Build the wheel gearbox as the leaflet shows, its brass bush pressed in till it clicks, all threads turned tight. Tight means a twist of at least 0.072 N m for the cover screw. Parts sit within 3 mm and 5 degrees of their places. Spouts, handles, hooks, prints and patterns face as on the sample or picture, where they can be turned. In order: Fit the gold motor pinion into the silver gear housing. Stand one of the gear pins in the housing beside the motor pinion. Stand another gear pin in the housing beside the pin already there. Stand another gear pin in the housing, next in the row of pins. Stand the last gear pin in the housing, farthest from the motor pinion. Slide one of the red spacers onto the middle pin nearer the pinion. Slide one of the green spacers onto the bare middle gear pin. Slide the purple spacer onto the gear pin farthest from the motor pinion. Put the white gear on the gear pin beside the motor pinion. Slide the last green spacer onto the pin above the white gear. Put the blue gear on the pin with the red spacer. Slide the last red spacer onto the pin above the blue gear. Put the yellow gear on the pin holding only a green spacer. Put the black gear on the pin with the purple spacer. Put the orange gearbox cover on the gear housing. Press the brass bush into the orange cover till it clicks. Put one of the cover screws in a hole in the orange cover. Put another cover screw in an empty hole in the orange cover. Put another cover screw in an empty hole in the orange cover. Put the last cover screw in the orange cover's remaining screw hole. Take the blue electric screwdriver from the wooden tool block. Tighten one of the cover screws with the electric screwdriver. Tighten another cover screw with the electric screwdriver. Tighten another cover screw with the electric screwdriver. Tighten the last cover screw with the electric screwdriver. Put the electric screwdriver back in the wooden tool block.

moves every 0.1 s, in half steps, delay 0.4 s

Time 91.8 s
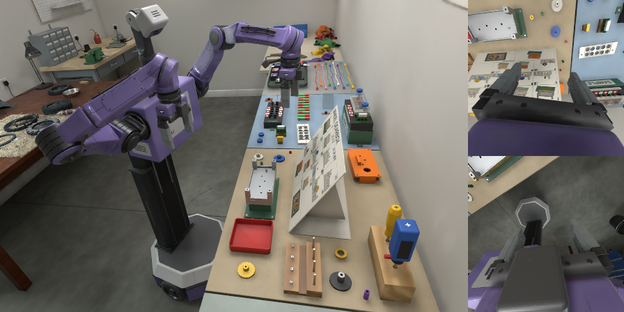C533 R447614447500600500454500411094e376590415 L542617504500600500546500589094e483567564

hold
R500496500 L500496500
R500484500e500484500 L500484500e500484500
R500466500e500466500 L500466500e500466500
R500448500e500450500 L500448502e500450500
R500434502e501438504 L500434502e500446500
R500434502e500440502 L500434502e500446500
R500440500e500442502 L500440500e500446500
R500444500e500444500 L500444500e500446500
R500444500e500444500 L500444500e500446500
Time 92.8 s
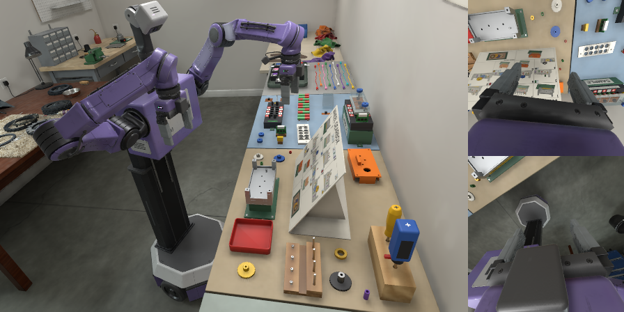C533 R447610447500600500454500411094e376586415 L542613504500600500546500589094e483563564

R500446500e500446500 L500446500e500446500
R500448502e500448500 L500448500e500446500
R500450502e498448498 L500450500e500446500
R500460500e499454496 L500460500e500444500
R500474500 L500474500
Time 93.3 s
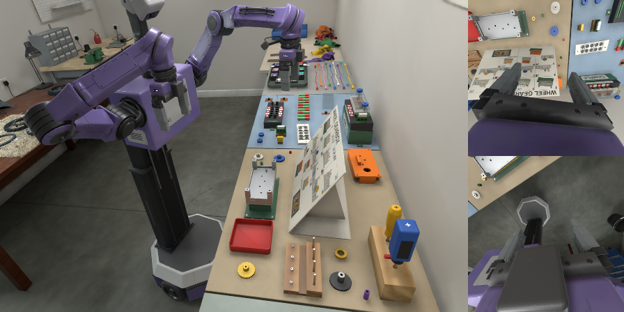C533 R447597447500600500454500411094e376574415 L542600504500600500546500589094e483552564

hold
hold
R500498500
hold
hold
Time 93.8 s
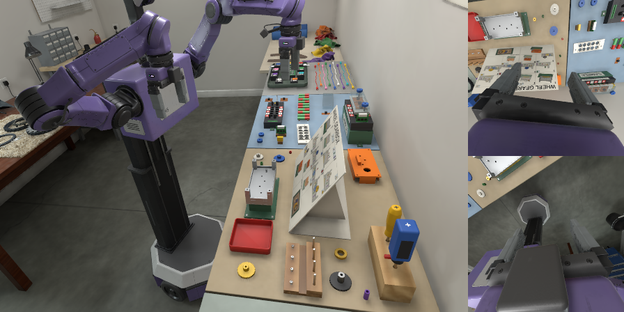C533 R447588447500600500454500411094e376564415 L542591504500600500546500589094e483541564

B500500498
B500500491
B500500480
R498500498 L498500498 B500500467
R496500497 B500500457
B500500447
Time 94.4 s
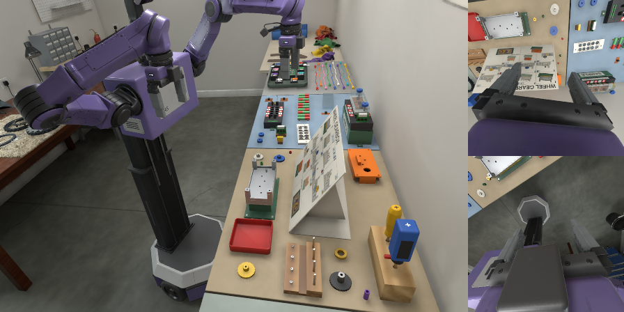C533 R447588447500600500454500411094e376564415 L542591504500600500546500589094e483541563

L496498497 B500500440
B500500433
R498500500 L498498500 B500500427
L498500500 B501500423
R496500499 B501500421
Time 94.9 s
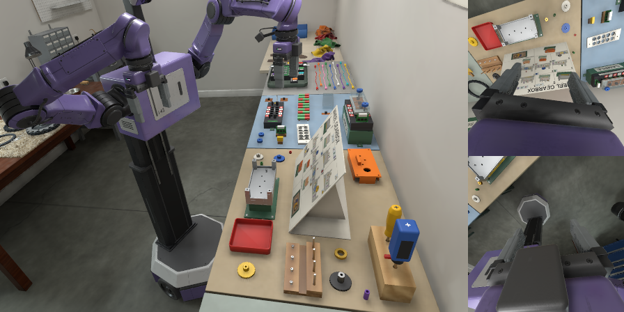C533 R434588441500600500443500418094e360564419 L536591486500600500557500582094e485541553

L498500498 B500500420
B500500421
R499498504 B500500424
B500500429
B500500435
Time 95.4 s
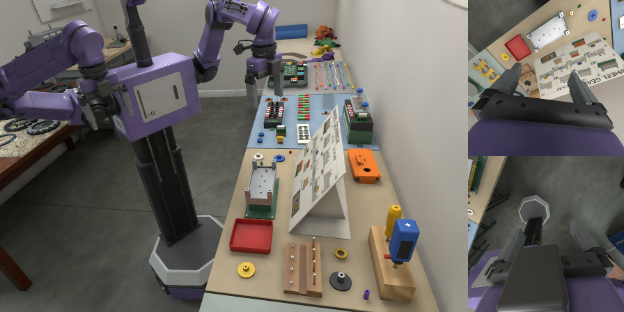C533 R406588435500600500423500436094e328564434 L516591451500600500577500563094e485541528

B500500442
L504500501 B500500451
L504500503 B500500461
R504498501 B500500471
B500500482
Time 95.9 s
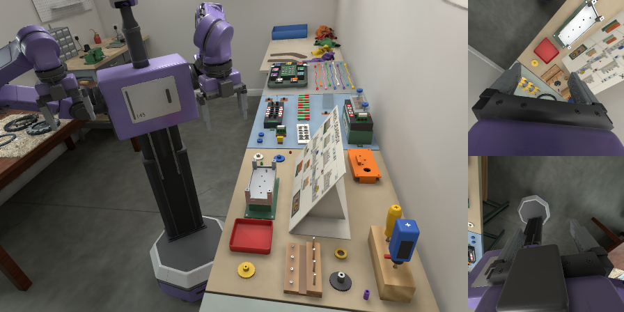C533 R374588438500600500408500462094e301564458 L484591420500600500593500538094e478541505

R506500499 L505500503 B501500493
R504500499 L506500501 B507500500
B518500501
B531500500
B542500500
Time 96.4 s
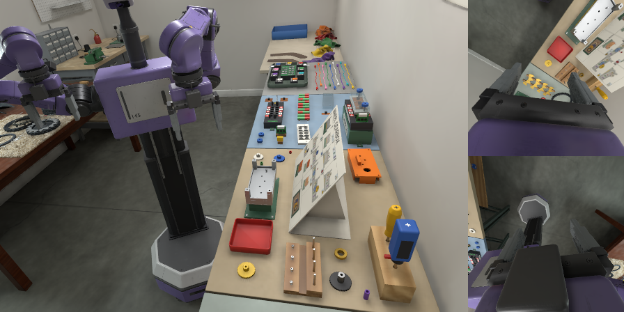C533 R362588442500600500404500473094e291564472 L469591412500600500596500527094e473541495

B552500500
B559500500
B563500499
B564500499
B564500499
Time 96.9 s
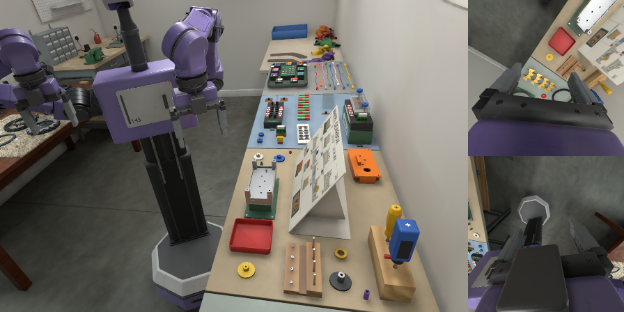C533 R366587432500600499404500473094e294564461 L473590401500600499596500527094e476540484

B562500499
B556500499
B548500500
B539500500
B528500500
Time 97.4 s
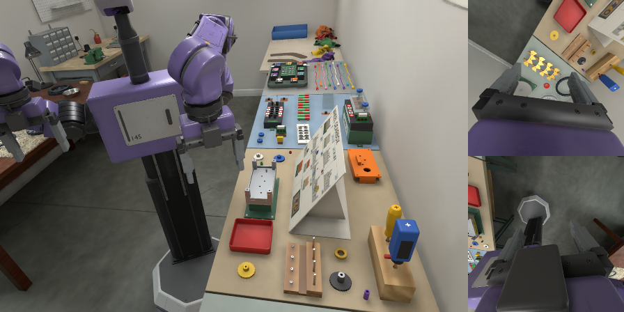C533 R376588395500600500404500473094e303564429 L483591365500600500596500527094e485541452

B516500500
B505500501
B500500507
B499500515
B499500525
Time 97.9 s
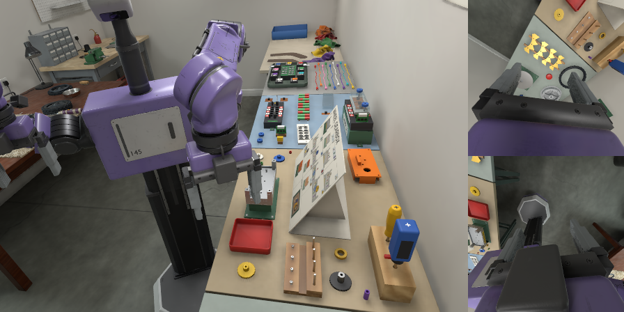C533 R382588374500600500404500473094e309564406 L489591344500600500596500527094e491541428

B500500534
L507502497 B500500542
R504500499 B501500549
B500500555
L501498504 B500500561
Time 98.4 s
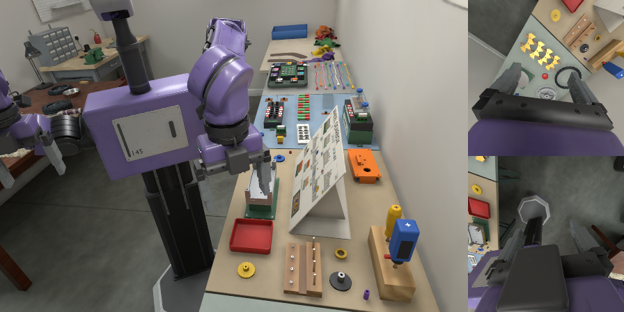C533 R386587373500600500405500468094e312564400 L495591348500600500595500532094e493541430

B500500567
R502500500 L502500502 B500500572
B500500576
B500500579
R502498502 B501500582
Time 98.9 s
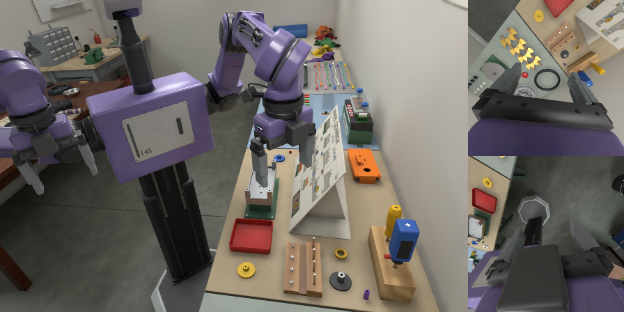C533 R408588368500600500414500450094e328564381 L519591365500600500587500550094e500540445

B500500583
B500500583
L500500502 B500500583
B501500582
B500500579
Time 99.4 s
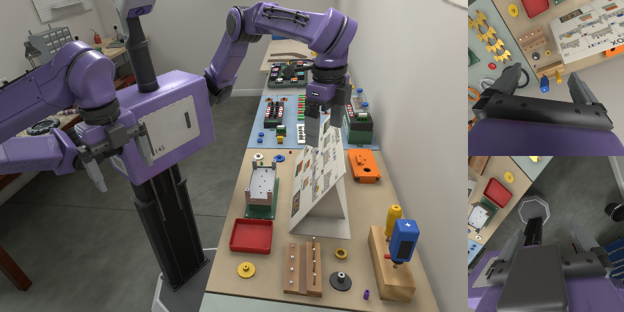C533 R439588369500600500432500427094e358563359 L547591399500600500568500573094e505540469

B500500576
B500500572
B500500567
R498500500 B500500560
B500500554
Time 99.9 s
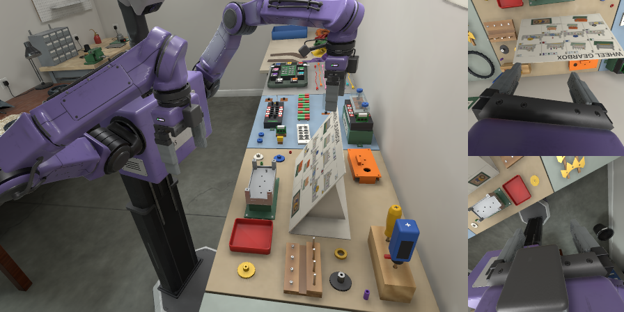C533 R470588380500600500457500410094e396563346 L563591441500600500543500590094e502540496

L498500498 B500500547
B500500540
B501500532
R498500498 L500498498 B501500524
R498500498 L501500496 B500500515
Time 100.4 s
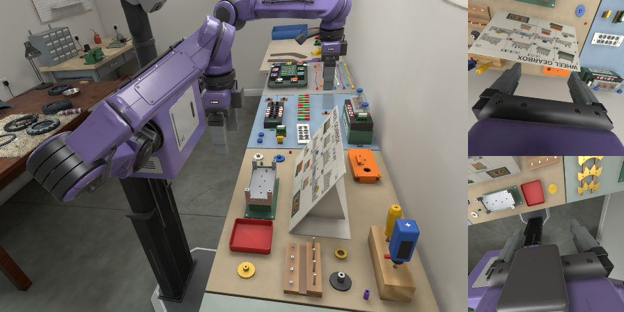C533 R490588394500600500479500402094e427563345 L566591475500600500521500598094e494540515

B499500507
R496500497
hold
hold
L502500500
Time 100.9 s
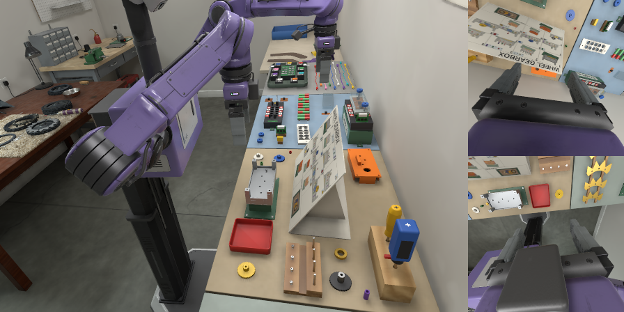C533 R497588401500600500488500401094e441563346 L566591489500600500512500599094e490540523

hold
hold
hold
L496500499500512500460
L494502501500524500460
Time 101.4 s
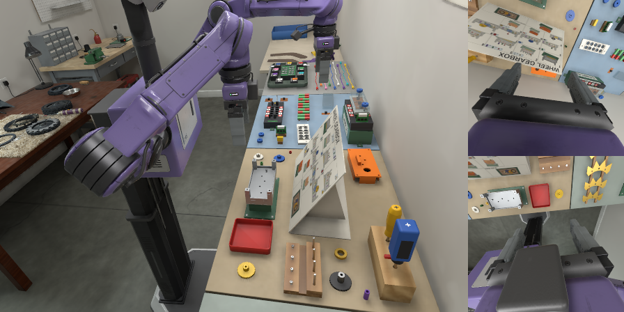C533 R497588401500600500488500401094e441564346 L566591489500600500512500599094e489540523

L485512503500538500460
L476526505500544500475
L464546507500548500500
L453564509500550500500
L445582511500550500500
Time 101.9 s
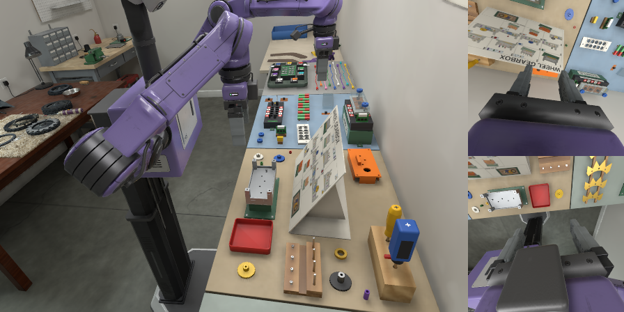C533 R497588401500600500488500401094e441564346 L565591489500600500519500598054e489540524

L436596511500550500500
L432610512500550500500
L426618513500550500500e490496549
L424624513500550500500
L423626515500548502500
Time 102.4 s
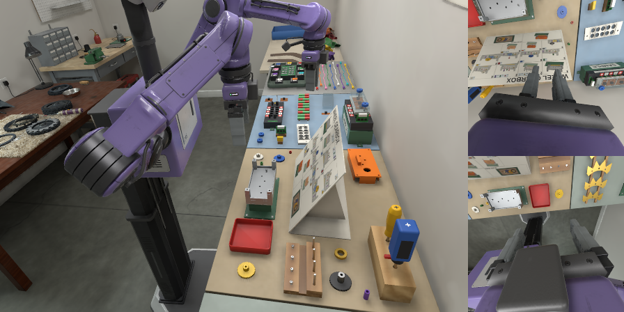C533 R497588401500600500488500401094e441564346 L558601490500600500548500588029e485537530

L424626513500546502500
L424626513500544500500
L424628513500544500500
L426628513500546500500
L426628513500546500500e537528498
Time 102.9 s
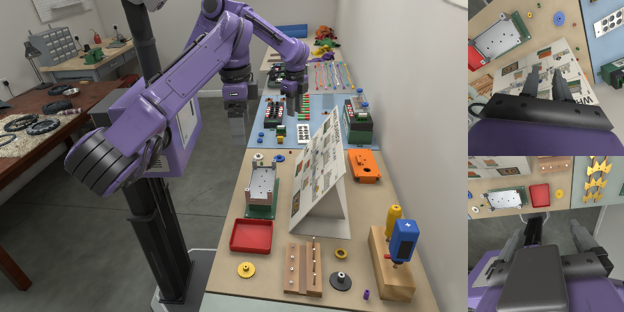C533 R497588401500600500488500401094e441564346 L543627493500600500577500564029e483536539

L428628513500548500500
L430624512500548502500
L434618511500550502500
L441606510498550500500
L449596508498550500500
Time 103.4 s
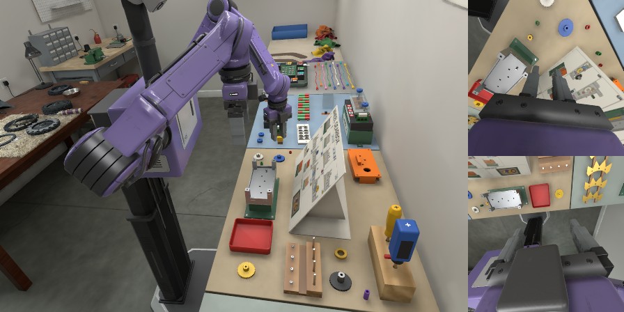C533 R497588401500600500488500401094e441564346 L528653495500600501593499536029e488539541

L460578506498550500500
L470562506500548500500
L483542505500538500500
L491524502500526500500
L496510501500514500500
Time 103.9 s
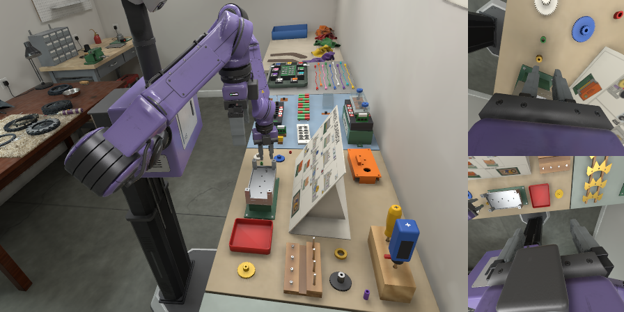C533 R497588401500600500488500401094e441564346 L516676497500600500600500502029e496546534

hold
L500500500
hold
hold
L498512500
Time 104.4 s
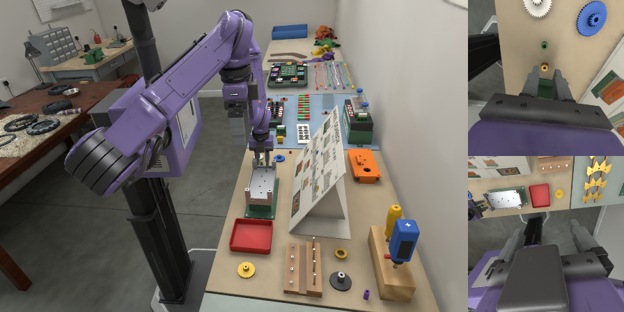C533 R497588401500600500488500401094e441564346 L513683498500600500598500481029e500551529

L496524499
L496540499
L496548499
L498542500
L500528500
L500514500
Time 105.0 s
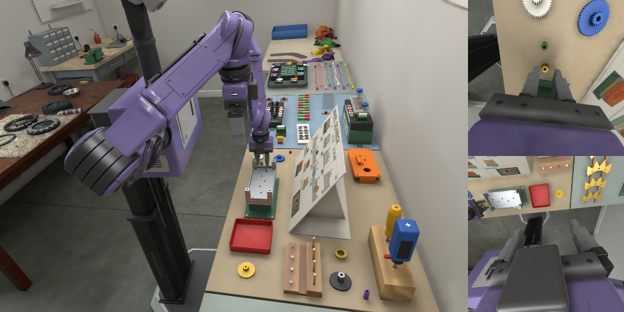C533 R497588401500600500488500401094e441564346 L512685498500600500598500480029e501552527

hold
hold
hold
hold
L500500500500500500471
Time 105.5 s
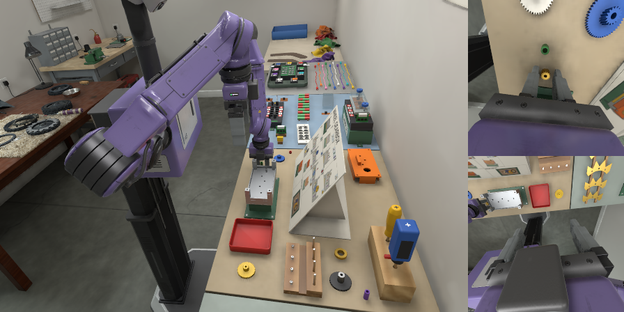C533 R497588401500600500488500401094e441564346 L512692497500600500598500480029e503556520

hold
hold
hold
hold
hold
L500486500
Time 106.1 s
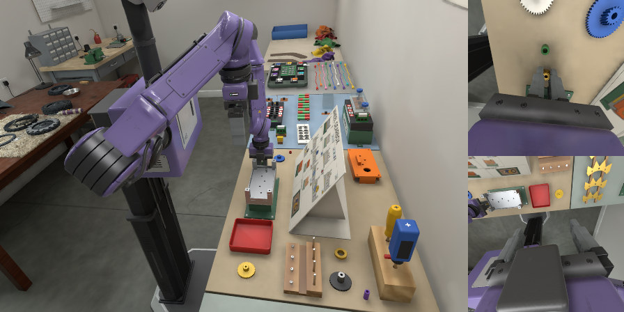C533 R497588401500600500488500401094e441564346 L512692497500600500598500480013e503556520

L500470500e493482533
L500442498500504500500e484466558
L499420496500508500500e473456578
L501398486500512500500
L502386472500516500500
L504384450500522500500
L507392430500526502500
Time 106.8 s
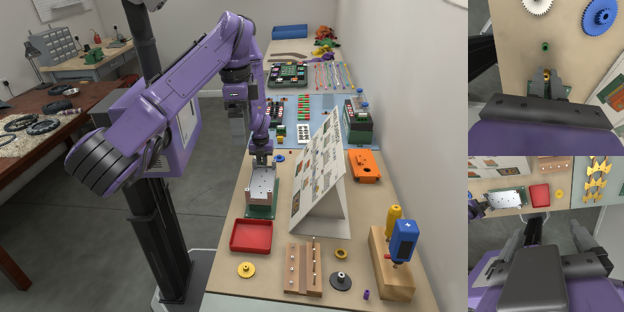C533 R497588401500600500488500401094e441564346 L512686497500600500598500479013e502554524

L509416410500530502500
L509444400500532502500
L507484409500532500500
L505514429500530500500
L503526458
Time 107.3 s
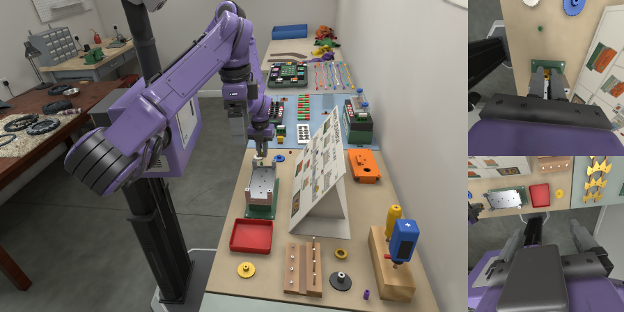C533 R497588401500600500488500401094e441564346 L513664489501600500594500467013e494545538

L500522480498512500500
hold
hold
L500502500
hold
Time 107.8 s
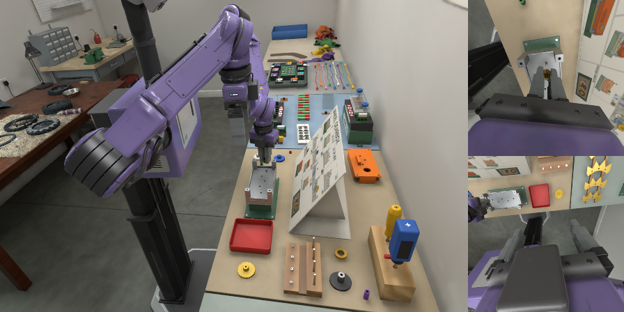C533 R497588401500600500488500401094e441564346 L514663474500600501586500449013e497547531

hold
hold
hold
L500500502
L501500504
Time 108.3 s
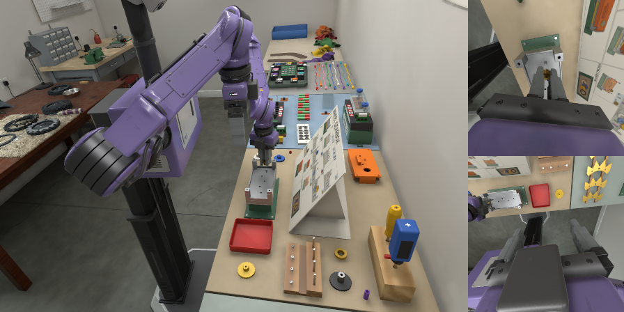C533 R497588401500600500488500401094e441564346 L514664474500600500585500448013e498548530

L503502507
L503506507
L501510506
L501514504
L500514502e510510500
L500514502e511512498
L500514500e509510498
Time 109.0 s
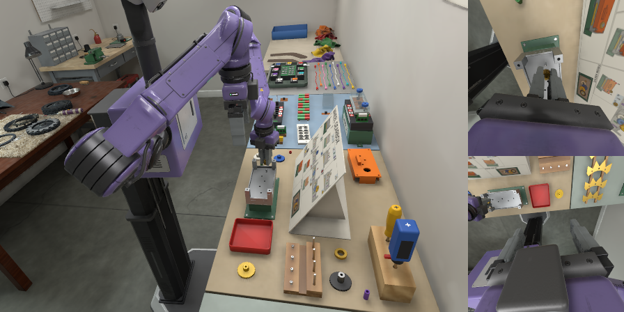C533 R497588401500600500488500401094e441564346 L515664474500600500585500448013e498549530

L500514500e506508493
L500514500
L500514500
L500514500
L500514500
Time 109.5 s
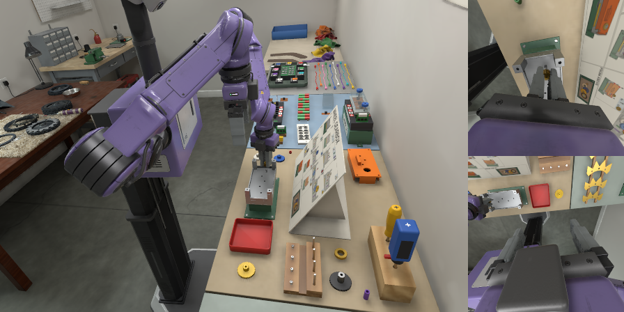C533 R497588401500600500488500401094e441564346 L515667475500600500585500448013e500550530

L500514500
L500514500
L500514500
L500516500
L500518500
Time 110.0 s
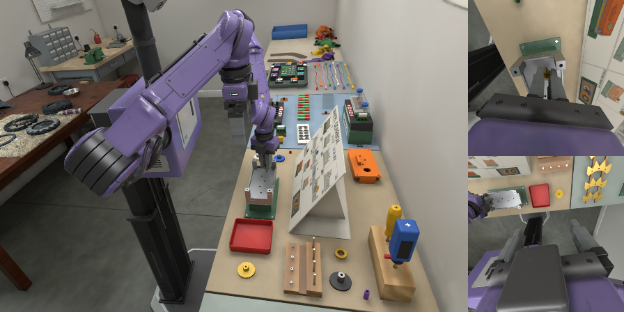C533 R497588401500600500488500401094e441564346 L515670475500600500585500448013e501552528

L500522500
L502500500
hold
hold
hold
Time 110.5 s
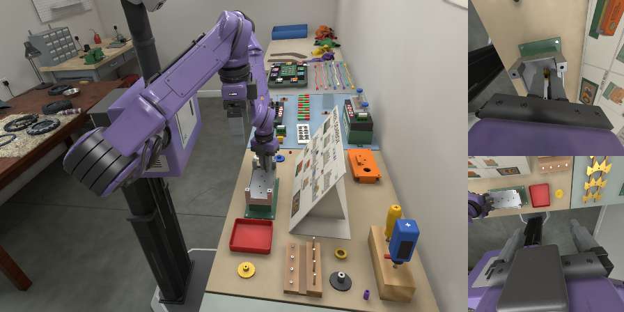C533 R496587401500600500488500401094e441564346 L515672475501600500585499448013e501552527

hold
hold
L500500500
hold
hold
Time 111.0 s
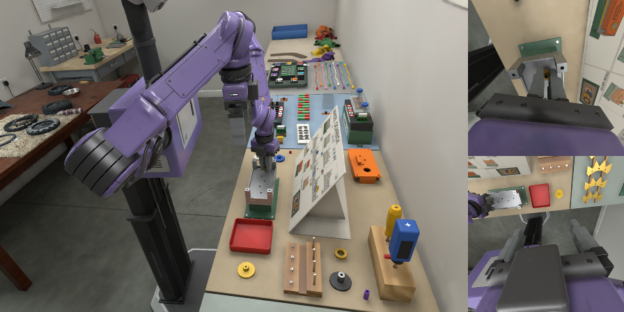C533 R497588401500600500488500401094e441564346 L515672475500600500585500448013e501553527

hold
L500500500500500500510
L500500500500500500507
hold
L500496500
L500488502
L500478502
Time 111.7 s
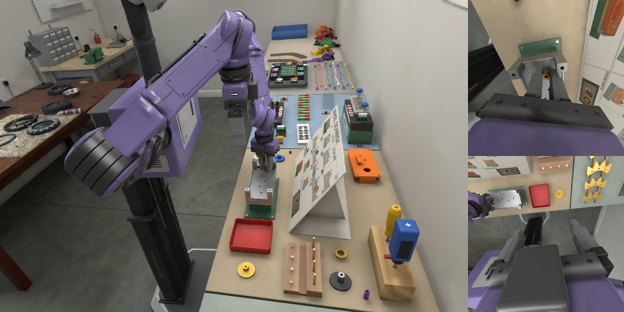C533 R497588401500600500488500401094e441564346 L515672475500600500585500448019e501553527

L500470502
L500472500
L500480500
L500490500
hold
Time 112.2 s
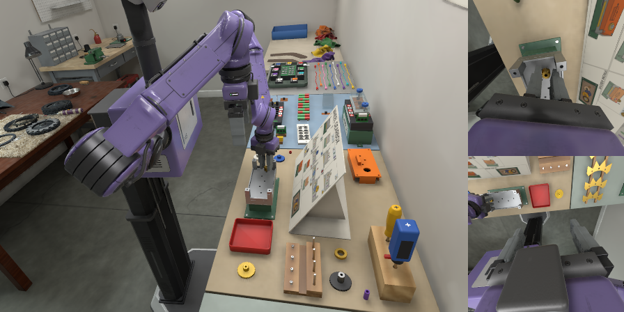C533 R497588401500600500488500401094e441564346 L515670475500600500585500448020e501552528

L500498500
L500498500500500500486
hold
hold
hold
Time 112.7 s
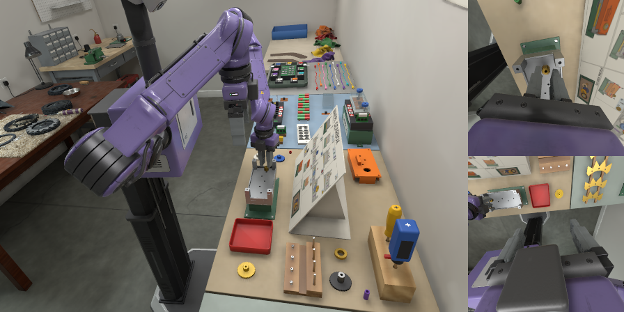C533 R497588401500600500488500401094e441564346 L515667475500600500585500448020e500550530

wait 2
L500502500
L500506500
L500510500
L500512500
L500512500
L500514500
L500514500
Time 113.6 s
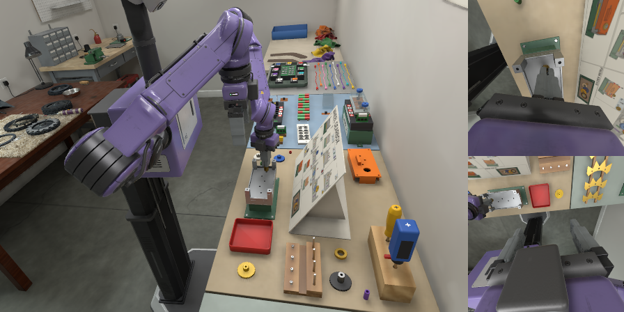C533 R497588401500600500488500401094e441564346 L515667475500600500585500448002e500550530

L500514500
L500516500
L500520500
L500524500
L500528500
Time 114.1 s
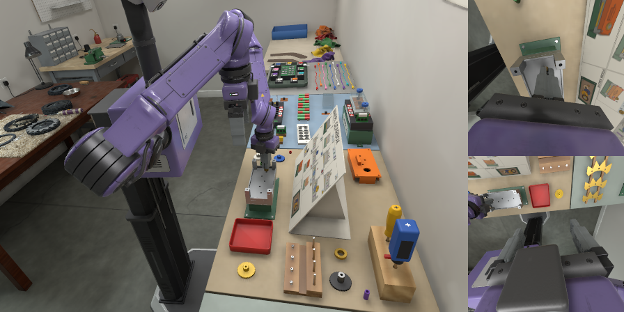C533 R497588401500600500488500401094e441564346 L515669475500600500585500448002e500551528

L500528500
L500528502
L500528500
L500530500
L500530500
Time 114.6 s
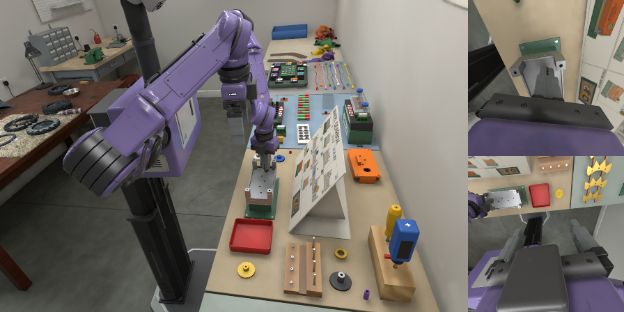C533 R496588401500600500488500401094e441564346 L515670475501600500585499448002e501552528

L500532500
L502502500
hold
hold
hold
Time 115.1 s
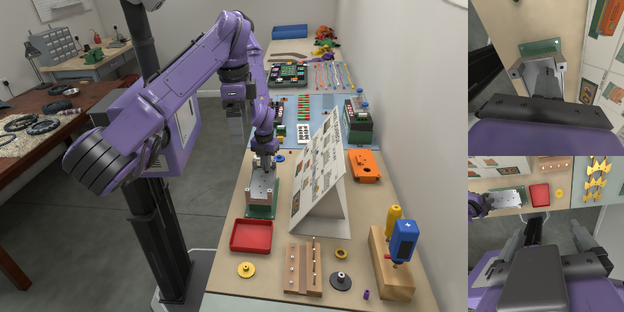C533 R496587401501600500488500401094e441564346 L515671475501600500585499448002e501552527

hold
hold
R504502499500488500460 L500488500
R509504498500476500460 L500470500
R515514497500464500460 L500450502500498500500
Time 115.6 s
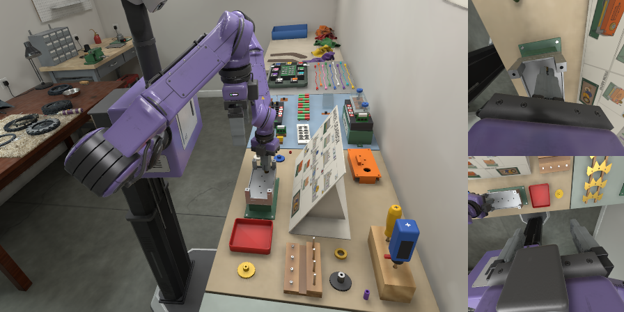C533 R497588401500600500488500401094e441564346 L515671475500600500585500448002e501552527

R521528496500456500461 L503438507500496500500
R532550494500452500500 L520440531500490500500
R543570491500450500500 L543446558500484500500
R553590489500450500500 L566456585500480500500
R562604488500450500500e537556489 L579464602500480500500e486502595
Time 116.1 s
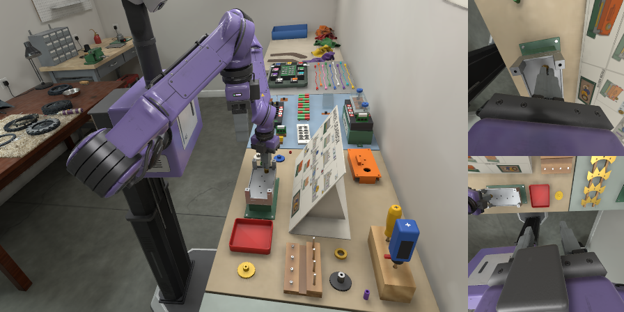C533 R498588401500600500499500400049e442564346 L515668475500600500585500448002e500550529

R566616487500452500500 L584472614502480500500
R566624485500452500500 L585478618502482500500
R567628483500454498500 L587484619502482500500
R567630483500454498500 L587488619502482500500
R568630486500456498500e536554502 L586494616502480500500
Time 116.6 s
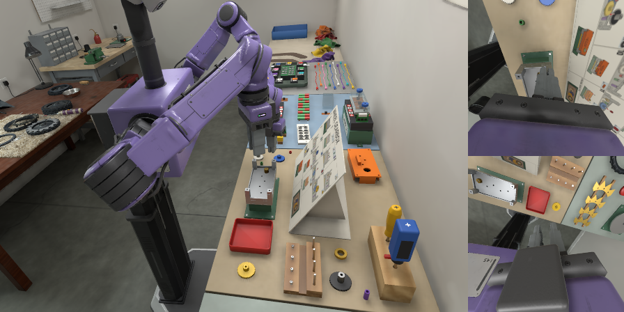C533 R506602399500600500532500405019e448572344 L523657486500600499590499457002e495546543

R568630486500456498500e542556507 L581502611500480500500
R568632486498456498500 L563510589500480500500
R566632485500454498500 L544516562500482500500
R563630485500452498500 L524514534
R558626486500452498500 L511508515502494498500
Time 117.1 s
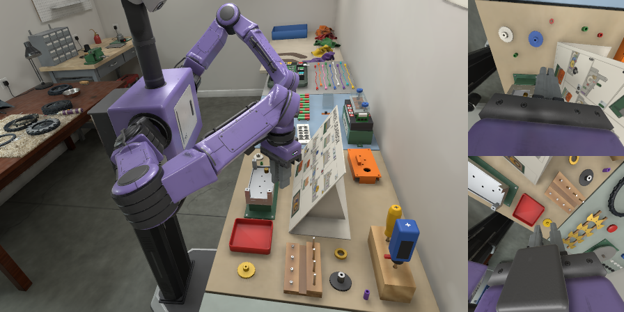C533 R520628396499600501561501421019e456582344 L541653510500600500595500469002e493550559

R554616487500450498500e539548518
R547604490498450498500e533548519 Le500500498
R539586492498450498500 L500500500
R528568496500454498500
R517544497500464498500
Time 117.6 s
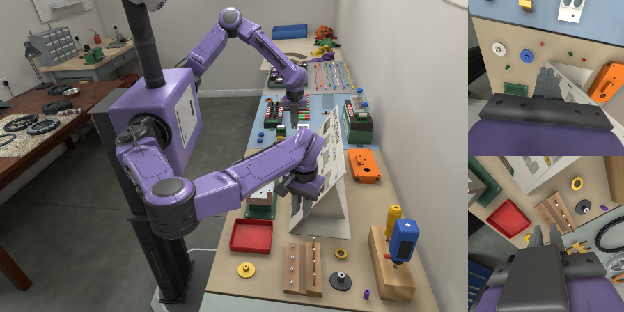C533 R532651394499600500581501441019e464592346 L550655522500600499598500479002e493554564

R509526498500474498500
R504510499
hold
hold
hold
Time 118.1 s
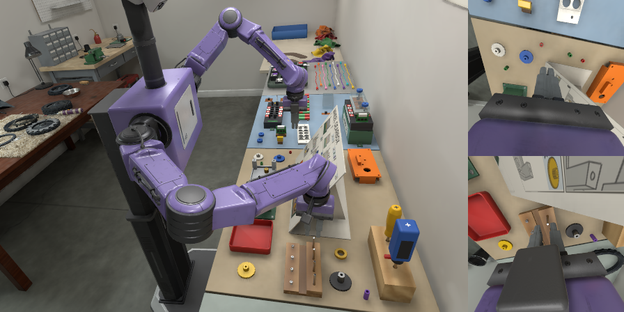C533 R540671392499600500597501474019e470600350 L550656522500600500598500480002e494554563

R502508500
R502518500
R502534500
R502546502
R500552502
R500550500e501524504
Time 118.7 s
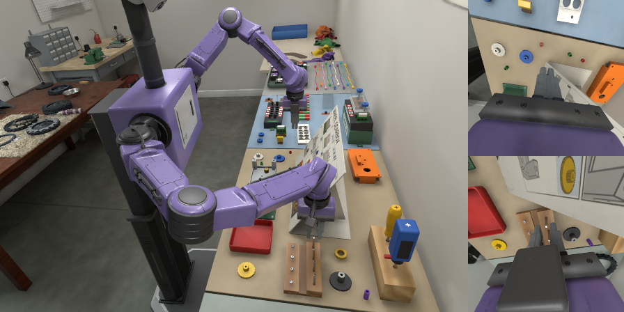C533 R541672392500600500598500480019e470601350 L550656522500600500598500480002e494554563

R500536500
R500522500
hold
hold
hold
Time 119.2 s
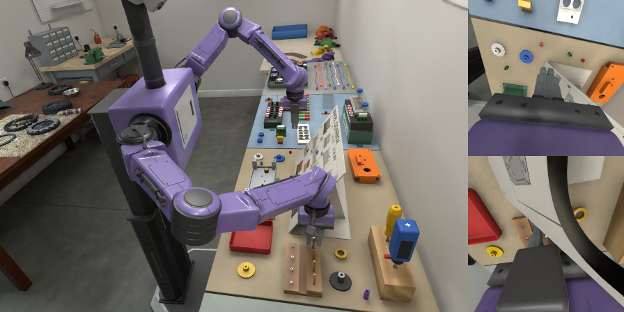C533 R541681392500600500598500480019e472604351 L550656522500600500598500480002e494554563

R500500500500500500481
hold
hold
hold
hold
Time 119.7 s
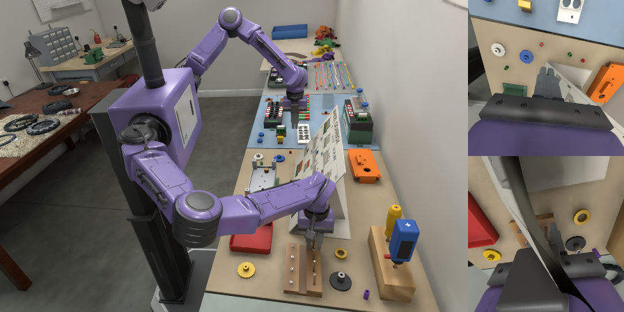C533 R541684392500600500598500480019e472605352 L550656522500600500598500480002e494554563

hold
R500488500
R500476500
R500462500
R500454500
R498444500
R493436503500502500500
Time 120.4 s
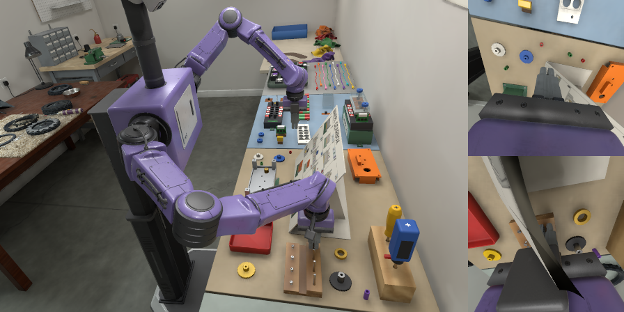C533 R541684392500600500598500480005e472605352 L550656522500600500598500480002e494554563

R479418512e482472486
R462404527500504500500e477468483
R440404544500506500500
R424412562500506500500
R414430580500508502500
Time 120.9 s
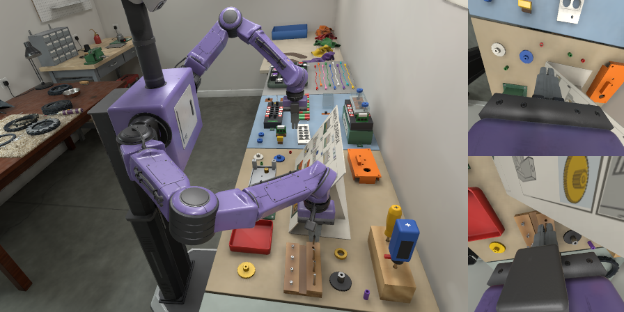C533 R541674392500600500598500480005e470601350 L550656522500600500598500480002e494554563

R411446594
R412464606500506502500e516478512
R418476616500506502500e532484521
R425488621502506502500
R434496627502506500500
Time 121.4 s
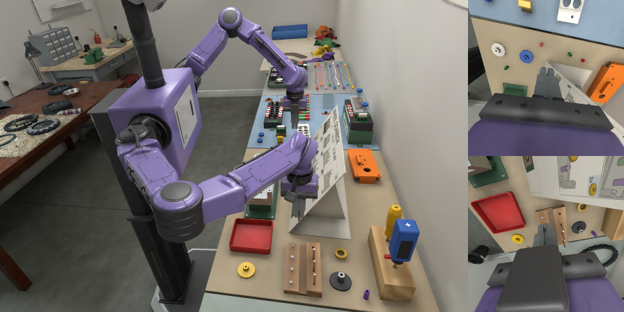C533 R530656401501600500597499476005e465594347 L550656522500600500598500480002e494554563

R446504632502506500500
R457512636500506500500e586486577
R469520639500506500500e591494593
R481524641502506500500e590502607
R493532642502506500500e584506616
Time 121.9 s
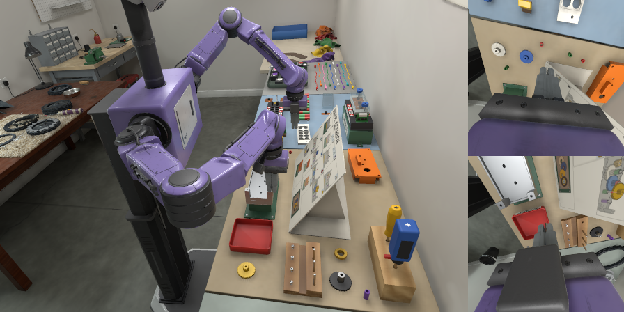C533 R514651423500600500596499472005e472590351 L550656522500600500598500480002e494554563

R500538637502506500500e574512622
R508544618502508500500e558520610
R512546597502508498500e542524591
R512538562e525524556
R507526534502504498500
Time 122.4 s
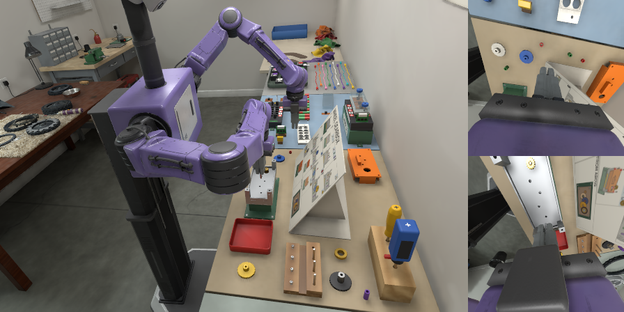C533 R508655451500600499595500468005e490588370 L550656522500600500598500480002e494554563

R503514513
hold
hold
hold
hold
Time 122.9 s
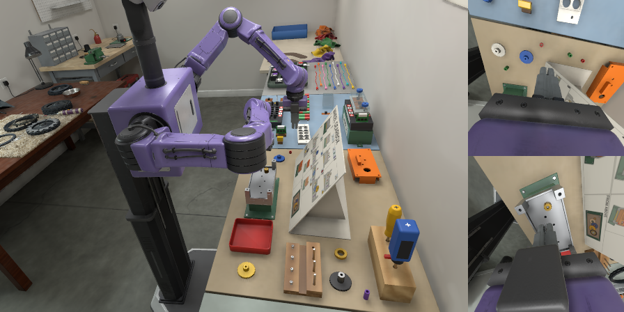C533 R509662468500600499593500464005e498591387 L550656523500600500598500480002e494553563

R500502500
R500506500
R500510500
R500514500
R500514500
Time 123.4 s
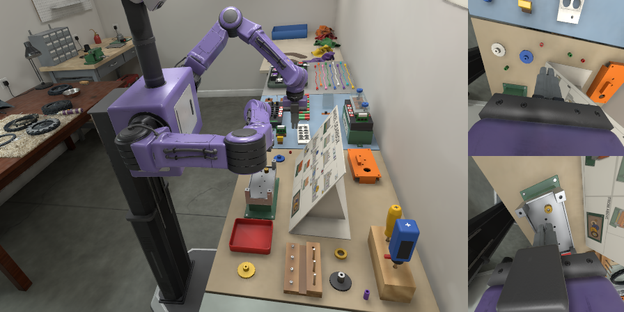C533 R510664469500600500593500463005e498592388 L550656522500600500598500480002e494553563

R500516500
R500514500
R500514500
R500514500
R500514500
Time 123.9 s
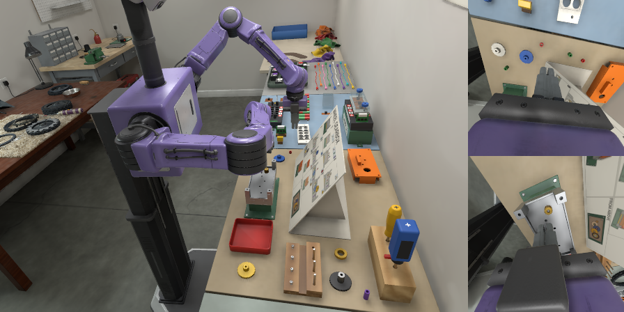C533 R510666469500600500593500463005e498593388 L550656522500600500598500480002e494553563

R500516500
R500516500e500516500
R500516500
R500516500
R500516500
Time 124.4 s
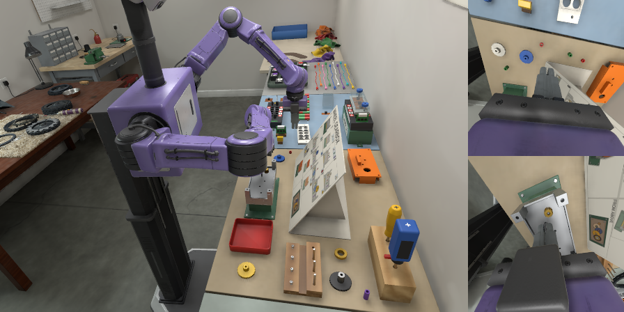C533 R510668469500600500593500463005e499595388 L550656522500600500598500480002e494553563

R500518500
R500520500
R500520500
R500518500
hold
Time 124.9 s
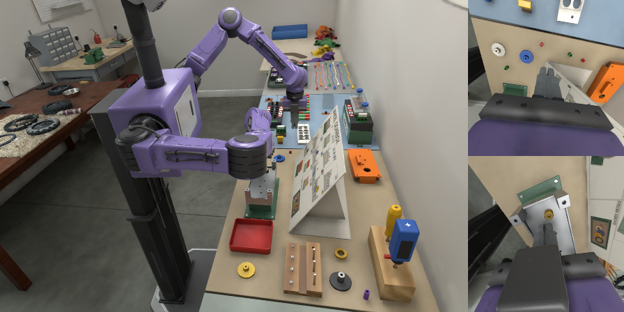C533 R510671470500600500593500463005e499597389 L550656522500600500598500480002e494554563

hold
R502500500
hold
hold
hold
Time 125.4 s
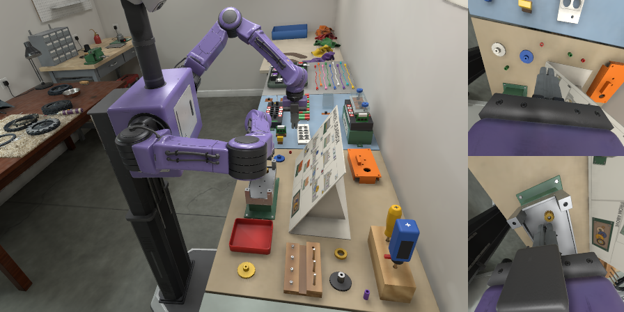C533 R510673470501600500593499463005e499598389 L550655522500600500598500480002e494554563

hold
hold
R500500500500500500510
R500500500500500500509
hold
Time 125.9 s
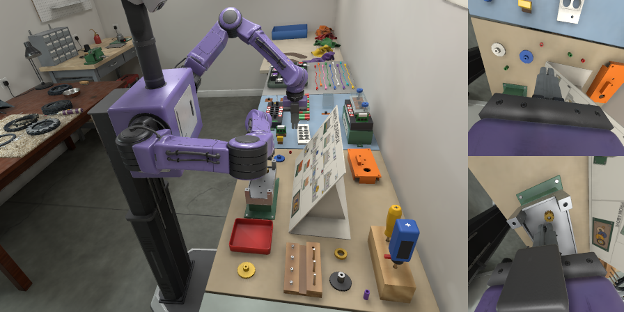C533 R510673470500600500593500463005e499597389 L550656522500600500598500480002e494554563

R500500500
R500492500
R500478500
R500460500
R500442500e497470493
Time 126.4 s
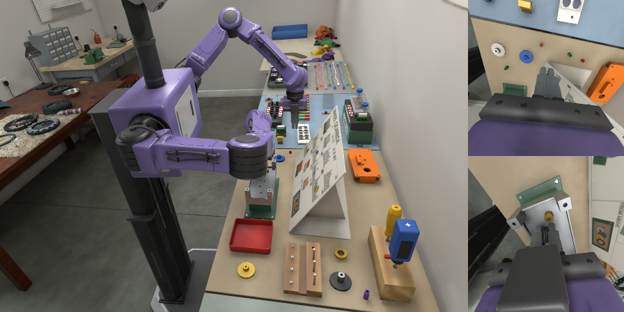C533 R510673470500600500593500463014e499597389 L550656522500600500598500480002e494554563

R502436490500498500500
R508440473500496500500
R519452441500494500505
R530466408500492500500e463490414
R537478381500492500500e450502398
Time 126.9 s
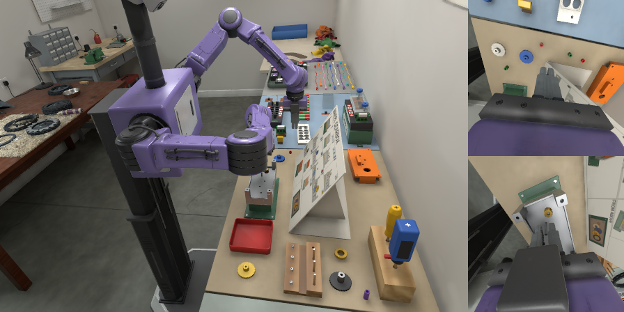C533 R510666470500600500593500463014e499594389 L550656522500600500598500480002e494554563

R543486366500492500500e442510398
R546492360e435510400
R546496360498494500500e432512408
R546500360498494500500e433514420
R546504360498494500500e431514428
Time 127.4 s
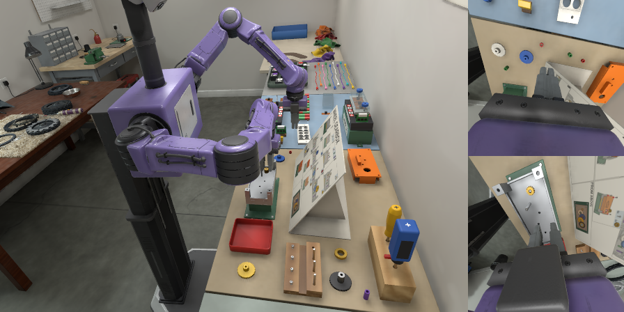C533 R515658455500600501595500468019e494590377 L550656523500600500598500480002e494554563

R546508358e430516434
R544512358500494500500e436520446
R546514360
R544520360498494500500
R545528362498494500500
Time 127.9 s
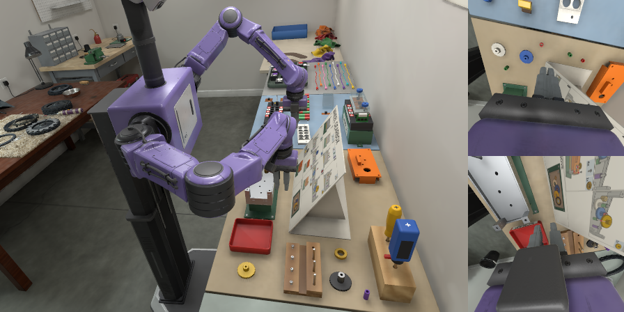C533 R525658427501600500596499472019e480592358 L550656522500600500598500480002e494553563

R543538366498492500500e462522478
R540548380
R533558403500492500500
R523556431
R512542462
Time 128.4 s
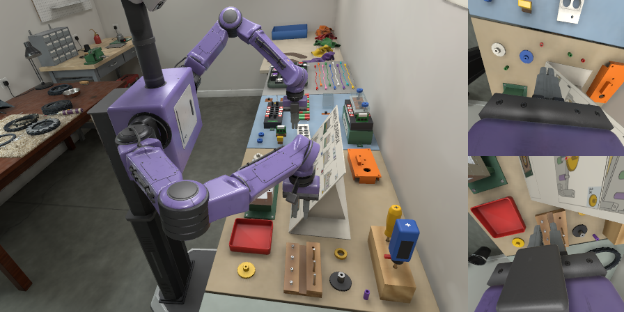C533 R534661398501600500597500476019e468596348 L550656522500600500598500480002e494554563

R505524485498498500500
hold
hold
hold
R500510500
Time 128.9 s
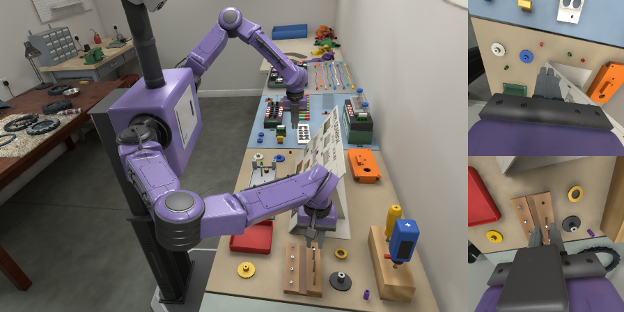C533 R539671382500600501598500480019e465600347 L550656522500600500598500480002e494554563

R498520500
R498534500
R500544500
R500550500
R500550500e503524505
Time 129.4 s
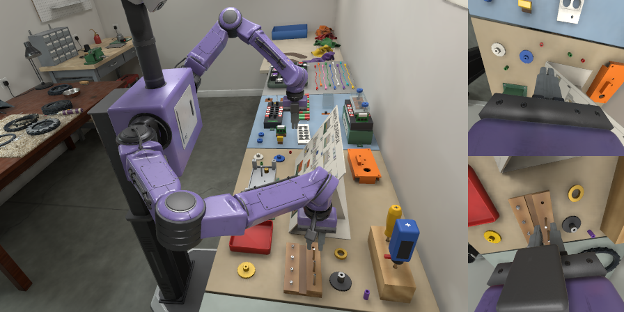C533 R539673382500600500598500480019e465601347 L550656522500600500598500480002e494554563

R500538500
R500524500
hold
R500504500
hold
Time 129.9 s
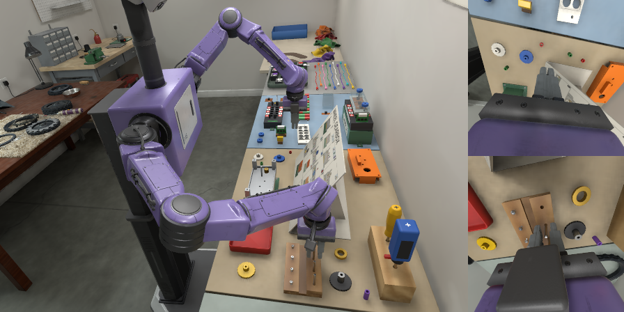C533 R539682382500600500598500480019e466603348 L550656522500600500598500480002e494554563

hold
R500500500500500500481
hold
hold
hold
hold
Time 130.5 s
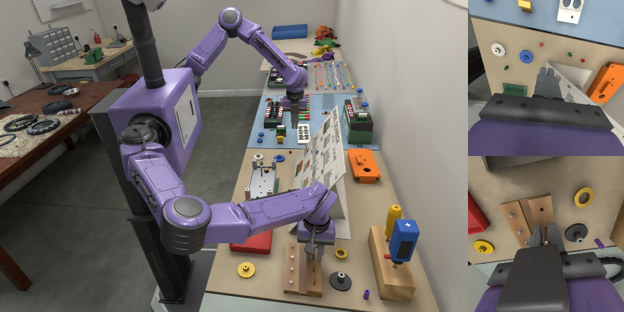C533 R539684382500600500598500480019e466605348 L550656522500600500598500480002e494554563

hold
R500488500
R500474500
R500462500
R500452502
R498446502
R496438509
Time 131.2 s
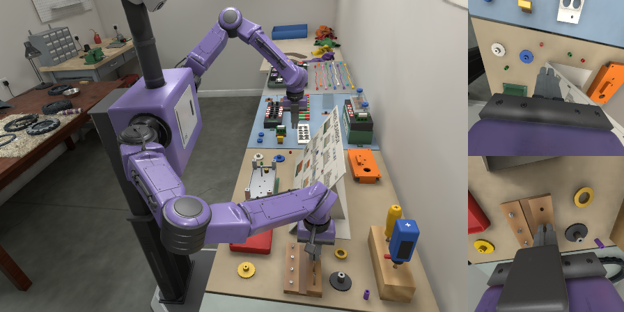C533 R539683382500600500598500480005e466605348 L550656522500600500598500480002e494554563

R487428532
R479420561e504474501
R468426591e509478504
R462440613
R455456625
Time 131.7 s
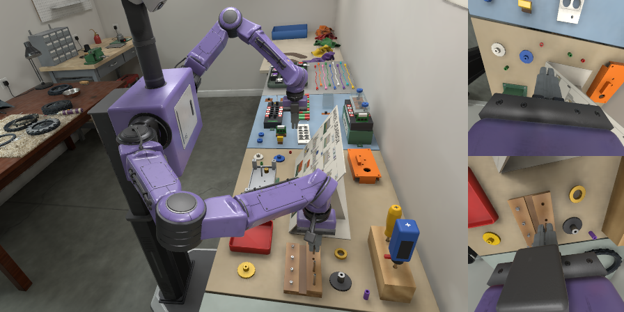C533 R539673383500600500598500480005e465601347 L550656522500600500598500480002e494554563

R454468629
R454478631e550486535
R454486633e556490543
R451494635e558490547
R451498635e563488558
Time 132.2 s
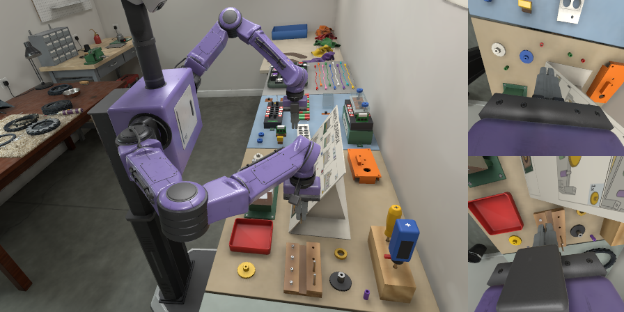C533 R532660402501600500598499480005e468596348 L550656522500600500598500480002e494554563

R451502635e566492565
R453504635e569492578
R453510635e568498584
R454516631
R459520618
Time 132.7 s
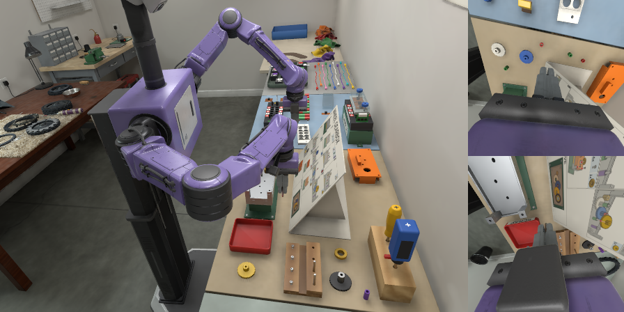C533 R523658429500600500598500480005e479593357 L550656522500600500598500480002e493554563

R465524597
R476522566
R486518536
Re505512507
hold
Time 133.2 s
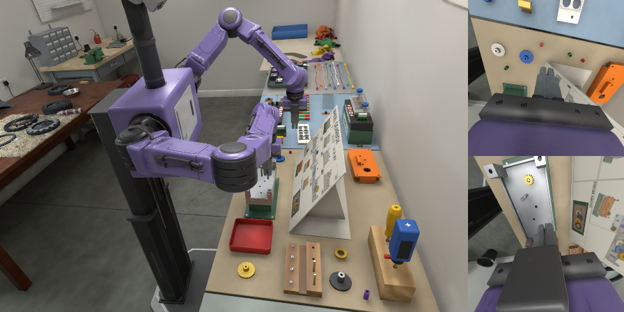C533 R514661455500600499598500480005e492592374 L550656522500600500598500480002e494554563

hold
hold
hold
R500502500
R502506500
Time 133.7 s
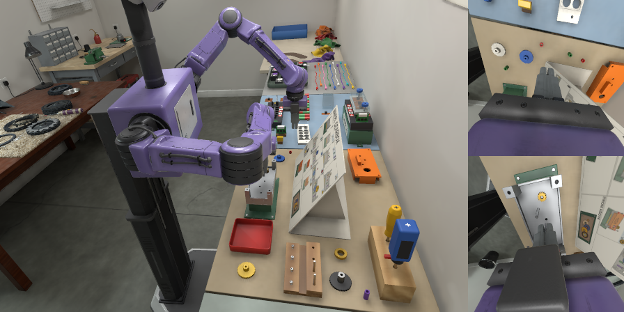C533 R511663462500600500598500480005e496593381 L550656522500600500598500480002e494554563

R502512500
R502514500
R500516500
R500514500
R500514500
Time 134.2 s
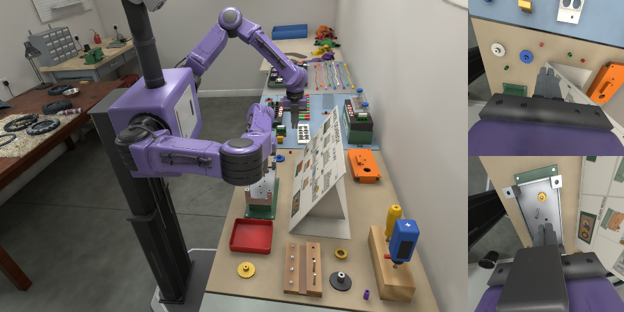C533 R512664462500600500598500480005e496594381 L550656522500600500598500480002e494554563

R500514500
R500516500
R498516500
R500516500
R500514500
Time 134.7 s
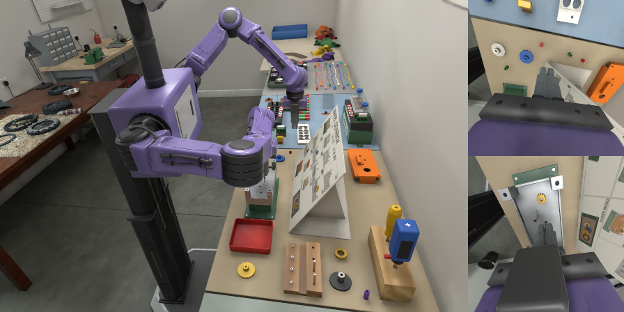C533 R512667462500600500598500480005e496595381 L550656522500600500598500480002e494554563

R500514500
R500516500
R500518500e500518500
R500520500
R500522500
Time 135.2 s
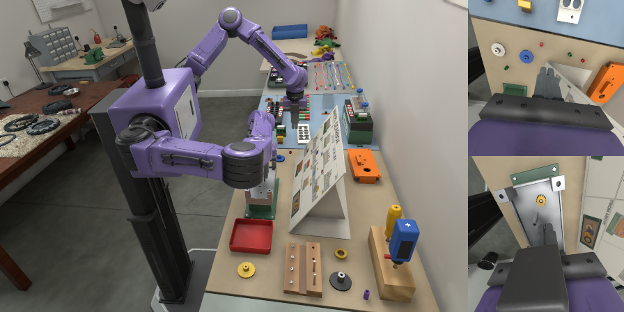C533 R512670462500600500598500480005e496597381 L550656522500600500598500480002e494554563

R500522500
R500520500
hold
R502500500
hold
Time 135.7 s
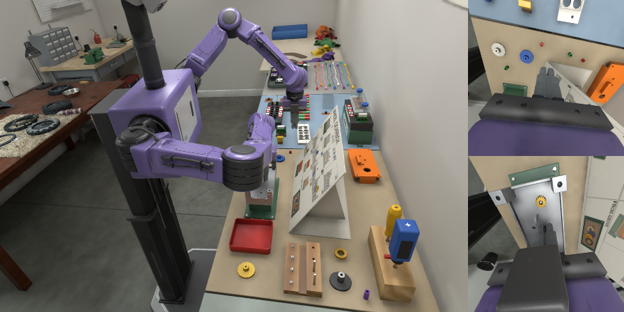C533 R512673462500600500598500480005e496599381 L550656522500600500598500480002e493554564

hold
hold
hold
hold
R500500500500500498510
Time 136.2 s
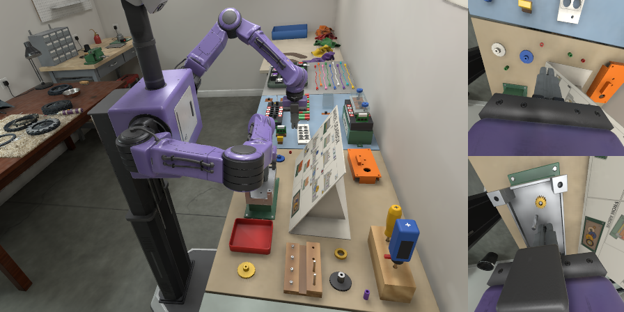C533 R512673462500600500598500480005e496599382 L550656522500600500598500480002e493554564

R500500500500500500509
hold
R500500500500500500500
R500496500
R500484500
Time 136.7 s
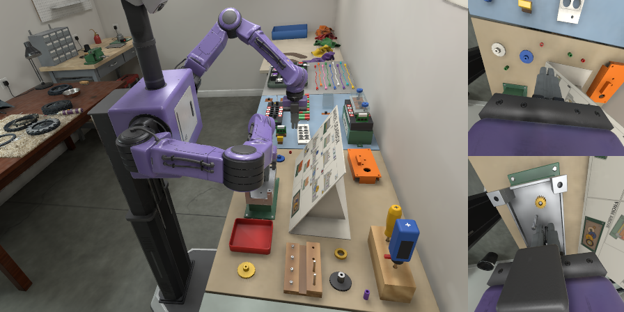C533 R512673462500600500598500480014e496599382 L550656522500600500598500480002e493554564

R500468500
R500450500e497474493
R501438496e495466493
R504440482e490472480
R510450461500500500505
R520468426
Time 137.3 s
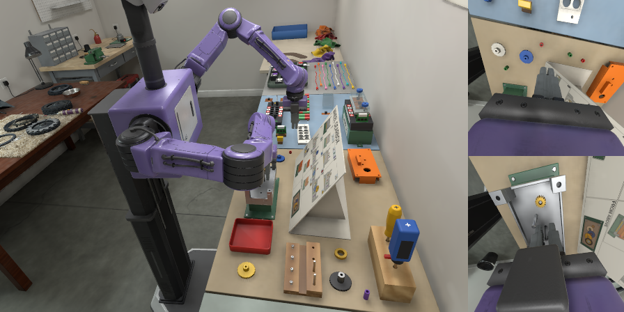C533 R512671462500600500598500480014e496598381 L550656522500600500598500480002e493554564

R529486394e450498416
R535498372e437508403
R537504363e430516406
R538508361e426518413
R538512361e424516423
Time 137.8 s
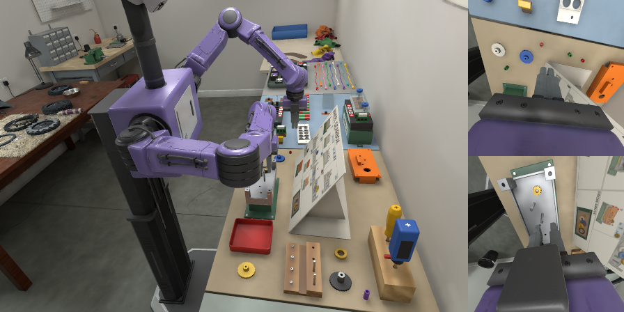C533 R513660457500600500598500480019e493592376 L550656523500600500598500480002e493554563

R538514361e428518434
R538514361
R539514361
R538520361
R538522361
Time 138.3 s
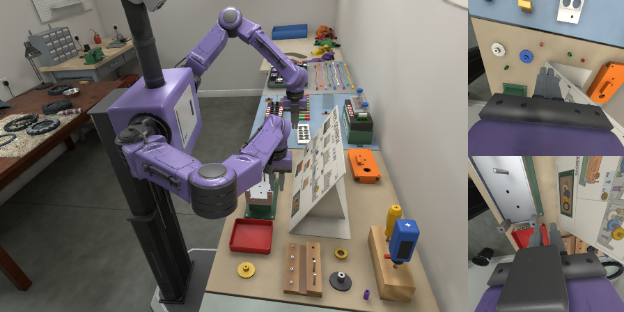C533 R520661433500600501598500480019e480595358 L550656522500600500598500480002e494554563

R538524361e450518473
R539526363
R536528367
R533530380
R527530401
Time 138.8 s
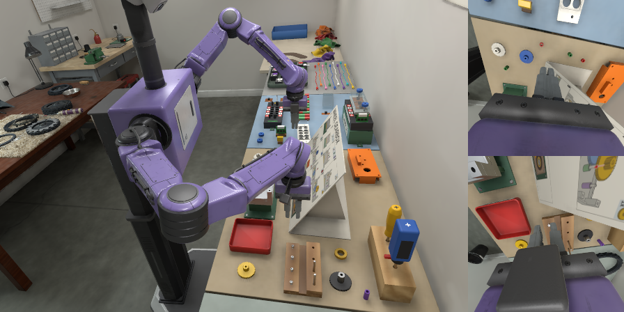C533 R529664402500600501598500480019e466597347 L550656522500600500598500480002e493554564

R518524434
R509518465
hold
R501504496
hold
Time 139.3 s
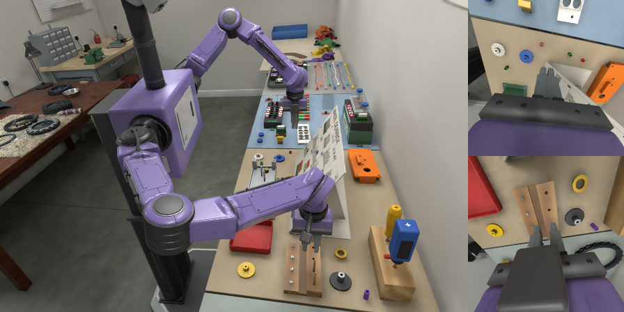C533 R536669378500600501598500480019e460600344 L550656522500600500598500480002e493554564

hold
R500508500
R500518500
R500534500
R500546500
R500552500e507524506
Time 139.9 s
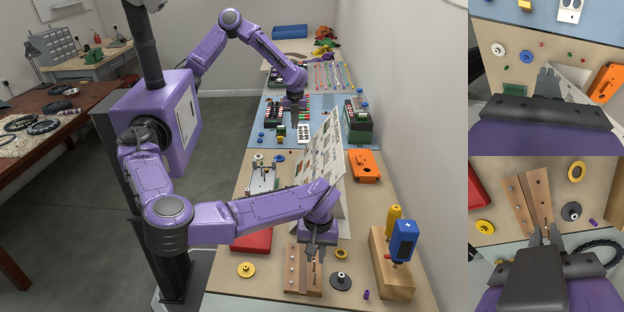C533 R537672372500600500598500480019e460600344 L550656522500600500598500480002e493554564

R500548500
R500536500
R500522500
R500512500
hold
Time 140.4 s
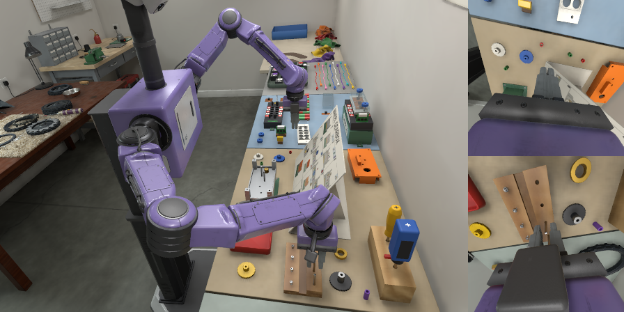C533 R538679372500600500598500480019e461602345 L550656522500600500598500480002e493554564

hold
hold
R500498500500500500481
hold
hold
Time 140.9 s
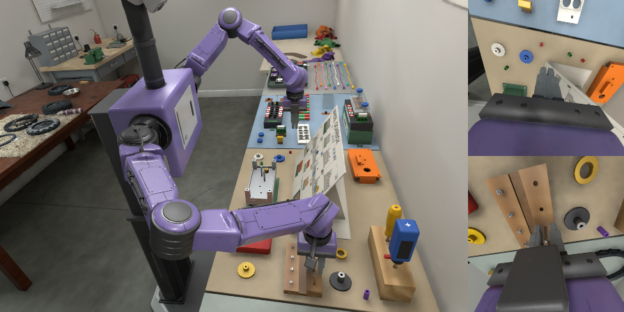C533 R538684372500600500598500480019e462605345 L550656522500600500598500480002e493554563

hold
hold
hold
R500488500
R500474500
R500460500
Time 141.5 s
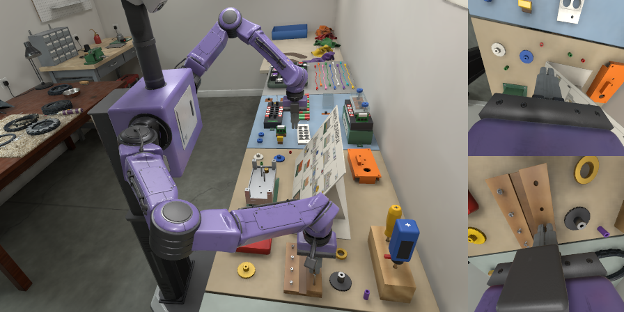C533 R537684372500600500598500480005e462605345 L550656522500600500598500480002e493554563

R500450502
R495444513
R487440532
R477438563
R466436593
R457438616e509482504
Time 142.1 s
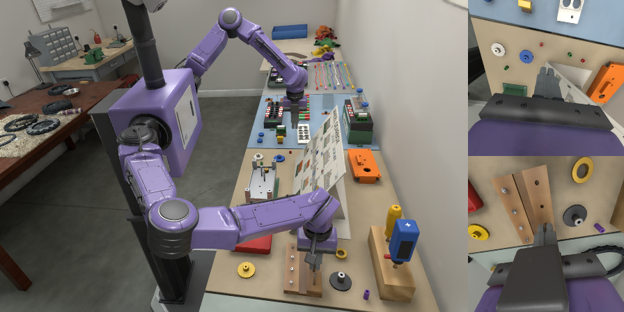C533 R537679372500600500598500480005e461603345 L550656522500600500598500480002e493554563

R453440627e519486506
R450446632
R449448634
R449454636
R449458636
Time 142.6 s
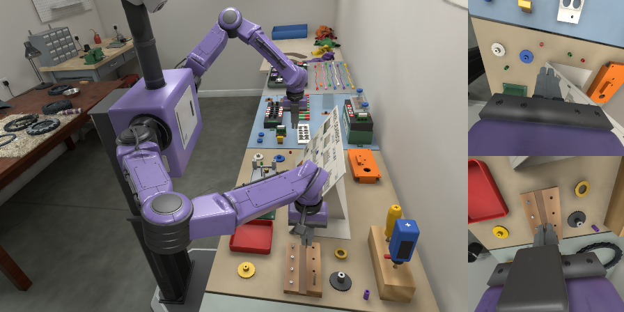C533 R534668382501600500598499480005e460598344 L550656522500600500598500480002e493554563

R446464638e561474541
R446470640e568474553
R446480640e574476565
R446490640e578478576
R448508638e578488584
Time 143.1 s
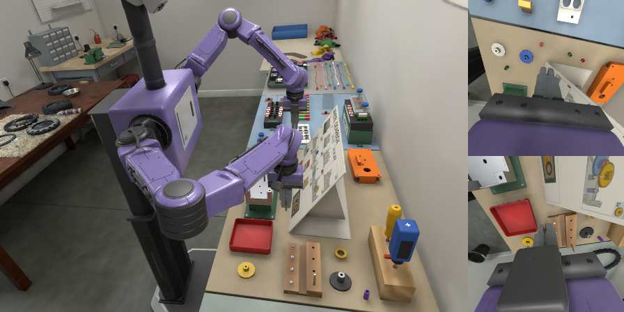C533 R524657409501600500598499480005e468593349 L550656522500600500598500480002e493554563

R450528630e574500587
R459552606e561518578
R472566574e544532560
R485558542
R494540519
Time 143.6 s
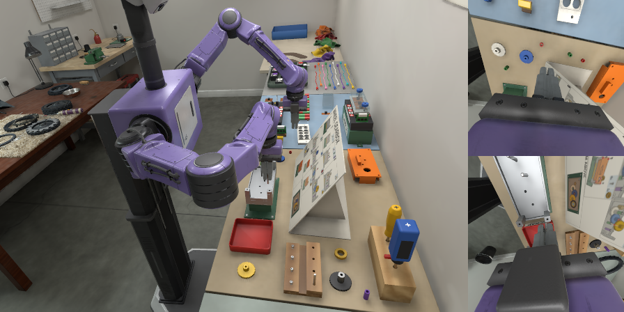C533 R512652440500600499598500480005e483589362 L550656522500600500598500480002e493554564

hold
hold
R500502500
hold
hold
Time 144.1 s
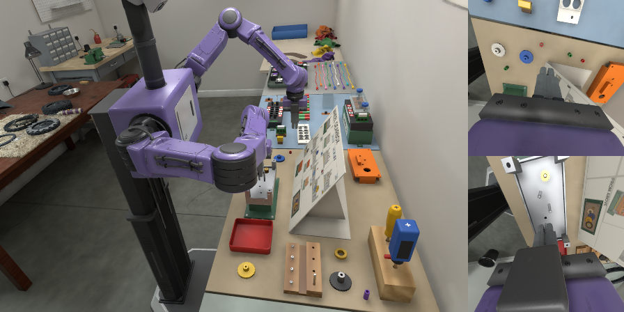C533 R507662455500600500598500480005e492593373 L550656522500600500598500480002e493554563

hold
R500502500
R500506500
R500512500
R500514500
R500516500
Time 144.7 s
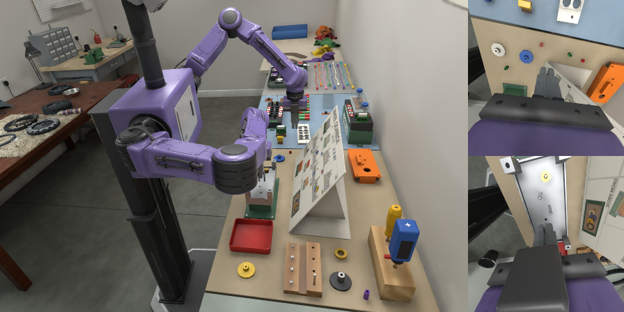C533 R507664455500600500598500480005e492593374 L550656522500600500598500480002e493554563

R500514500
R498514500
R498514500
R500516500
R500516500
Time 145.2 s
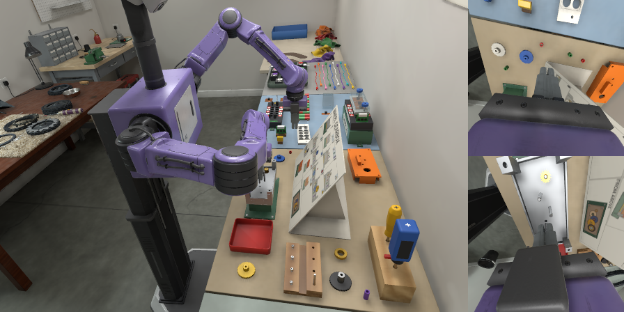C533 R507666455500600500598500480005e492594374 L550656522500600500598500480002e493554563

R500514500
R500514500
R500514498e498516498
R500516498
R500518498
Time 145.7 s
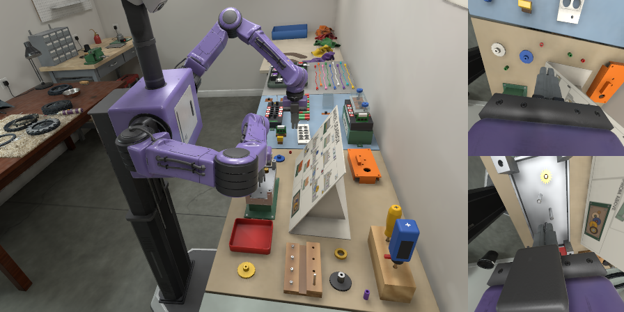C533 R507669455500600500598500480005e492596374 L550656522500600500598500480002e493554563

R500518500
R500520500
R500522500
R500520500
hold
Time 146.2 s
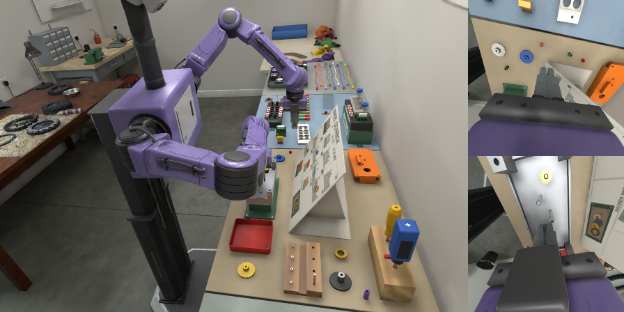C533 R507671455500600500598500480005e492598374 L550656522500600500598500480002e493554564

R500500500
hold
hold
hold
hold
hold
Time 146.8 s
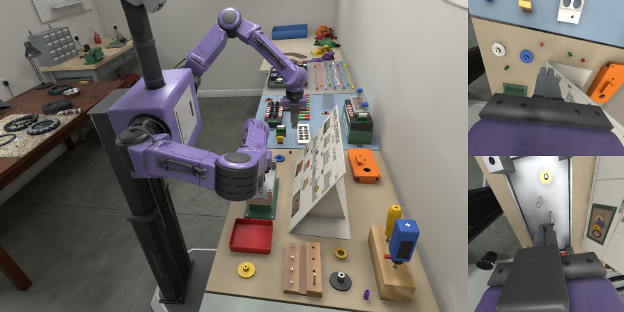C533 R507673455500600500598500480005e493599374 L550656522500600500598500480002e493554564

R500500500500500500510
R500500500500500500509
hold
R500500500
hold
R500490500
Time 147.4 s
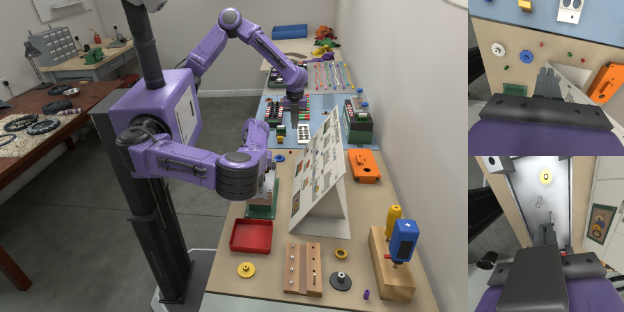C533 R507673455500600500598500480010e493599374 L550656522500600500598500480002e493554564

R500474500
R500454500
R500438500e495466493
R505436487e489468483
R509444469500500500505e480476469
R520462435e463484445
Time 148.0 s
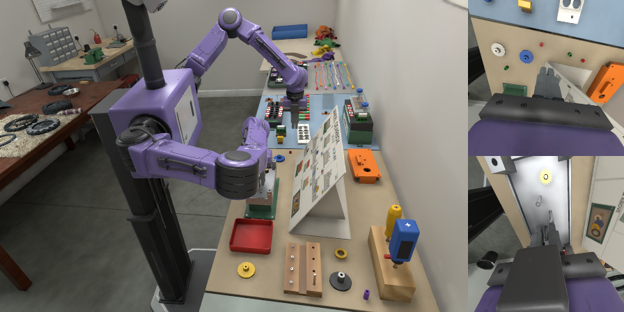C533 R507672455500600500598500480014e493598374 L550656522500600500598500480002e493554564

R529480400e443496423
R539494375e428508413
R541502362e419512411
R542508358e413516416
R542510358e417518429
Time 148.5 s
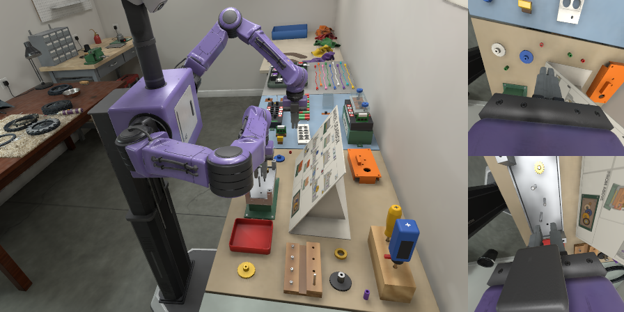C533 R509660449500600500598500480019e490592370 L550656523500600500598500480002e493554563

R540514357
R542514358
R543516356
R543518356e438512464
R542520358e446516476
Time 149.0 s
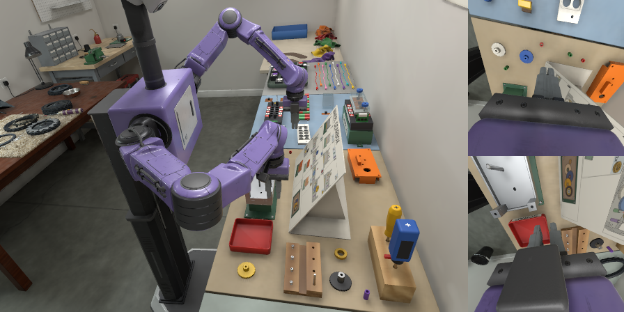C533 R516661424500600501598500480019e474594352 L550656522500600500598500480002e493554564

R542522358
R542524360
R542526360
R539530371
R534532387
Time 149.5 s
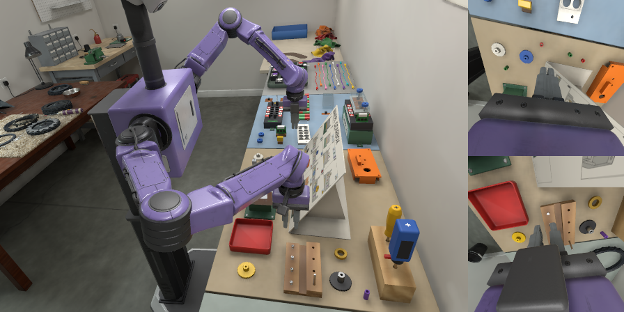C533 R525664395500600501598500480019e460597344 L550656522500600500598500480002e493554564

R525528419
R514520452
R506512479
hold
hold
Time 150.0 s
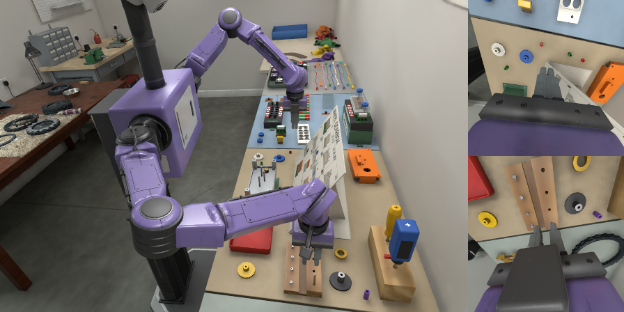C533 R534670366500600501598500480019e456599342 L550656522500600500598500480002e493554564

hold
R500508500
R500520500
R500534500e505518503
R500546500
R500550500
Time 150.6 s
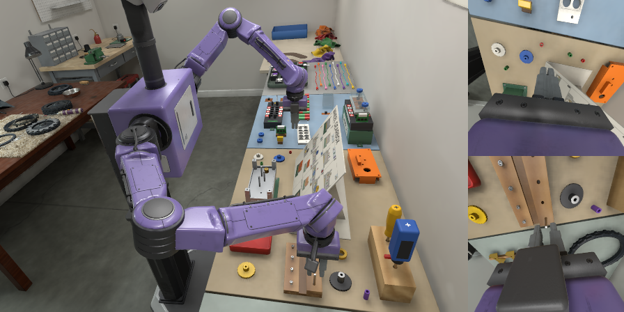C533 R535672362500600500598500480019e456599342 L550656522500600500598500480002e493554564

R500550500
R500538502
R500524500
hold
hold
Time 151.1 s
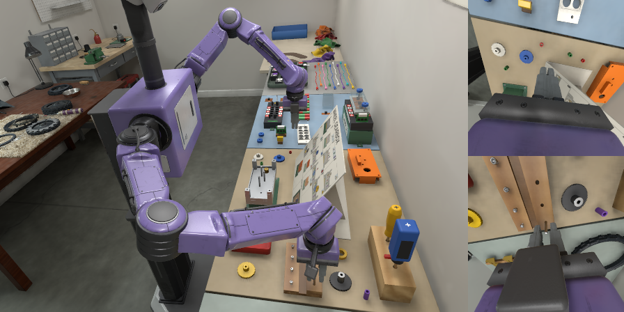C533 R535678362500600500598500480019e457602343 L550656522500600500598500480002e493554564

hold
R500500502500500500481
hold
hold
hold
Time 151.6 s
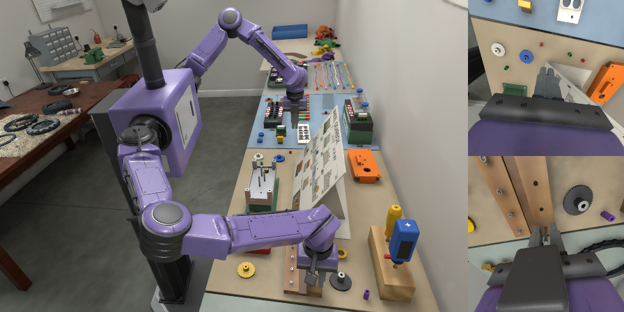C533 R536684362500600500598500480019e458604343 L550656522500600500598500480002e493554563

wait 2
R500488500
R500476500
R500462500
R500454502
R499448506
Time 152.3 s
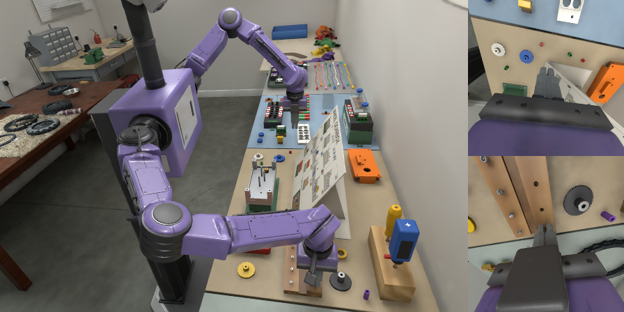C533 R535684362500600500598500480005e458604343 L550656522500600500598500480002e493554563

R494446517
R484444546
R474440574
R465438599e496486499
R462440613e504488501
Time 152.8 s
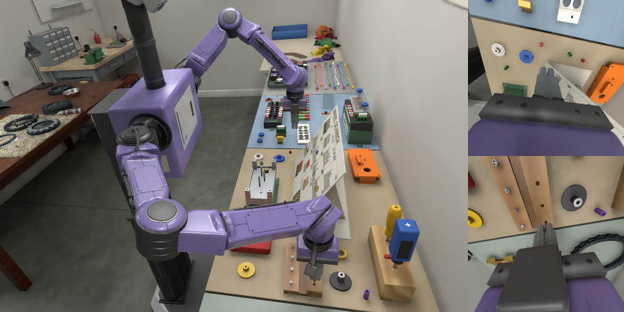C533 R535677363500600500598500480005e456601343 L550656522500600500598500480002e493554563

R458444620
R458448624
R457454626
R457458626
R457462628e546482522
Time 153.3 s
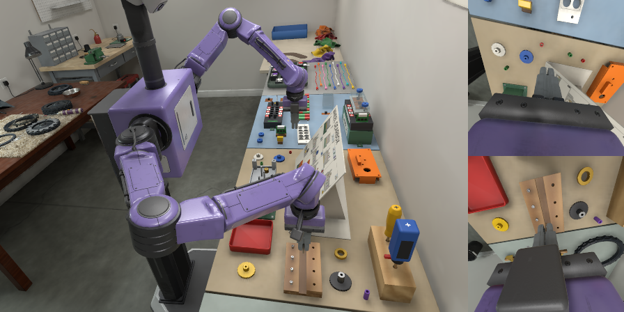C533 R530664379501600500598499480005e455598342 L550656522500600500598500480002e493554564

R457464628e555480530
R456470630e564482538
R454476631
R454486631
R454496631
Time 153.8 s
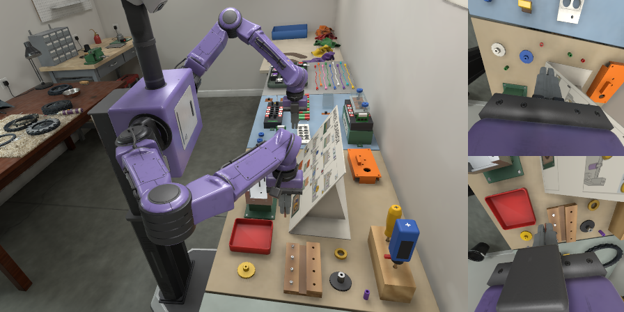C533 R521655405500600500598500480005e461594345 L550656522500600500598500480002e493554563

R457518626e577492569
R460538614e571508568
R469558588e559524561
R479566559e542534546
R489556530
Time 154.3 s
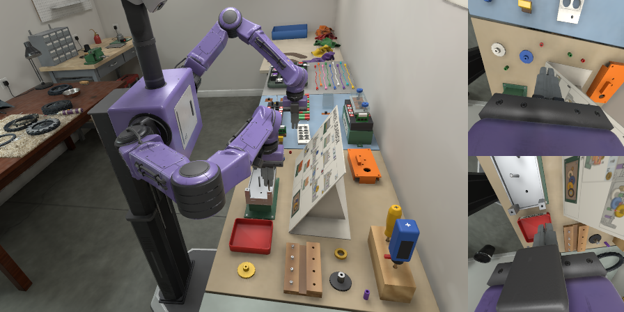C533 R512652431500600500598500480005e475589354 L550656522500600500598500480002e494554563

R495538513
hold
hold
hold
hold
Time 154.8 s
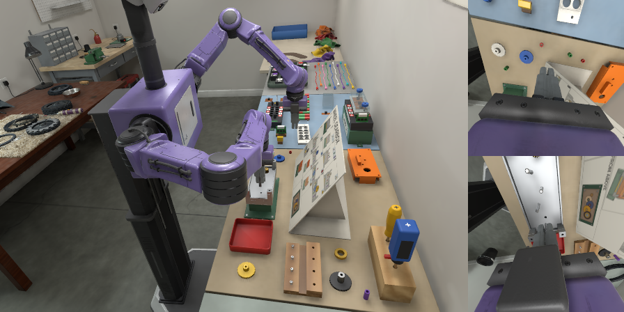C533 R507662446500600500598500480005e486592365 L550656522500600500598500480002e493554564

hold
R500504500500498500500
R500510500
R500514500
R500514500
R500514500
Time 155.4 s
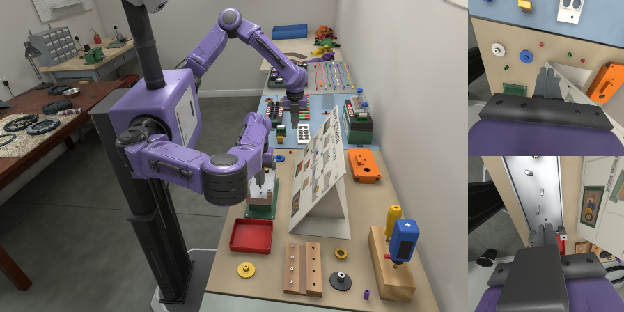C533 R507664446500600500598500480005e487594366 L550656522500600500598500480002e493554564

R500516500
R500516500
R500516500
R500514500
R500514500
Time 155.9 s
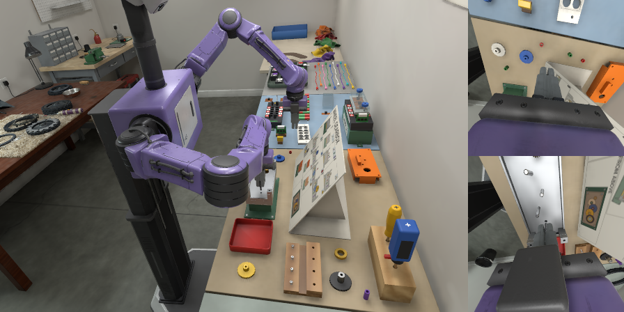C533 R507666446500600500598500481005e487595366 L550656522500600500598500480002e493554564

R500514500
R500514500
R498516500e500516502
R498518500
R500520500
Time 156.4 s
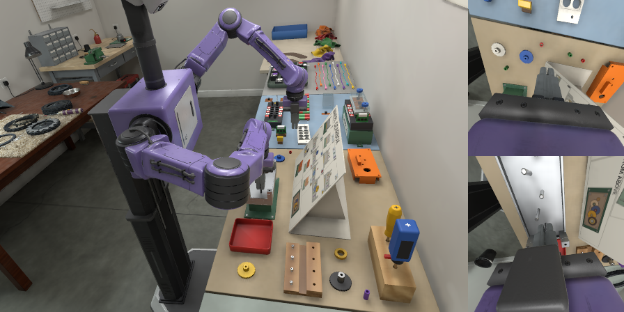C533 R507669446500600500598500481005e487596366 L550656522500600500598500480002e493554564

R500520500
R500522500
R500520500
R500518500
R502500500
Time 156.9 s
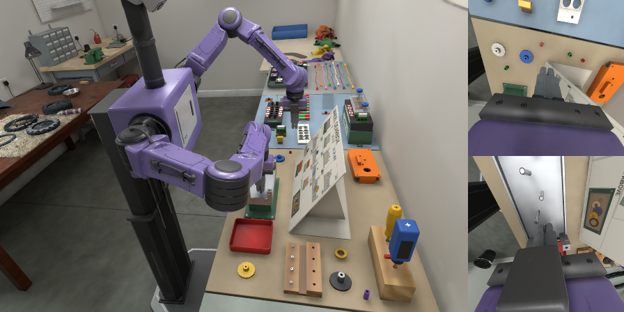C533 R507672446500600500598500481005e487598366 L550656522500600500598500480002e494554563

hold
hold
hold
hold
hold
R500500500500500498510
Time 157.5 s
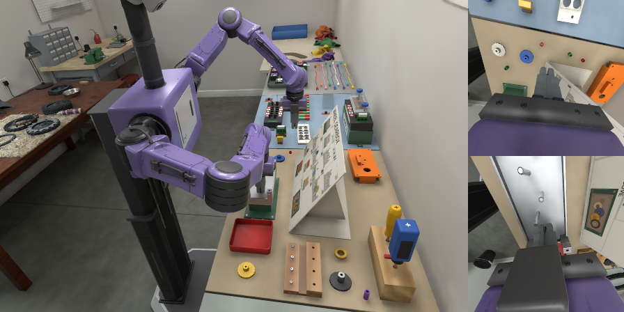C533 R507673446500600500598500481005e488599367 L550656522500600500598500480002e494554563

R500500500500500498509
R500500500 L500500500500500500523
R500492500500500500500 L498508502
R500478500 L497518505
R500458500 L493542513
R500442500e495470493 L492570521
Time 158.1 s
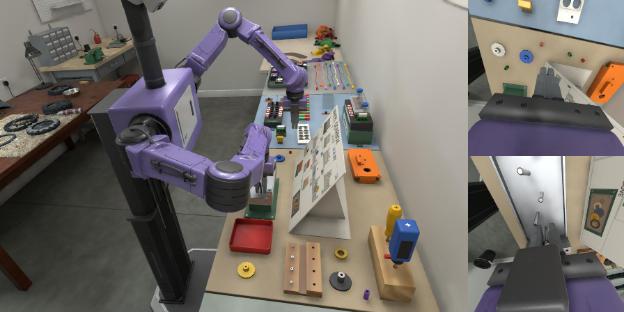C533 R507673446500600500598500481015e488599367 L550656522500600500598500480002e493554563

R504436493e490468488 L488596526
R510438480e485470485 L488612528
R524446452e470476467 L488610526
R539454422e452484447 L489598522
R550464396e439492438 L491572514
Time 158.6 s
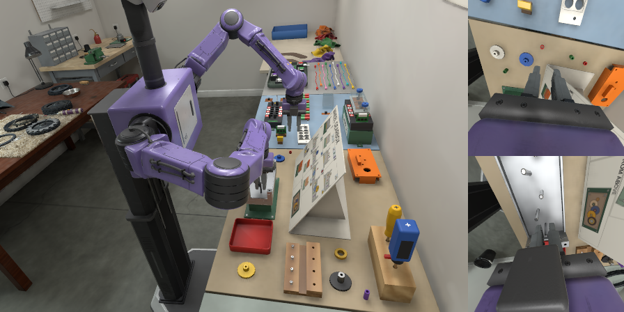C533 R507668446500600500598500481014e487596366 L549661524500600500598500480025e495556564

R558470381e435498439 L494544509
R561476374e436500446 L497522504
R564480372e442506455
R564486372e445506460
R564490372e454512468
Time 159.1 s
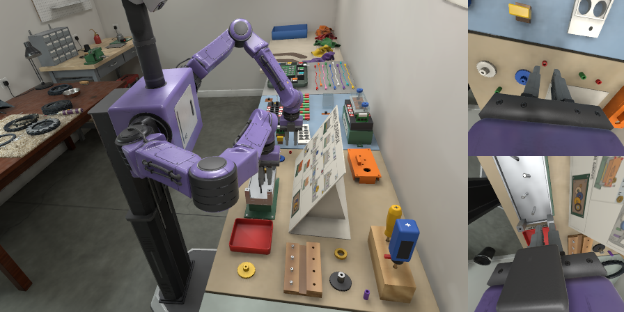C533 R513657436500600500598500481014e480591359 L547682529500600500598500480025e502565563

R563496374
R560502378 L500500500
R550510396498502500500
R536516424
R522516456
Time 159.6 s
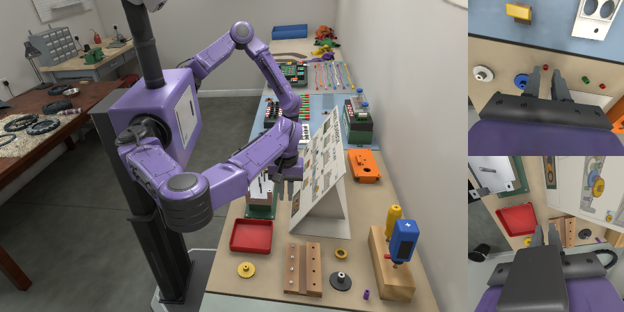C533 R526653410500600501598500481014e468592349 L547684529500600500598500480025e502567563

hold
R506504493
hold
hold
R500500500
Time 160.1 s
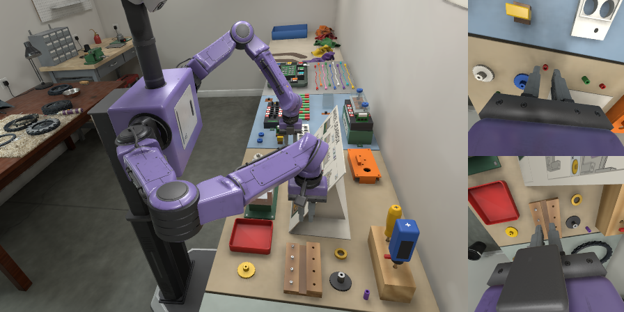C533 R535655391500600500598500480014e465594346 L547685529500600500598500480025e502567563

L500502500
L500510500
L498522498
L498538498
L498544500
L500538500
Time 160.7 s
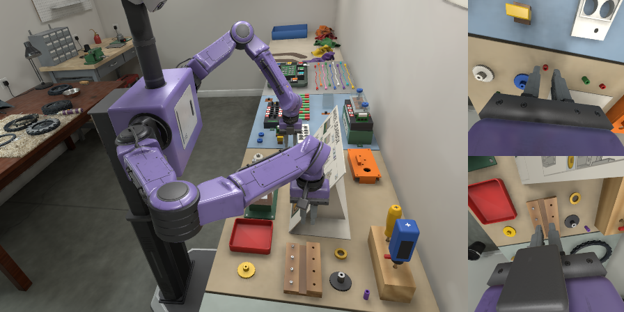C533 R536655390500600500598500480014e465594346 L547685529500600500598500480025e502567563

L500524500
hold
hold
hold
L500500500500500500475
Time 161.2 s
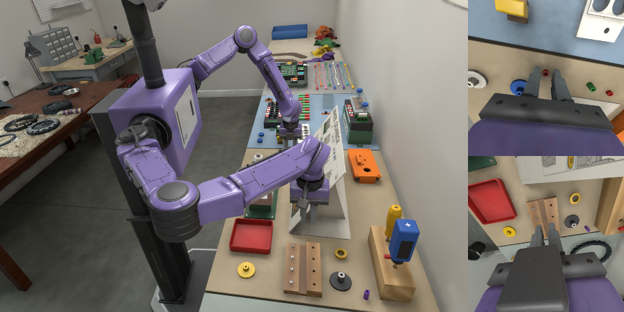C533 R536655390500600500598500480014e465594346 L547692529500600500598500480025e505570561

hold
hold
hold
hold
hold
L500484502
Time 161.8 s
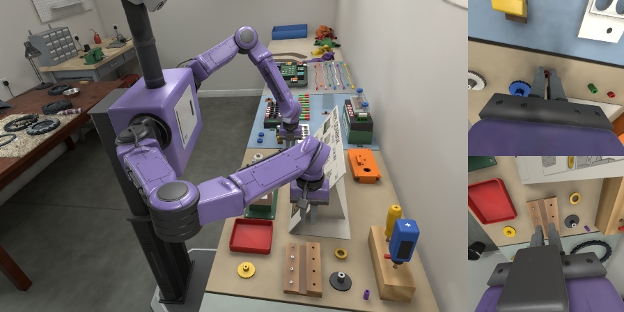C533 R536655390500600500598500480014e465594346 L547692529500600500598500480011e506571560

L498466498
L491442484
L481426465e475450501
L466416438e475440484
L455414413e476436468
L446420397e480436451
L440426387e479440443
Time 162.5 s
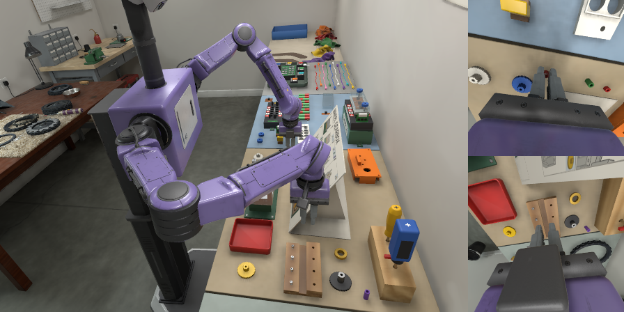C533 R536655390500600500598500480014e465594346 L546687528500600500598500480011e504568561

L439432383e481446437
L437436381e481450433
L436440378e482456429
L434444378e483462427
L434450376
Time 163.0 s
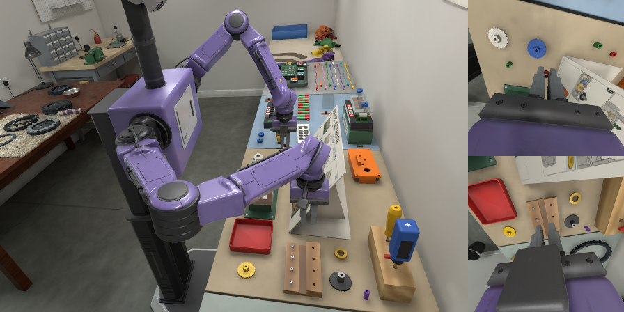C533 R536655390500600500598500480014e465594346 L537670510501600500598499480011e499555554

L433454373
L433462371
L433472371
L440494387
L452514408
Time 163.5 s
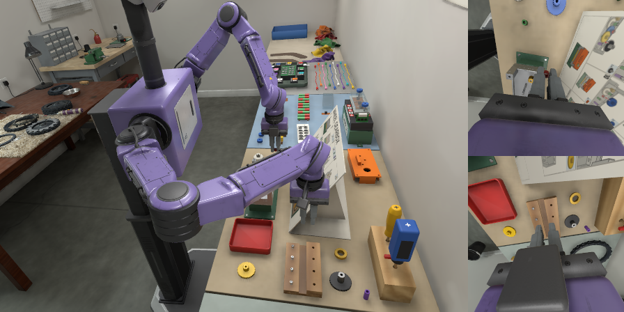C533 R536655390500600500598500480014e465594346 L524659485501600501598500480011e496546540

L468524440
L484522468
hold
hold
hold
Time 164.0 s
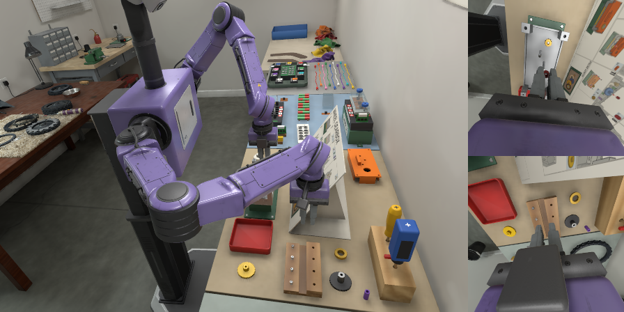C533 R536655390500600500598500480014e465594346 L512656462500600501598500480011e492544522

hold
hold
L501502504
L502506509
L502508511
L502510509
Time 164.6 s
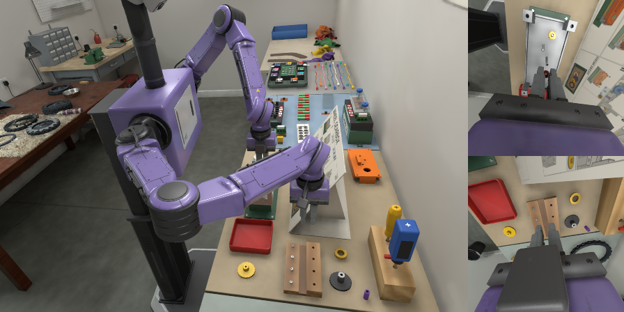C533 R536655390500600500598500480014e465594346 L511658460500600500598500480011e493545517

L503512507
L501514506
L501514504
L499514504
L500514502
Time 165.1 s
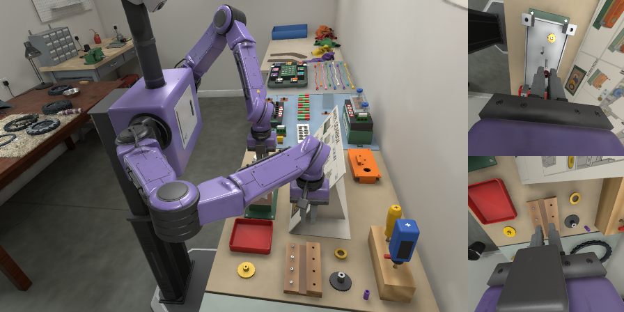C533 R536655390500600500598500480014e465594346 L511659461500600500598500480011e493545518

L500514502
L500514500
L500514500
L500516500
L500516500
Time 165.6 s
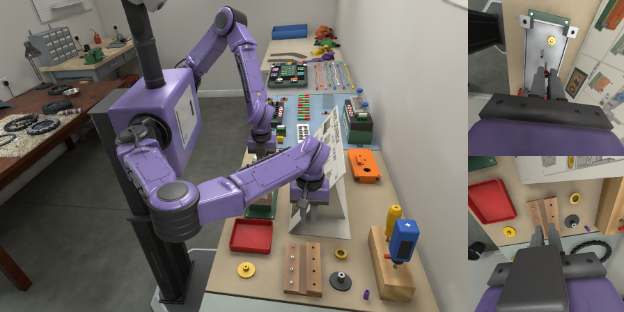C533 R536655390500600500598500480014e465594346 L511662462500600500598500480011e494546517

L500514500
L500514500e509510498
L500514500
L500514500
L500514500
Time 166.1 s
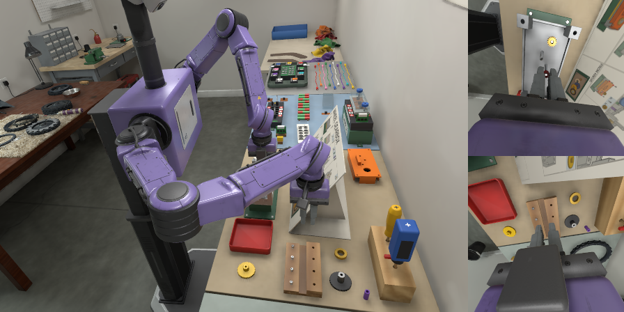C533 R536655390500600500598500480014e465594346 L512665462500600500598500480011e495548515

L500514500
L500516500
L500514502
L500514502
L500514502
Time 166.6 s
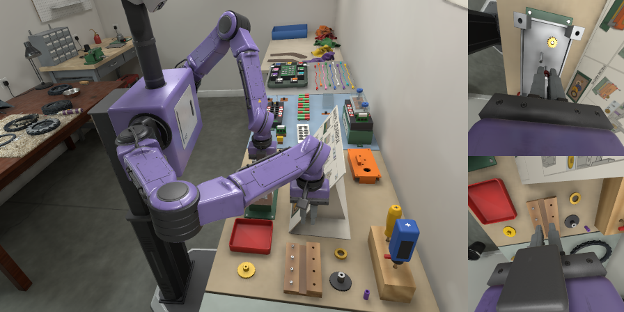C533 R536655390500600500598500480014e465594346 L512668462500600500598500480011e496550514

L500516500
L500516500
L500514500
L500514500
L500514500
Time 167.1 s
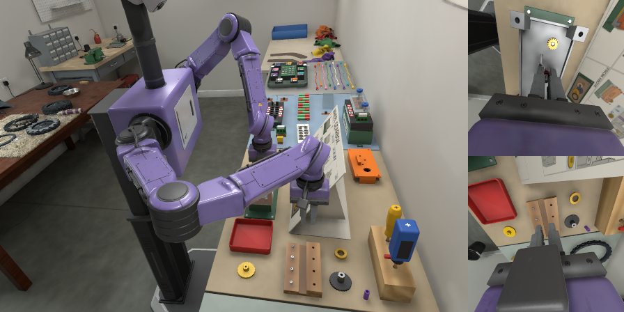C533 R536655390500600500598500480014e465594346 L512671462500600500598500480011e497551513

L500514500
L500510500
hold
hold
L500502502500500500510
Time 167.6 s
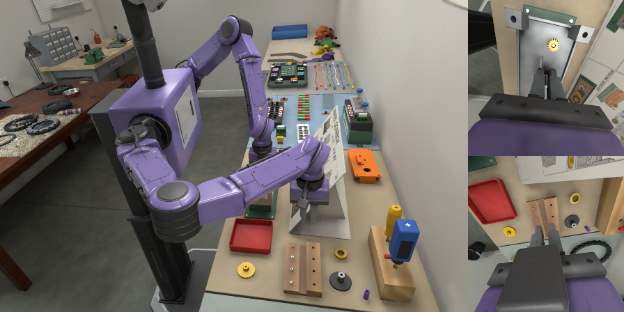C533 R536655390500600500598500480014e465594346 L512674462500600500598500480011e498553511

L500502502500500500508
hold
hold
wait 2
L500498500
L500488500
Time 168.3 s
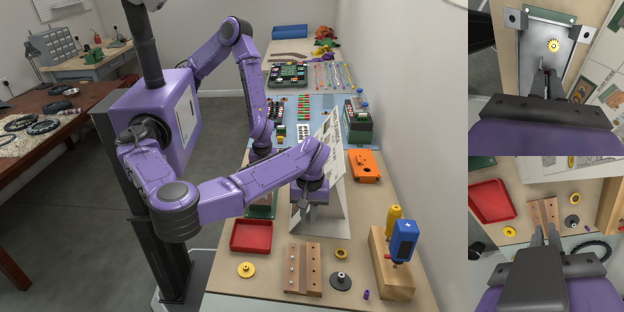C533 R536655390500600500598500480014e465594346 L512675462500600500598500480011e498553510

L500472500
L500454500
L500442500
L498436502
L498434508500500500506
L499446535
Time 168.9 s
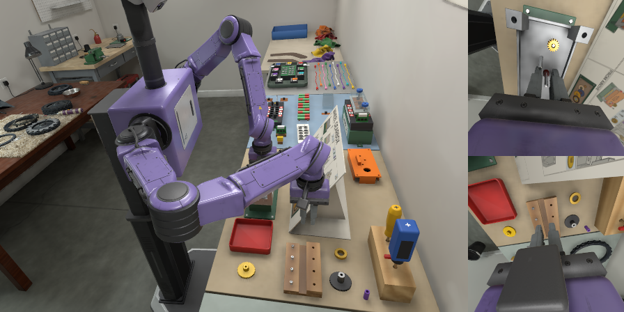C533 R536655390500600500598500480014e465594346 L512673462500600500598500480019e498552511

L501460566
L502480598e488474585
L503496619
L501514631
L501526633
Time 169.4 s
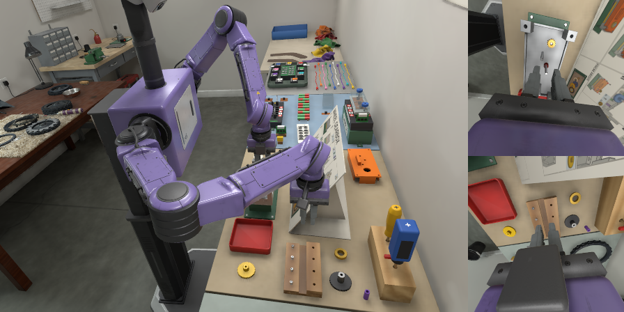C533 R536655390500600500598500480014e465594346 L512661464501600500598499480025e494546518

L499542629
L499556620
L500576608
L501588592e534532503
L500592567e544540477
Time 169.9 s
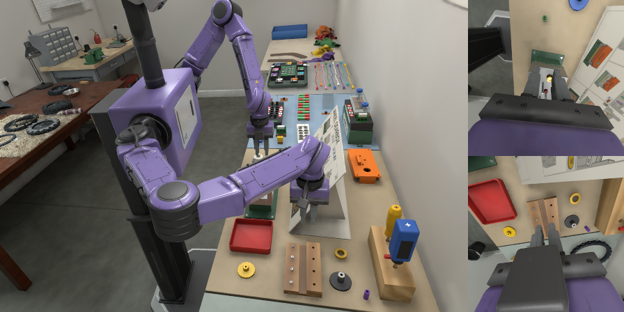C533 R536655390500600500598500480014e465594346 L512662488501600500598499480025e491542536

L499584543e544540458
L500562520e532530456
L498538508e519520467
Le508510481
L500506502
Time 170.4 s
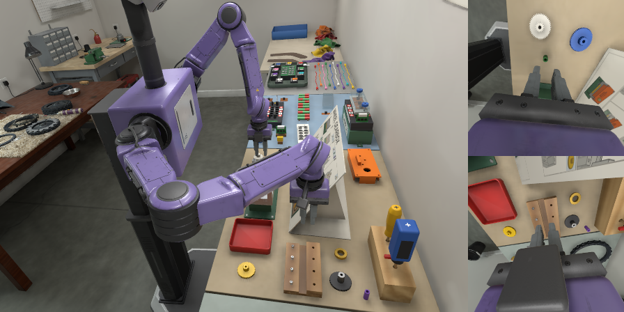C533 R536655390500600500598500480014e465594346 L512678508500600500598500480025e495546541

hold
hold
hold
hold
L500510498
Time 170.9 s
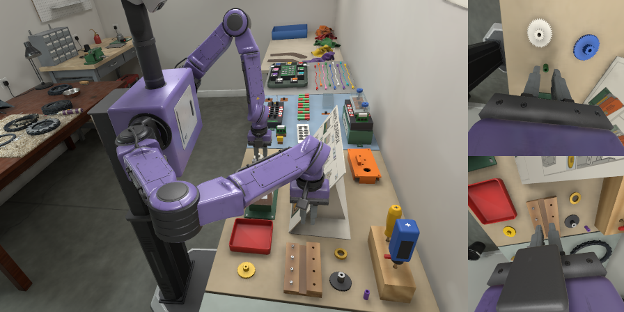C533 R536655390500600500598500480014e465594346 L512684509500600500598500480025e500550535

L498522498
L498536500
L498544500
L500536500
L500524500
hold
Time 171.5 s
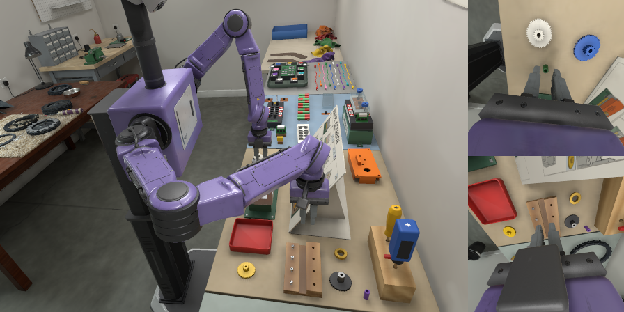C533 R536655390500600500598500480014e465594346 L512685509500600500598500480025e500551533

hold
hold
hold
L500500500500498500475
hold
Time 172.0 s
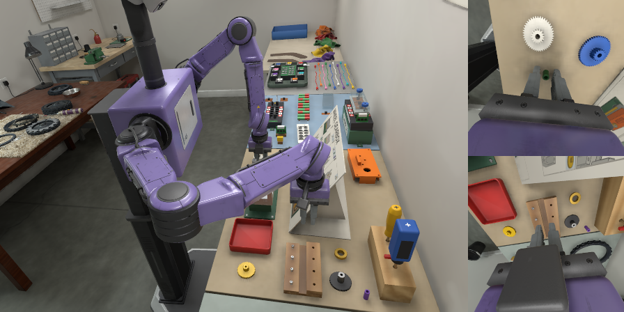C533 R536655390500600500598500480014e465594346 L512692509500600500598500480025e503555526

hold
hold
hold
hold
L500486500
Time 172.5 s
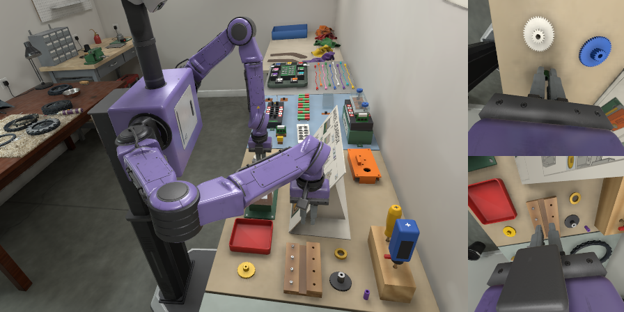C533 R536655390500600500598500480014e465594346 L512692509500600500598500481011e503555525

L500468500
L501436496
L498410489
L498388473
L493380454
L491386429
L489396408
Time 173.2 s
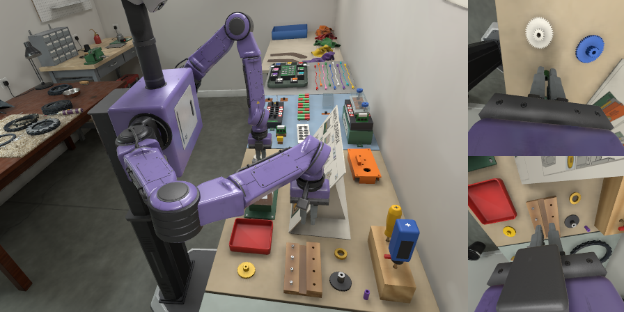C533 R536655390500600500598500480014e465594346 L512686509501600500598499481011e501552530

L487414389
L485430376
L483448366
L483464359e510506422
L483480357e517516412
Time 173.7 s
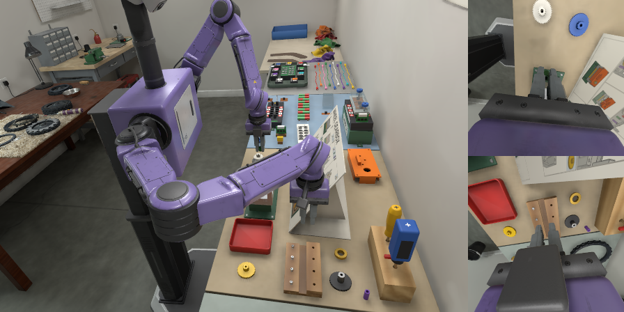C533 R536655390500600500598500480014e465594346 L511663497501600500598499481011e490541542

L483492357e516524405
L484506372e514528405
L486518393e512530415
L491520429498500502500e508524440
L496518460
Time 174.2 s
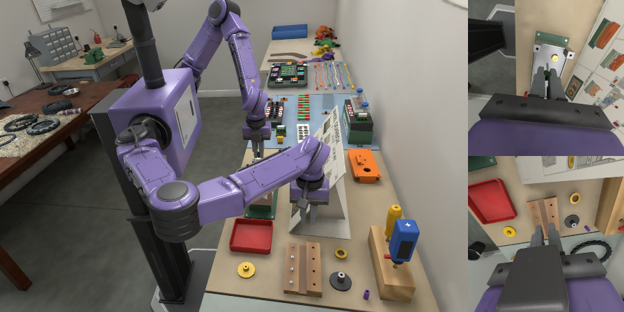C533 R536655390500600500598500480014e465594346 L508654470501600501598500480011e489540528

hold
hold
hold
hold
hold
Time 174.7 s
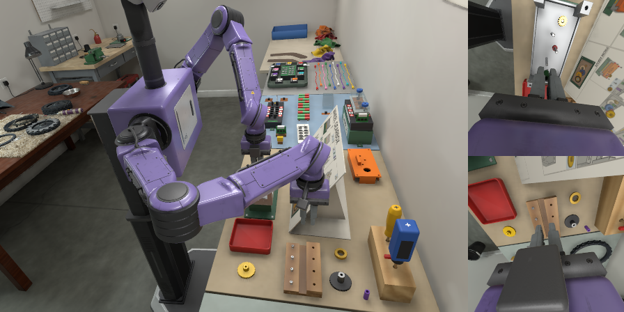C533 R536655390500600500598500480014e465594346 L506657453500600500598500480011e491545513

L500502502
L501504506
L500508508
L502510509
L500512508
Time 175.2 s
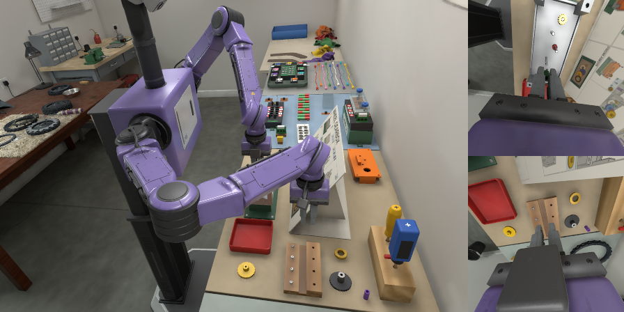C533 R536655390500600500598500480014e465594346 L506658453500600500598500481011e492545513

L501512506
L501512504
L499514504
L500514502
L500514502
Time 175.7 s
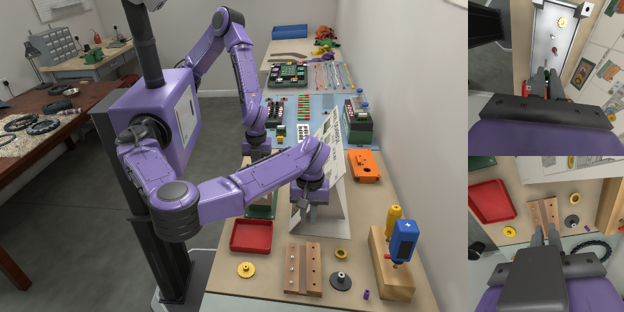C533 R536655390500600500598500480014e465594346 L507659454500600500598500481011e492546513

L500514500
L500514500
L500514500
L500514500
L500514500
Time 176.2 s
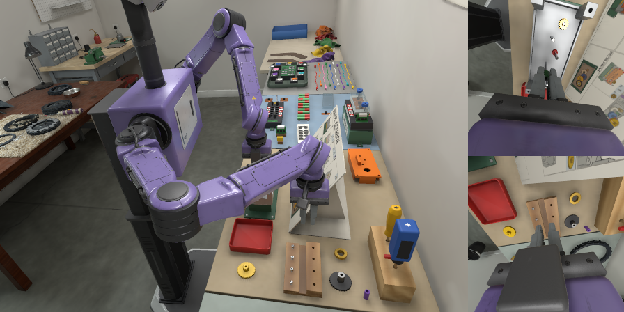C533 R536655390500600500598500480014e465594346 L507662455500600500598500481011e493547512

L500514500
L500516500
L500516500
L500514502
L500514502
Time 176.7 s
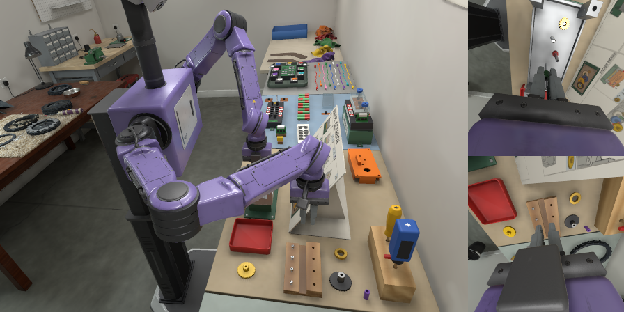C533 R536655390500600500598500480014e465594346 L507665455500600500598500480011e493548510

L500514500
L500514500
L500514500
L500514500
L500514500
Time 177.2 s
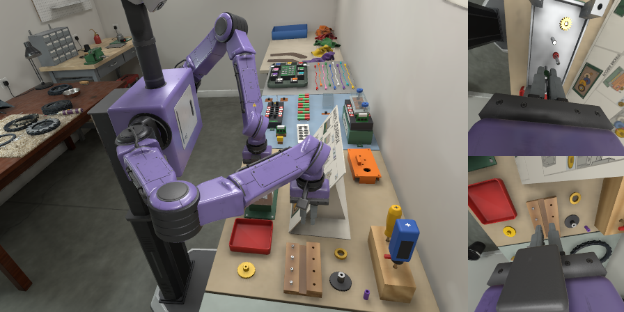C533 R536655390500600500598500480014e465594346 L507668455500600500598500480011e494550508

L500514500
L500514502
L500514502
L500514502
L500516500
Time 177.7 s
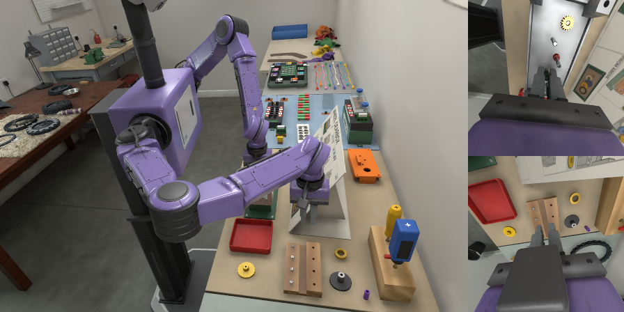C533 R536655390500600500598500480014e465594346 L507671455500600500598500480011e495551507

L500512500
L500508500
hold
hold
L500502500500500500510
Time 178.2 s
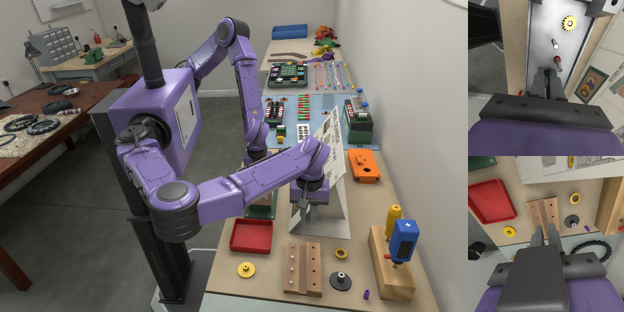C533 R536655390500600500598500480014e465594346 L507674455500600500598500480011e495553505

L500502500500500500508
hold
hold
R500496500502506498511 L500492500
R505492497504516499500 L500478500
R513492488507528497500 L500458500
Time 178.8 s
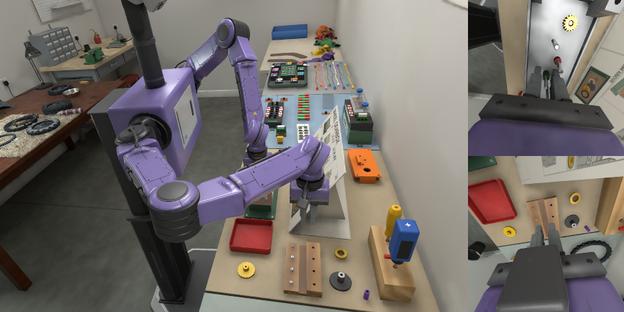C533 R536655390500600500598500480014e465594346 L507675455500600500598500480021e495553505

R523494476509536498500 L498442500
R534502464509542496500 L501434506
R545510450509546496500e502512500 L503432513
R556520440509546494500 L510440539
R565528432509546494500 L519450574
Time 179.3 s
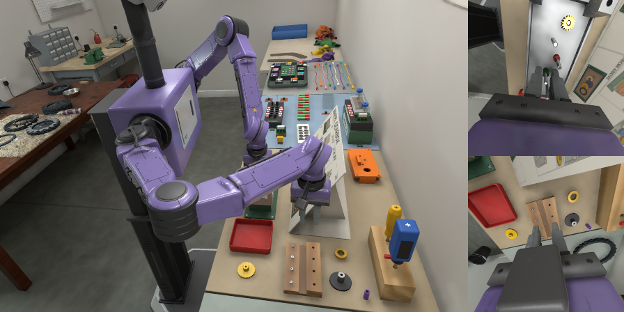C533 R537655389501600502596499471025e464594346 L507671455500600500598500481019e495552506

R571534425509546494500 L529462606e497470604
R573538423508548493500 L534470628e494476617
R574542422508548491500 L534476638e491482623
R571546423506548491500 L535482642
R569546427506546489500 L535484642
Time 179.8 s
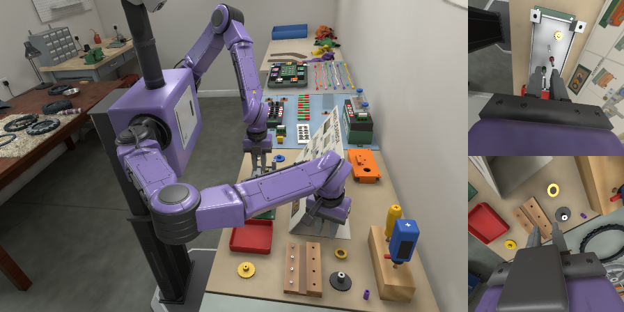C533 R547658378506599508582500442025e465595346 L509658462500600500598500480019e492544516

R561546433504546489500 L535488642
R553544444504546489500 L535492644
R542542454504546489500 L537494645e462516615
R531534470504540491500 L535498644e460522610
R518524483502530492500 L536504640e460528602
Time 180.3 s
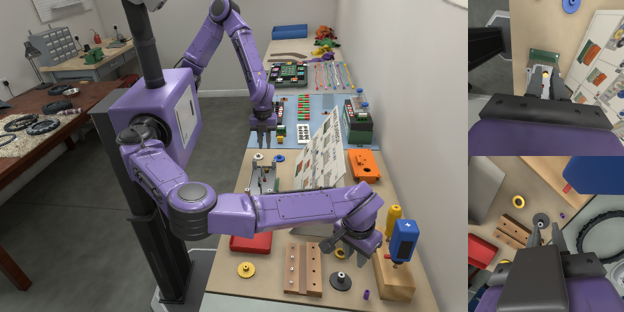C533 R562666363514598511559501419025e471599350 L516654489500600499598500480019e489540541

L530510621e467526581
R503506496498508498500 L521516592
R500502498 L514516558
R500502498500502500500 L510512531
hold
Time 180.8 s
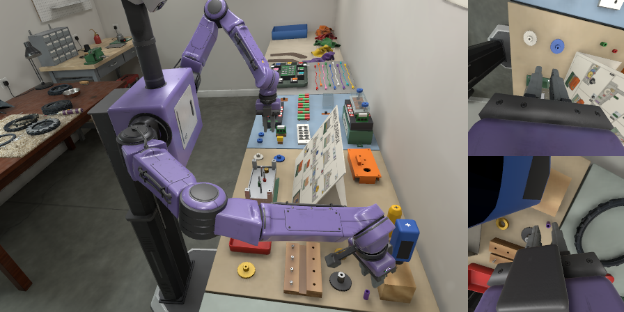C533 R569673356522597509534500406025e475602354 L523653518500600499598500480019e481543565

L501502504
hold
hold
hold
R498514500
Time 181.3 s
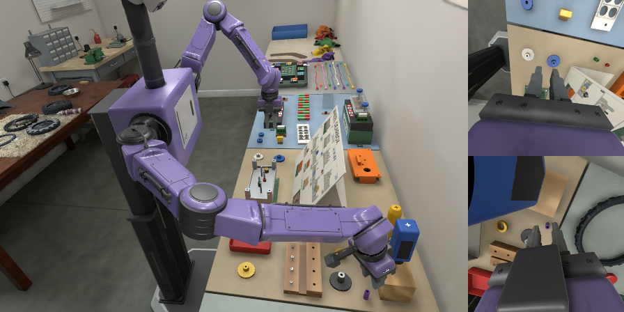C533 R569674355523597508532500405025e475602353 L525656527500600500598500480019e479547572

R498528500
R498548500e503526507
R498562500
R500570500
R500568500
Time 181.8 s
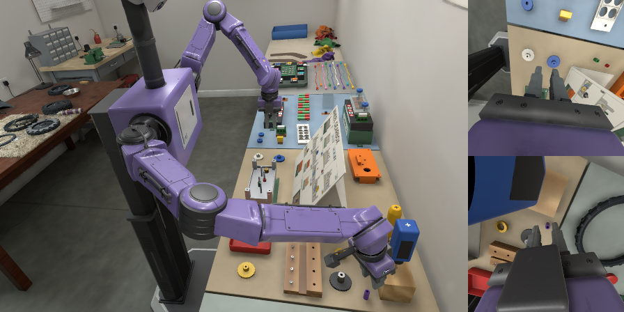C533 R569675355523597508532500405025e475602353 L525656527500600500598500480019e479547572

R500552500
R500532500
R500514500
hold
hold
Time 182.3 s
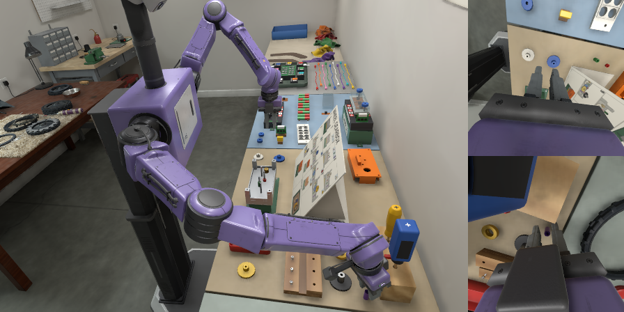C533 R569686355523597508532500405025e476608356 L525655527500600500598500480019e479547572

hold
R500500500500500500475
hold
R500500500
hold
hold
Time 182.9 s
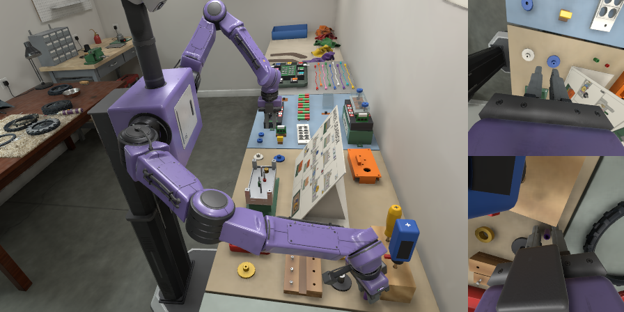C533 R569690355523597508532500405025e477610357 L525656527500600500598500480019e479547572

hold
R500486500
R498468502500498500500
R492440511500490500500
R482420525500480500500e469468471
R467410550500472500500
R452410574500470500500
R440420592502470500500
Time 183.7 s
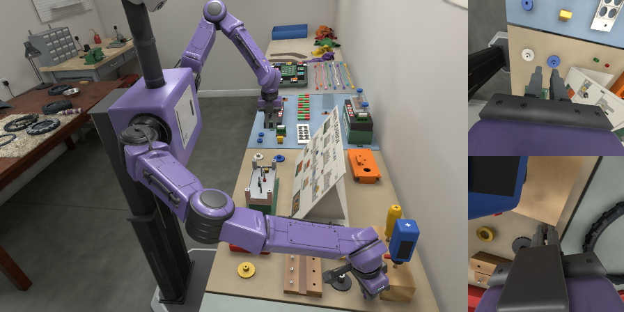C533 R569689355523597508532500405011e477609356 L525656527500600500598500480019e479547572

R431430604502470500500
R427442611502472502500
R425450615500474502500e465486480
R422456616500476502500
R422460616500476502500
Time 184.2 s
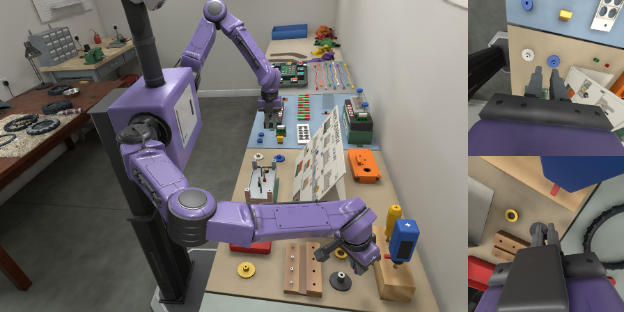C533 R562672365522597511547499412011e469601349 L525655527500600500598500480019e479546572

R420462618502478502500
R420466620502478502500
R420470620502478502500
R419474622502478500500
R419478622502476500500e518496510
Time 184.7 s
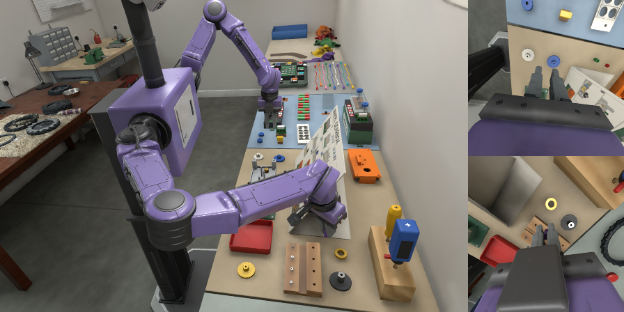C533 R549662385520597514561499421011e461597345 L525656527500600500598500480019e479546572

R419480622502476500500
R419482622500476502500
R420486620500474502500
R419492622500472500500
R420498618502468500500e556496536
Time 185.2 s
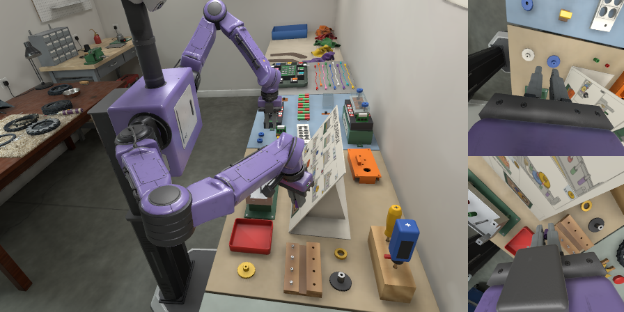C533 R532655412517597518573499432011e461594345 L525656527500600500598500480019e479546572

R429506604502466500500e555504540
R441514584502464500500
R462518555502472500500
R479514530500480500500
hold
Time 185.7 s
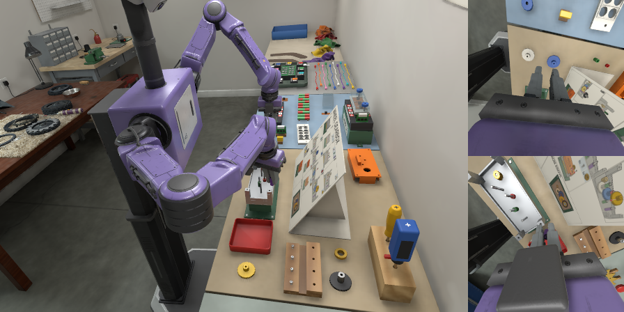C533 R516653436514597520585499447011e471592350 L525655527500600500598500480019e479547572

hold
R500502500
hold
hold
hold
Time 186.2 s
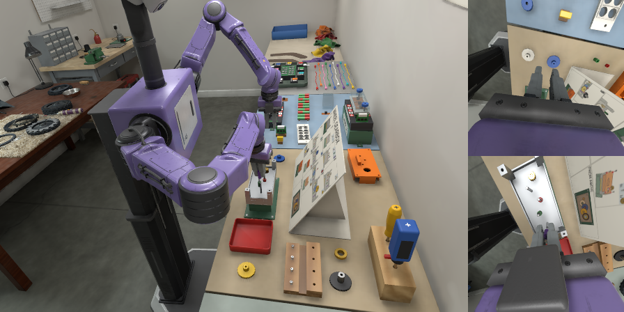C533 R508655447509597523593500463011e477594355 L525656527500600500598500480019e479547572

hold
R500504500
R500508500
R500514500
R500514500
R500516500
R500516500
R500516500
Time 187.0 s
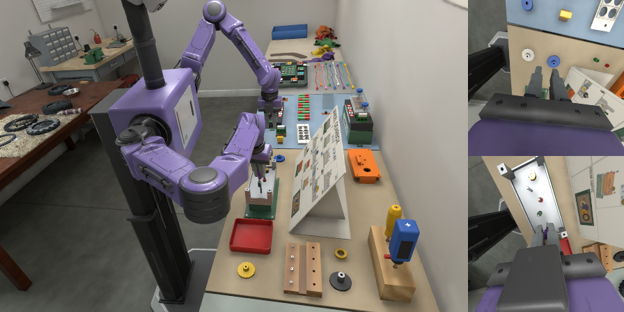C533 R508656447509597522593499463011e477594356 L525656527500600500598500480019e479547572

R500514500
R500514500
R500514500
R500514500
R500514500
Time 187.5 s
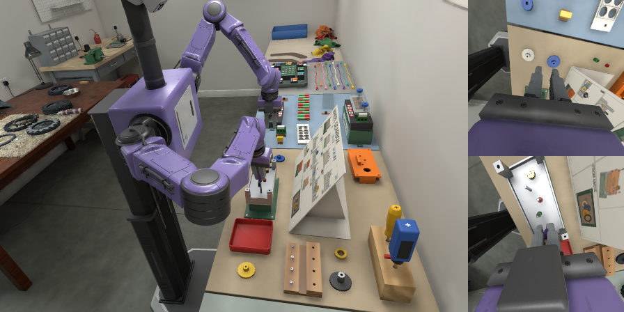C533 R508659448509597523593500463011e478595356 L525656527500600500598500480019e478547572

R500516500
R500516500e500512500
R500516500e500514500
R500514500e498514498
R500514500
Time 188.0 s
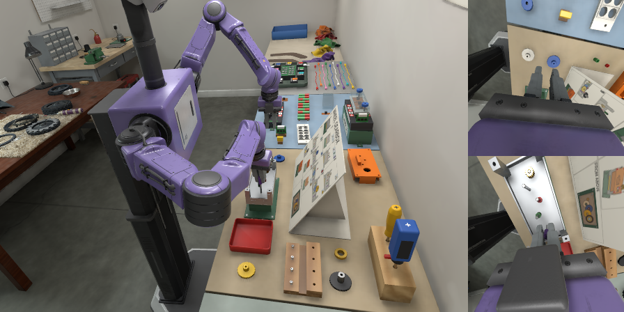C533 R508662448509597523593500463011e478597356 L525656527500600500598500480019e479547572

R500514500
R500514500
R498516500
R498516500
R498516500
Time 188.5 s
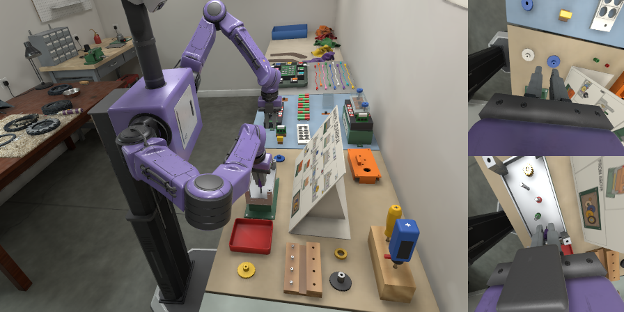C533 R508665448509597523593500463011e478599356 L525655527500600500598500480019e479547572

R500514500
R500514500
R500514500
R500514500
R500516500
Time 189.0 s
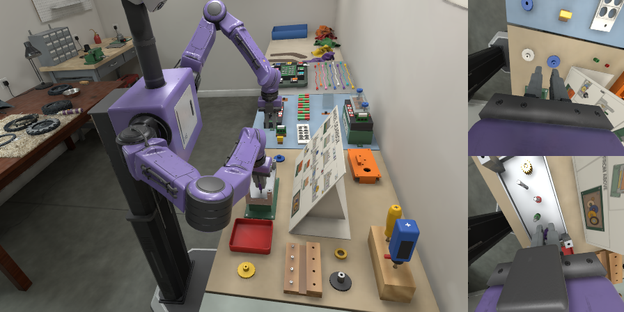C533 R508668448509597522593499463011e478600356 L525656527500600500598500480019e479547572

R500514500
R500510500
hold
R500502500
hold
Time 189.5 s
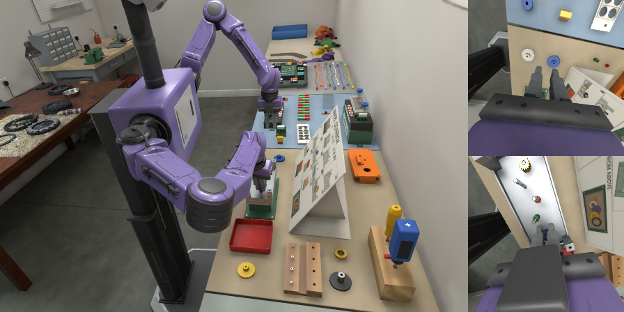C533 R508671448509597522593499464011e478602357 L525656527500600500598500480019e479547572

hold
R500502500500500502510
R500502500500500502508
hold
hold
R500490500 L496504499500504500510
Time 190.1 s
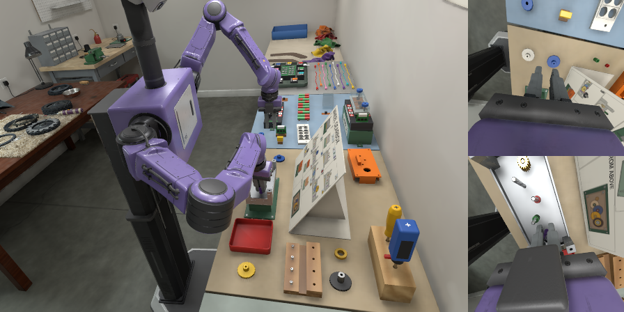C533 R508673448509597522593499463011e478602357 L525655527500600500598500480019e479547572

R500478500 L488510499500508500500
R500460500e497484495 L474532499500512500500
R500444500 L458560497500514500500
R498434491498498500500 L444586494500514500500
R495434476496496501500 L436604493500514500500e556522469
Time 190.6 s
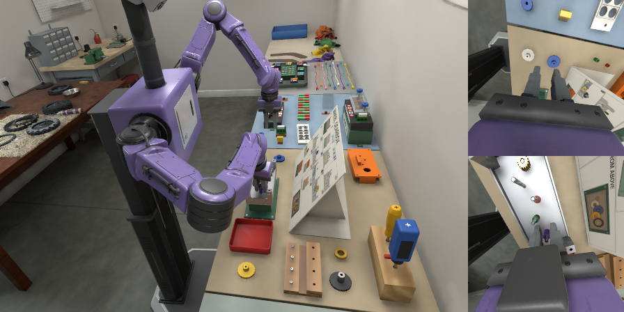C533 R508672448509597522593500464019e479602357 L525656527500600500598500479029e479547572

R489444447491492504500 L438606493500514500500e564526460
R484454411489490506500 L446598493500514500500e564530458
R478464383487490505500 L460574494498512500500e553528464
R473472366489490504500 L474548497498510500500
R471478357489492504500e372502436 L488524499
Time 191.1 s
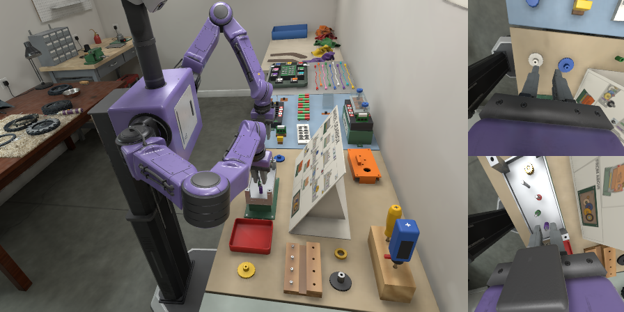C533 R507661446508597521594500465019e477597355 L516670527500600501596500470029e484549569

R469484355489492504500e368510448
R471488355489492506500
R472492353487492505500
R473498355487492505500 L500500500
R473504357485490503500
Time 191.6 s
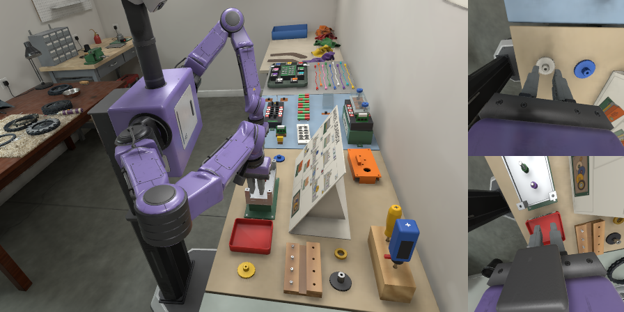C533 R503654421505599514596500471019e459593344 L510683526500600500593500464029e494554563

R475510376485490503500
R481516406485490503500
R488518440489492504500 L500500500
hold
hold
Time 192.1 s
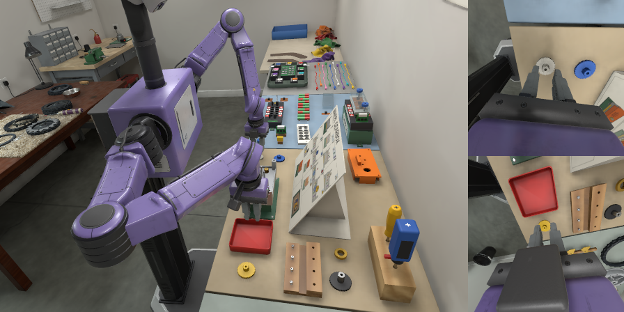C533 R499653396502600507597500476019e434596337 L510683526500600500593500464029e494554563

hold
hold
hold
L500510500
L498522498
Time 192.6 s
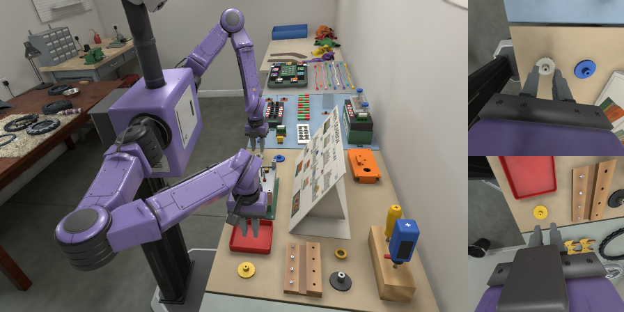C533 R496655383500600501598500480019e426597337 L510683526500600500593500464029e494554563

L498536498
L498544498
L500538500
L500526500
hold
hold
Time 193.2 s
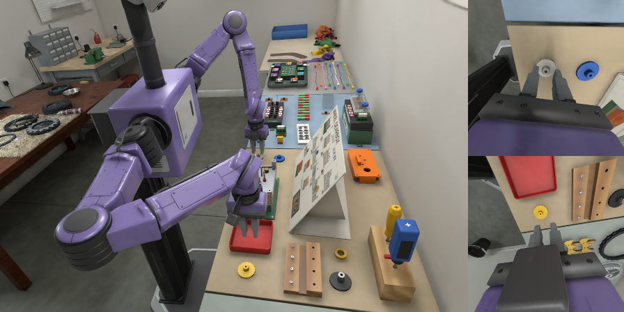C533 R496656383500600501598500480019e426597337 L509687526500600500593500464029e496556561

hold
hold
L500500500500500500471
hold
hold
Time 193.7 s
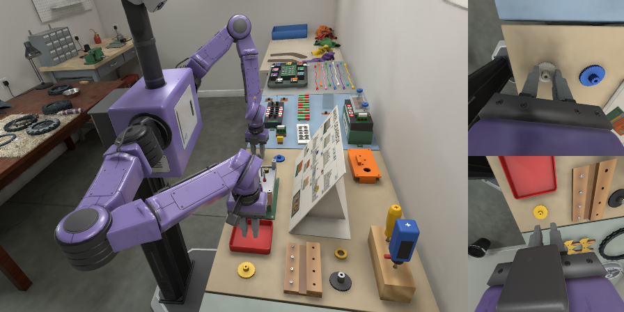C533 R496656383500600501598500480019e426597337 L509691526500600500593500464029e500559559

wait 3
L500486500
L500466500
L499436494e457454518
L497410483e440442524
L496394460e435440519
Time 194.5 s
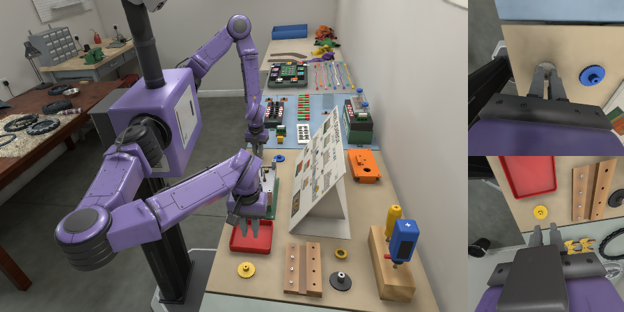C533 R496656383500600501598500480019e426597337 L509691526500600500593500464014e500559559

L495388436e442444504
L496396411e461454482
L496408391e482462461
L495426376e500472441
L495438368e512480425
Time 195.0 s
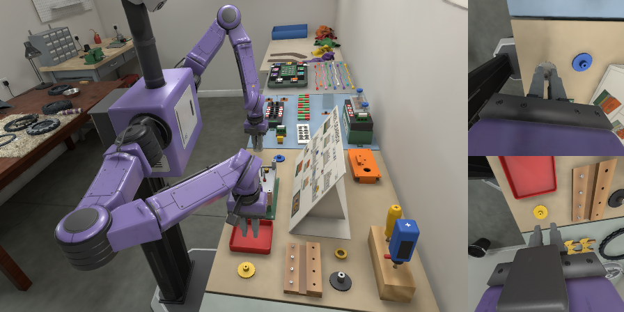C533 R496656383500600501598500480019e426597337 L510678523501600500593499464014e492551562

L494452362e518486414
L493460358e524494405
L494472354e526502397
L494482356e527508393
L493496368e524516397
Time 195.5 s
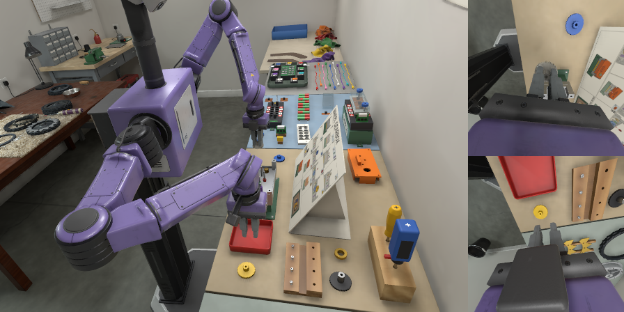C533 R496656383500600501598500480019e426597337 L509659500500600501593500464014e487543554

L493506386e521520408
R500500500 L494512423
L497512456
L498510481
hold
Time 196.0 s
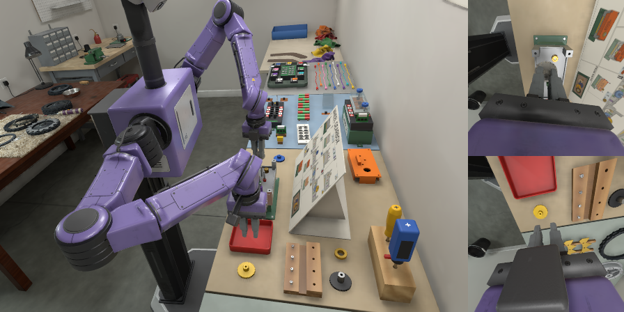C533 R496656383500600501598500480019e426597337 L508655472500600501593500464014e492542533

hold
hold
hold
L502500502
L503502507
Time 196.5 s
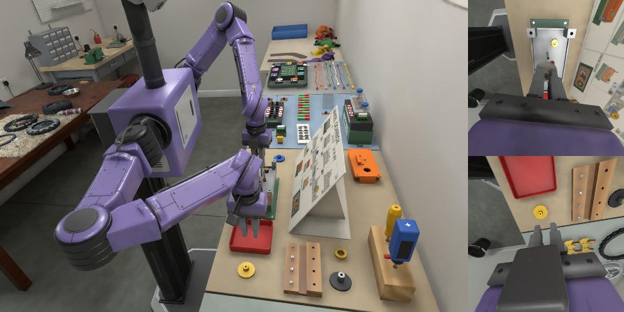C533 R496656383500600501598500480019e426597337 L508656465500600500593500464014e494545525

L504502511
L505504513
L505504513
L505506513
L504506511
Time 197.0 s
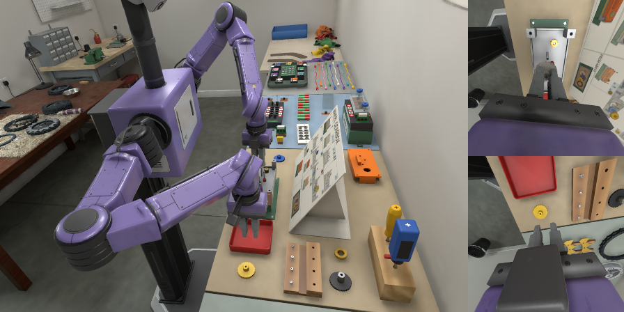C533 R496656383500600501598500480019e426597337 L508657465500600500593500464014e494545525

L504508511
L504508511
L504510511
L504512509
L503512507
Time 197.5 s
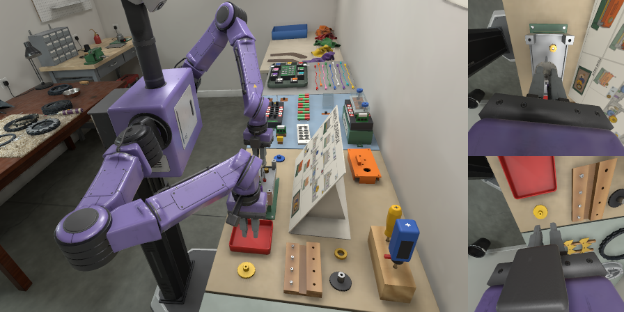C533 R496656383500600501598500480019e426597337 L509658467500600500593500464014e495545527

L502514502
L500514500
L500514500
L500514500
L500514502
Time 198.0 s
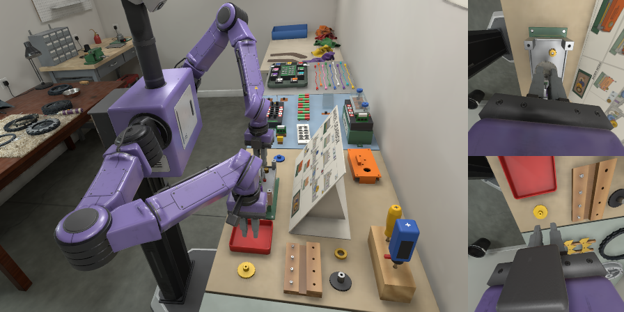C533 R496656383500600501598500480019e426597337 L510660469500600500593500464014e495545527

L500514500
L500514500
L500514500
L500514500
L500514500
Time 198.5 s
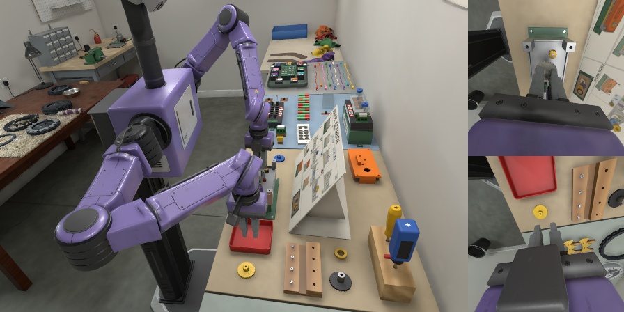C533 R496656383500600501598500480019e426597337 L510663469500600500593500464014e496547525

L498514500
L498514500
L500514500
L500514500
L500514500
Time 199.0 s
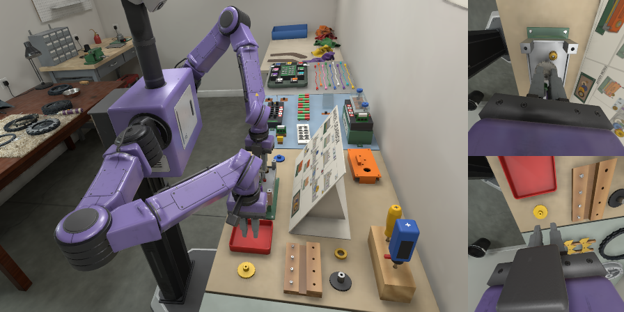C533 R496656383500600501598500480019e426597337 L510666469500600500593500464014e497548524

L500514502
L500514502
L500514500
L500514500
L500514500
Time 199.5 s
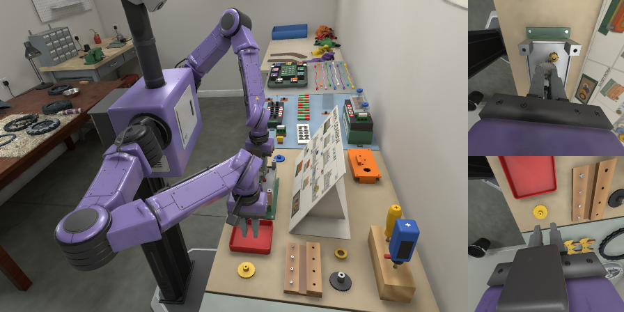C533 R496656383500600501598500480019e426597337 L510669469500600500593500464014e498549522

L500514500
L500514500
L500512500
hold
L500504500
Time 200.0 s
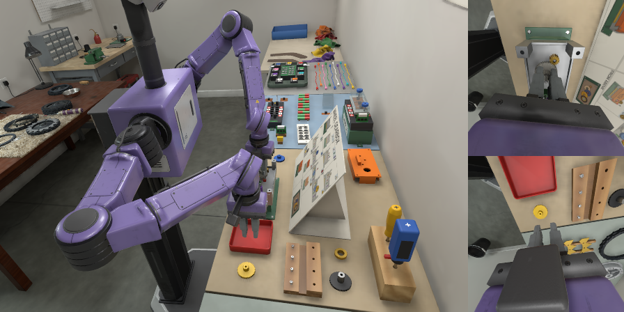C533 R496656383500600501598500480019e426597337 L510672469500600500593500464014e499550520

hold
hold
L500502500500500500510
L500502500500500500508
hold
hold
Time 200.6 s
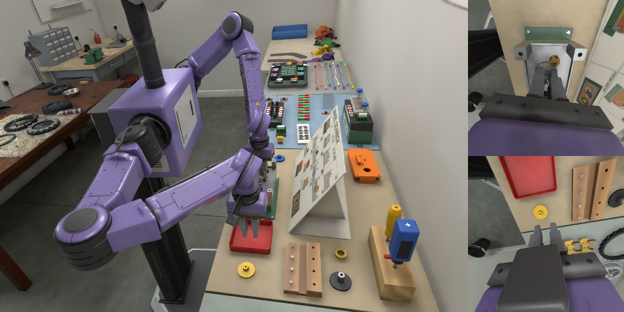C533 R496656383500600501598500480019e426597337 L510673469500600500593500464014e499551519

L500492502
L500478502
L500454502
L502428500e483472552
L509404508498498502503e478466575
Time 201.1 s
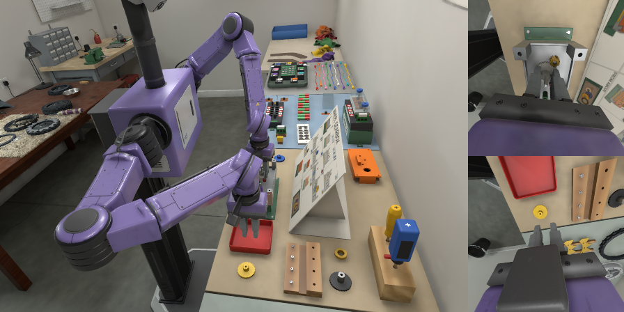C533 R496656383500600501598500480019e426597337 L510674469500600500593500464022e499552519

L518384520495496503500
L533378540493494505500
L543382560491494504500
L550398582491494504500
L557416600491494504500
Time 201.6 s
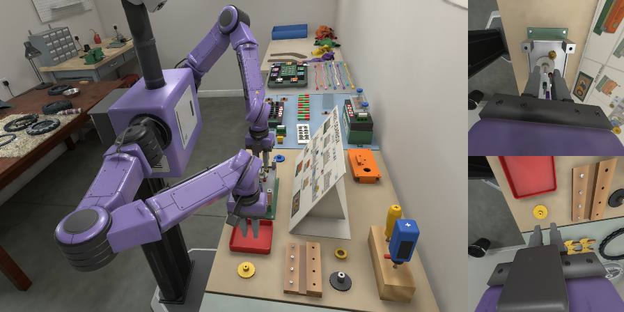C533 R496656383500600501598500480019e426597337 L510661470500600499593500464025e497547526

L562436613493494505500
L566456622493494503500
L572474625493494503500e473540609
L576492624493494503500
L585510618493494503500
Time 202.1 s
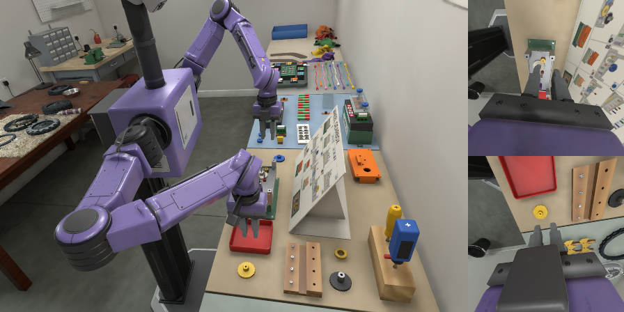C533 R496656383500600501598500480019e426597337 L520640484498600493595500468025e489543550

L593528610493494503500
L603546595493494503500
L609564576493494503500
L613580556494494501500
L611592536494494501500
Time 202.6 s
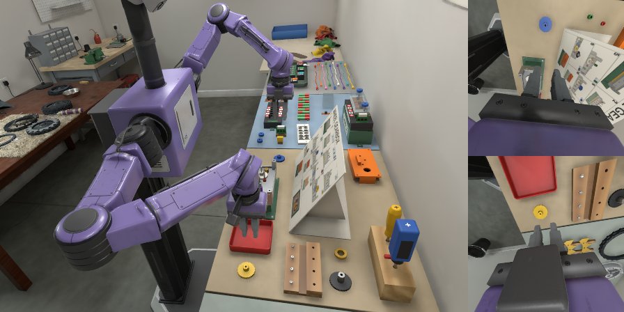C533 R496655383500600501598500480019e426597337 L533636506496599487596500472025e484550571

L607604516494494501500
L598614500494494501500e577582455
L582624491494494499500
L562630487494494499500
L541626490
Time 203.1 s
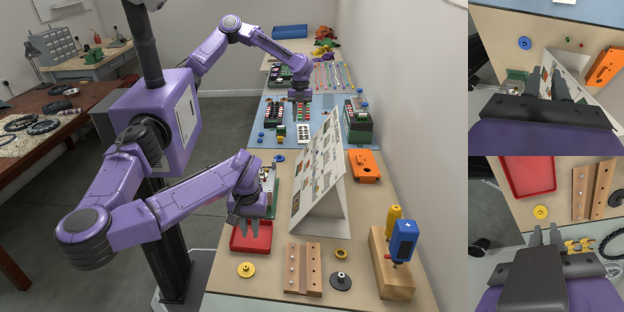C533 R496656383500600501598500480019e426597337 L556649520495598481597501476025e492562573

L522614494496496499500
L509588496498498498500
L502558498
L500532500
L500514500
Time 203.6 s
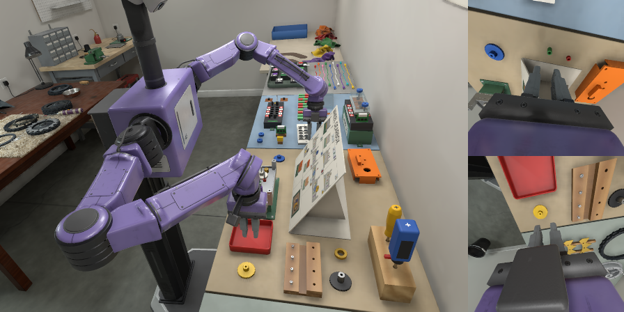C533 R496656383500600501598500480019e426597337 L570673519494597477598501479025e506578564

hold
hold
hold
L500510502
L498522502
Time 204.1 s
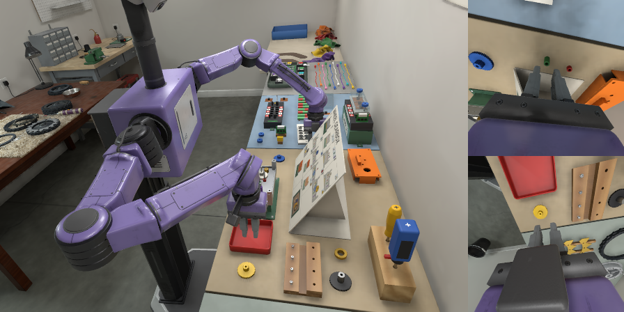C533 R496656383500600501598500480019e426597337 L571683519495597477598500480025e509585562

L498536502
L500544500
L500540500
L500526500
hold
L500504500
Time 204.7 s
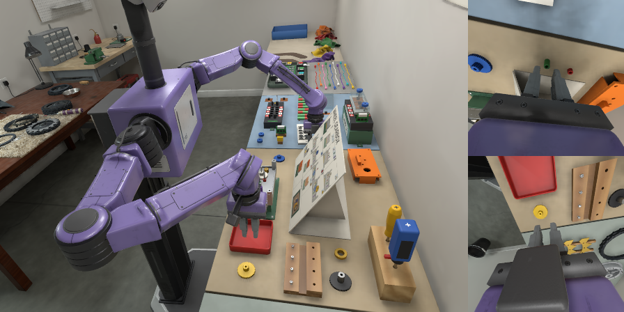C533 R496656383500600501598500480019e426597337 L571686519495597477598500480025e510586561

hold
L500500500500500500475
hold
hold
hold
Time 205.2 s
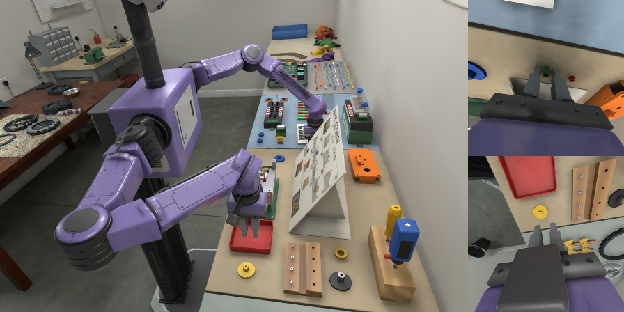C533 R496656383500600501598500480019e426597337 L571691519495597477598500480025e510590560

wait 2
L500486500
L500468500
L500444502
L500428502
L493424503e483460523
L485428503
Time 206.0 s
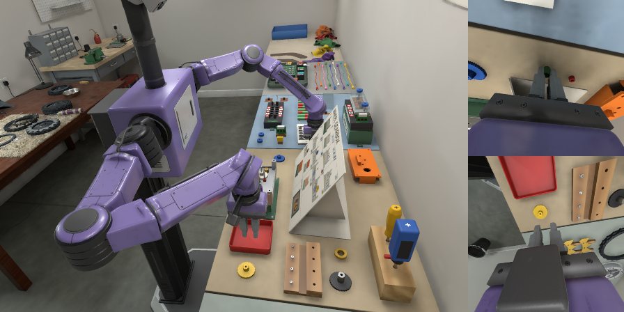C533 R496656383500600501598500480019e426597337 L571691519495597477598500480011e510589560

L455438509
L424446513
L392452506
L375454492
L368456468
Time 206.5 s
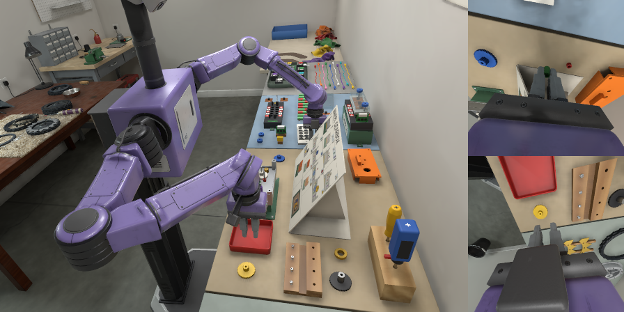C533 R496656383500600501598500480019e426597337 L570678519496597477598500480011e507582564

L373456445e450444522
L384460422
L393462406
L404466394
L414470386
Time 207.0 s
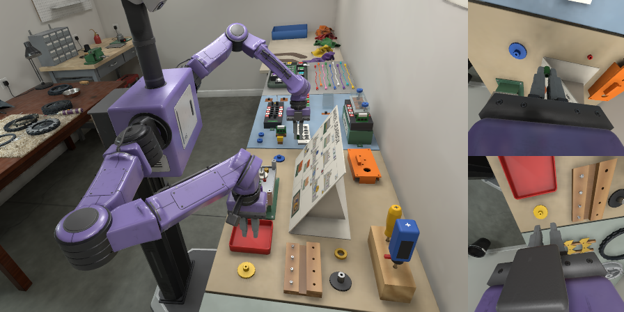C533 R496655383500600501598500480019e426597337 L550668519496597477598499480011e496569574

L421472379
L426474374e520458414
L429478371
L429482373
L432490388
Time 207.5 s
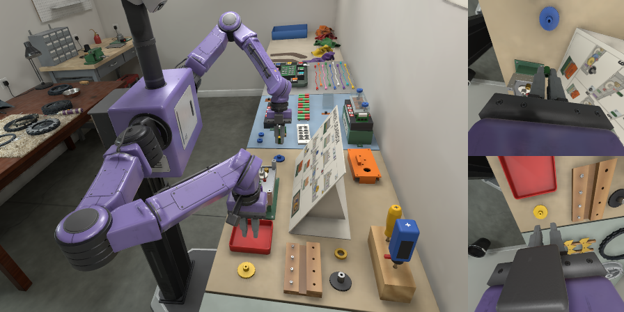C533 R496656383500600501598500480019e426598337 L530660501496597477598500480011e493557569

L436498407
L452504437
L471506465
hold
L496504497
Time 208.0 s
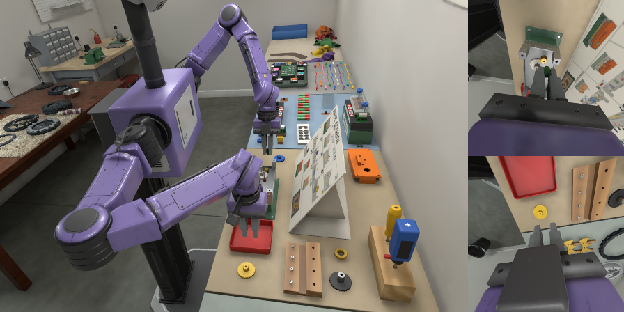C533 R496656383500600501598500480019e426597337 L517656478495597477598500480011e496549549

hold
hold
hold
hold
L500504500
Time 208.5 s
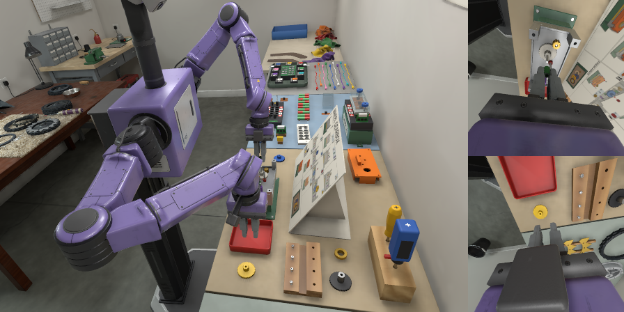C533 R496656383500600501598500480019e426597337 L509657468495597477598500480011e496547541

L500508500
L500512498
L500514498
L500516500
L498516500
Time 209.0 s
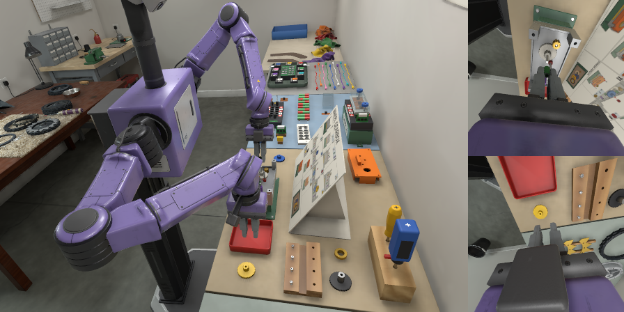C533 R496656383500600501598500480019e426597337 L509657468495597477598500480011e496547541

L500514500
L500514500
L500514500
L500514500
L500514500
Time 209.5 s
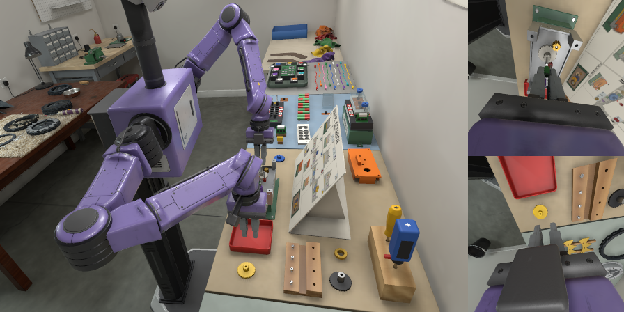C533 R496656383500600501598500480019e426597337 L509660467495597477598500480011e498548539

L500514500
L500514502
L500514502
L500514500
L500516500
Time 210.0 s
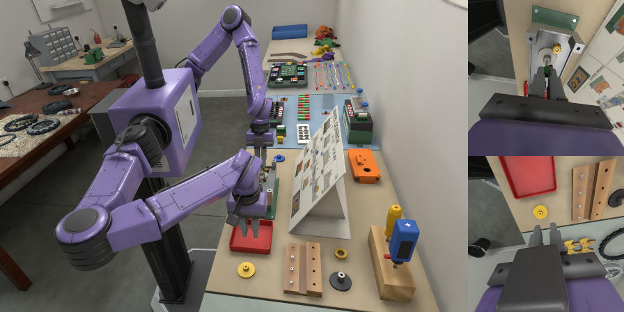C533 R496656383500600501598500480019e426597337 L509663467495597477598500480011e499549537

L500514500
L500514500
L500514500
L500514500
hold
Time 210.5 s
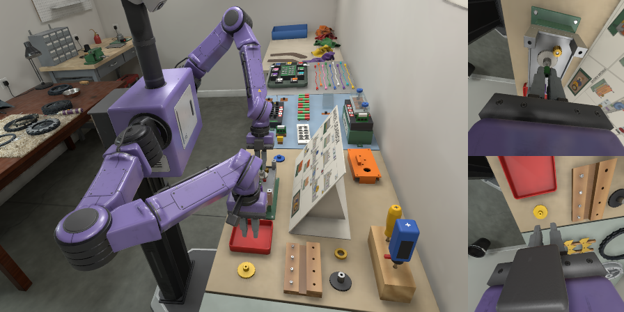C533 R496656383500600501598500480019e426597337 L509666467495597477598500480011e500550535

L500506500
hold
hold
L500502502500500500510
L500502502500500500508
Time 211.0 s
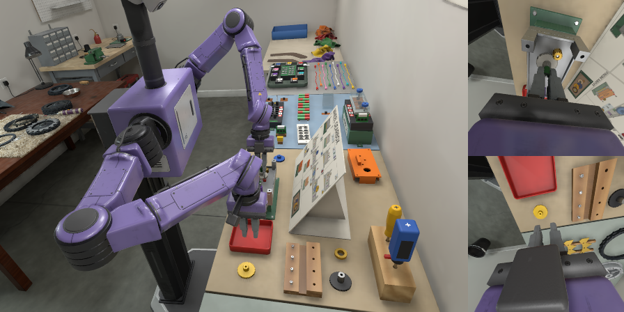C533 R496656383500600501598500480019e426597337 L509668467495597477598500480011e501551534

hold
hold
L500496500
L500486500
L500472500
L500456502
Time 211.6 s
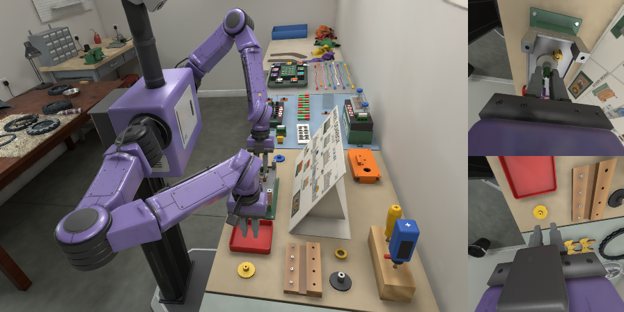C533 R496656383500600501598500480019e426597337 L509669468495597477598500480019e501551533

L504446509502500498510
L515454536508500500500e480484547
L529472565513500499500e484492556
L543498595515500499500e489502563
L552516613515500497500e493510564
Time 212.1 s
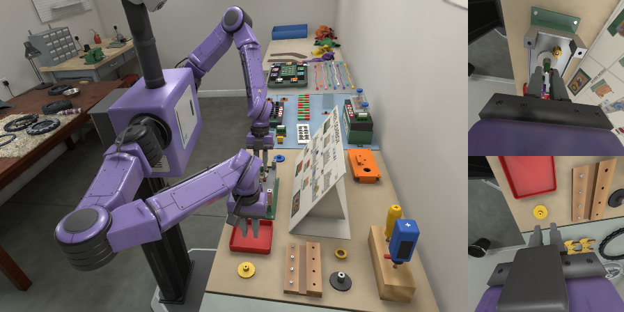C533 R496656383500600501598500480019e426597337 L509664468495597477598500480019e499550536

L556532622513500497500
L556540624513500497500
L554548622513500497500
L553554619513500497500
L551564617513500497500
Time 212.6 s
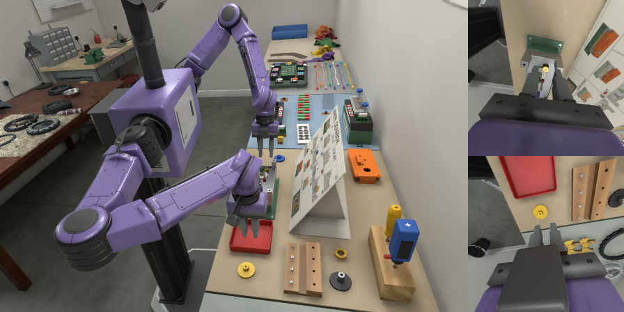C533 R496656383500600501598500480019e426597337 L517661483497599484598500480029e496548547

L550570611513500497500
L541574595515500497500e524540513
L532568572513500497500e527536498
L519552545511500498500
L510532522
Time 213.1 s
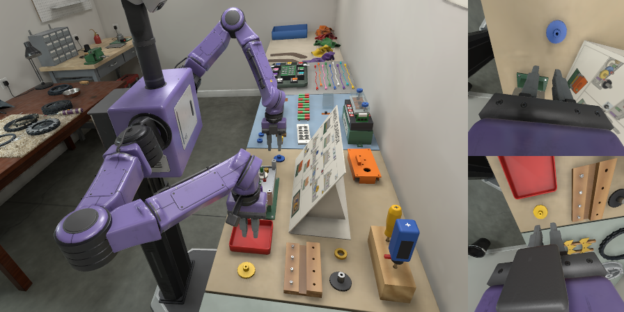C533 R496656383500600501598500480019e426597337 L527671507499600492598500480029e496553557

L504516509504500499500
hold
hold
hold
L500510500
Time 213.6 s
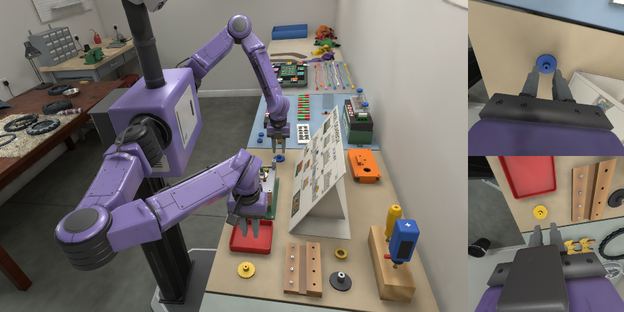C533 R496656383500600501598500480019e426597337 L532682519499600499598500480029e501560558

L498522500
L498536500
L500544500
L500538500
L500526500
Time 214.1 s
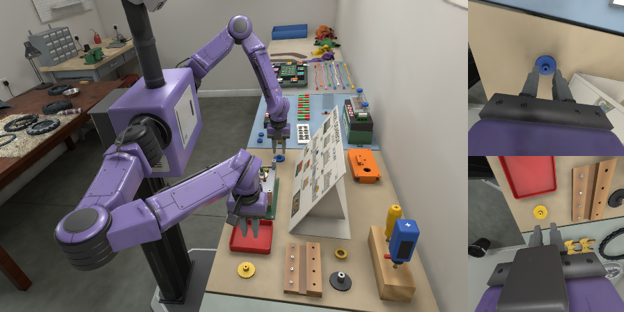C533 R496656383500600501598500480019e426597337 L532684519500600500598500480029e502560557

hold
hold
hold
hold
L500500500500500500471
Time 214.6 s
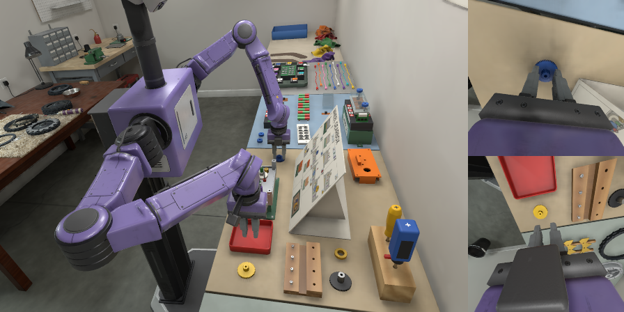C533 R496656383500600501598500480019e426597337 L532691519500600500598500480029e505564554

hold
hold
hold
hold
hold
L500486500
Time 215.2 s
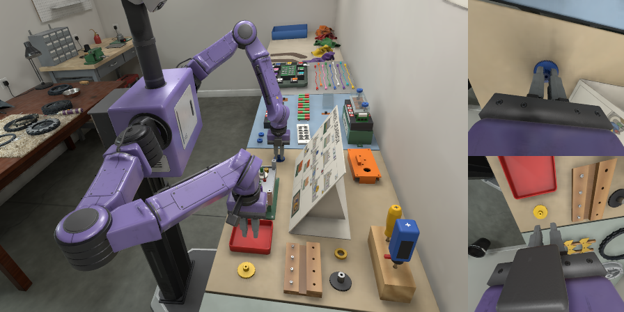C533 R496656383500600501598500480019e426597337 L532691519500600500598500480013e505565554

L500470500
L499442496
L496418489e462456527
L488400469
L480392449
L473398425
L466408407
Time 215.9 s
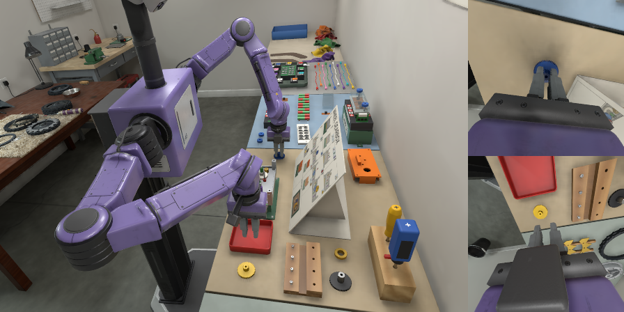C533 R496656383500600501598500480019e426597337 L532687519500600500598500480013e503562555

L463422394
L458434387e486464440
L458444381e492472433
L456454378e495478427
L455464374e499484418
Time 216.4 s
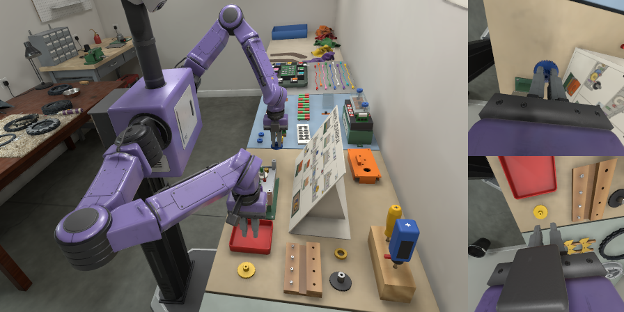C533 R496656383500600501598500480019e426597337 L528665506500600500598500480013e495550554

L453472372e500490412
L452482369e499498406
L453490372e500504404
L459506385e501512410
L466516407
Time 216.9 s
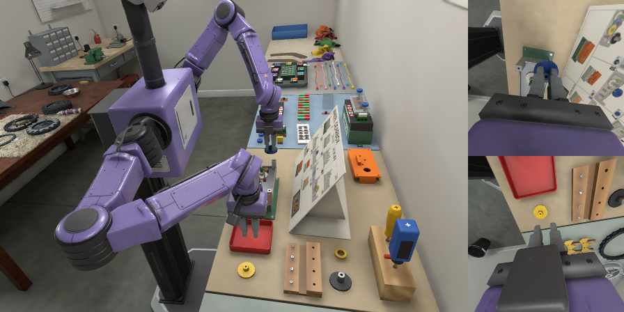C533 R496655383500600500598500480019e426597337 L520655482500600501598500480013e493544540

L478522440
L490516469
L496510489
hold
L500502500
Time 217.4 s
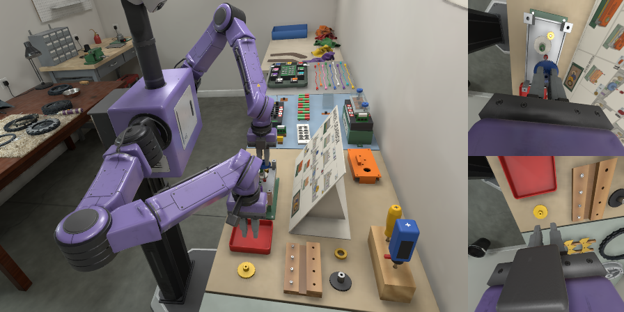C533 R496656383500600501598500480019e426597337 L511655458500600501598500480013e493545521

hold
hold
L502500502
L501502506
L502502511
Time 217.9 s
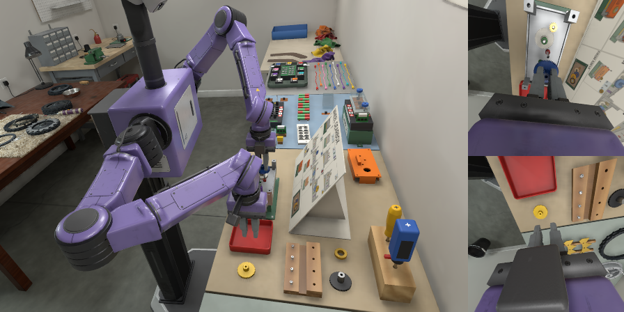C533 R496656383500600501598500480019e426597337 L510656456500600500598500480013e494546517

L503504515
L503504515
L503504515
L503506515
L503506513
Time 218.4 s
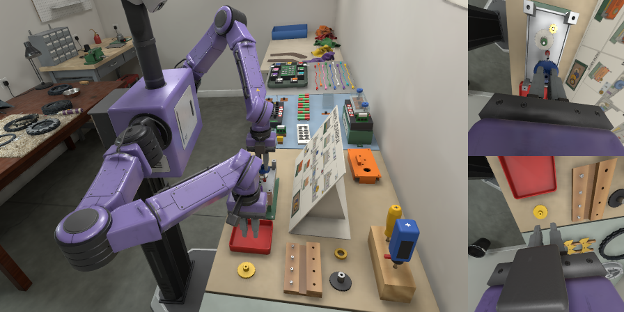C533 R496656383500600501598500480019e426597337 L511657457500600500598500480013e494546517

L501508513
L502510511
L502510511
L502512509
L501512506
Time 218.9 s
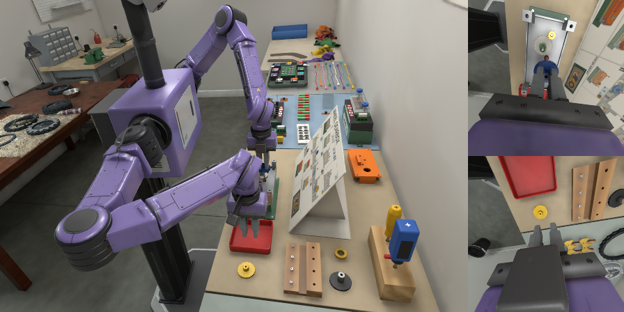C533 R496656383500600501598500480019e426597337 L511658460500600500598500480013e494546519

L502514502
L500514500
L500514500
L500516500
L500516500
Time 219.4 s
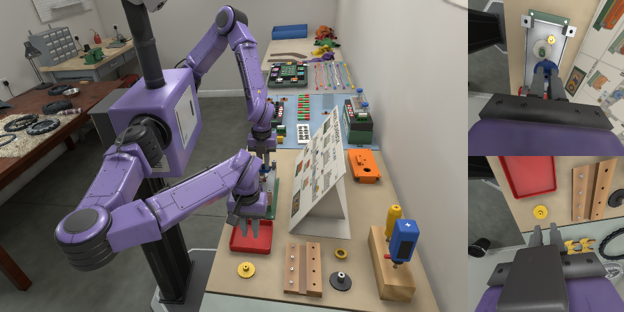C533 R496656383500600501598500480019e426597337 L512660461500600500598500480013e495546519

L500516500
L500514500
L500514500
L500514500
L500514500
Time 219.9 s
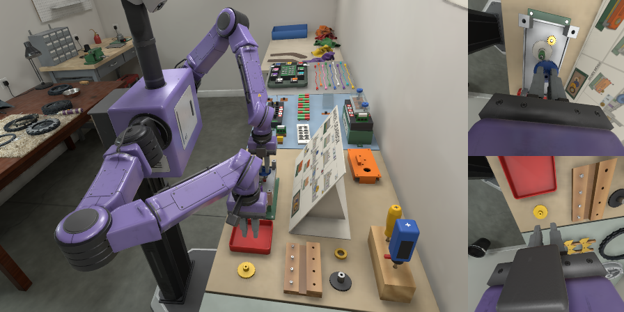C533 R496656383500600501598500480019e426597337 L512663461500600500598500480013e495548518

L500514500
L500514500
L500514500
L500514500
L500514500
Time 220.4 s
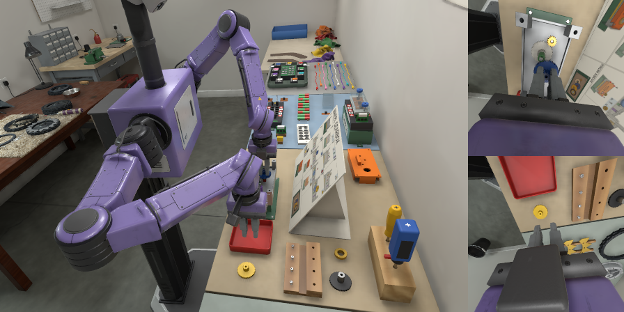C533 R496656383500600501598500480019e426597337 L512666461500600500598500480013e496549516

L500516500
L500516500
L500512500
L500508500
hold
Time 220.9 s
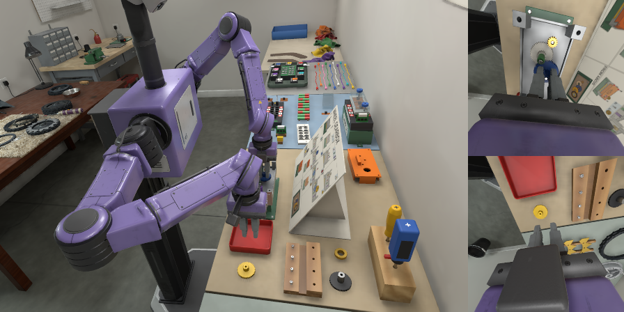C533 R496656383500600501598500480019e426597337 L512669461500600500598500480013e497551514

hold
L500502500500500500510
L500502500500500500509
hold
hold
L500498500
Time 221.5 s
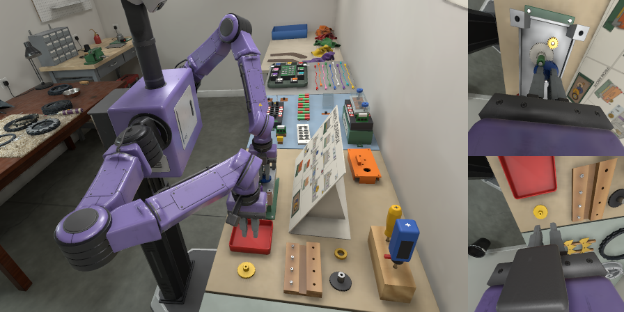C533 R496656383500600501598500480019e426597337 L512671461500600500598500480013e497552513

L500484500
L500468500
L502442502496500499500
L507418506494500501503
L521396515489500502500e487466589
L539384527487500503500e489472610
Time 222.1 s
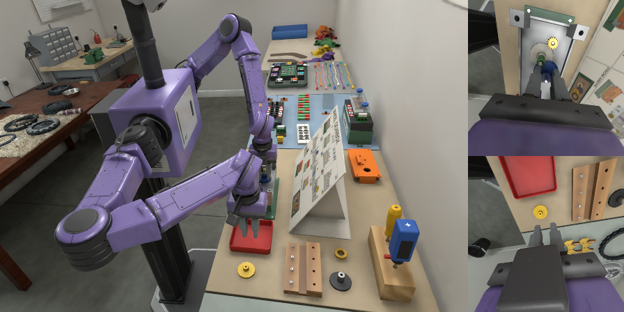C533 R496656383500600501598500480019e426597337 L512671461500600500598500480022e497551513

L559386541487500503500e491482621
L574392555487500503500
L587404563487500503500
L594416569487500503500
L601426572487500503500
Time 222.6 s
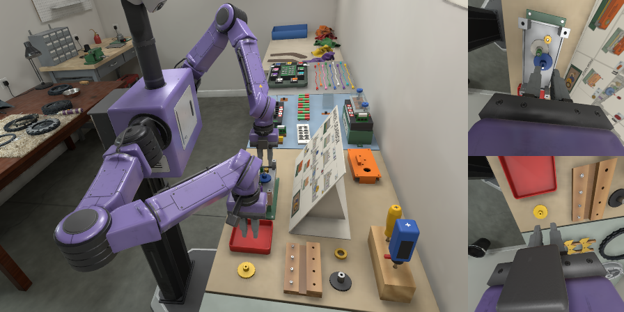C533 R496656383500600501598500480019e426597337 L514654463500600495598499480022e494545526

L607434576487500503500
L610442578489500504500
L612450581489500502500
L613458583489500502500
L613462583487500501500
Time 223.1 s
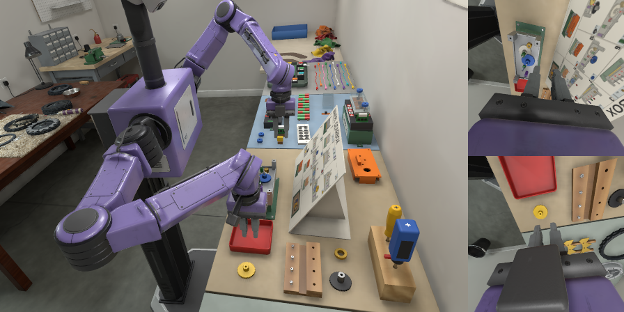C533 R496656383500600501598500480019e426597337 L531635475497599486598500480025e493546548

L615470584487498501500
L615476584487498501500
L617484584485500503500
L616494582483500503500
L603512573481500502500
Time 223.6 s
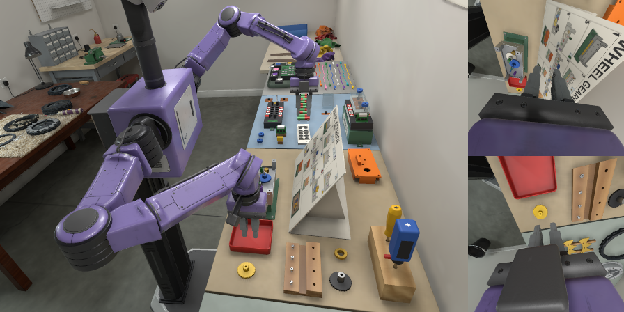C533 R496656383500600501598500480019e426597337 L552625490495597478598500480025e495553558

L584532559481500502500
L553554538485500503500
L529572518
L509584504e512544509
L502588500
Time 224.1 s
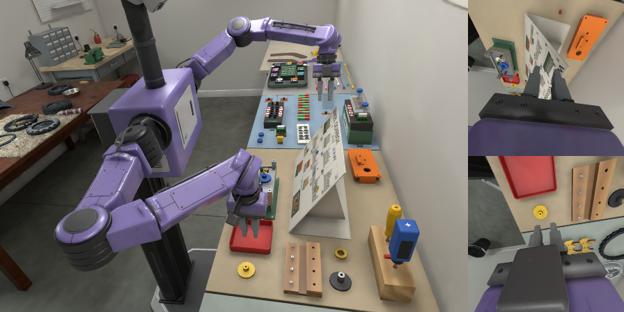C533 R496656383500600501598500480019e426597337 L575621506493594468598500480025e503564558

L500590500
L500590500
L500590500
L500590500
L500588500
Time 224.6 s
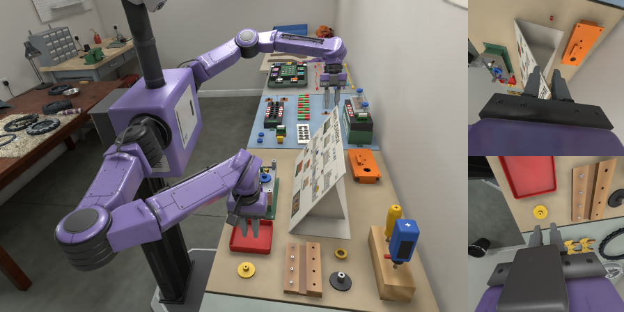C533 R496656383500600501598500480019e426597337 L584635513491591460598501480025e508575557

L500580500
L500560500
L500538500
L500518500
hold
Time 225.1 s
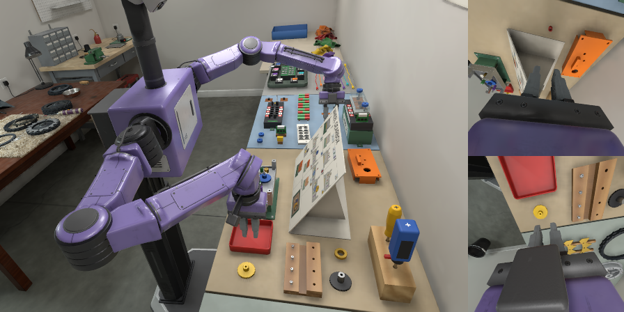C533 R496656383500600501598500480019e426597337 L584653513491591460598501480025e511582557

hold
hold
L498514502
L498530502
L498552502
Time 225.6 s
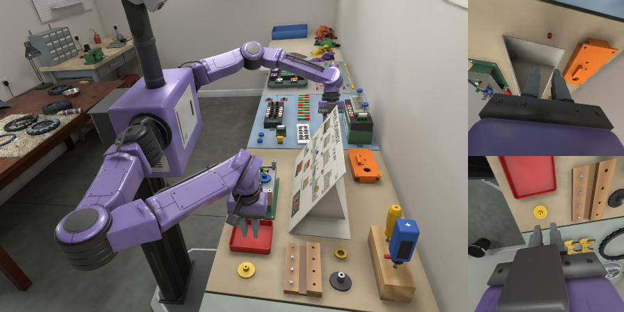C533 R496656383500600501598500480019e426597337 L584662513491591460598500480025e512586556

L500564502
L500572500
L500576500
L500576500
L500576500
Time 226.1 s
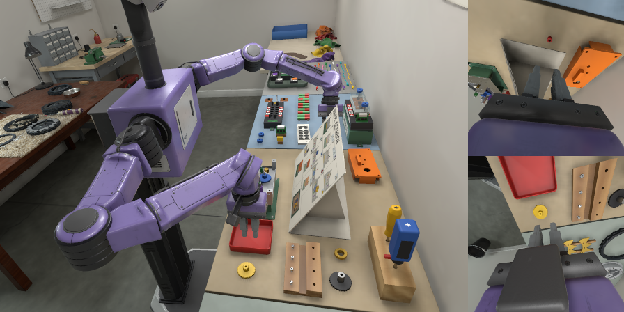C533 R496656383500600501598500480019e426597337 L584667513491591460598500480025e512588556

L500576500
L500572500
L500554500
L500534500
hold
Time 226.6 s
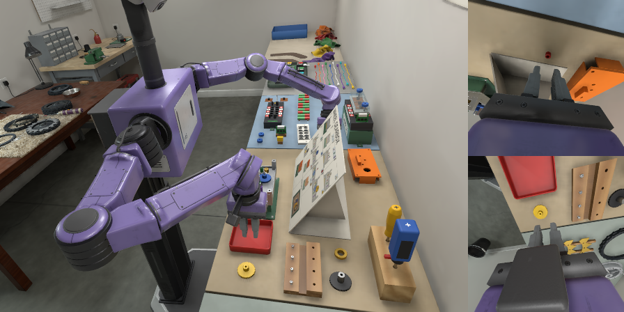C533 R496656383500600501598500480019e426597337 L584682513491591460598501480025e514597552

hold
hold
L500500500500500498475
hold
hold
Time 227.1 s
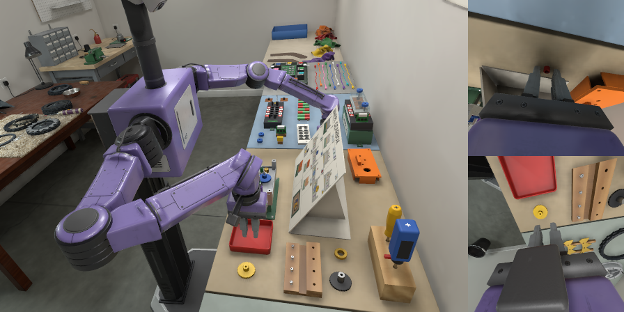C533 R496656383500600501598500480019e426597337 L584691513491591460598501480025e514604549

L500500502
hold
hold
hold
L500486500
L500468500
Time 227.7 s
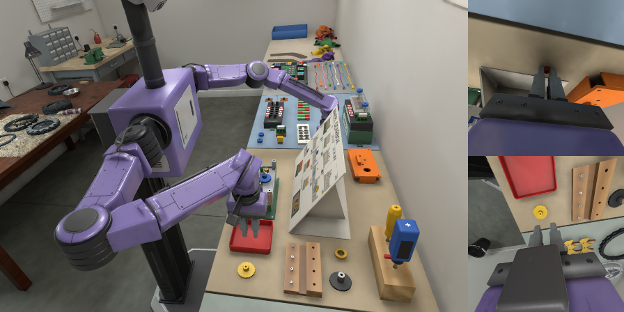C533 R496656383500600501598500480019e426597337 L584691513492592460598500480011e514604549

L500444500
L500428500
L498418500
L498414500e493450525
L498412500
L500412500
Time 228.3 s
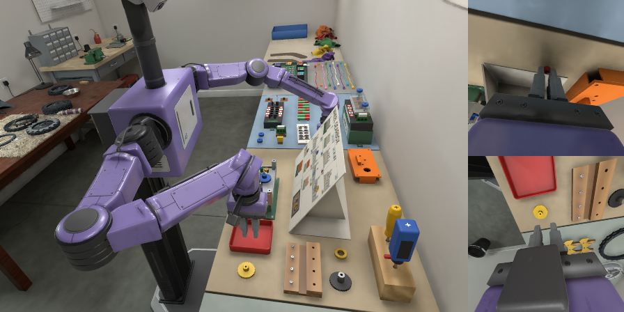C533 R496656383500600501598500480019e426597337 L584687513492592460598499480011e514601551

L500410500
L500412500
L500412500
L500412500
L498412500
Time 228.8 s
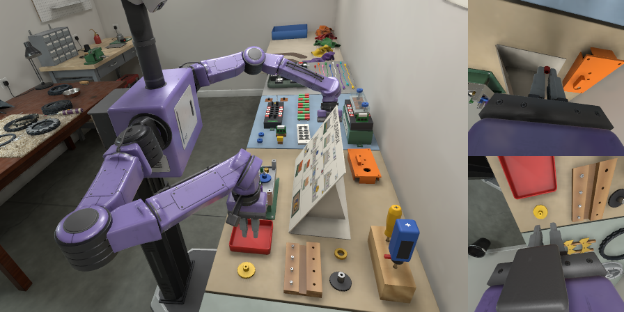C533 R496656383500600501598500480019e426597337 L584670513493592460598499480011e512590555

L498412500
L498412502
L500412500
L500412500
L500412500
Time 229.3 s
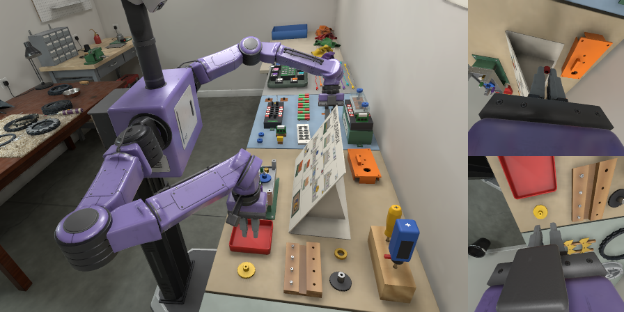C533 R496656383500600501598500480019e426597337 L584654513493592460598499480011e510581557

L498412500
L493414494
L474428480e481468512
L449450463
L420478444
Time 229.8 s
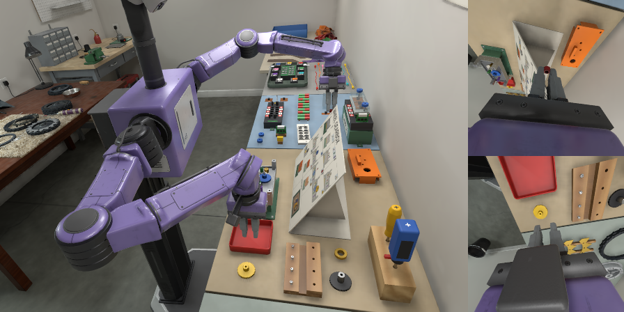C533 R496656383500600501598500480019e426597337 L584634513492592460598499480011e508573557

L400500430
L390520422498500502500
L388534419
L388544419
L388548419
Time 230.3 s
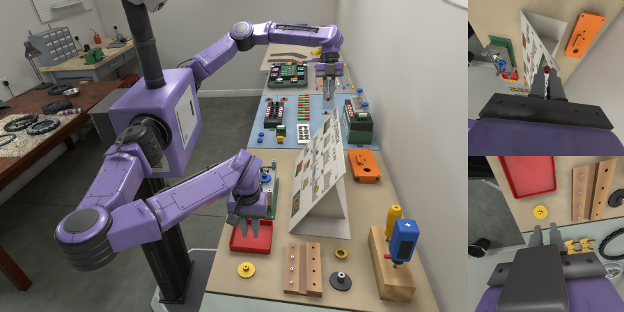C533 R496656383500600501598500480019e426597337 L577621508493592461598499480011e503566560

L390552422
L389556424
L391558424
L391560424e503486476
L393560424e509484465
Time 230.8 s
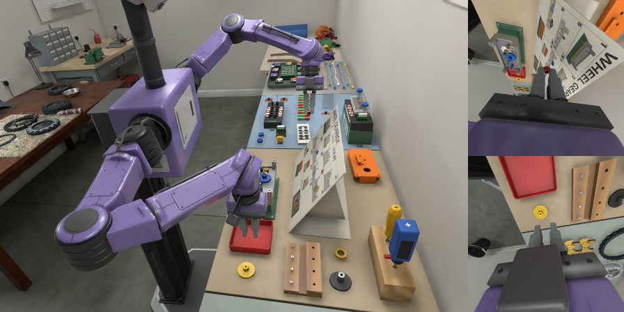C533 R496656383500600501598500480019e426597337 L555628492492591460598500480011e496560566

L395564425e514484454
L397566425e517482438
L399570428e518482426
L411566436
L427560448
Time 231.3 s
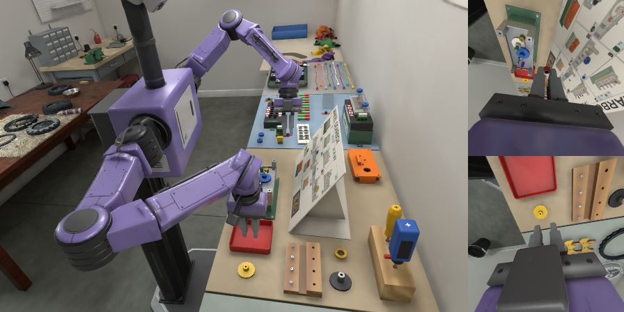C533 R496656383500600501598500480019e426597337 L534639476492591460598500481011e496556562

L452544465
L473530482
hold
L496506499
hold
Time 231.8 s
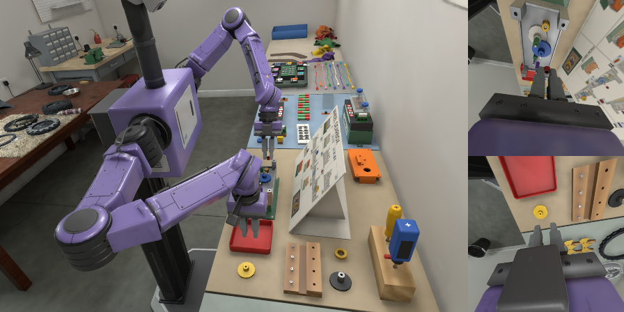C533 R496656383500600501598500480019e426597337 L515653462492591460598500480011e499552548

hold
hold
L500502500
L500506500
L500510500
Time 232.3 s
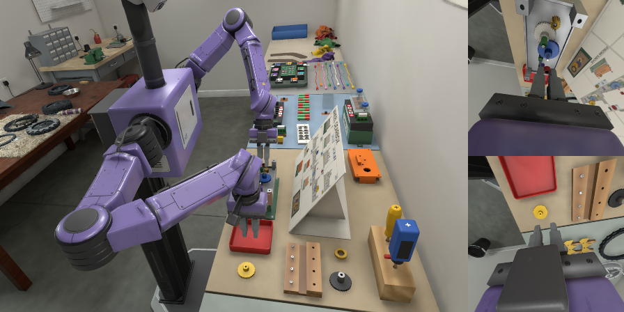C533 R496656383500600501598500480019e426597337 L511657460492591460598500480011e500552544

L500514500
L502514500
L502514500
L502514500
L500514500
L500514500
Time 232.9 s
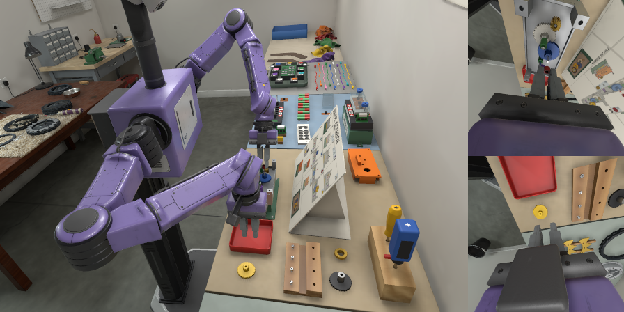C533 R496656383500600501598500480019e426597337 L511658460492591460598500480011e501553543

L500514500
L500514500
L500514500
L500514500
L500514500
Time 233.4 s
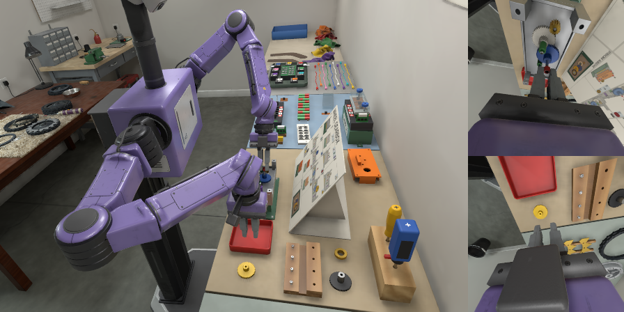C533 R496656383500600501598500480019e426597337 L511661460492591460598500480011e502554542

L500514500
L500514500
L500512502
L500508502
hold
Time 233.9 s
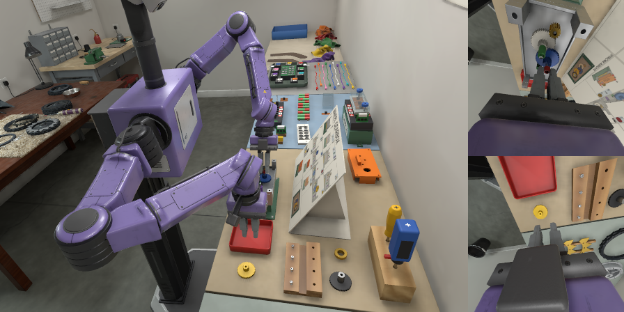C533 R496656383500600501598500480019e426597337 L511664459492591460598500480011e503555540

hold
hold
L500502500502500500510
L500502500502500500508
hold
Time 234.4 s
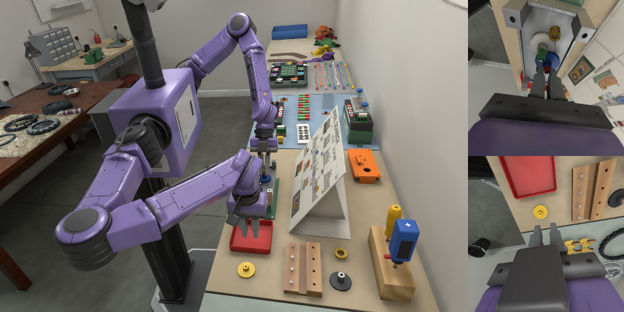C533 R496656383500600501598500480019e426597337 L511666460492591460598500480011e503556539

hold
R498506500498500500510 L500492500
R494514499 L500478500
R490536498 L503464505502500498500
R485562495 L511454515507500497500
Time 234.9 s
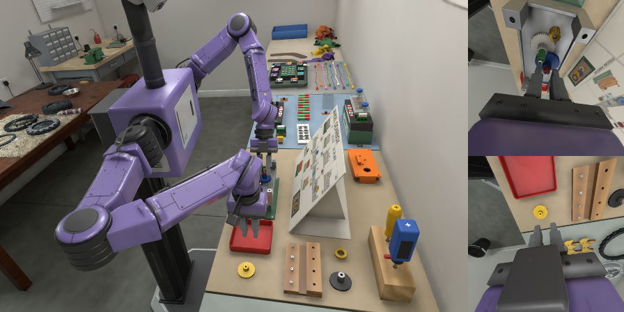C533 R496656383500600501598500480019e426597337 L511666460492591460598500480019e503556539

R479588494 L530450533513500497500
R475606493 L551448558519500496500
R475606493 L573450579521500496500
R479594494 L585452591519500496500
R485570495 L594456599517500497500
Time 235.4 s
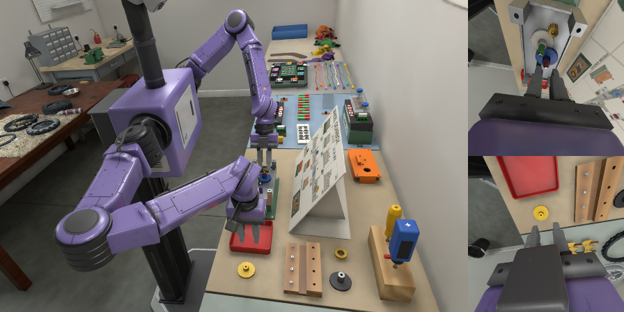C533 R495662382500600500598500480029e425598337 L512660461493592462598500480019e501553541

R490544498 L595460602517500497500e486508556
R496524499 L595462602517500497500e490512549
R498510500 L597466602517500497500
L597468604517500497500
L599470605519500496500
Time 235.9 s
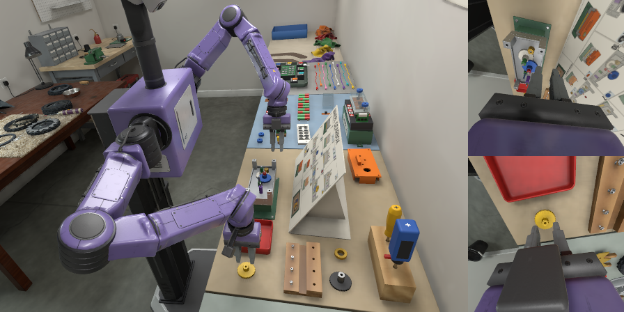C533 R491680381500600500598500480029e424600337 L526651475495596473598499480019e497550551

L597476604519500496500
L595480602522500494500
L581490589522500494500
L560500566522500494500
L538508543517500495500
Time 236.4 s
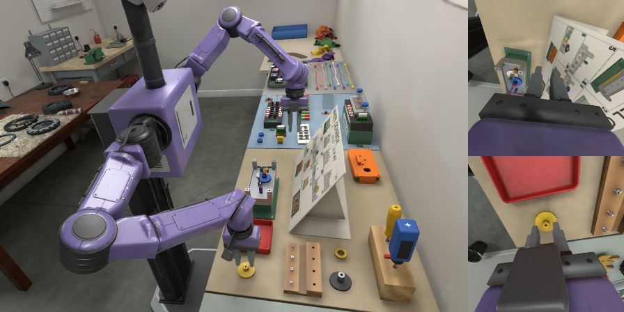C533 R490683381500600500598500480029e424600337 L547644497497599485598500480019e495553559

hold
hold
hold
hold
R500510500
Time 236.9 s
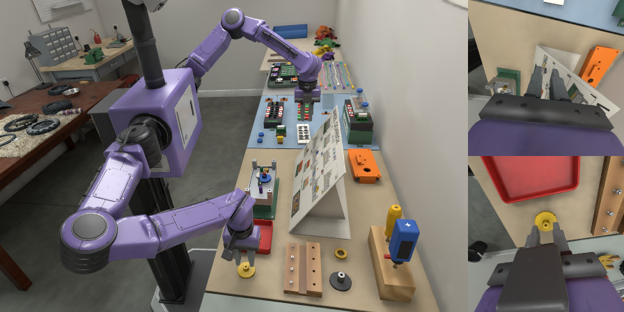C533 R490683381500600500598500480029e424600337 L560643512500600498598500480019e497554557

R500522500
R498536500
R498544500
R500538500
R500524500
R500512500
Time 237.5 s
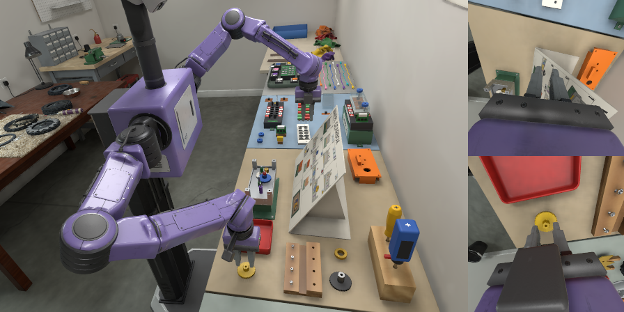C533 R490684381500600500598500480029e424600337 L561643513500600500598499480019e497554557

hold
hold
hold
R500500500500500500471
hold
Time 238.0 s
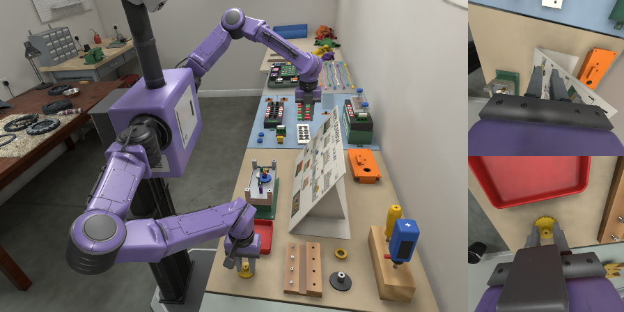C533 R490691380500600500598500480029e427601337 L561643513500600500598499480019e497554557

hold
hold
hold
hold
R500486500
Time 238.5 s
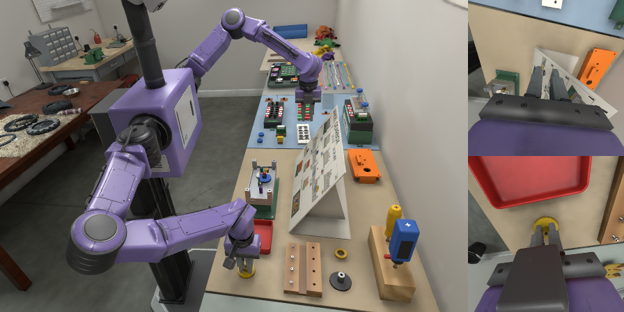C533 R490691380500600500598500480014e427601337 L561643513500600500598499480019e497554557

R500468502
R502442511
R505424526
R512412552
R518412577
R524418599
R526428612e607486508 Le500500502
R526436620e623486518
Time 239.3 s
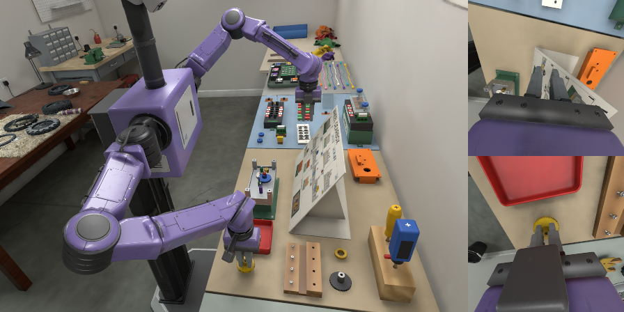C533 R490685381500600500598500480014e425600337 L561643513500600500598499480019e497554557

R527442624
R529448627
R528452629
R528456631
R528460631e630466583
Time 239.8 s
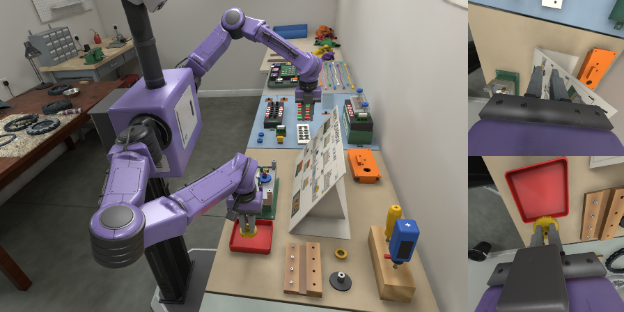C533 R495667401500600499598500480014e441597338 L561643513501600500598499480019e497554557

R529464633e621466593
R529470633e610472599
R531476635e602476609
R529486633e590486615
R526500618
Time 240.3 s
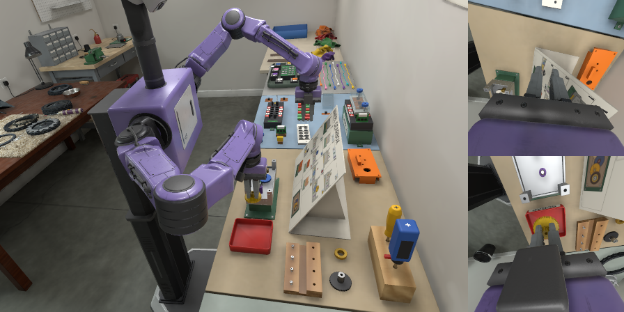C533 R500658424500600499598500480014e470591350 L561643513501600500598499480019e497554557

R523514597
R515518563
R509518533
hold
hold
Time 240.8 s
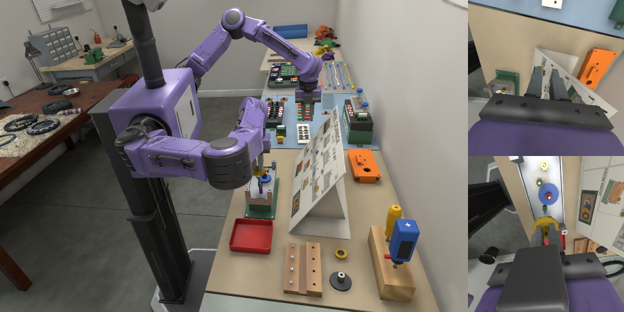C533 R506653453499600499598500481014e490586372 L561643513501600500598499480019e497554557

hold
hold
hold
R498500498
R497502493
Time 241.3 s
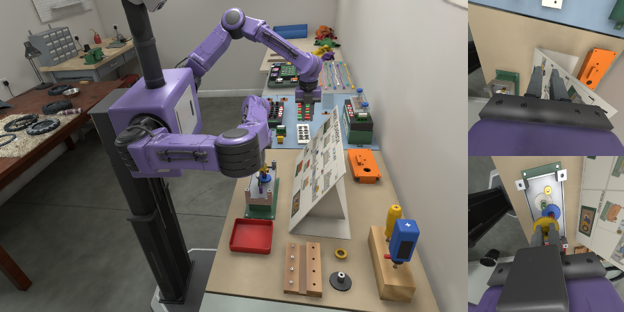C533 R508656461500600500598500480014e495587380 L561643513500600500598499480019e497554557

R498502489
R497502487
R497504485
R497504485
R497504487
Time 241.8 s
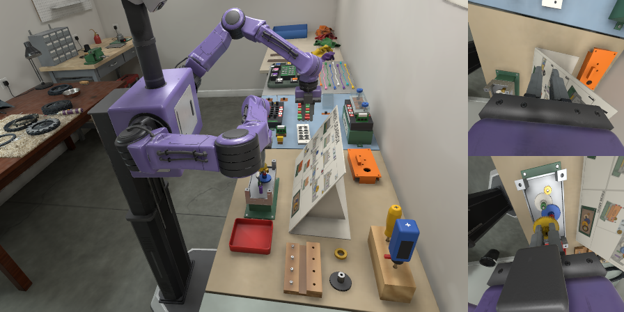C533 R508656461500600500598500480014e494587379 L561643513500600500598499480019e497554557

R497504487
R497506487e495512487
R499508487
R498508489
R498510489
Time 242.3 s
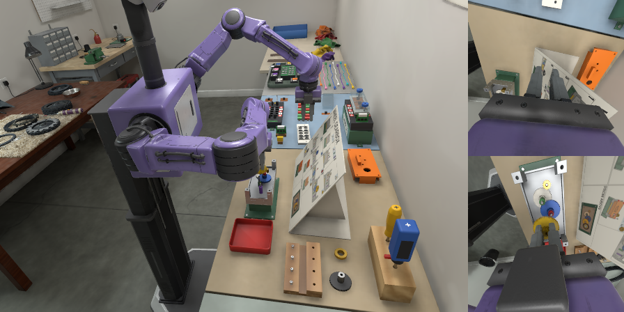C533 R507657458500600500598500481014e493588377 L561643513500600500598499480019e497554557

R498510491
R497512493
R499512496
R500514498
R500514500
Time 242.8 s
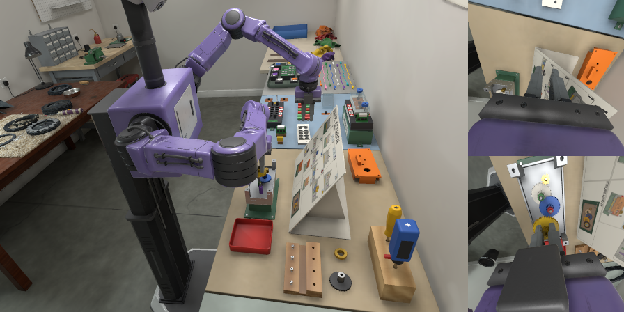C533 R507659456500600500598500480014e492589374 L561643513500600500598499480019e497554557

R500514500
R500514500
R500514500
R498514500
R498514500
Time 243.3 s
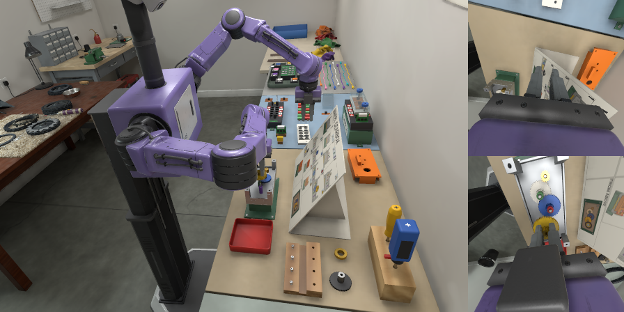C533 R507661455500600500598500480014e492591374 L561643513500600500598499480019e497554557

R498514500
R500514500
R500514500
R500514500
R500514500
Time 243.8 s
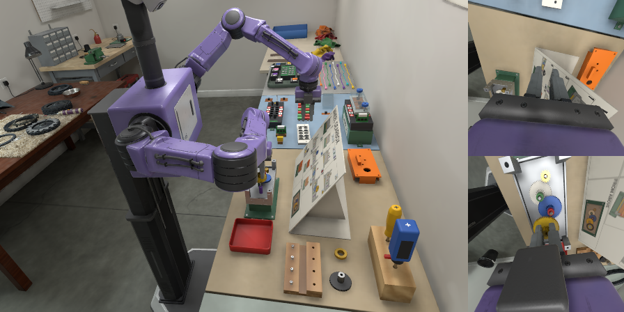C533 R507664455500600500598500480014e492592374 L561643513500600500598499480019e497554557

R500514500e500518498
R500512500e498514498 Le502504502
hold
hold
hold
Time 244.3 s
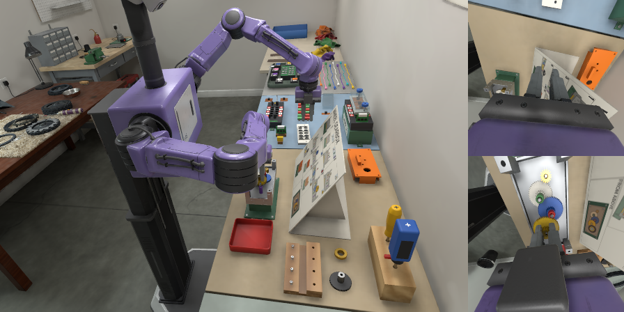C533 R507667455500600500598500480014e492594374 L561643513500600500598499480019e497554557

hold
R500502500500502500510
R500502500500502500508
hold
hold
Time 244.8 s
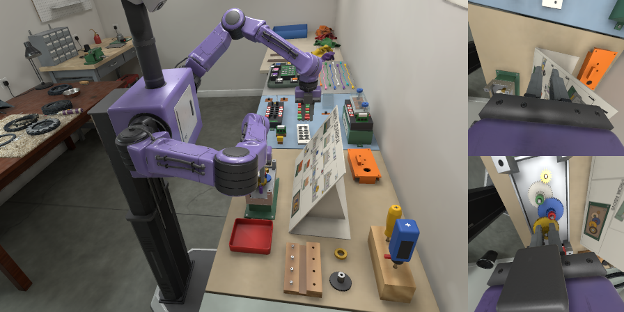C533 R507668455500600500598500480014e492595374 L561643513500600500598500480019e497554557

R500498500
R500486500
R500470498
R504450491
R511436476500500500510e483466476
R528434447e468470457
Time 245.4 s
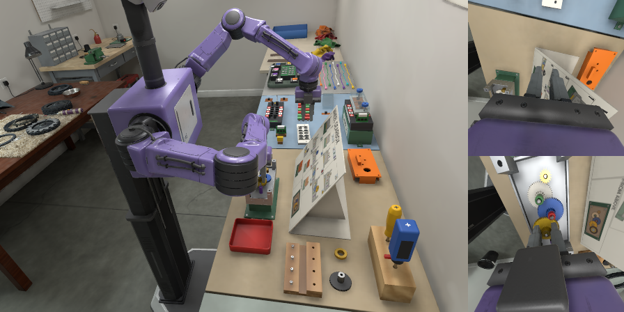C533 R507669455500600500598500480022e492595374 L561643513500600500598499480019e497554557

R544440417e452480435
R557452394e443490429
R564464383e440500428
R565476377
R565484377
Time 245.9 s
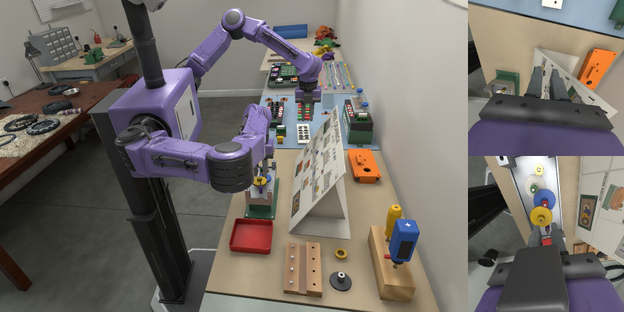C533 R509658450500600500598500480022e490590371 L561643513500600500598499480019e497554557

R565492375 L500500502
R567496375e455514462
R568504373e460518467
R568510373e468522475
R565516375
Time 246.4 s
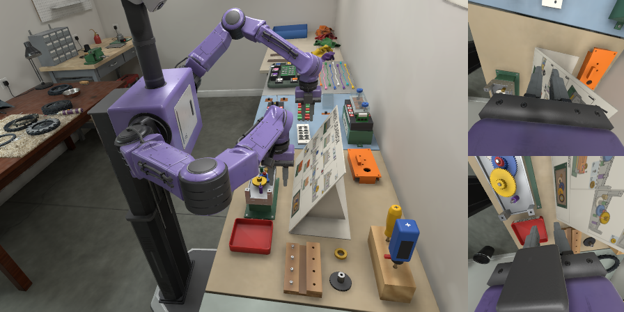C533 R522652426500600501598500480032e478589357 L561643513500600500598499480019e497554557

R565522375
R564532379
R564540379
R561552384e506528501
R560564390e511534508
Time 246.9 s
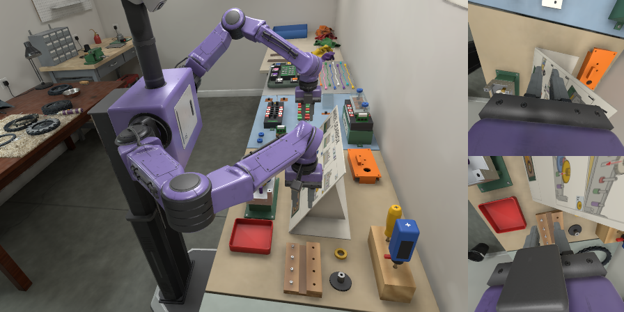C533 R536653401500600501598500480032e470592350 L561643513501600500598499480019e497554557

R554582401e519544514
R546596416
R533602440
R520596461
R512570482
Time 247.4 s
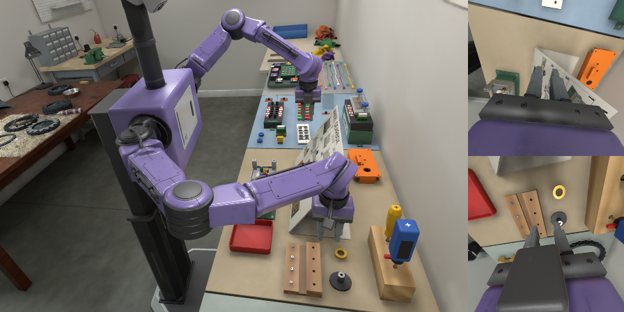C533 R549663377499600500598501480032e470597350 L561643513501600500598499480019e497555557

R505542495
R502518500
hold
R500502502
hold
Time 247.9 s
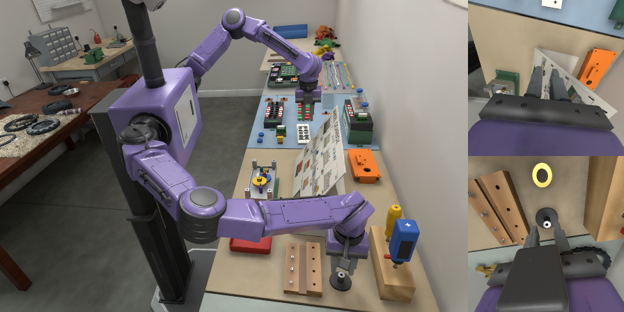C533 R554679367499600500598501479032e474605353 L561643513500600500598499480019e497554557

hold
R500510500
R500522500
R500538500500498500500
R502546500
R500540498
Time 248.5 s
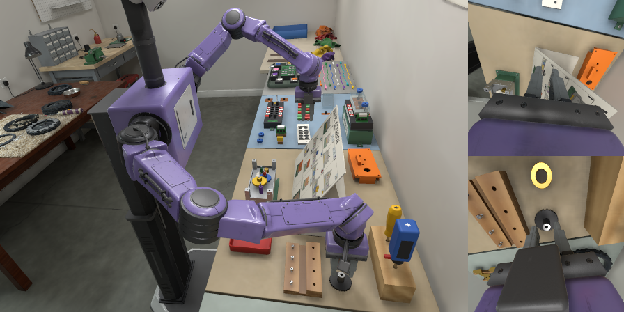C533 R554682367500600500598500480032e474605354 L561643513500600500598499480019e498554557

R500526500
R500512500
hold
hold
hold
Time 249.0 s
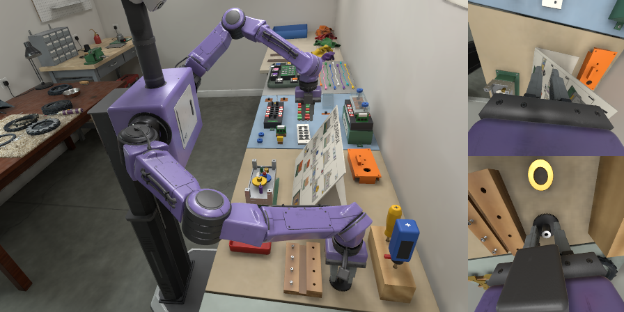C533 R555689367500600500598500480032e476608355 L561643513500600500598499480019e498554557

R500500500500500500468
hold
hold
hold
hold
hold
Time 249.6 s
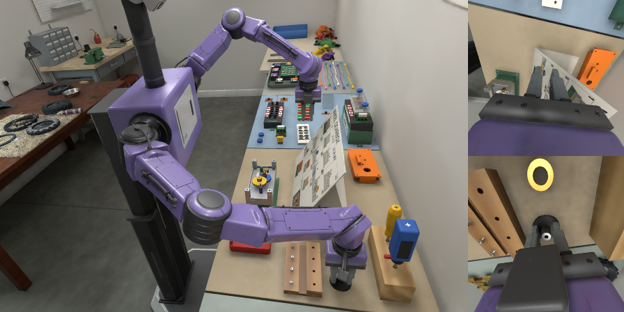C533 R555690367500600500598500480017e476608355 L561643513500600500598499480019e498554557

R500486500e493500494
R500468500e493494492
R498436502e487480485
R496410507
R490388518
R483378531
R473378550e479452481
R463386568e481460484
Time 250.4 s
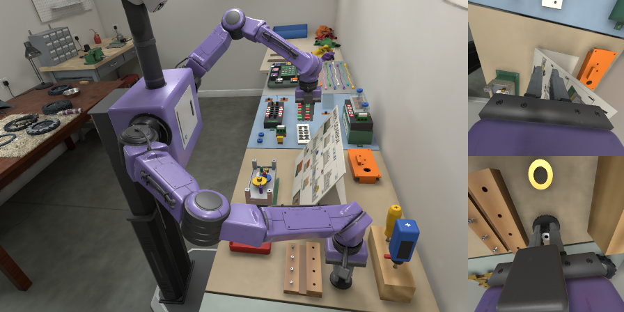C533 R555686367500600500598500480017e475608354 L561643513500600500598500480019e497554557

R454400584
R446414599
R440432608
R437446615
R436460621e505474505
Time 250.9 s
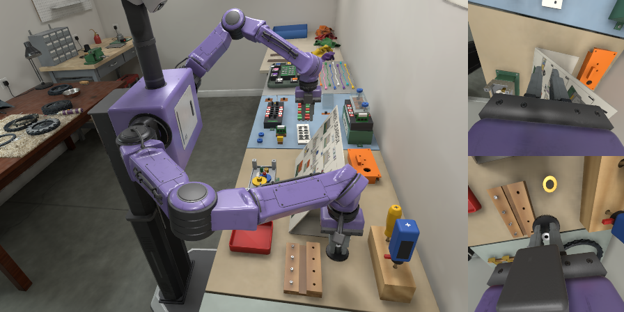C533 R552665372501600500598499480017e471598350 L561643513500600500598500480019e497555557

R433472625e514480511
R432482627e523486517
R430490626
R430498628
R430504626
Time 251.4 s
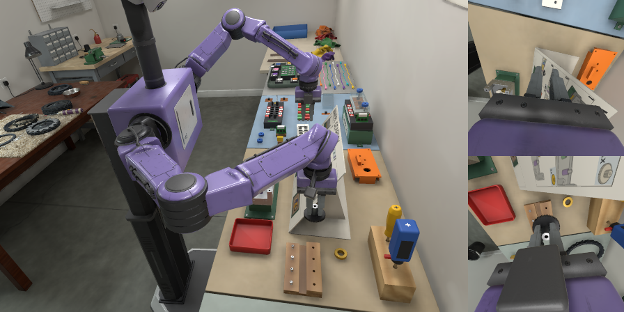C533 R540649395501600500598499480017e469591349 L561643513500600500598500480019e497554557

R432510627e548488543
R433516625e554492552
R433522625e559494561
R436528621e561496570
R440532608e554502564
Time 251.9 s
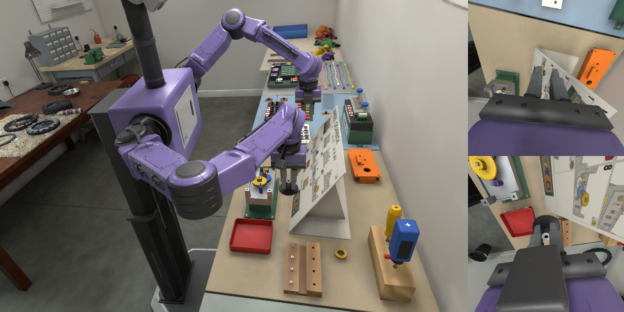C533 R526647420500600500598499480017e475588354 L561643513500600500598499480019e497554557

R450534590e546508561
R467528559
R483520533
hold
R497504504
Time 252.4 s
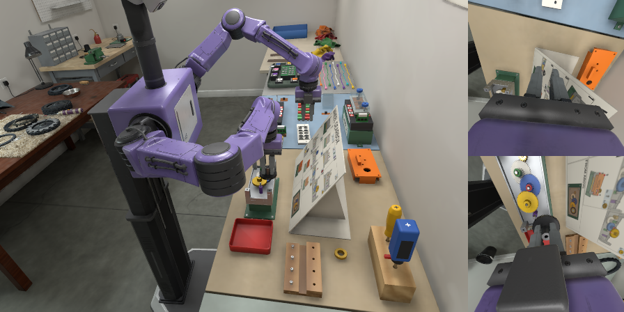C533 R513651445500600499598500480017e486586366 L561643513500600500598499480019e497554557

hold
hold
hold
R498500498
R497502493
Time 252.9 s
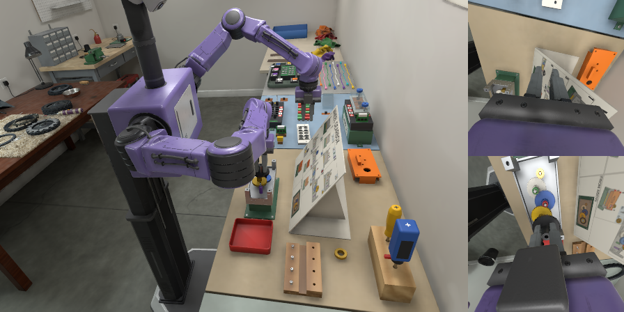C533 R509655453500600500598500480017e490587372 L561643513500600500598499480019e497554557

R498502489
R497502487
R497502485
R497504485
R497504485
R497506487
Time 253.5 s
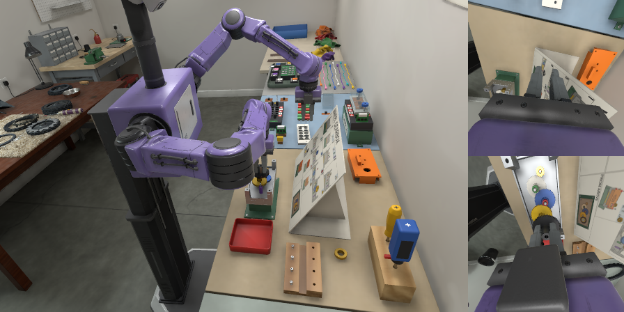C533 R508656452500600500598500481017e490588371 L561643513500600500598499480019e497554557

R497506487
R497506487
R499506487
R498508489
R498510489
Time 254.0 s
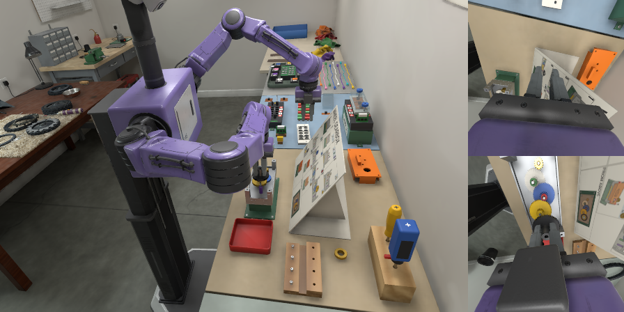C533 R508657449500600500598500481017e488588369 L561643513500600500598499480019e497554557

R498510491
R499512494
R498514498
R500514500
R500514500e500514498
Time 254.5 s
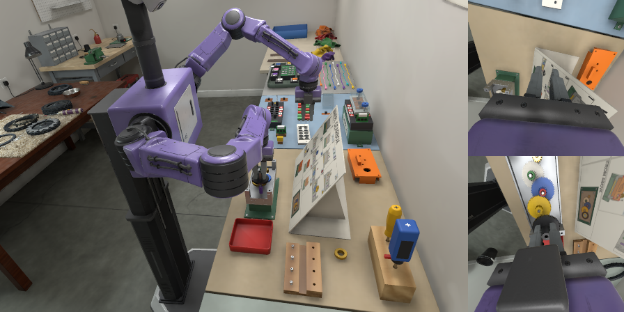C533 R507658446500600500598500480017e487589367 L561643513500600500598499480019e497554557

R500514500e500516498
R498514500
R500514500
R500514500
R500514500
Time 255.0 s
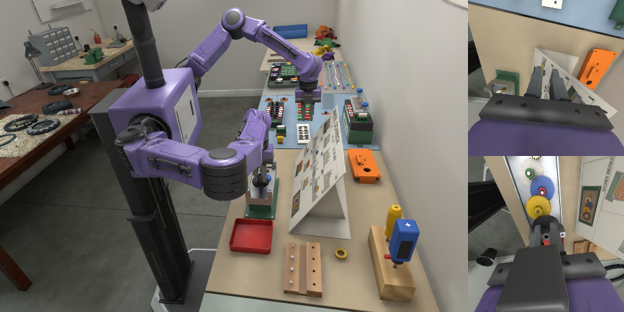C533 R507661446500600500598500480017e487590366 L561643513500600500598499480019e497554557

R500514500
R500512500
hold
hold
hold
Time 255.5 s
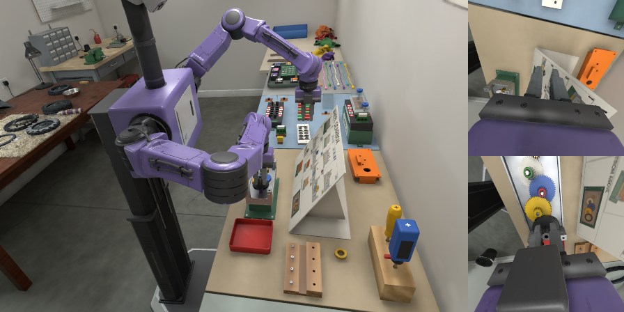C533 R507664446500600500598500480017e487593366 L561643513500600500598499480019e497554557

R500502500500502500510
R500502500500502500509
hold
hold
R498496500 L500498500
R498486500 L500490500
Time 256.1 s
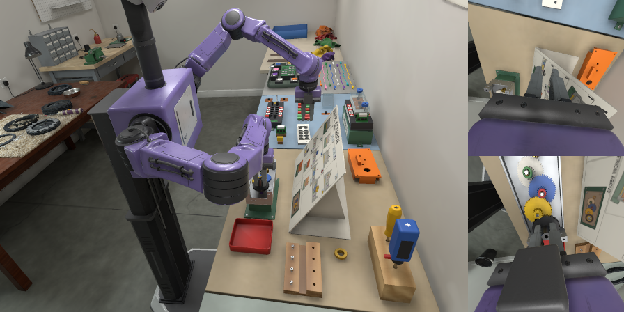C533 R507665446500600500598500480019e487593366 L561643513501600500598499480019e497554557

R500472500 L500478500
R500450500e496474499 L500458500
R500430500e493464496 L498438500
R500416500e491456496 L498424500
R498410500e489452496 L498420500
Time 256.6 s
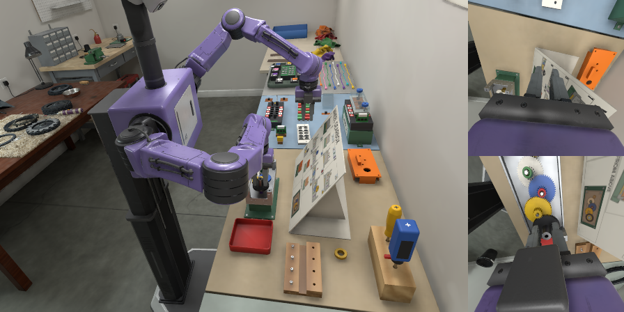C533 R507664446500600500598500480026e487593366 L561642513500600500598499480019e497554557

R498412500 L500424500
R500422500 L500434500
R500444500 L500454500
R500466500 L500472500
R500484500 L500486500
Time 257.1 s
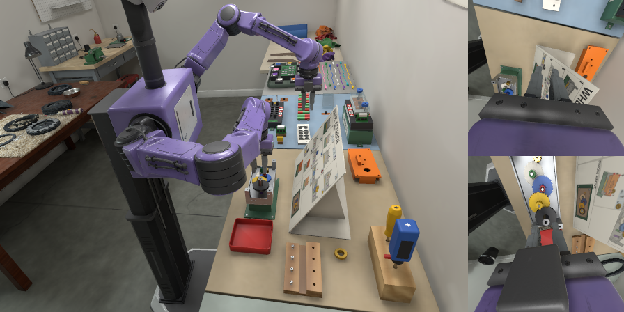C533 R507650446500600500598500480026e486586365 L560629513501600500598499480019e494550558

hold
hold
hold
B501500500
B508500500
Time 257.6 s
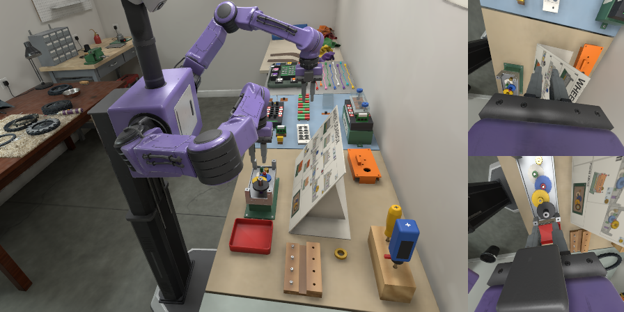C533 R507640446500600500598500480026e484579365 L560622513501600500598499480019e491548557

B522500500
B537500500
R513504499 B549500500
B556500500
B557500501
B552500501
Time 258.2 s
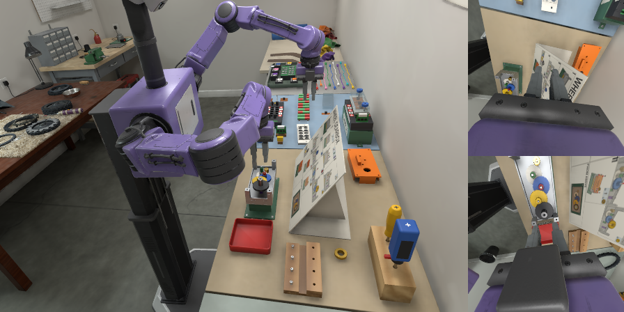C533 R510640446501600500598499480026e488579365 L563621512501600500598499480019e495548557

B543500500
B530500500
B514500500
hold
hold
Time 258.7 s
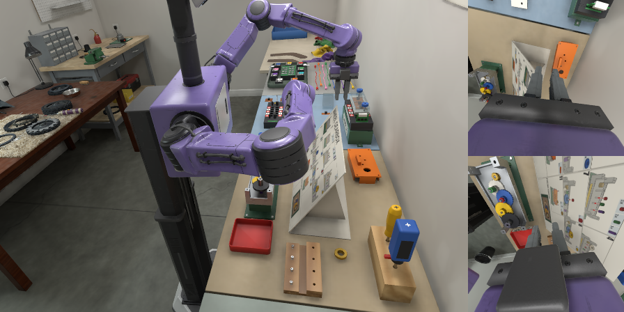C533 R538641442500600500598500480026e516579362 L591622509500600500598500480019e523548553

hold
hold
hold
hold
hold
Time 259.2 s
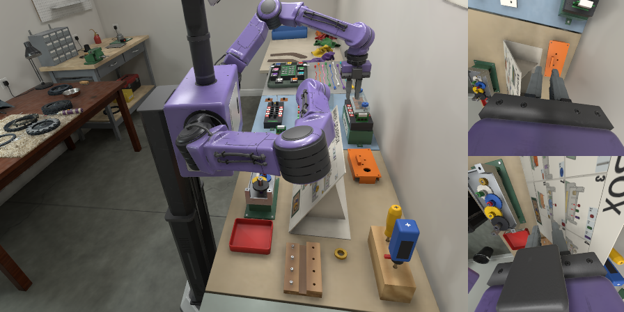C533 R547640441500600500598500480026e524579361 L600621508500600500598500480019e531548552

hold
hold
hold
hold
R498488489 L504508493500500500507
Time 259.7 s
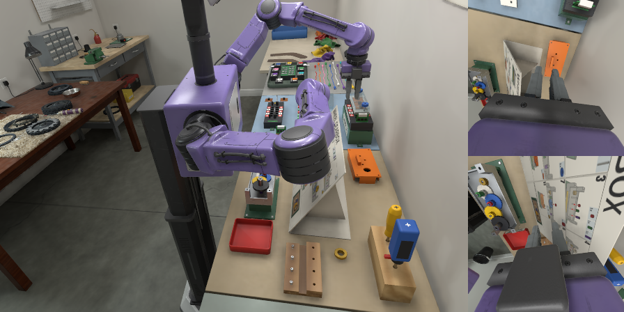C533 R547640441500600500598500480026e524579361 L601622508500600500598500480019e531548552

R493476474 L505520485500498500500
R486462440 L510546471
R479456408e423496427 L516574461
R474454380e398506411 L521598451500498500500
R471456365e382518410 L524612446
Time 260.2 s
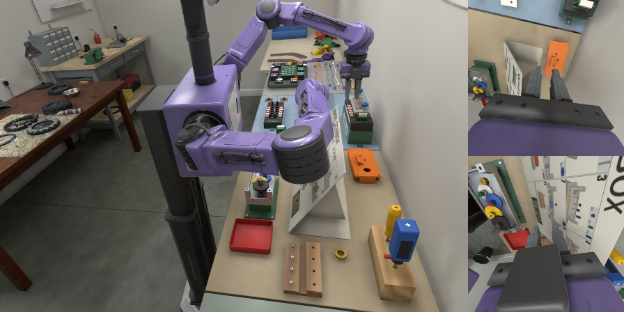C533 R547640441500600500598500480026e524579361 L600622508500600500598500480026e531548552

R471460357e371526416 L524620446500496500500
R469466357e366536427 L523624448
R467474358 L521622451
R467484364 L520620455500498498500
R474498390 L514608464
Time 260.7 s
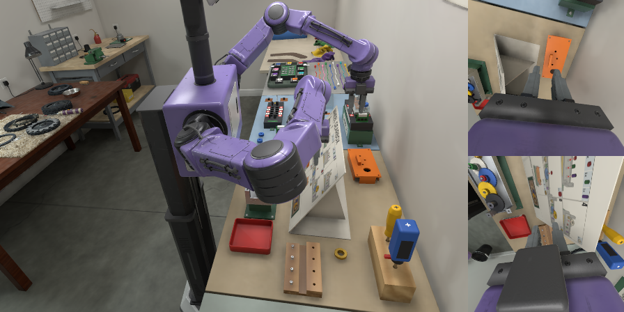C533 R543632423501600500598500480026e508578347 L604636501500600500598500482026e539553546

R482508423 L509594477500498498500
R489510457 L504582489
R496506481 L502574498
L502556502
L500534502
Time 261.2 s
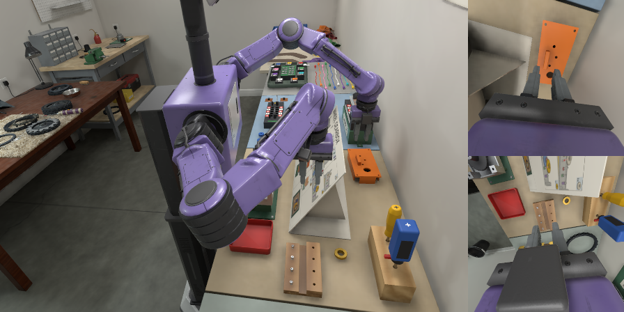C533 R538627396501600501598499480026e482587334 L608660491500600500599501483026e549566535

L500516500
hold
hold
hold
hold
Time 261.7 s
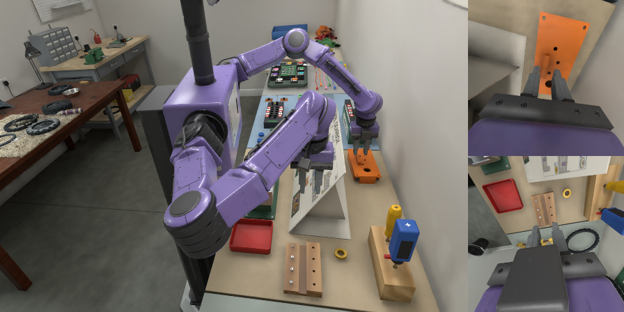C533 R536628390500600500598500480026e477589333 L609674490500600500599500484026e552573531

L500510500
L498520502
L498536502
L498544502
L498538500498500502500
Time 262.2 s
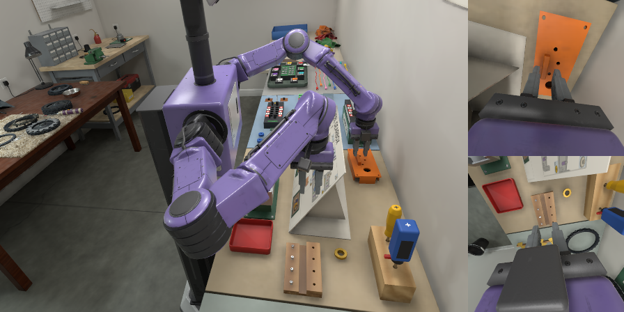C533 R536628390500600500598500480026e477589333 L608675490500600500599500484026e552573531

L498526500
hold
L500504500500500500500
hold
L500500500500500500474
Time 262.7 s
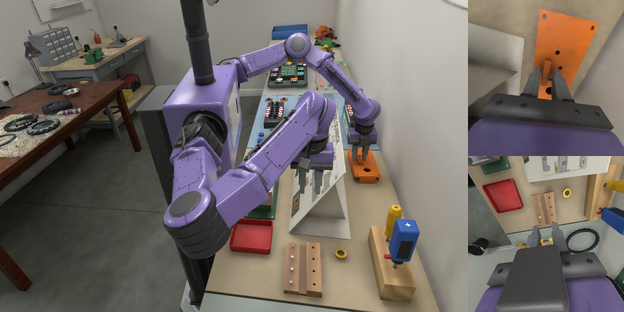C533 R536628390500600500598500480026e477589333 L608681490500600500599500484026e553577530

hold
hold
hold
hold
hold
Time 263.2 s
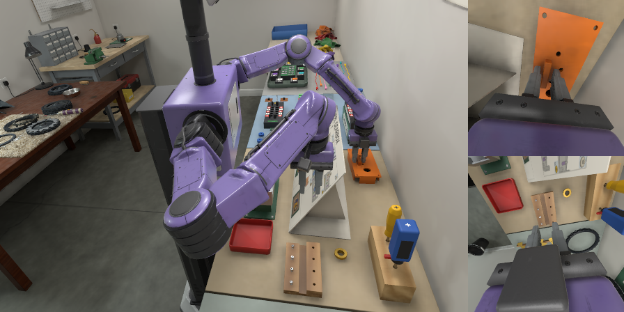C533 R536628390500600500598500480026e477589333 L608683490500600500599500484011e554578530

L500484500
L500468500e496484511
L500442500e491468514
L500426500e486458518
L500414500e483452515
L500408500e481452514
L498396500e476446515
L496384499e472442515
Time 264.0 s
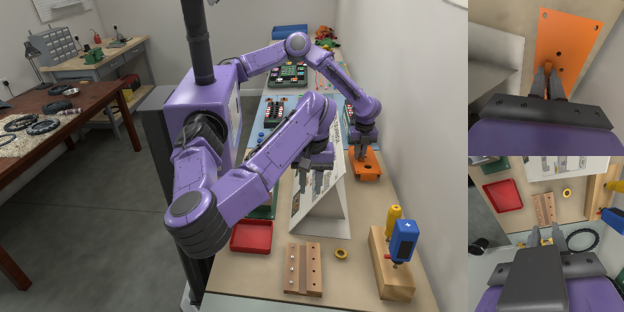C533 R536628390500600500598500480026e477589333 L608679490499600499599501484011e553576531

L493370496e468438514
L489362494e465438513
L484356488e461438510
L477356485e458438507
L468358479e456438503
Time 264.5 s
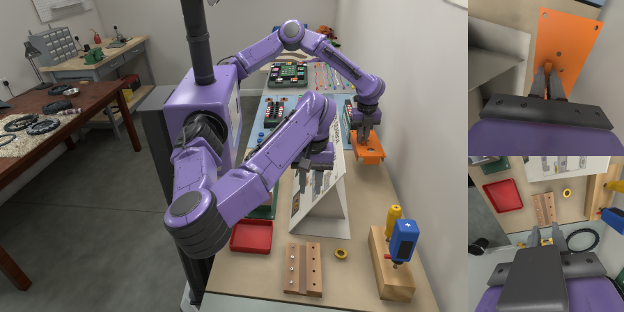C533 R536628390500600500598500480026e477589333 L608657490500600499599500484011e549566534

L458362475502502500500e453440500
L446368466
L433376459
L419390448500502500500
L408406442
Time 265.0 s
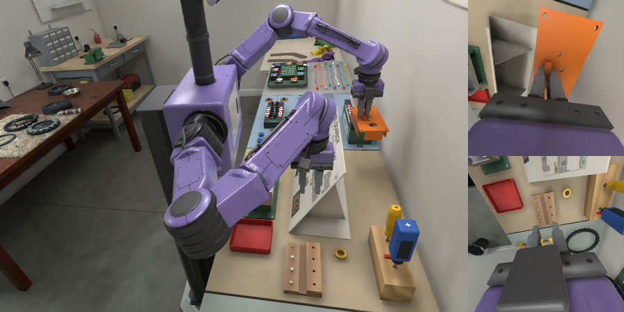C533 R536628390500600500598500480026e477589333 L605632487500600499599500484011e541553537

L396426433
L386446429
L381470426500502500500
L377490423
L377512423e460476475
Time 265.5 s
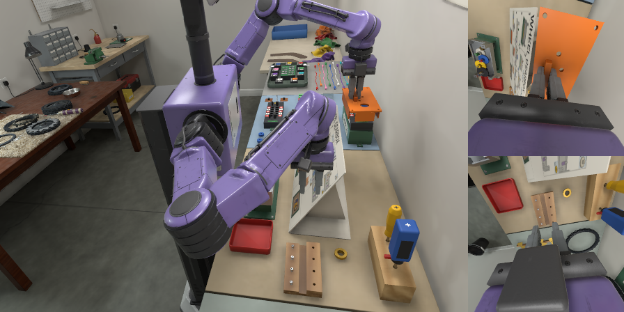C533 R536628390500600500598500480026e477589333 L589607478500600500599500483011e530541535

L381528424500502502500e467482471
L395540435
L415546447
L444538466500502500500
L469526481
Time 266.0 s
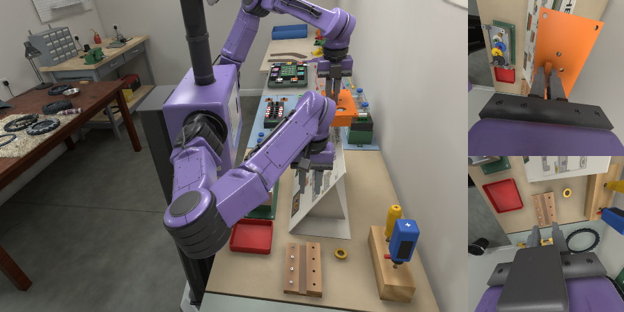C533 R536628390500600500598500480026e477589333 L566603462500600500598500482011e519533531

hold
L496506499
hold
hold
hold
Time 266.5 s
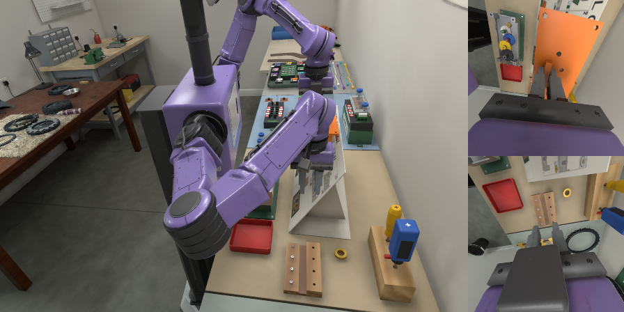C533 R536628390500600500598500480026e477589333 L552610454500600500598500480011e515531526

hold
L500498500 B496500500
B485500500
B470500500
B456500500
B447500500
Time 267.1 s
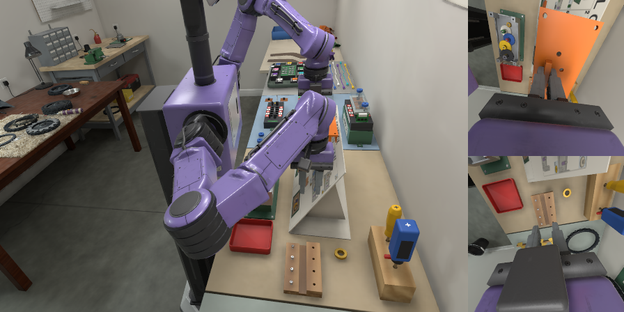C533 R536628390500600500598500480026e477589333 L552611454500600500598500480011e515531525

B444500501
B447500501
B456500501
B468500500
B484500500
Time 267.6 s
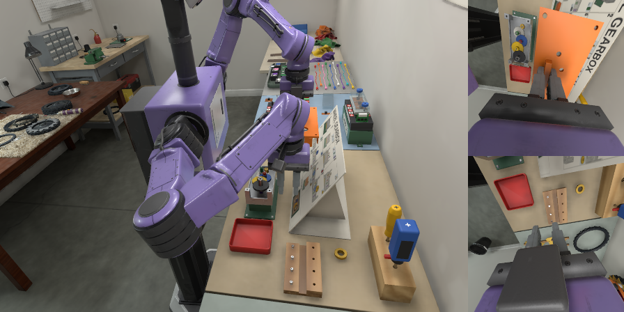C533 R519628392500600500598500480026e460589335 L535611456500600500598500480011e498531527

hold
hold
hold
hold
hold
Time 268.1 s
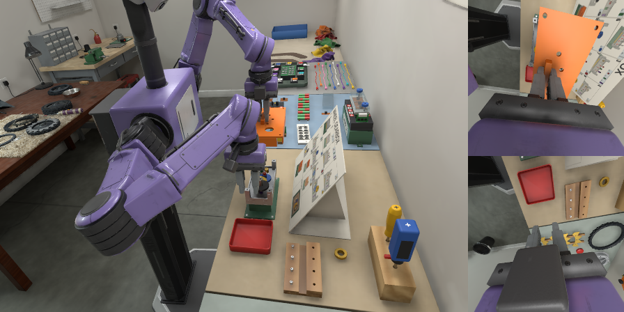C533 R498628395501600500598499480026e439589338 L513610458500600500598500481011e477531530

hold
hold
hold
hold
hold
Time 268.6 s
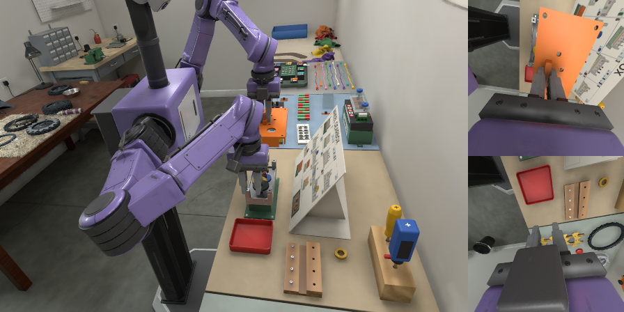C533 R499628395500600500598500480026e440589338 L515610458500600500598500481011e478531530

hold
hold
hold
L500512500
L500530500
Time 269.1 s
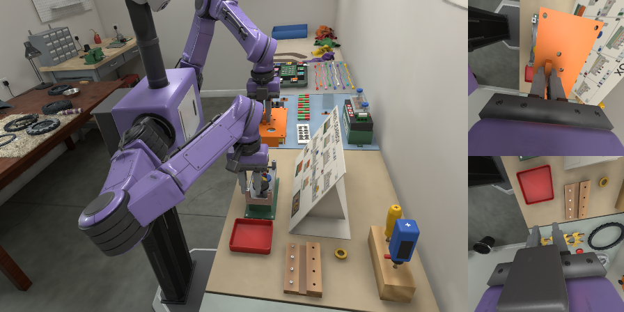C533 R499628395500600500598500480026e440589338 L515611458500600500598500481011e478531530

L500564500
L500592502
L500616502
L500624500
L500618500
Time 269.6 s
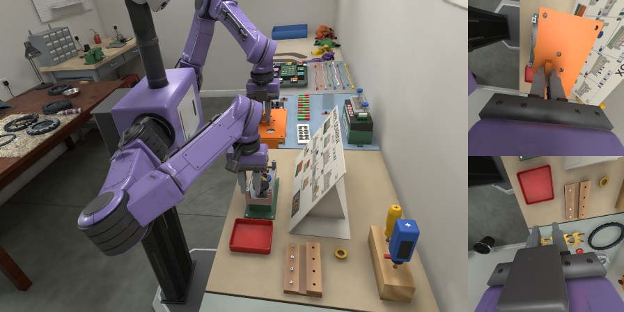C533 R499628395500600500598500480026e440589338 L515612458500600500598500481011e478532529

L498600500
L498570502
L498540502
hold
hold
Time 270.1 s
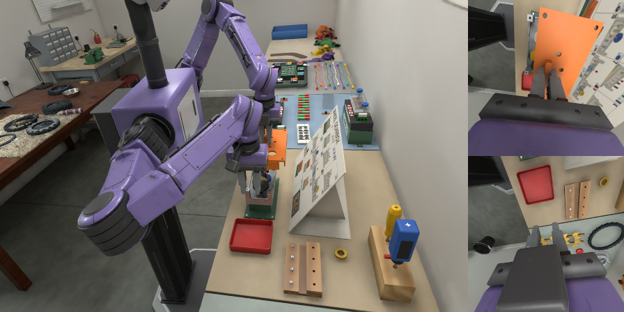C533 R499628395500600500598500480026e440589338 L515634458500600500598501481011e485536523

hold
L500500500
hold
hold
hold
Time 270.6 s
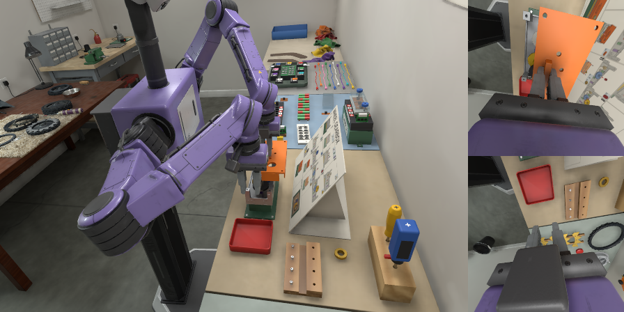C533 R499628395500600500598500480026e440589338 L515643458500600500598500481011e487538520

L498498502
L493500503
L489502502
L485502503
L485502503
L485504503
L487504503
L487504503
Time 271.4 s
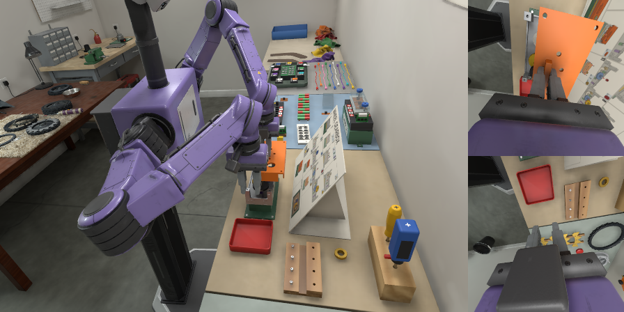C533 R499628395500600500598500480026e440589338 L514644458500600500598500481011e487538520

L487504503
L485504503
L485506501
L487506501
L487506501
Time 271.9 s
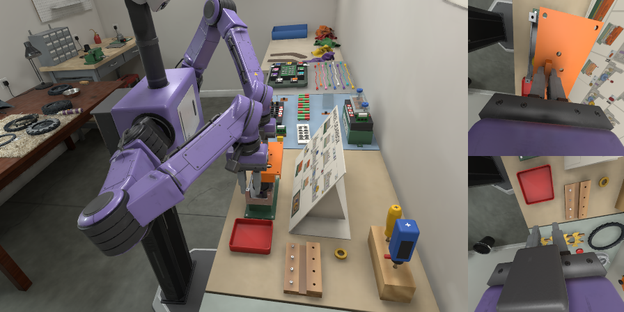C533 R499628395500600500598500480026e440589338 L511645459500600500598500481011e486537519

L489506504
L489508504
L489508504
L489508502
L489508502
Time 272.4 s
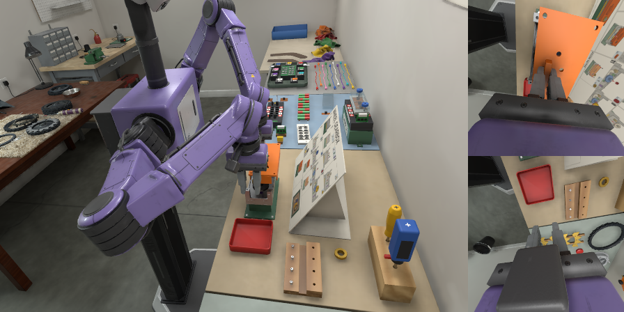C533 R499628395500600500598500480026e440589338 L508646459500600500598500481011e485537519

L489510502
L489510502
L491512502
L494512501
L494512501
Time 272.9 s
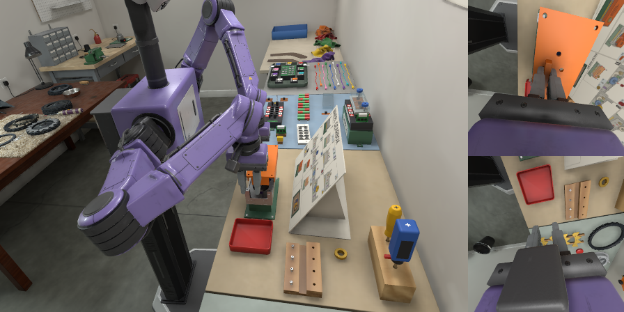C533 R499628395500600500598500480026e440589338 L506648460500600500598500481011e485537518

L496512501
L496512501
L498512502
L498514502
L500514500
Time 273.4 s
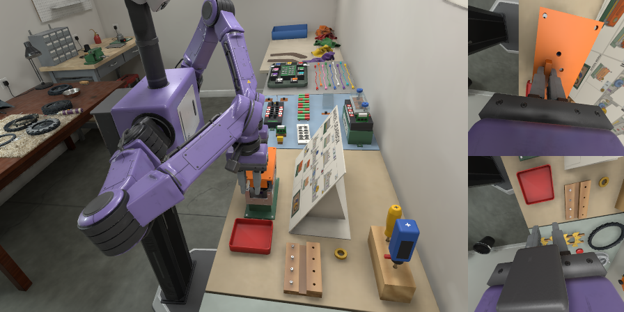C533 R499628395500600500598500480026e440589338 L504651460500600500598500481011e485537517

L500514500
L500512500
L500512500
L500512500
L500514500
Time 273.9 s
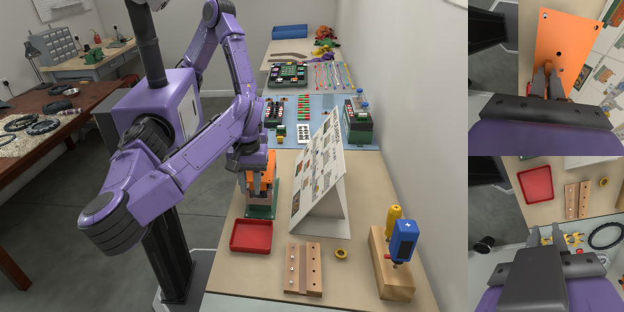C533 R499628395500600500598500480026e440589338 L504654460500600500598500481011e485538515

L500514500
L500514500
L500512500
L500512502
L500512502
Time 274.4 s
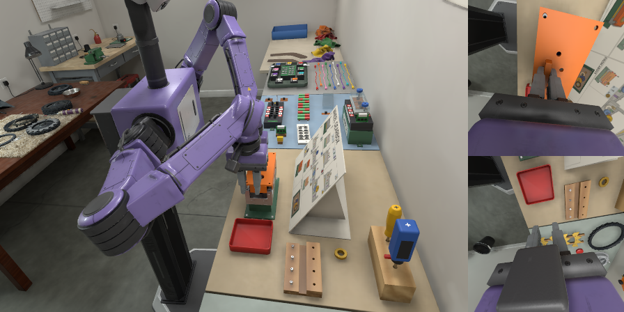C533 R499628395500600500598500480026e440589338 L504657460500600500598500481011e486539513

L500514502
L500514500
L500514500
L500514500
L498510500
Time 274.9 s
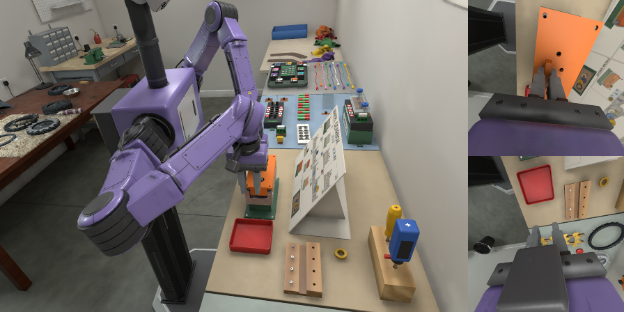C533 R499628395500600500598500480026e440589338 L504660460500600500598500481011e487540511

hold
hold
hold
L500502502500502498511
hold
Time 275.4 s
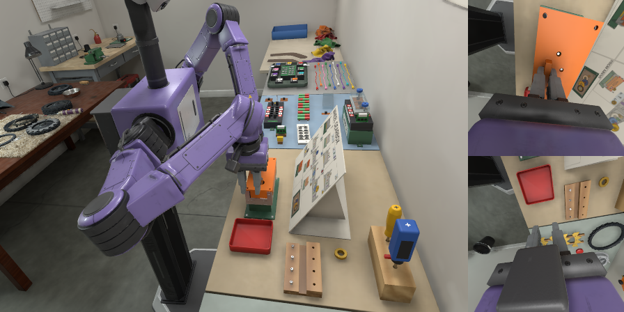C533 R499628395500600500598500480026e440589338 L504663460500600500598500481011e488542509

hold
hold
R508502500500500500522 L500492500
R521504498 L500480500
R544518495 L501464504
R571540492 L503454513
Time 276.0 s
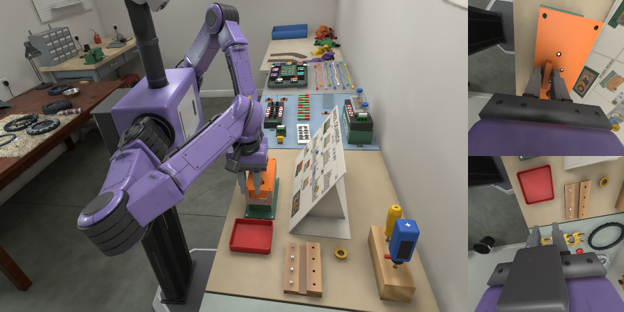C533 R499628395500600500598500480026e440589338 L504663460500600500598500480022e488542509

R594564491 L513452537
R608580490 L524460570e497478581
R613590489 L534470599
R615594489 L538480620
R615598489e584526530 L540486629
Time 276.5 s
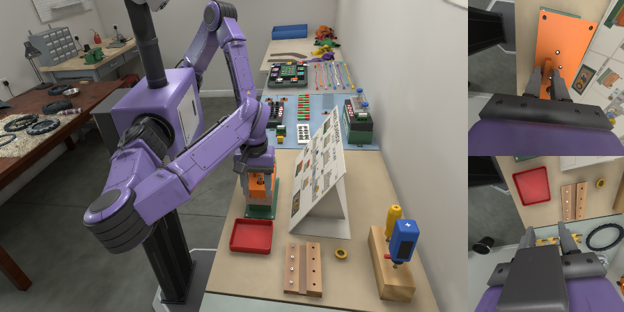C533 R503630394500600500598500480048e444588338 L504659460501600500598499480022e486539512

R613600487 L541490633
R611600487 L541494633
R609602486 L541498633
R609602488 L541502635
R606604490 L543504636
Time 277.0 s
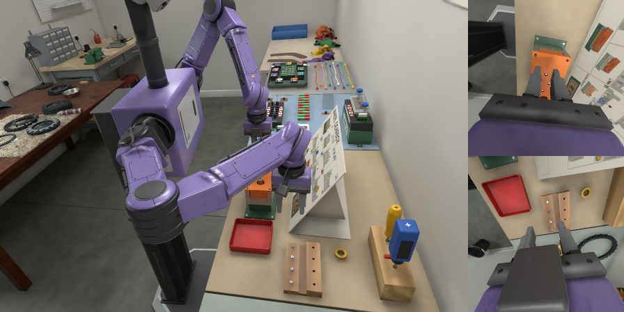C533 R527648392499600500598501480048e459589343 L510652479501600499598499480022e485535531

R598602490e575552561 L541508633
R586594491e561554558 L540514629
R563576493 L534518609
R538550496 L526522581
R519526498 L516518550
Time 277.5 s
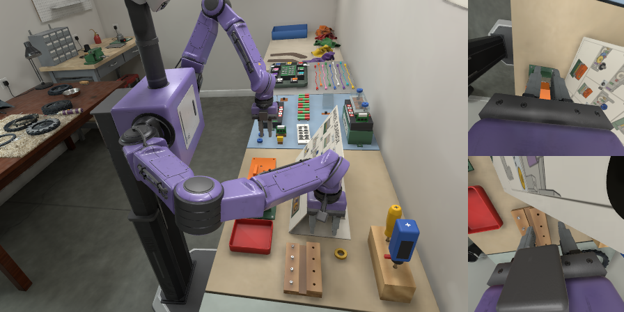C533 R547666390499600500598501480048e476596352 L518651503500600499598499480022e481537552

R507512497 L509512526
R502504498
hold
hold
R500510500
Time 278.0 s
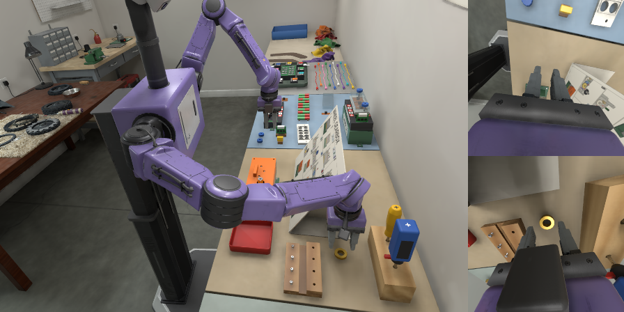C533 R561682388499600500598501480048e485604361 L525655526500600499598500480022e479541565

R498520498
R498536498
R498544498
R500538500
R500526500
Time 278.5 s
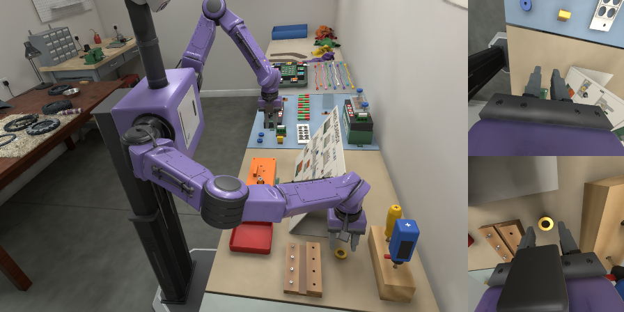C533 R561684388500600500598500480048e485605361 L526656528501600500598499480022e479541565

R500512500500498500500
hold
hold
hold
R500500500500500500460
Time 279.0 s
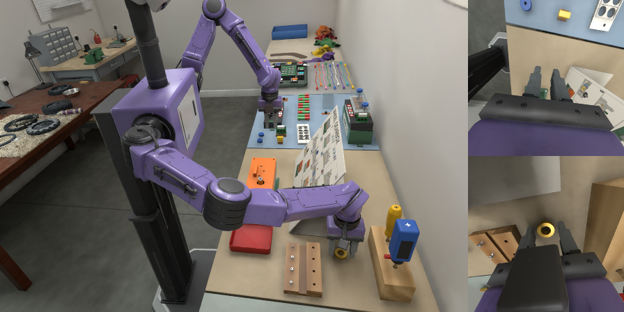C533 R561690388500600500598500480048e486607363 L526656527501600500598499480022e479541565

R500500500500500500460
R500500500500500500465
hold
hold
hold
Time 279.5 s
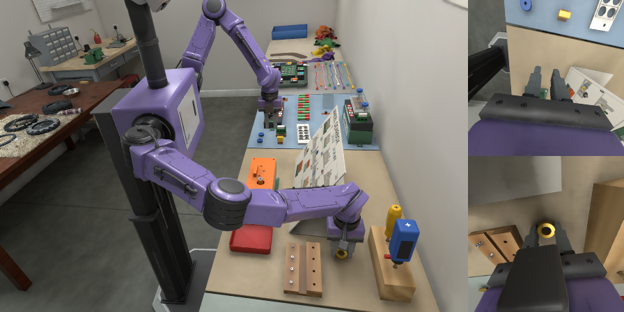C533 R561691388500600500598500481035e486608363 L526656528501600500598499480022e479541565

R500484500
R498466500
R486444499e481476475
R466430497e466470460
R435422499
R407418505 L498498500
R390422520
R382426538e426464445
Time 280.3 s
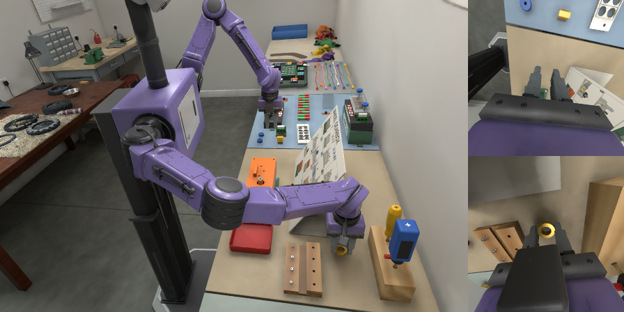C533 R560685388500600500598500481035e485606361 L526656528500600500598499480022e479541565

R385430560e441474461
R394434578 Le504500503
R406440595
R418444607
R428450620
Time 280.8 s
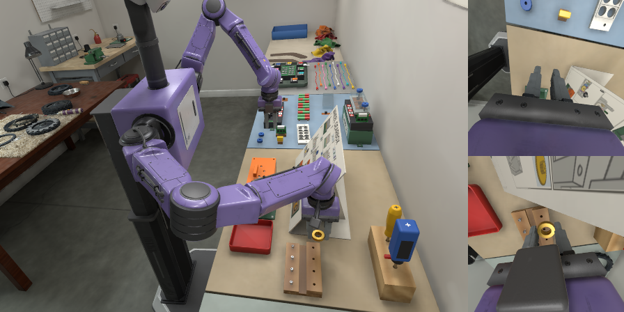C533 R541670391501600500598499481035e472597349 L526655527501600500598499480022e479542565

R436454628
R444458631e560464545
R447462634e570468558
R449468636e575470569
R449472634e574464577
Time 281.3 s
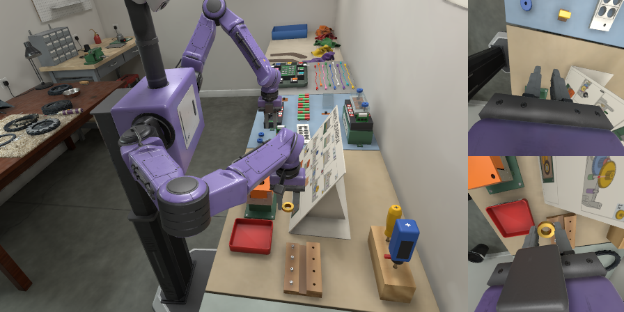C533 R524658411501600500598499481035e469592347 L526655527501600500598499480022e479542566

R450484620e566474575
R452494600
R463504568
R478508536
hold
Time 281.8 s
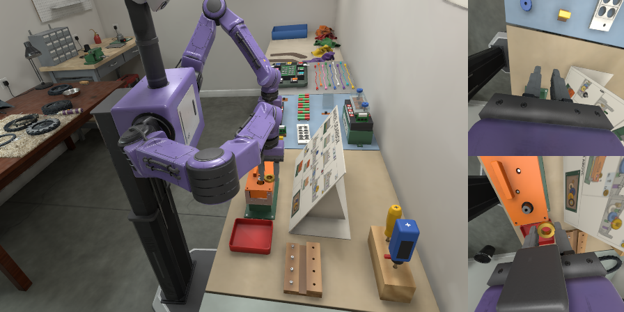C533 R514652435500600499598500481035e482585359 L526655527501600500598499480022e479541566

hold
hold
hold
hold
R500500498
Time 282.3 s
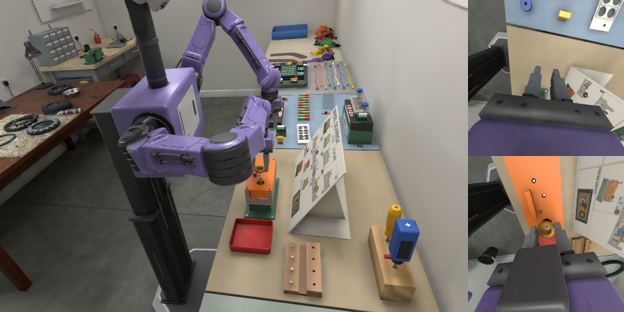C533 R508652449500600500598500481035e490583368 L526656528501600500598499480022e479542566

R499504494
R498506489500502500500
R498508489
R498508489
R500510490
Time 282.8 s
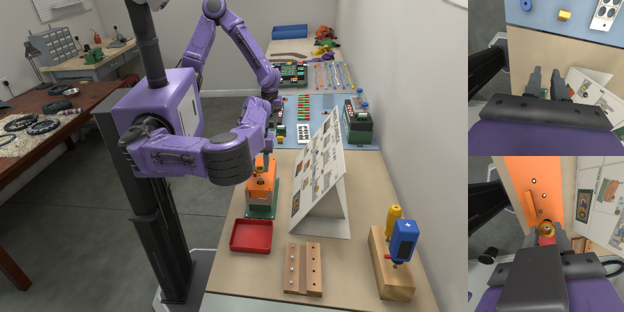C533 R508652449500600500598500481035e490583368 L526656528501600500598499480022e479542566

R500512492
R499514494
R498514498
R498514500
R498514500
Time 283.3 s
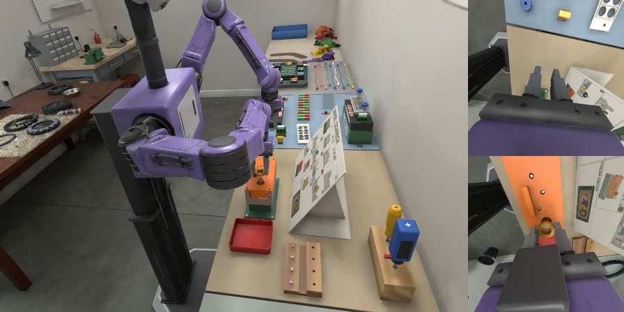C533 R508654446500600500598500480035e489584366 L526655528501600500598499480022e479542566

R498514500
R500514500
R500514500
R500514500e502512500
R500516500e501516496
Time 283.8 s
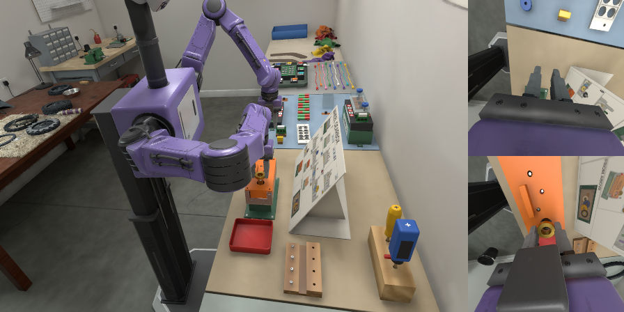C533 R507657446500600500598500480035e489585366 L526656528501600500598499480022e479542566

R500516500
R500514500
R500514500
R498514500
R498514500
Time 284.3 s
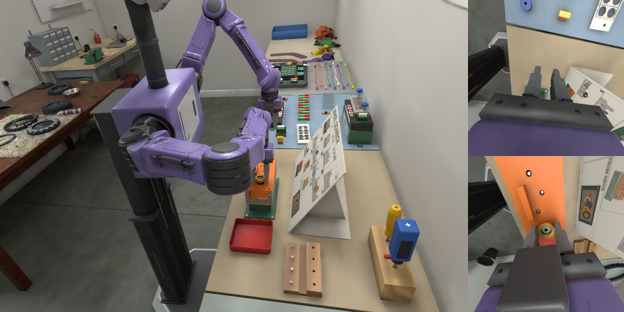C533 R507660446500600500598500480035e489587366 L526656528501600500598499480022e479542566

R498518500
R500520502
R500524502
R500526502
hold
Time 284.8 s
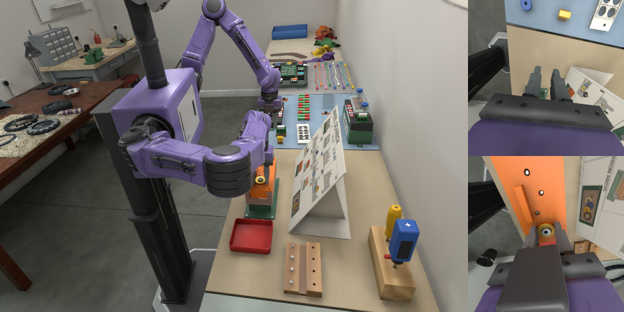C533 R507662446500600500598500480035e489589366 L525655527501600500598499480022e479542566

hold
R502500500
hold
hold
hold
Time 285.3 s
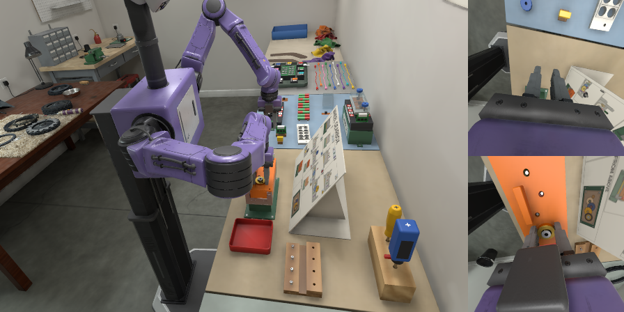C533 R507664446500600500598500480034e490589366 L525655527501600500598499480022e479542566

L500500500
hold
R500502500500500500510
hold
hold
hold
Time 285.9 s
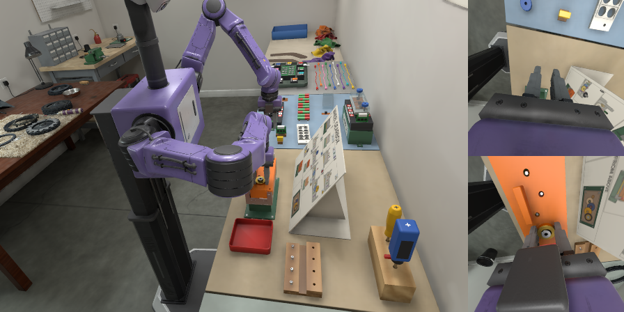C533 R507663446500600500598500480034e490589366 L526655528501600500598499480022e479542566

R500498500
R500494500
R500486500
R498476500
R498472500500500498500
R498478500
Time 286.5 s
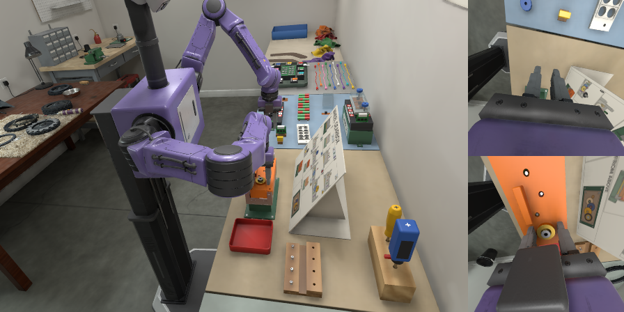C533 R507663446500600500598500480044e490589366 L526656528501600500598499480022e479542566

R498486500
hold
hold
hold
R500500500500500500477
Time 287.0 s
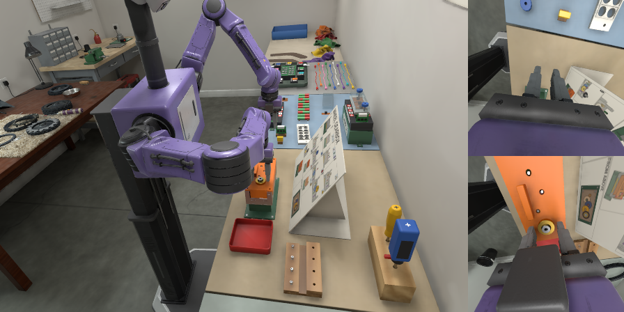C533 R507659446501600500598499480044e489586366 L526656528501600500598499480022e479542566

hold
hold
hold
hold
hold
R500502500
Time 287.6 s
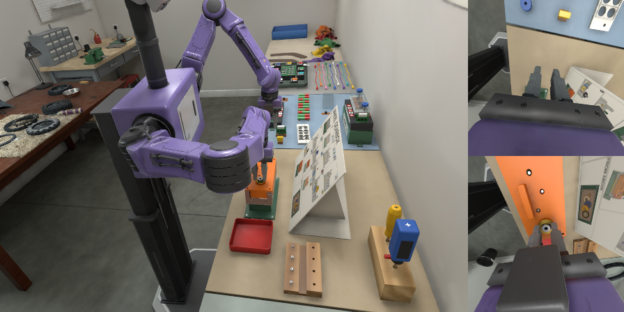C533 R507659446501600500598499480021e489586366 L526656528501600500598499480022e479542566

R500506500
R500510500500500502500
R500512500
R500514500e502514498
R500514500
R500514500
R498514500
R498520500
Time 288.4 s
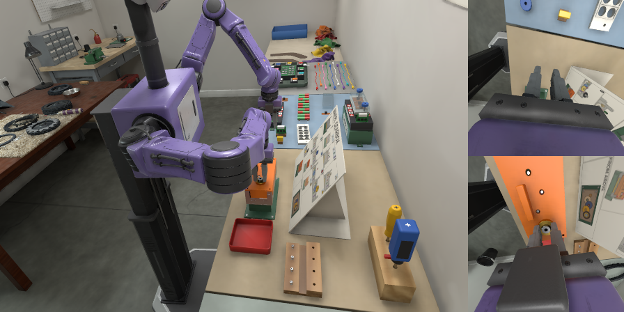C533 R507660446500600500598500480021e489586366 L526656528501600500598499480022e479542566

R498524500
R500528500
R500530500
R500534500
R504502501500500500500
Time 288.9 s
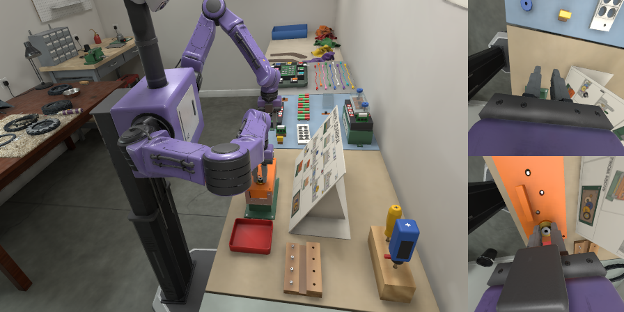C533 R507661446500600500598500480021e489588366 L525655528501600500598499480022e479542566

R502502500
hold
hold
R500502500500500500500
hold
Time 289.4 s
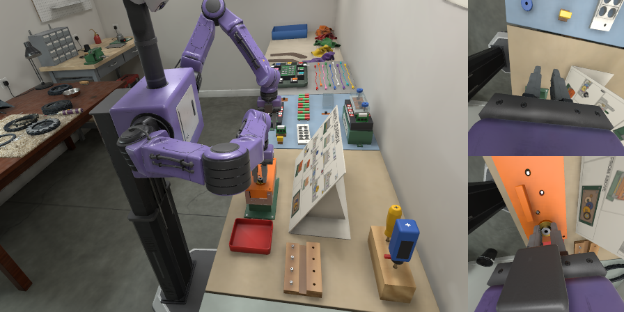C533 R507661446500600500598500480021e489588366 L525656528501600500598499480022e479542566

R498500500
R498490500
R498476498
R504466482
R512466462e472492468
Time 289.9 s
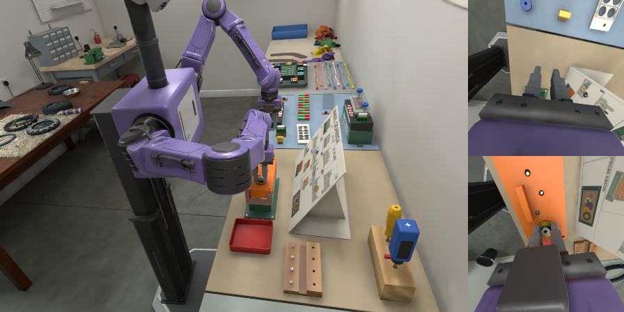C533 R508661446500600500598500480021e489587366 L526655528501600500598499480022e479542566

R525484430e454508445
R537508402e439524430
R544530380e431532430
R547542373e428538434
R548550371
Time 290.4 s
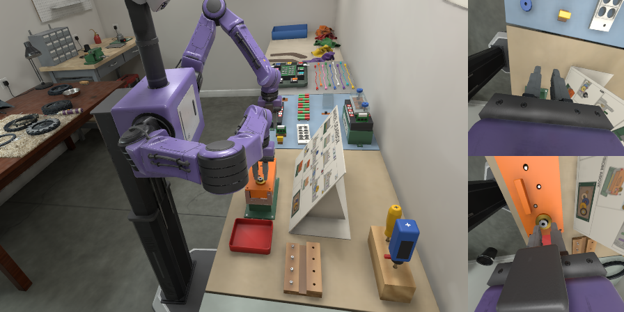C533 R508656443500600500598500480021e487585364 L526656528501600500598499480022e479542566

R547558373
R545566375
R544570378
R537572393e463534480 Le500500502
R531570412
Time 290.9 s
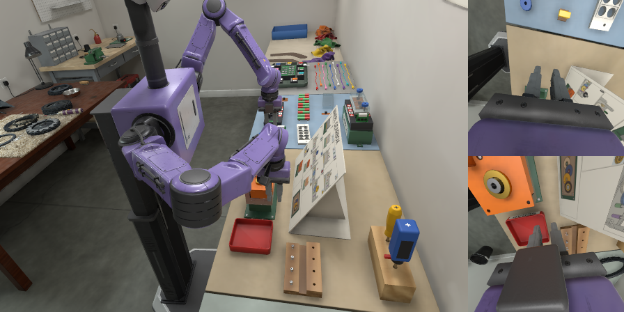C533 R518663419500600501598500480021e474591351 L526655527501600500598499480022e479542566

R520556443
R511538468
hold
hold
R500502500
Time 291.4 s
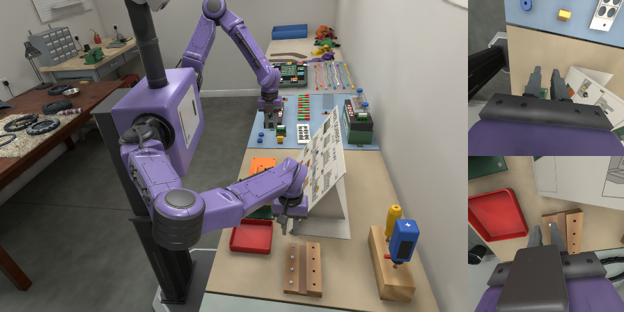C533 R526677397500600500598500480021e465597345 L526655527501600500598499480022e479542566

hold
hold
R500510500
R500520500
R500536500
R502542500
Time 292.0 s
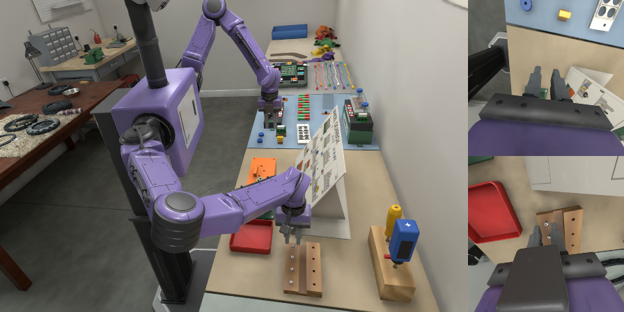C533 R526680395500600500598500480021e464599345 L526656528501600500598499480022e479542566

R500538500
R500526502
hold
R500504500
hold
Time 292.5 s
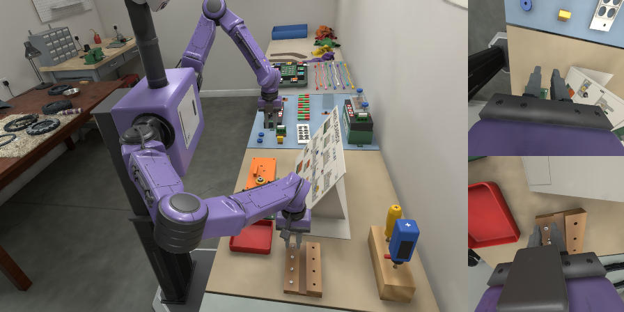C533 R527686395500600500598500480021e465600345 L526656528501600500598499480022e479542566

R500500500500500500479
hold
R500500500
hold
hold
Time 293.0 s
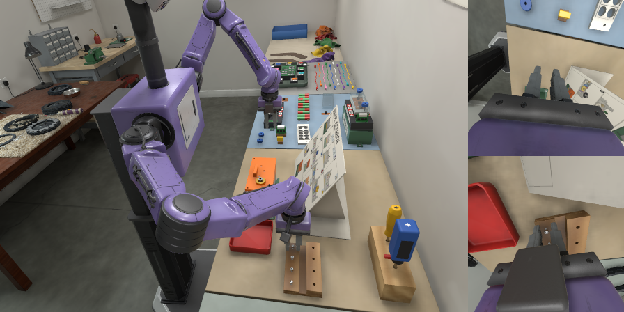C533 R527688395500600500598500480021e466601346 L526656528501600500598499480022e479542566

hold
R500486500
R500474500
R500458500
R499450506e489490494
R498440530
R498434559
R497432593
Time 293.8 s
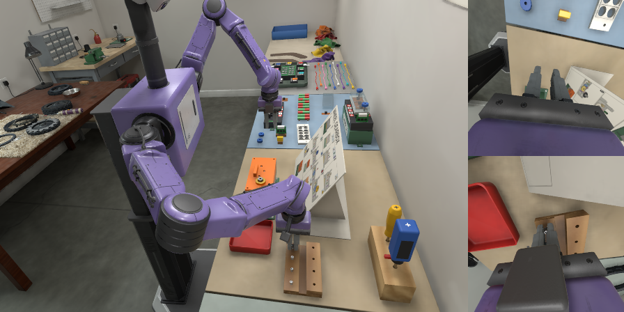C533 R527687395500600500598500480008e466601346 L526656528501600500598499480022e479542566

R496434618
R495438632e573470550
R493442638e577470559
R493446640e579470570
R493448642e579466580
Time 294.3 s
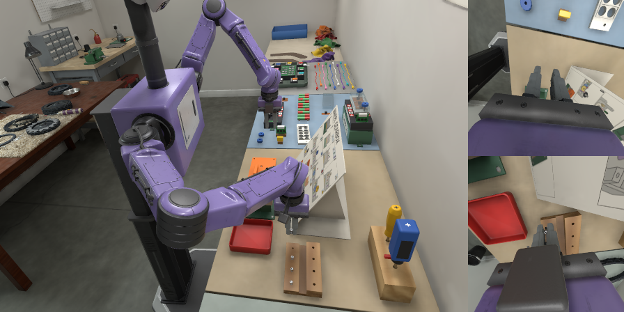C533 R526676400500600500598500480008e468597346 L526655527501600500598499480022e479542566

R492452643e578470588
R492454645e574470597
R493458648e569468609
R494462646e562472615
R493468648e553476617
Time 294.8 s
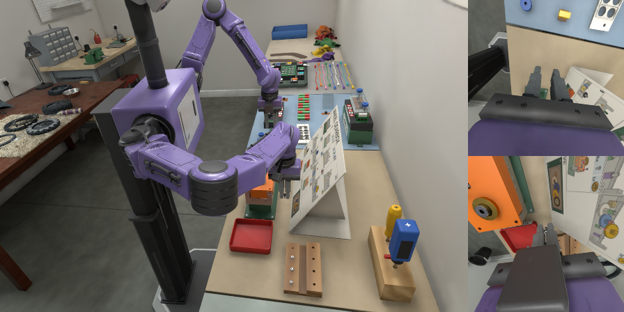C533 R525663429500600500598500480008e484591359 L526656527501600500598499480022e479542566

R492476645e545484624
R492492633e535494614
R495504613e526502601
R496512575e516510569
R500514541
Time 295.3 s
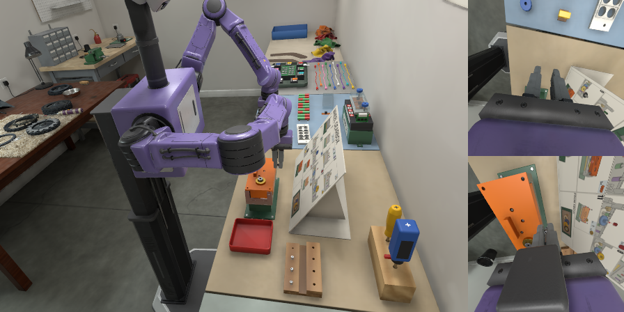C533 R524655456500600499598500480008e497584381 L526656528501600500598499480022e479542566

hold
hold
hold
hold
hold
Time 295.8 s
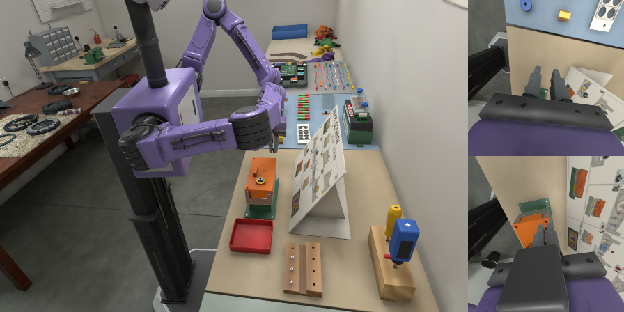C533 R523655480500600499598500480008e503584400 L526656528501600500598499480022e479542566

R500502498
R501506496
R499510494
R499512494
R499514496
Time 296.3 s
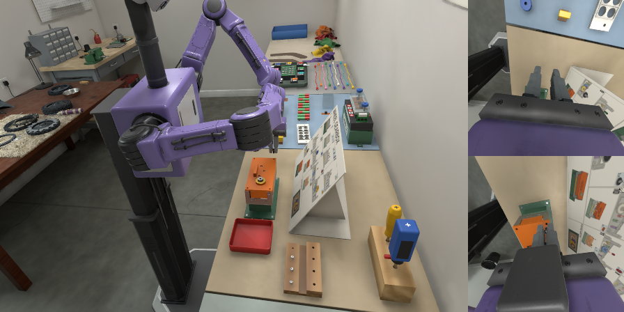C533 R523655480500600500598500480008e503585400 L526656528501600500598499480022e479542566

R500514498
R500514498
R498514498
R498514498
R498514500
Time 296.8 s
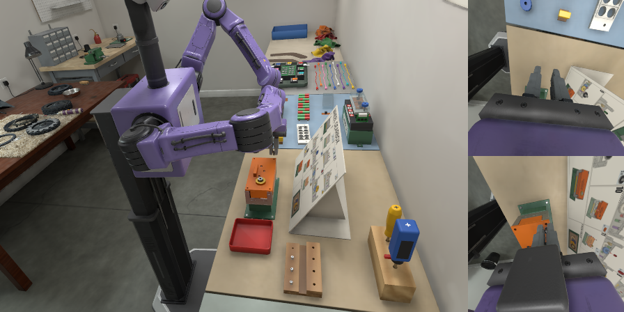C533 R523657479500600500598500480008e503586400 L526656528501600500598499480022e479542566

R500514500
R500514500
R500514500
R500514500
R500512500
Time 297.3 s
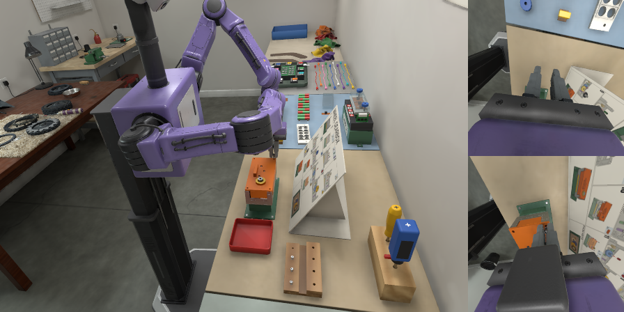C533 R523660479500600500598500480008e503587399 L526656528501600500598499480022e479542566

hold
hold
R500500500
hold
hold
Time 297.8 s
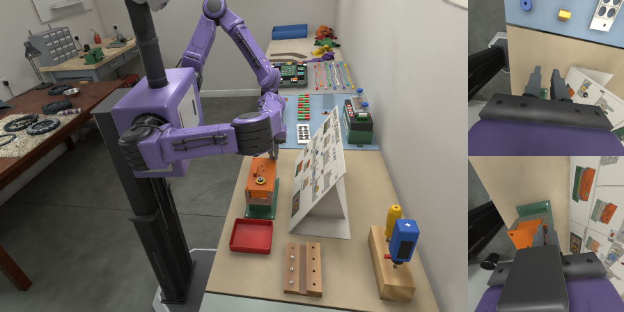C533 R523663479500600500598500480008e503588400 L526656528501600500598499480022e479542566

hold
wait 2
R502500500500500500510
R502500500500500500508
hold
hold
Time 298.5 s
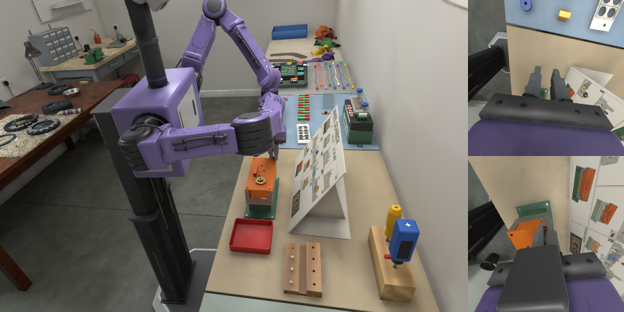C533 R523663479500600500598500480008e503588400 L526656528501600500598499480022e479542566

R498494500
R498480500
R500466490
R500458469
R501462439500500500504e484478439
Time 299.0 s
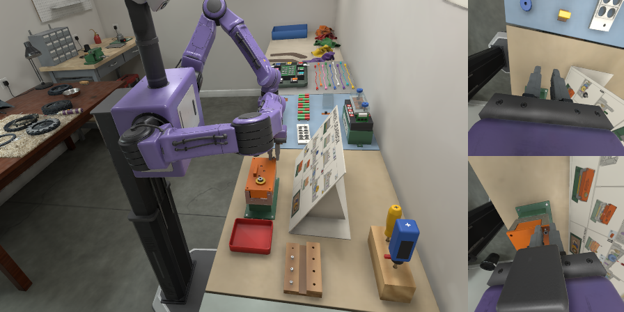C533 R523663479500600500598500480016e503588400 L526656528501600500598499480022e479542566

R500476402e475488407
R502492374e465500386
R501506357e454508378
R502516353e444516376
R500524353e435520380
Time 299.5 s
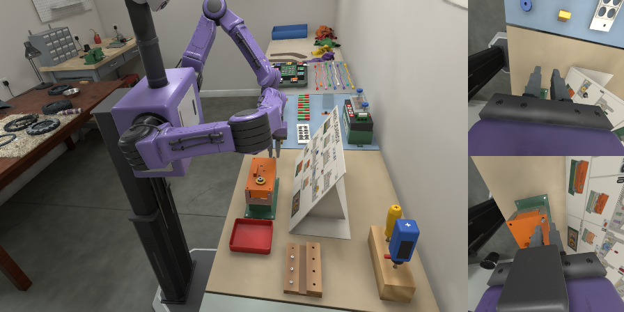C533 R523657474500600500598500480020e502584396 L526656528501600500598499480022e479542566

R500528353e429524389
R500532353e422526396
R500534353e416524405
R500538355e414530414
R502540355
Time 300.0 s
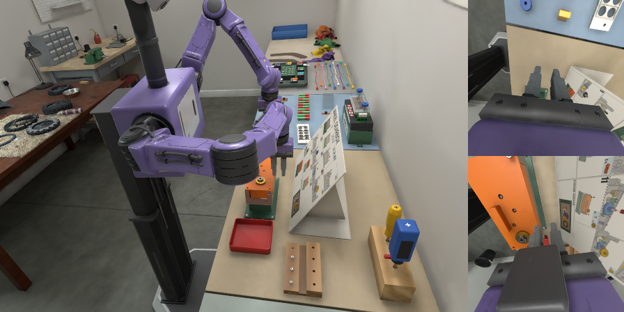C533 R524658445500600501598500480020e493586372 L526656528501600500598499480022e479542566

R501542357
R501544359
R501550361
R501554367e428526462
R500556385e440528473 Le498504502
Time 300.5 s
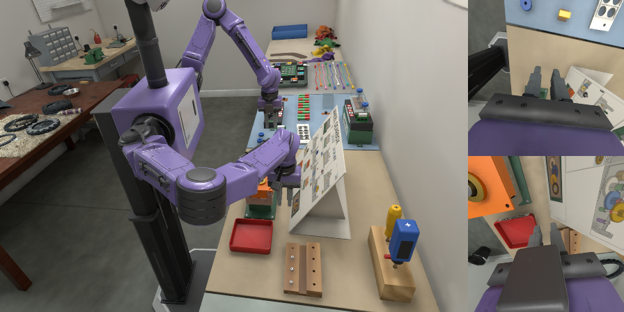C533 R524665416500600501598500480020e476591352 L526655527501600500598499480022e479542566

R501552410
R499538445
R499524473
hold
R500504498
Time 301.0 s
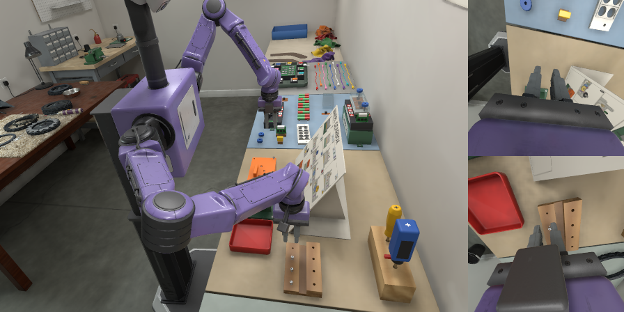C533 R525675392500600500598500480020e461596343 L526656527501600500598499480022e479542566

hold
hold
R500510500
R500522500
R500538500
R500544498
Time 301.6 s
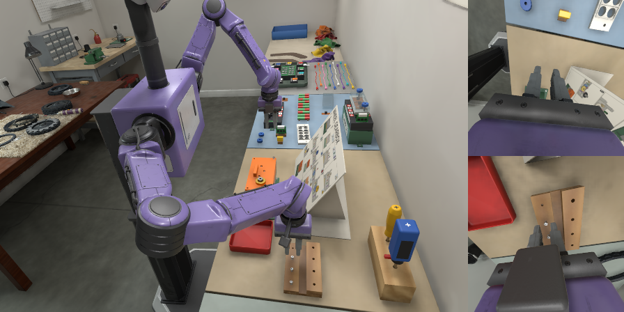C533 R525680385500600500598500480020e458598342 L526656528501600500598499480022e479542566

R500538498
R498526500
hold
hold
hold
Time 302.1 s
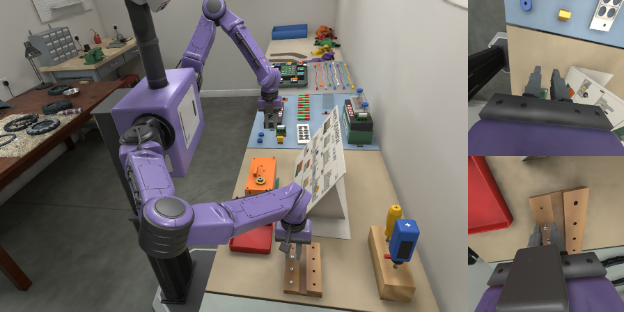C533 R525685385500600500598500480020e459600342 L526656528501600500598499480022e479542566

R500500500500500500480
hold
hold
hold
hold
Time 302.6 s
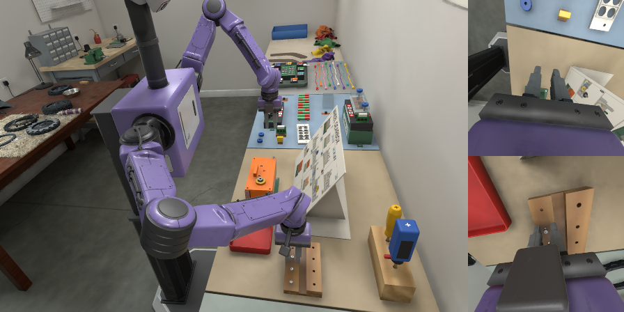C533 R525688385500600500598500480014e460600343 L526656528501600500598499480022e479542566

hold
R500488500
R500474500
R500460500
R499450504
R496436520
R492422539
R485416570e513482505
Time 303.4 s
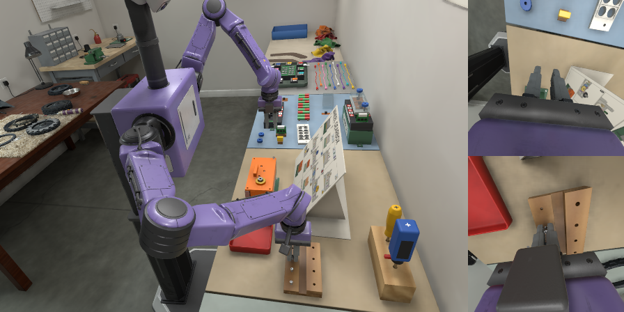C533 R525686384500600500598500480008e460600342 L526656528501600500598499480022e479542566

R480416596
R476424615
R474430625
R472438631
R472444633e576464549
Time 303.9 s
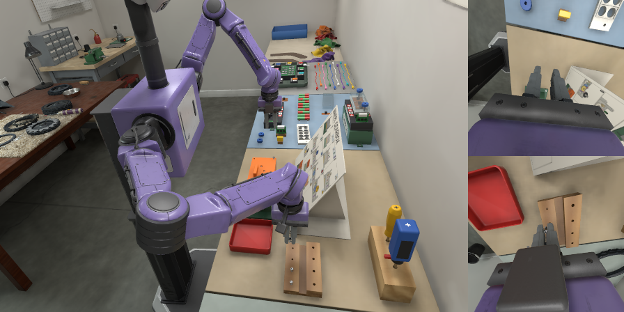C533 R523672392500600500598500480008e458596342 L526656527501600500598499480022e479542566

R472450635e580464558
R471454637e582462568
R471458639e582464577
R470464641
R470468643
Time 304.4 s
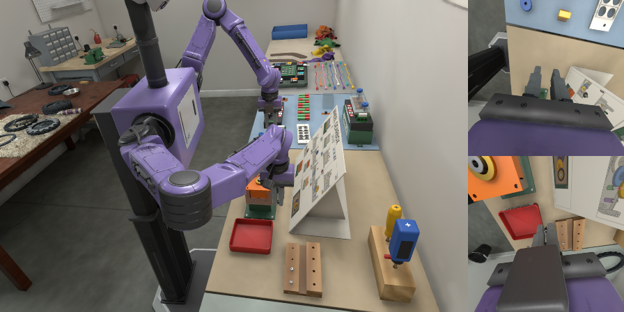C533 R518658417500600499598500480008e470589348 L526656528501600500598499480022e479542566

R470472643e573464609
R470478643e565470616
R469484645e560478623
R469494645e552486630
R470508641e544496632
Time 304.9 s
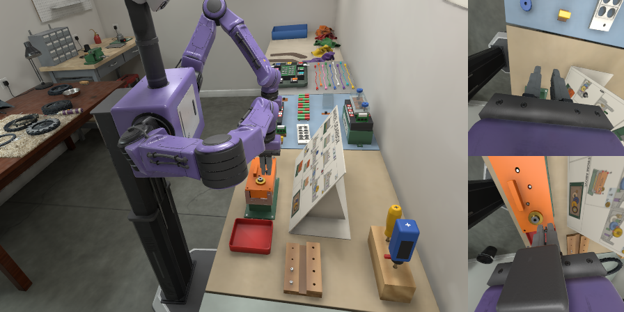C533 R512650445500600499598500480008e487581365 L526656528501600500598499480022e479542566

R474528621e533508615
R482544594e525524593
R490542557
R496532528
hold
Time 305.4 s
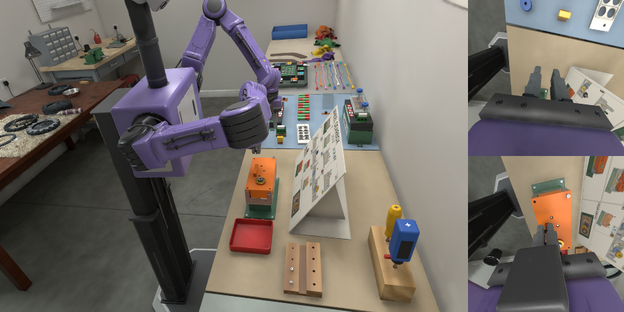C533 R507648471500600499598500480008e499576390 L526656528501600500598499480022e479542566

hold
hold
hold
hold
R499504496
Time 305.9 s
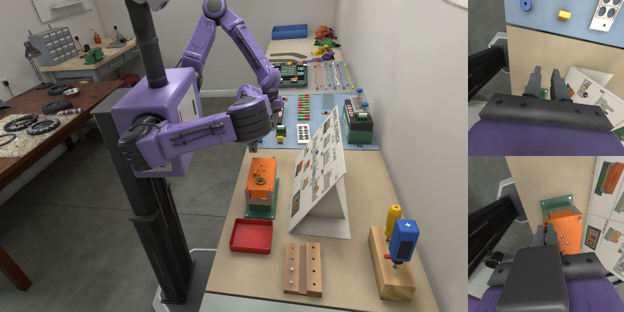C533 R504655484500600500598500480008e502580402 L526656528501600500598499480022e479542566

R499508494
R499512494
R499512496
R499514496
R500514498
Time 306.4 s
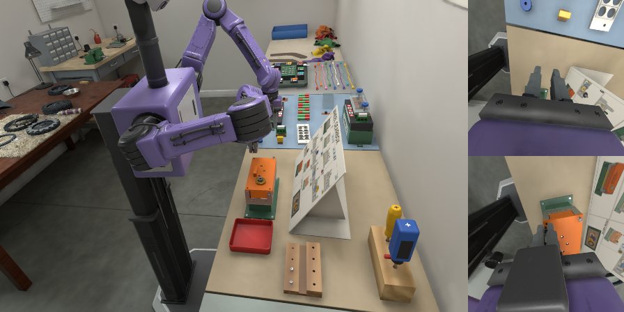C533 R504656484500600500598500480008e502580402 L526656528501600500598499480022e479542566

R500514498
R500514498
R500514500
R498514500
R500514500
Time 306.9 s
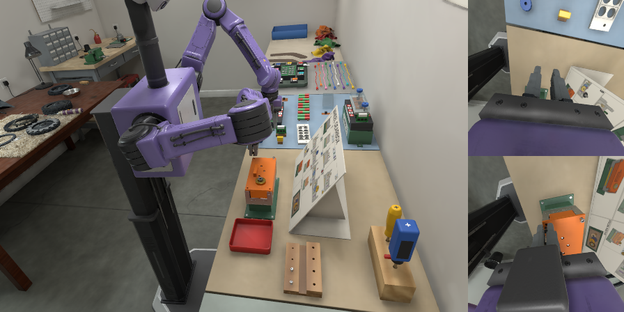C533 R504658483500600500598500480008e502581402 L526656528501600500598499480022e479542566

R500514500
R500514500
R500512500
R500508500e502512500
hold
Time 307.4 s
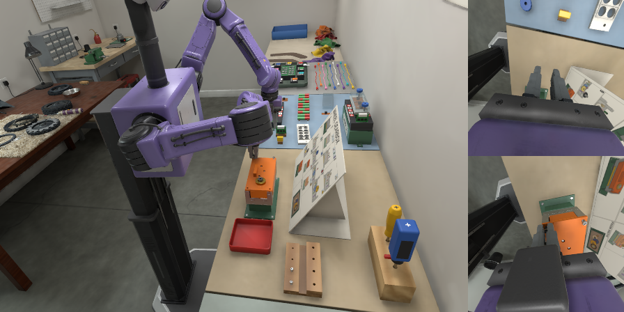C533 R504661483500600500598500480008e503583402 L526656528501600500598499480022e479542566

hold
hold
hold
R500502500500500498510
R500502500500500498508
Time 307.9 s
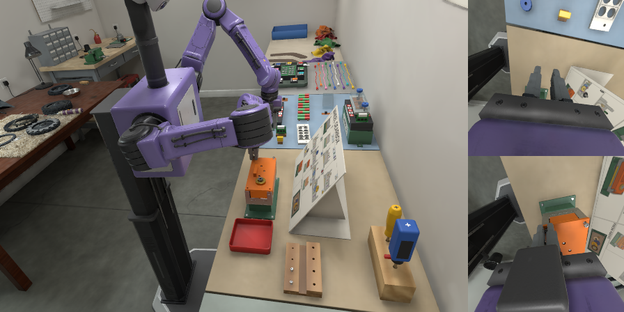C533 R504663483500600500598500480008e503584402 L526656528501600500598499480022e479542566

hold
R500500500
R500492500
R500480500
R502462490
R503450474
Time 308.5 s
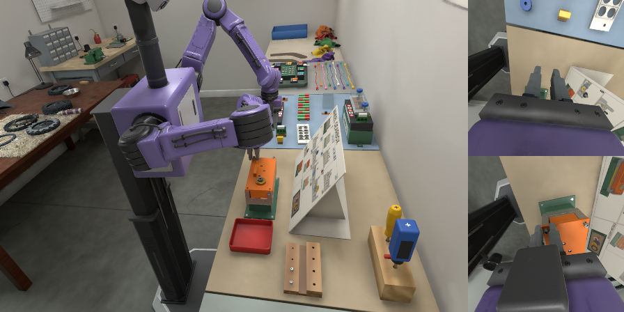C533 R504663483501600500598500480016e503584402 L526656528501600500598499480022e479542566

R510448443500500502504e484474439
R515460409e475482405
R519474381e466496382
R522490366e455504374
R523500360e445510372
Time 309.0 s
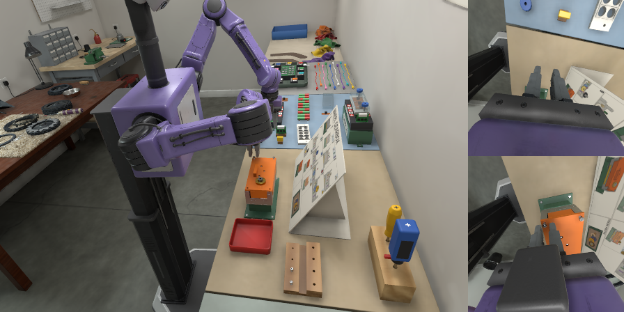C533 R504659481501600500598499480016e502581400 L526656528501600500598499480022e479542566

R523508360e438518379
R521512361e430522385
R521518359e423526392
R521522359e415528398
R521524359e411532408
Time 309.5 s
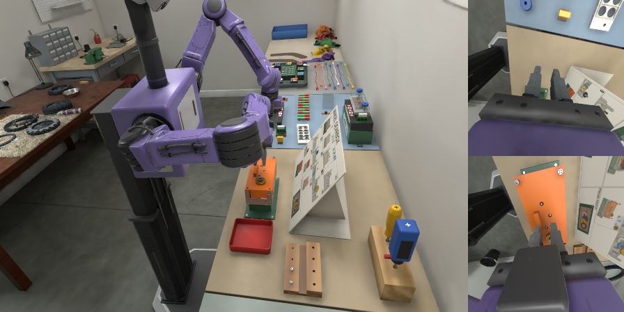C533 R509653457500600501598500480020e495580378 L526656527501600500598499480022e479542566

R521528359e411534420
R523530362e409534428
R523534362e411536438
R523536364
R523540364
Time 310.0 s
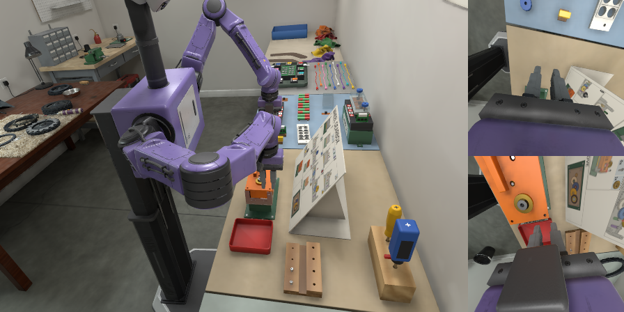C533 R514657429500600501598500480020e479585356 L526656527501600500598499480022e479542566

R522544366
R522550368
R521556372
R518562385
R515564407
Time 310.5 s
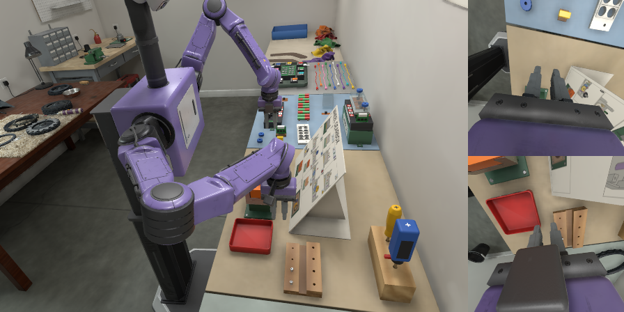C533 R519664401500600501598500480020e462592344 L526656528501600500598499480022e480542566

R509558437
R505540464
R501524484
hold
R500504500
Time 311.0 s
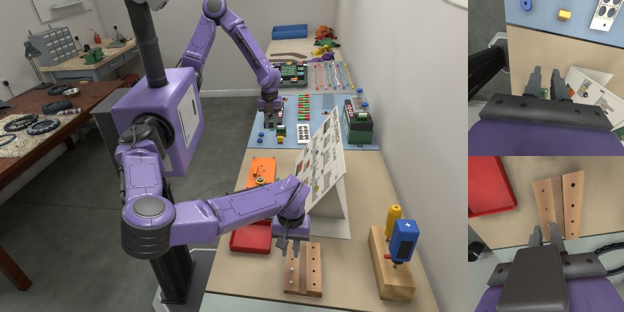C533 R522675379499600500598501480020e452596340 L526656527501600500598499480022e480542566

hold
hold
R500510500
R498520500
R498536500e505518503
R500544502e509520504
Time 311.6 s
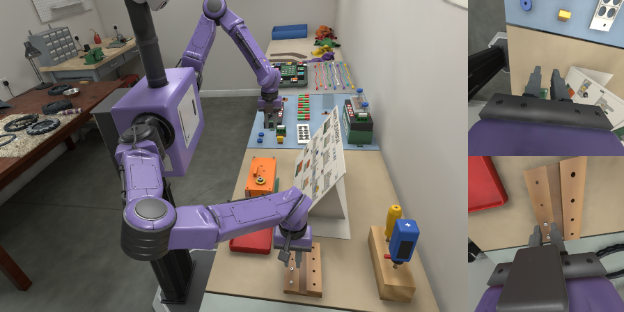C533 R523680375500600500598500480020e452597340 L526656528501600500598499480022e480542566

R500538500e506514501
R500524500
R500512500
hold
hold
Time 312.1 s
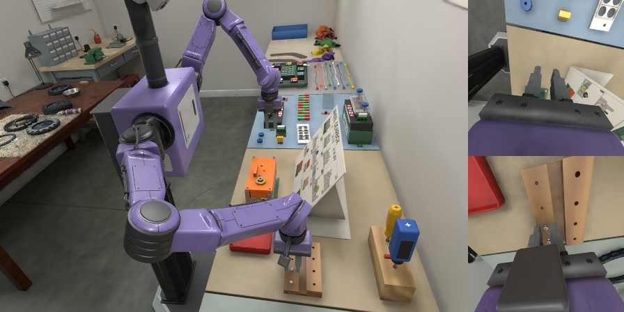C533 R523686375500600500598500480020e453599340 L526655528501600500598499480022e479542566

hold
R500500500500500500480
hold
hold
hold
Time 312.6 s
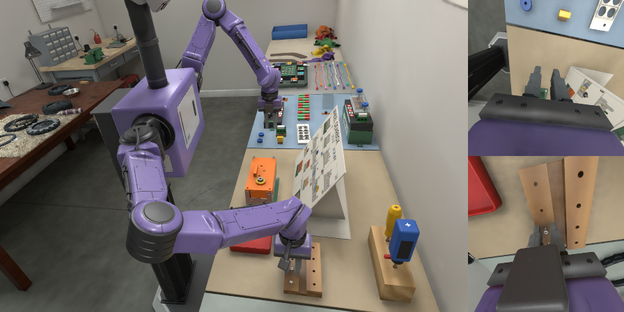C533 R523688375500600500598500480020e454600340 L526656528501600500598499480022e479542566

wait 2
R500488500
R500474500
R500460500
R497452504
R488444526
R479440553
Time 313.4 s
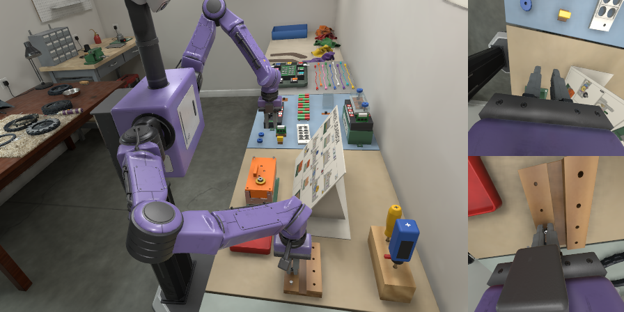C533 R523688375500600500598500480008e454600340 L526656528501600500598499480022e479542566

R466436583
R458436604
R451438618
R447440624e531484509
R447444626
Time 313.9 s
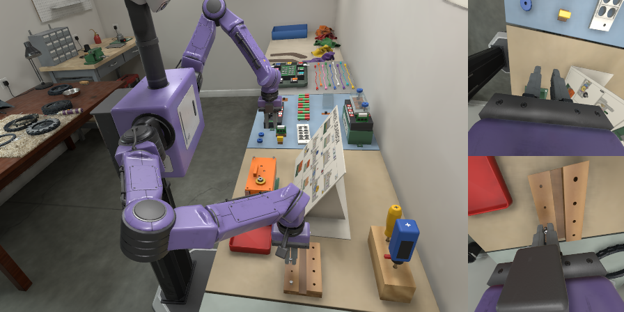C533 R522679377500600500598500480008e452597340 L526656527501600500598499480022e479542566

R447448628
R446450630
R446454630
R446458632e587464551
R446464630
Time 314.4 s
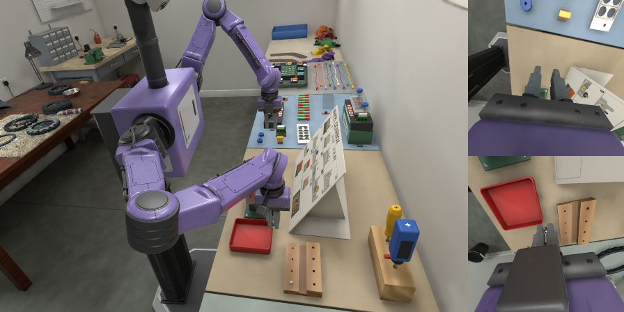C533 R512665401500600499598500480008e456593341 L526656528501600500598499480022e479542566

R450476620
R458488602
R471500570
R484506539
hold
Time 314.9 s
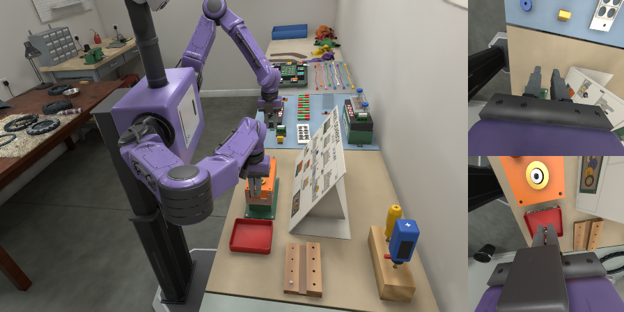C533 R501656427500600499598500480008e472586350 L526656528501600500598499480022e480542566

hold
hold
hold
hold
R500502500
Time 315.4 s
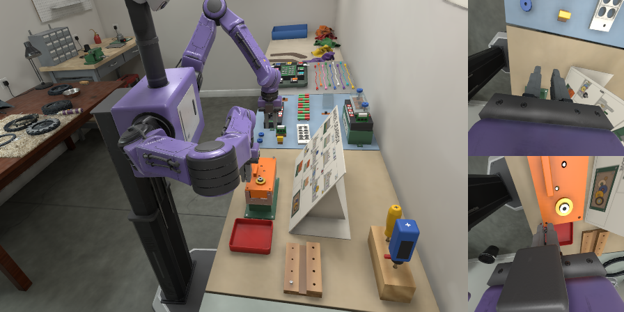C533 R496655441500600500598500480008e483582360 L526656528501600500598499480022e480542566

R500506498
R501510496
R501512494
R501512494
R501512496
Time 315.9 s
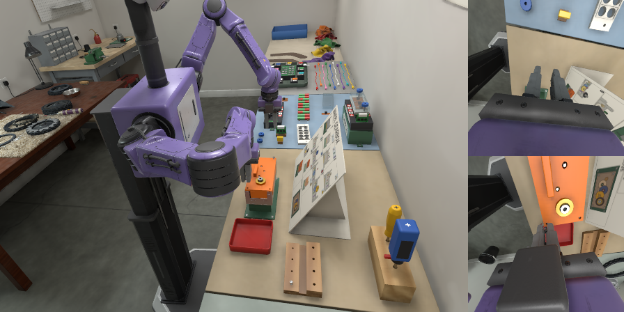C533 R496656441500600500598500480008e483582360 L526656528501600500598499480022e479542566

R500512498
R500514500
R500514500e502516498
R500514500
R500514500500500498500
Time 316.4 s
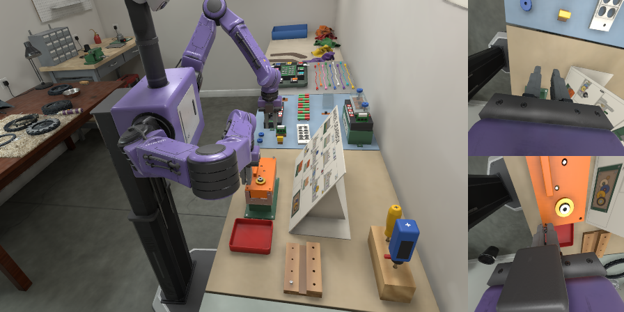C533 R496658440500600500598500480008e483583360 L526656528501600500598499480022e479542566

R500514500
R498514500
R498512500
R500510500
hold
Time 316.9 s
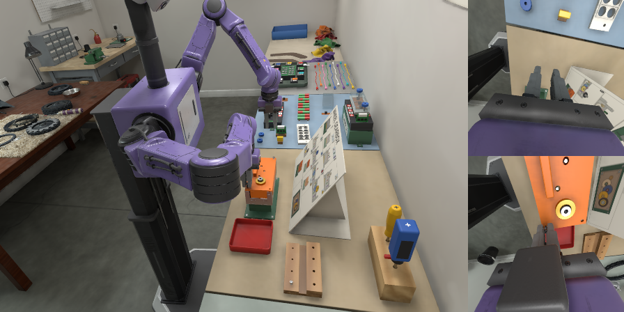C533 R496661440500600500598500480008e483586360 L526656528501600500598499480022e479542566

hold
R500500500
R502500500
hold
hold
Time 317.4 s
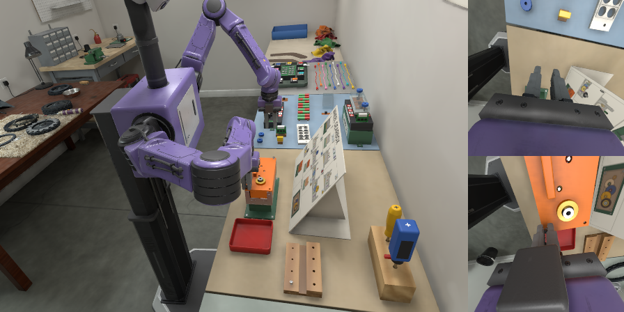C533 R495663440500600500598500480008e484587360 L526655528501600500598499480022e479542566

hold
hold
R502500500500500500510
R502500500500500500508
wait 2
R500498500
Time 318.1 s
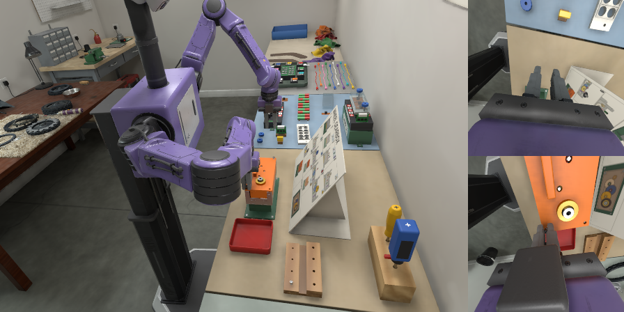C533 R495663440500600500598500480008e484587360 L525656528501600500598499480022e479542566

R500486500
R501472496
R506464481
R513466458500500500504
R524482423
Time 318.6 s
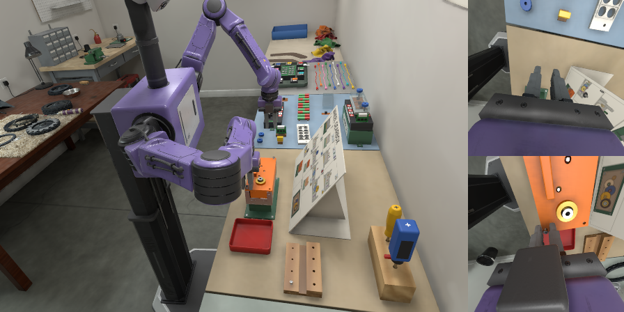C533 R496663440500600500598500480016e484587360 L526656528501600500598499480022e479542566

R534498395e411522428
R541514376e399540426
R542524368
R543532366
R543536366
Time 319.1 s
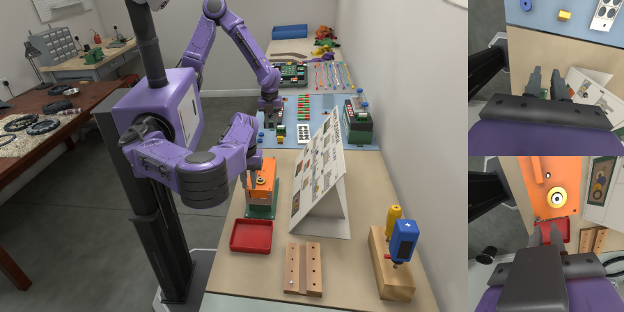C533 R498657433501600500598499480020e478584355 L526656528501600500598499480022e479542566

R542540368
R542540368
R542544368
R542546368
R542550370
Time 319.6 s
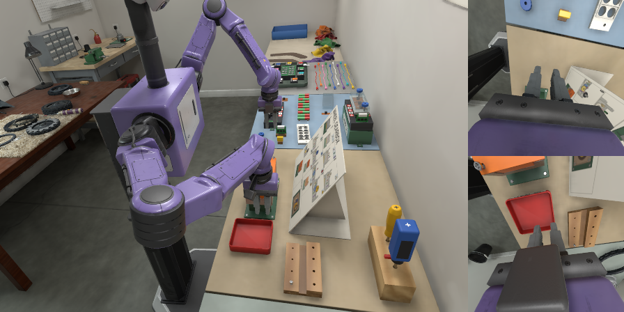C533 R507663407500600501598500480020e458592342 L526656528501600500598499480022e479542566

R541552374
R536550389
R530548408
R519538439e502512502
R511524468e502510502
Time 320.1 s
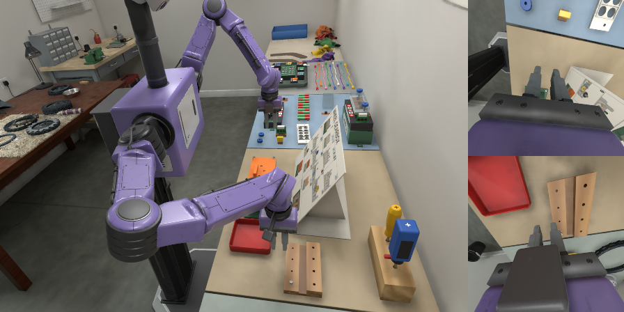C533 R515671383500600501598500480020e447595338 L526656527501600500598499480022e479542566

R505512487
hold
hold
hold
R500510502
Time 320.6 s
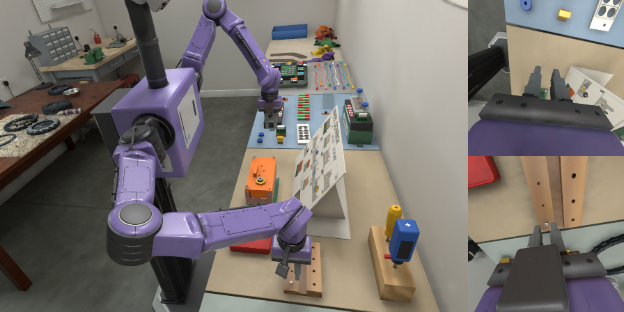C533 R521680365500600500598500480020e446597338 L526656527501600500598499480022e479542566

R500522502
R500536502
R500544502
R500538500
R500526500
hold
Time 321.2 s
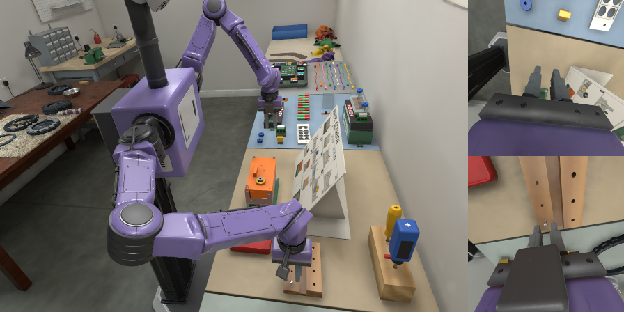C533 R521681365501600500598499480020e446598338 L526656528501600500598499480022e479542566

hold
hold
R500500500500500500480
hold
hold
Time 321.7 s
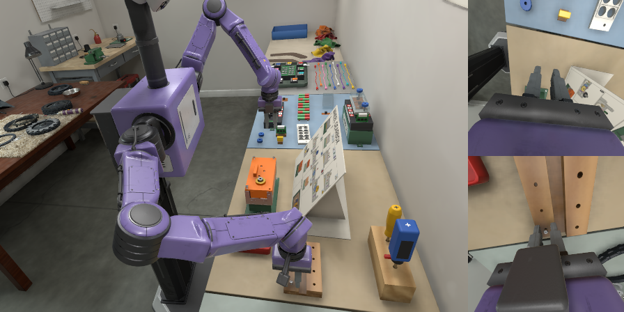C533 R521688365500600500598500480020e449599339 L526656527501600500598499480022e479542566

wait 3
R500488500
R500474500
R500460500
R499450506
R496442528
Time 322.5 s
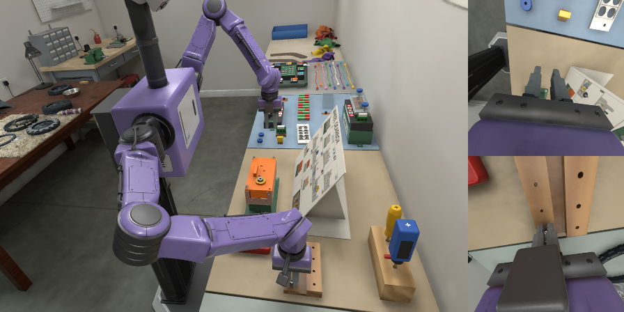C533 R521688365500600500598500480008e449599339 L526656528501600500598499480022e479542566

R494438558
R491436590
R490436614e531488507
R489440629
R488442634
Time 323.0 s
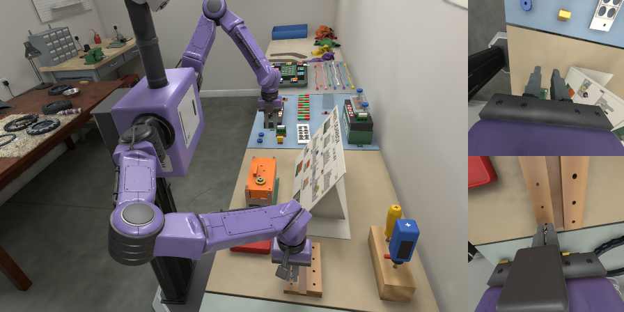C533 R521680366501600500598499480008e446597338 L526656527501600500598499480022e479542566

R488446636
R487446638
R485450640e585470540
R487454640e588468547
R486458642e595468561
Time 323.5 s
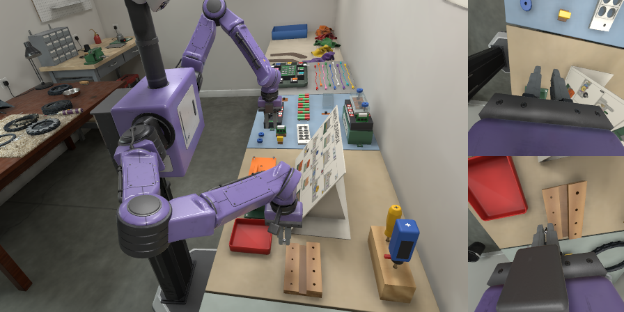C533 R519668388501600500598499480008e453594340 L526656528501600500598499480022e479542566

R487462640e595464571
R487474630e587466573
R489488612e573476569
R492500576e550486552
R495506542e528496530
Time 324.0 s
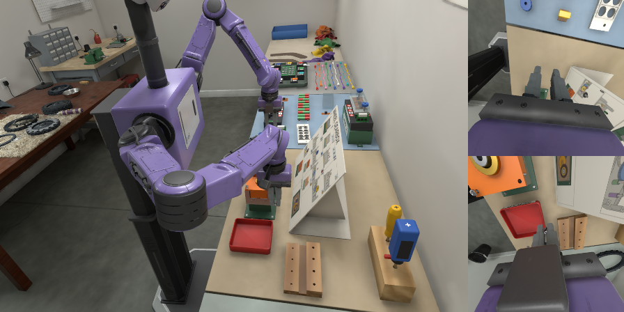C533 R517659414500600499598499480008e470588348 L526656528501600500598499480022e479542566

R499506516e512502513
Re504504503
hold
hold
hold
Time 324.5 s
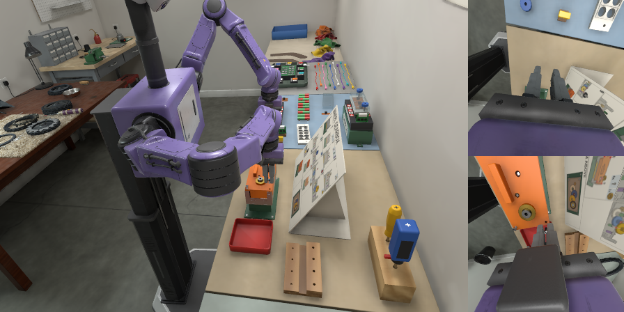C533 R514655437500600500598500480008e484583361 L526656528501600500598499480022e479542566

hold
R500504498
R499508496
R499512494
R501512496
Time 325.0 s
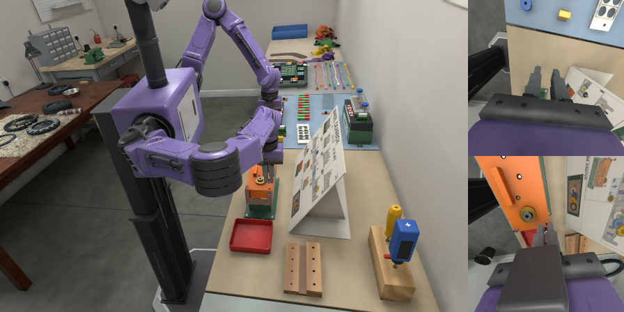C533 R514656437500600500598500480008e484583361 L526656528501600500598499480022e479542566

R500512498
R500514498
R500514498
R500514498
R500512500
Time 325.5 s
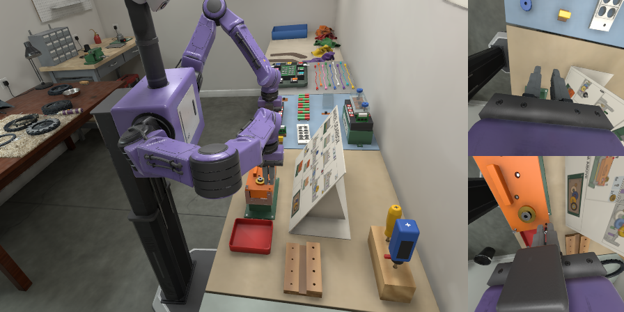C533 R514657437500600500598500480008e484584361 L526656528501600500598499480022e479542566

R500512500
R500514500
R500514500
R500514500
R500512500
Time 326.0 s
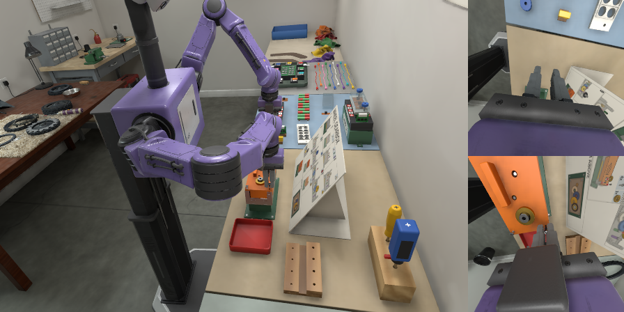C533 R514660436500600500598500480008e484585361 L526656528501600500598499480022e479542566

R500510500
hold
R500500500
R502500500
hold
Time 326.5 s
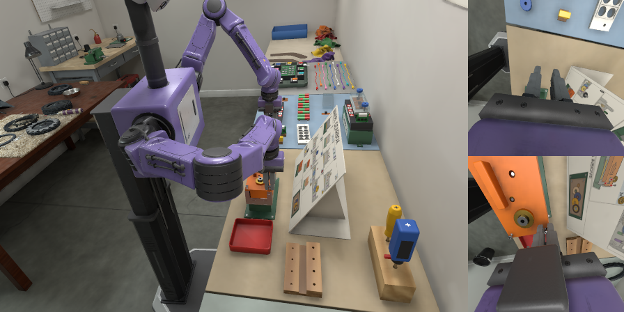C533 R514663437500600500598500480008e485586361 L526656528501600500598499480022e479542566

hold
hold
hold
R502500500500500500510
R502500498500500500508
hold
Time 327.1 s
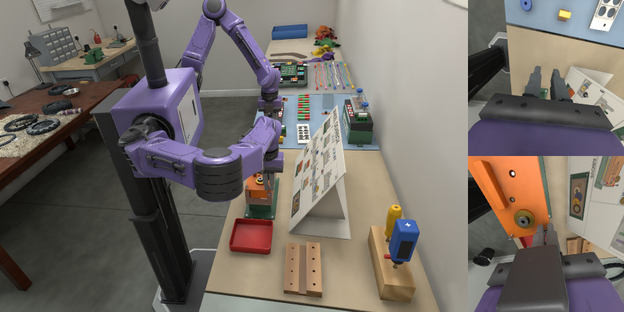C533 R514663437500600500598500480008e485586361 L525656528501600500598499480022e479542566

R500492500
R498480500
R498464500
R500450500
R500450500
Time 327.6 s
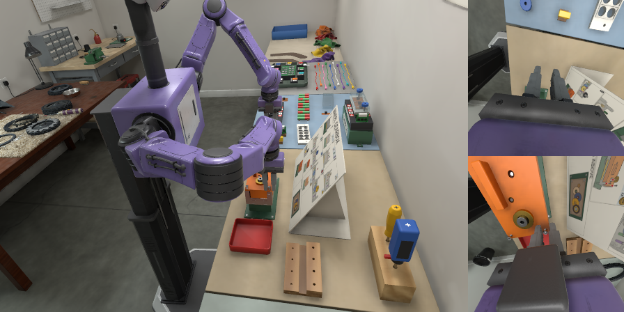C533 R515663436500600500598500480016e485586361 L526656528501600500598499480022e479542566

R500462502
hold
R500490500
hold
hold
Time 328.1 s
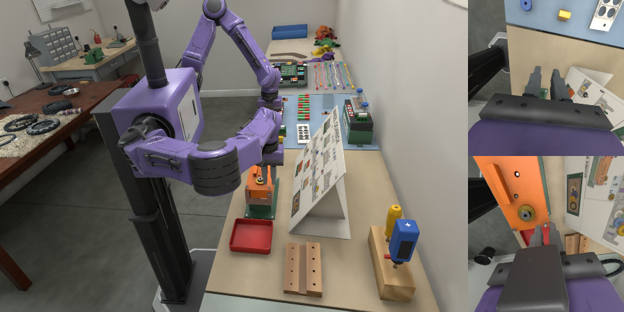C533 R514656436500600500598500480016e484582361 L526656528501600500598499480022e479542566

R500500500
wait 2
B502500500
B511500500
B525500500
B535500500
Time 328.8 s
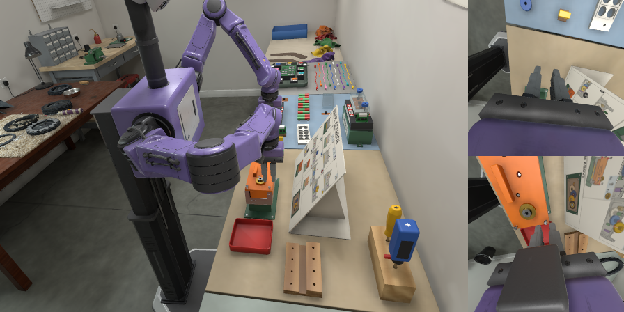C533 R514653436500600500598500480016e483581361 L526656528501600500598499480022e479542566

B535500500
B524500500
hold
hold
hold
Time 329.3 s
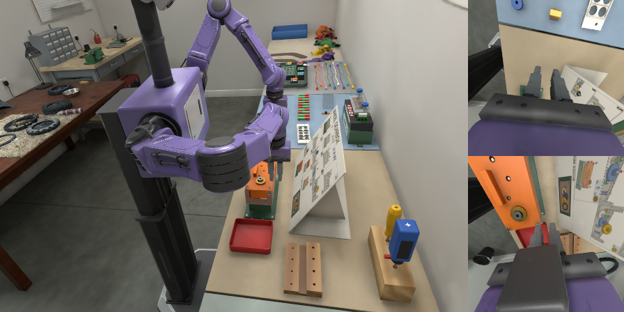C533 R522653436501600500598499480016e492581360 L534655527501600500598499480022e488542565

hold
hold
hold
hold
hold
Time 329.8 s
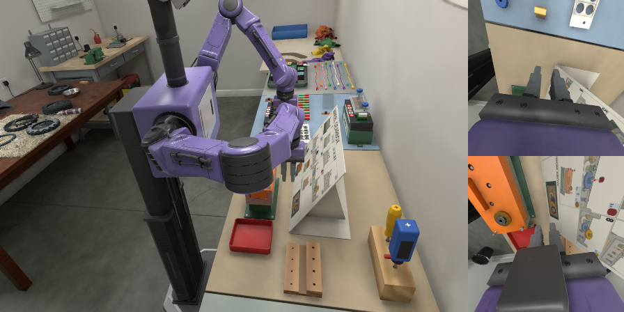C533 R529653435500600500598500480016e498581359 L540655526501600500598499480022e494542564

hold
hold
hold
hold
hold
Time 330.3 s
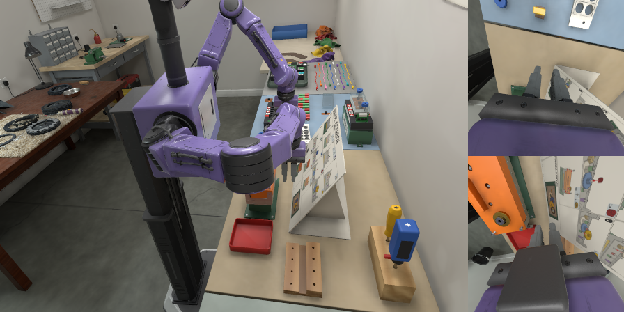C533 R530654435500600500598500480016e498581359 L541656526500600500598500480022e494542564

R498484500500504500540
R498466498500512500540
R508436491500524500527
R516414481500534500500e473454492
R528400465500542500500e466452489
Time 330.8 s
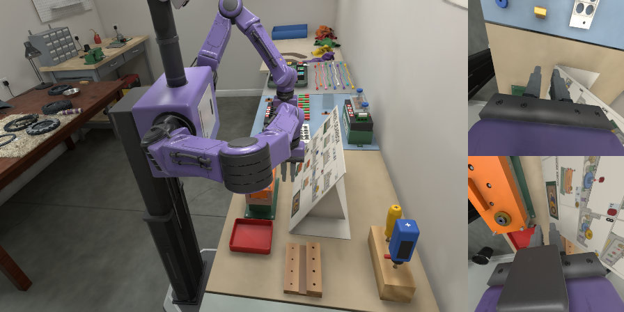C533 R530654435500600500598500480016e498581359 L541656526500600500598500480022e494542564

R537398451500546500500e463460484
R548408437500548500500
R559418425500548500500
R570432412500548500500
R577442406500550502500
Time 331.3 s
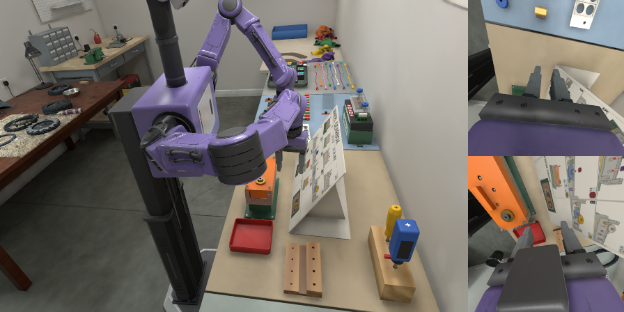C533 R532641432500600500593500464058e494574358 L541656526501600500598499480022e494542564

R583456399500550500500
R586466393500548500500e495498497
R589476388498548500500e504506501
R589484386498548500500
R591496386498548500500
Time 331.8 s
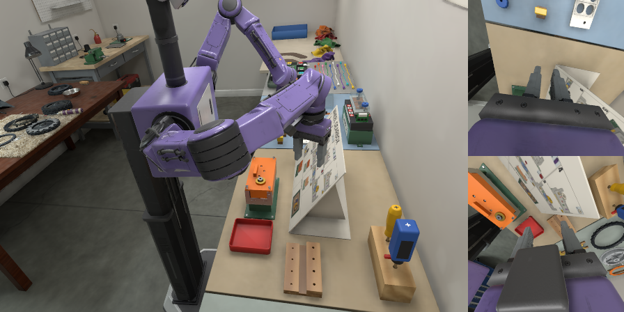C533 R544625417500600500576500435058e487568355 L541656526501600500598499480022e494542564

R589504388498548500500
R588512392498550500500
R583518395498550500500e540520525
R578526402498550498500
R572532411498548498500
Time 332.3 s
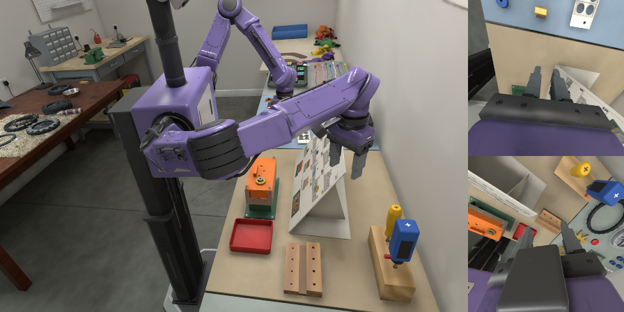C533 R561620395499600501550501413058e488568355 L540656526501600500598499480022e494542565

R564536421498548498500
R555540434498548500500
R541544449498548500500
R530546465498546500500
R519536479498536498500
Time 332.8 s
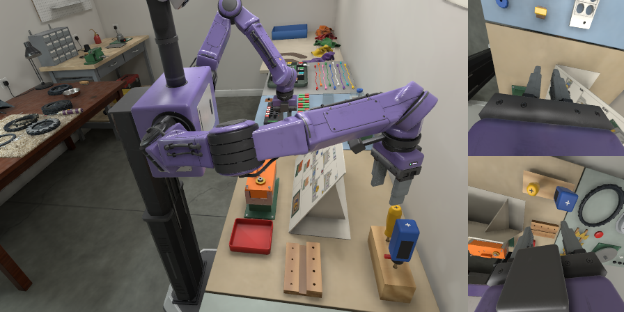C533 R578623374499600501518501402058e496572360 L541656526501600500598499480022e494542564

R510524490498524498500
hold
hold
hold
hold
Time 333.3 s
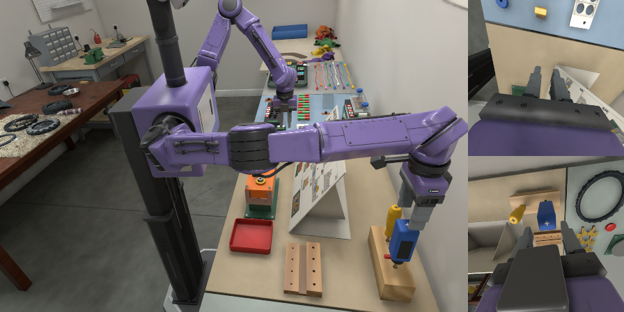C533 R586631364499600500485500401058e503577366 L541656526501600500598499480022e494542564

R500514502
R498528502
R498546502
R498554502e502522490
R500548500e502524492
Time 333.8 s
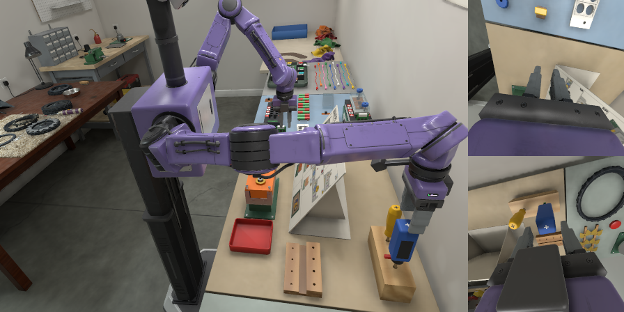C533 R587633364500600500480500402058e503577366 L541656526501600500598499480022e494542564

R500532500
R500516500
hold
hold
hold
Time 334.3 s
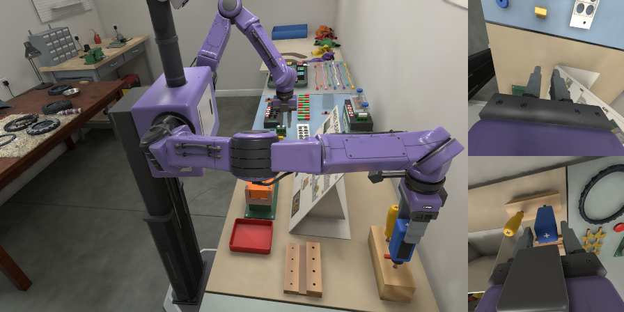C533 R587642364500600500480500402058e503580365 L541656526501600500598499480022e494542564

R500500500500500500460
R500500500500500500460
R500500500500500500460
hold
hold
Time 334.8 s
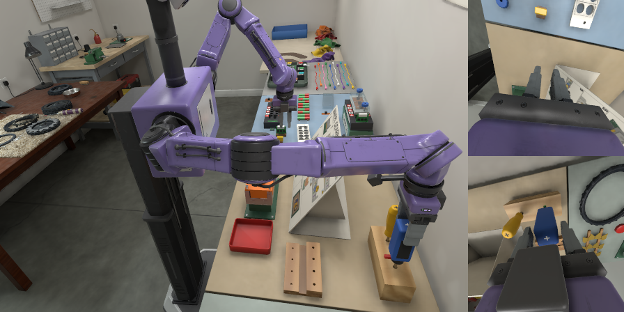C533 R587643364500600500480500402055e503581365 L540656526501600500598499480022e494542564

hold
R500486500
R500470500
R500450500
R500438502
R500432502
R500428502
R498430500
R494434501
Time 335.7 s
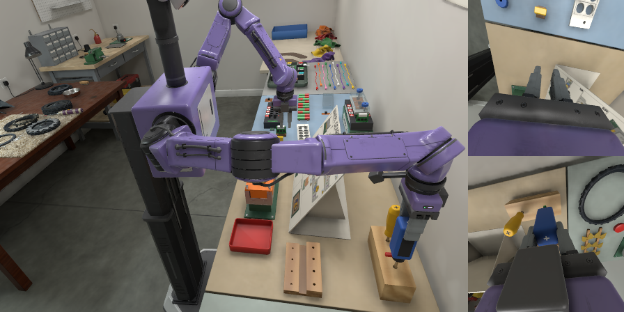C533 R587640364500600500480500402041e503580365 L541656526500600500598499480022e494542564

R470442508e470472477
R439450518
R405458533
R380462546
R369468560e394474429
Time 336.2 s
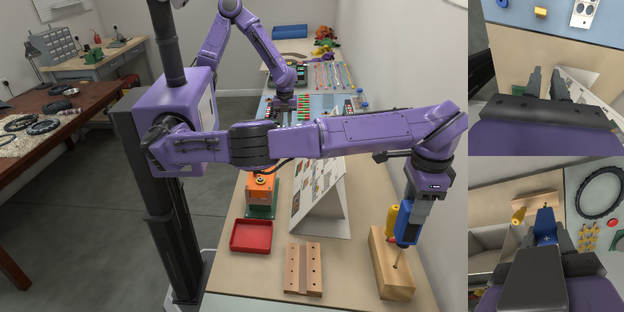C533 R587626364500600500480500402041e503575367 L541656526501600500598499480022e494542564

R367470568e403484439
R373474578
R378474585
R383476592
R385476598e446486485
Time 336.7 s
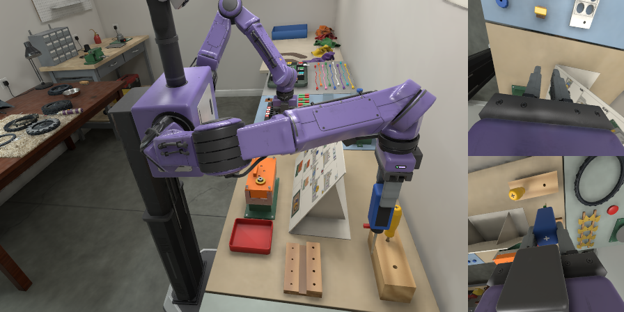C533 R572619369501600499480500402041e487567355 L541656526500600500598500480022e494542564

R390476606e458484493
R395478611e471480500
R402480614
R409482620
R418484626
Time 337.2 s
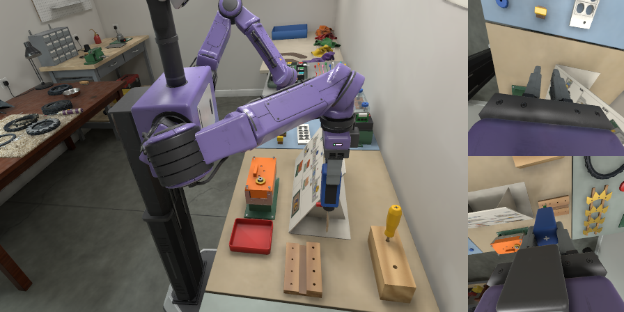C533 R545613387501600500480500402041e471564347 L541656526500600500598500480022e494542564

R423486631
R433488633e525442556
R442494631e533444564
R457504609
R471514582
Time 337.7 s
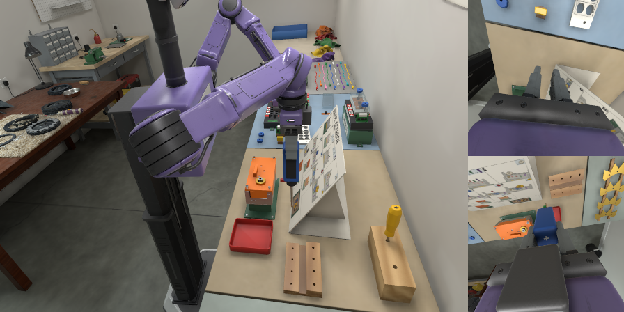C533 R526609410500600500480500402041e468558350 L541656526501600500598499480022e494542564

R483518550
R493516525
hold
R500504502
hold
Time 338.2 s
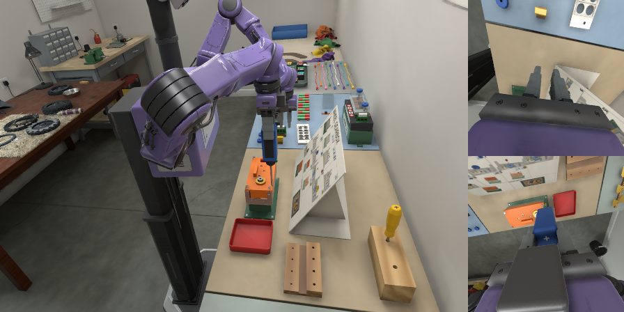C533 R515609433500600499480499402041e473547361 L541656526501600500598499480022e494542564

hold
hold
hold
R498500500
R498504500
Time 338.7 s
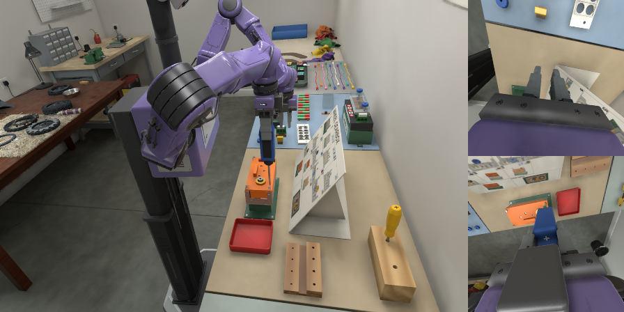C533 R515611436500600500481500402041e475546363 L541656526501600500598499480022e494542564

R498506502
R498508502
R498508500
R498510500
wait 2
R500498500
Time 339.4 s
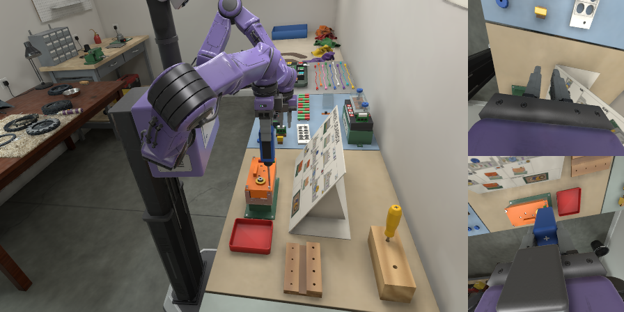C533 R514612436500600500480500402041e475547363 L541656526501600500598499480022e494542564

hold
hold
hold
hold
hold
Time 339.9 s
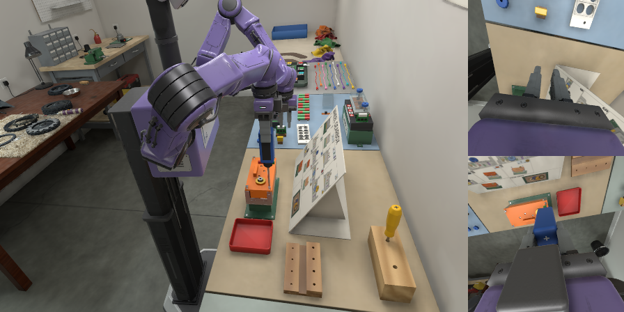C533 R514613436500600500481500402041e475547363 L540656526501600500598499480022e494542564

hold
R500500500
R500504500
R500510500
R500512500
R500514500
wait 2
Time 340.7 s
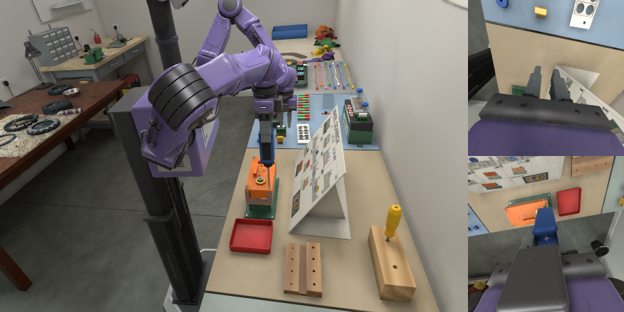C533 R514613436500600500480500402041e475547363 L541656526501600500598499480022e494542564

R502514498502502500500
hold
hold
hold
R500516500
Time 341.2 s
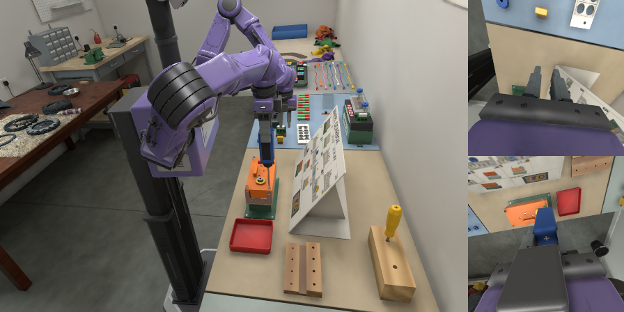C533 R514613437500600500481500402041e475547363 L540656526501600500598499480022e494542564

hold
hold
hold
R502516498
hold
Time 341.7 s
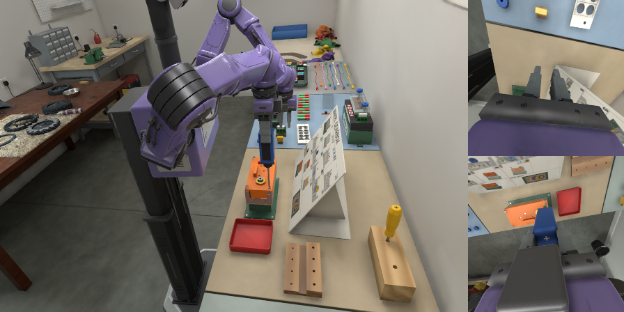C533 R514613436500600500480500402041e475547363 L540655526501600500598499480022e494542564

hold
hold
hold
hold
R502516500500502500500
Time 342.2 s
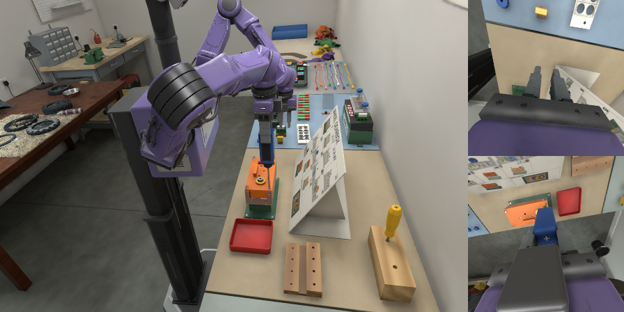C533 R514614436500600500480500402041e475547363 L540655526501600500598499480022e494542564

hold
hold
R500516498
hold
hold
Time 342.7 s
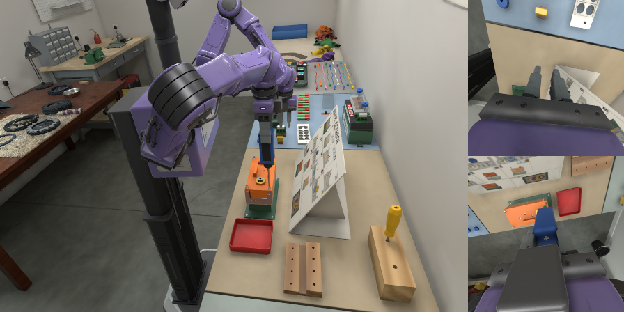C533 R514614436500600500480500402041e475547363 L540655526501600500598499480022e494542564

R500516498
hold
hold
R502516498
hold
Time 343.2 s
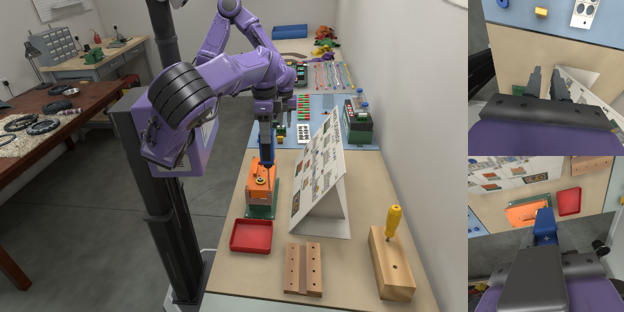C533 R514614436500600500479500402041e475547363 L540655526501600500598499480022e494542564

hold
R500516498
hold
hold
hold
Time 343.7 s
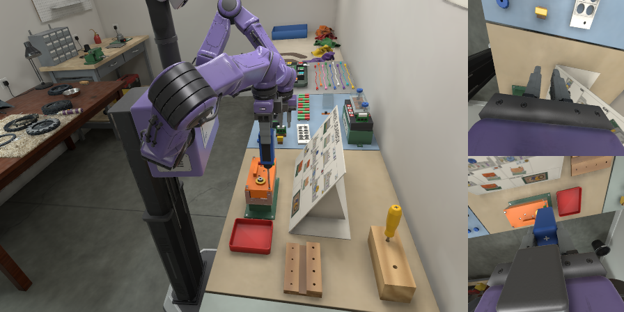C533 R514614437500600499479499402041e475547364 L540655526501600500598499480022e494542564

hold
R502514498502502500500
hold
hold
R502498498500502500500
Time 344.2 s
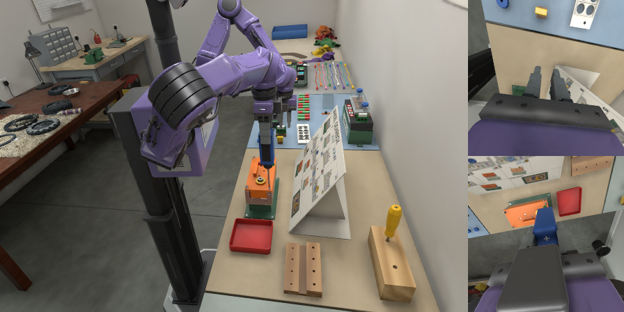C533 R514615437500600500479500402041e475547363 L540655526501600500598499480022e494542564

hold
hold
hold
R500498500
hold
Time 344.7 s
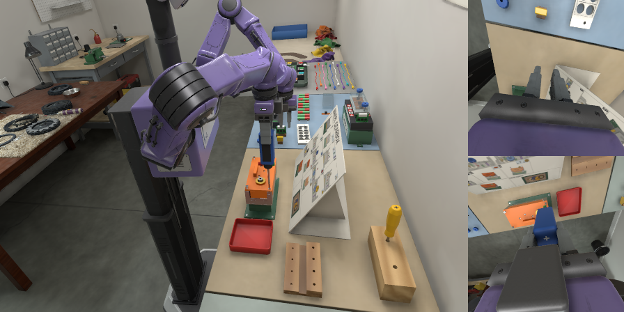C533 R514615436500600500480500402041e476547363 L540656526501600500598499480022e494542564

R500498500498500498500
hold
R500494500
R500488500
R500476500
R501464504
R503456523
R508466551500498500500e520478541
R515474583e539474567
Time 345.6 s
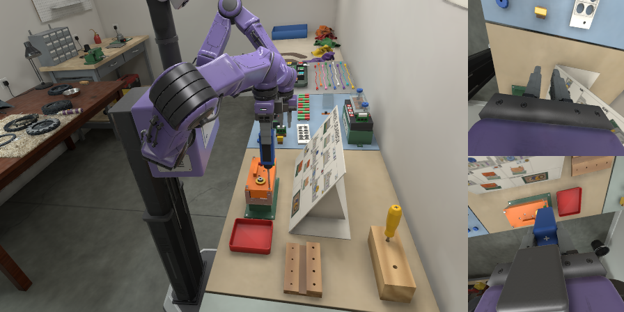C533 R514615436499600500480500402041e475547363 L541656526501600500598499480022e494542564

R522484607e551472588
R525492622e555472606
R524498630e554478612
R521504631502500498500e551488615
R521510625e547496614
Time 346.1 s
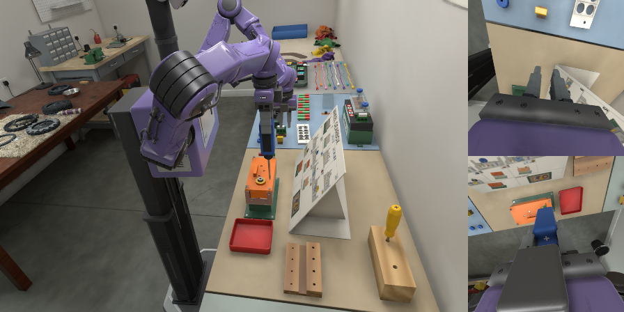C533 R515608442500600499480499402041e477543370 L540655526501600500598499480022e494542564

R520516610e540504600
R516520587
R511518555
R504514528
R500506508500500498500
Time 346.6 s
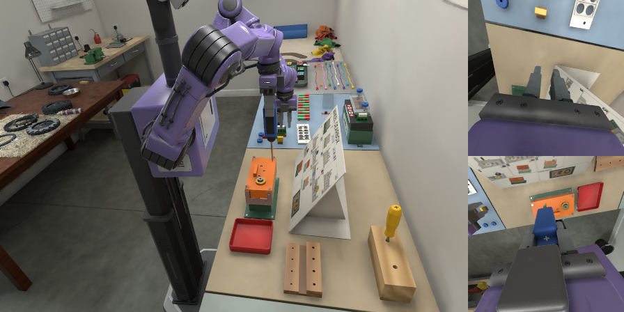C533 R520608468500600499480499402041e488538392 L541656526501600500598499480022e494542564

hold
hold
hold
hold
R500500500
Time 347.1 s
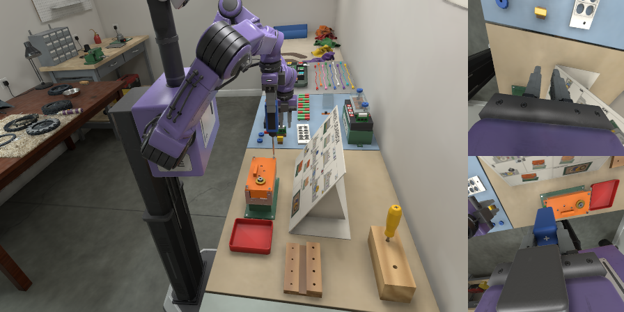C533 R523611479500600500480500402041e492540403 L541656526501600500598499480022e494542564

R498502500
R498506500
R498508500
R498508500
R498508500
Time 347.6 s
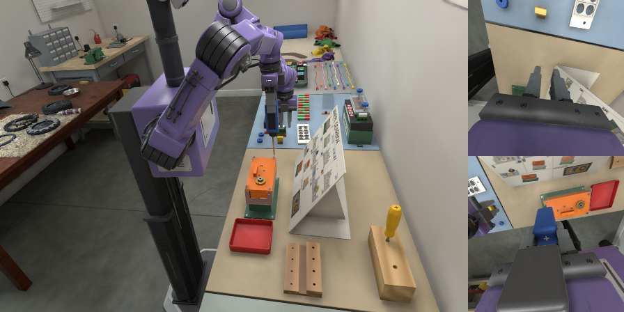C533 R523611479501600500480500402041e491539403 L541656526501600500598499480022e494542564

R500508500
hold
R500498500
hold
hold
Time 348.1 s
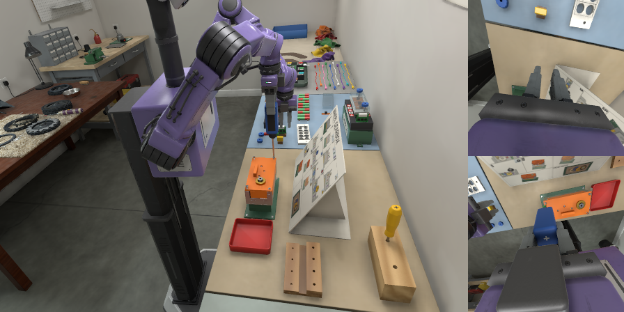C533 R522613479500600500480500402041e492540403 L541656526501600500598499480022e494542564

hold
hold
hold
R500500498
R502506498
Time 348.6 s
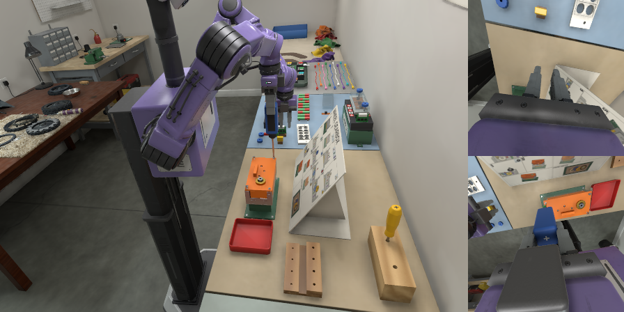C533 R522613479500600500480500402041e492540403 L541656526501600500598499480022e494542564

R500510498
R500512500
R500514500
hold
hold
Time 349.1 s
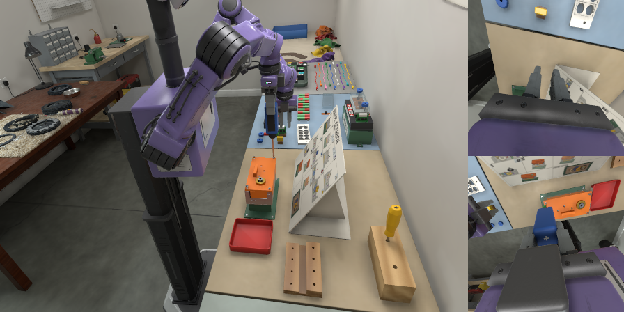C533 R522613479501600500480500402041e492540403 L541656526501600500598499480022e494542564

hold
R502514498
hold
hold
R502514498
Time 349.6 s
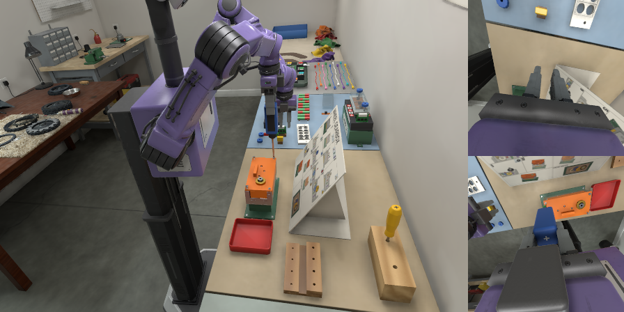C533 R522613479501600500480500402041e492540403 L540655526501600500598499480022e494542564

R502516500
hold
hold
hold
hold
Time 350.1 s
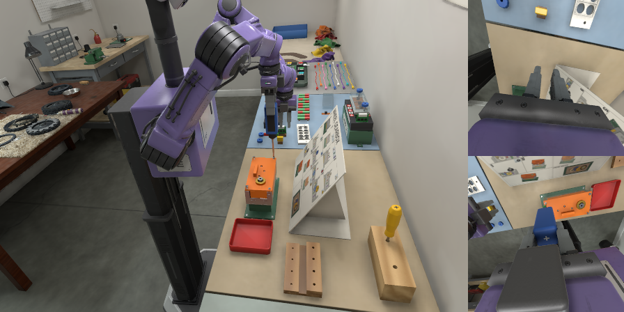C533 R522613479501600500480500402041e492540403 L540655526501600500598499480022e494542564

R502516498
R502516498502502500500
hold
hold
hold
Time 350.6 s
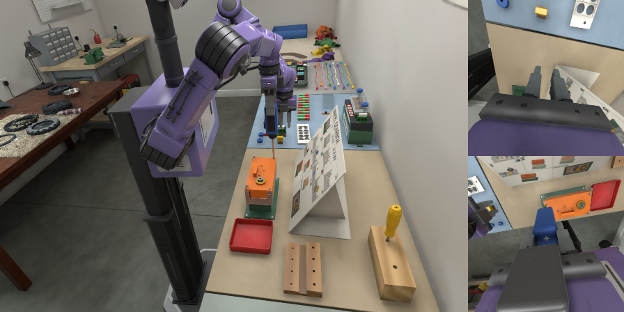C533 R522613479501600500480500402041e492540404 L540655526501600500598499480022e494542564

R502516500
hold
hold
R502516500
hold
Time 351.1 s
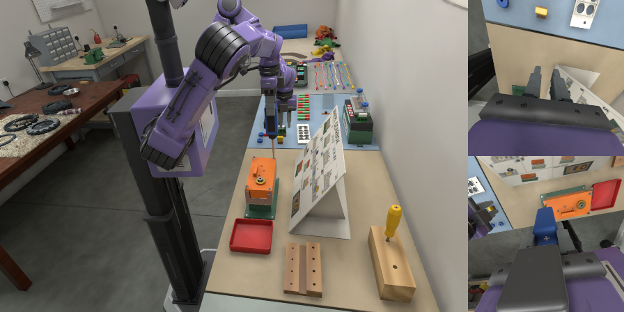C533 R522614479501600500480500402041e492540403 L540655526501600500598499480022e494542564

hold
R502516500
hold
hold
R502516500
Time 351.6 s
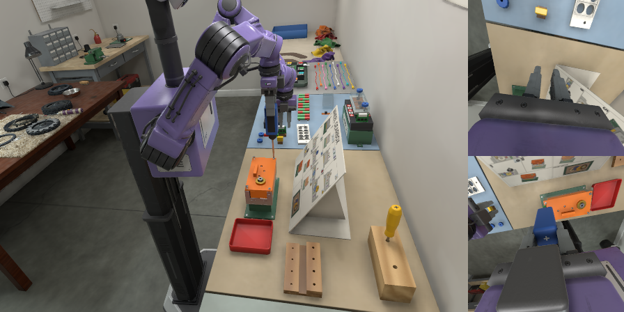C533 R522614479501600500480500402041e492540403 L540655526501600500598499480022e494542564

hold
R502516500
R502516500500502500500
hold
hold
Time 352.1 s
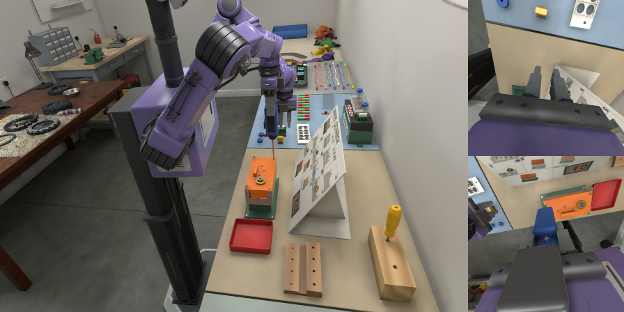C533 R522614479501600500480500402041e492540403 L540655526501600500598499480022e494542564

R502516498
hold
hold
hold
hold
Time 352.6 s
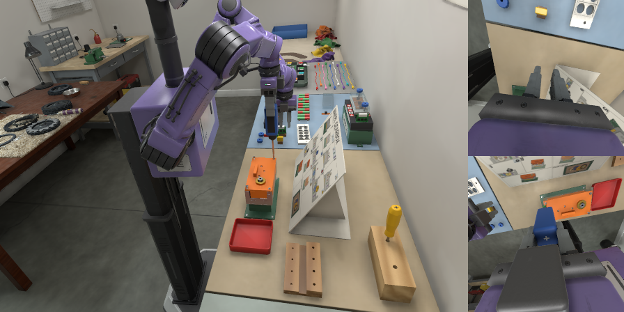C533 R522614479501600500479500402041e492540404 L540655526501600500598499480022e494542564

hold
hold
R502498500500500500500
hold
hold
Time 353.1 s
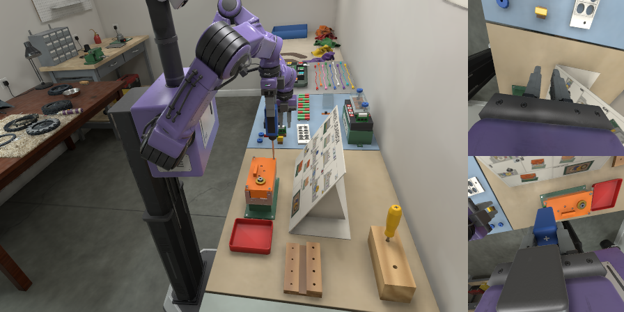C533 R522615479501600500479500402042e492540404 L540655526501600500598499480022e494542564

hold
hold
R500498498500502498500
R500498498500500498500
R500494498
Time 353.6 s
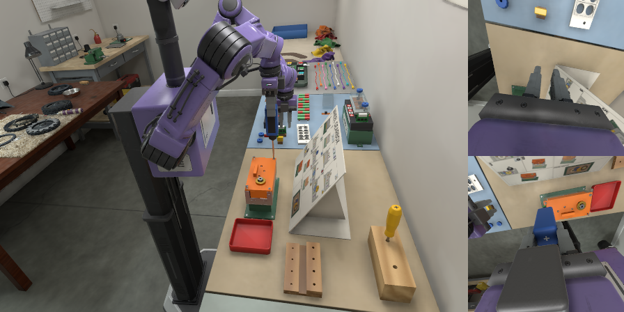C533 R522615479500600499482499402041e492540404 L541656526501600500598499480022e494542564

R500488500
R500478500
R498468500
R483456503
R460462506
R432474512500500500500e474482497
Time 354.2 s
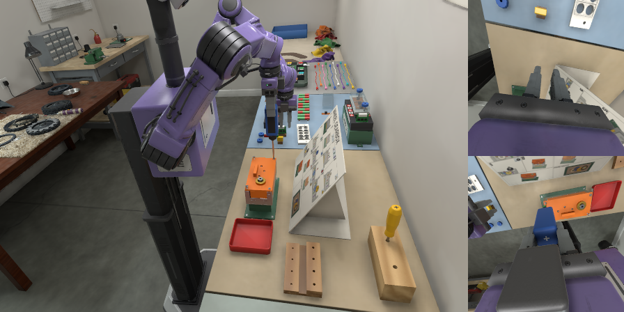C533 R522615479501600500482500402041e492540403 L541656526501600500598499480022e494542564

R411488516502502502500
R411506516
R426518513
R451518508
R477514503
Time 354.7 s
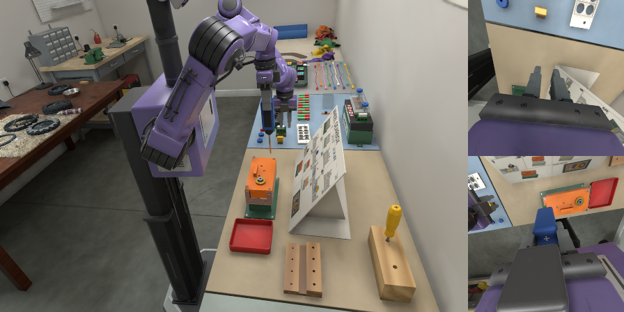C533 R518608480502600500481500402041e488537403 L541655526501600500598499480022e494542564

hold
hold
hold
R498500500
hold
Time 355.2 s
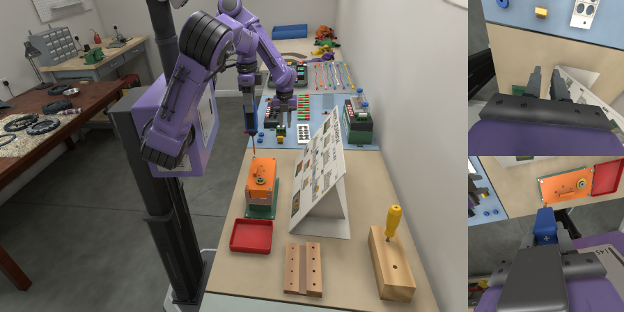C533 R504610482501600500480501402041e484534404 L540655526501600500598499480022e494542564

hold
hold
hold
R500500500
R498502502
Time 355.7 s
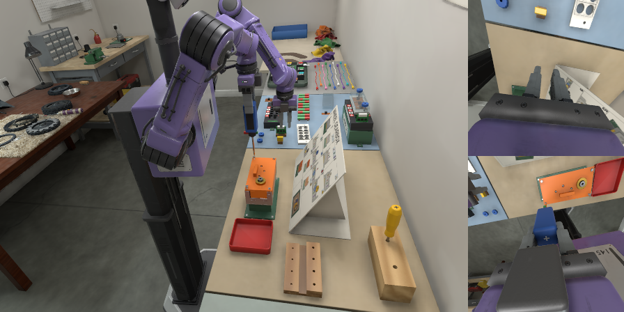C533 R504611482500600500480500402041e484534404 L541656526501600500598499480022e494542564

R498506502
R498508500
R500508500
R500508500
R500506500
hold
R500498500
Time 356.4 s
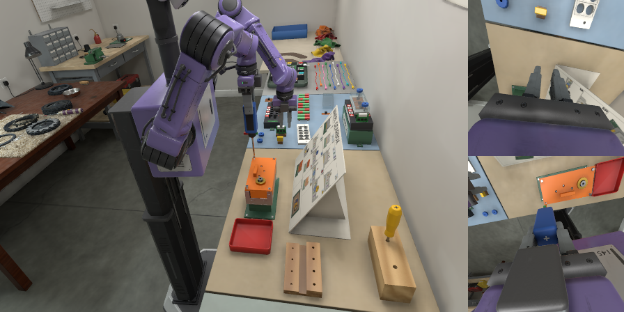C533 R504612483500600500480500402041e484534404 L541656526501600500598499480022e494542564

hold
hold
hold
hold
hold
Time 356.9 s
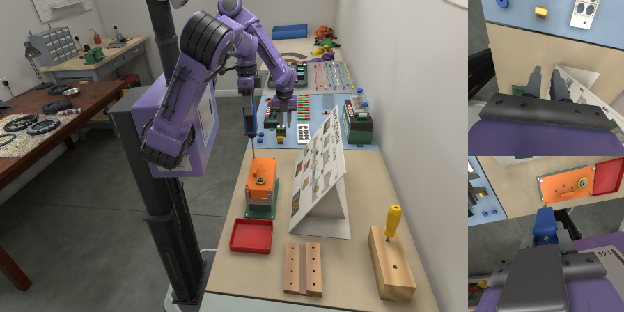C533 R504613483500600500480500402041e484534404 L540656526501600500598499480022e494542564

R500500498
R500504498
R500510500
R500512500
hold
R502514500
hold
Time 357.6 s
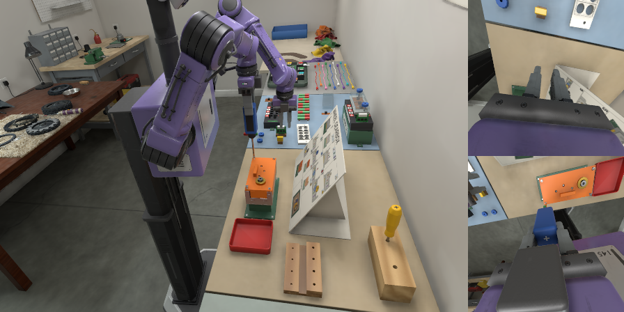C533 R504613483500600500480500402041e484534404 L540656526501600500598499480022e494542564

hold
hold
R500514498
hold
hold
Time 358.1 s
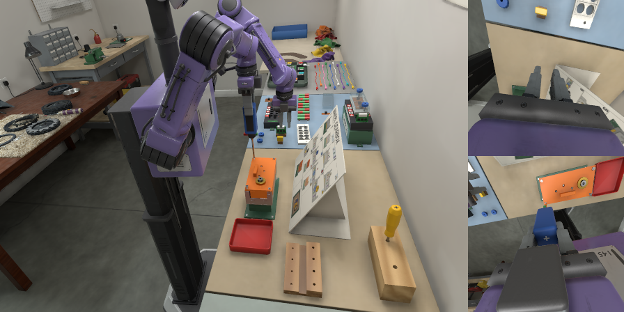C533 R504613483500600500480500402041e484534405 L540656526501600500598499480022e494542564

R502516500
R502516500500502500500
hold
hold
hold
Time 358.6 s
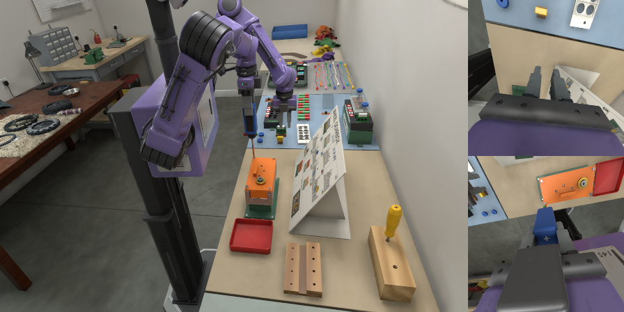C533 R504613483500600500480501402041e484534404 L540656526501600500598499480022e494542564

hold
hold
R500516500
hold
hold
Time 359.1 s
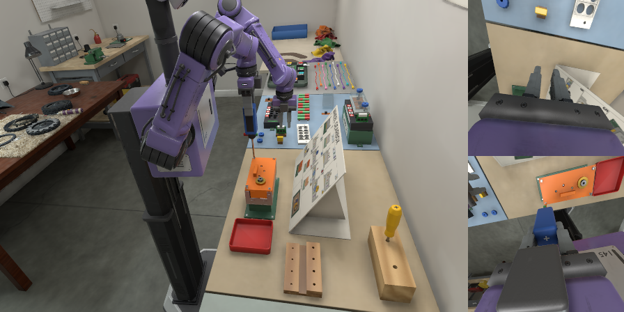C533 R504613483500600500479500402041e484534405 L540655526501600500598499480022e494542564

hold
R502516498
hold
hold
R502516500
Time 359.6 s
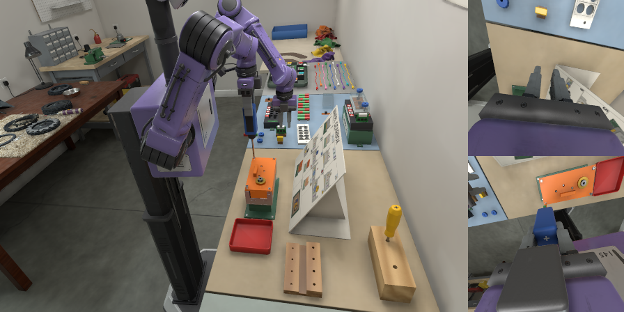C533 R504614483500600500479500402041e484534405 L540655526501600500598499480022e494542564

hold
hold
R500516500
R500516500500502498500
hold
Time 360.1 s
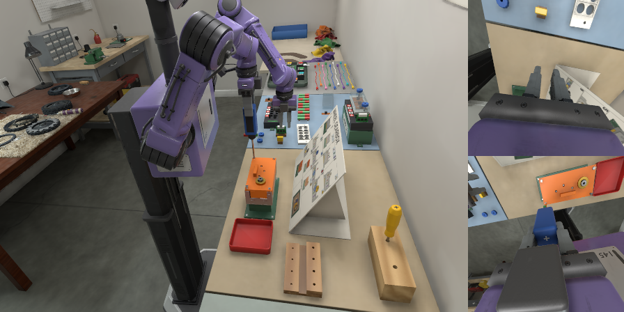C533 R504614483500600500479501402041e484534405 L540655526501600500598499480022e494542564

R502516498
hold
hold
R502516498
hold
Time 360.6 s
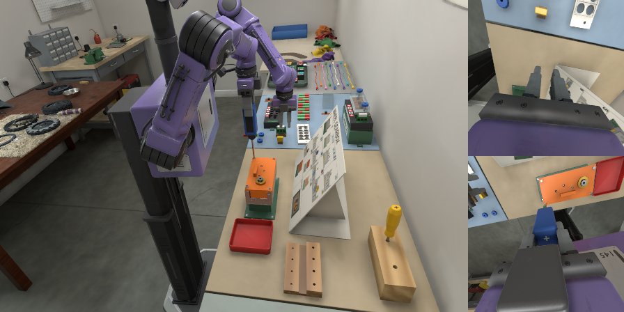C533 R504614483501600500479500402041e484534405 L540655526501600500598499480022e494542564

R502516500
R502516500500500500500
hold
hold
hold
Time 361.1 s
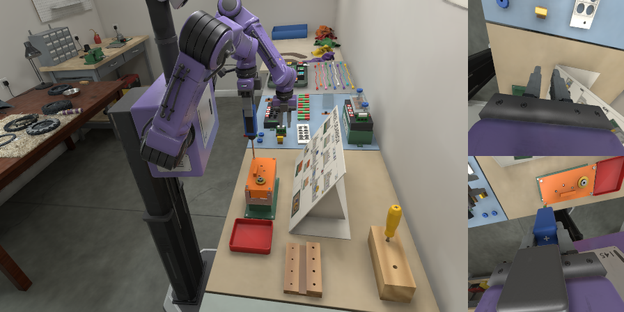C533 R504614482501600501479501402041e484534405 L540655526501600500598499480022e494542564

hold
R502498500500500500500
hold
hold
hold
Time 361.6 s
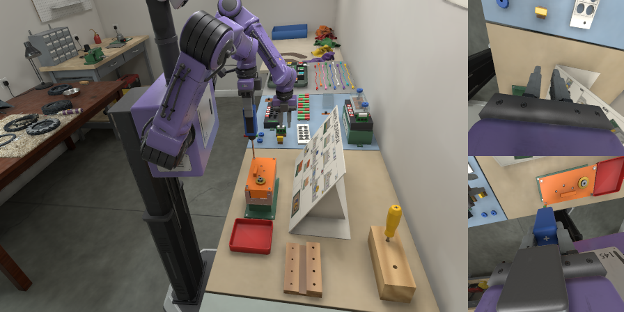C533 R504615483500600500480500402042e484534405 L540655526501600500598499480022e494542564

hold
R500498498500502498500
R500498500500500498500
R500494500
R500488500
R500478500
R499466496
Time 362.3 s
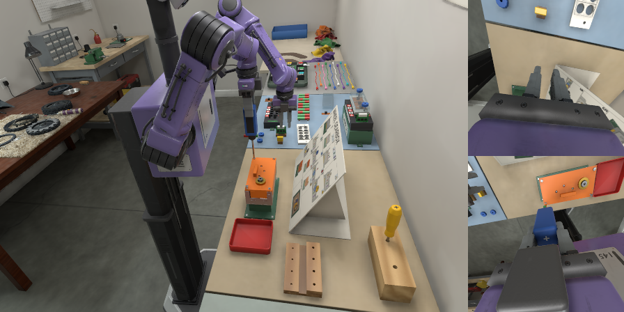C533 R504615483500600500481500402041e484534405 L541655526501600500598499480022e494542564

R494454478500502498500
R488462452e480494449
R482474421
R479482395
R477492377e457512383
R472498371e466532370
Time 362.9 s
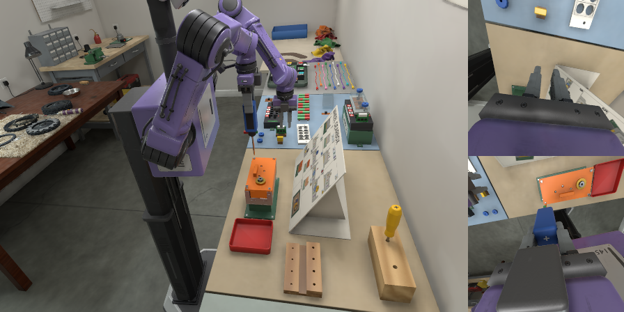C533 R504610481501600500481501402041e482533403 L541656526501600500598499480022e494542564

R470504369e471548365
R471510373500502502500e464556372
R476516389e460554391
R480522410
R486520442
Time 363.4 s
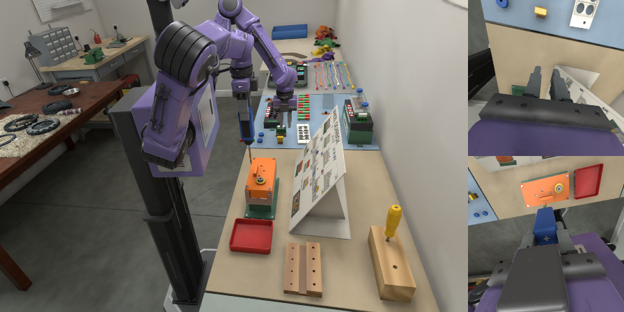C533 R499607460501600501480501402041e476534383 L541656526501600500598499480022e494542565

R492514470498500500500
hold
hold
hold
R500500500
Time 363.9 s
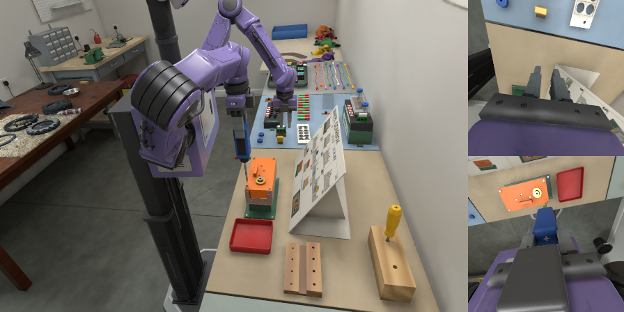C533 R496610441501600501479501402041e469545362 L541656526501600500598499480022e494542565

hold
hold
hold
hold
R498500502
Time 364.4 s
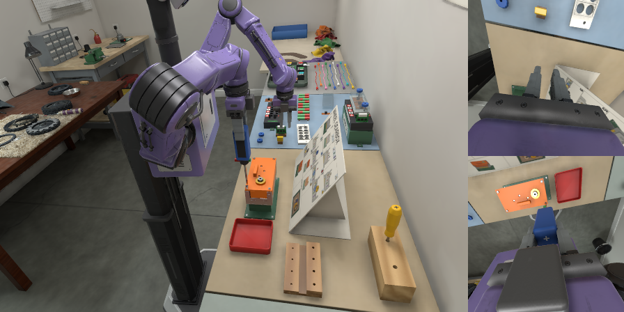C533 R495611440501600500479501402041e468545361 L541656526501600500598499480022e494542564

R498502502
R498504502
R498506500
R498508500
R498510500
hold
R500498500
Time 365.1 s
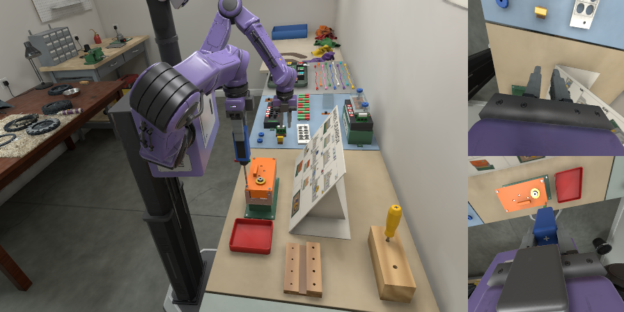C533 R495612440501600501479501402041e468545361 L541656526501600500598499480022e494542564

hold
hold
hold
hold
hold
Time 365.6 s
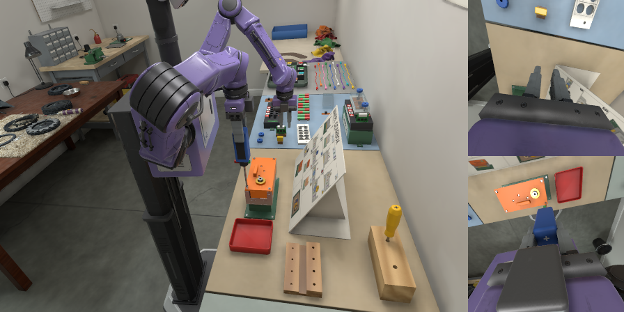C533 R495613440501600500479501402041e469545361 L540656526501600500598499480022e494542564

hold
R500502500
R500506500
R500510500
R500512500
R500514500
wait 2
R500514498
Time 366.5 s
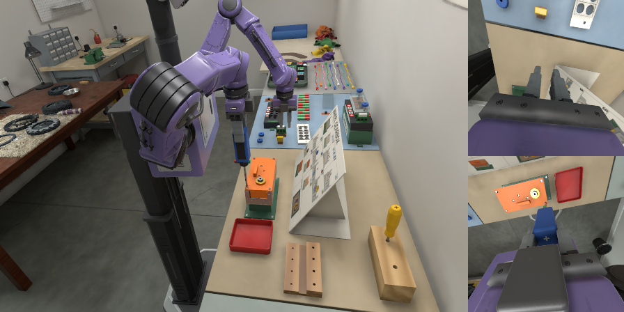C533 R495613440501600500479501402041e469545361 L540655526501600500598499480022e494542564

hold
hold
R500514498
hold
R500516498
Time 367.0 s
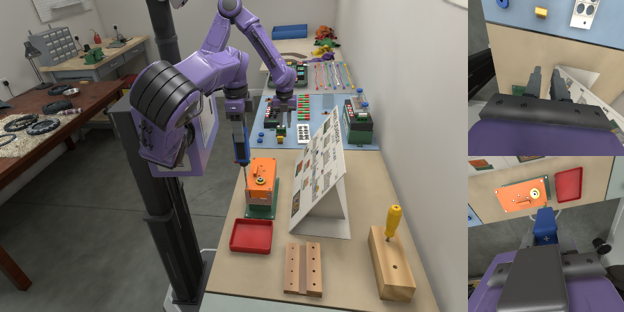C533 R495613440501600500479500402041e469545361 L540656526501600500598499480022e494542564

hold
hold
hold
hold
R500516498
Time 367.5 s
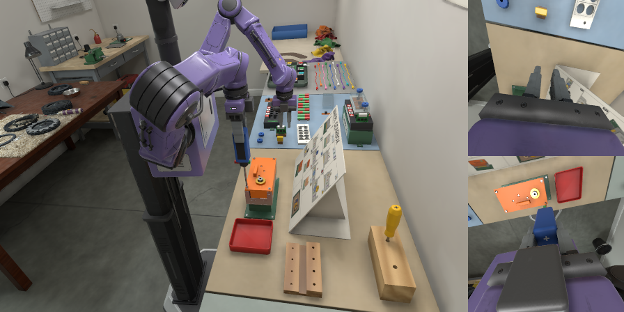C533 R495613440501600500479500402041e469545361 L540656526501600500598499480022e494542564

hold
hold
hold
hold
R500516498
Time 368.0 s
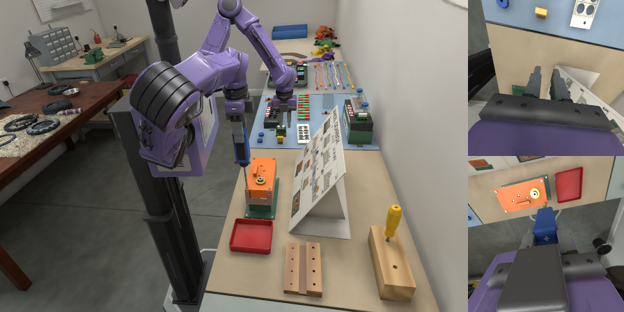C533 R495614440501600500479500402041e469545361 L540656526501600500598499480022e494542564

hold
hold
hold
R500516498502502502500
hold
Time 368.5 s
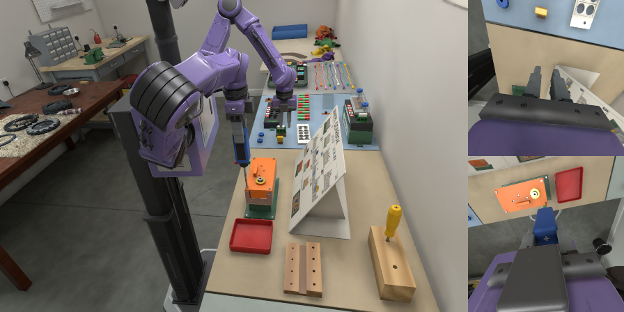C533 R495614440501600500479500402041e469545361 L540656526501600500598499480022e494542564

hold
R500516500
hold
R500516500
hold
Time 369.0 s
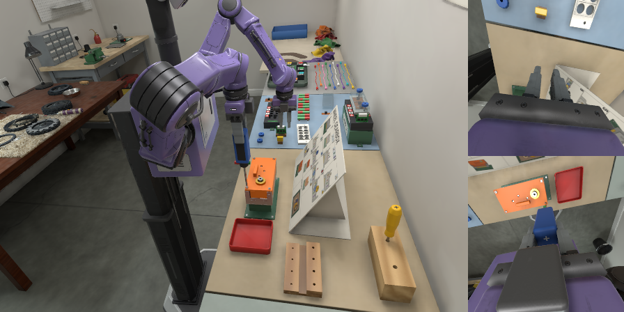C533 R495614440501600500479500402041e469545361 L540655526501600500598499480022e494542564

R500516498
hold
hold
hold
hold
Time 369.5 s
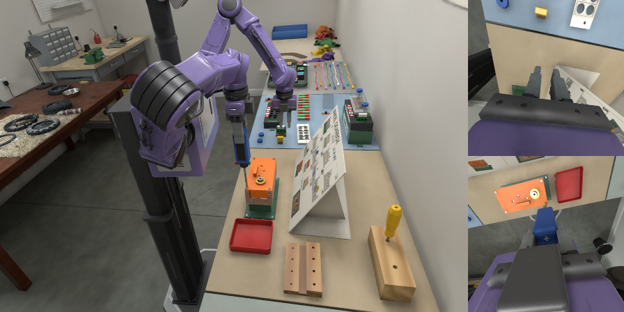C533 R495614440501600500479500402041e469545362 L540655526501600500598499480022e494542564

hold
hold
R500514500500502500500
hold
hold
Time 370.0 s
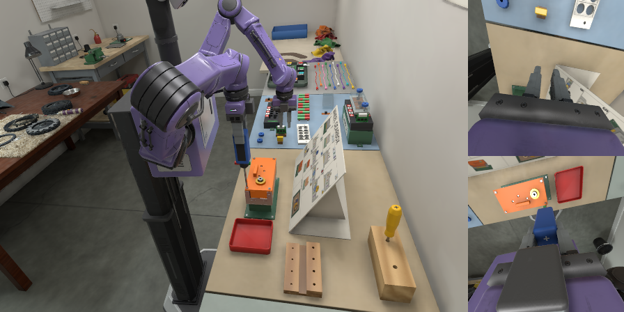C533 R495615440501600500479500402041e469545361 L540655526501600500598499480022e494542564

R500498498500500500500
hold
hold
R500498498
hold
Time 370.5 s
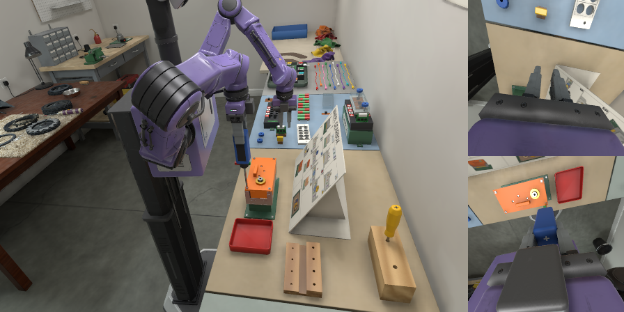C533 R495615440501600500479500402041e469545362 L540655526501600500598499480022e494542564

R500498500500502500500
R500498500500498500500
R500496500
R500492500
R500482500
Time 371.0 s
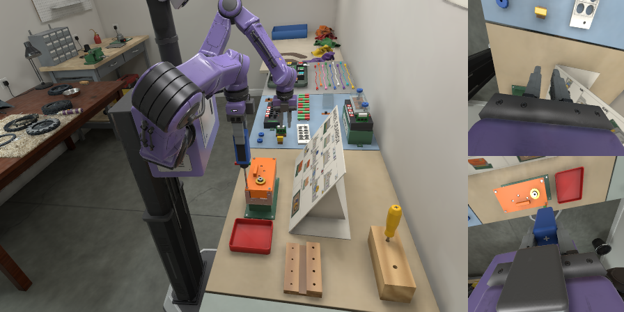C533 R495615440501600500480501402041e469545361 L540655526501600500598499480022e494542564

R500468500e495500497
R508464491e505514487
R525468477e509526477
R552478456e507536469
R580488433e504542462
R599498419e504548462
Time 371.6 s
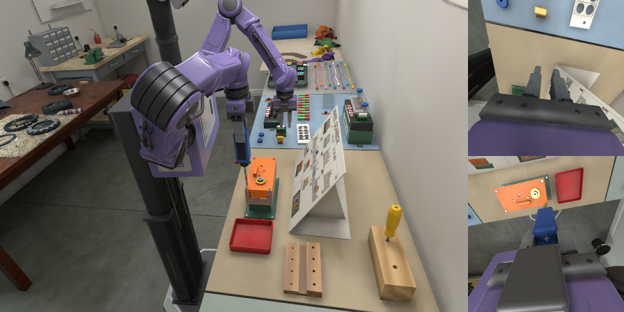C533 R495613440501600500481501402041e468545361 L541655526501600500598499480022e494542564

R609506409e507548465
R612510407e511548470
R612512405e509536477
R612514405
R612516403
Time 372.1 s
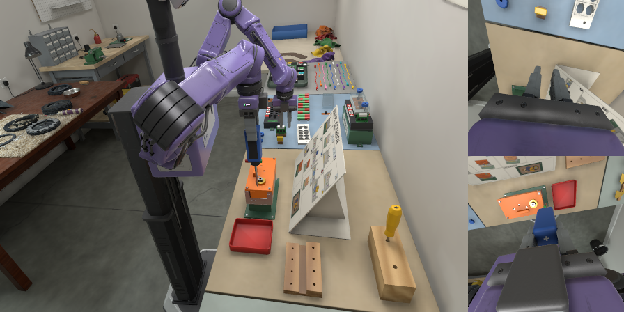C533 R504608433500600501481501402041e470552355 L541656526501600500598499480022e494542564

R612516405
R614516405
R614518405e536526504
R614518405e543528507
R612520405
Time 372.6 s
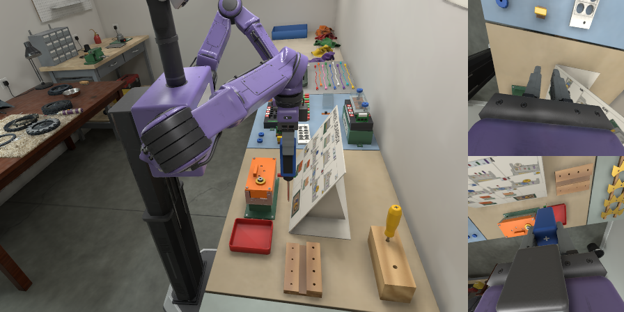C533 R529611412500600501481501402041e472560350 L541656526501600500598499480022e494542564

R612520405
R612522405
R614522407
R613522409e573530542
R613524409e581536552
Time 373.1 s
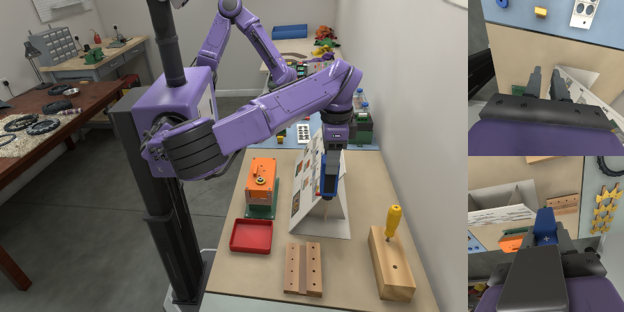C533 R552615393500600501481501402041e479565351 L541656526501600500598499480022e494542564

R604528416e582540558
R587532428498502500500e575542561
R562528450
R536522473
R517512489
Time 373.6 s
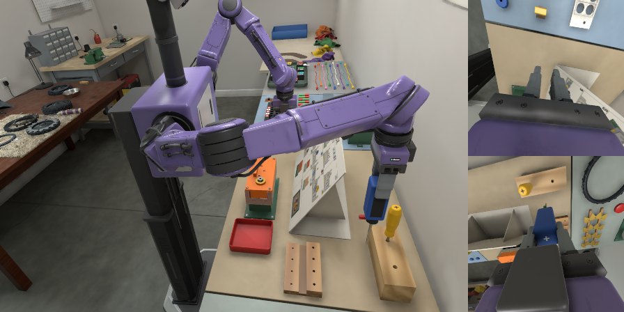C533 R575620374500600501481501402041e493570358 L541656526501600500598499480022e494542564

hold
hold
R500498502500498498500
hold
hold
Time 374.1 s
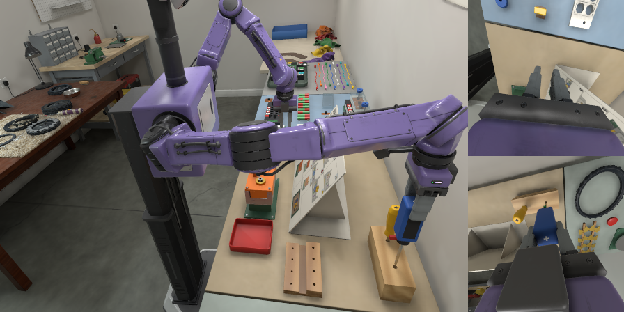C533 R587626364499600500480500402041e503576367 L541656526501600500598499480022e494542564

hold
hold
hold
hold
R498496502
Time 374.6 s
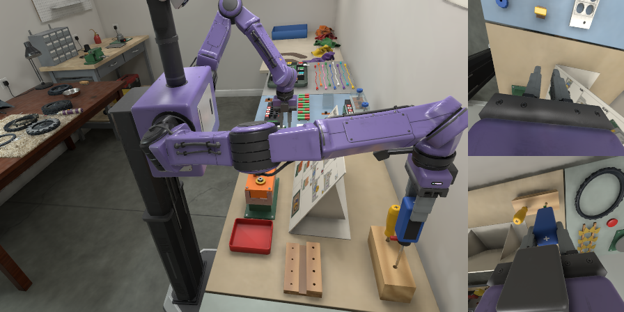C533 R587626364500600500481500402041e503576367 L541656526501600500598499480022e494542564

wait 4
R496500499
R495504497
R495506497
R496508499
R498508500
R498508500
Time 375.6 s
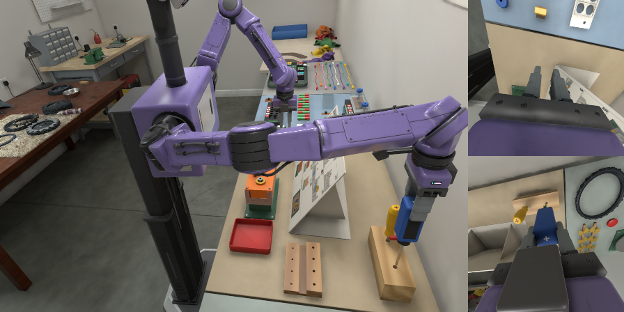C533 R587626364500600500481500402041e503576367 L541656526501600500598499480022e494542564

R500508502
R500508502
hold
hold
hold
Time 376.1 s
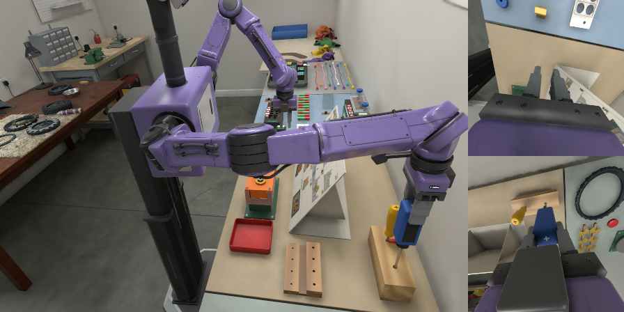C533 R587628364500600500481500402041e502577366 L541656526501600500598499480022e494542564

hold
R498506500
R498516500
R498528500
R498534500
R498538500
R498540500
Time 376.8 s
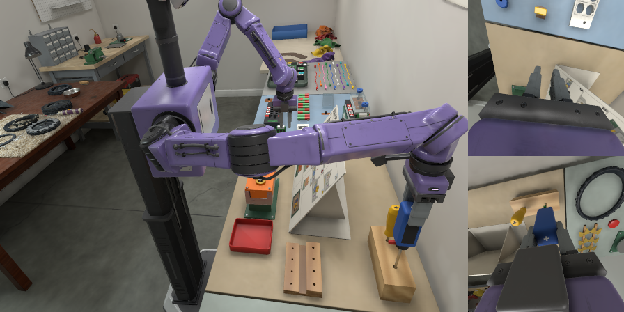C533 R587629364500600500481500402041e502577365 L541656526501600500598499480022e494542564

R498540502
R498538502
R498528502
R498518500
hold
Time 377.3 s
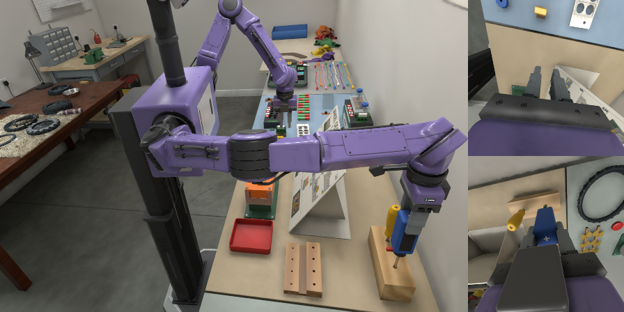C533 R587636364500600501481501402041e502580364 L541656526501600500598499480022e494542564

hold
R498498500500500502500
hold
hold
R498498502
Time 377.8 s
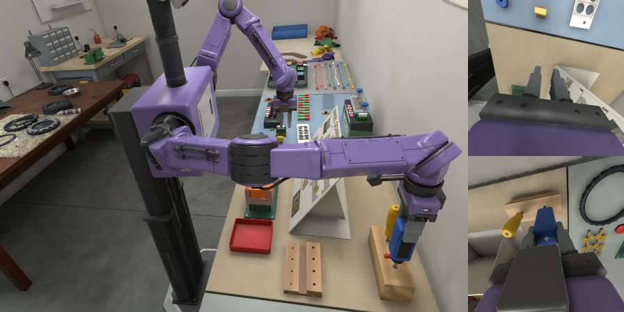C533 R586643364501600500481501402041e502581363 L541656526501600500598499480022e494542564

hold
hold
R498498502500500500522
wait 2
R498500500
R498494500500500502530 L500500500500500500540
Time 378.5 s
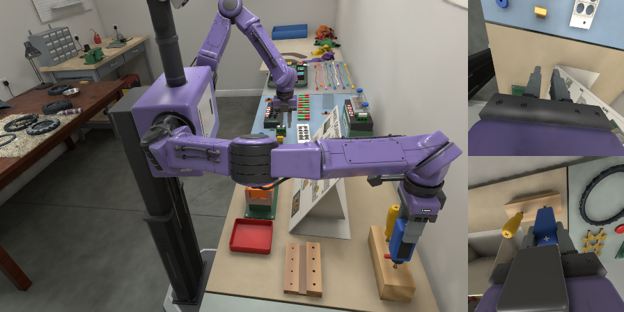C533 R587643364501600500481501402041e502582364 L541656526501600500598499480022e494542564

R498480500 L500500500500500500540
R487456505e488484491 L500500500500500500540
R468430516e468466477 L500500500500500500538
R441418526e446456458
R414420537e424450445 L498498500
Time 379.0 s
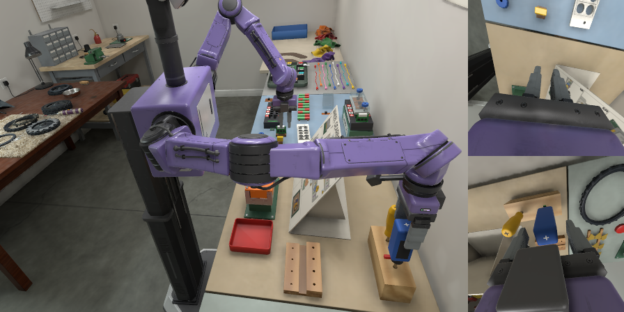C533 R586642364500600500481500402092e502581364 L540656526501600500598499480024e494542564

R396444546e413466437
R387472550
R401500544
R428520532
R459526520
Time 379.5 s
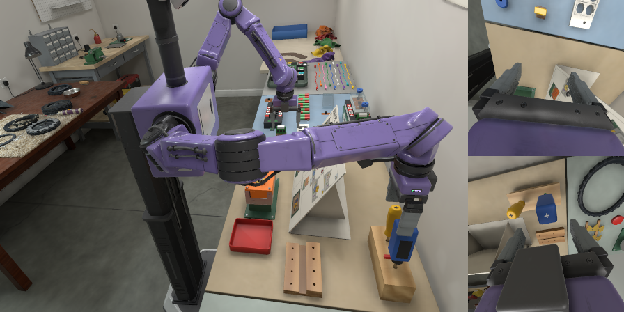C533 R579630367500600500481500402093e495575358 L541656526500600500598500480094e494542564

hold
R493510505
hold
hold
R498500500
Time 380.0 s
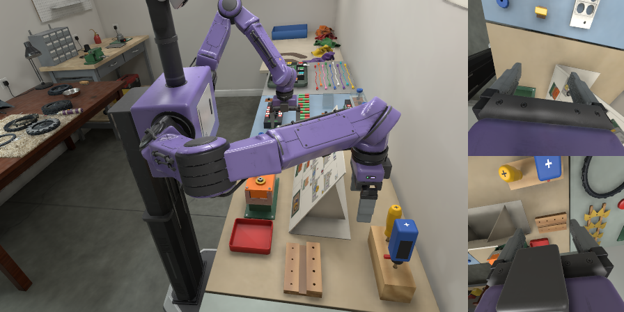C533 R561629375501600500481500402093e482573349 L540655526501600500598499480094e494542564

hold
hold
hold
R500502498
hold
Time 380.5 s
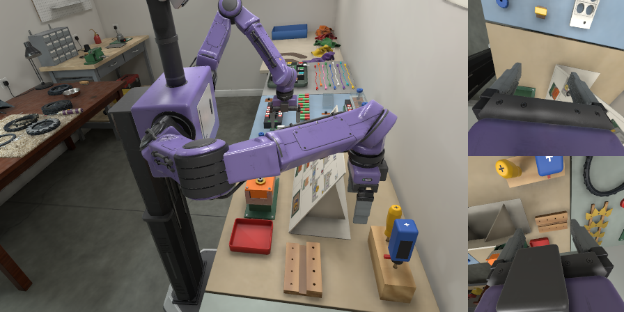C533 R561630376500600500481500402093e481573348 L540655526501600500598499480094e494542564

hold
hold
hold
hold
hold
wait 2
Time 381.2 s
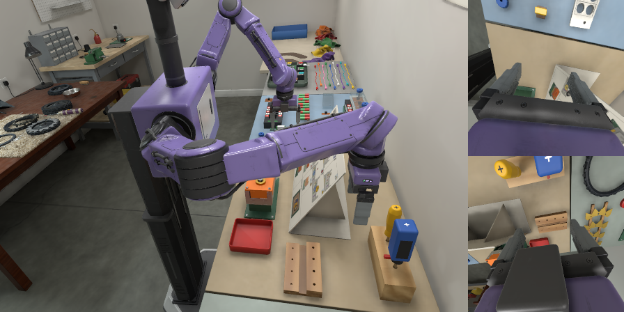C533 R561630375500600500481500402093e481573348 L540656526501600500598499480094e494542564

hold
hold
hold
hold
hold
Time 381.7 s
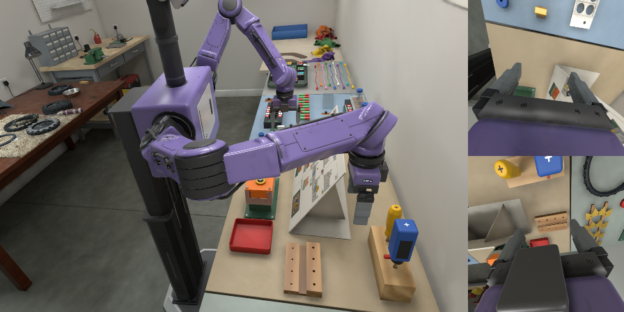C533 R561630375500600500481500402093e481573348 L540656526501600500598499480094e494542564

done
